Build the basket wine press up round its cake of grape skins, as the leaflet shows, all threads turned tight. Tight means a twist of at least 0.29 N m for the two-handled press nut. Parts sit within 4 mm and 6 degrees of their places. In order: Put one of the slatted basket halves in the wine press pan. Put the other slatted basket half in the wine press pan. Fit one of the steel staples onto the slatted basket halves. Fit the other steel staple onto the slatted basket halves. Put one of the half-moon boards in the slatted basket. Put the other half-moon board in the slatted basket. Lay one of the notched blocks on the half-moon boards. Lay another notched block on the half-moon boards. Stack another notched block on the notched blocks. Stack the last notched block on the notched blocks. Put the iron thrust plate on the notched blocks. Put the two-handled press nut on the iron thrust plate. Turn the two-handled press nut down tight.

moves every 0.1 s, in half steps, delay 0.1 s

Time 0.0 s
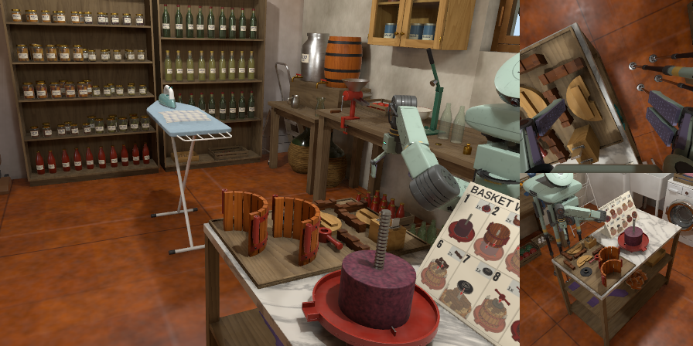C519 R614620591500600504600500503120e613597507

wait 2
B500498501
B499495502
B499492504
B499490505
B499488506
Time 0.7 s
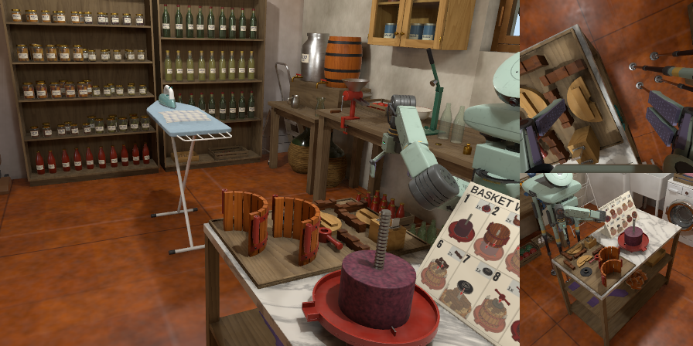C519 R613619592500600504600500504120e613597508

B499487507
B498484508
B498482509
B498479510
B498477512
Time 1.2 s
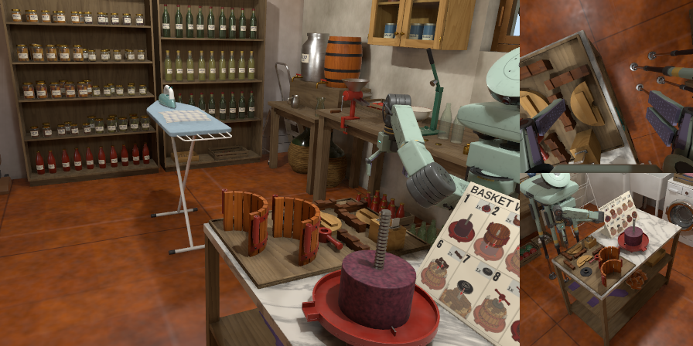C519 R610620596500600504600500506120e612597512

B498475513
B497473514
B497471514
B497469515
B497467517
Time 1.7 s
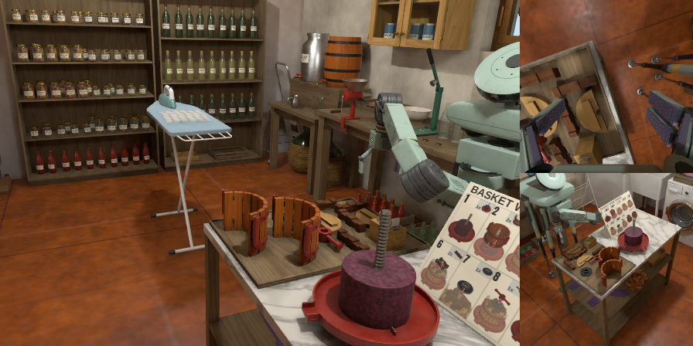C519 R605619603499600504599500511120e611597519

B497465518
B497465518
B497462519
B497461520
B496460520
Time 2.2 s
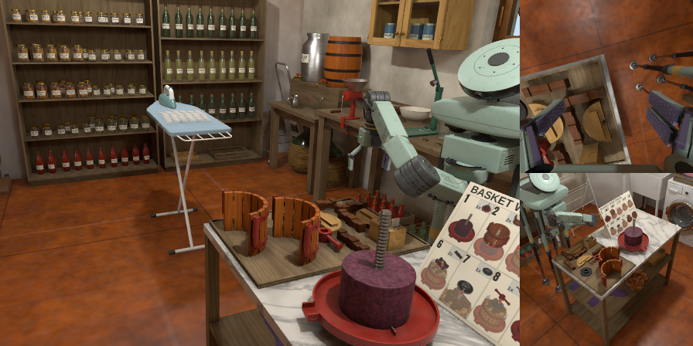C519 R598620611499600504599500517120e609597528

B496459521
B496457521
B496456522
B496455522
B496455523
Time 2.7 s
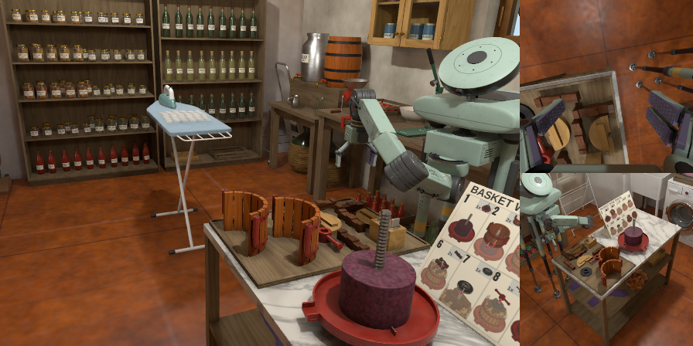C519 R587620622499600504597500525120e605597539

B496453524
B496453524
B496452524
B496452524
B496452524
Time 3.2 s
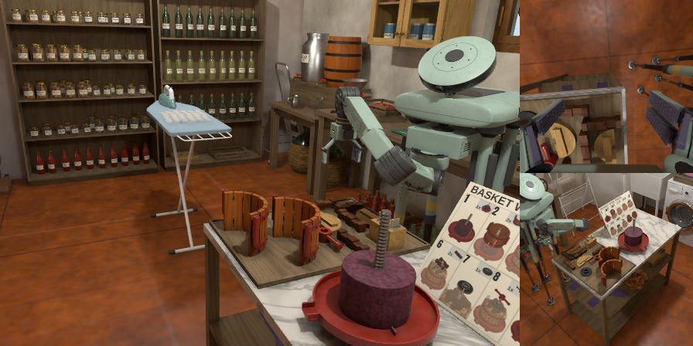C519 R575620632499600504594500533120e601597551

B496451525
B496450525
B496451524
B496450525
B496452525
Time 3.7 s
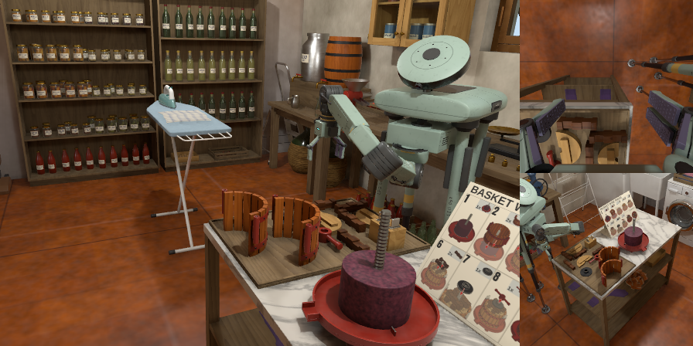C519 R562620642498600503591500542120e594597563

B496452525
B496452524
B496452524
B496454523
B496455523
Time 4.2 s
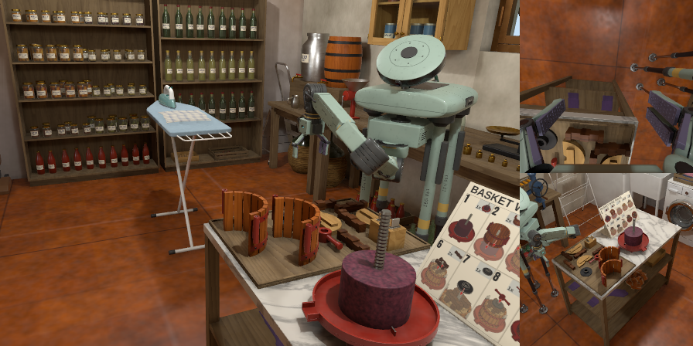C519 R548620650498600503587500549120e587597574

B496455523
B496456522
B496458521
B496459521
B496460520
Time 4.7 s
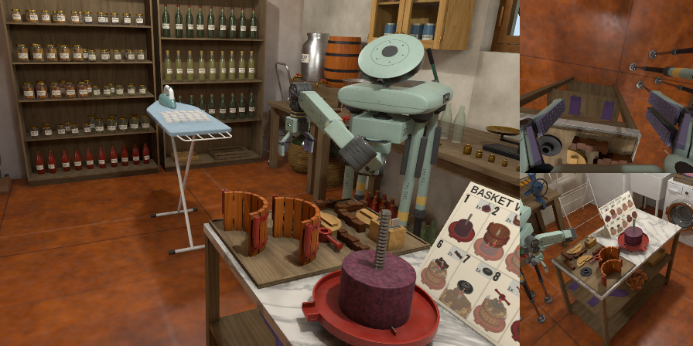C519 R536620655498600503583500555120e580597584

B497462519
B497463519
B497464518
B497467517
B497468516
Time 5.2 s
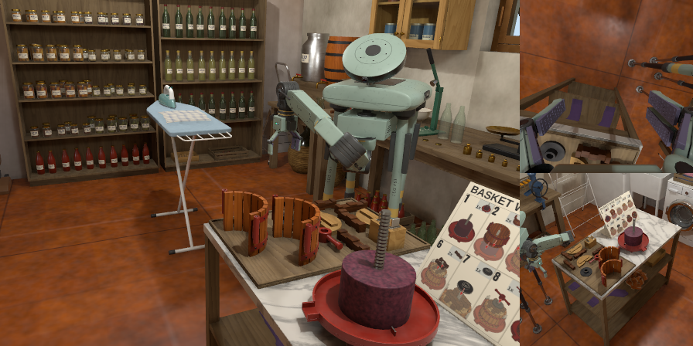C519 R523620660498600503579500562120e573597592

B497470515
B497471514
B497474513
B498476512
B498479511
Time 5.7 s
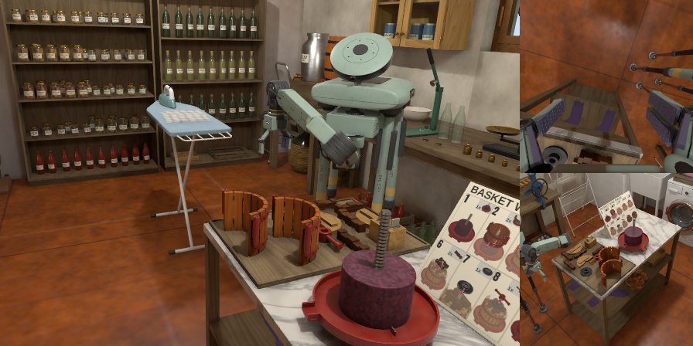C519 R514620663498600503575500566120e568597597

B498481510
B498482509
B498485508
B499487506
B499490505
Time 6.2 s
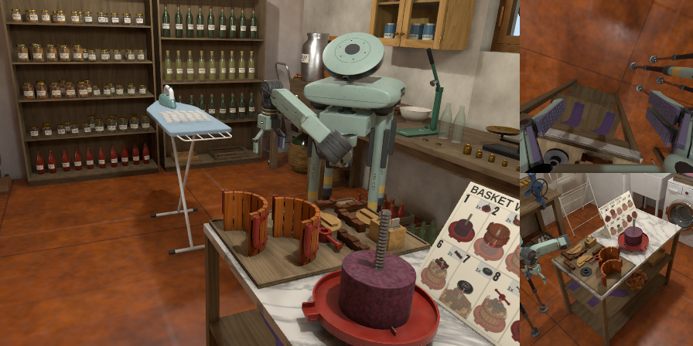C519 R509620665498600503573500568120e564597601

B499491504
B499494503
hold
hold
hold
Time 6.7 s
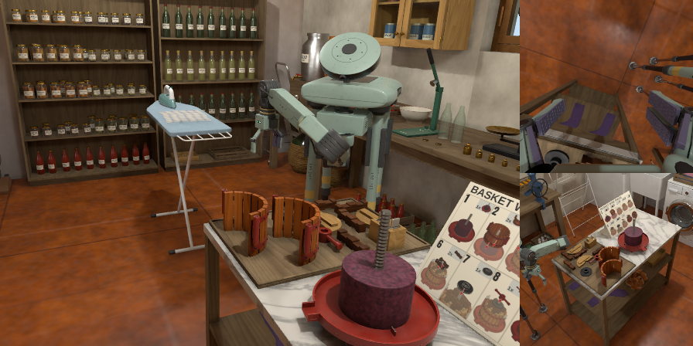C519 R507620665497600503573500569120e562597602

hold
hold
R500494500e500494500
R500480500e500480500
R500464500e500464500
R500450500e500452502
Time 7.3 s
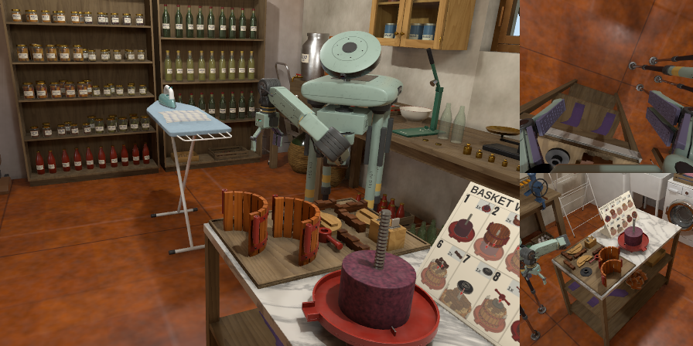C519 R507617665497600503573500569120e562595602

R500446500e500452502
R500450500e500454502
R500458500e500458500
R500460500e500458500
R500464500e500460498
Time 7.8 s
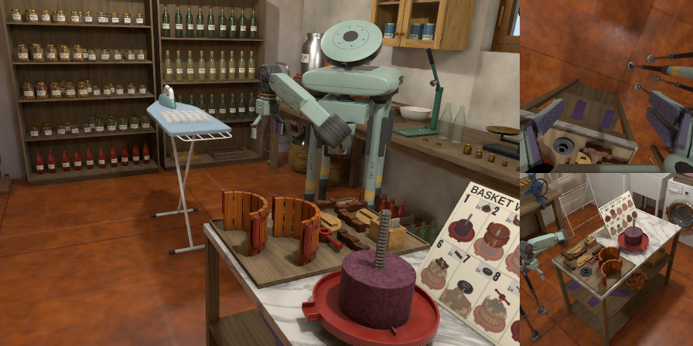C519 R507604665497600503573500569120e562583603

R500478500e500472496
hold
hold
hold
hold
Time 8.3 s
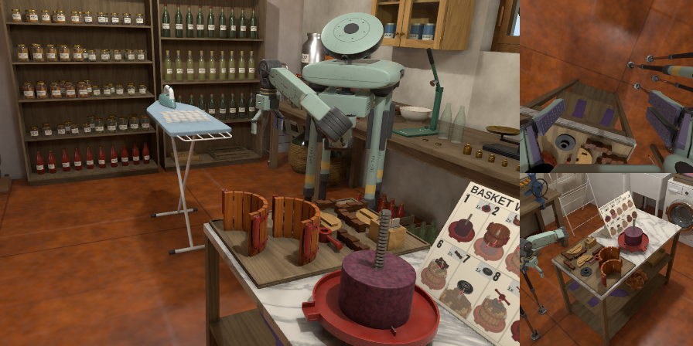C519 R507600665497600503573500569120e562578602

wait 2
B501498501
B502496502
B503494503
B504492503
B506490504
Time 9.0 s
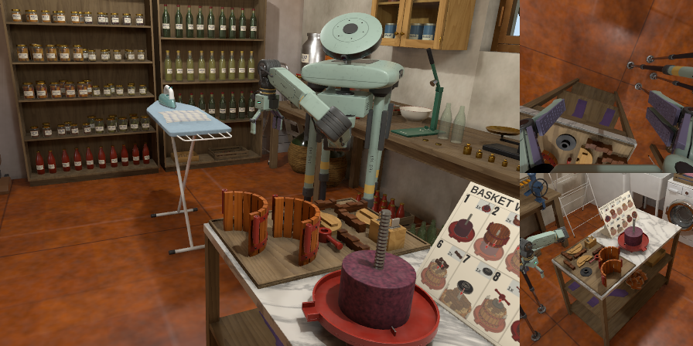C519 R506600665497600503572500569120e561578602

B507488506
B508486507
B508484508
B509482508
B510479509
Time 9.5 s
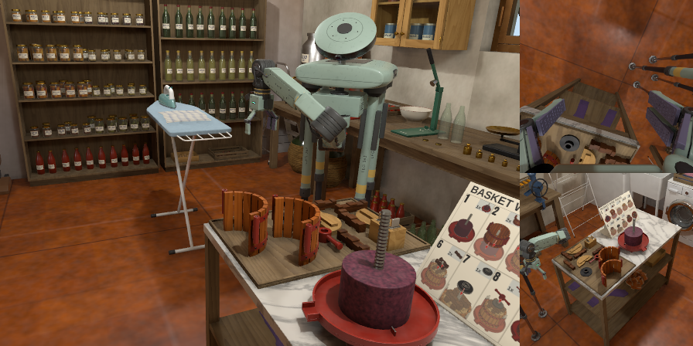C519 R501600662497600503571500570120e557578600

B512477510
B513476511
B514475512
B514473512
B515471513
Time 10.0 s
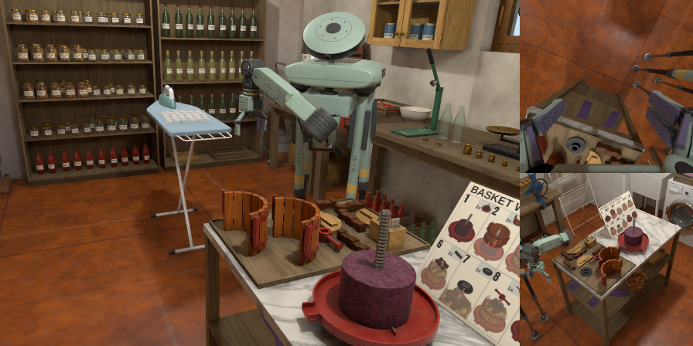C519 R489600657497600503568500573120e549578598

B516469514
B518467516
B518466516
B519465516
B520464516
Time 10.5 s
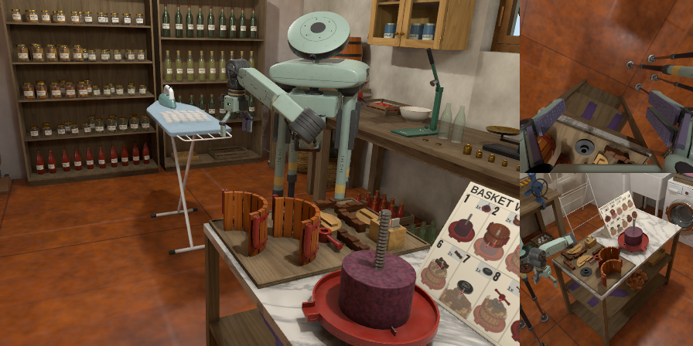C519 R477600650497600502565500576120e538578593

B521462518
B521461518
B521460519
B522458519
B523458519
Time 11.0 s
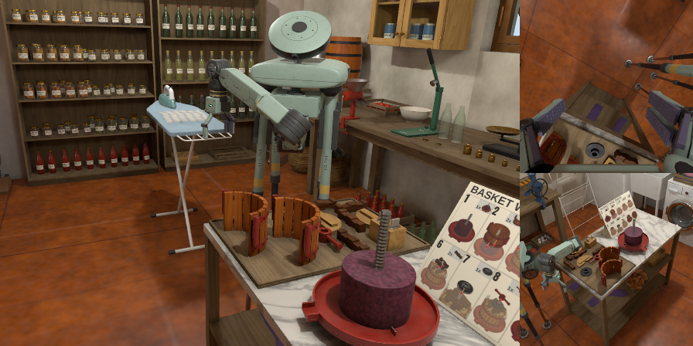C519 R459600639497600502559500581120e525578587

B524456520
B524456521
B524455521
B525454521
B525454521
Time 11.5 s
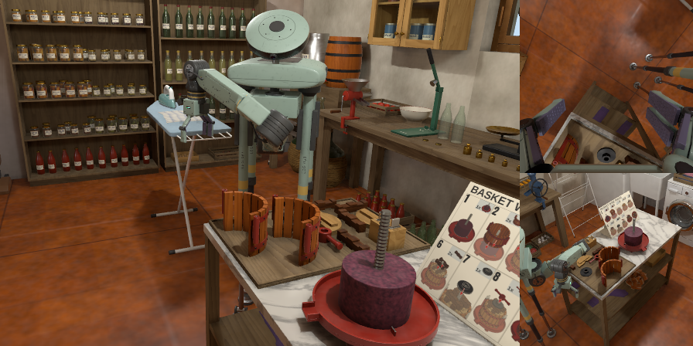C519 R441600626497600502553500585120e510578579

B526453522
B526452522
B526452522
B526452522
B526452522
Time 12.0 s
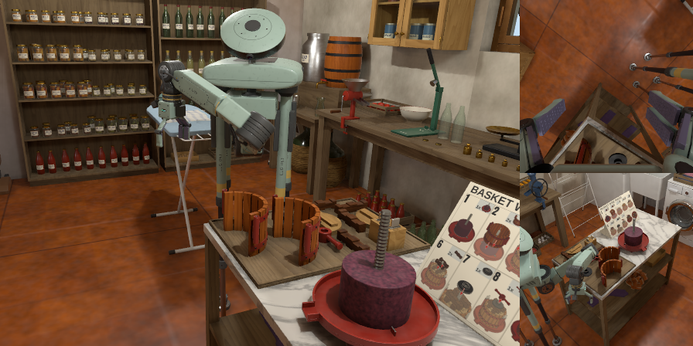C519 R422600611497600502546500589120e495578569

B527451523
B527451523
B526452522
B526451522
B526451523
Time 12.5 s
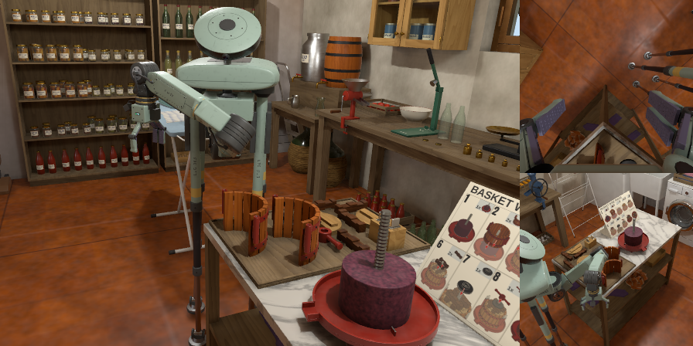C519 R405600593496600502539500592120e481578558

B526452523
B526453522
B526453521
B525453521
B525454521
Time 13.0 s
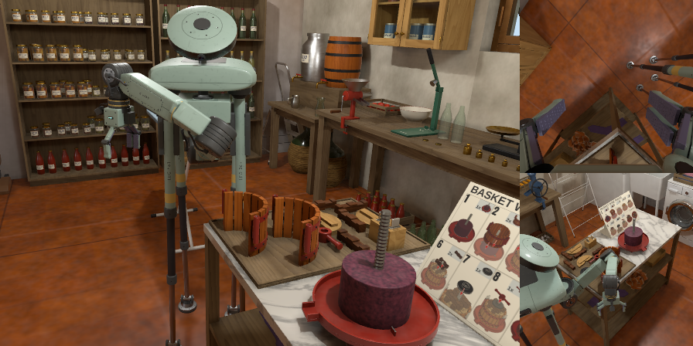C519 R389600575496600501532500595120e467578546

B524455521
B524456521
B524456520
B523458519
B522459519
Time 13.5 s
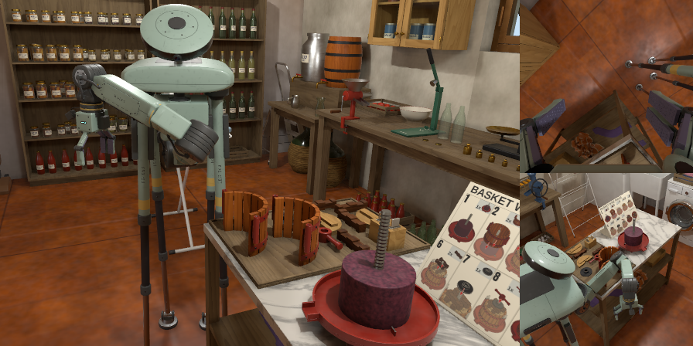C519 R375600557496600501524500597120e455578533

B522460519
B521462518
B520462517
B519464516
B518466516
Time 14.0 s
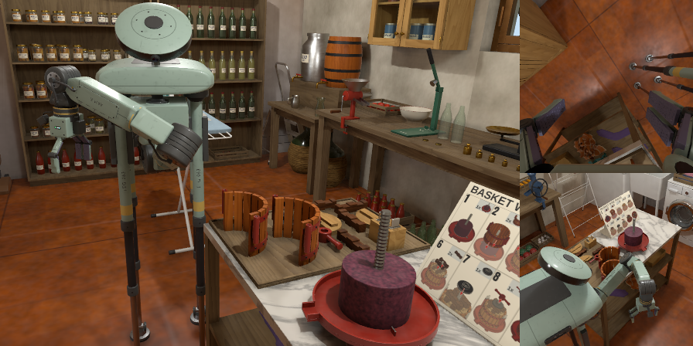C519 R364600539496600501518500598120e446578521

B518467516
B517469514
B516470514
B515471513
B514474512
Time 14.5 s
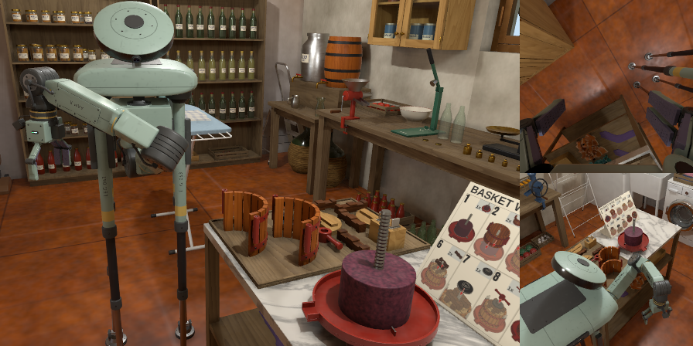C519 R356600525496600500512500599120e439578511

B513476511
B512477511
B511479510
B510480509
B509483507
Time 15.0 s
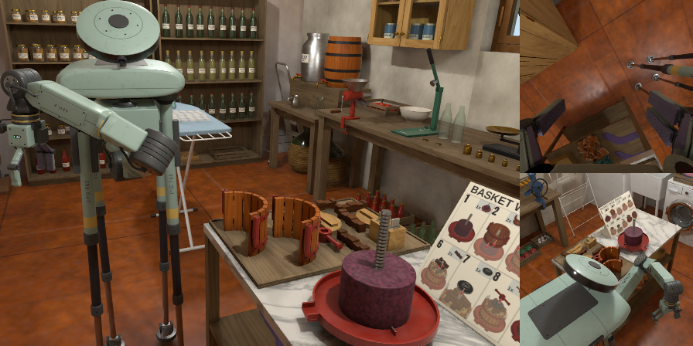C519 R351600514496600500508500600120e434578504

B508485507
B507487506
B506488505
B505491504
B504493504
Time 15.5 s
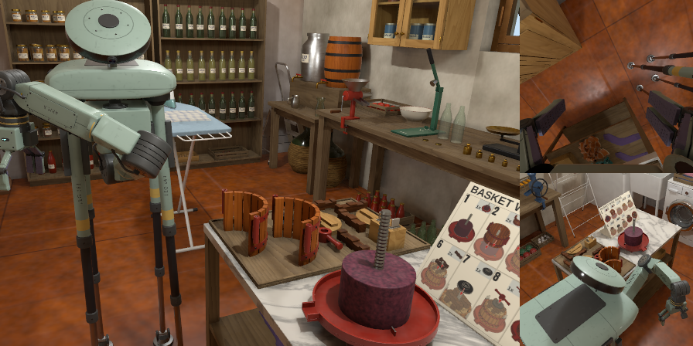C519 R347600507496600500506500600120e431578499

B502495503
hold
B501498501
B503497503
B506494509
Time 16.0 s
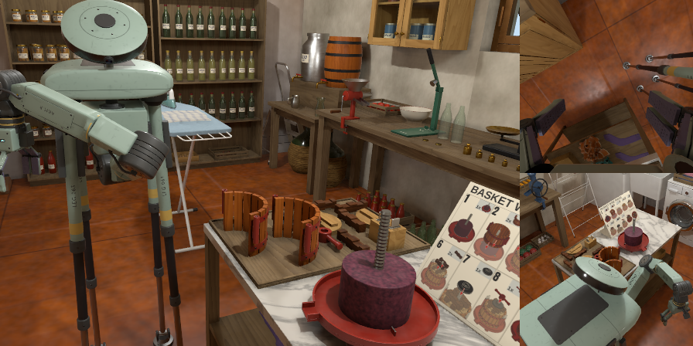C519 R347600505496600500505500600120e430578498

B510491515
B513487520
B516484525
B520480531
B524477536
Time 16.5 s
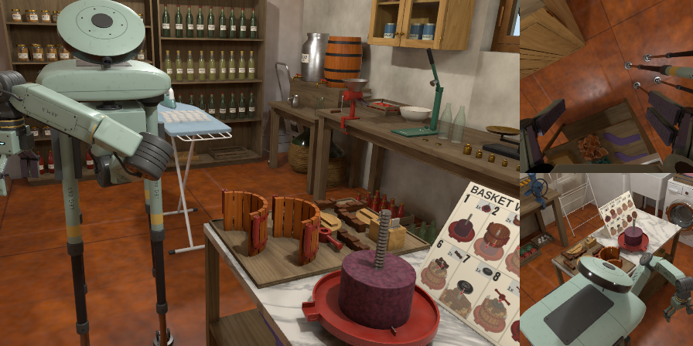C519 R350600497496600500500500600120e434578495

B527475540
B529472544
B532470549
B535467553
B538465558
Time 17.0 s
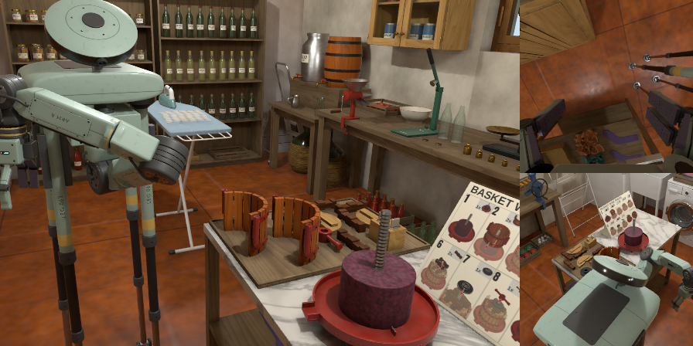C519 R362600478496600499485500599120e445578488

B540462561
B543461564
B545459566
B546458568
B547457570
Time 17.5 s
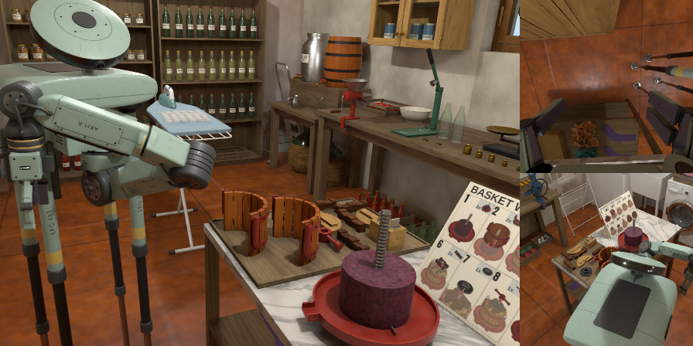C519 R385600453496600499464500593120e464578481

B548457571
B548457572
B549456573
B548456572
B549455573
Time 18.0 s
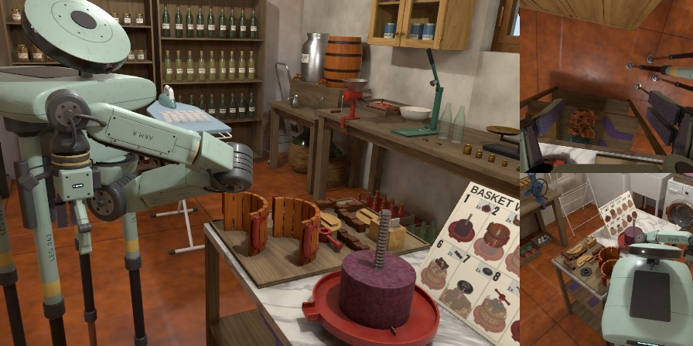C519 R417600431497600498441500581120e487578478

B548456571
B547458570
B547458570
B545460566
B543460564
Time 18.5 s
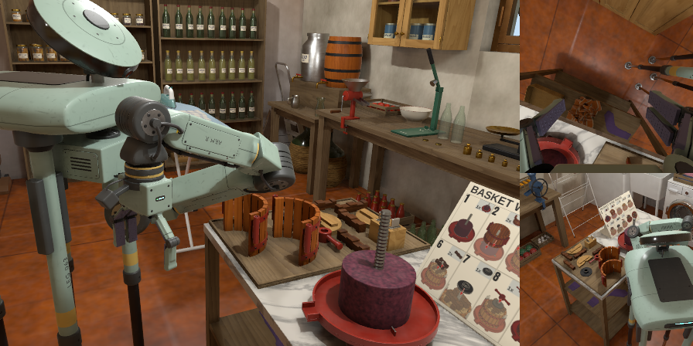C519 R454600418498600497422500563120e509578481

B541462562
B538464558
B537466556
B534468551
B531471547
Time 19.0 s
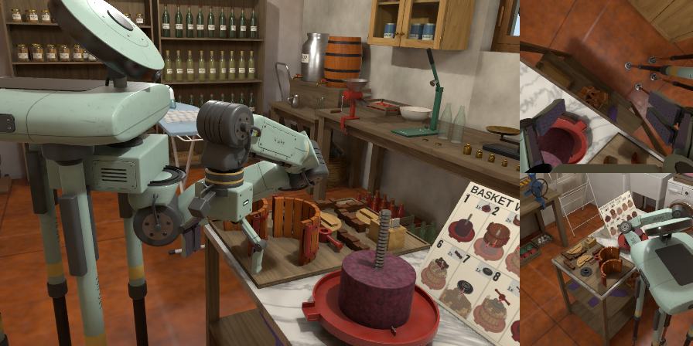C519 R487600414498600497410500545120e527578488

B528473543
B525476538
B522479533
B518482528
B514485523
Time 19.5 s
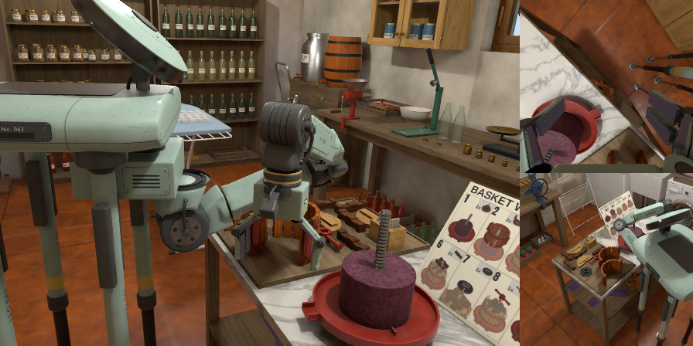C519 R510600416499600496405500531120e539578495

B511489517
B508493512
B504496506
hold
hold
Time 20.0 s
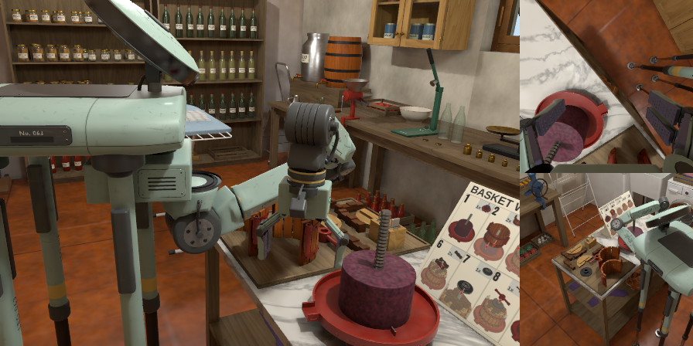C519 R519600418499600496403500525120e543578498

hold
hold
hold
hold
R500500504500500500460e494492510
R501502512500500500460e487488521
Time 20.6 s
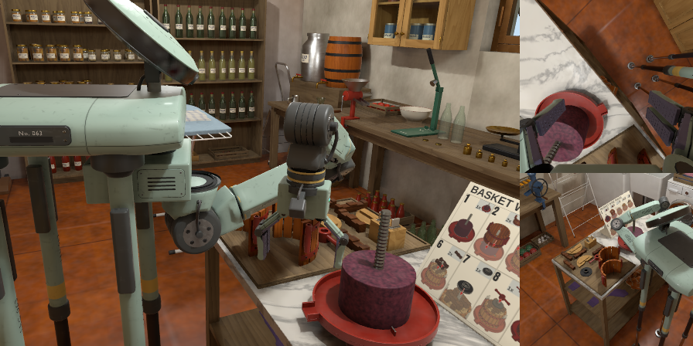C519 R519600418499600496403500525120e543578498

R503502524500500500460e480486539
R504504540500498500460e475494553
R505506564498492500460e456492584
R506508588496484502460e441506611
R509508607494474502460e416508632
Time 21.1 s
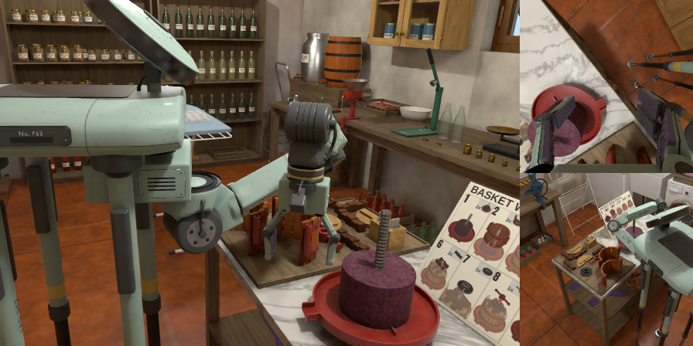C519 R519601426499600496403500523093e537575510

R509508609492466502460e404520630
R509510611490460502468e380518628
R509510607490460500500e366516614
R509510607492462500500e357516597
R509510607492462500500e350518579
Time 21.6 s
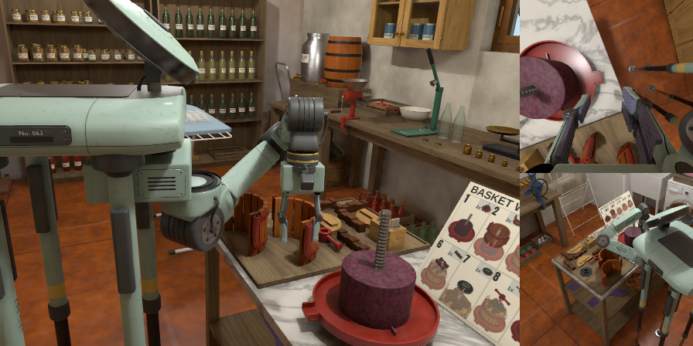C519 R522604454501599487400500493047e509579543

R509508611492460500500e341518565
R509508609492460498500e344516547
R509510607492462496500e347512527
R511510609492460496500e363524518
R511508609492460496500e387538511
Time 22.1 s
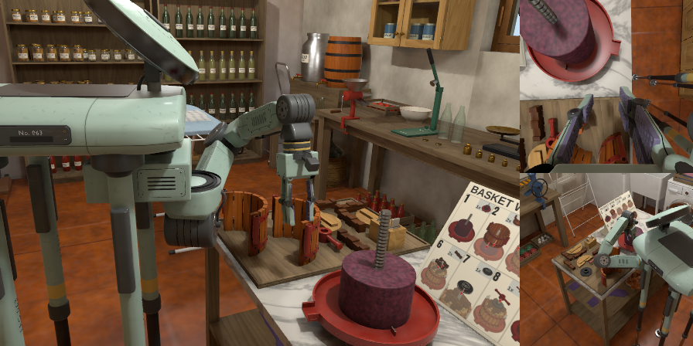C519 R524606482508598481409500460042e469585559

R511508609492460494500e390524497
R511510611494460494500e398516489
R509510613494460494500e414522488
R511510611494460492500e432534491
R511510607496460492500e448534492
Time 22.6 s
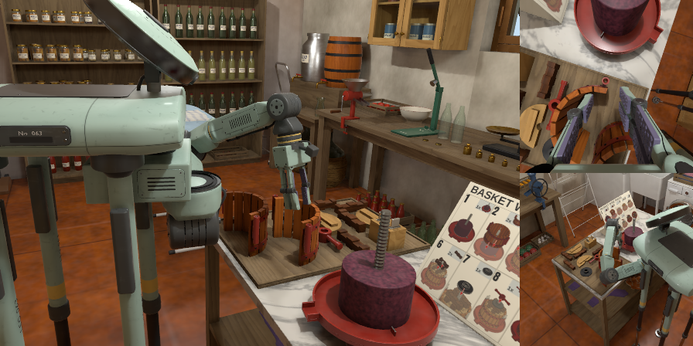C519 R527609510521595478428499430042e442592558

R511508611496462492500e458532492
R511508609498468494500
R510508595498480496500
R507508568500490498500
R506504542
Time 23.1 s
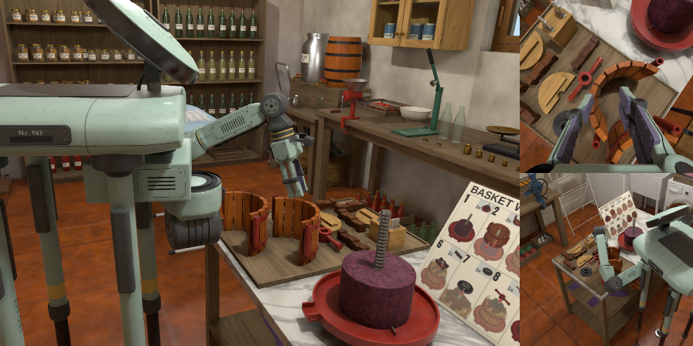C519 R529611537532593482451499413042e432600557

R503502524
hold
hold
R502500500
hold
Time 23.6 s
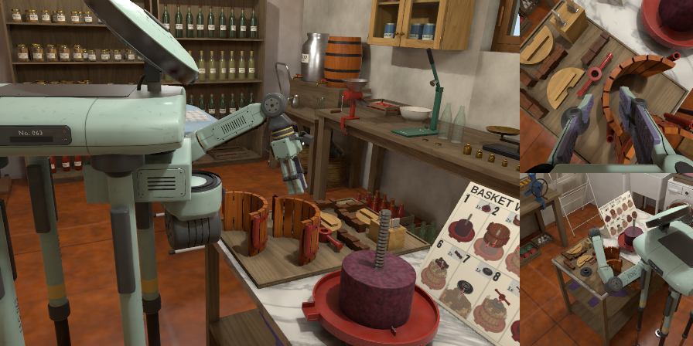C519 R529612544533593482453500412042e432601557

hold
hold
R500506498
R500514498
R500532498
R502546500500500498500
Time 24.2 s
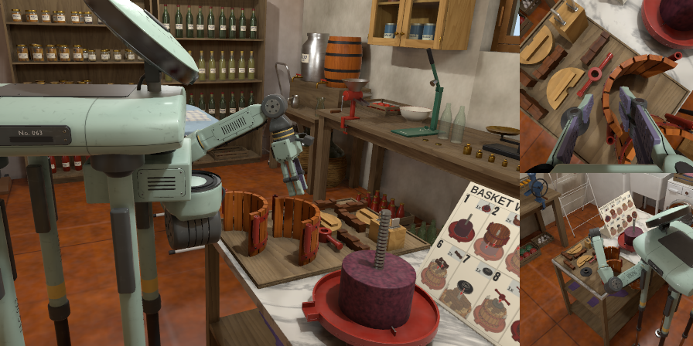C519 R530613543533593483453500412042e432602557

R502546500
R500536500
R500524500
R500514500
hold
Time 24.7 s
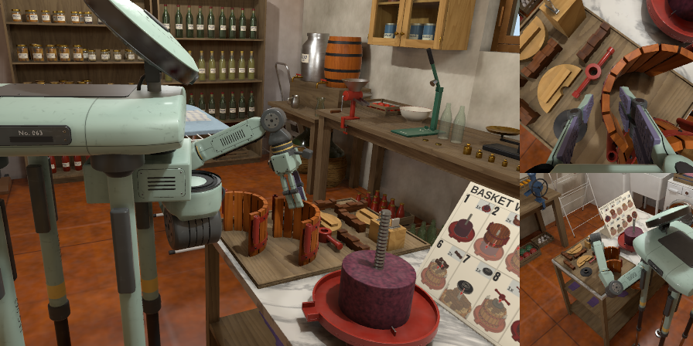C519 R530623543533593483453501412042e430608556

hold
R500500500500500500466
hold
hold
hold
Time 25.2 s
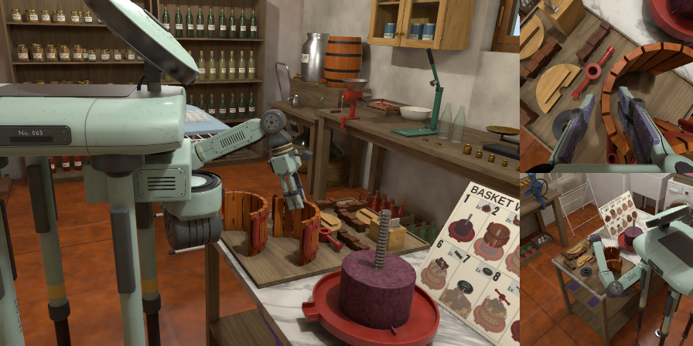C519 R530623543533593483453501412035e430609556

hold
hold
hold
hold
R500498500
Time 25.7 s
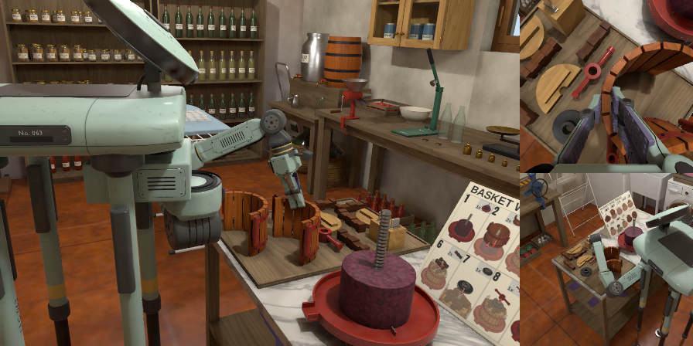C519 R530623543533593483453501412015e430609556

R500496500
R500490500
R500476500
R502460498
R512436491498502500500
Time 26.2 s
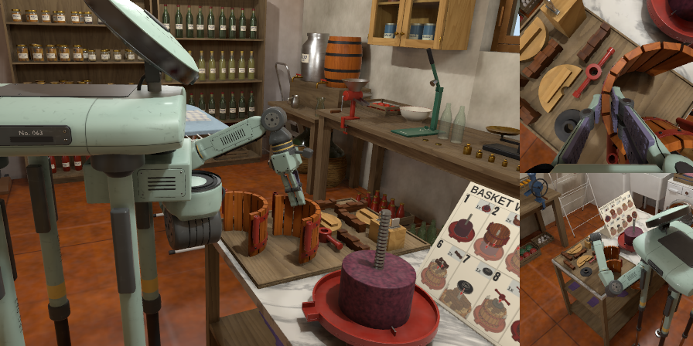C519 R530621543533593483453501412015e430607556

R527418481
R550412466498504498500
R566420455498506498500
R581434446500506498500
R587444442500506498500
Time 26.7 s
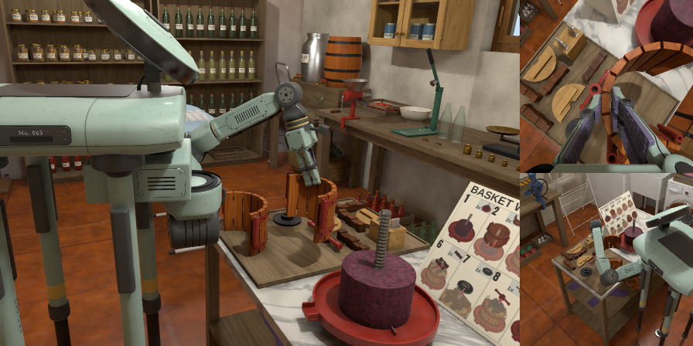C519 R541601536532593481449500414015e443593559

R589456440498506498500
R593460436498508498500
R591464430498506500500
R586466426498506498500
R580468416498506498500
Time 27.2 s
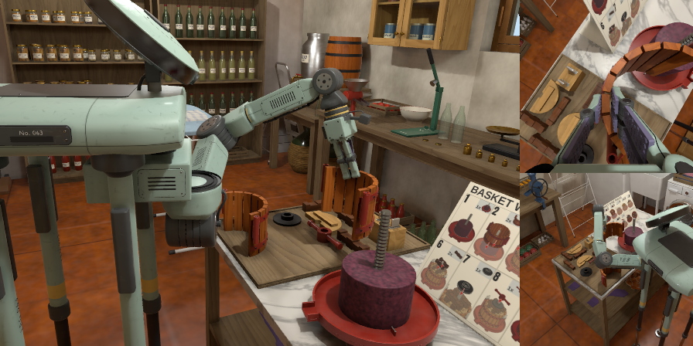C519 R565591519531593480445500417015e468579557

R572472411500508498500
R561476401500508498500
R549480394498508498500e584490468
R533486389498506498500e578498470
R523494387498506500500e578506468
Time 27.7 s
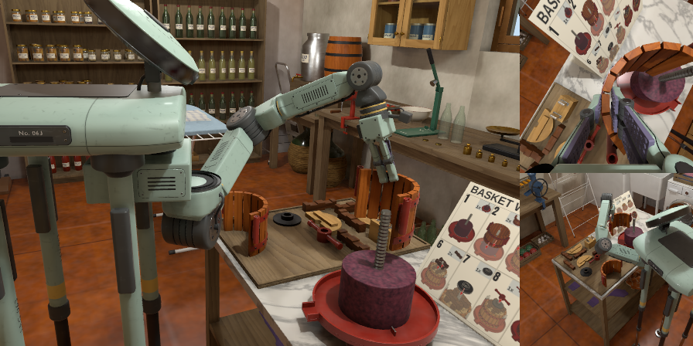C519 R581585494530593478439501421015e491570548

R517500395498506500500e570510469
R512506406e557508471
R509512432
R504514458
R501512482
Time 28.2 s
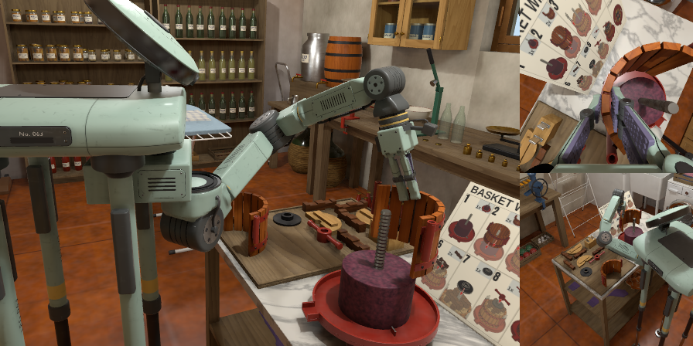C519 R585586471529593477437501422015e507571540

R500508494
R500504498
hold
hold
hold
R498502502
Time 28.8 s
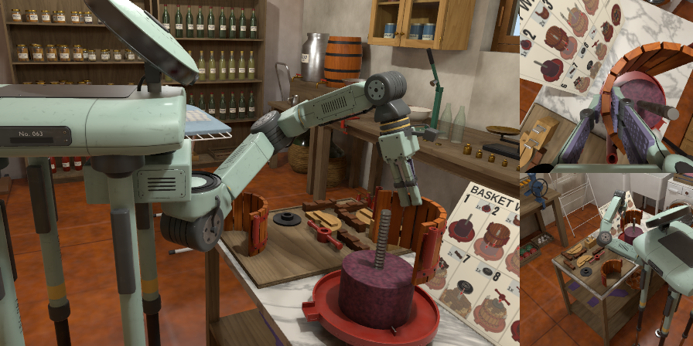C519 R585588469529593477437501422015e508571540

R496512502498502498500
R494530502
R490548502
R488572499
R488590499
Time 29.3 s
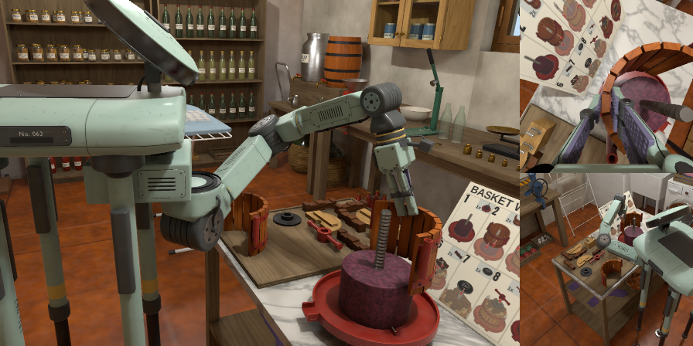C519 R583596470530592477436501423015e507575542

R490588500
R490568498
R490544498
R490526500
R490512500
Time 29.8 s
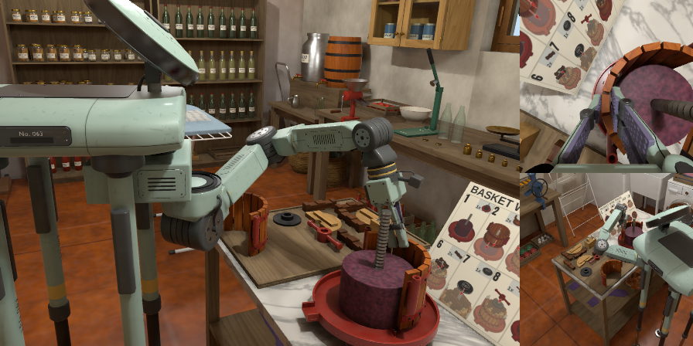C519 R581615469530592477436501423015e505584548

R488506497
R492504498
R496502500
hold
hold
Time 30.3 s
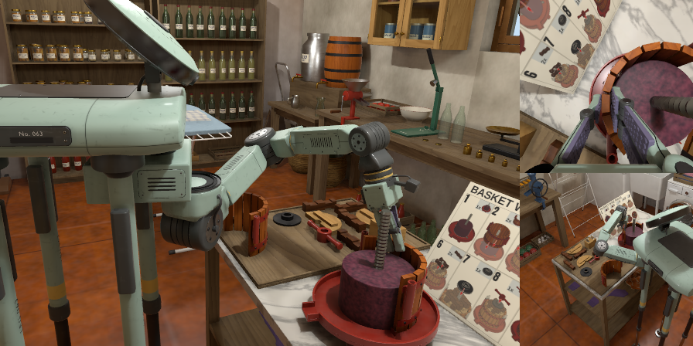C519 R579617469530593477436501423015e504585548

R500500500500500500517
hold
hold
hold
hold
hold
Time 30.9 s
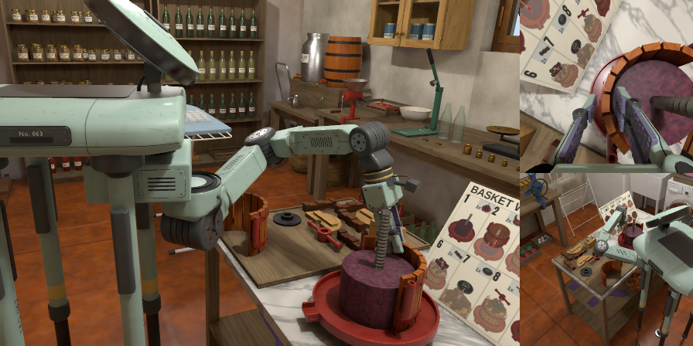C519 R579617469530593477436501423031e504585548

hold
R498496500
R498488500
R500474500
R500462500
R492444506
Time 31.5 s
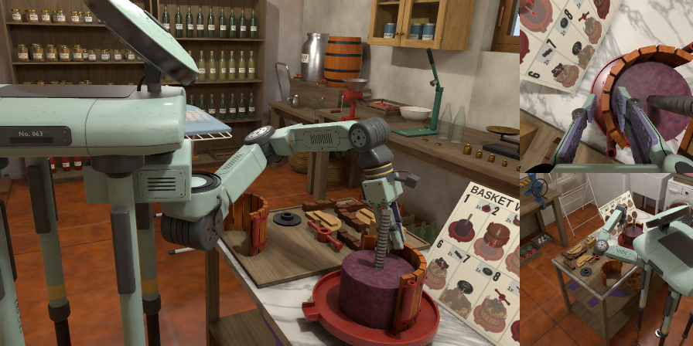C519 R579613469530593477436501423032e503584548

R481434515500496500500
R467446526500484500500
R456468536502474502500
R452488540502466502500
R454496538502462504500
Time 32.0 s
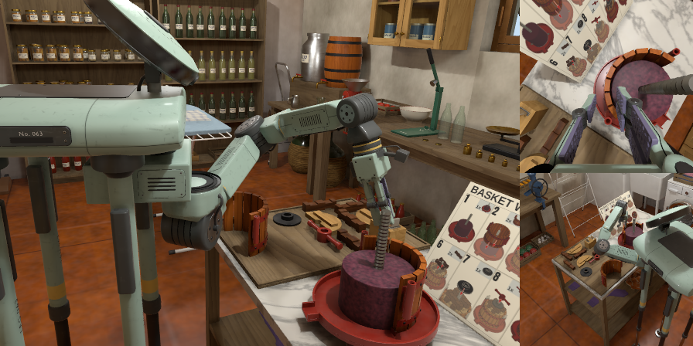C519 R571601475532593481447501415032e497577549

R456502536500460504500
R456504536500460504500e461498512
R456506538502458504500e473512515
R458506536502460506500e469504511
R456508536500458506500
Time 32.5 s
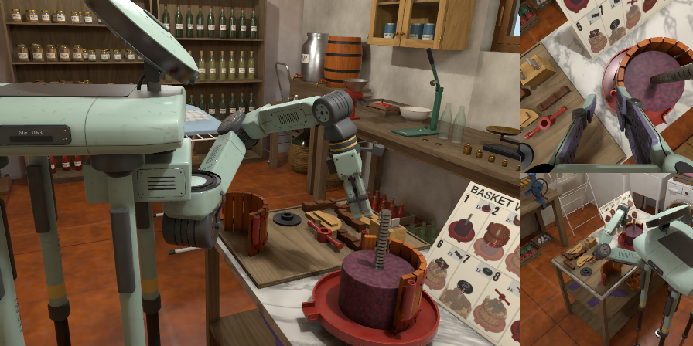C519 R560602484534594494480501402032e484575552

R456508536500460504500
R456508536500460504500
R456510534500460504510
R454510536500460506500
R456508536500460506500e456492500
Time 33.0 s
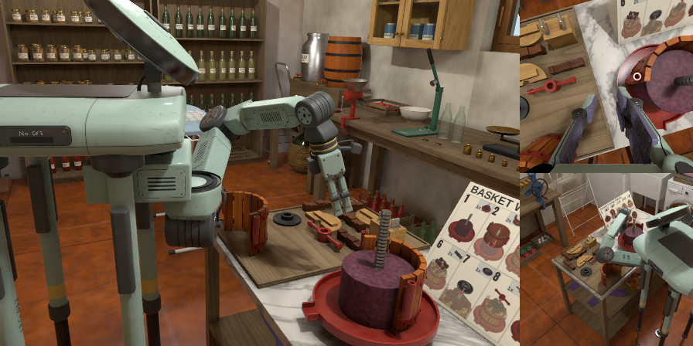C519 R550604493532595504514500401033e471572553

R456508536500460504500e470512507
R456508534498460504500e474518509
R456510536498460504500e464508504
R456508534498460504500e454494496
R454510536498458504500e448494494
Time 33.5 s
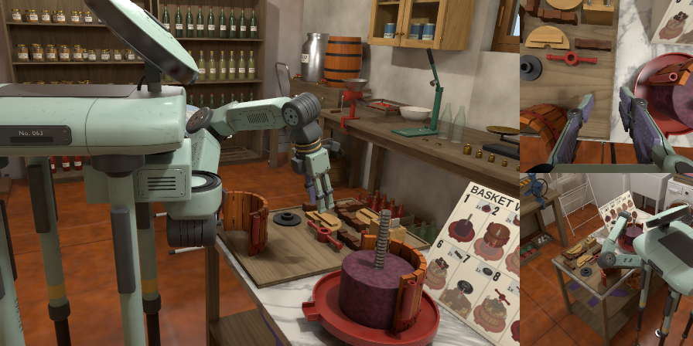C519 R538606502525596513547500412043e461573555

R456510536498458504500
R456510534498460504500
R454508534498460504500
R456508536498460504500
R456508536498458504500
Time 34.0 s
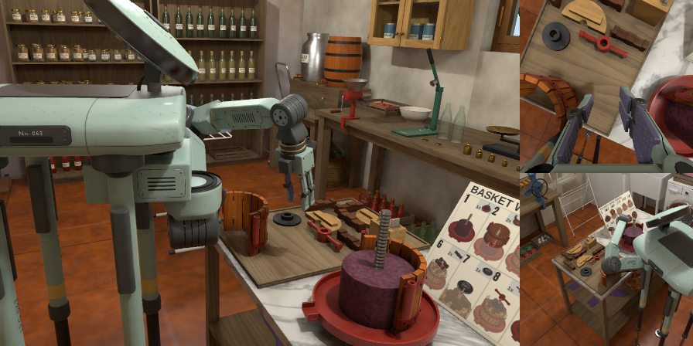C519 R525609512516597519578500438043e447572553

R456508534498460502500
R454508536498460502500
R450510540496460502500
R448512540496462502500
R448512540498472502500e433510475
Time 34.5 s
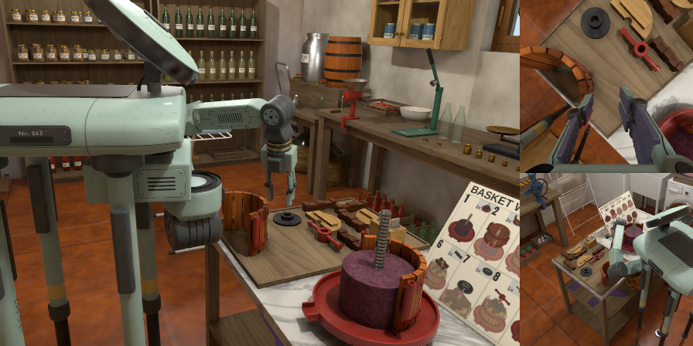C519 R513611522507598520595500470043e433573549

R452508538500484502500e437514477
R467506526500494500500e457516484
R481504515
R494502506
R498500502
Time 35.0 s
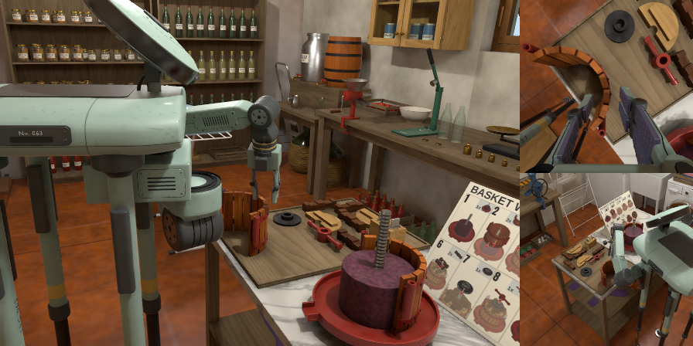C519 R505613529505598520598499480043e419577544

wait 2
R502506502
R502516502
R502532502
R502544502500498502500
R502544502
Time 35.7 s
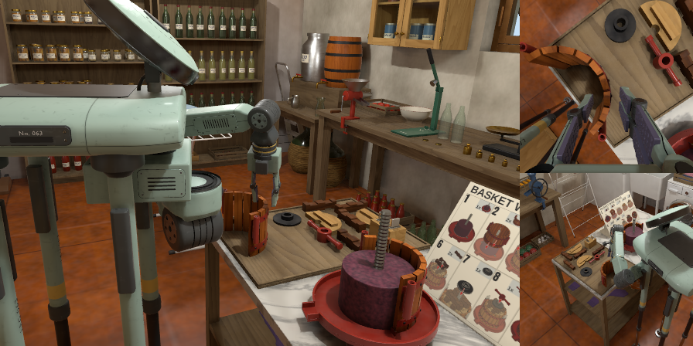C519 R505616529504598520598500480042e419578545

R502538500
R500522500
R498512500
R500504500
hold
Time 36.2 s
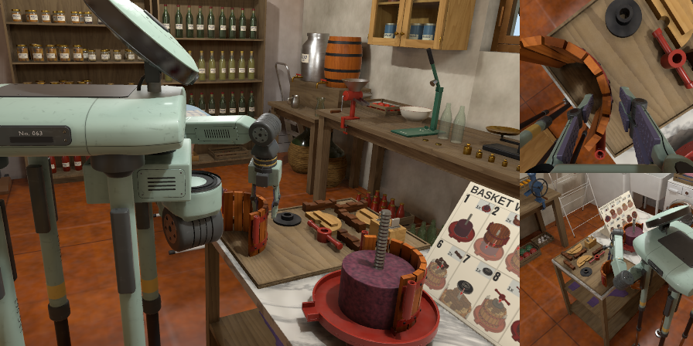C519 R505624529503598520598501481043e419581546

hold
R500500500500500500466
hold
hold
hold
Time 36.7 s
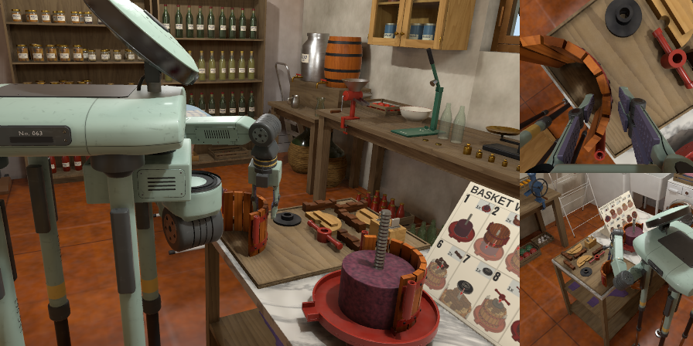C519 R505625529503598520598501481037e419581546

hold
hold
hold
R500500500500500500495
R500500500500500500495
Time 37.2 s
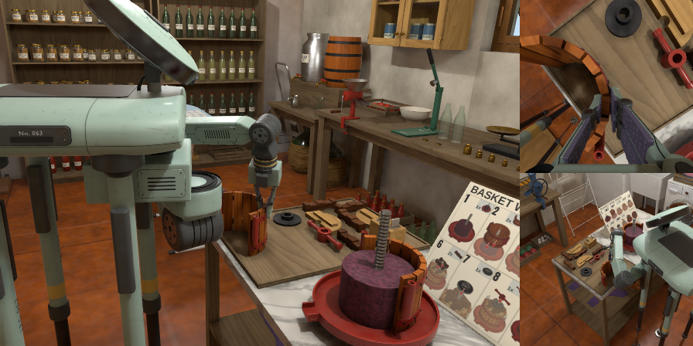C519 R505625529503598520598501481012e419581546

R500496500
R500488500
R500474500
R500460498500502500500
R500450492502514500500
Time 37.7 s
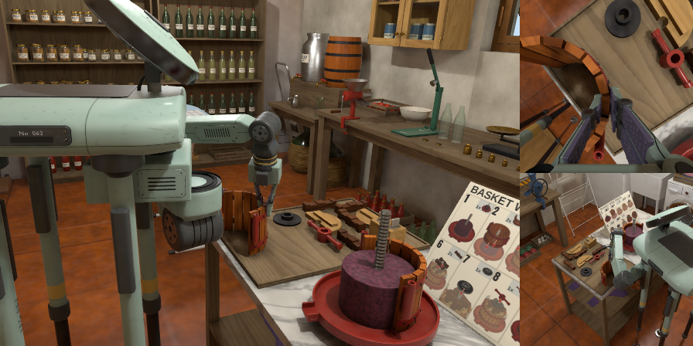C519 R505622529504598520598500481012e419580546

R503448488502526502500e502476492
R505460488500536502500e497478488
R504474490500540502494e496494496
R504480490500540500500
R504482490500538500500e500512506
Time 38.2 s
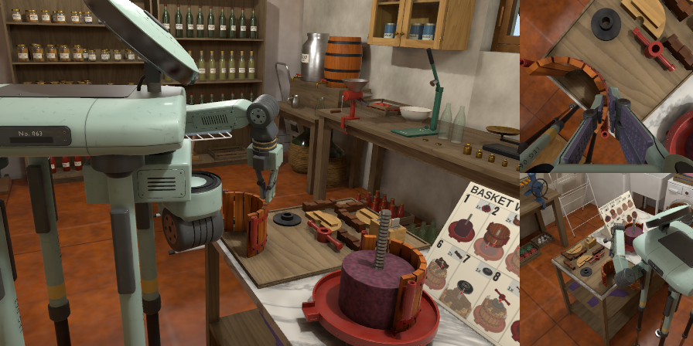C519 R506611527508598519591501458005e419576544

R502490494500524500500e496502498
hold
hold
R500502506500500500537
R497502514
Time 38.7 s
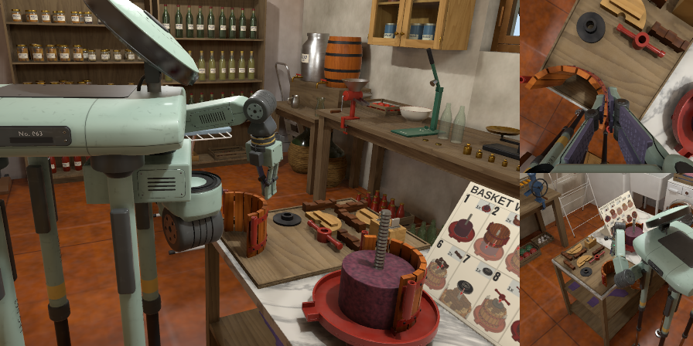C519 R506609526511598517582501443005e419577544

R495504522500492500500
R495506526500484500500
R497504524500472500500
R497504518500464500500e502488496
R497502512500460500500e508484496
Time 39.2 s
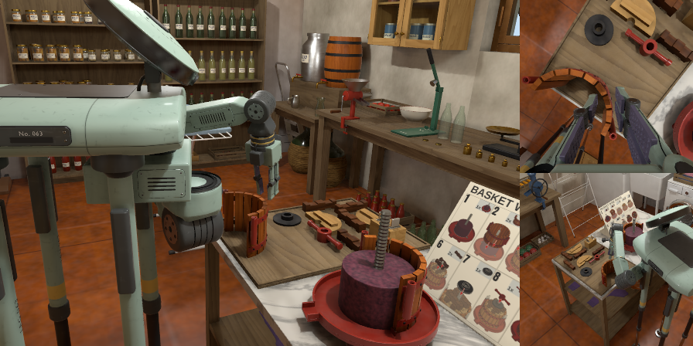C519 R505610531509598518588500452033e417577543

R497502512500460500500e510492502
R497502512502458500500e512496507
R497502512502460500500e514500509
R497502512500460500500e512498507
R497502512500460500500e508492502
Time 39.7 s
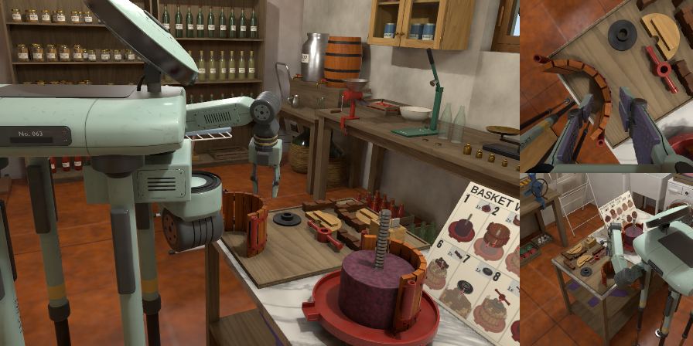C519 R505611534502598521599501486042e420576544

R497504512500458500500e510492502
R497504512500460500500e514502509
R497502512500460500500e510500506
R497502514502462500500e510498504
R497502516502462500500e506496502
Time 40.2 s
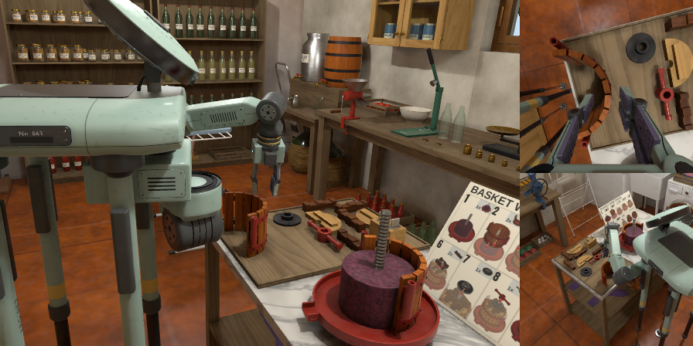C519 R504612537496598520598501519042e422575545

R497504518500468500500
R497504518500482500500
R497504518
hold
hold
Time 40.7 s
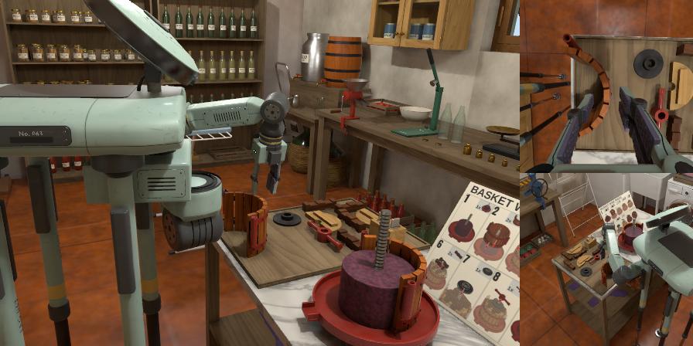C519 R503612541490598519590501544042e423574545

R500500500
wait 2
R500506500
R500516500
R498532500500500498500e488506495
R498546500e484508495
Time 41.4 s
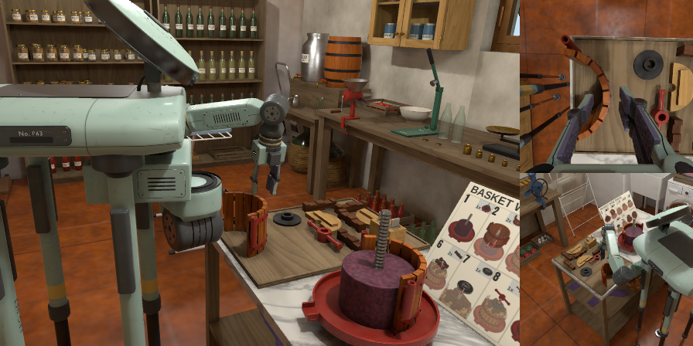C519 R503614542490598519590500543042e423575545

R498546500e488508497
R500538500e490498494
R500524500e492492492
R500512500
R500504500
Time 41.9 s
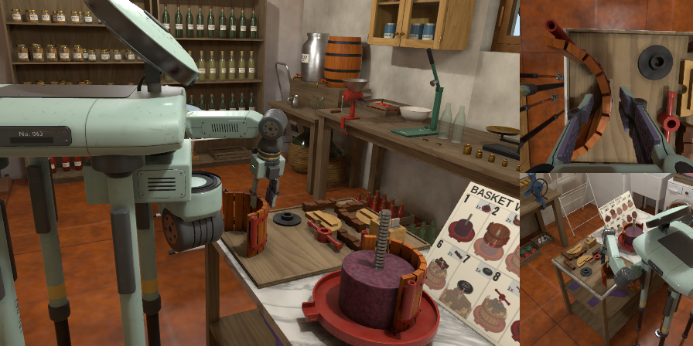C519 R503624542491598519590500543042e420575544

hold
hold
R500500500500500500466
hold
hold
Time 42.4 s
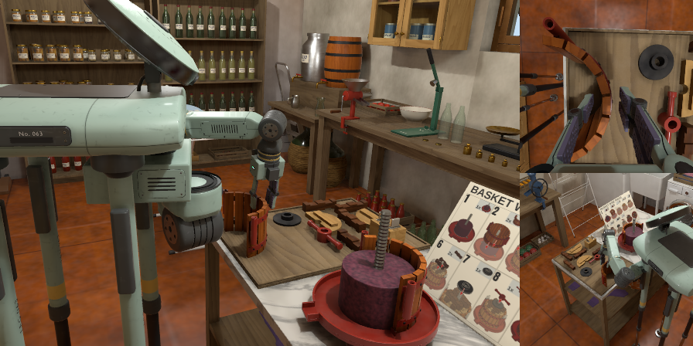C519 R503624542491598519590500543041e420575544

hold
hold
hold
hold
hold
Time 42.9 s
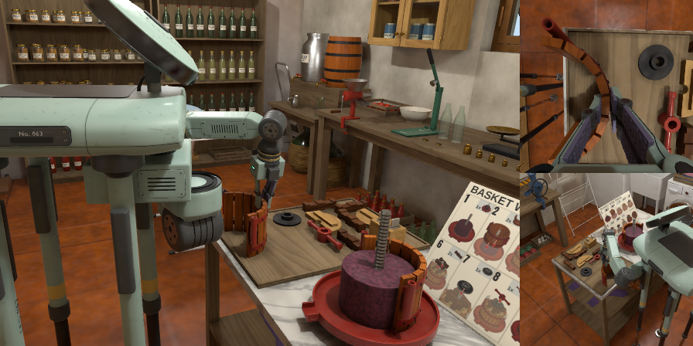C519 R503624542491598519590500543012e420575544

R500500500500500500495
hold
hold
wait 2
R500496500e502506504
R500490498e504512508
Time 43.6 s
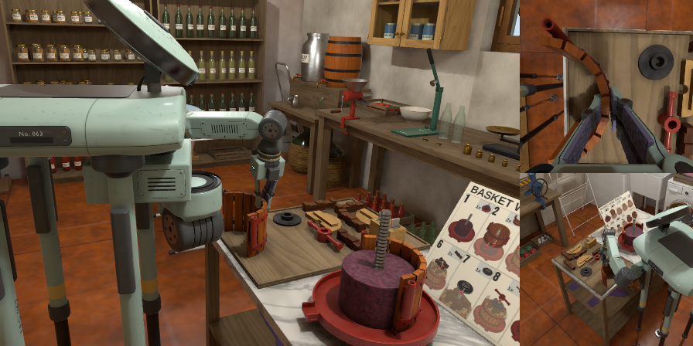C519 R503624542491598519590500543012e420575544

R500478496e506504506
R503466488498502500500
R505458472500510500500
R508456458500522502500e520492507
R508464458500532502500e516494507
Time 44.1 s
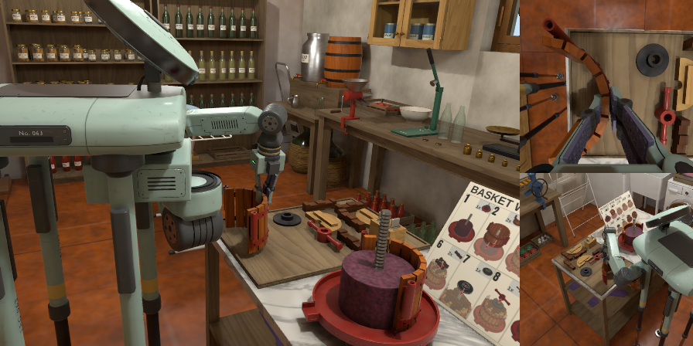C519 R503619539493598519591499541012e421575545

R508474466500538502500e512500507
R505482474500540500500e502498500
R505484476500542500500e500500500
R505484476498540500500e498498498
R505484476498540502500e502496498
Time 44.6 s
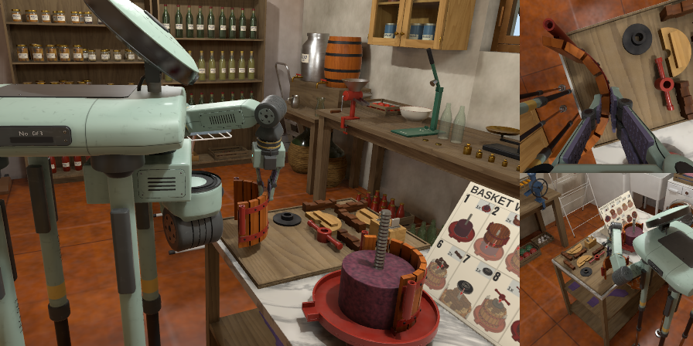C519 R505612531499598521600499509012e423575546

R507484476500540502500e500494498
R507486476500540500500e502498500
R505486474500540500500e506506506
R505486474500540500500e502500500
R505484474500540502500e496488494
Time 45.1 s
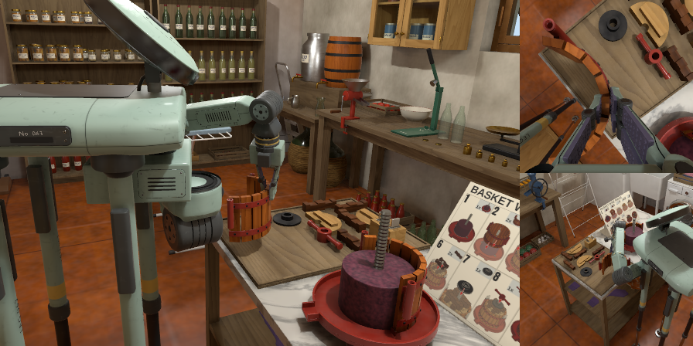C519 R507609525507598520596499472012e423575546

R505484474500540502500e502494500
R505484474500542500500e512510511
R505488476500540500500e515516515
R505486476500540500500e504498500
R505486474500540502500e502490498
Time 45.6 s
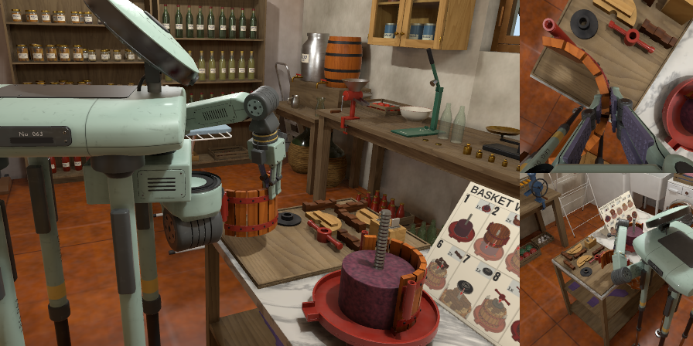C519 R508605518513598516580499440012e425576547

R505486474500540500500e512500505
R505486474500540500500
R505486474500542500500e519508513
R505486476502540500500e506490498
R505486474502540500500e508492500
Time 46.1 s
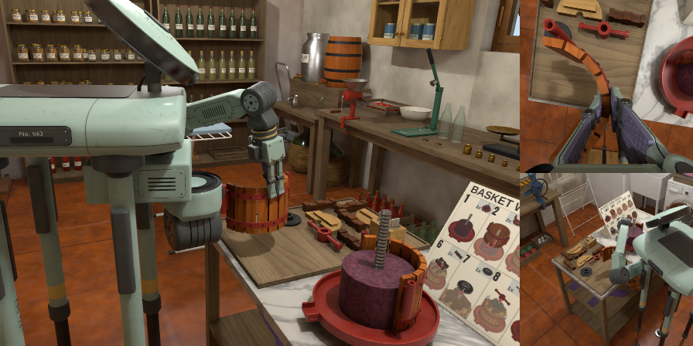C519 R510602512518598510553499415012e427577549

R505486474500540500500e522502509
R505486474500540502500
R505486476500540500500
R505486474502540500500e516494505
R505488474500540500500e510488498
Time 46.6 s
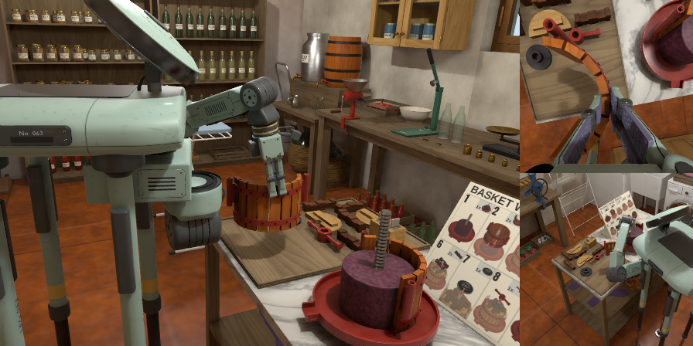C519 R511599505521598504519500402012e433578551

R505488474500540500500e522496505
R507488474500542500500e537508516
R507486474502542500500
R507486474502540500500
R505488474500540500500
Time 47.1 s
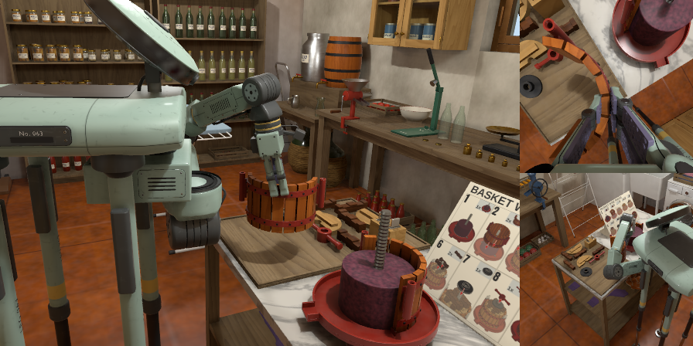C519 R513596498521598496482500402012e440578554

R507488474500540500500e530496505
R507488474500540500500e516484497
R507488474502540500500e522484499
R507488474500540500500e542498506
R507488476500540498500
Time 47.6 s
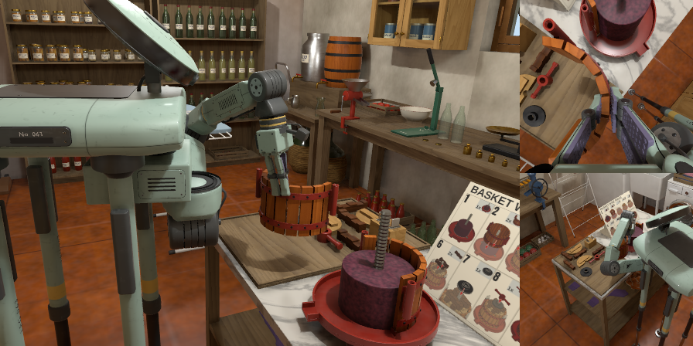C519 R514594491518598489448500415012e448577555

R507488474500540498500
R507488474502540498500
R509490474502540500500
R509490474500540500500
R509490474500540500500e546496498
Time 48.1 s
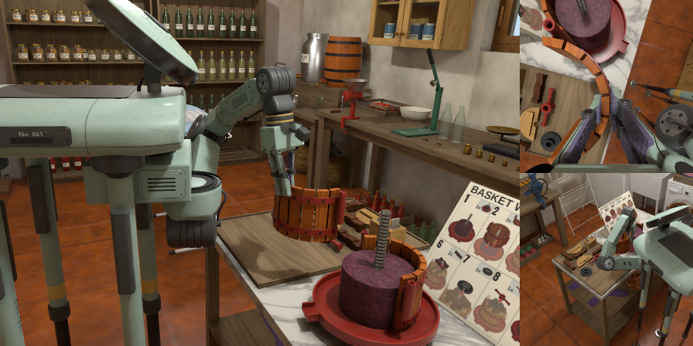C519 R517591485513598484421500439012e462578557

R509490474500540498500e526482491
R511490471500540498500e531478489
R516488465500538498500e549484488
R527484445502530500500e569470477
R540482424500522500500e584458464
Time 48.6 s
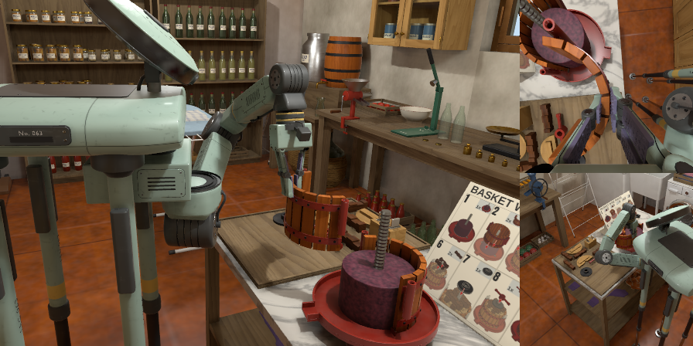C519 R520589477507598480404500471012e474575555

R554484408500512498500e594452452
R560488407
R560496411e589468444
R554502422e587488448
R541510444e564502465
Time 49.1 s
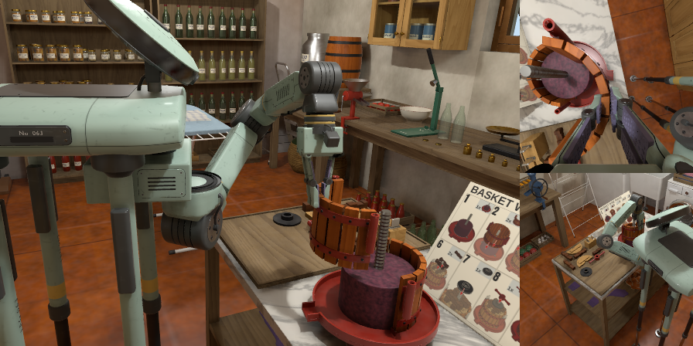C519 R531586458504598480402500481012e497564542

R526514465e547512478
R511512484e532522494
R504508496e524522499
R502504500
R500500500
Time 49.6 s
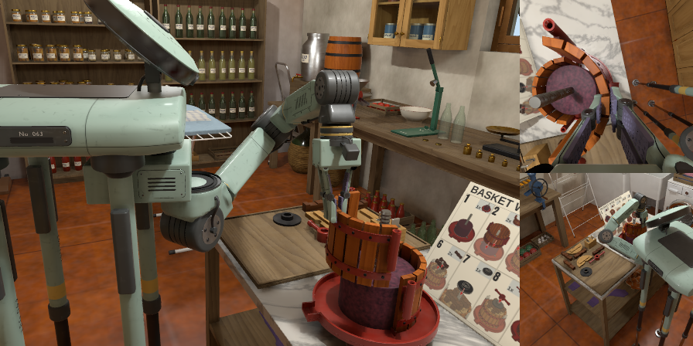C519 R539589447505598479402501481012e509567537

hold
hold
R500502500
R502512500
R504528502
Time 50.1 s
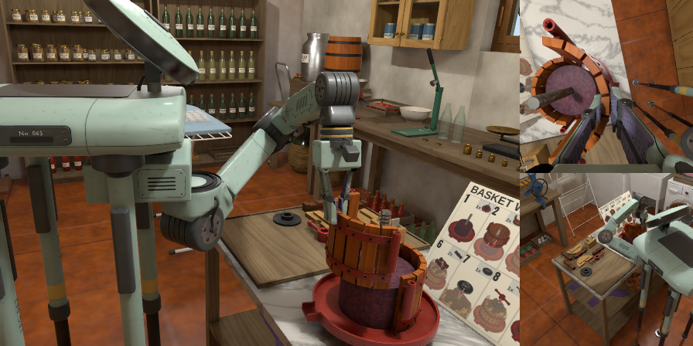C519 R539590447505598479402501481012e510568537

R506548502500500498500
R508572502
R510590502
R510584502500500498500
R508568502
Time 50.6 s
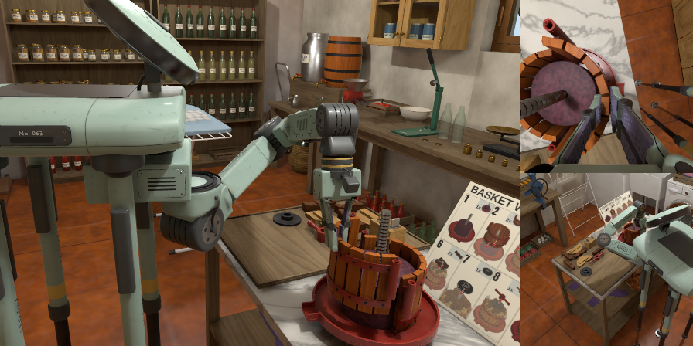C519 R541608447505598479402501481012e510575541

R506542502
R508526502
R510512502
R510506502
R506502502
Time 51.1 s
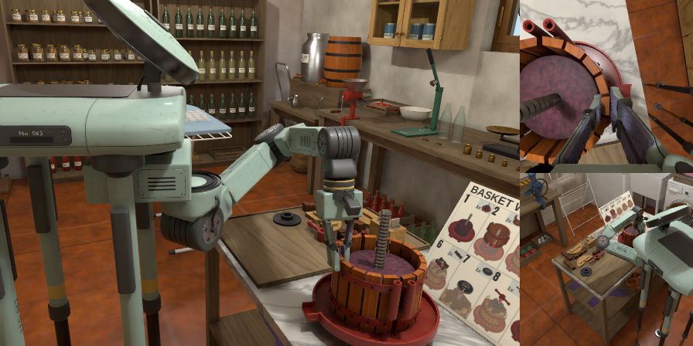C519 R543617448506598479402502481012e511581543

R504502500
hold
R500498500
hold
hold
R500500500500500500520
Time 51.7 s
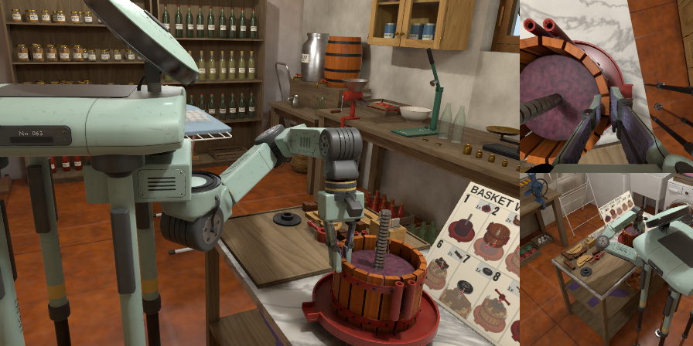C519 R544618448506598479402502481012e511581543

hold
hold
hold
hold
hold
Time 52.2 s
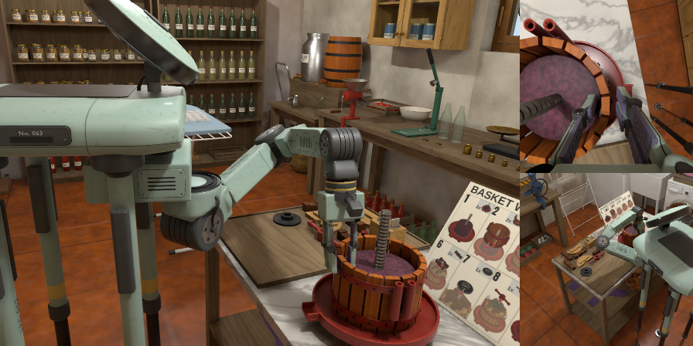C519 R544618448506598479402502481032e511581543

R500498500
R500494500
R500484500
R500472500
R498456504
R495440514500498500500
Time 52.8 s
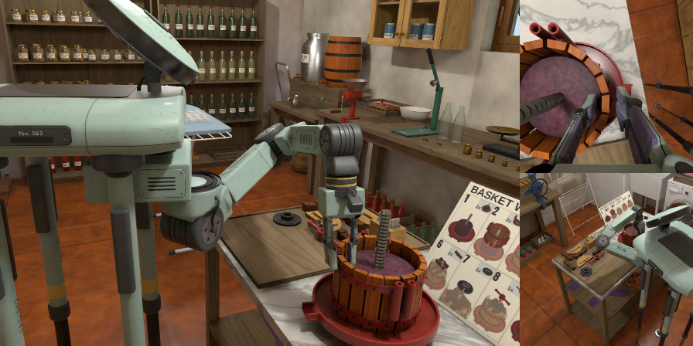C519 R544614448506598479402502481032e511580542

R501438528500494500500
R512454545498486500500
R525474555498478500500
R535488562496468500500
R539498562496462500500
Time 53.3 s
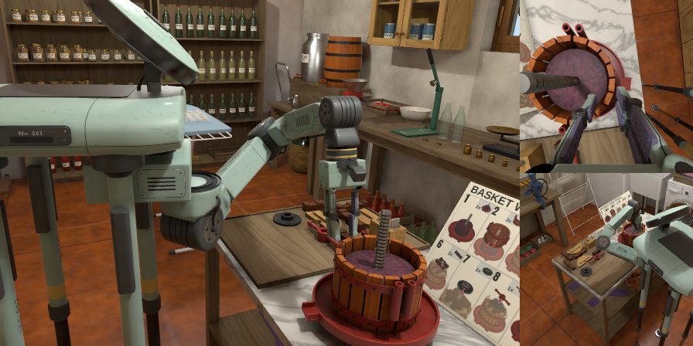C519 R546602456508597479404502472032e505577545

R541504562496460498500
R541506562496458498500
R541506560498458498500
R541508562498458498500
R541508560498460496500
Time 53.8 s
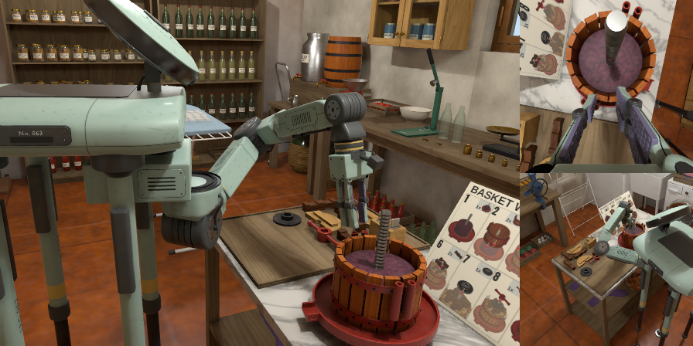C519 R555602471515597479418501443032e495578550

R543510562496460496507
R541508560496460496500
R543510560498458496500
R541510560498458496500
R541510558498460496491
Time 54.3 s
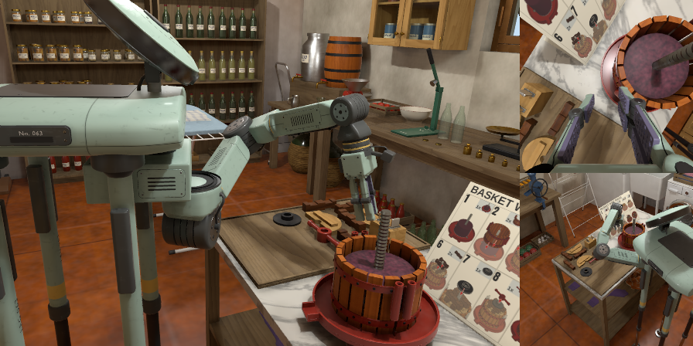C519 R567605488525595484447500415039e488578553

R541508560498460494500
R541508560500460494500
R541508560500460494500
R541510560500460496500
R543510562498458496500
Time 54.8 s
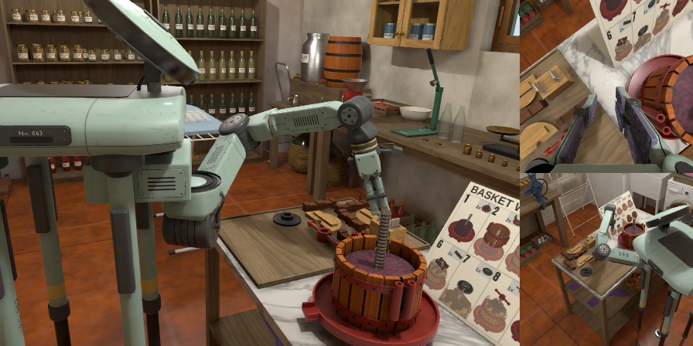C519 R578607503533594494480500402030e485576553

R543510562500458494500e516518503
R541512560500460494500e520524503
R541516558500460494500e518514499
R541518560502458494500
R539524560502462494500
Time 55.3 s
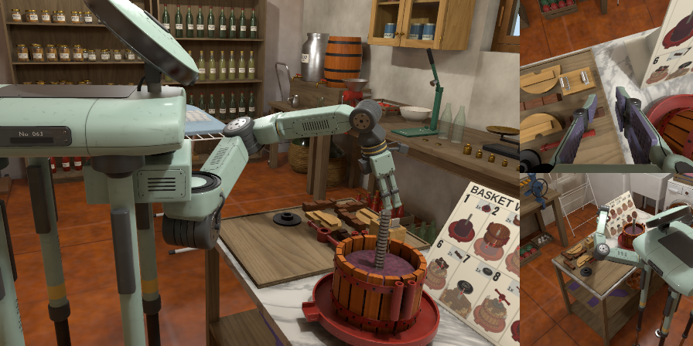C519 R589611519537593506517499401030e488578553

R541534560502466496500
R536540552502474496500
R524540535502486498500
R511532517
R506522506
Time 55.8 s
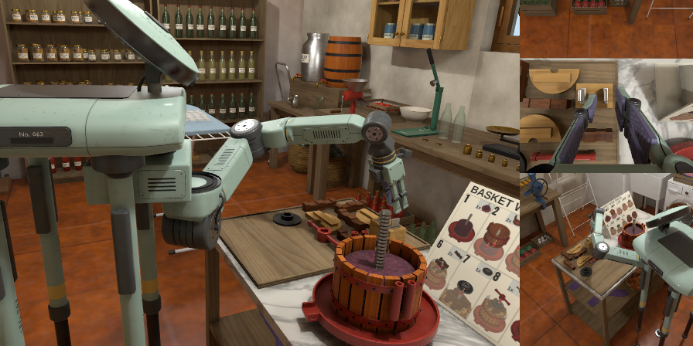C519 R598619533536592517542500409030e492580552

R502514502
hold
hold
hold
R502504498
R502512498
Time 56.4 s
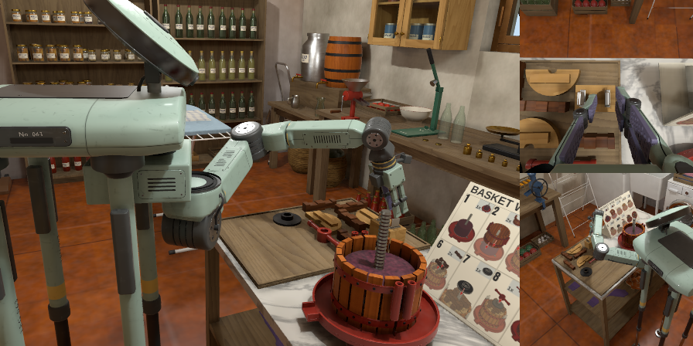C519 R599622534537592517541500409030e492582552

R502528498
R502538498
R502538498
R500530498
R500520500
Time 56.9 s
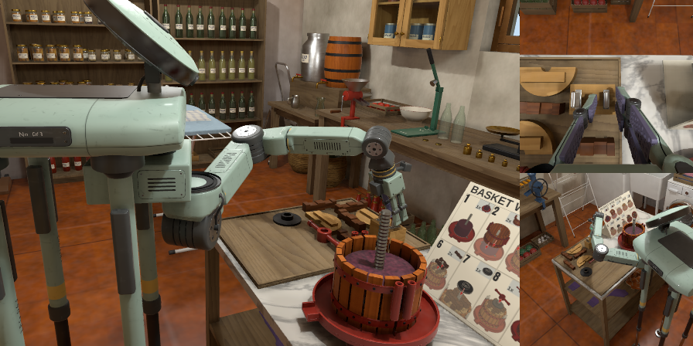C519 R599629533537592517541500409030e493585553

R500510500500500498500
R500504500
hold
hold
R500500500500500500470
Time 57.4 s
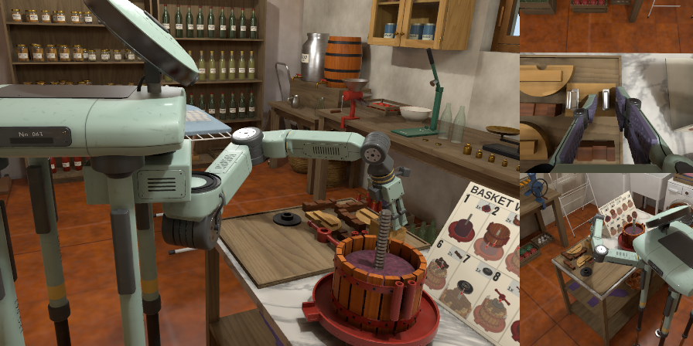C519 R599632533537591517541500409030e492586554

hold
hold
hold
hold
hold
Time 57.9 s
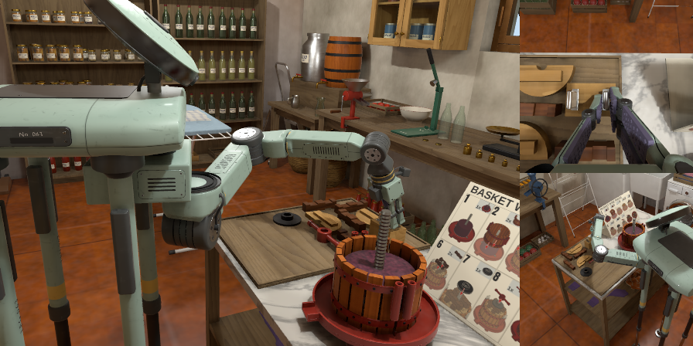C519 R599632533537591517541500409008e492586554

hold
hold
R500498500
R500494500
R500484500
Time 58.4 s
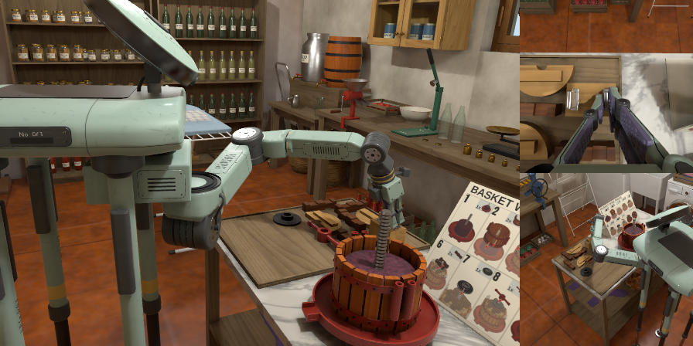C519 R599632533537591517541500409007e492586554

R500470500
R500450500
R500428500
R494420492
R487428479
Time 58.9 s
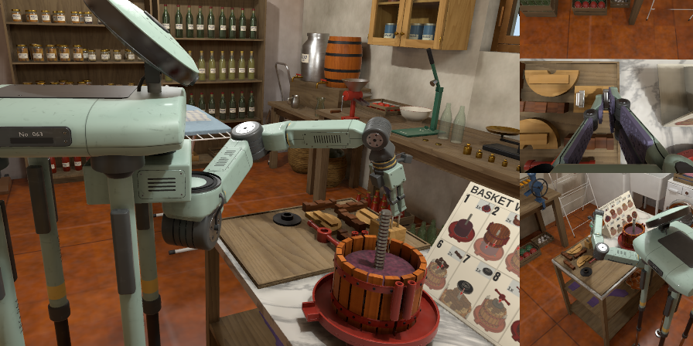C519 R599620533537591517541500409007e492581552

R472444461500502500500e494478494
R455450438500506502500e494500504
R442456421500510500500e494502504
R438462413500512500500
R434464407500512502500
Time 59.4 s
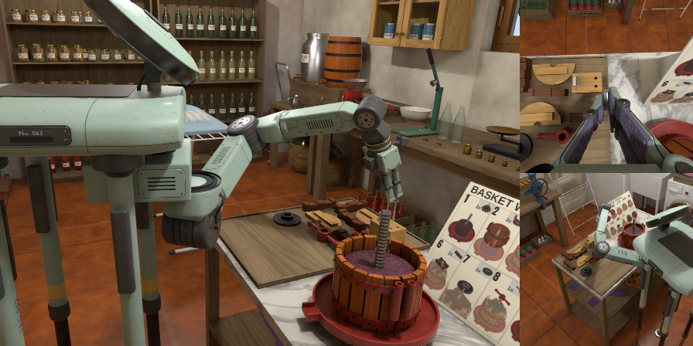C519 R589606519539591515537500407007e491577552

R432468407498514502500
R434470409498514502500
R432470407498514502500
R432468407500514502500
R434468407500514502500
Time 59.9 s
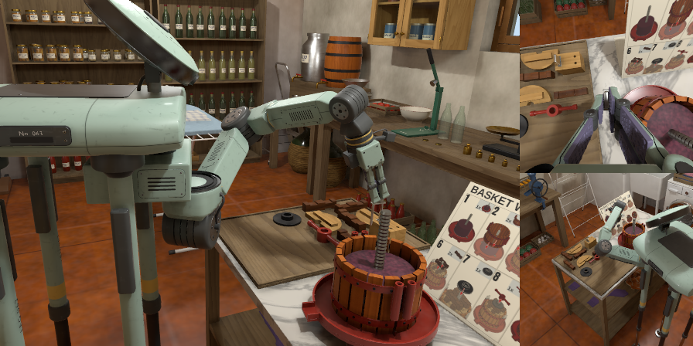C519 R572597495540591510526500403007e487571550

R442472417500510502500
R455480436498506502500
R468486456
R483492475
R491496488500500500500
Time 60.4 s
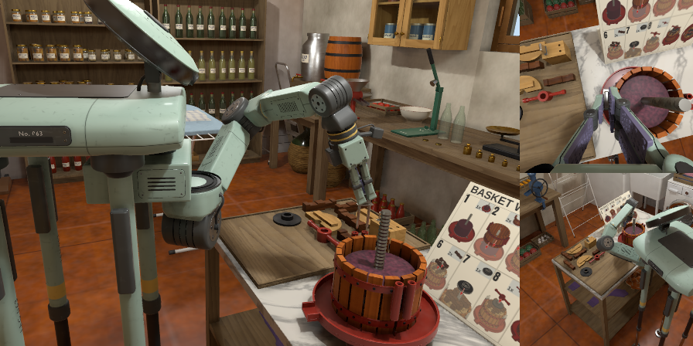C519 R560591479540591508519500402007e488564546

hold
hold
hold
R502502500
hold
R500506502
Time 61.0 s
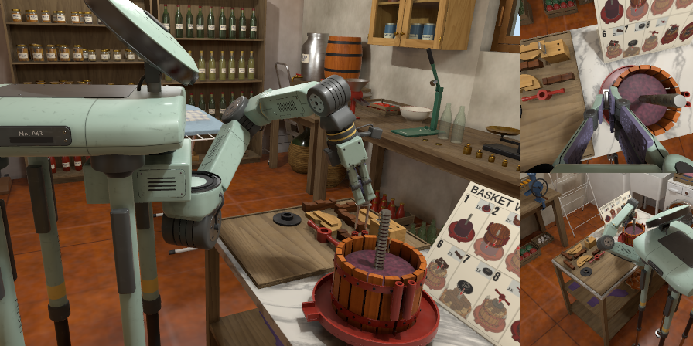C519 R559591478540591508519500402007e488563545

R500510502
R500512502
R502514502
R500524502500502500500e506518508
R500536500e519536513
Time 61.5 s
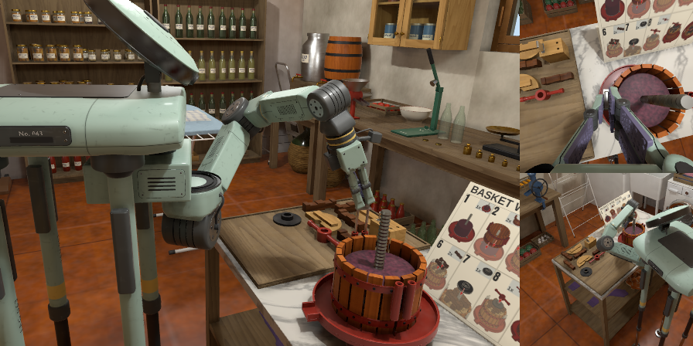C519 R559594478540591508519500402007e488564546

R500544500e529548515
R500544500e521540513
R500542500
R500536500
R500528500
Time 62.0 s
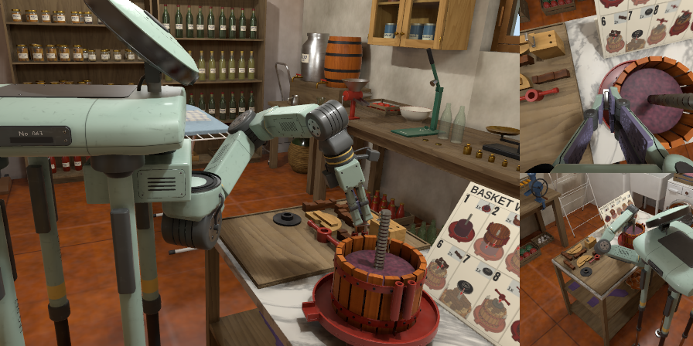C519 R559605478540591507519500402007e492573549

R500518500
R500510500
hold
R500502500
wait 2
R500502500500500500515
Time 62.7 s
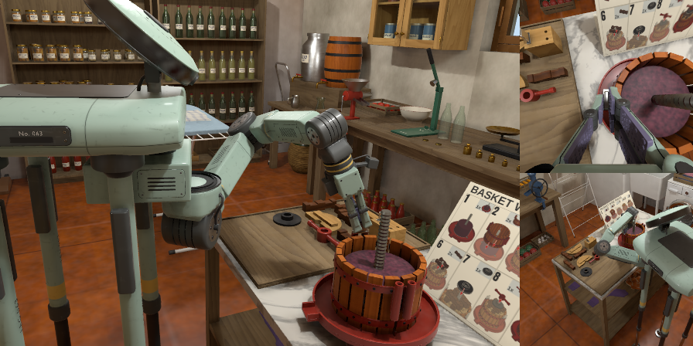C519 R559609478540591507518500402007e492575550

hold
hold
hold
hold
hold
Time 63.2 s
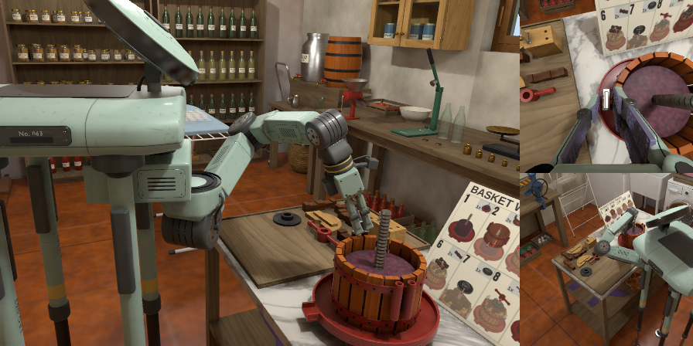C519 R559609478540591507518500402022e492575550

R500496500
R500492500
R500482500
R500470500
R504464508
R509466520
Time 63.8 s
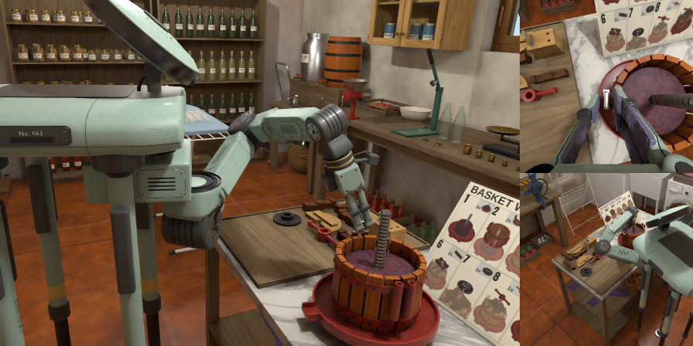C519 R559605478540591507518500402022e492573549

R522476545500498500500
R537490572500494498500
R546506590502492498500
R549514600502490496500
R551518605502488494508
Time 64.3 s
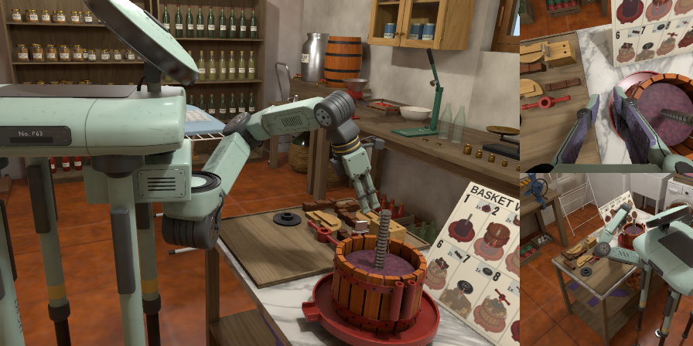C519 R566601492540591509522500402022e488576552

R551520607502488494500e481538519
R553522607502488494500
R553524607502486494500
R553526607502486494500
R551528605502488494500
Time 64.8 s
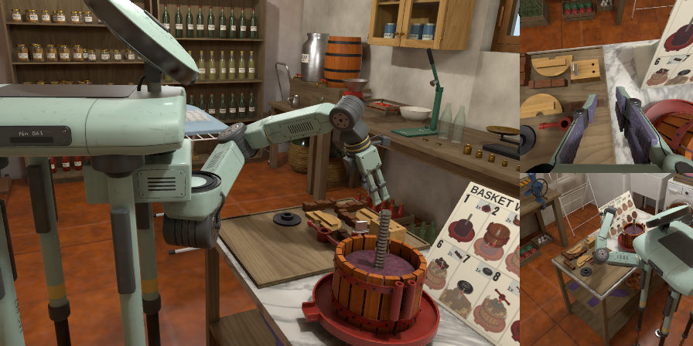C519 R579606518543589514532500405030e483584556

R547536598504488494500
R546544592504488494500
R539548574502492494500
R526546549502496496500
R513538525502498498500
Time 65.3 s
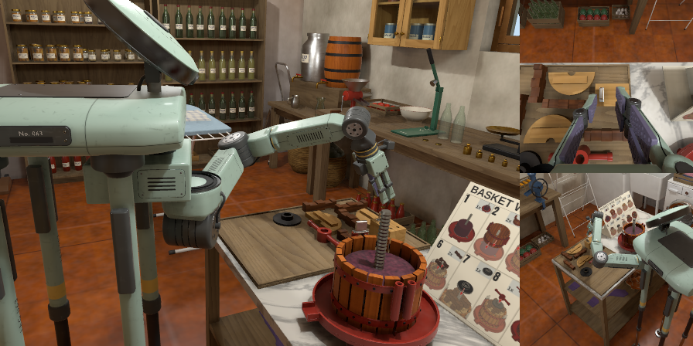C519 R591616543544588520541500409030e483591558

R506526510
R502514504
R500504500
hold
hold
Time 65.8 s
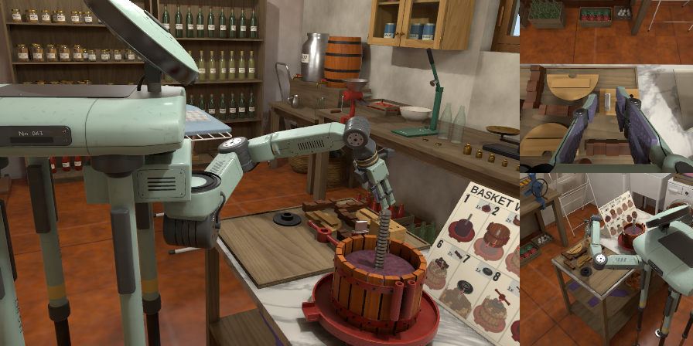C519 R593622546545587521542500409030e483595559

hold
R500506498
R500514498
R502528498500500498500
R502538498
R500540498
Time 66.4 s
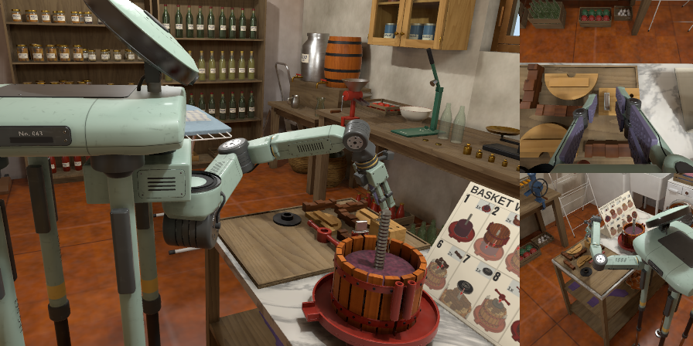C519 R593624546545587521542500409030e483596559

R500530498
R500520500
R500512500
hold
hold
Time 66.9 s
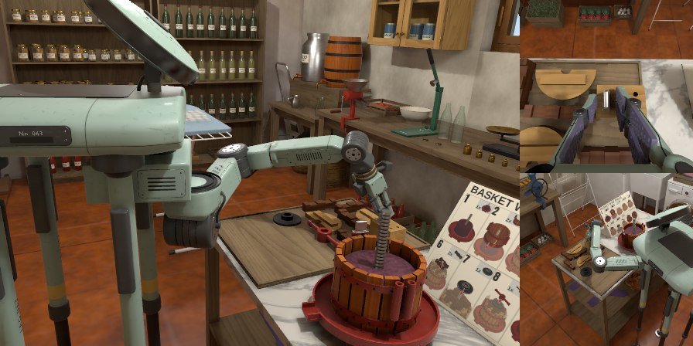C519 R593631546546587521542500409030e482600560

R500500500500500500470
hold
hold
hold
hold
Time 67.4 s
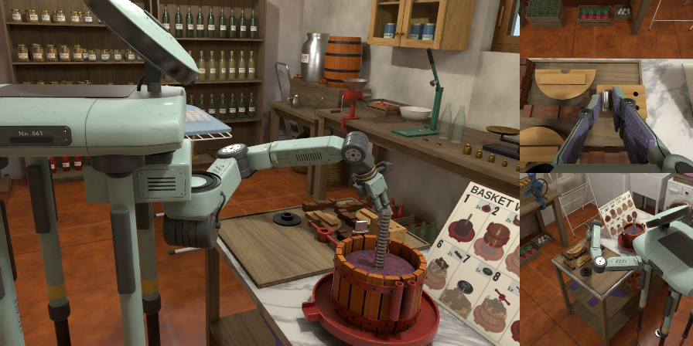C519 R593632546546587521542500409014e482600560

hold
hold
hold
hold
R500496500
R500490500
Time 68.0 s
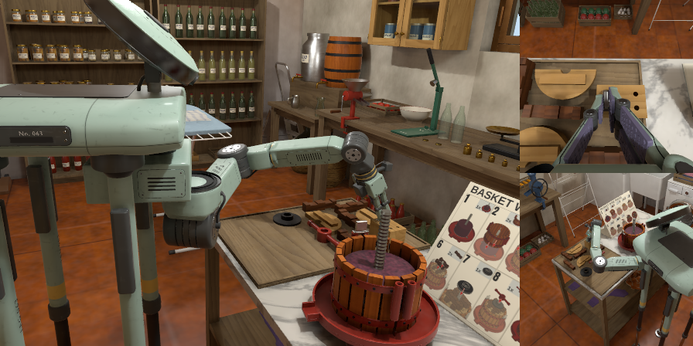C519 R593632546546587521542500409007e482600560

R500476500
R498462500
R500438500
R500422496
R499422484
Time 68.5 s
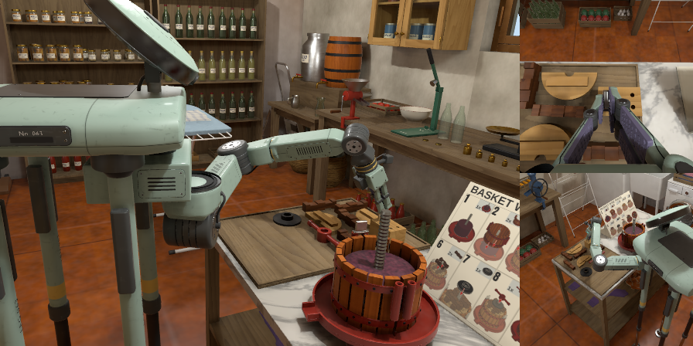C519 R593624546546587521542500409007e482596559

R498436468
R497446438500502500500
R496454412e527472485
R495458394500504500500
R493462390500506500500
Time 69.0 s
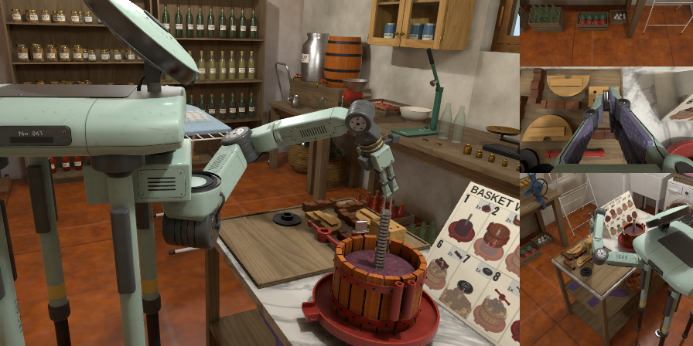C519 R592607534546586520541500409007e487586556

R493464386500508500500
R493468390498508500500
R493466384498508500500
R491468387500508502500
R489468385500508500500
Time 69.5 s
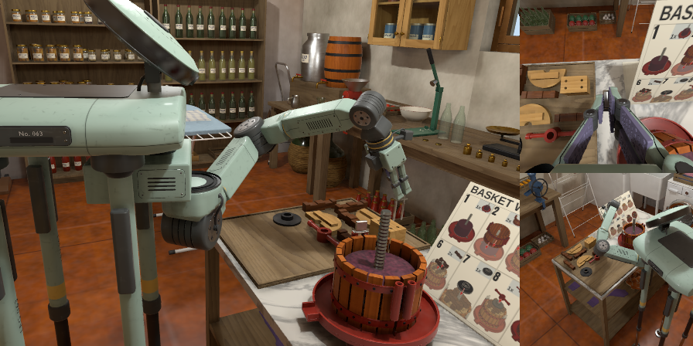C519 R591598505547586517535500406007e497577549

R487470387498508500500
R483472387498508500500
R481476387500508500500e547468448
R476478383500508500500e559484447
R471482385500506500500e567496443
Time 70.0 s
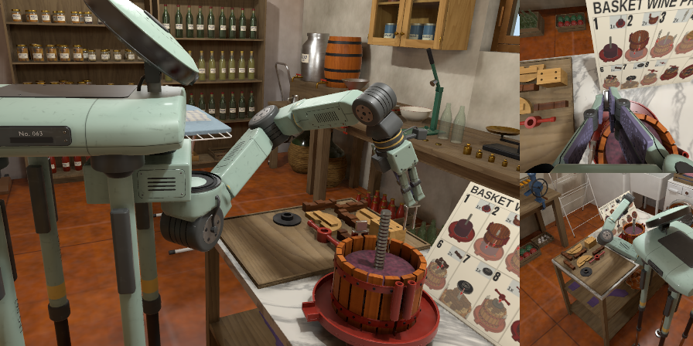C519 R587591475548586514529500404007e508567537

R467486390500506500500e555488443
R463488390500508500500
R459492390500508500500
R457496394498508500500e543488434
R459502400e551504432
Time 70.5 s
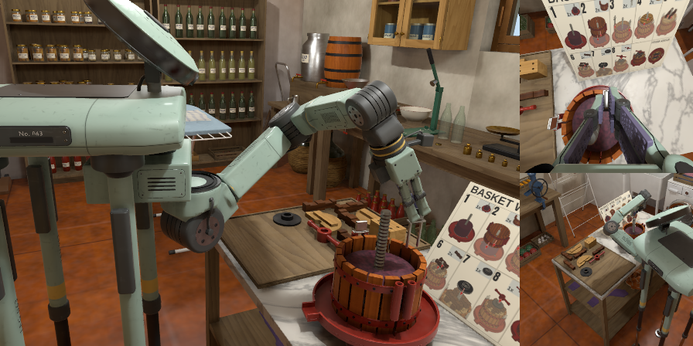C519 R578587446549586512523500403007e521561521

R462508408498504502500e543500434
R473514433e524492449
R480516457
R491516480
R496512492
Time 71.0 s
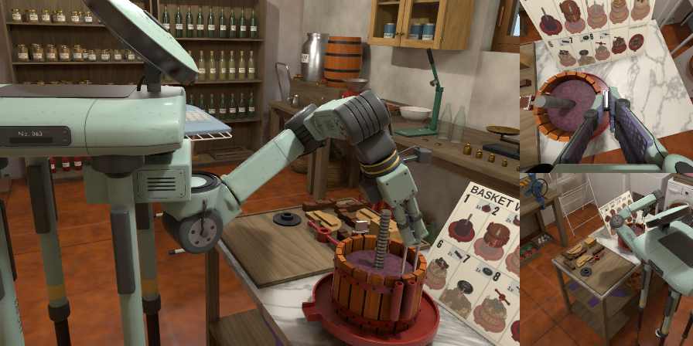C519 R569589426549587510520500402007e530560506

hold
hold
hold
R502502502
hold
R502506502
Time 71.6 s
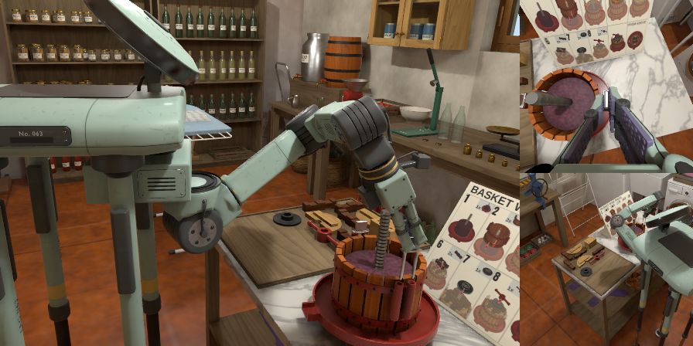C519 R569591425549587509520499402007e530561506

R502508502
R502512502500502500500
R500516502
R500524502
R500534500500500502500
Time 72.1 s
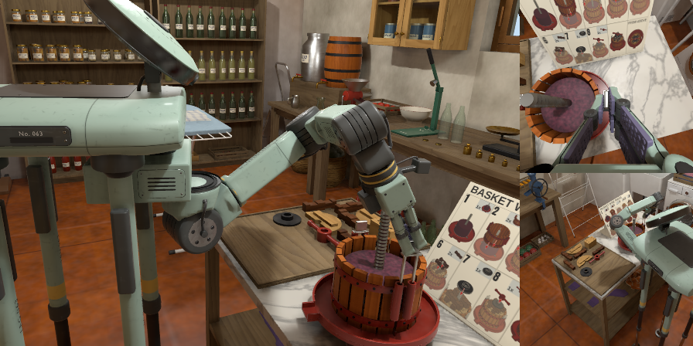C519 R569593425549587509519499402007e531562507

R500542500
R500546500
R500544500
R500538500
R500526500
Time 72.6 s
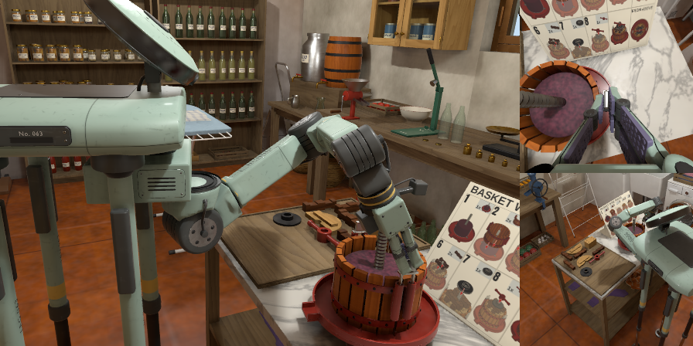C519 R569604425548587509519500402007e532566509

R500516500
R500510500
R500506500500502500500
hold
hold
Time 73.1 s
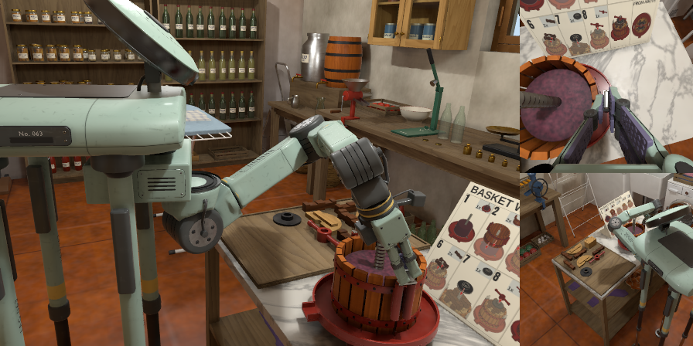C519 R569608425548587509519500402007e533567509

R500500500
R500500500500500500515
hold
hold
R500498500
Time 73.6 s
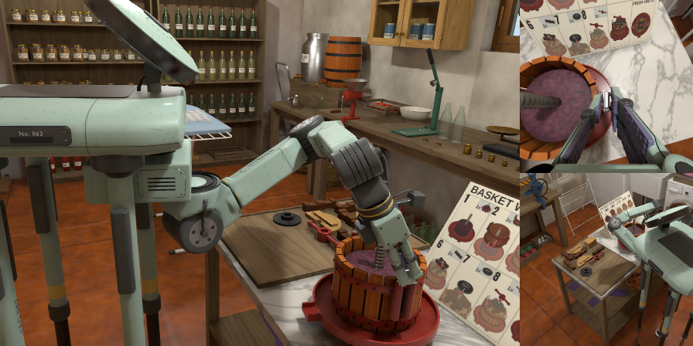C519 R569609425548587508518499402018e533567509

hold
R500494500
R500490500
R500480500
R500470500e498494496
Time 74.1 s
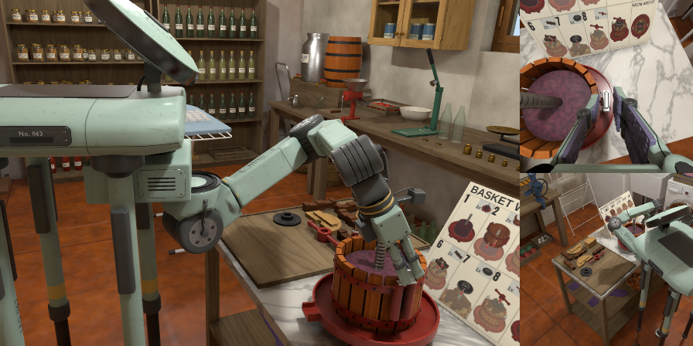C519 R569607425548587508518499402022e533567509

R504454504e496490498
R509448514500498500500
R524456537500492502500
R539470560500484502500
R551488572500474504500
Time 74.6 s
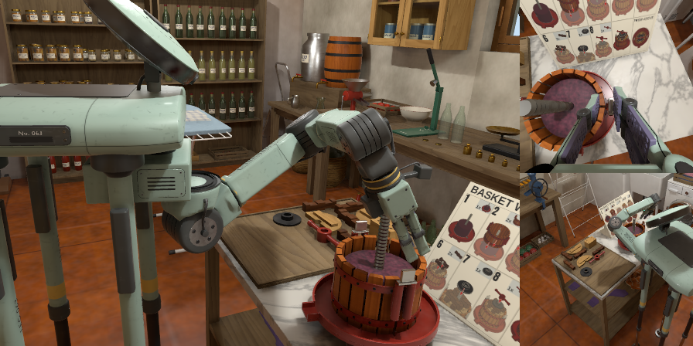C519 R573596430547588510522499402022e531564510

R551504572498466506500
R547514572498460506500
R545518570498460506500
R543520570498460506500
R543522570498460506500e502514510
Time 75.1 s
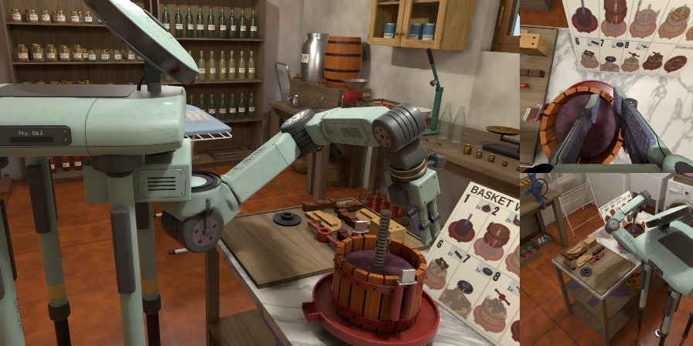C519 R585598449537590521551499414022e528565516

R539524572498458504500e499516514
R535522574496458504500e499516514
R531520574496460504500
R528522575496460504500
R524524575496462504500
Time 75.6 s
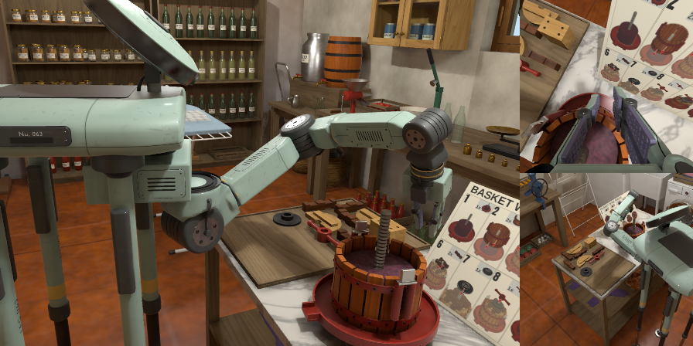C519 R594604468523593529578500438022e528569519

R520524579494460504526
R516522579494460502500
R514522579496460502500
R510522579496460502500
R508522580494460502500
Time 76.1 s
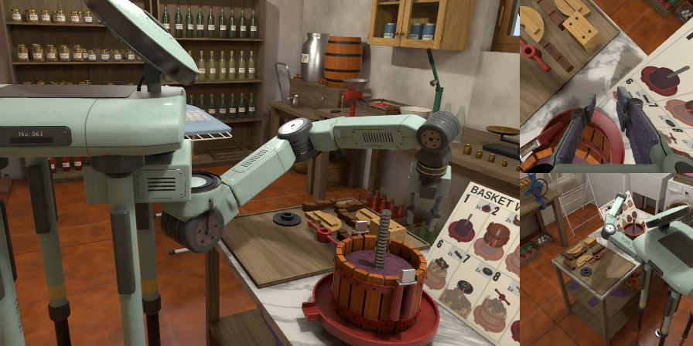C519 R599610488510595531595500470038e526572524

R504522580494460500500
R502522580494460500500
R500522580494460500500
R500522578494460500500
R500524580494460500500
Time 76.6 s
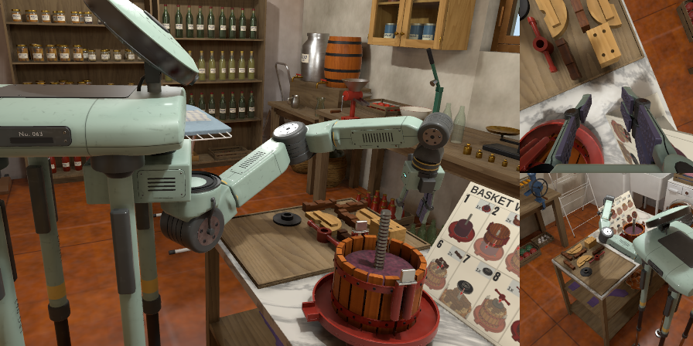C519 R600615509498596526600500505048e522576531

R500522582494460500500
R502522584494462498500e489524522
R502526594494464498500
R501530604496474498500
R501532610500486500500
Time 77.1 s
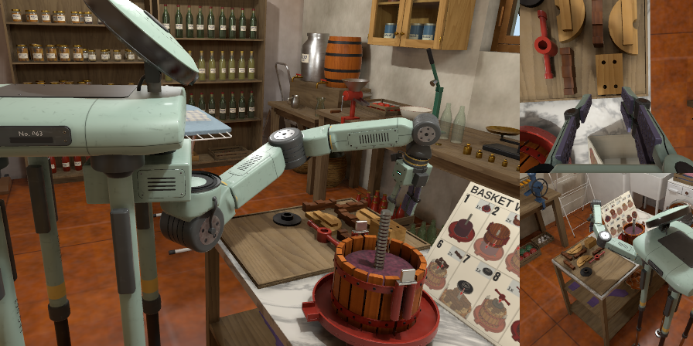C519 R600622531491598519592501539048e520581536

R503532610
R503534610
R503538604500500498500
R502538588
R501534562
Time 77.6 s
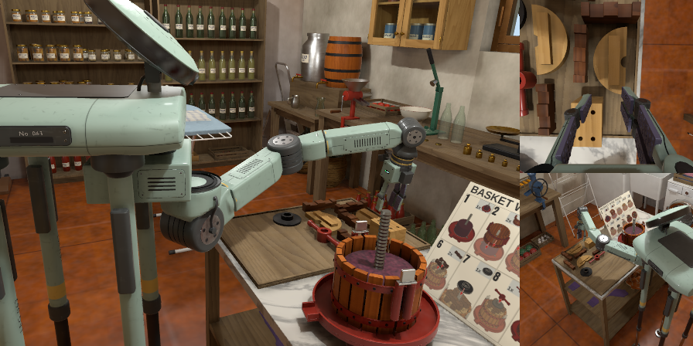C519 R601631559490598517590501543048e518587539

R502526538
R503518518
R502512508
hold
R500502500
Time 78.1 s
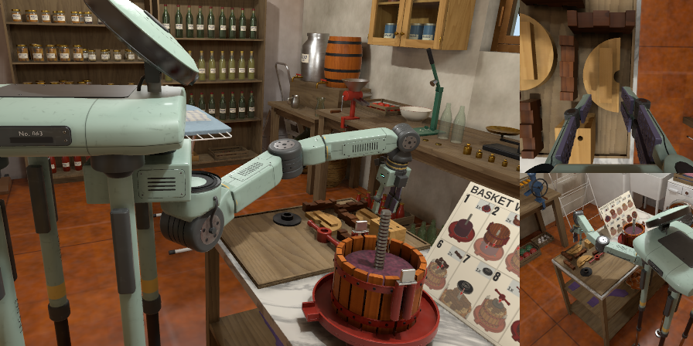C519 R601637567491598518591501542048e519590540

hold
hold
R500504500
R500512498
R498524498502500500500
R498534498
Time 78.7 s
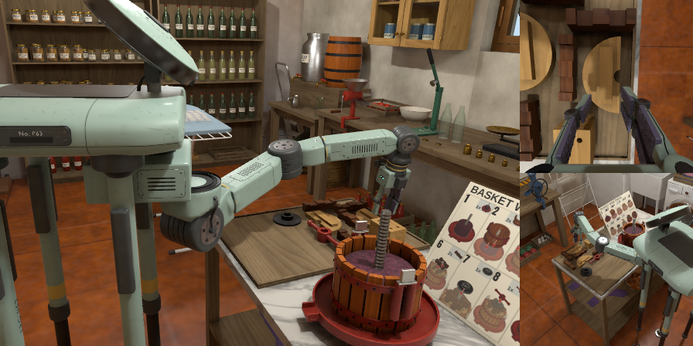C519 R601638566491598518591500542048e518591540

R500534498
R500528498
R500518498
R500510500
hold
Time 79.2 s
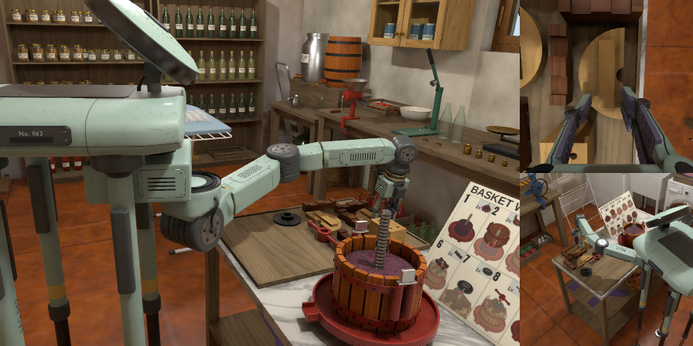C519 R601645566491598519591500542048e517594542

hold
R500500500500502500467
hold
hold
hold
hold
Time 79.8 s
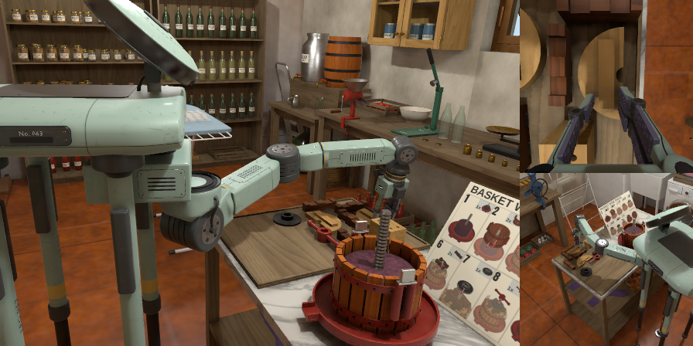C519 R601645566491598519591500541036e517594542

hold
hold
hold
R500498500
R500494500
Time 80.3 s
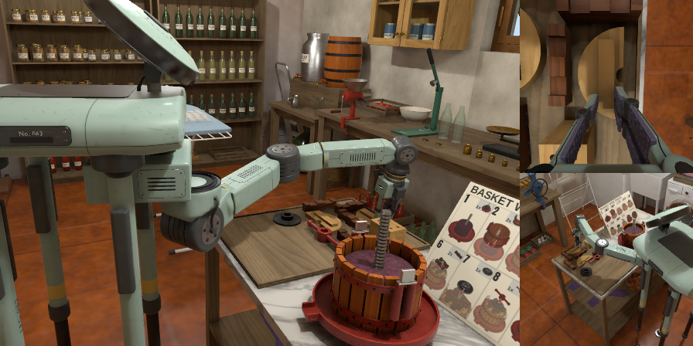C519 R601645566491598519591500541026e517594542

R500480500
R500464500
R498440496
R496416492
R493398482502502500500
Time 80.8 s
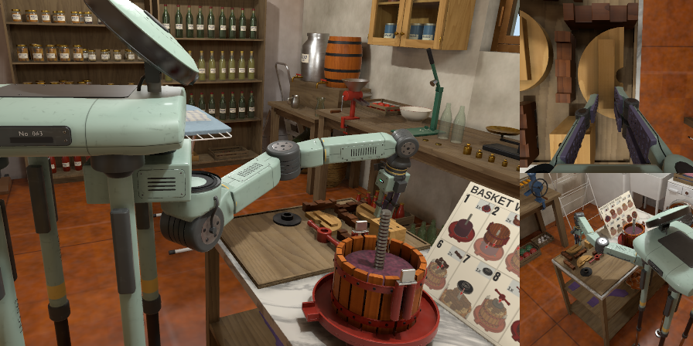C519 R601639566491598519591500541025e517591541

R486396467500506502500
R484412461500516502500
R486440467500530502500
R489466475500538500500
R491478480500540500500
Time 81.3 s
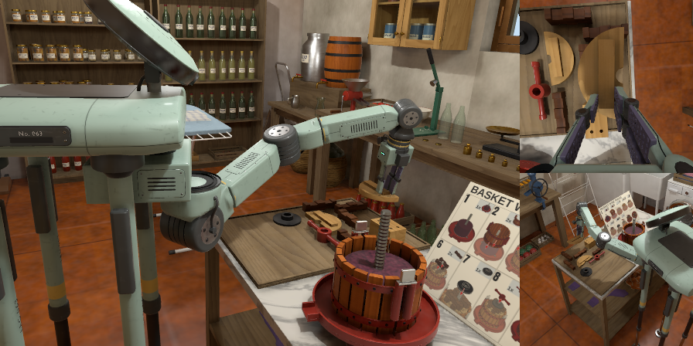C519 R598616559493598520595500530025e515579539

R493482480500540502500
R493482478500542502500
R493484478498542500500
R491484480498540500500
R491484480500540500500e479502513
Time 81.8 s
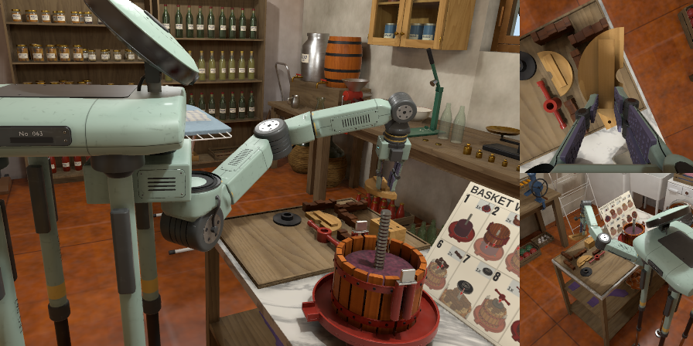C519 R596611553501598521600500494025e509577542

R491486478500540500500
R491488476500542502500
R491488476500542502500
R491490476500540500500
R489490475500540500500
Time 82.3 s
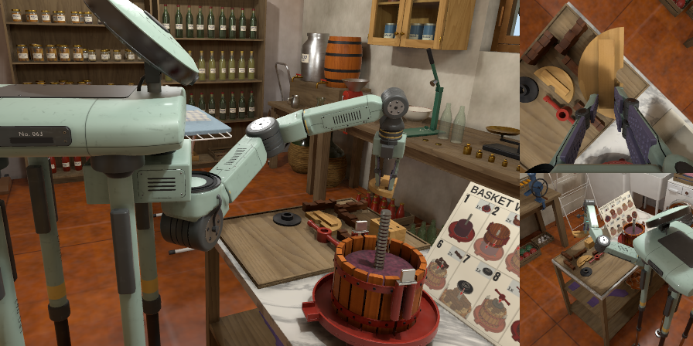C519 R593608547508598520591501459025e504577545

R489492475500540500500
R489492475500540500500
R489494475500540502500
R491494476498540502500
R491494474498540500500
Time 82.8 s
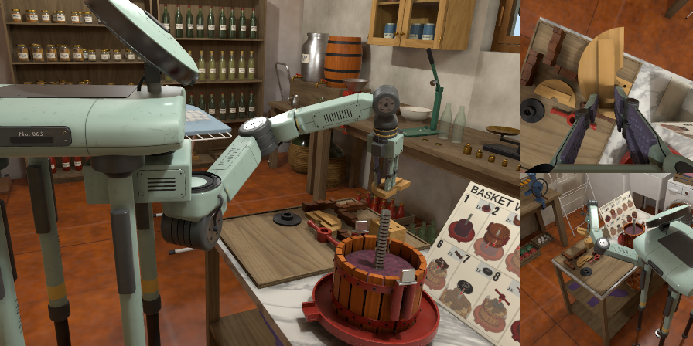C519 R591605541515598516570501429025e499577548

R489494473500540500500
R489494473500540500500
R489494473500540500500
R491494474500542500500
R489494475500540502500
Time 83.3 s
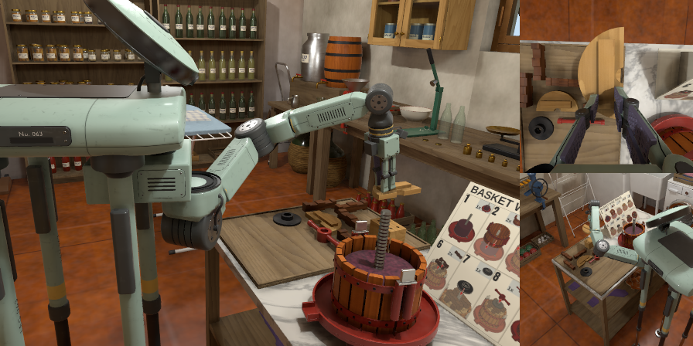C519 R588604534519598509540500408025e496579550

R489496475500540502500
R489496473500540500500
R491496474500540500500
R491494474498540500500e494498502
R491494474498540500500e492490500
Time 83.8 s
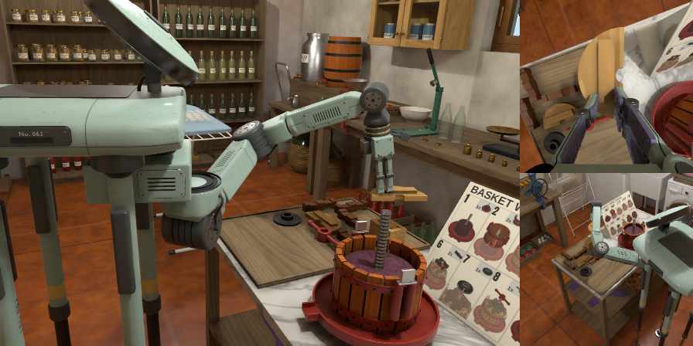C519 R585603527520598502504501400025e495581551

R491494474500540500500e494494500
R491496474500540500500
R491496472500540500500
R491496474500540500500
R491494474500540500500
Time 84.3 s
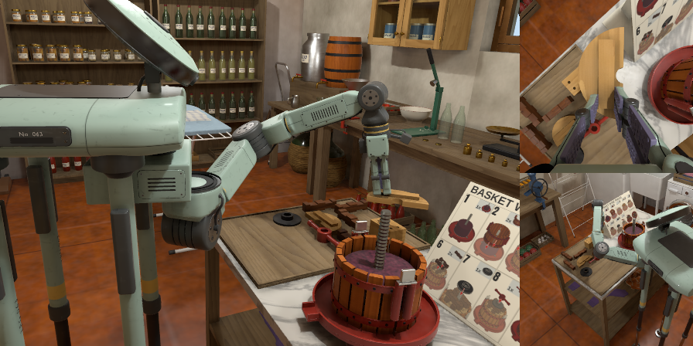C519 R583602520519598494468500405025e495581551

R491496474498540502500e498488496
R491496474500540500500e496482496
R491494474500540500500
R493494472498540500500
R493496472498540500500
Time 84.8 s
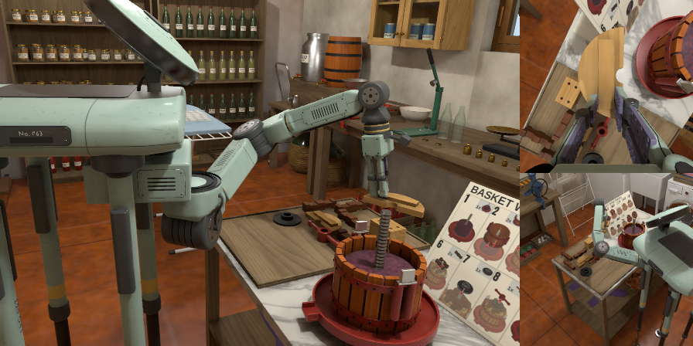C519 R581601513516598488436500423025e496580551

R493498472500542500500e510492492
R493496472500542500500e504480490
R493496474500540500500e506488492
R493496472500540500500
R493496470498540500500
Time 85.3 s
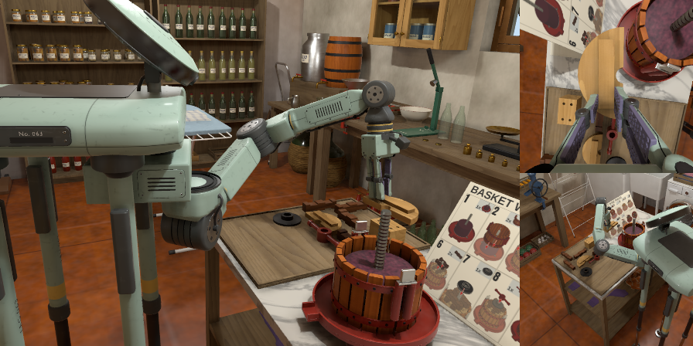C519 R579600507510598483414500448025e498579549

R492494456498538500500
R491494436500532500500
R490494411500522500500
R493494394500510500500
R497498388
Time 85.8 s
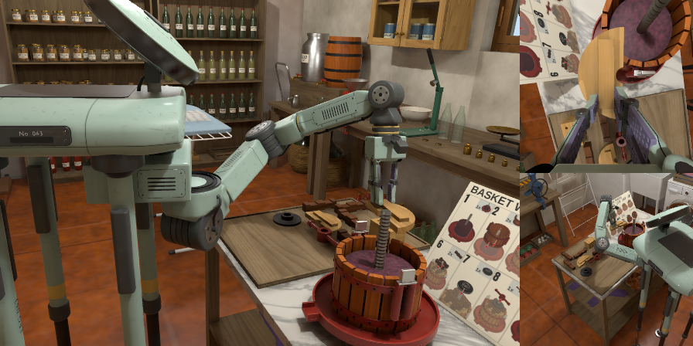C519 R577599492504598480402500479025e505579545

R499504390
R500510408
R499516434
R500518462
R501516484
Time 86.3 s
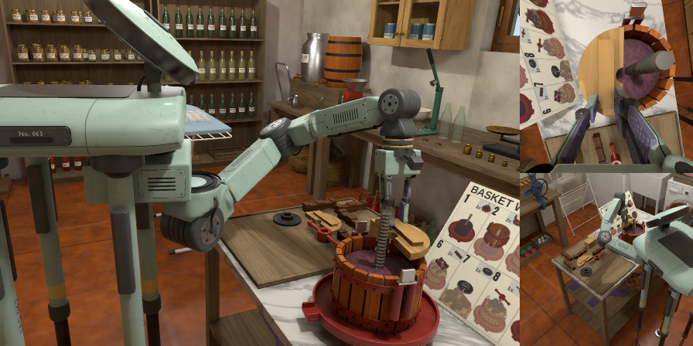C519 R577600467504598480402500480025e515575537

R500510494
hold
hold
hold
R498500500
R494502500
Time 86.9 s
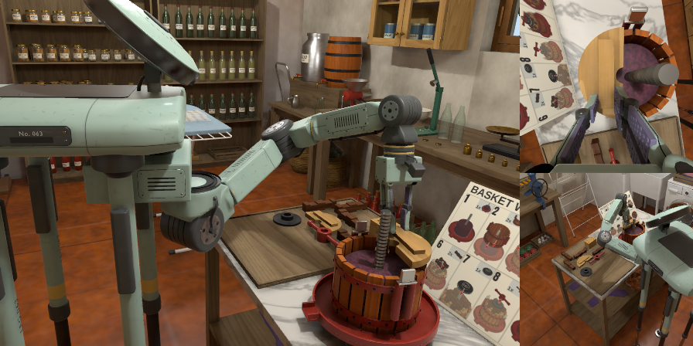C519 R576603465504598480402500480025e516576537

R488504499
R480506499498502500500
R476510497
R476516497
R484526497
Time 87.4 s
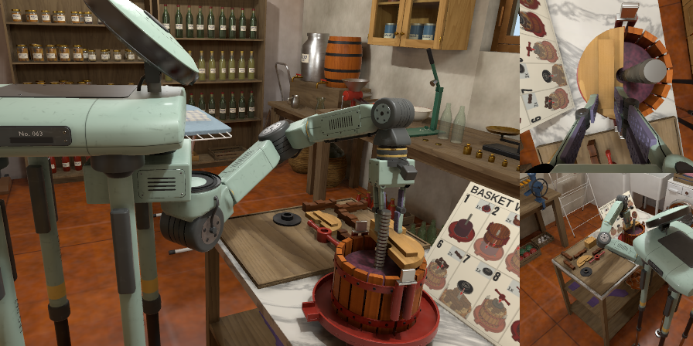C519 R573604464504598479402500481025e514578539

R494532500
R500532500
R500526500
R500520500
R500512500
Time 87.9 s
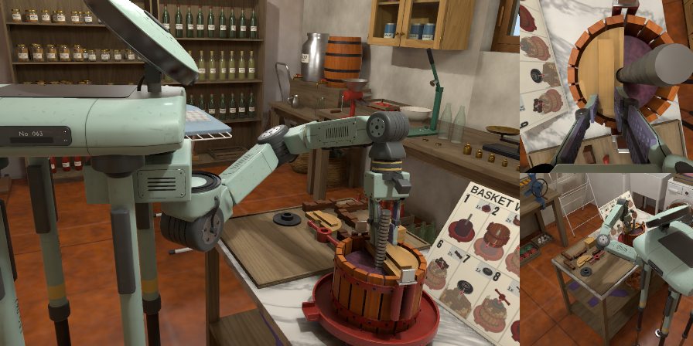C519 R571612464504598479402500481025e513581541

R500508500
hold
hold
hold
R500500500500500500510
R500500500500500500508
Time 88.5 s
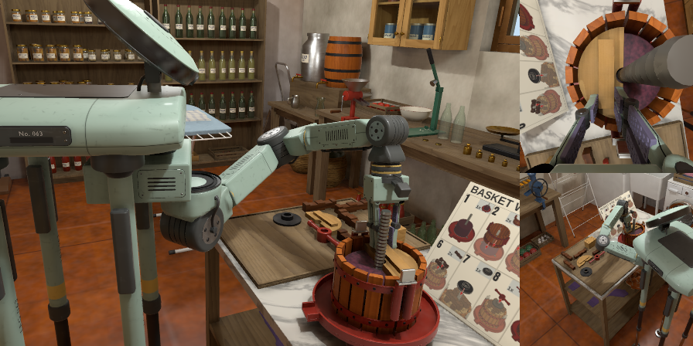C519 R571613464504598479402500481025e513582542

hold
hold
hold
R500496500
R500488500
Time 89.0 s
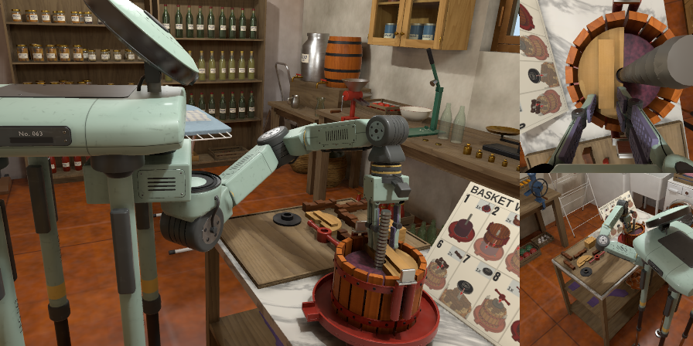C519 R571613464504598479402500481034e513582542

R500472502
R500458504
R497440516
R492430532502500500500
R492442550506498500500
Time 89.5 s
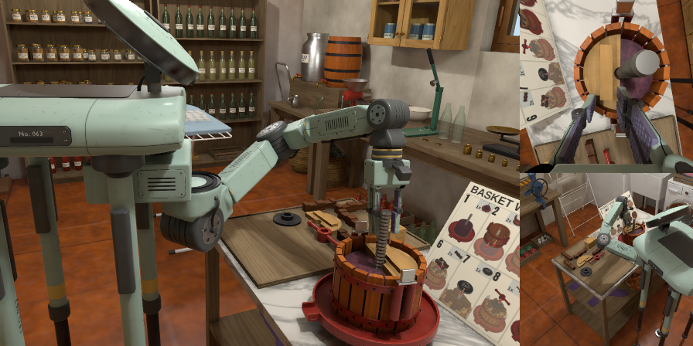C519 R571605465504598479402500481034e512578541

R491466564508496502500
R490498584510494502500
R489520600514492503500
R489538610516490505500
R489546610516490505514
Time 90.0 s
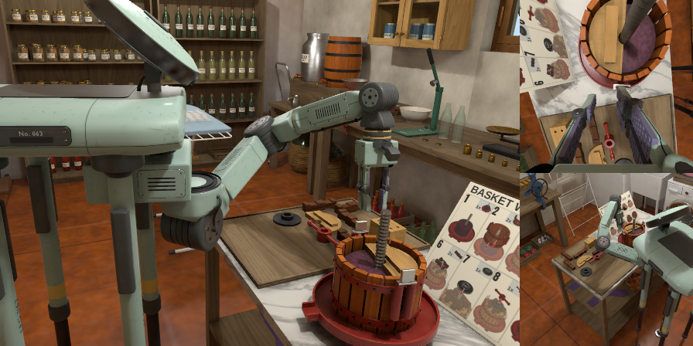C519 R568599487503599488403500476034e503576545

R489552608516490505500e441502527
R489554610516492505500e435488521
R489554606516492505500e445494517
R489556608516490505500
R489554606516490505500
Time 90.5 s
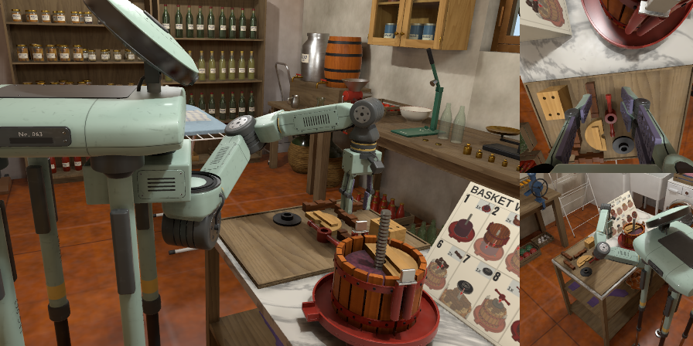C519 R565613514499600501405500468048e489577552

R489554606516490505500
R489552604516492505500
R489554606516492507500
R489554608516492507500
R489552602514492505500
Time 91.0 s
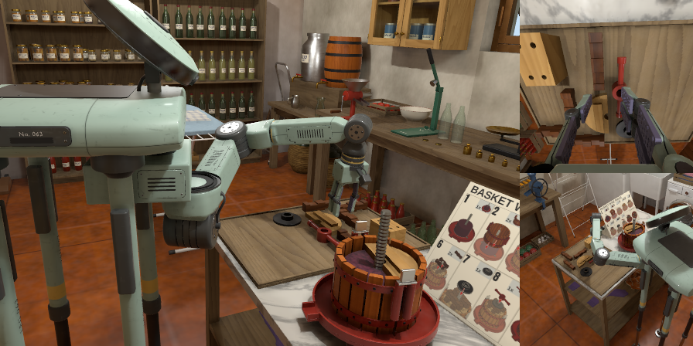C519 R562626539494599512408499462048e481582556

R492546586510494502500e480496503
R495536568e482486499
R496520544
R499510524
R500504510
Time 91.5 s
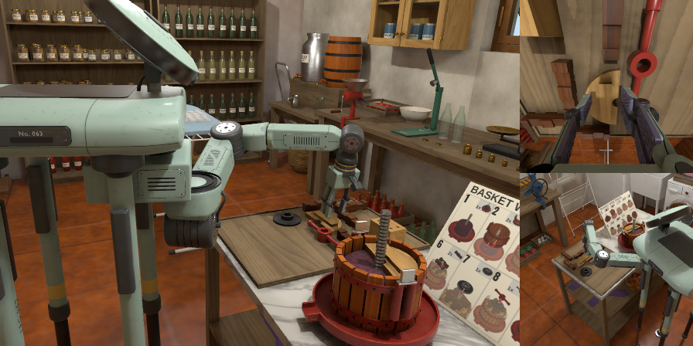C519 R560637560491598518409499458048e476583557

hold
R500500500
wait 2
R502504498
R502512498
R500524498500498500500
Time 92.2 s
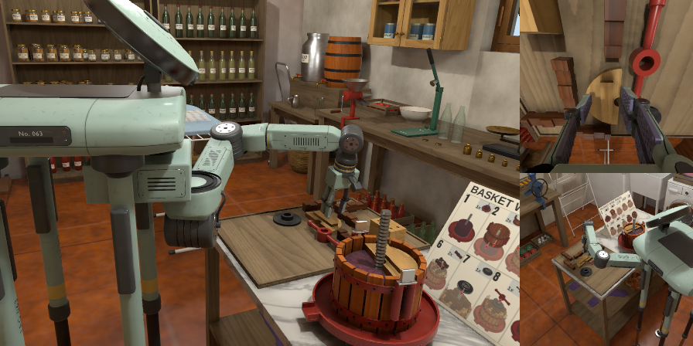C519 R560637560491598519409500458048e476583557

R500534498
R500534498
R500526498
R500516500
R500510500
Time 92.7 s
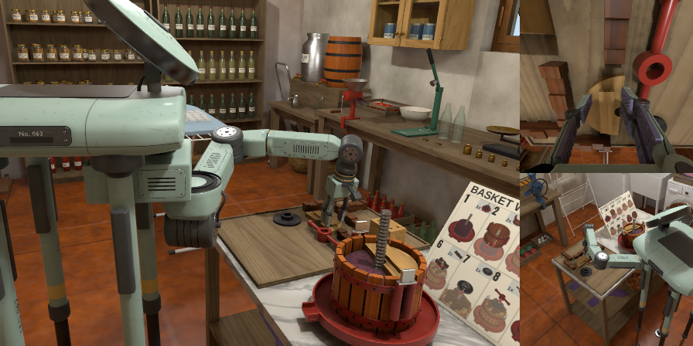C519 R561645560491598519410500457048e476586558

hold
hold
R500500500500500500468
hold
hold
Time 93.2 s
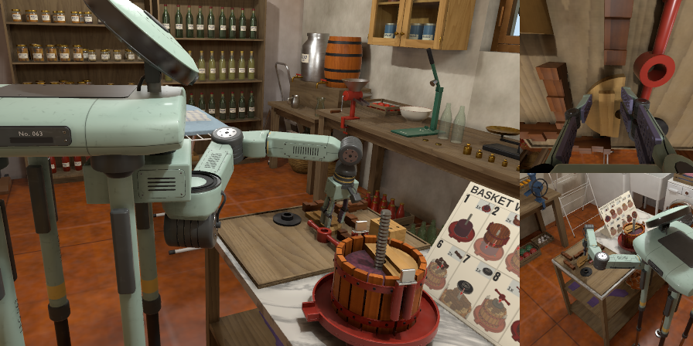C519 R561646560491598519410500457045e476587558

hold
hold
hold
hold
hold
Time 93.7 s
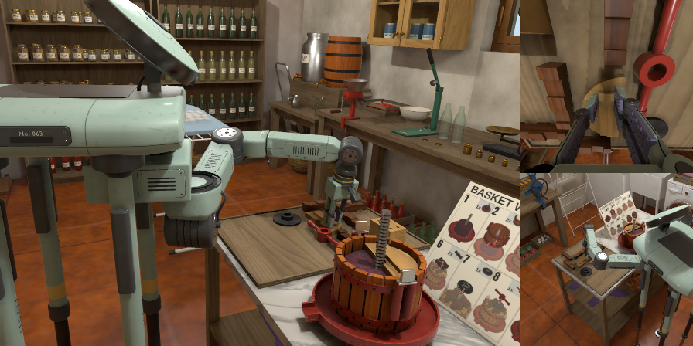C519 R561646560491598519410500457026e476587558

R500498500
R500494500
R500488500
R498472498
R496456492500498500500
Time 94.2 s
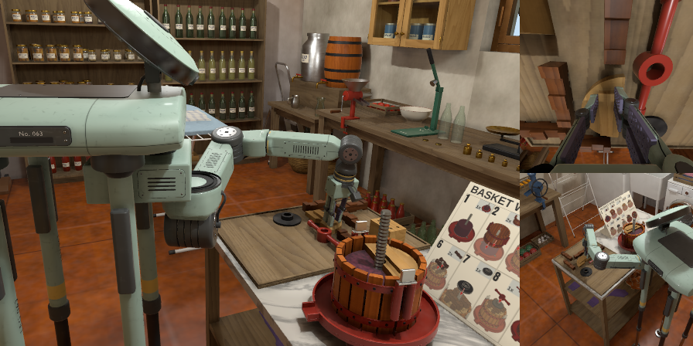C519 R560644560491598518410500457025e476587558

R489438475500488500500
R482432459500476502500
R480442453502468502500
R480456455500462502500
R482468459500458500500
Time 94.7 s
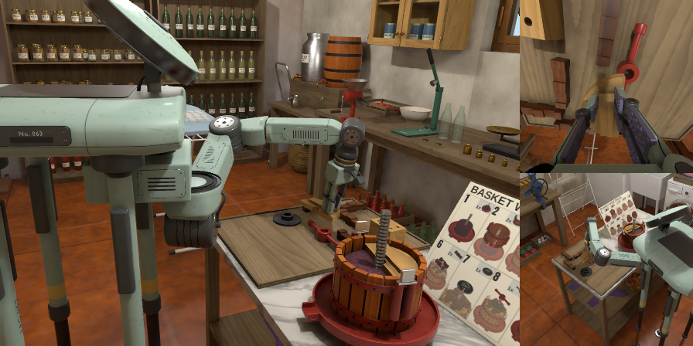C519 R557629552488598517419500442025e476578556

R482472461500458500500
R482474461500458500500
R482474461500458500500
R482476461500460500500e498486494
R482476459498460502500e498492496
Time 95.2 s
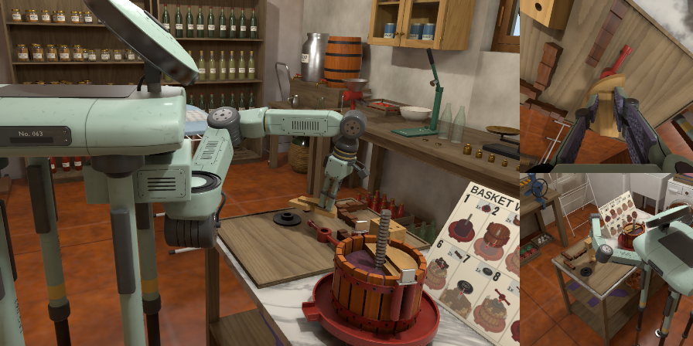C519 R552622542483598512446501416025e475572553

R482476459498460502500e500496498
R482478459500460500500e498496498
R482478457500460500500e496498500
R480478459500460502500e496498500
R482478459500458502500e498500502
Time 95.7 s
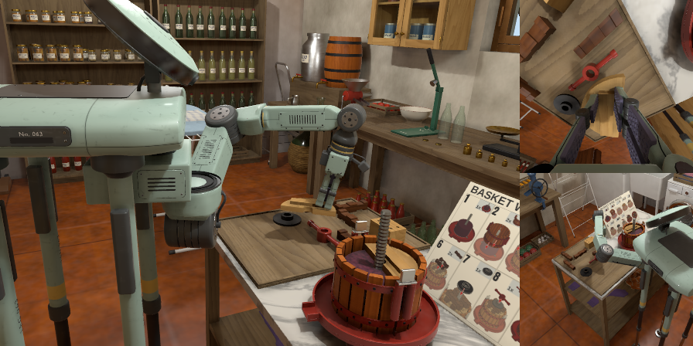C519 R547616531480598504479500402025e474570552

R482478459500458500500e500504502
R484478457500460500500e498506504
R484478457500460500500e496500500
R484480457498460502500e496494498
R486480455498458502500e494494498
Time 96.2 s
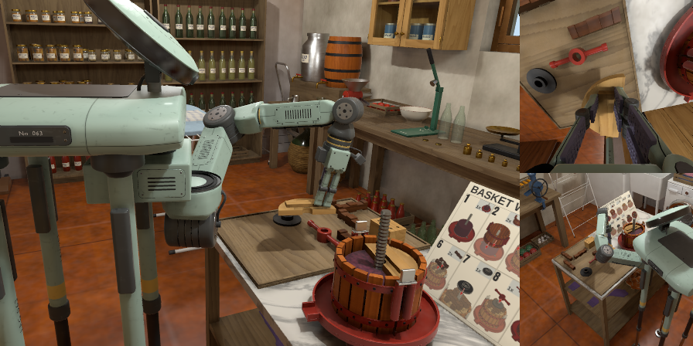C519 R543611521479598498512501401025e473571553

R488480455500458500500e498496498
R488480455500458500500e500500500
R490482455500460500500e502500500
R492482454498460500500e502498498
R494484452500460500500e508504500
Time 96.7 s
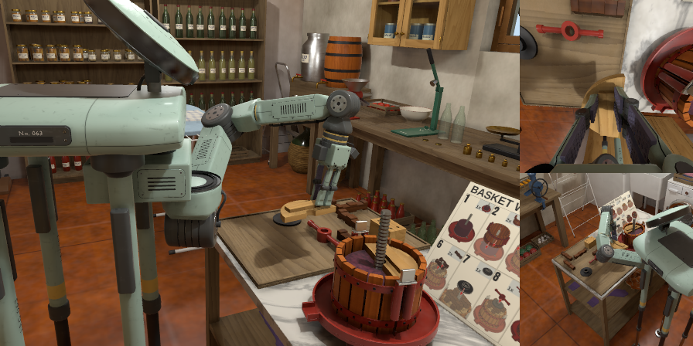C519 R540606508482598490551500414025e472570553

R496484454500460502500e510504500
R498484452498460502500e516508503
R500486452498458500500e510500498
R502488452500460500500e508492494
R504488452500460500500e514496495
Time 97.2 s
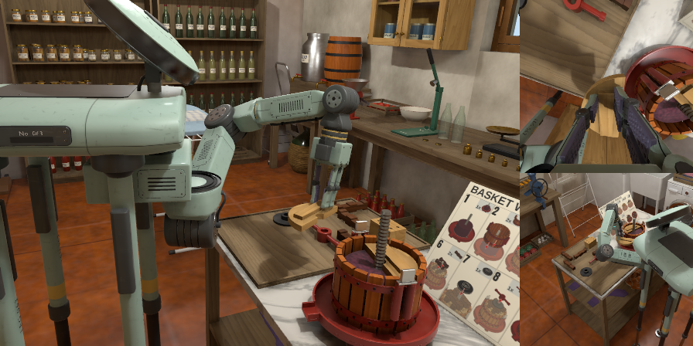C519 R539602496487598484578500438025e475570552

R506488452500460500500e512490493
R508490452498460500500e514492495
R512490453498458500500e520494493
R516494453498458500500e528502495
R516496453500458500500e536508496
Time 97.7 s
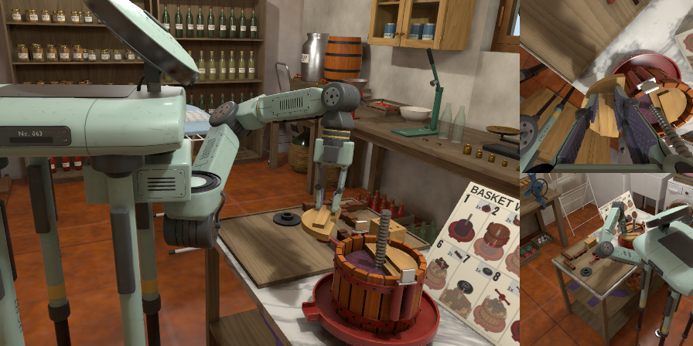C519 R541600484494598480595500470025e479568550

R516496453500460500500e542512496
R518496453500460500500e531494489
R520498451498460500500e529488485
R523500441498460500500e535486480
R525504433498464500500e539482474
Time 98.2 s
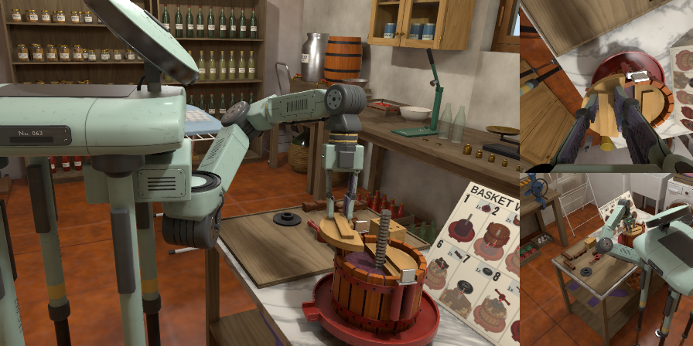C519 R546599471501598479600501506025e487567548

R523510443500478500500e543490476
R516514457500490498500e547510486
R509516474e534518496
R505512488498498500500
hold
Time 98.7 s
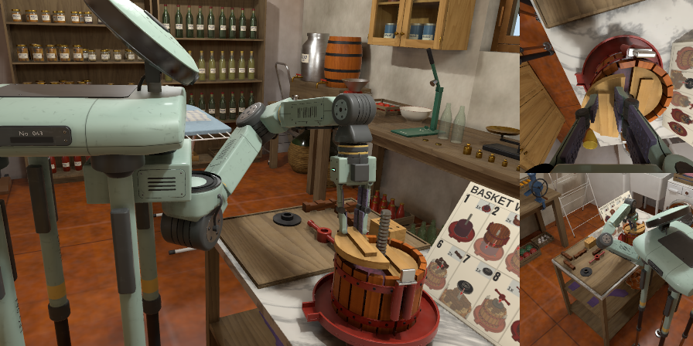C519 R550602460504598480598500520025e498567543

R500500500
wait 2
R502502502
R506502502
R512504505
R518506507500502500500
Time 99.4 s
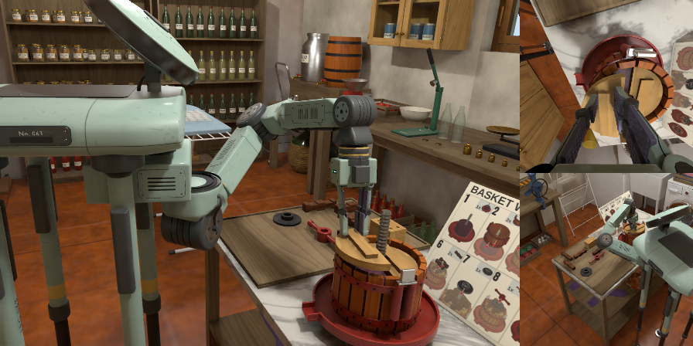C519 R551603460504598480598501520025e499567543

R524512509498502500500
R524518509
R516526507
R506532502
R500532500
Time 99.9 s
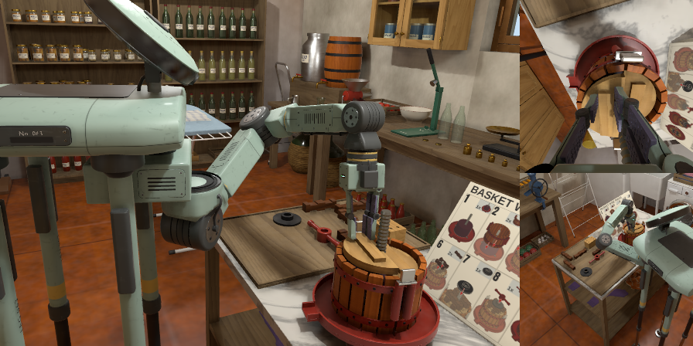C519 R556607461503598479598501519025e501570543

R498530502
R500520500
R500512500
R500506500
R500504500
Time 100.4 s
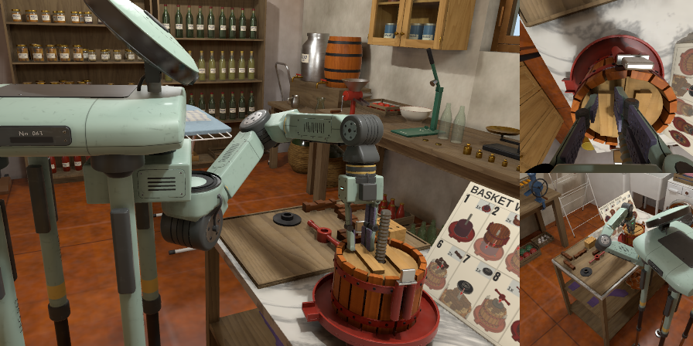C519 R556613461504598479598501519025e500572545

R500502500
hold
hold
R500502500500500500510
R500502500500500500508
hold
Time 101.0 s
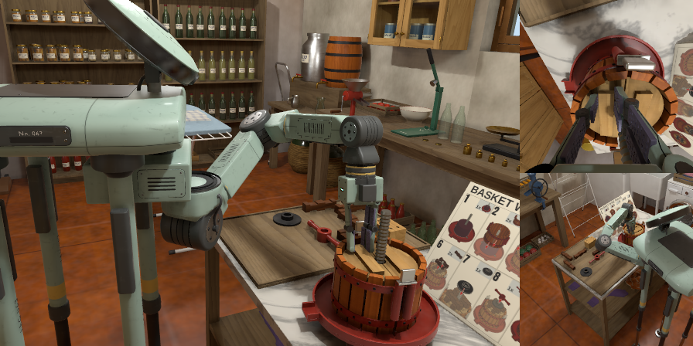C519 R556614461504598479598500519026e500572545

hold
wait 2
R500500500
R500494500
R502484500e504502498
R500470500
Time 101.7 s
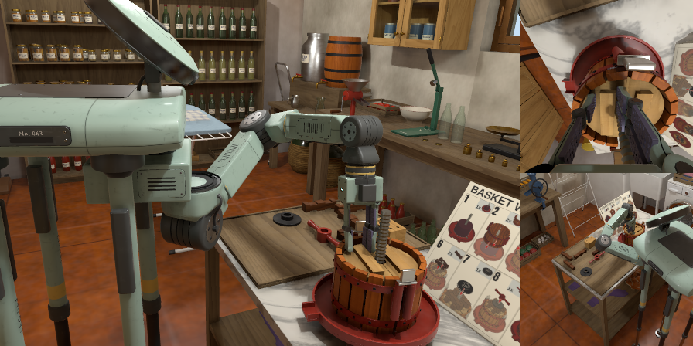C519 R556613461504598479598500519034e500572545

R498454508
R495434522
R498432538504500502500
R502448550508498502500
R511474569512496503500
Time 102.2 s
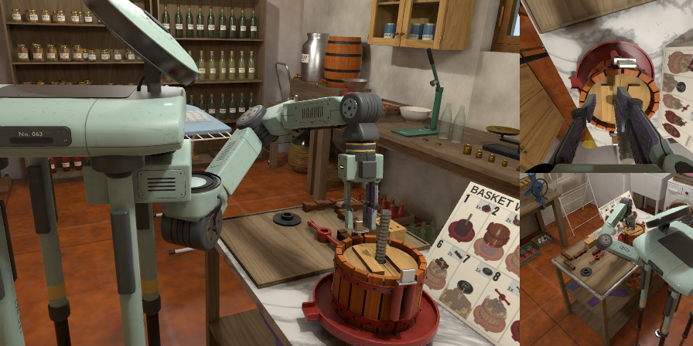C519 R556600466504598480598500519034e498568544

R518500591516494505500e482502509
R525520605520494505500e483508513
R529536609522494505500e485510513
R531544610524494505500e487510511
R531548610524494505500
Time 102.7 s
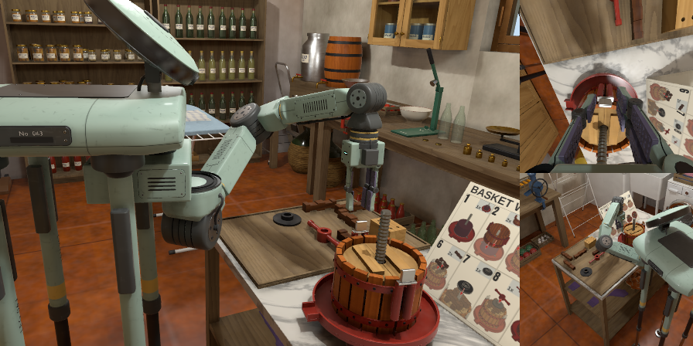C519 R560600488501600493597501524034e493568546

R531548606522494505514
R531548606522492505500
R529548605522492505500
R531548606524494505500
R531550604524494505500
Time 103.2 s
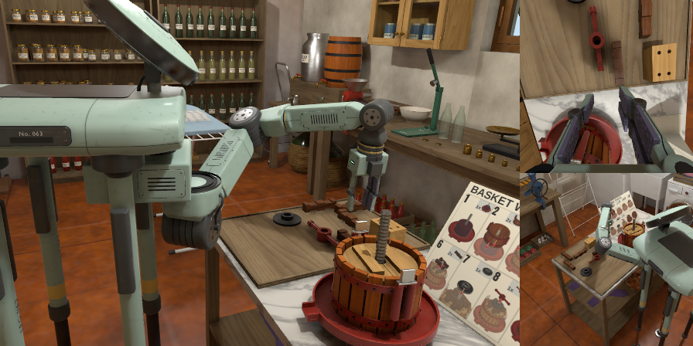C519 R568613516495599512595501530045e492571548

R531550606522494505500e518518503
R531550606522494505500e520522503
R531550604522494507500
R529552599522494507500
R529556597518496505500
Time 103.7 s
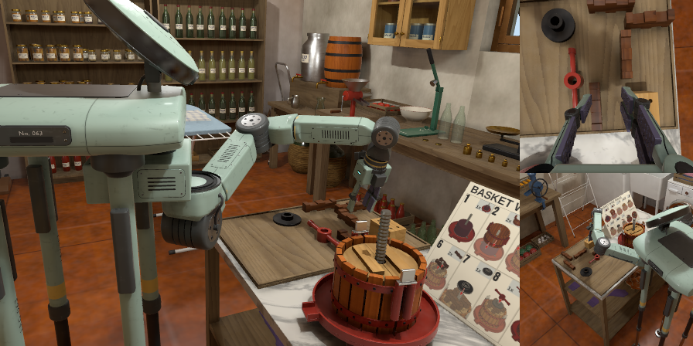C519 R576625543487595529593501536048e497575548

R524552579514498503500
R517546557
R511532531504500498500
R505522514
R504512506
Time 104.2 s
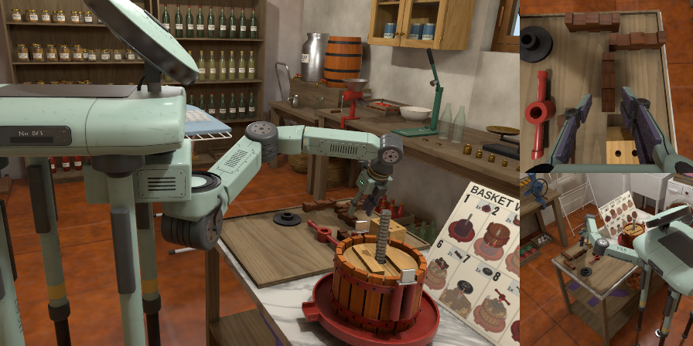C519 R581637561483591537592501538048e501581548

hold
hold
hold
R500506498
R500512496
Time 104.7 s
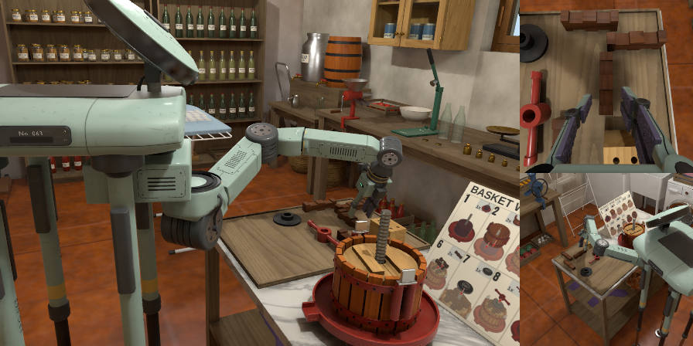C519 R581639562484591538592500538048e501582549

R500526496
R500536496
R500538498500500498500
R500532498
R500520500
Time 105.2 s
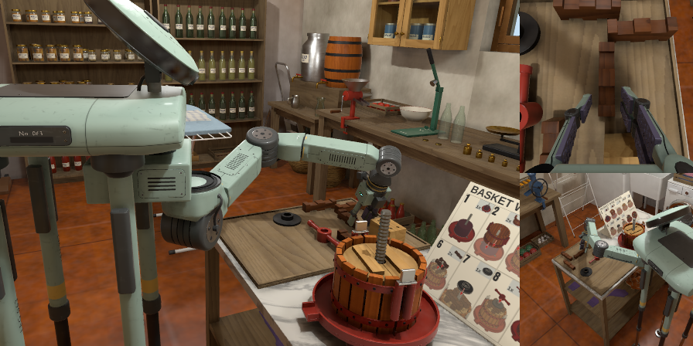C519 R582646561485591538592500538048e502585549

R500510500
R500504500
R500502500
R500500500500500500469
hold
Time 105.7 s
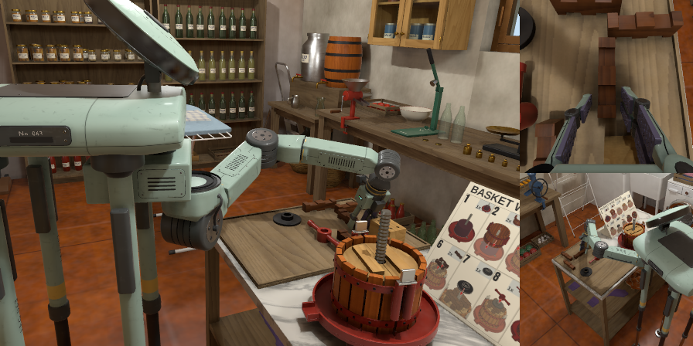C519 R582648561485591538592499538048e501586550

R500500500
hold
hold
hold
hold
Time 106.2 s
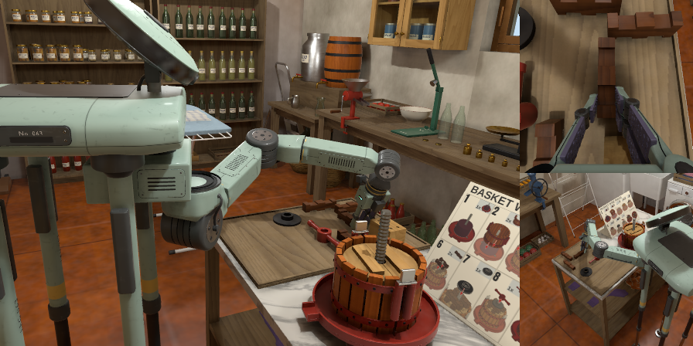C519 R582648561485591538592499538027e501586550

hold
R500498500
R500492500
R500480500
R498464496
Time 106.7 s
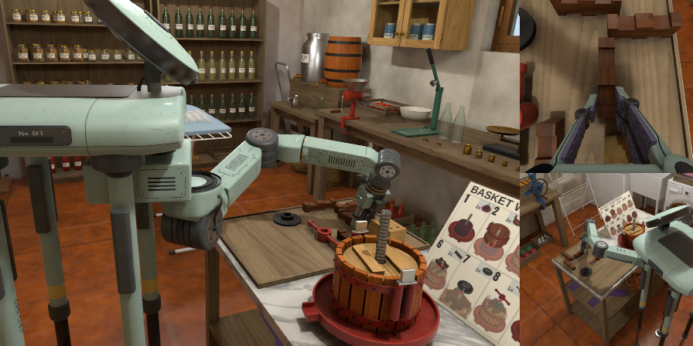C519 R582647561485591538592499538026e501586550

R493446484
R484426463
R473418443
R466420424500502502500
R462430420500512502500
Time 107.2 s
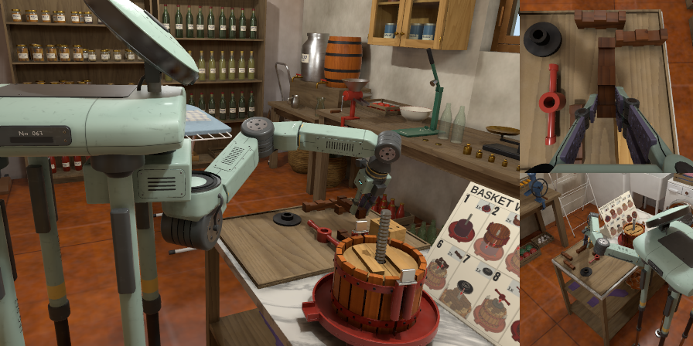C519 R578631552486591538593499538026e499577548

R464442424500524502500e472468497
R467452432500534502500
R471460437500540502500
R473464439500542502500
R475464443500540502500
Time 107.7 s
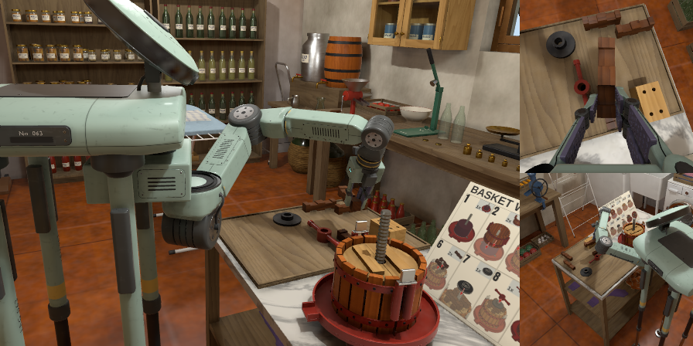C519 R569617534496591541599499513026e491568547

R475464443498540502500
R477466443498540502500
R477466441500542500500
R479468439500540500500
R479468437500542502500
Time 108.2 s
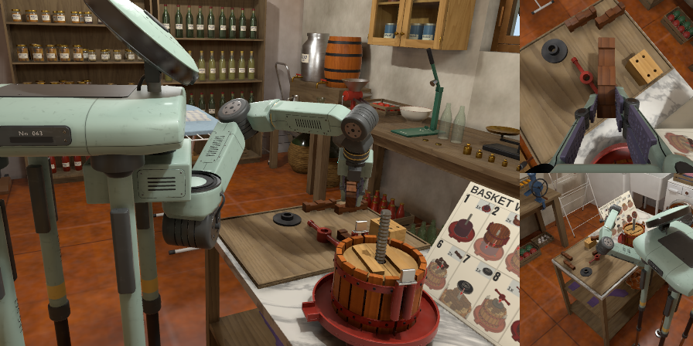C519 R563608519511591540597499476026e484565547

R479470437500540502500
R481472437500540500500
R481474435500540500500
R485476435500540502500e514508501
R485478431500542502500
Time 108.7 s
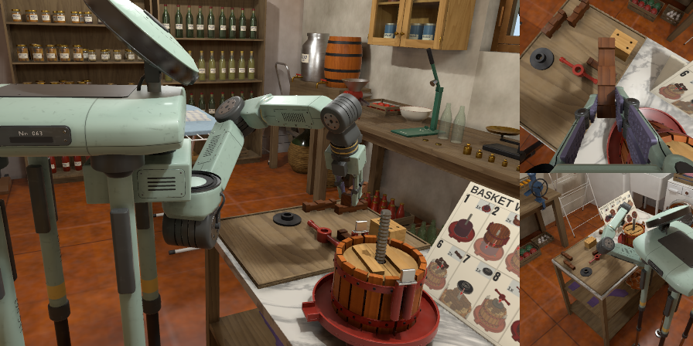C519 R557601502524591534582500443026e483563547

R489482429498542502500
R489484429498540500500
R491486428500540500500
R495490430500540500500
R495494428500540502500
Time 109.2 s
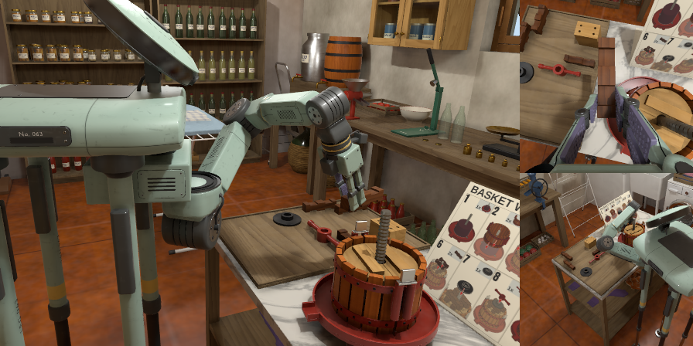C519 R554596484534591524556500417026e489564545

R497498428500540500500
R498504424500540500500
R496512422498536500500e549510482
R497522432498528500500
R498534452500516500500
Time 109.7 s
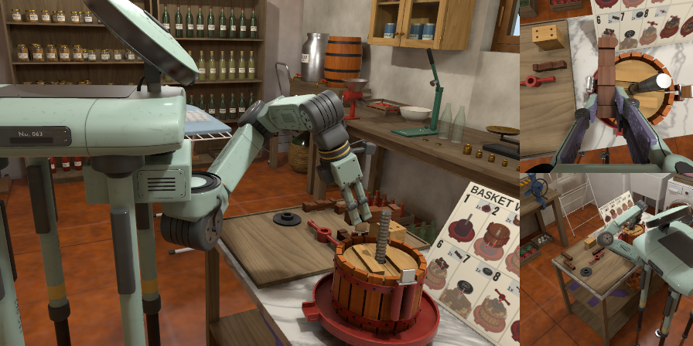C519 R553598464540591510525500403026e500565541

R499534472500506500500
R499526488
R498514496
R500506500
hold
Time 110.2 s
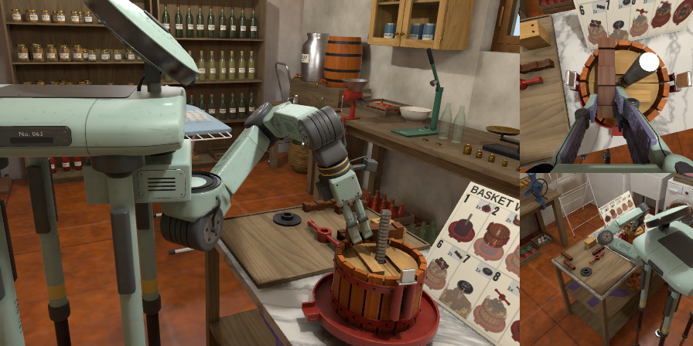C519 R553604459540591509520500402026e504566539

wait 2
R500502498
R500504496498502500500
R500512492
R500518490496502498500
R500524492
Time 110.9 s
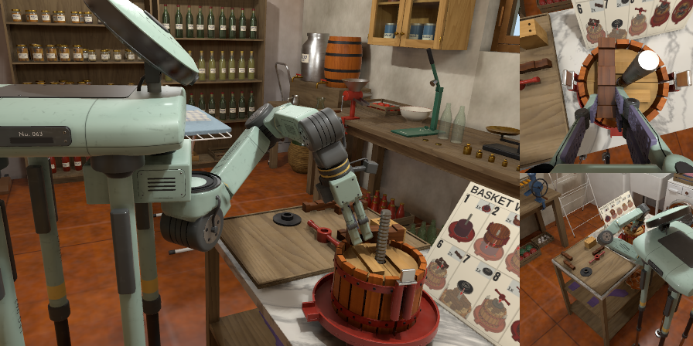C519 R553605459540591508519500402026e505567539

R500524496
R500520498
R502512498
R500508500
hold
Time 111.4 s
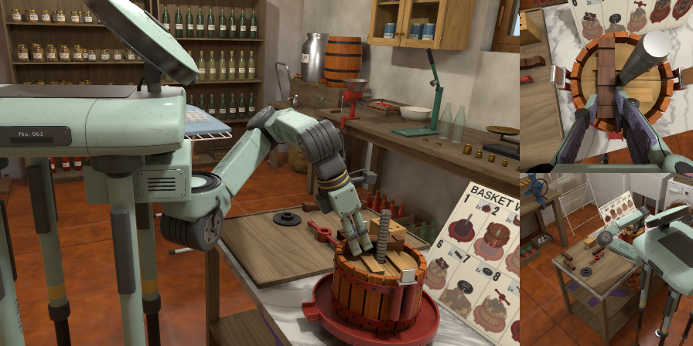C519 R554610457541591506519498402026e506568540

R500502500
hold
hold
R500500500
R500498500500500500510
R500498500500500500508
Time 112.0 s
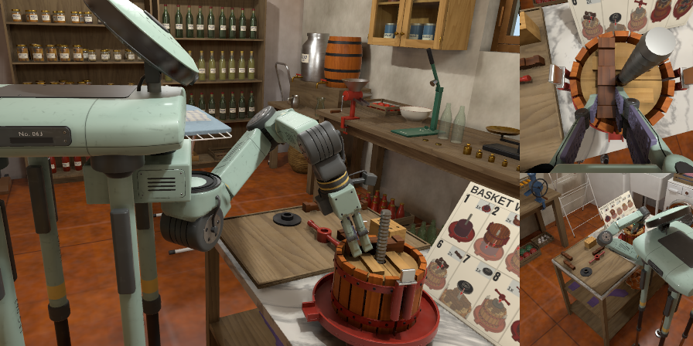C519 R554611457541591506519498402026e506568540

hold
hold
hold
R500494500
R500486500
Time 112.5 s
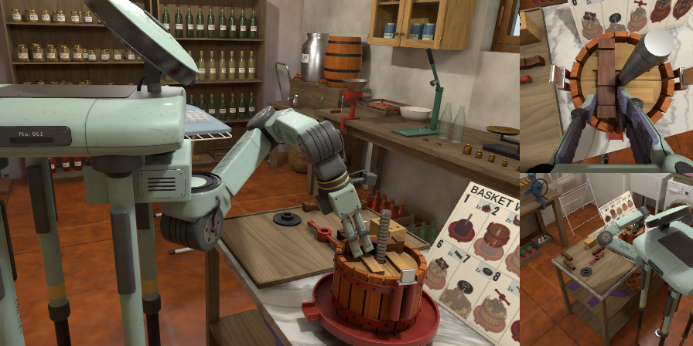C519 R554611457541591506519498402035e506568540

R500470500
R500454502
R499446514
R498450532
R497468562500498500500e466524534
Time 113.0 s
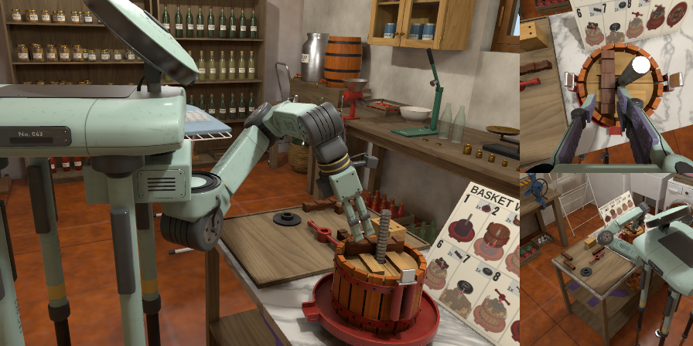C519 R553601459541591506519498402035e504566539

R496488588e452546552
R495510606500496498500e439560557
R495524614502494498500e423562558
R495532614502492498500e400544549
R499536612502492498500e398542541
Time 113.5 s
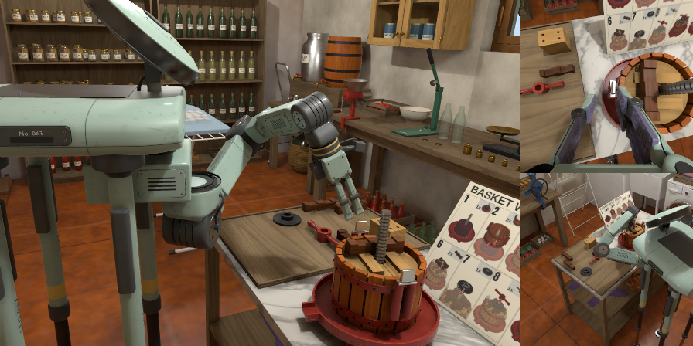C519 R552601484542591507522498402035e490577552

R503536610502492498500e401534529
R507536612502492498507e403530521
R509534613502492498500e419536516
R513536615502494498500
R519538613502494498500
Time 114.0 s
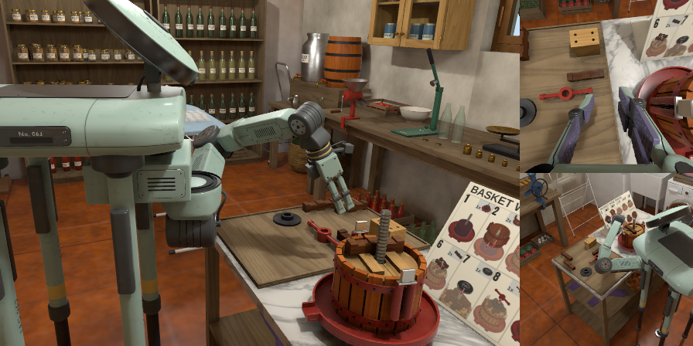C519 R554610512543590511528498404042e465587559

R523538611502492496496
R525536611502492496500
R527536611504492498500
R529536609504492498500
R529534607502492496500
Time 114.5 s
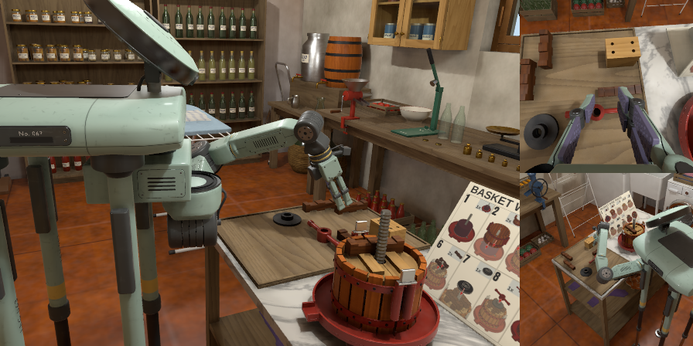C519 R560620541543589515534499406038e456600562

R531534610502492496500
R531536612502492496500
R531536610502494498500
R529536607504494498500
R531534608504492496500
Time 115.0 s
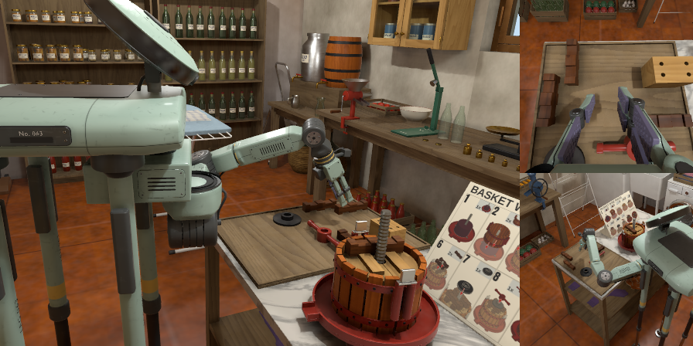C519 R567629570544588518539499408038e455607562

R531534606
R528530593502496498500
R522524575
R518516551502498498500
R511508529
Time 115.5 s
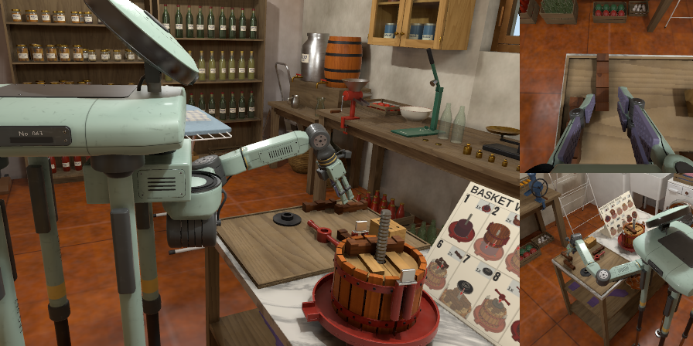C519 R573637593544587521543500409038e461610562

R508502510
hold
hold
hold
hold
hold
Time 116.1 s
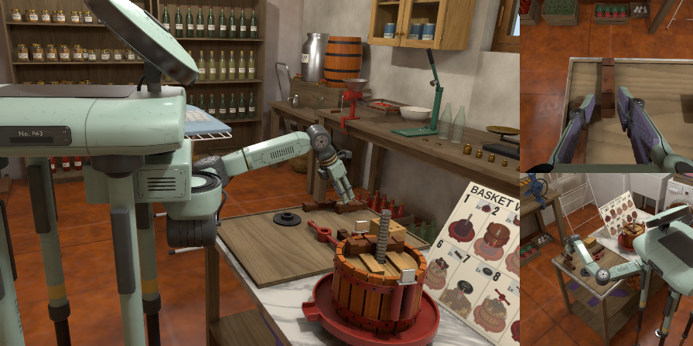C519 R574638596545587522543500410038e463611562

R500506498
R500514496
R500528496
R502538496
R502538498
R500530498
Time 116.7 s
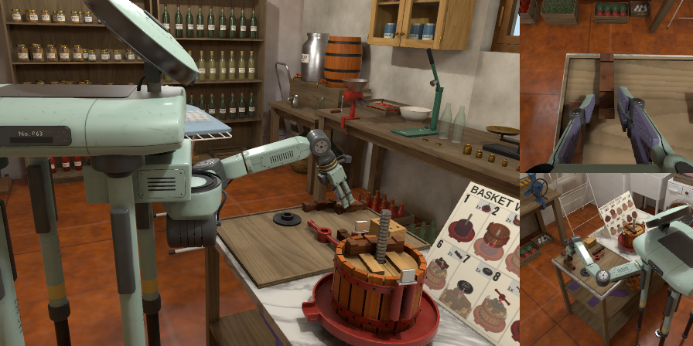C519 R574643595545587522543500410038e462613562

R498520500
R500512500
hold
hold
R500500500500500500479
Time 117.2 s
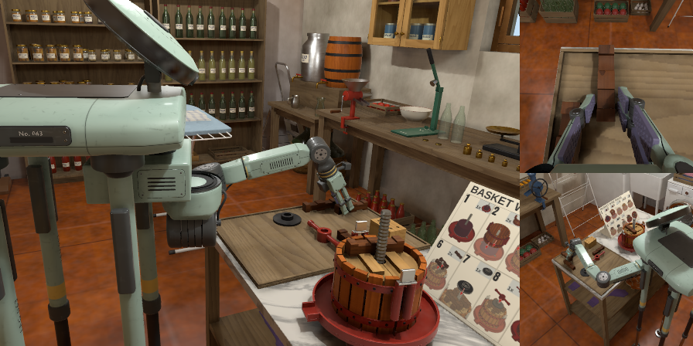C519 R575648595545587522543500410038e462616562

hold
hold
hold
hold
hold
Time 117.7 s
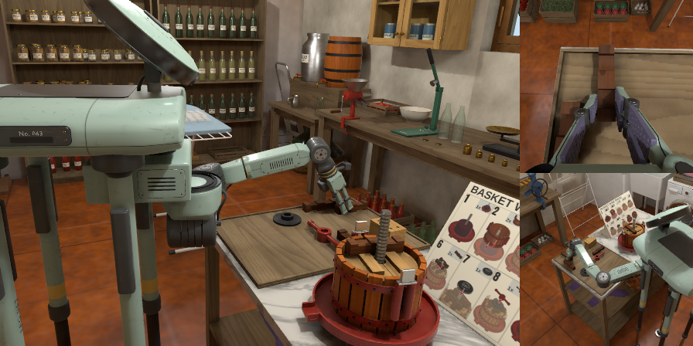C519 R575648595545587522543500410027e462616562

R500498500
R500494500
R500488498
R500474492
R503460480
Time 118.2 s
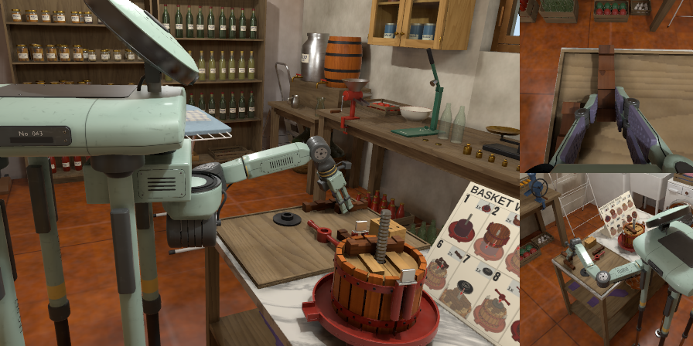C519 R575647595545587522543500410026e462615562

R506446452e504482500
R509440426e508476502
R512440406500502500500
R515444401498504500500
R515442395498506500500
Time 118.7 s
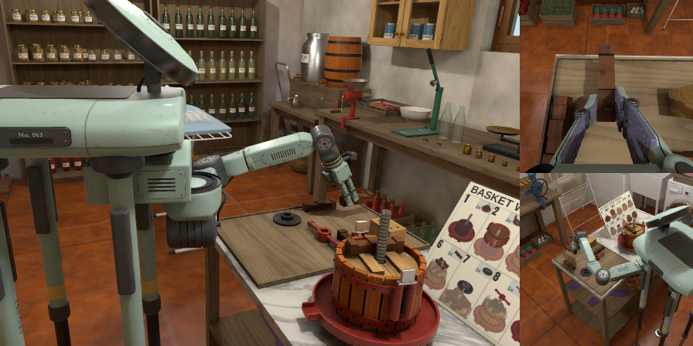C519 R576634581545587522543501410026e463610562

R513450394498506500500
R515452393500506500500
R515456393500506500500
R513458391500506500500
R511460386498506500500
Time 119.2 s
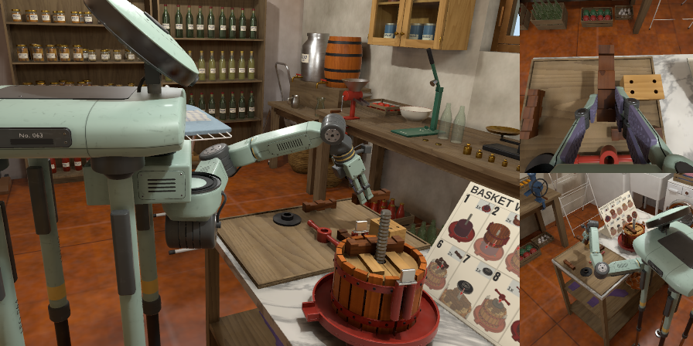C519 R580621553546586520538500408026e470600562

R511462384498506500500
R511466388500506500500
R511470386500506500500e559468483
R511472386
R509474384498506500500
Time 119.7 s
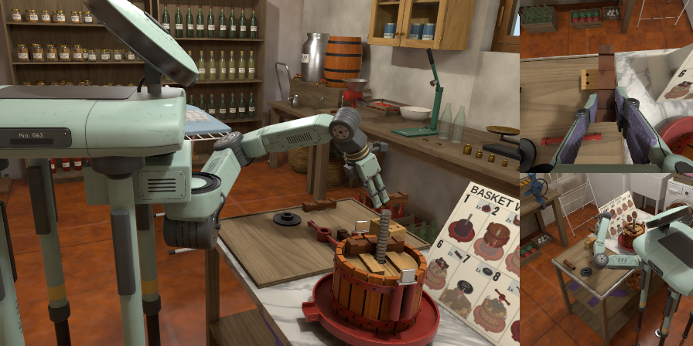C519 R583611524547586517534500406026e482591558

R509476386
R509474386500506500500
R509474386500506500500
R509474386500506500500
R510476382498506500500
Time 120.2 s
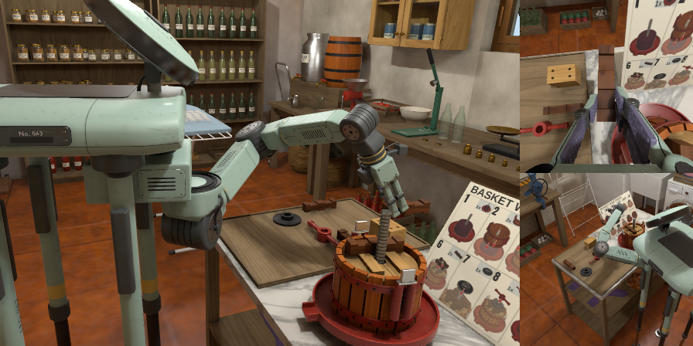C519 R585605494548587515530500404026e499580549

R507476384498506500500
R505478386500506500500e565468437
R504480382500506498500
R500484382500506498500
R491488385498506500500e561486429
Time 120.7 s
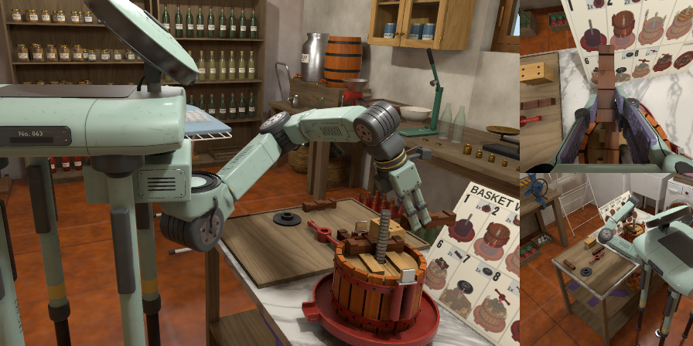C519 R587599464548587513525500403026e516570533

R481494391498506500500e565506431
R466504410e547506446
R449512434500504500500e522494465
R424516462e502494492
R407522486
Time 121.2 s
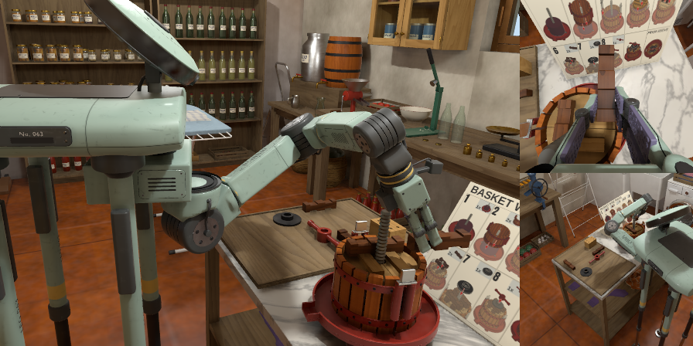C519 R582598441549587511521500402026e528568518

R410524502500502500500
R425520510
R451512512
R474506509
R490502504
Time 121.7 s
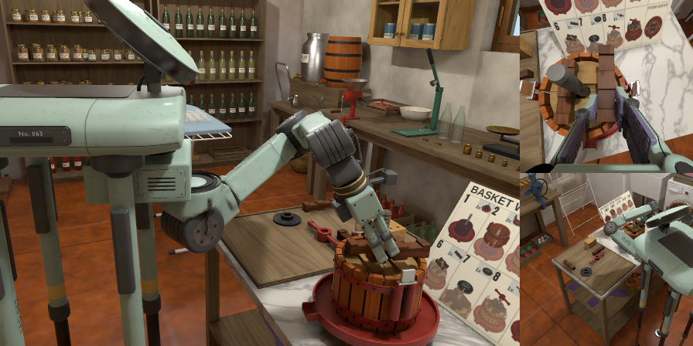C519 R560603439550586510519500402026e525567521

hold
R500500500
hold
R500500502
R500502504
R498504506
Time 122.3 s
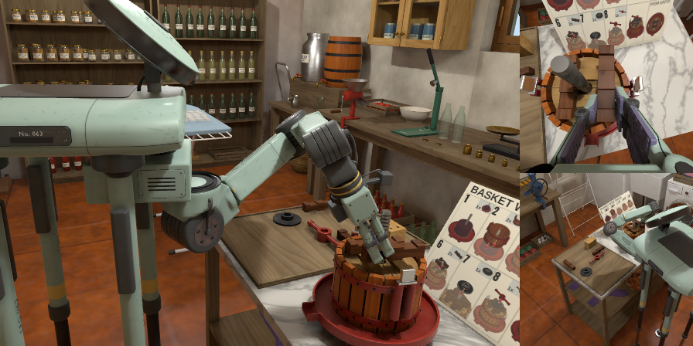C519 R559604439549587510520500402026e524567522

R497510512498500500500
R495516516
R497524516
R498528510
R500522504
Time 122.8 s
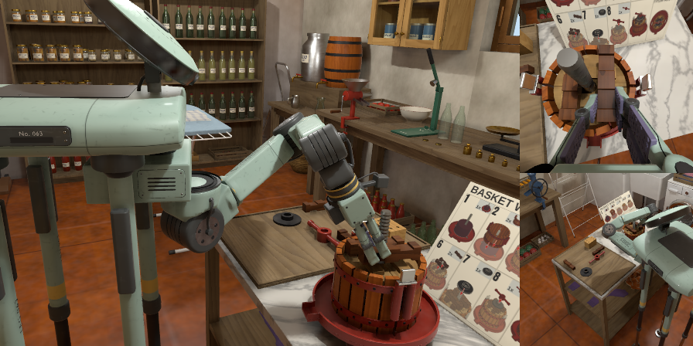C519 R558607442549587509520499402026e523569525

R500514502
R500508502
R500506500
hold
hold
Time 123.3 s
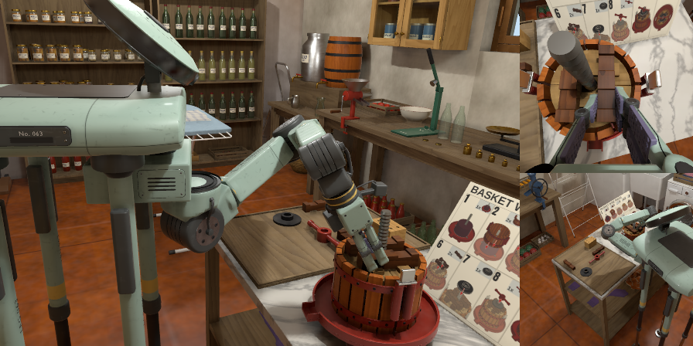C519 R558611443549587509520499402026e523571526

hold
R500500500
R500500500500502500510
R500500500500500500509
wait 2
R500498500
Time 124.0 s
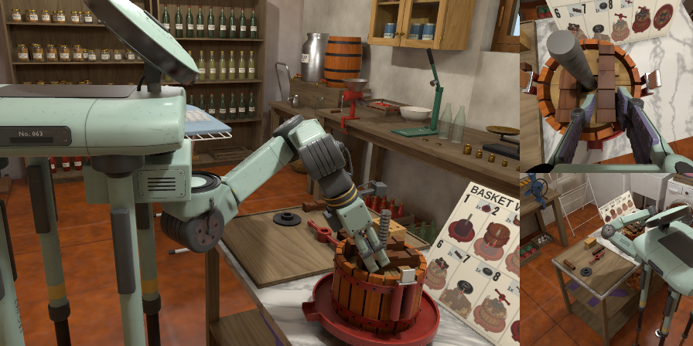C519 R558611443549587509520499402035e523571526

R500494500
R500490500
R500480500
R498468500
R490446498e496484494
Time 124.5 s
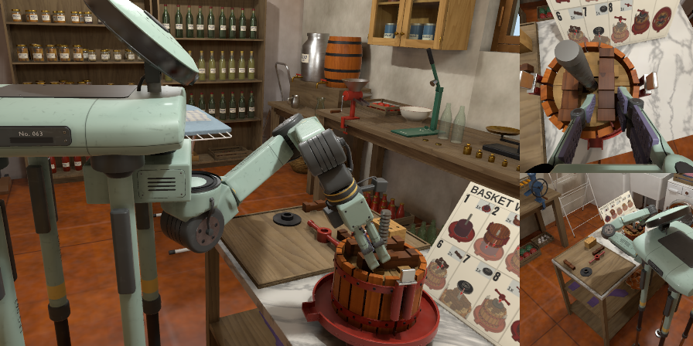C519 R558608443549587509520499402036e523570526

R480430497
R474428501
R473440511
R476462537
R481486567500498500500
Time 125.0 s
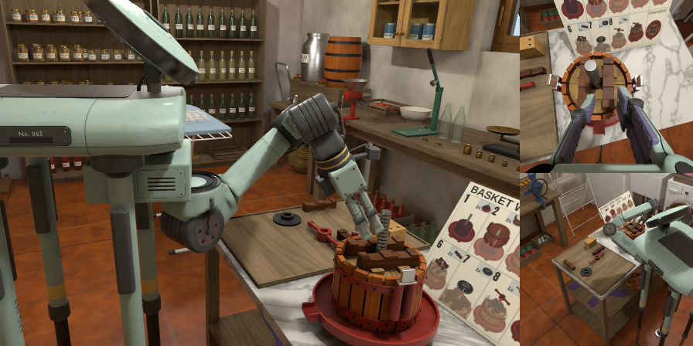C519 R552592444549587509519499402036e520564525

R486508593500496500500e434528577
R489520608500496500500e416536588
R493528614500494500500e396536587
R495534614e382536581
R495538614502494502500e377536570
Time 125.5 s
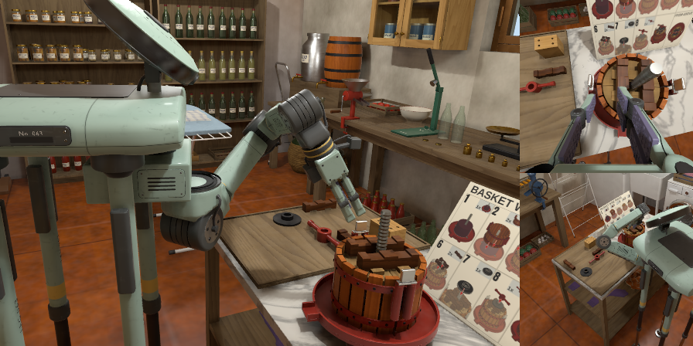C519 R549595469549586510523498403036e502572544

R495536614e371534556
R497536614502494500500e380544544
R495536614500494500513e378542532
R495536614e391550523
R495536614500496500500e407564520
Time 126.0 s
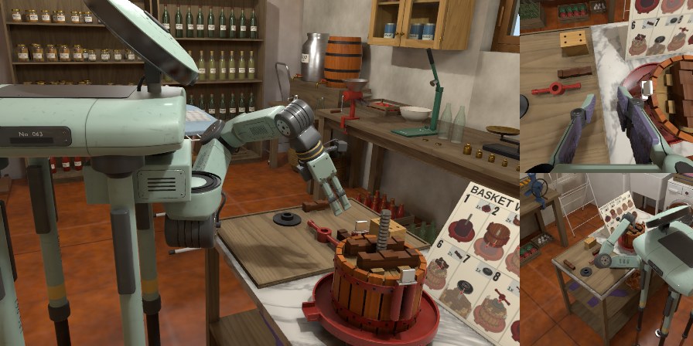C519 R548605499548587512527499404037e471583558

R497536612502494500500
R497536612502494500500
R495534612502494500500
R495536614
R497536614502494500500
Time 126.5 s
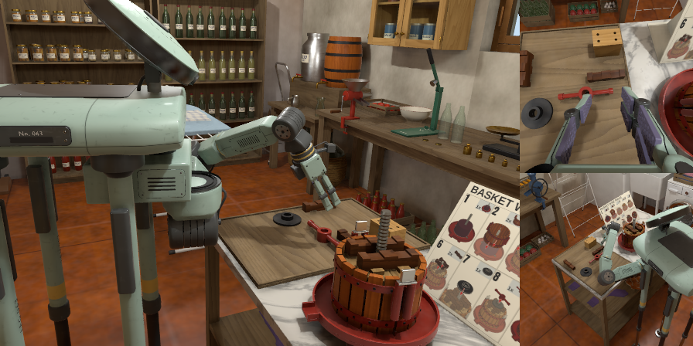C519 R547614528548587514530499405048e450600561

R497538614
R497536614502494500500
R497536612
R497536610500494500500
R497536614500494500500
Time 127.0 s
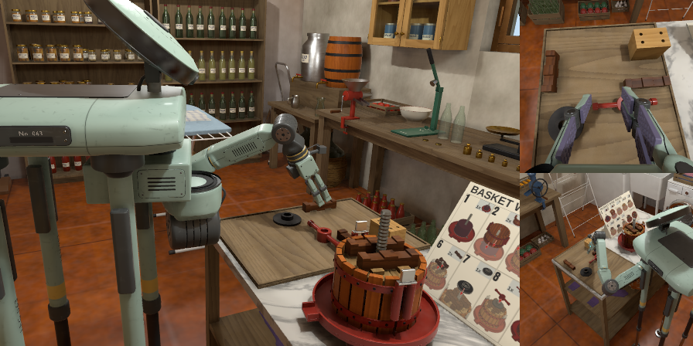C519 R546624557547587516534499406049e439612559

R497536612502494500500
R497536612
R497534606502496500500
R497532600
R500524580
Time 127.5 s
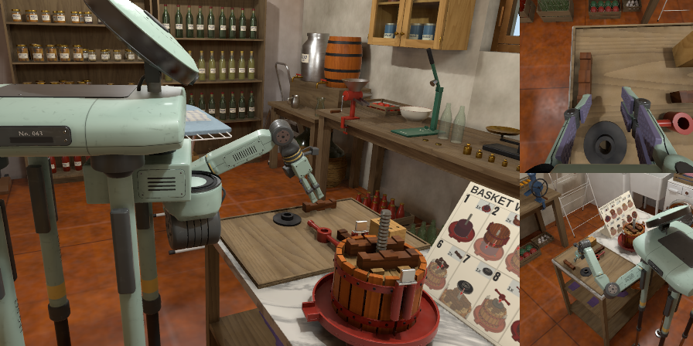C519 R545632583546587518537499407048e437619558

R501518558
R502510536
R501506518
R502500506
hold
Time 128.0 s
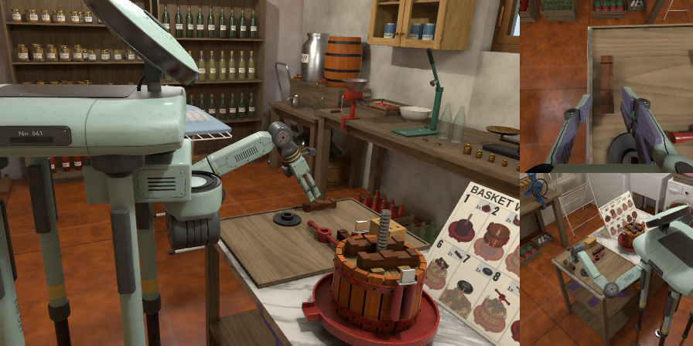C519 R545637597546587518538500407049e438620558

hold
R500500500
hold
R502506500
R502514498e500516498
R502528496500498500500
R502538498
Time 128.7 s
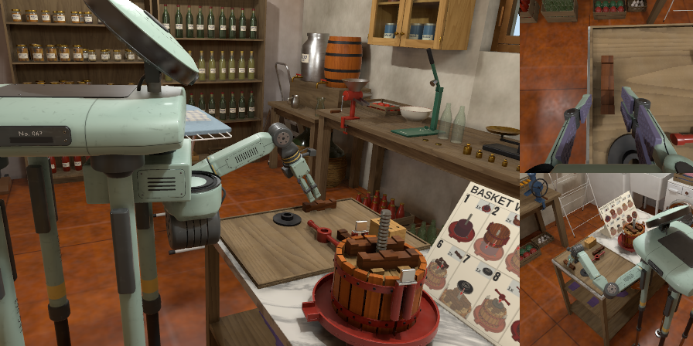C519 R545637597546587519538500407049e438621558

R502538498
R500532498
R500520500
R500512500
hold
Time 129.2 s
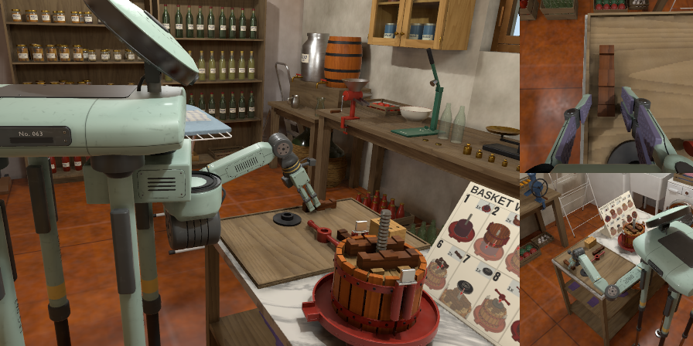C519 R545646597546587519539500408049e438626557

hold
R500500500500500500469
hold
hold
hold
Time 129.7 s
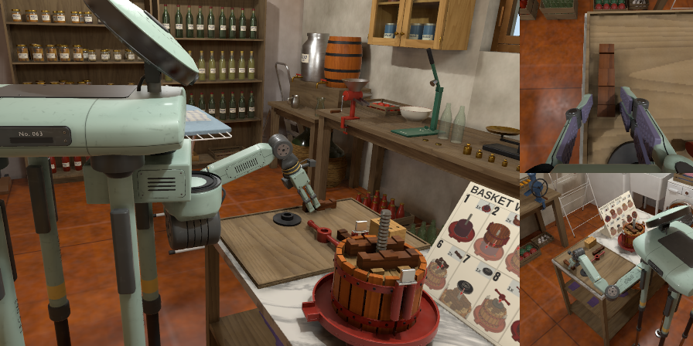C519 R545647597546587519539500408042e437627557

hold
hold
hold
hold
hold
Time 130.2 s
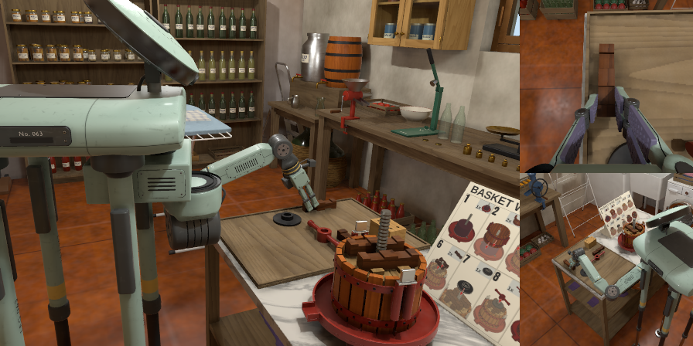C519 R545647597546587519539500408026e437627557

R500494500
R502488500
R504474492
R507462480
R516448457500506500500
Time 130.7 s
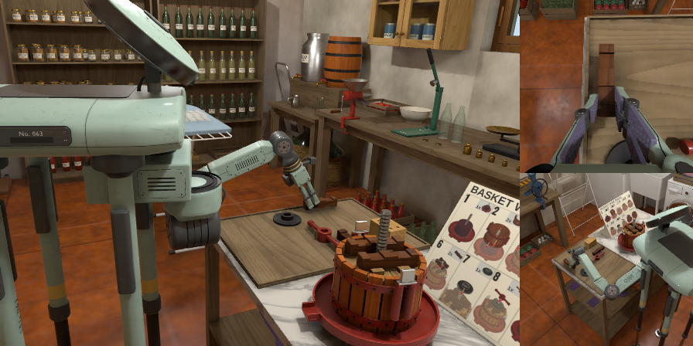C519 R546643596546587519539500408026e438625558

R525440433500514500500
R530440417500524500500
R530444413500534500500
R532450413498540500500
R532452413498540500500
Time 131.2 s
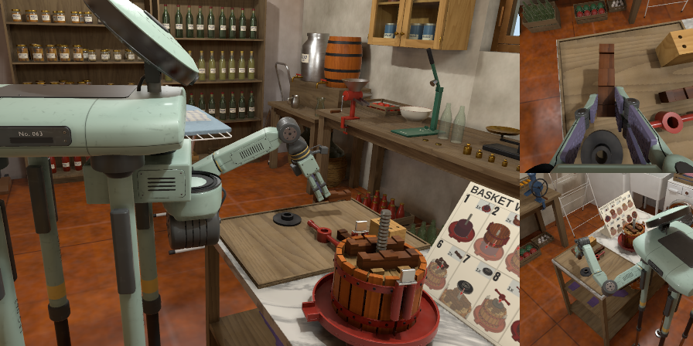C519 R551630579548587512524500403026e442618560

R532452411498542500500
R532452413500542500500
R532452413500542500500
R532454415500540498500
R530452413498542498500
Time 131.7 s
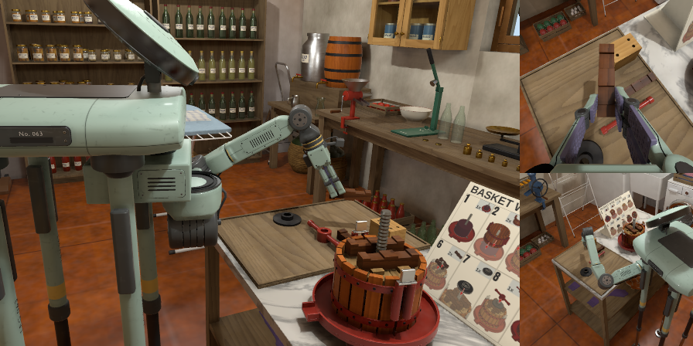C519 R560616554549587492483500401026e452611562

R528456415498540500500
R530454411498542500500e570478499
R528460411500540500500
R526460409500540500500
R522462407500540500500
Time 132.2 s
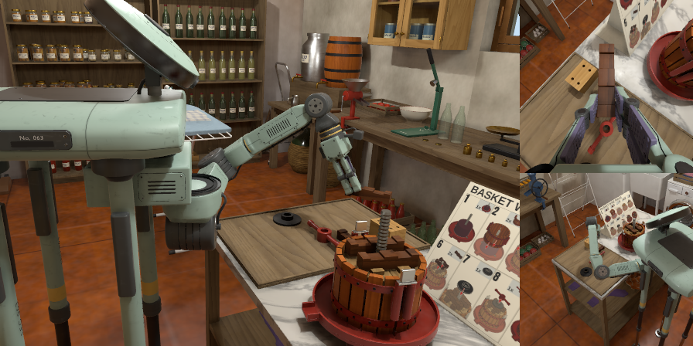C519 R568605532543587475449500414026e468605562

R521466403500542498500
R519472403498542498500
R515476403498540500500
R513478400500540500500
R509482398500540500500
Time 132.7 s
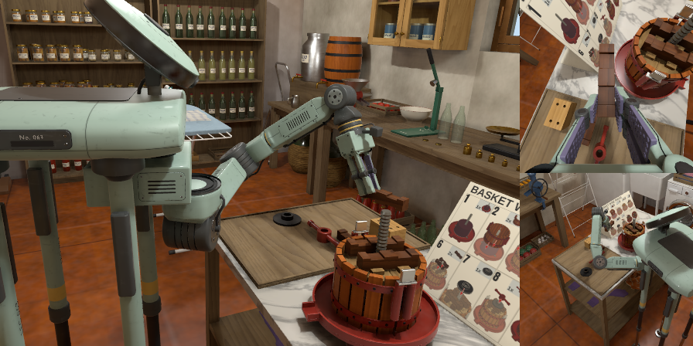C519 R572597507531587461422500438026e485599559

R507486398498542500500
R505490396498542500500
R503494398500538500500
R503498396500532500500
R503502398498526498500
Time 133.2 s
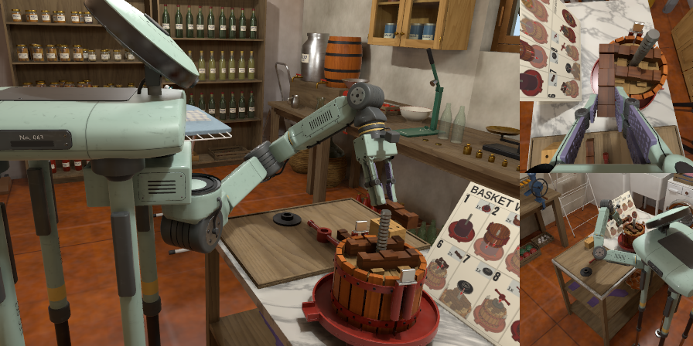C519 R574594480515587453405500469026e503596551

R504510418498516498500
R501514446
R501514472
R501512488
hold
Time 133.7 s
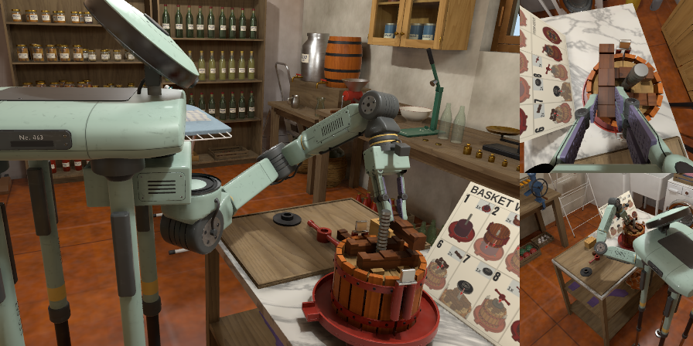C519 R574597464511587451402500479026e513595545

hold
hold
R496502502
R494506500
R488510499500502500500
R484516499
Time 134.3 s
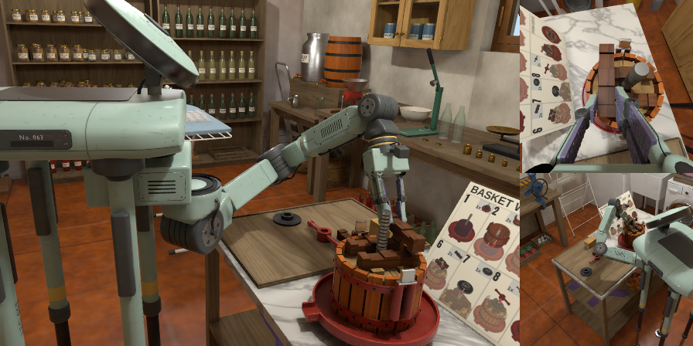C519 R574598464511586451402500478026e513596546

R486522499
R490526500
R496522500
R498516500
R500508500
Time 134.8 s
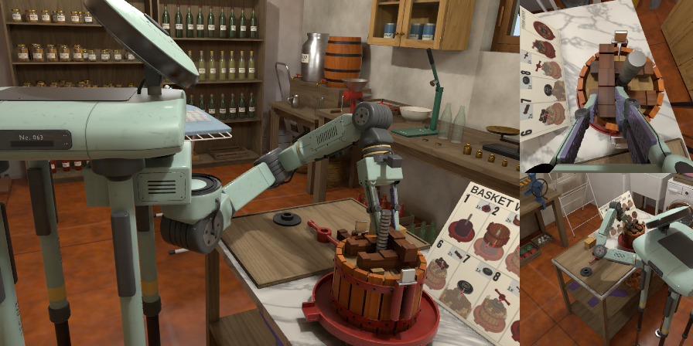C519 R571604464511586451402500479026e511600548

R500504500
hold
hold
R500500500500500500510
R500500500500500500509
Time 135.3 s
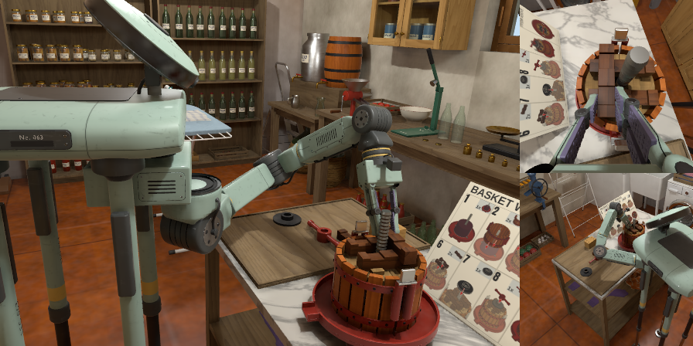C519 R571605464511586451402500479026e510601548

hold
hold
hold
R500496500
R500488500
R500472500
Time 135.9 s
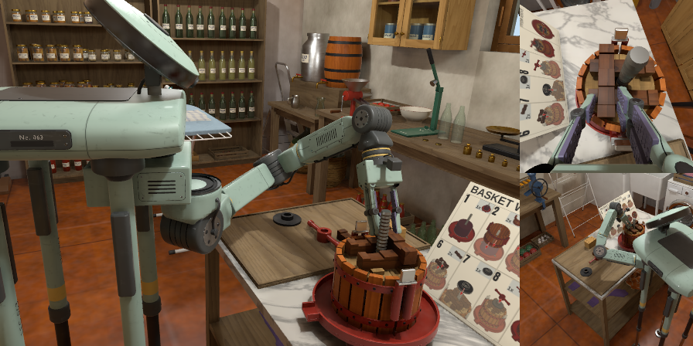C519 R571605464511586451402500479036e511601548

R500456502
R498442510
R495440524
R494460542
R495488560502498500500
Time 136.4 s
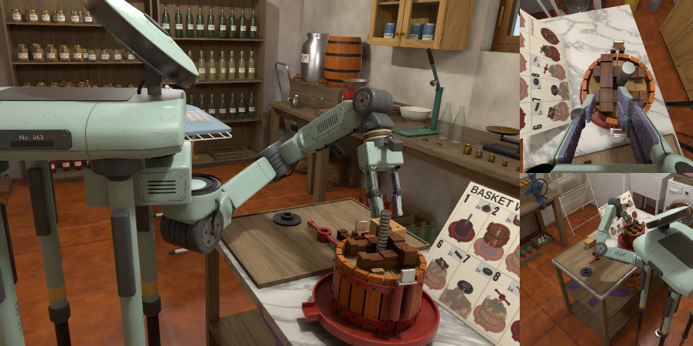C519 R570593466511586451402500479036e511594546

R496522580504494502500e448508532
R495542596504492502506e430508539
R493554602504490502500e432522537
R495558602504490502500e436534533
R495560600506490502500e435516527
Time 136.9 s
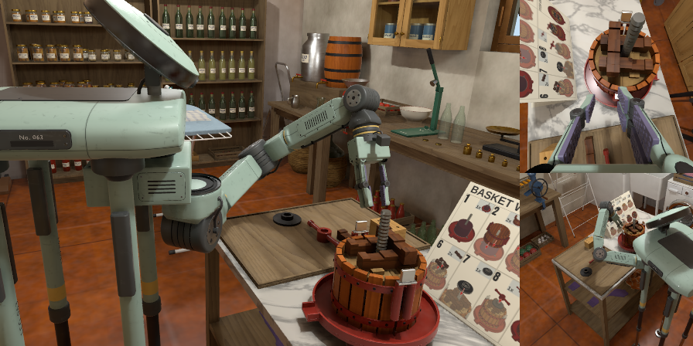C519 R569598488512588454403500474039e498596554

R495562602506490502495e431514525
R495562602506492502500e443522519
R497564602506492502500
R497564600506490502500
R495564598506490500500
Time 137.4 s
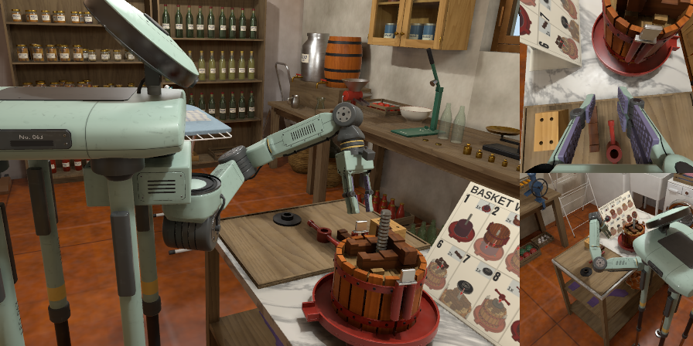C519 R568615514514590458406499467037e483603560

R493568596506490502500
R496568590504492502500
R497562572504494502500
R498550552
R499534528
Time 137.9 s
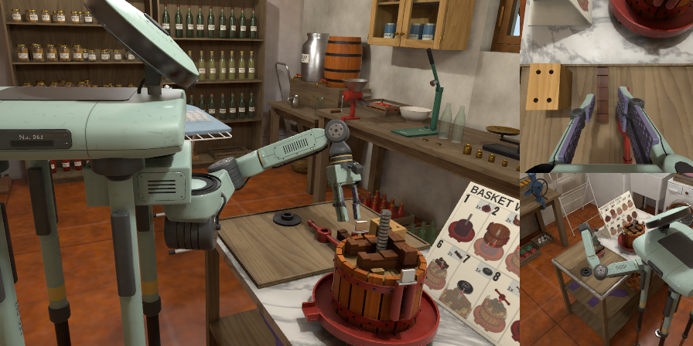C519 R567632537516591462409499460037e474612562

R499520512
R500510504
hold
hold
hold
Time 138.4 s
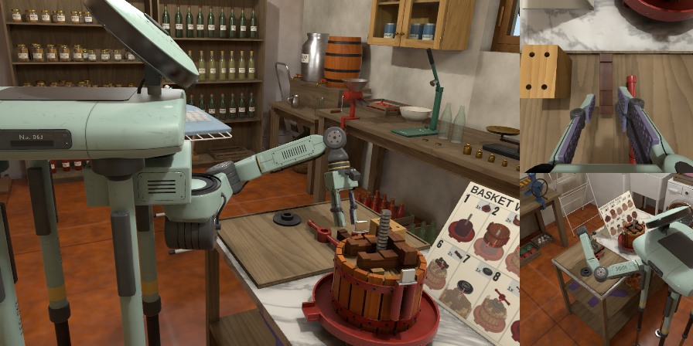C519 R567637541516591463409499459037e473615562

R500504498
R502512496
R502528496500498498500
R502538498
R500536498
R500530498
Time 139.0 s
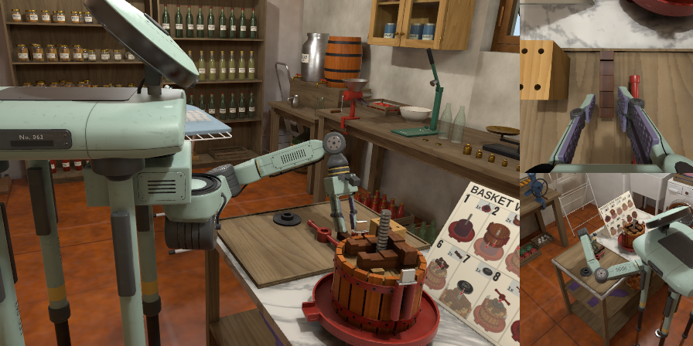C519 R567642540517591463409500458037e472618562

R500520500
R500512500
hold
hold
R500500500500500500480
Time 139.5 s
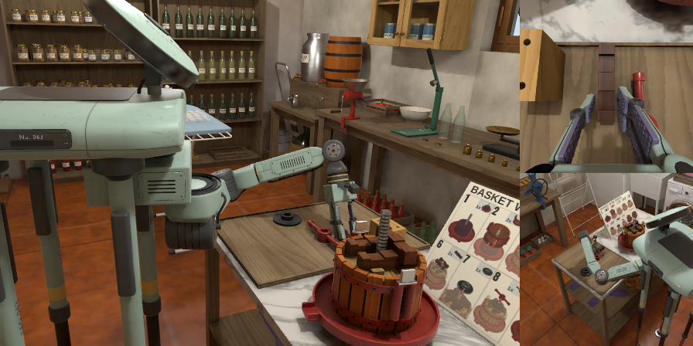C519 R567646540517591463409500458037e471620561

hold
hold
hold
hold
hold
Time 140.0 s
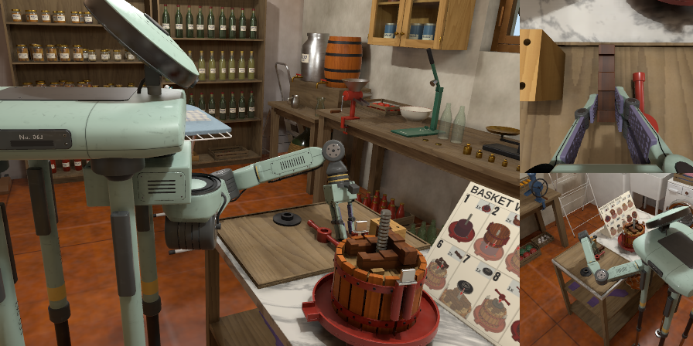C519 R567646540517591463409500458027e471620561

hold
R500494500
R500488500
R498472498
R494454492
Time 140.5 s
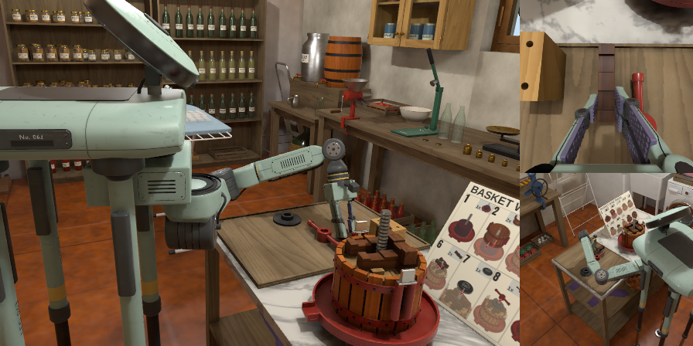C519 R567645540517591463409500458026e472620562

R481434477
R466420462500502500500
R450416448500506500500
R441420435500508500500e460430500
R437430429498508500500
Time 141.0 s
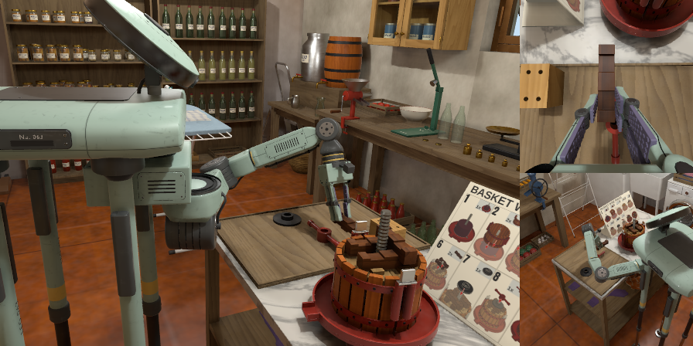C519 R559627531517592463408501461026e469612562

R435434427498508502500
R433436427498508502500
R434438423498508502500
R438438419498508500500
R446440413498508500500
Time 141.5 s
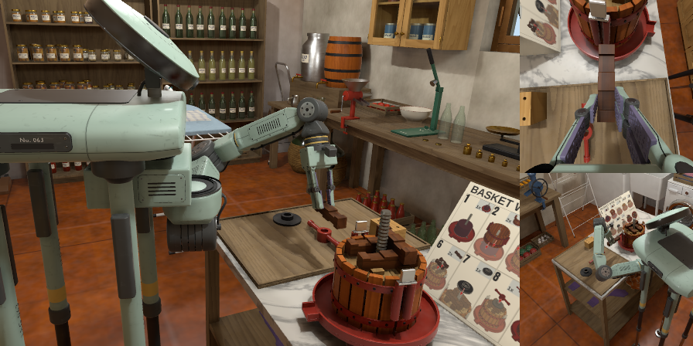C519 R542610512514592463406501466026e460599561

R462444406498508502500
R479446397498510502500e531442489
R503456394498510502500e551438486
R523464391498508500500e573444481
R545476396498508500500e597458477
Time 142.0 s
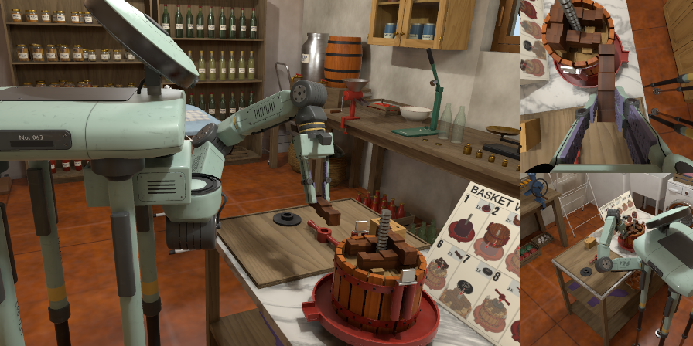C519 R536596487511592462404500474026e465585559

R559486401496508500500e603464471
R565494405496506500500
R564500411498504498500e594476462
R549508432e574492469
R534516456
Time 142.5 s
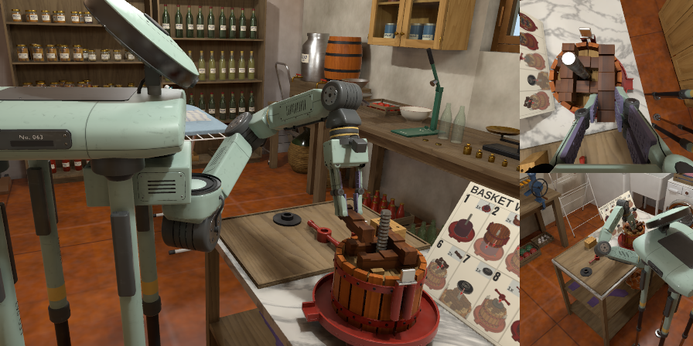C519 R551594463508592461402500479026e490575550

R519514479498500498500
R508512490
hold
hold
hold
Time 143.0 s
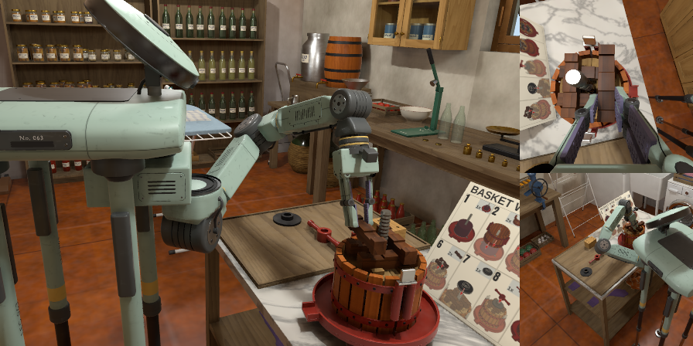C519 R554597458509591460402500479026e496575548

R504502502
R506506502
R510512502
R512518505500500498500
R510522504
R506524502
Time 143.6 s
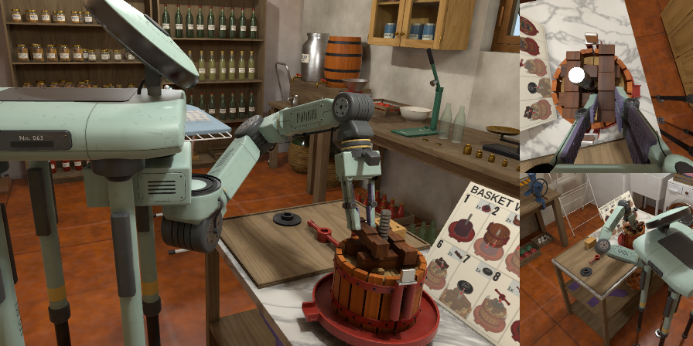C519 R556600459509591460402501479026e497577548

R502522500
R500516500
R500508500
hold
R500502500
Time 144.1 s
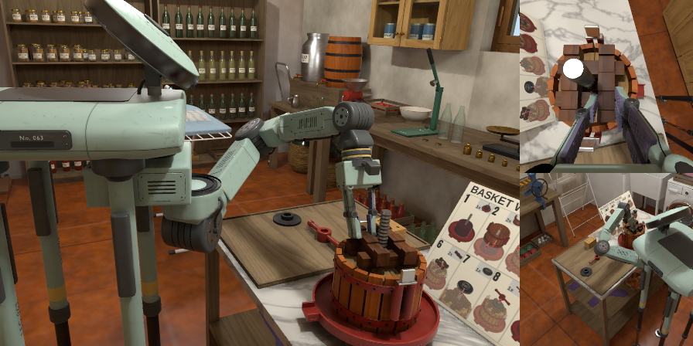C519 R557604459510591460402501479026e497579549

hold
hold
R500500500500500500510
R500500500500500500509
hold
hold
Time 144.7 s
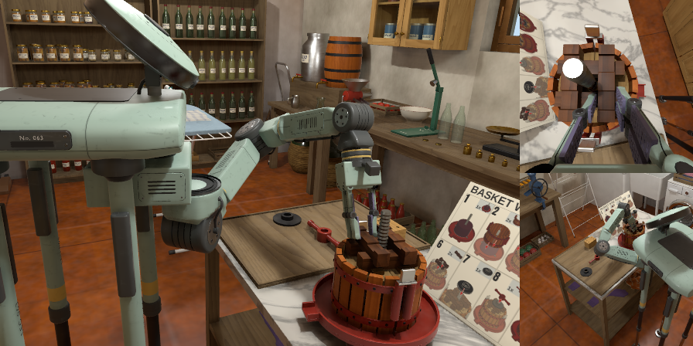C519 R557604459510591460402501479035e497579549

R500498500
R500494500
R500484500
R500472500
R500466506
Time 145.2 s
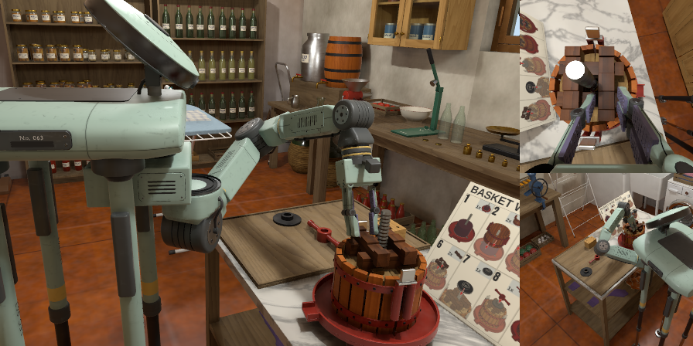C519 R557603459510591460402501479036e497579549

R495466514
R490476534500498500500
R483496559500492500500
R476514579500482502500
R474524587502472502500
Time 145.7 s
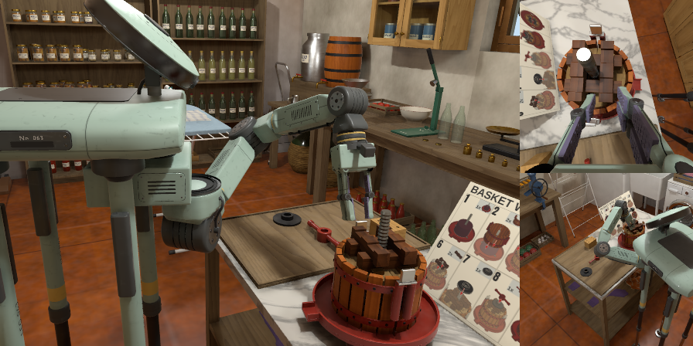C519 R554597468511591461403501475036e492578550

R476528585502464502500
R478530583504460502500e407510522
R478530577504460502500e409504514
R478530577504458502500
R478530577502460502500
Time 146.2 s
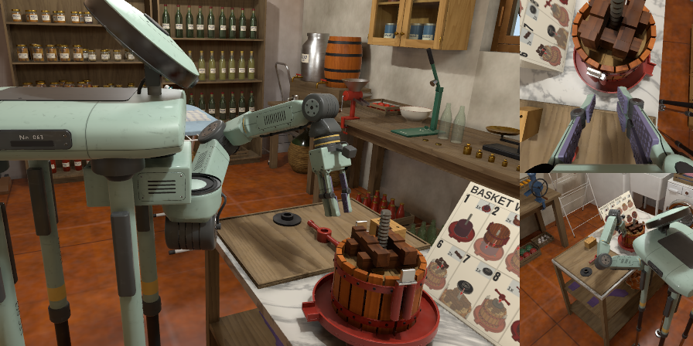C519 R548605489522592468417501445036e469583558

R478530577502460502500
R478530577502460502500
R478530577502458502500
R478530577502458504528
R478530577502460504500
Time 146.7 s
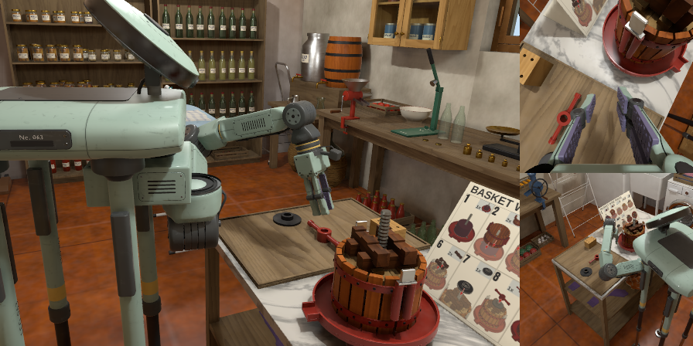C519 R543612509531593479442500418036e449587558

R476530577502460502500
R476530577502460502500
R478528577502460504500
R478530577502460504500
R476530577502460502500
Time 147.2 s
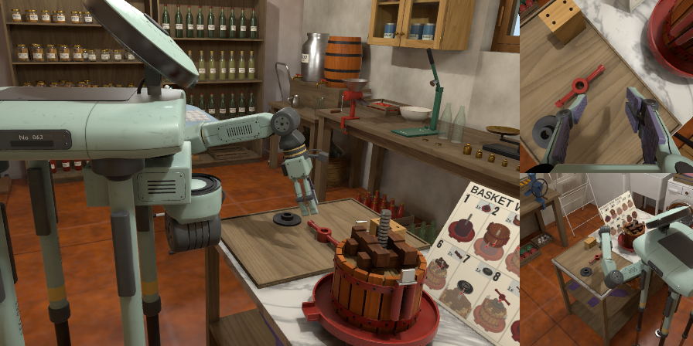C519 R537620529533594491475500403064e433589555

R476530577502460502500
R478528575502460502500
R478530577500460504500
R476530577500460504500
R476530577500458502500
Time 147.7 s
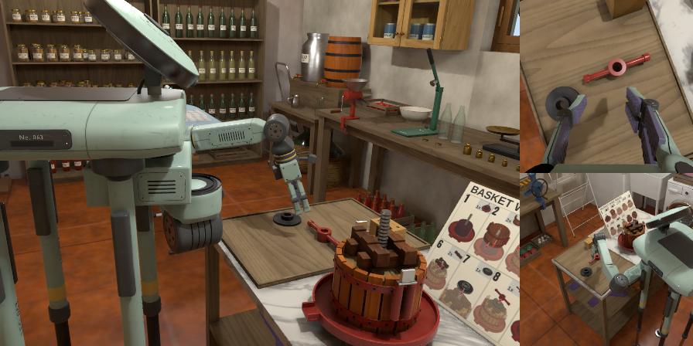C519 R531628550532595503511499401064e424590551

R476530579502460502500
R474532585502464502500
R474532581500472502500
R479526567500484500500
R486518543
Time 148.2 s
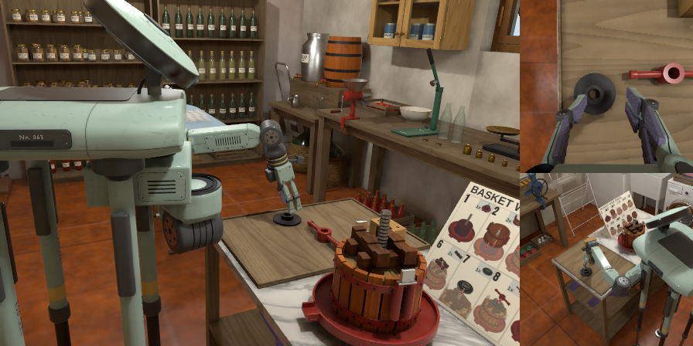C519 R525636568528595511539499408064e419591549

R493510528
R497506514
hold
hold
hold
R500504498
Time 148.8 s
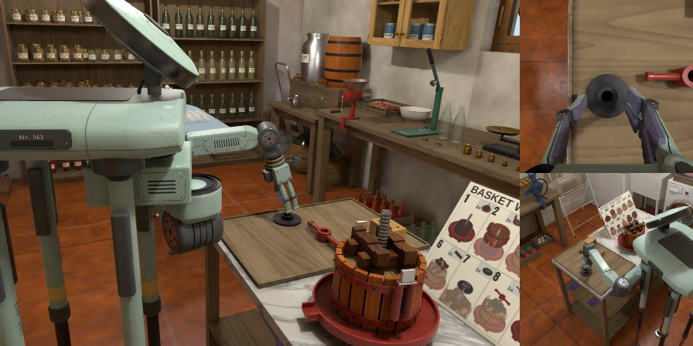C519 R523638575528595512541500409064e419593549

R502510498
R502524498
R504532498502498500500
R502534498
R500526498
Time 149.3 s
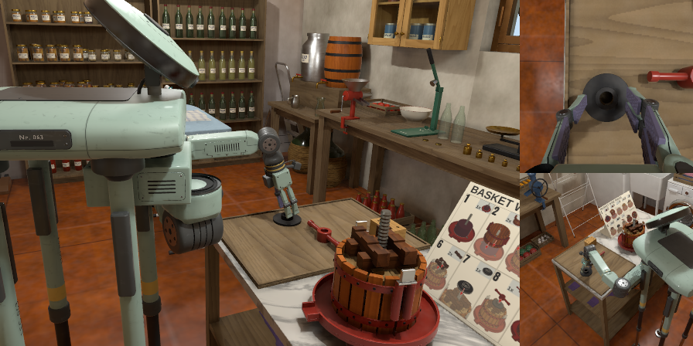C519 R524644575528595513542500409064e419595549

R500516500
R500510500
hold
hold
R500500500500500502467
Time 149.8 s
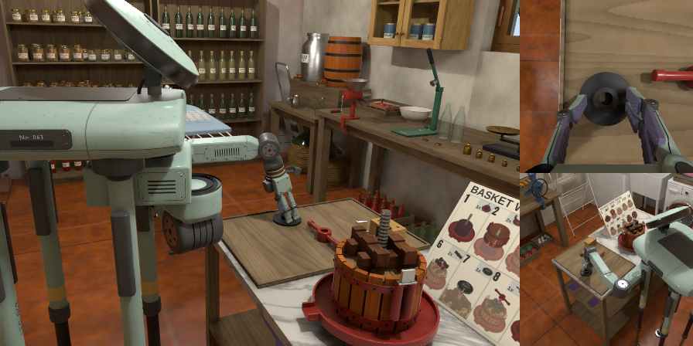C519 R524647575528595513542500409064e418597550

hold
hold
hold
hold
hold
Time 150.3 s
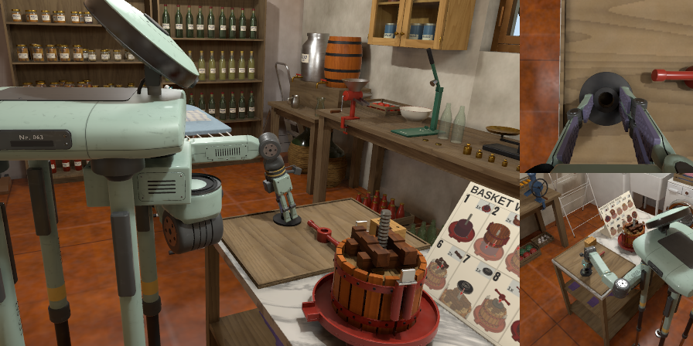C519 R524647575527595513542501409041e419596550

hold
hold
hold
R500496500
R500488500
R502470496
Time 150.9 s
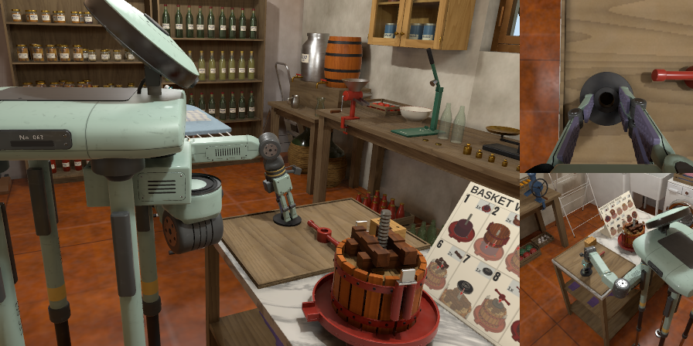C519 R524647575527595513542501409041e419596550

R502452490500502498500
R509430470500504498500
R516420449500508500500
R528416425500516500500
R530426411500522500500
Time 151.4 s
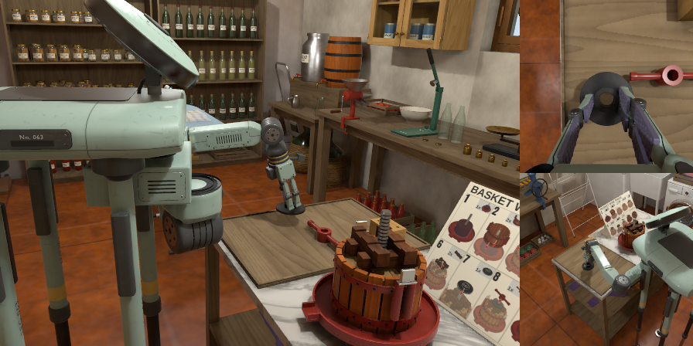C519 R526632567528595512538500408041e420590549

R533436405500526500500
R535440402500530500500
R535444400500530500500
R535446398498530500500
R535444396498530498500
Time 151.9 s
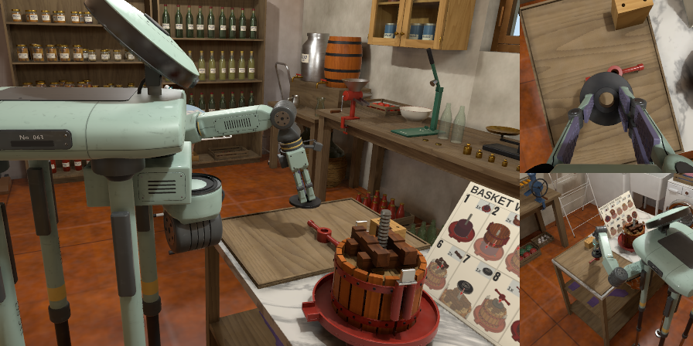C519 R535616542530595505515501401041e429581550

R535446398500530498500
R535444396500530500500e571476517
R535446400498530500500e585488522
R537444398498530500500e588478512
R535448400500528500500e594484506
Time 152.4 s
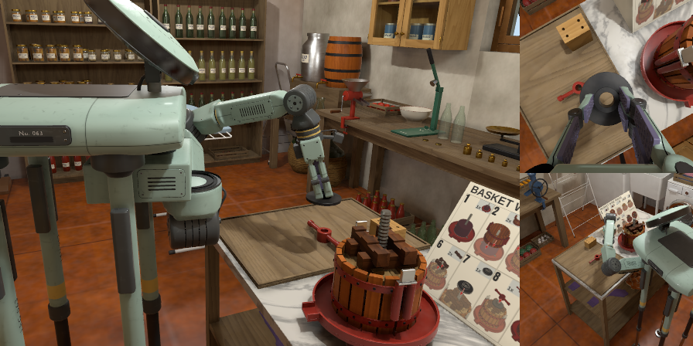C519 R543603518530595498491501400041e446574553

R533446399500528500500e604486501
R535444398498530498500e604484493
R535444398498530498500e613488487
R533446397500530500500e609482477
R533446399500528500500
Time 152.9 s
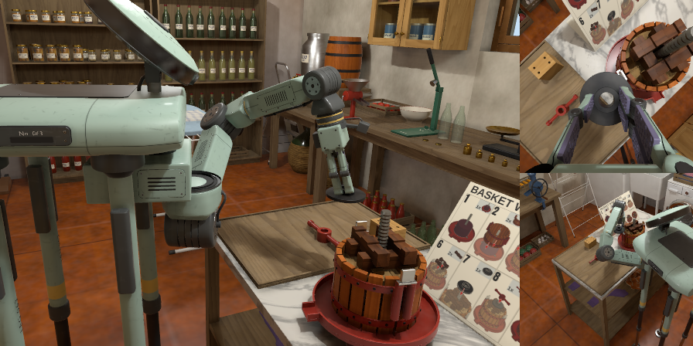C519 R552590492528595490465500406041e472569552

R535448402500528498500e598474457
R533448399498528498500e606486453
R535454398498528500500e601484445
R533468405500520500500e593490442
R526484417500512498500e576498452
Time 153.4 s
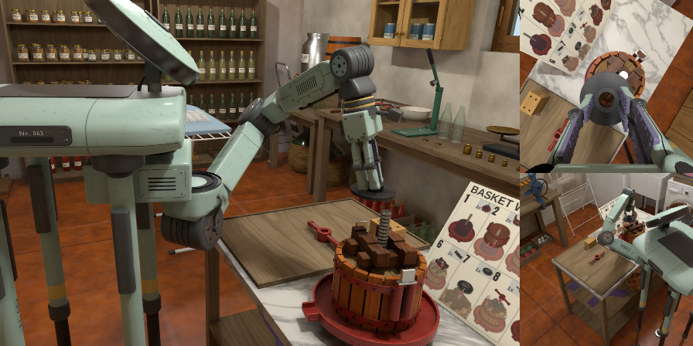C519 R562576464524596482441500419041e499563540

R519502443
R512514467498502498500
R505518484
R502512494
R500506500
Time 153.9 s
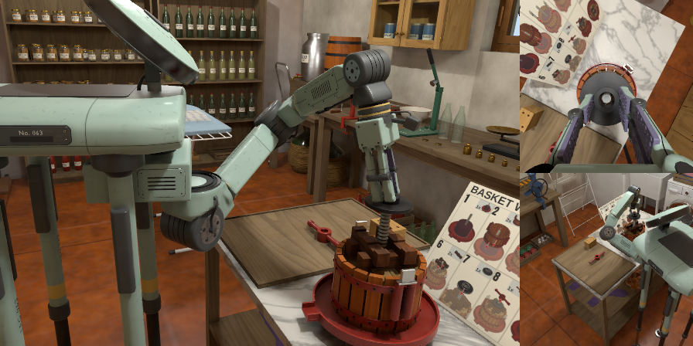C519 R565579452524595481438500422041e511563533

hold
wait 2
R498498500
R498500502
R496504502
R496506502
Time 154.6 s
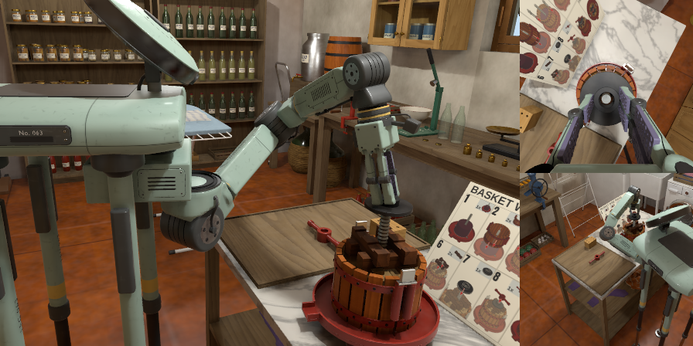C519 R565580452524595481438500422041e511564533

R498508502
R498512502
R500522500502500500500
R500532500
R498540500
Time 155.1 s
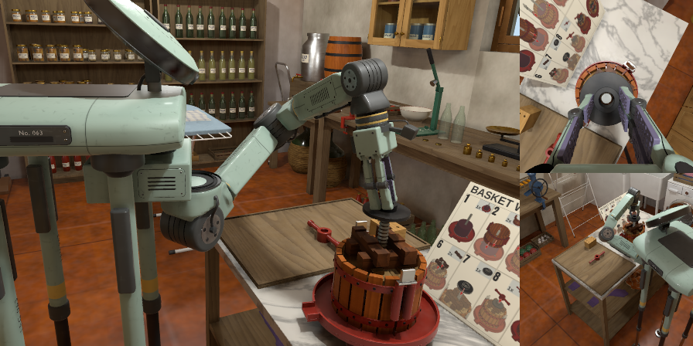C519 R565584453524595482438500422041e510565534

R498542500
R500540500
R500536502
R498526500
R498514500
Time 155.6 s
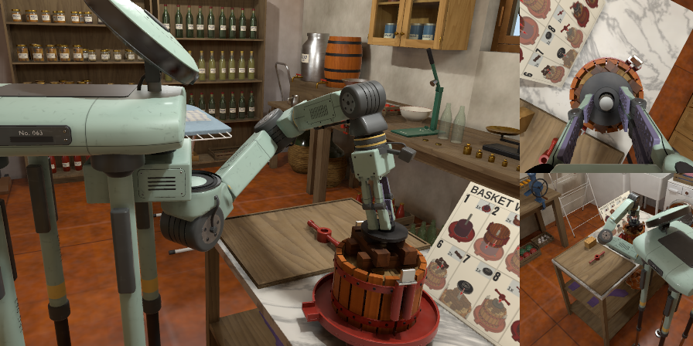C519 R565594452524595482438501422041e511570537

R500506500
R500502500
hold
R498498500
hold
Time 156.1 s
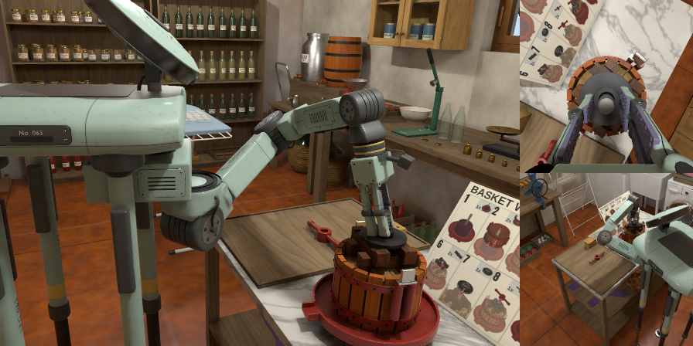C519 R565597452524595482438501422041e511571538

hold
R500500500500500500513
hold
hold
hold
hold
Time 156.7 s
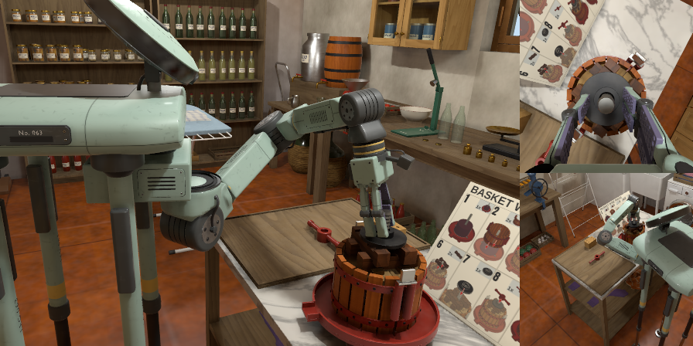C519 R565597452524595482438501422053e511571538

hold
R500498500
R500492500
R500480500
R500468500
R496452502
R490436508
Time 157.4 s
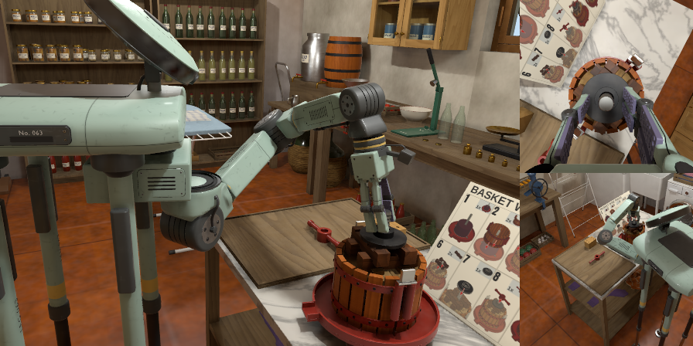C519 R565594452524595482438501422054e510569537

R485440517
R483460529502502500500
R484490549502506502500
R483518573504510506500
R484542591506512508500
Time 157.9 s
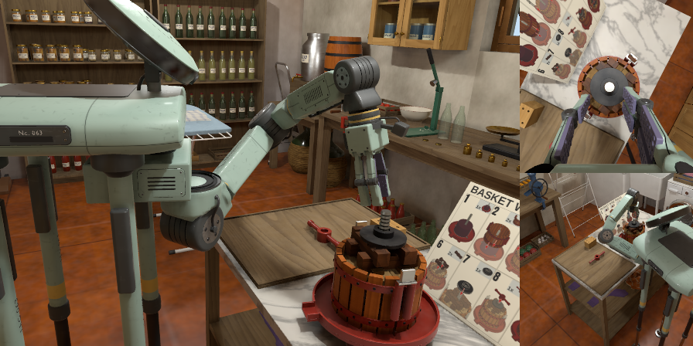C519 R561582459524596482436501423054e506566538

R485554597508514508500
R487560600508516508500e444544547
R487564600508518508500e436532541
R487566602510518508514e422516536
R489564598510516508500e429510529
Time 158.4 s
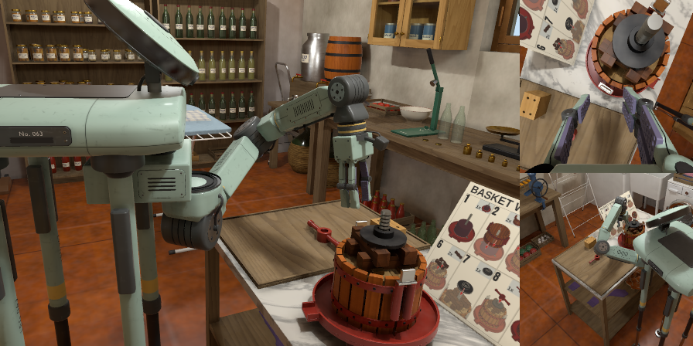C519 R557596483515598485427500432054e494579551

R489566600510516508500e429506523
R489564600510516506500e435510519
R489564598510516506500e445518517
R489564600510516506500e445508511
R489564598510516506500e451510510
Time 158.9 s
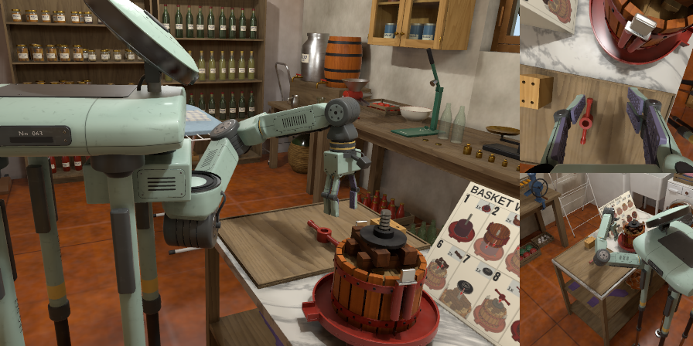C519 R555611506507599490418500443068e477582557

R487564598510516506500e459520510
R490566594510516504500e462506504
R490570592510514504500e464508504
R490564582508510502500e472514505
R493554558504506502500e482526507
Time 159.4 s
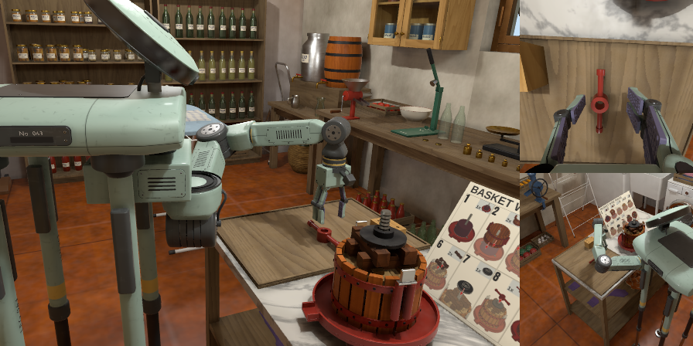C519 R552630534500600498410499456068e466585559

R496540534
R499526516
R500512506
hold
hold
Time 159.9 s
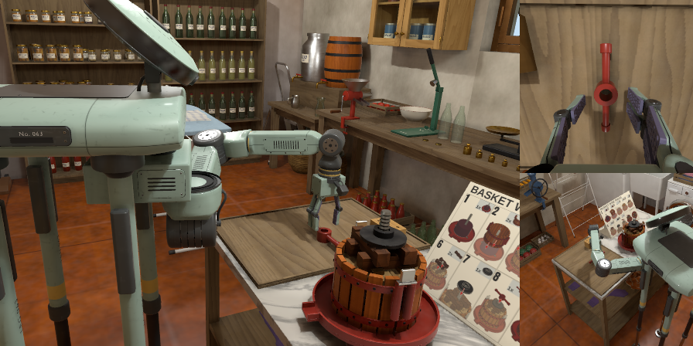C519 R551640543499600499409499459068e463590560

hold
R502506498
R502514498
R502528498502500498500
R502538498
R502538498
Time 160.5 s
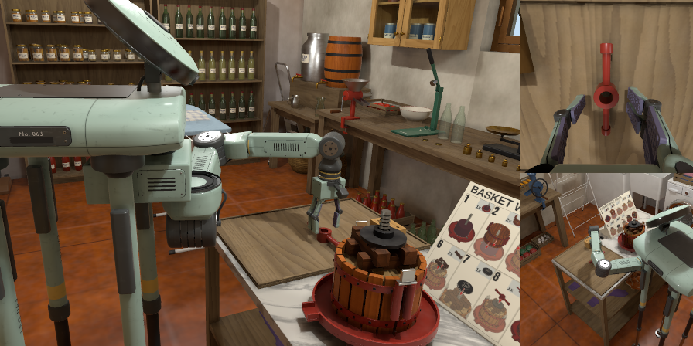C519 R551643542500600500409500459068e463591560

R502532498
R500520500
R498512500
hold
R500502500
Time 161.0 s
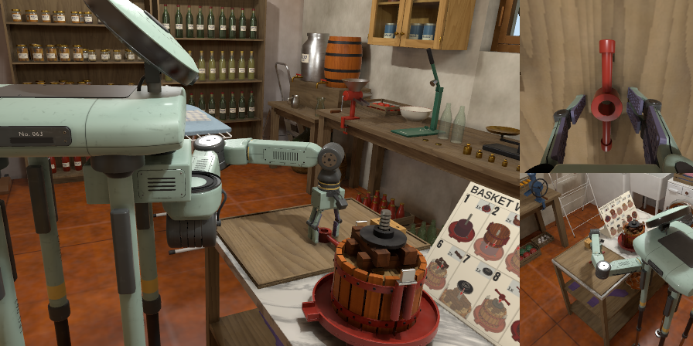C519 R551650542500600501409500459068e463594561

hold
R500500500500500500466
R500500500
hold
hold
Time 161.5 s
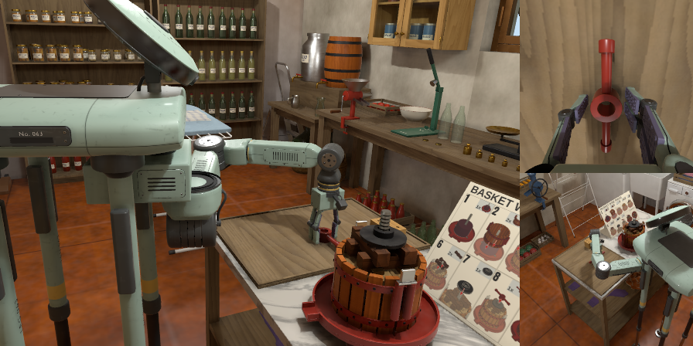C519 R551650542500600501409501459060e463594561

hold
hold
hold
hold
R500498500
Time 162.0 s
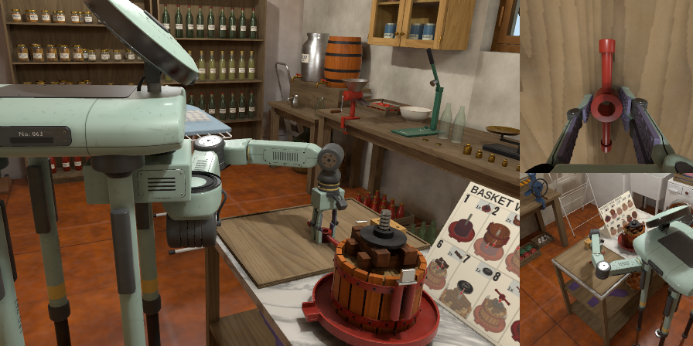C519 R551650542500600501409501459043e463594561

R500494500
R500484500
R500470498
R500450490
R499424474
R500408456
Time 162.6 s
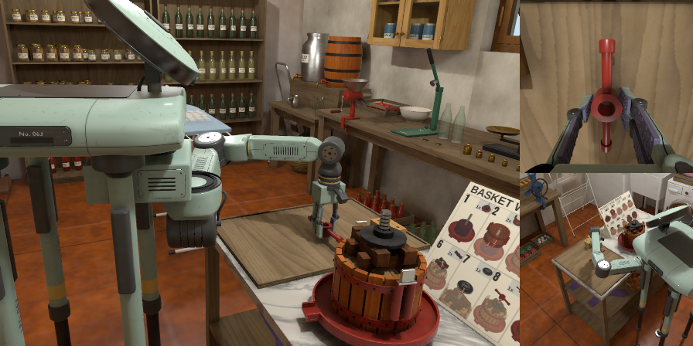C519 R551643541500600501409501459043e463592561

R499402440
R499406428500502500500
R498410422
R498414418
R500416416
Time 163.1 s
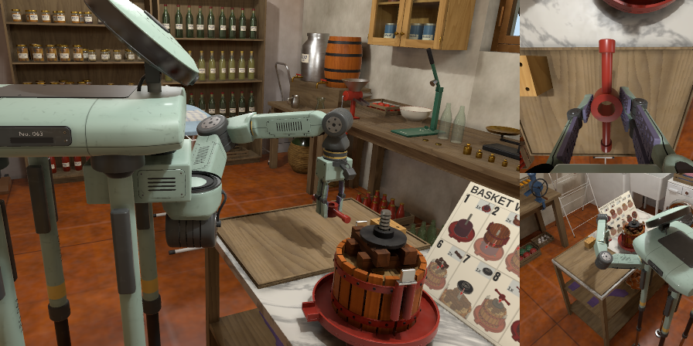C519 R551621526501600501409501459043e468578557

R500416412498502500500
R500418414e551474480
R500418412e559474477
R504422412
R508426406500502500500
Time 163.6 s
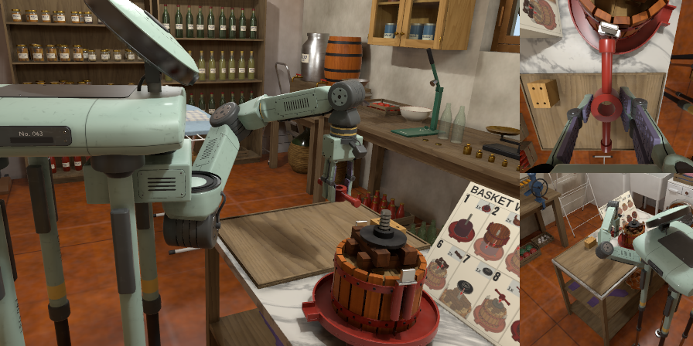C519 R551598501501600500408501460043e479568551

R513432404e564460455
R519440401e576472452
R525446399e589482446
R533458395500502500500e593486438
R541470396e585482432
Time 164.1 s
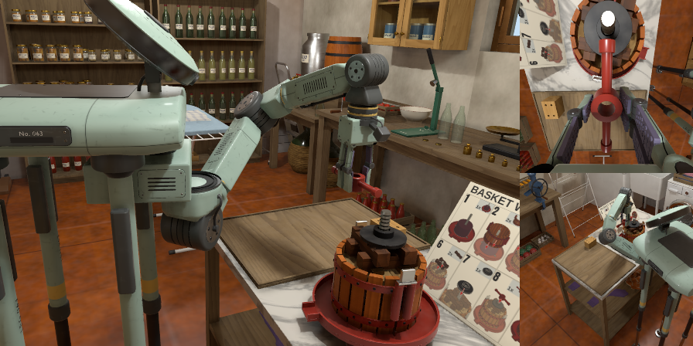C519 R555582476500600501408501461043e497558538

R543482398e579488430
R540492410e569498435
R533502427e554504449
R524510453e531504469
R511512476e515504489
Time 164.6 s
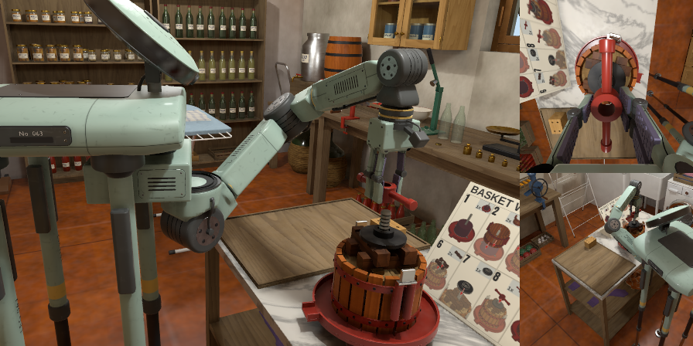C519 R565580453500600501408501462043e517556520

R504510492e504504500
R502506498498500500500e500504504
hold
hold
hold
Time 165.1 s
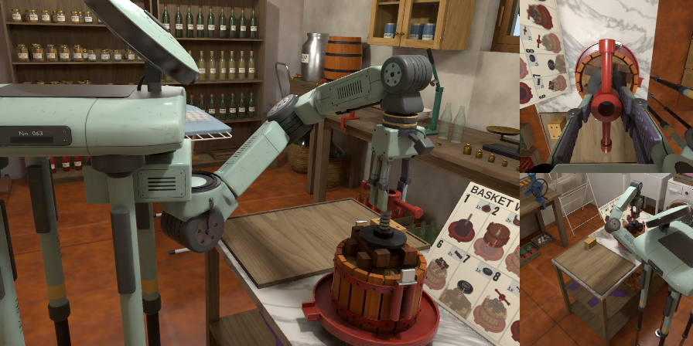C519 R566582451500600500408500462043e519557519

R498500500
R498502502
R498506502
R498510502
R498512502
R500512502
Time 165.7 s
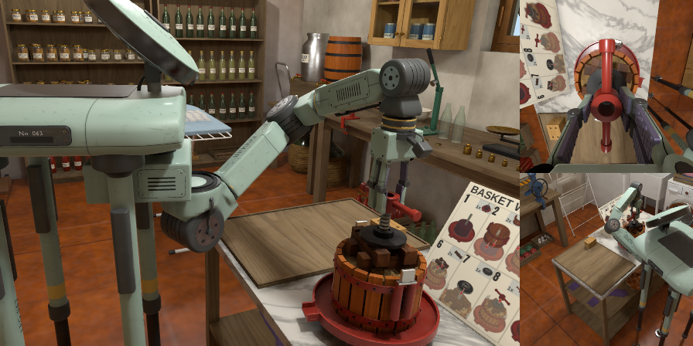C519 R566584451500600500408501462043e519558520

R500510500500502502500
R500510500
R498506500500500500500
R498502500500502500500
R500500500500522500500
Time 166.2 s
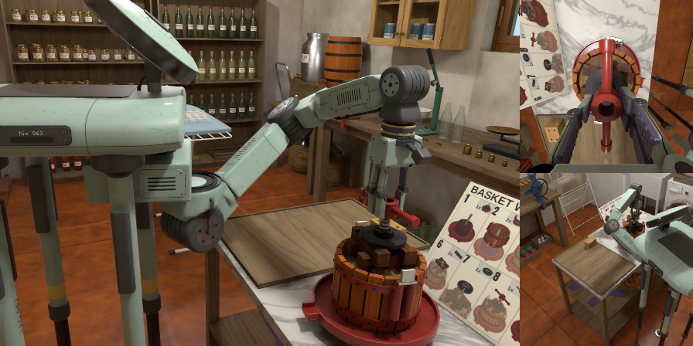C519 R566587452500600500407500462043e519559521

R500500500500546500500
R500500500500576500500
R500500500500596500500
R500500500500586500500
R500500500500564500500e516520497
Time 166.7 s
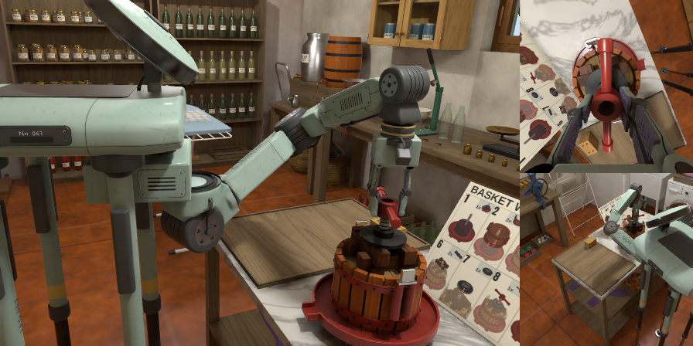C519 R566587452500600500402500519043e524565521

R500500500500536500500
hold
hold
hold
R500502500500500500540
R500502500500500500540
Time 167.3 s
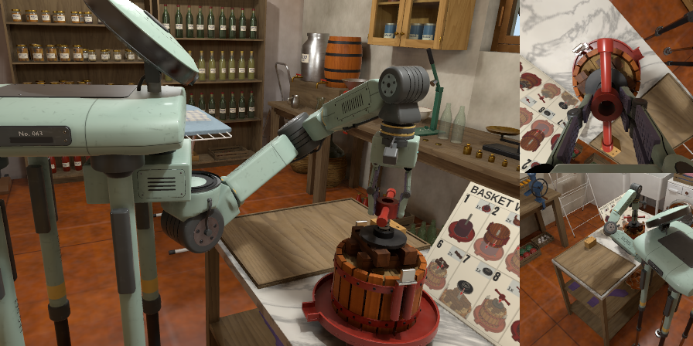C519 R566587452500600500408500540042e526568521

R500502500500500500540
R500500500500500500537
hold
hold
hold
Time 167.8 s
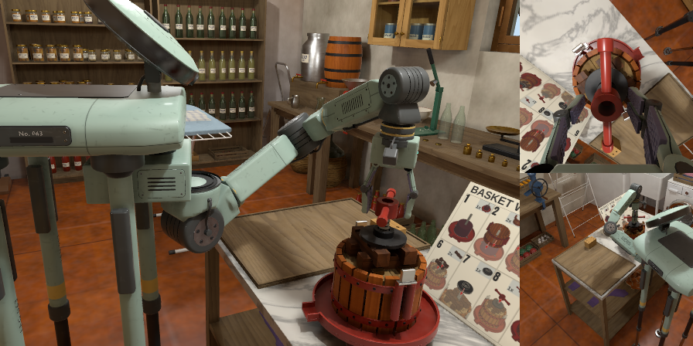C519 R566587452500600500408500540073e526568521

hold
R500494500500496500500
R500482498500490500500e490480496
R500474498500480500500
R500472500500470500500
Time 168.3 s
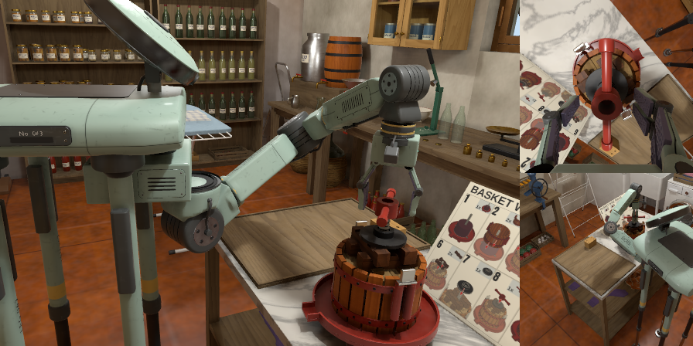C519 R566586452500600500407500537085e525567520

R500478502500450500500
R500488502500424500500
R500496500500406500500
R500500500500400500500e474470499
R500500500500398498500e488486499
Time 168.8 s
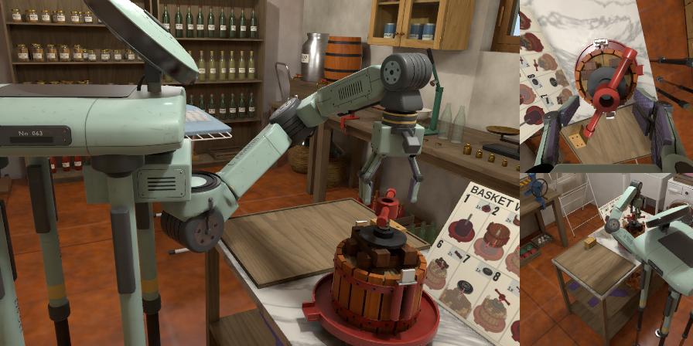C519 R566581452500600500401500485085e520558519

R500500500500400498500e498500502
R500500500500398500500e502502500
R500500500500400500500e500502500
R500500500500398500500e500500500
R500500500500398498500e500500500
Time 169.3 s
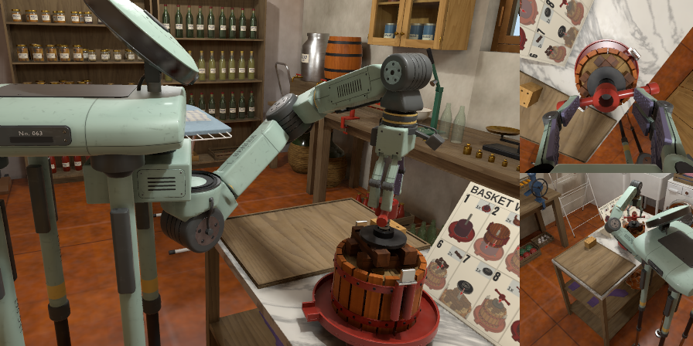C519 R566581452500600501443500418085e518556519

R500500500500400498500e500500502
R500500500500400500500e500502500
R500500500498398500500e500500500
R500500500500400500500e500500500
R500500500500408500500e502500500
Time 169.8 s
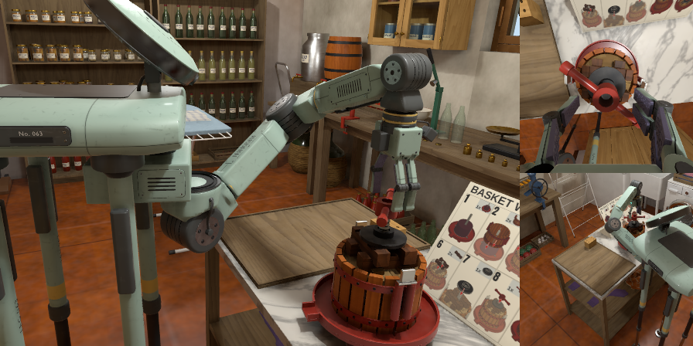C519 R566581452500600501529501404085e518556519

R500500498500428500500e502502500
R500500500498456498500
R500498500496478496500
R498494500492494490500e497514518
R498492502489500485500e505532528
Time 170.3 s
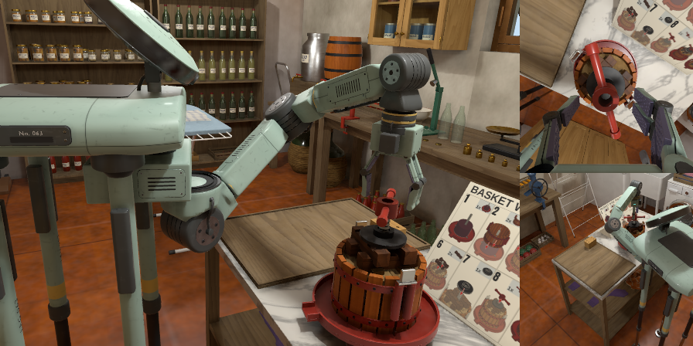C519 R566581452501600499581499441085e517556520

R496490504485502479500e496540542
R494490504479502473500e482536551
R494496504477500469500e469538561
R494510506476500467500
R500518510477500469500
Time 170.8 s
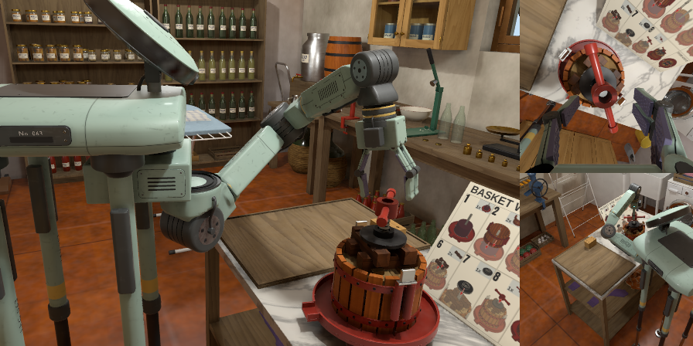C519 R565579452521596485578474443085e514564531

R507514516479500473500
R529506523485500481500
R561504531
R585502518
R595502490e550500464
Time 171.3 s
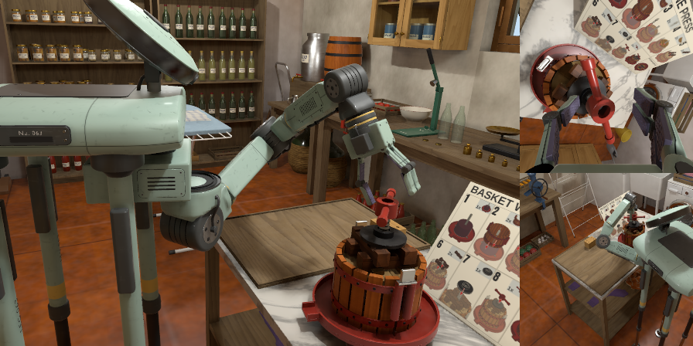C519 R570582457540587471570450449085e509576542

R582502458
R563502431
R532502413
R499500404e539480448
R464502414e538502460
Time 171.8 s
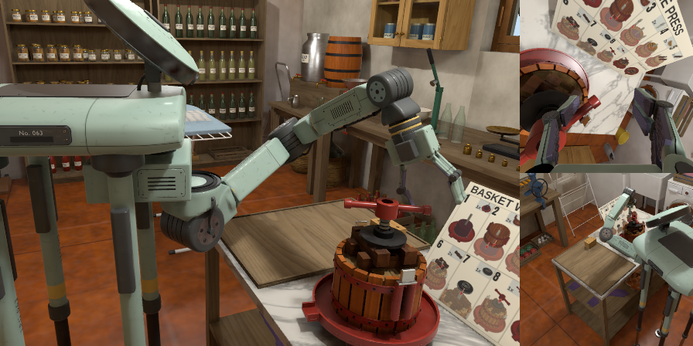C519 R588583446539587471570451449086e521573530

R433502433e523506477
R414502460
R406500496
R414502532
R429504561e459526558
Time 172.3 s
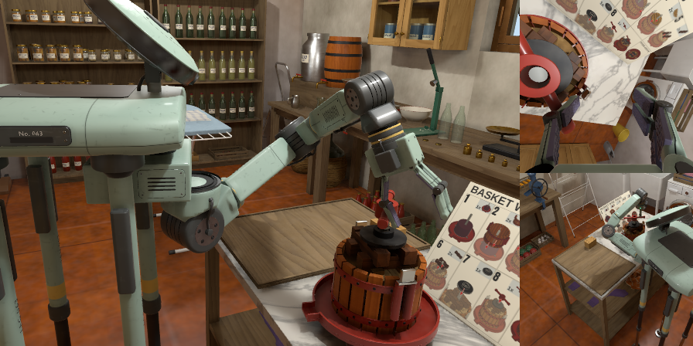C519 R572583432541587471570450449085e524572526

R458504580e455534562
R490504594e447532562
R524504591
R556502579
R580502550
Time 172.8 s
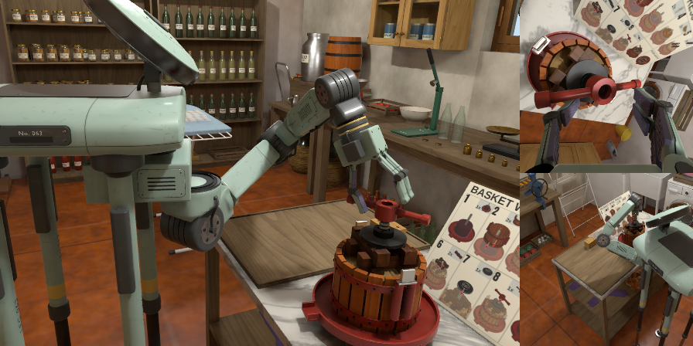C519 R564584451541586470570450449085e512579541

R591502520
R591502484
R580502452
R556500425e561492439
R522500409500500498500e557494439
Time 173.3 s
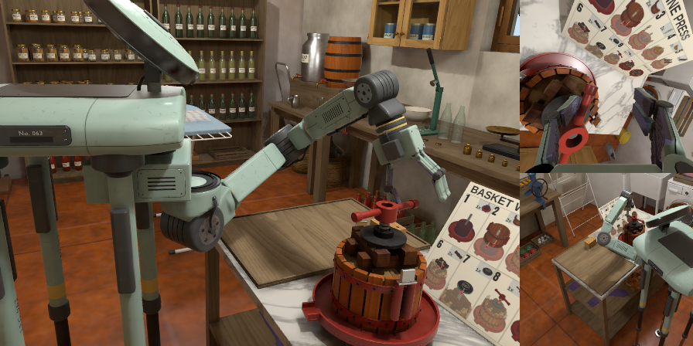C519 R585584453539587471570451449086e519579535

R488502407e540488450
R456502418
R429502439
R411502468
R410502504
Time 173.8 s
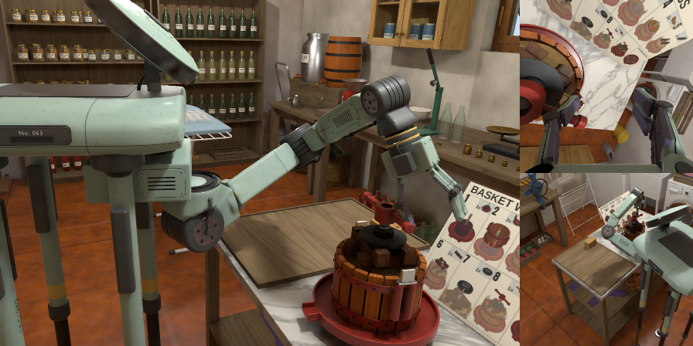C519 R580585433540587471570450448085e528576524

R414502538e464514548
R435502567e449518562
R462504588e441526567
R498502594e451534558
R532502588
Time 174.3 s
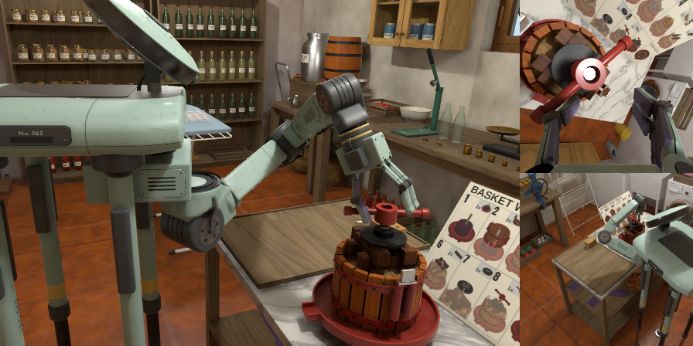C519 R562585441541586471570450449085e517578537

R563504571
R582504546
R583502516
R568502495
R549500486
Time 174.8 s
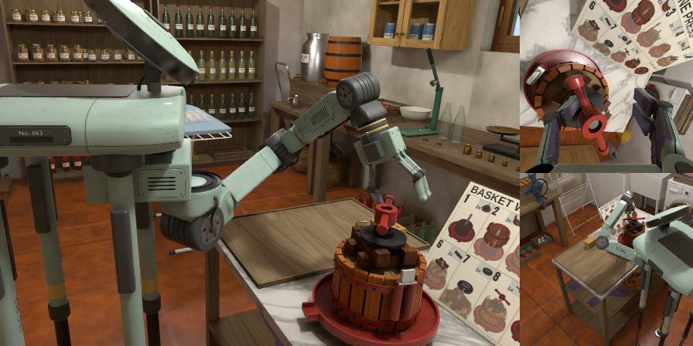C519 R577586458540587470570450449085e515584541

R529498487
R514498491
hold
hold
hold
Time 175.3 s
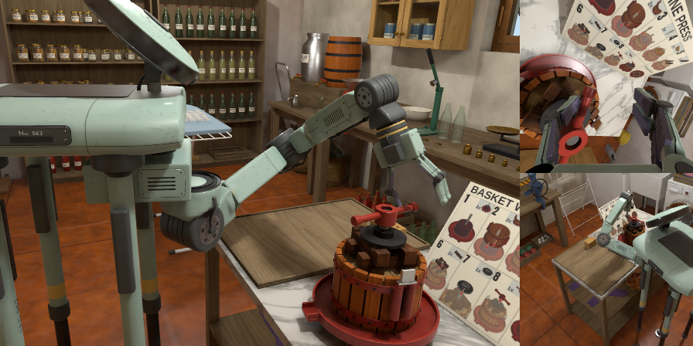C519 R584586456540587471570450449086e519583537

hold
R504500496
R509500488e512504491
R519500471
R524500453
R515500429
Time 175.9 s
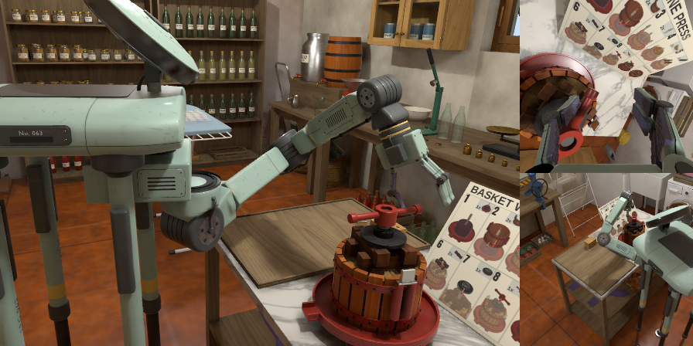C519 R586586453540587470570450449086e521583535

R498502414
R468502416
R441502429
R416502458e496490500
R406502488
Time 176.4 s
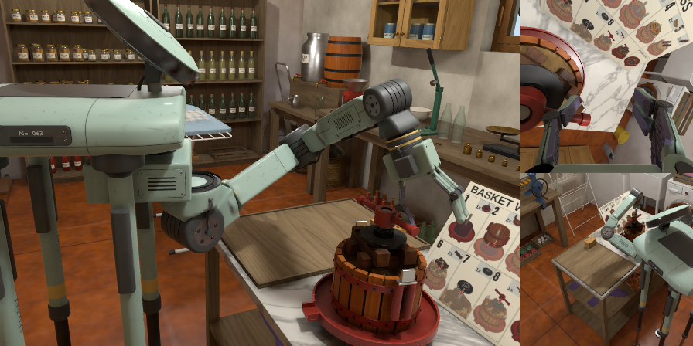C519 R582587434540587471570450449085e527576525

R411504526
R425504555
R452504580
R482504593e455546560
R520502595e468550547
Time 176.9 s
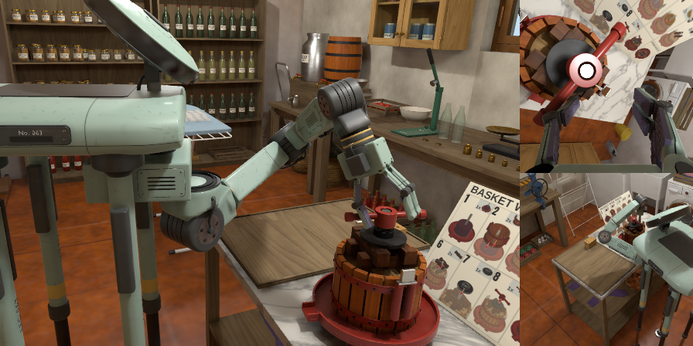C519 R562587441541586470570449449085e519579536

R550502580
R577502556
R589502524
R591502488
R584502458
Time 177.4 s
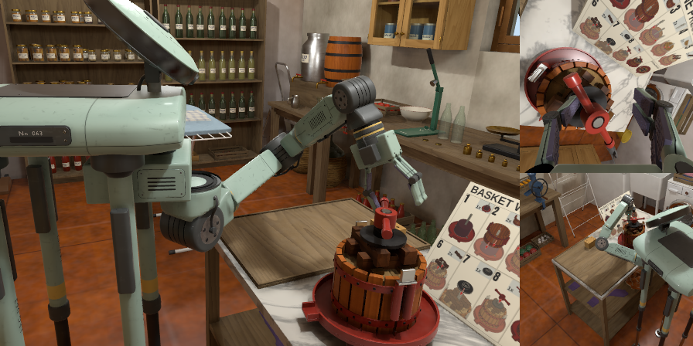C519 R573588458540587470570450449085e516587541

R559502431e553482444
R530500413e549480442
R494500408
R462502414
R431502435
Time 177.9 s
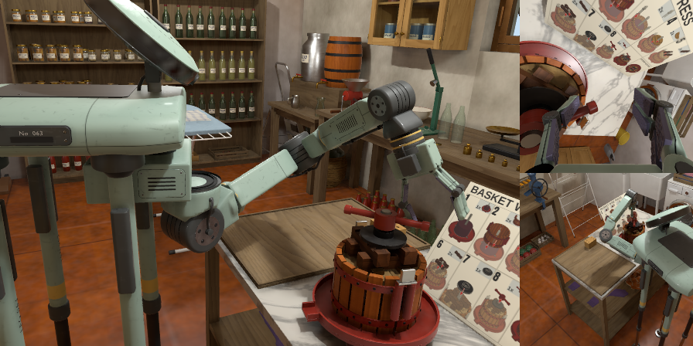C519 R587588441539587471570451448086e528582528

R416502464
R410502500
R412502532e468512543
R433504561e461528554
R456504582e455538562
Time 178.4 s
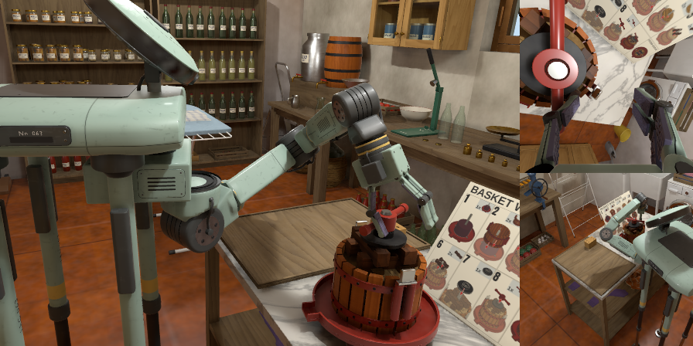C519 R569589433541587471570450449085e525579530

R490502588e457540554
R514502585
R527502559
R528502537
R521500521
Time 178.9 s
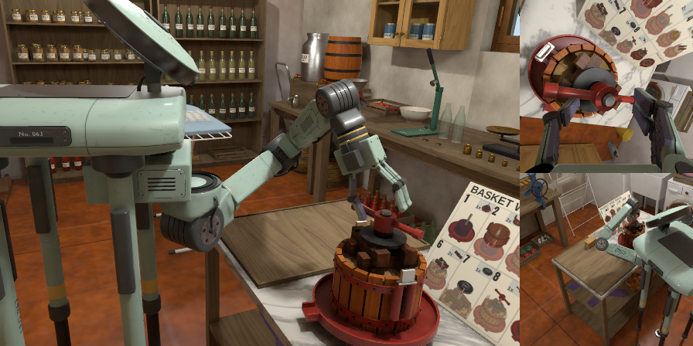C519 R564589454540587470570450449085e515588542

R515500513
R510498508
R508498506
hold
hold
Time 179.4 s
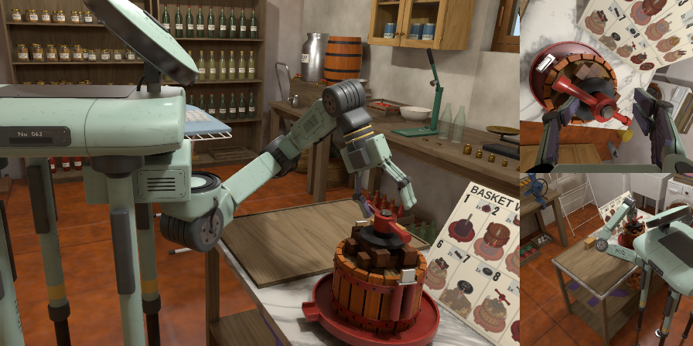C519 R567590457540587470570450449086e515589543

R502498502
R498496500
R492484496
R486466493e488464497
R488444493e478440495
R488426497
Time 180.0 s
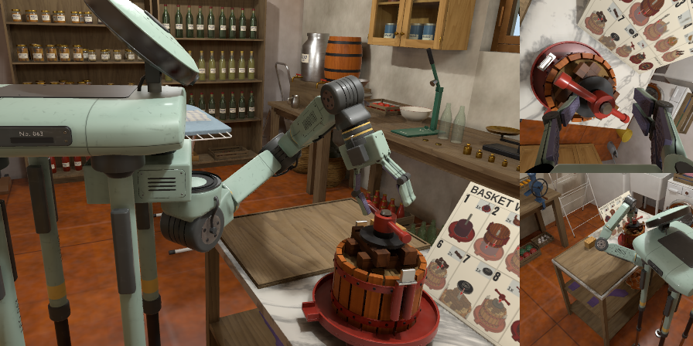C519 R566588456540587470570450449085e514586542

R478432503
R462452506
R441472511
R425488514
R425498514
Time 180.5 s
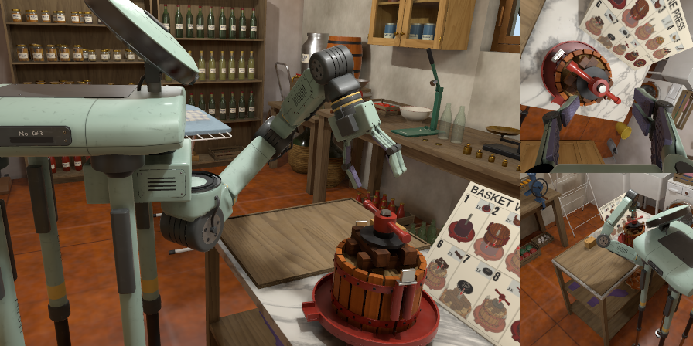C519 R558572457540587471570450449085e509575542

R435502513
R454502508e485506511
R474502505
R490500502
hold
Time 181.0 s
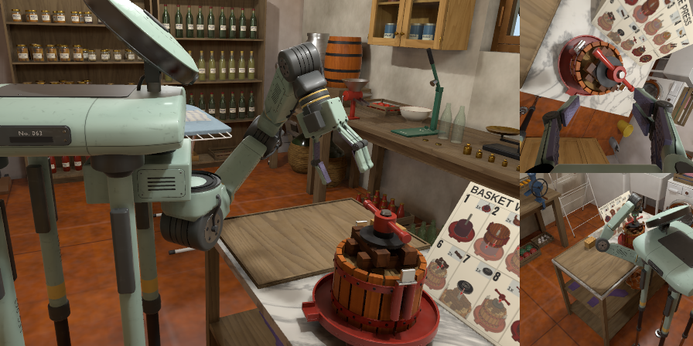C519 R544572460541586471570450449085e502576546

hold
hold
hold
hold
hold
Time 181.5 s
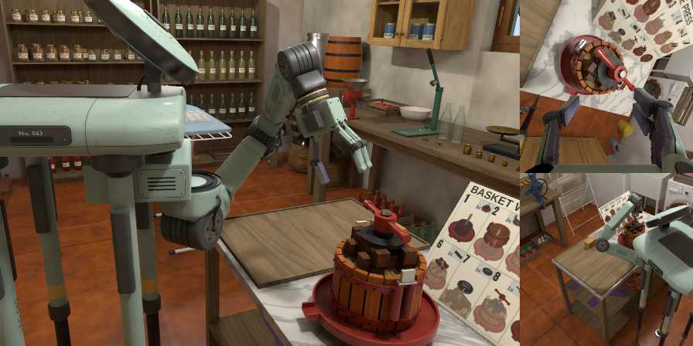C519 R543572460540587471570450449085e502576546

hold
hold
hold
hold
hold
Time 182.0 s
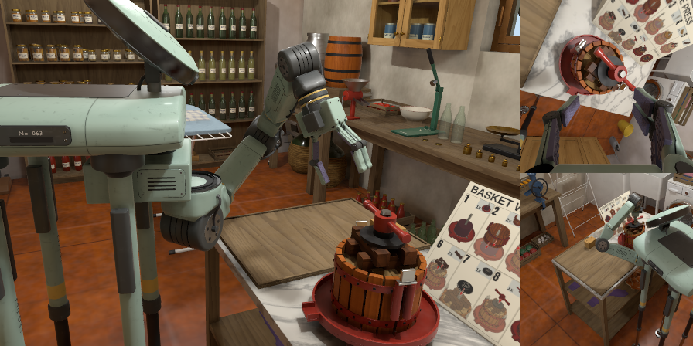C519 R543572460540587471570450449085e502576546

done
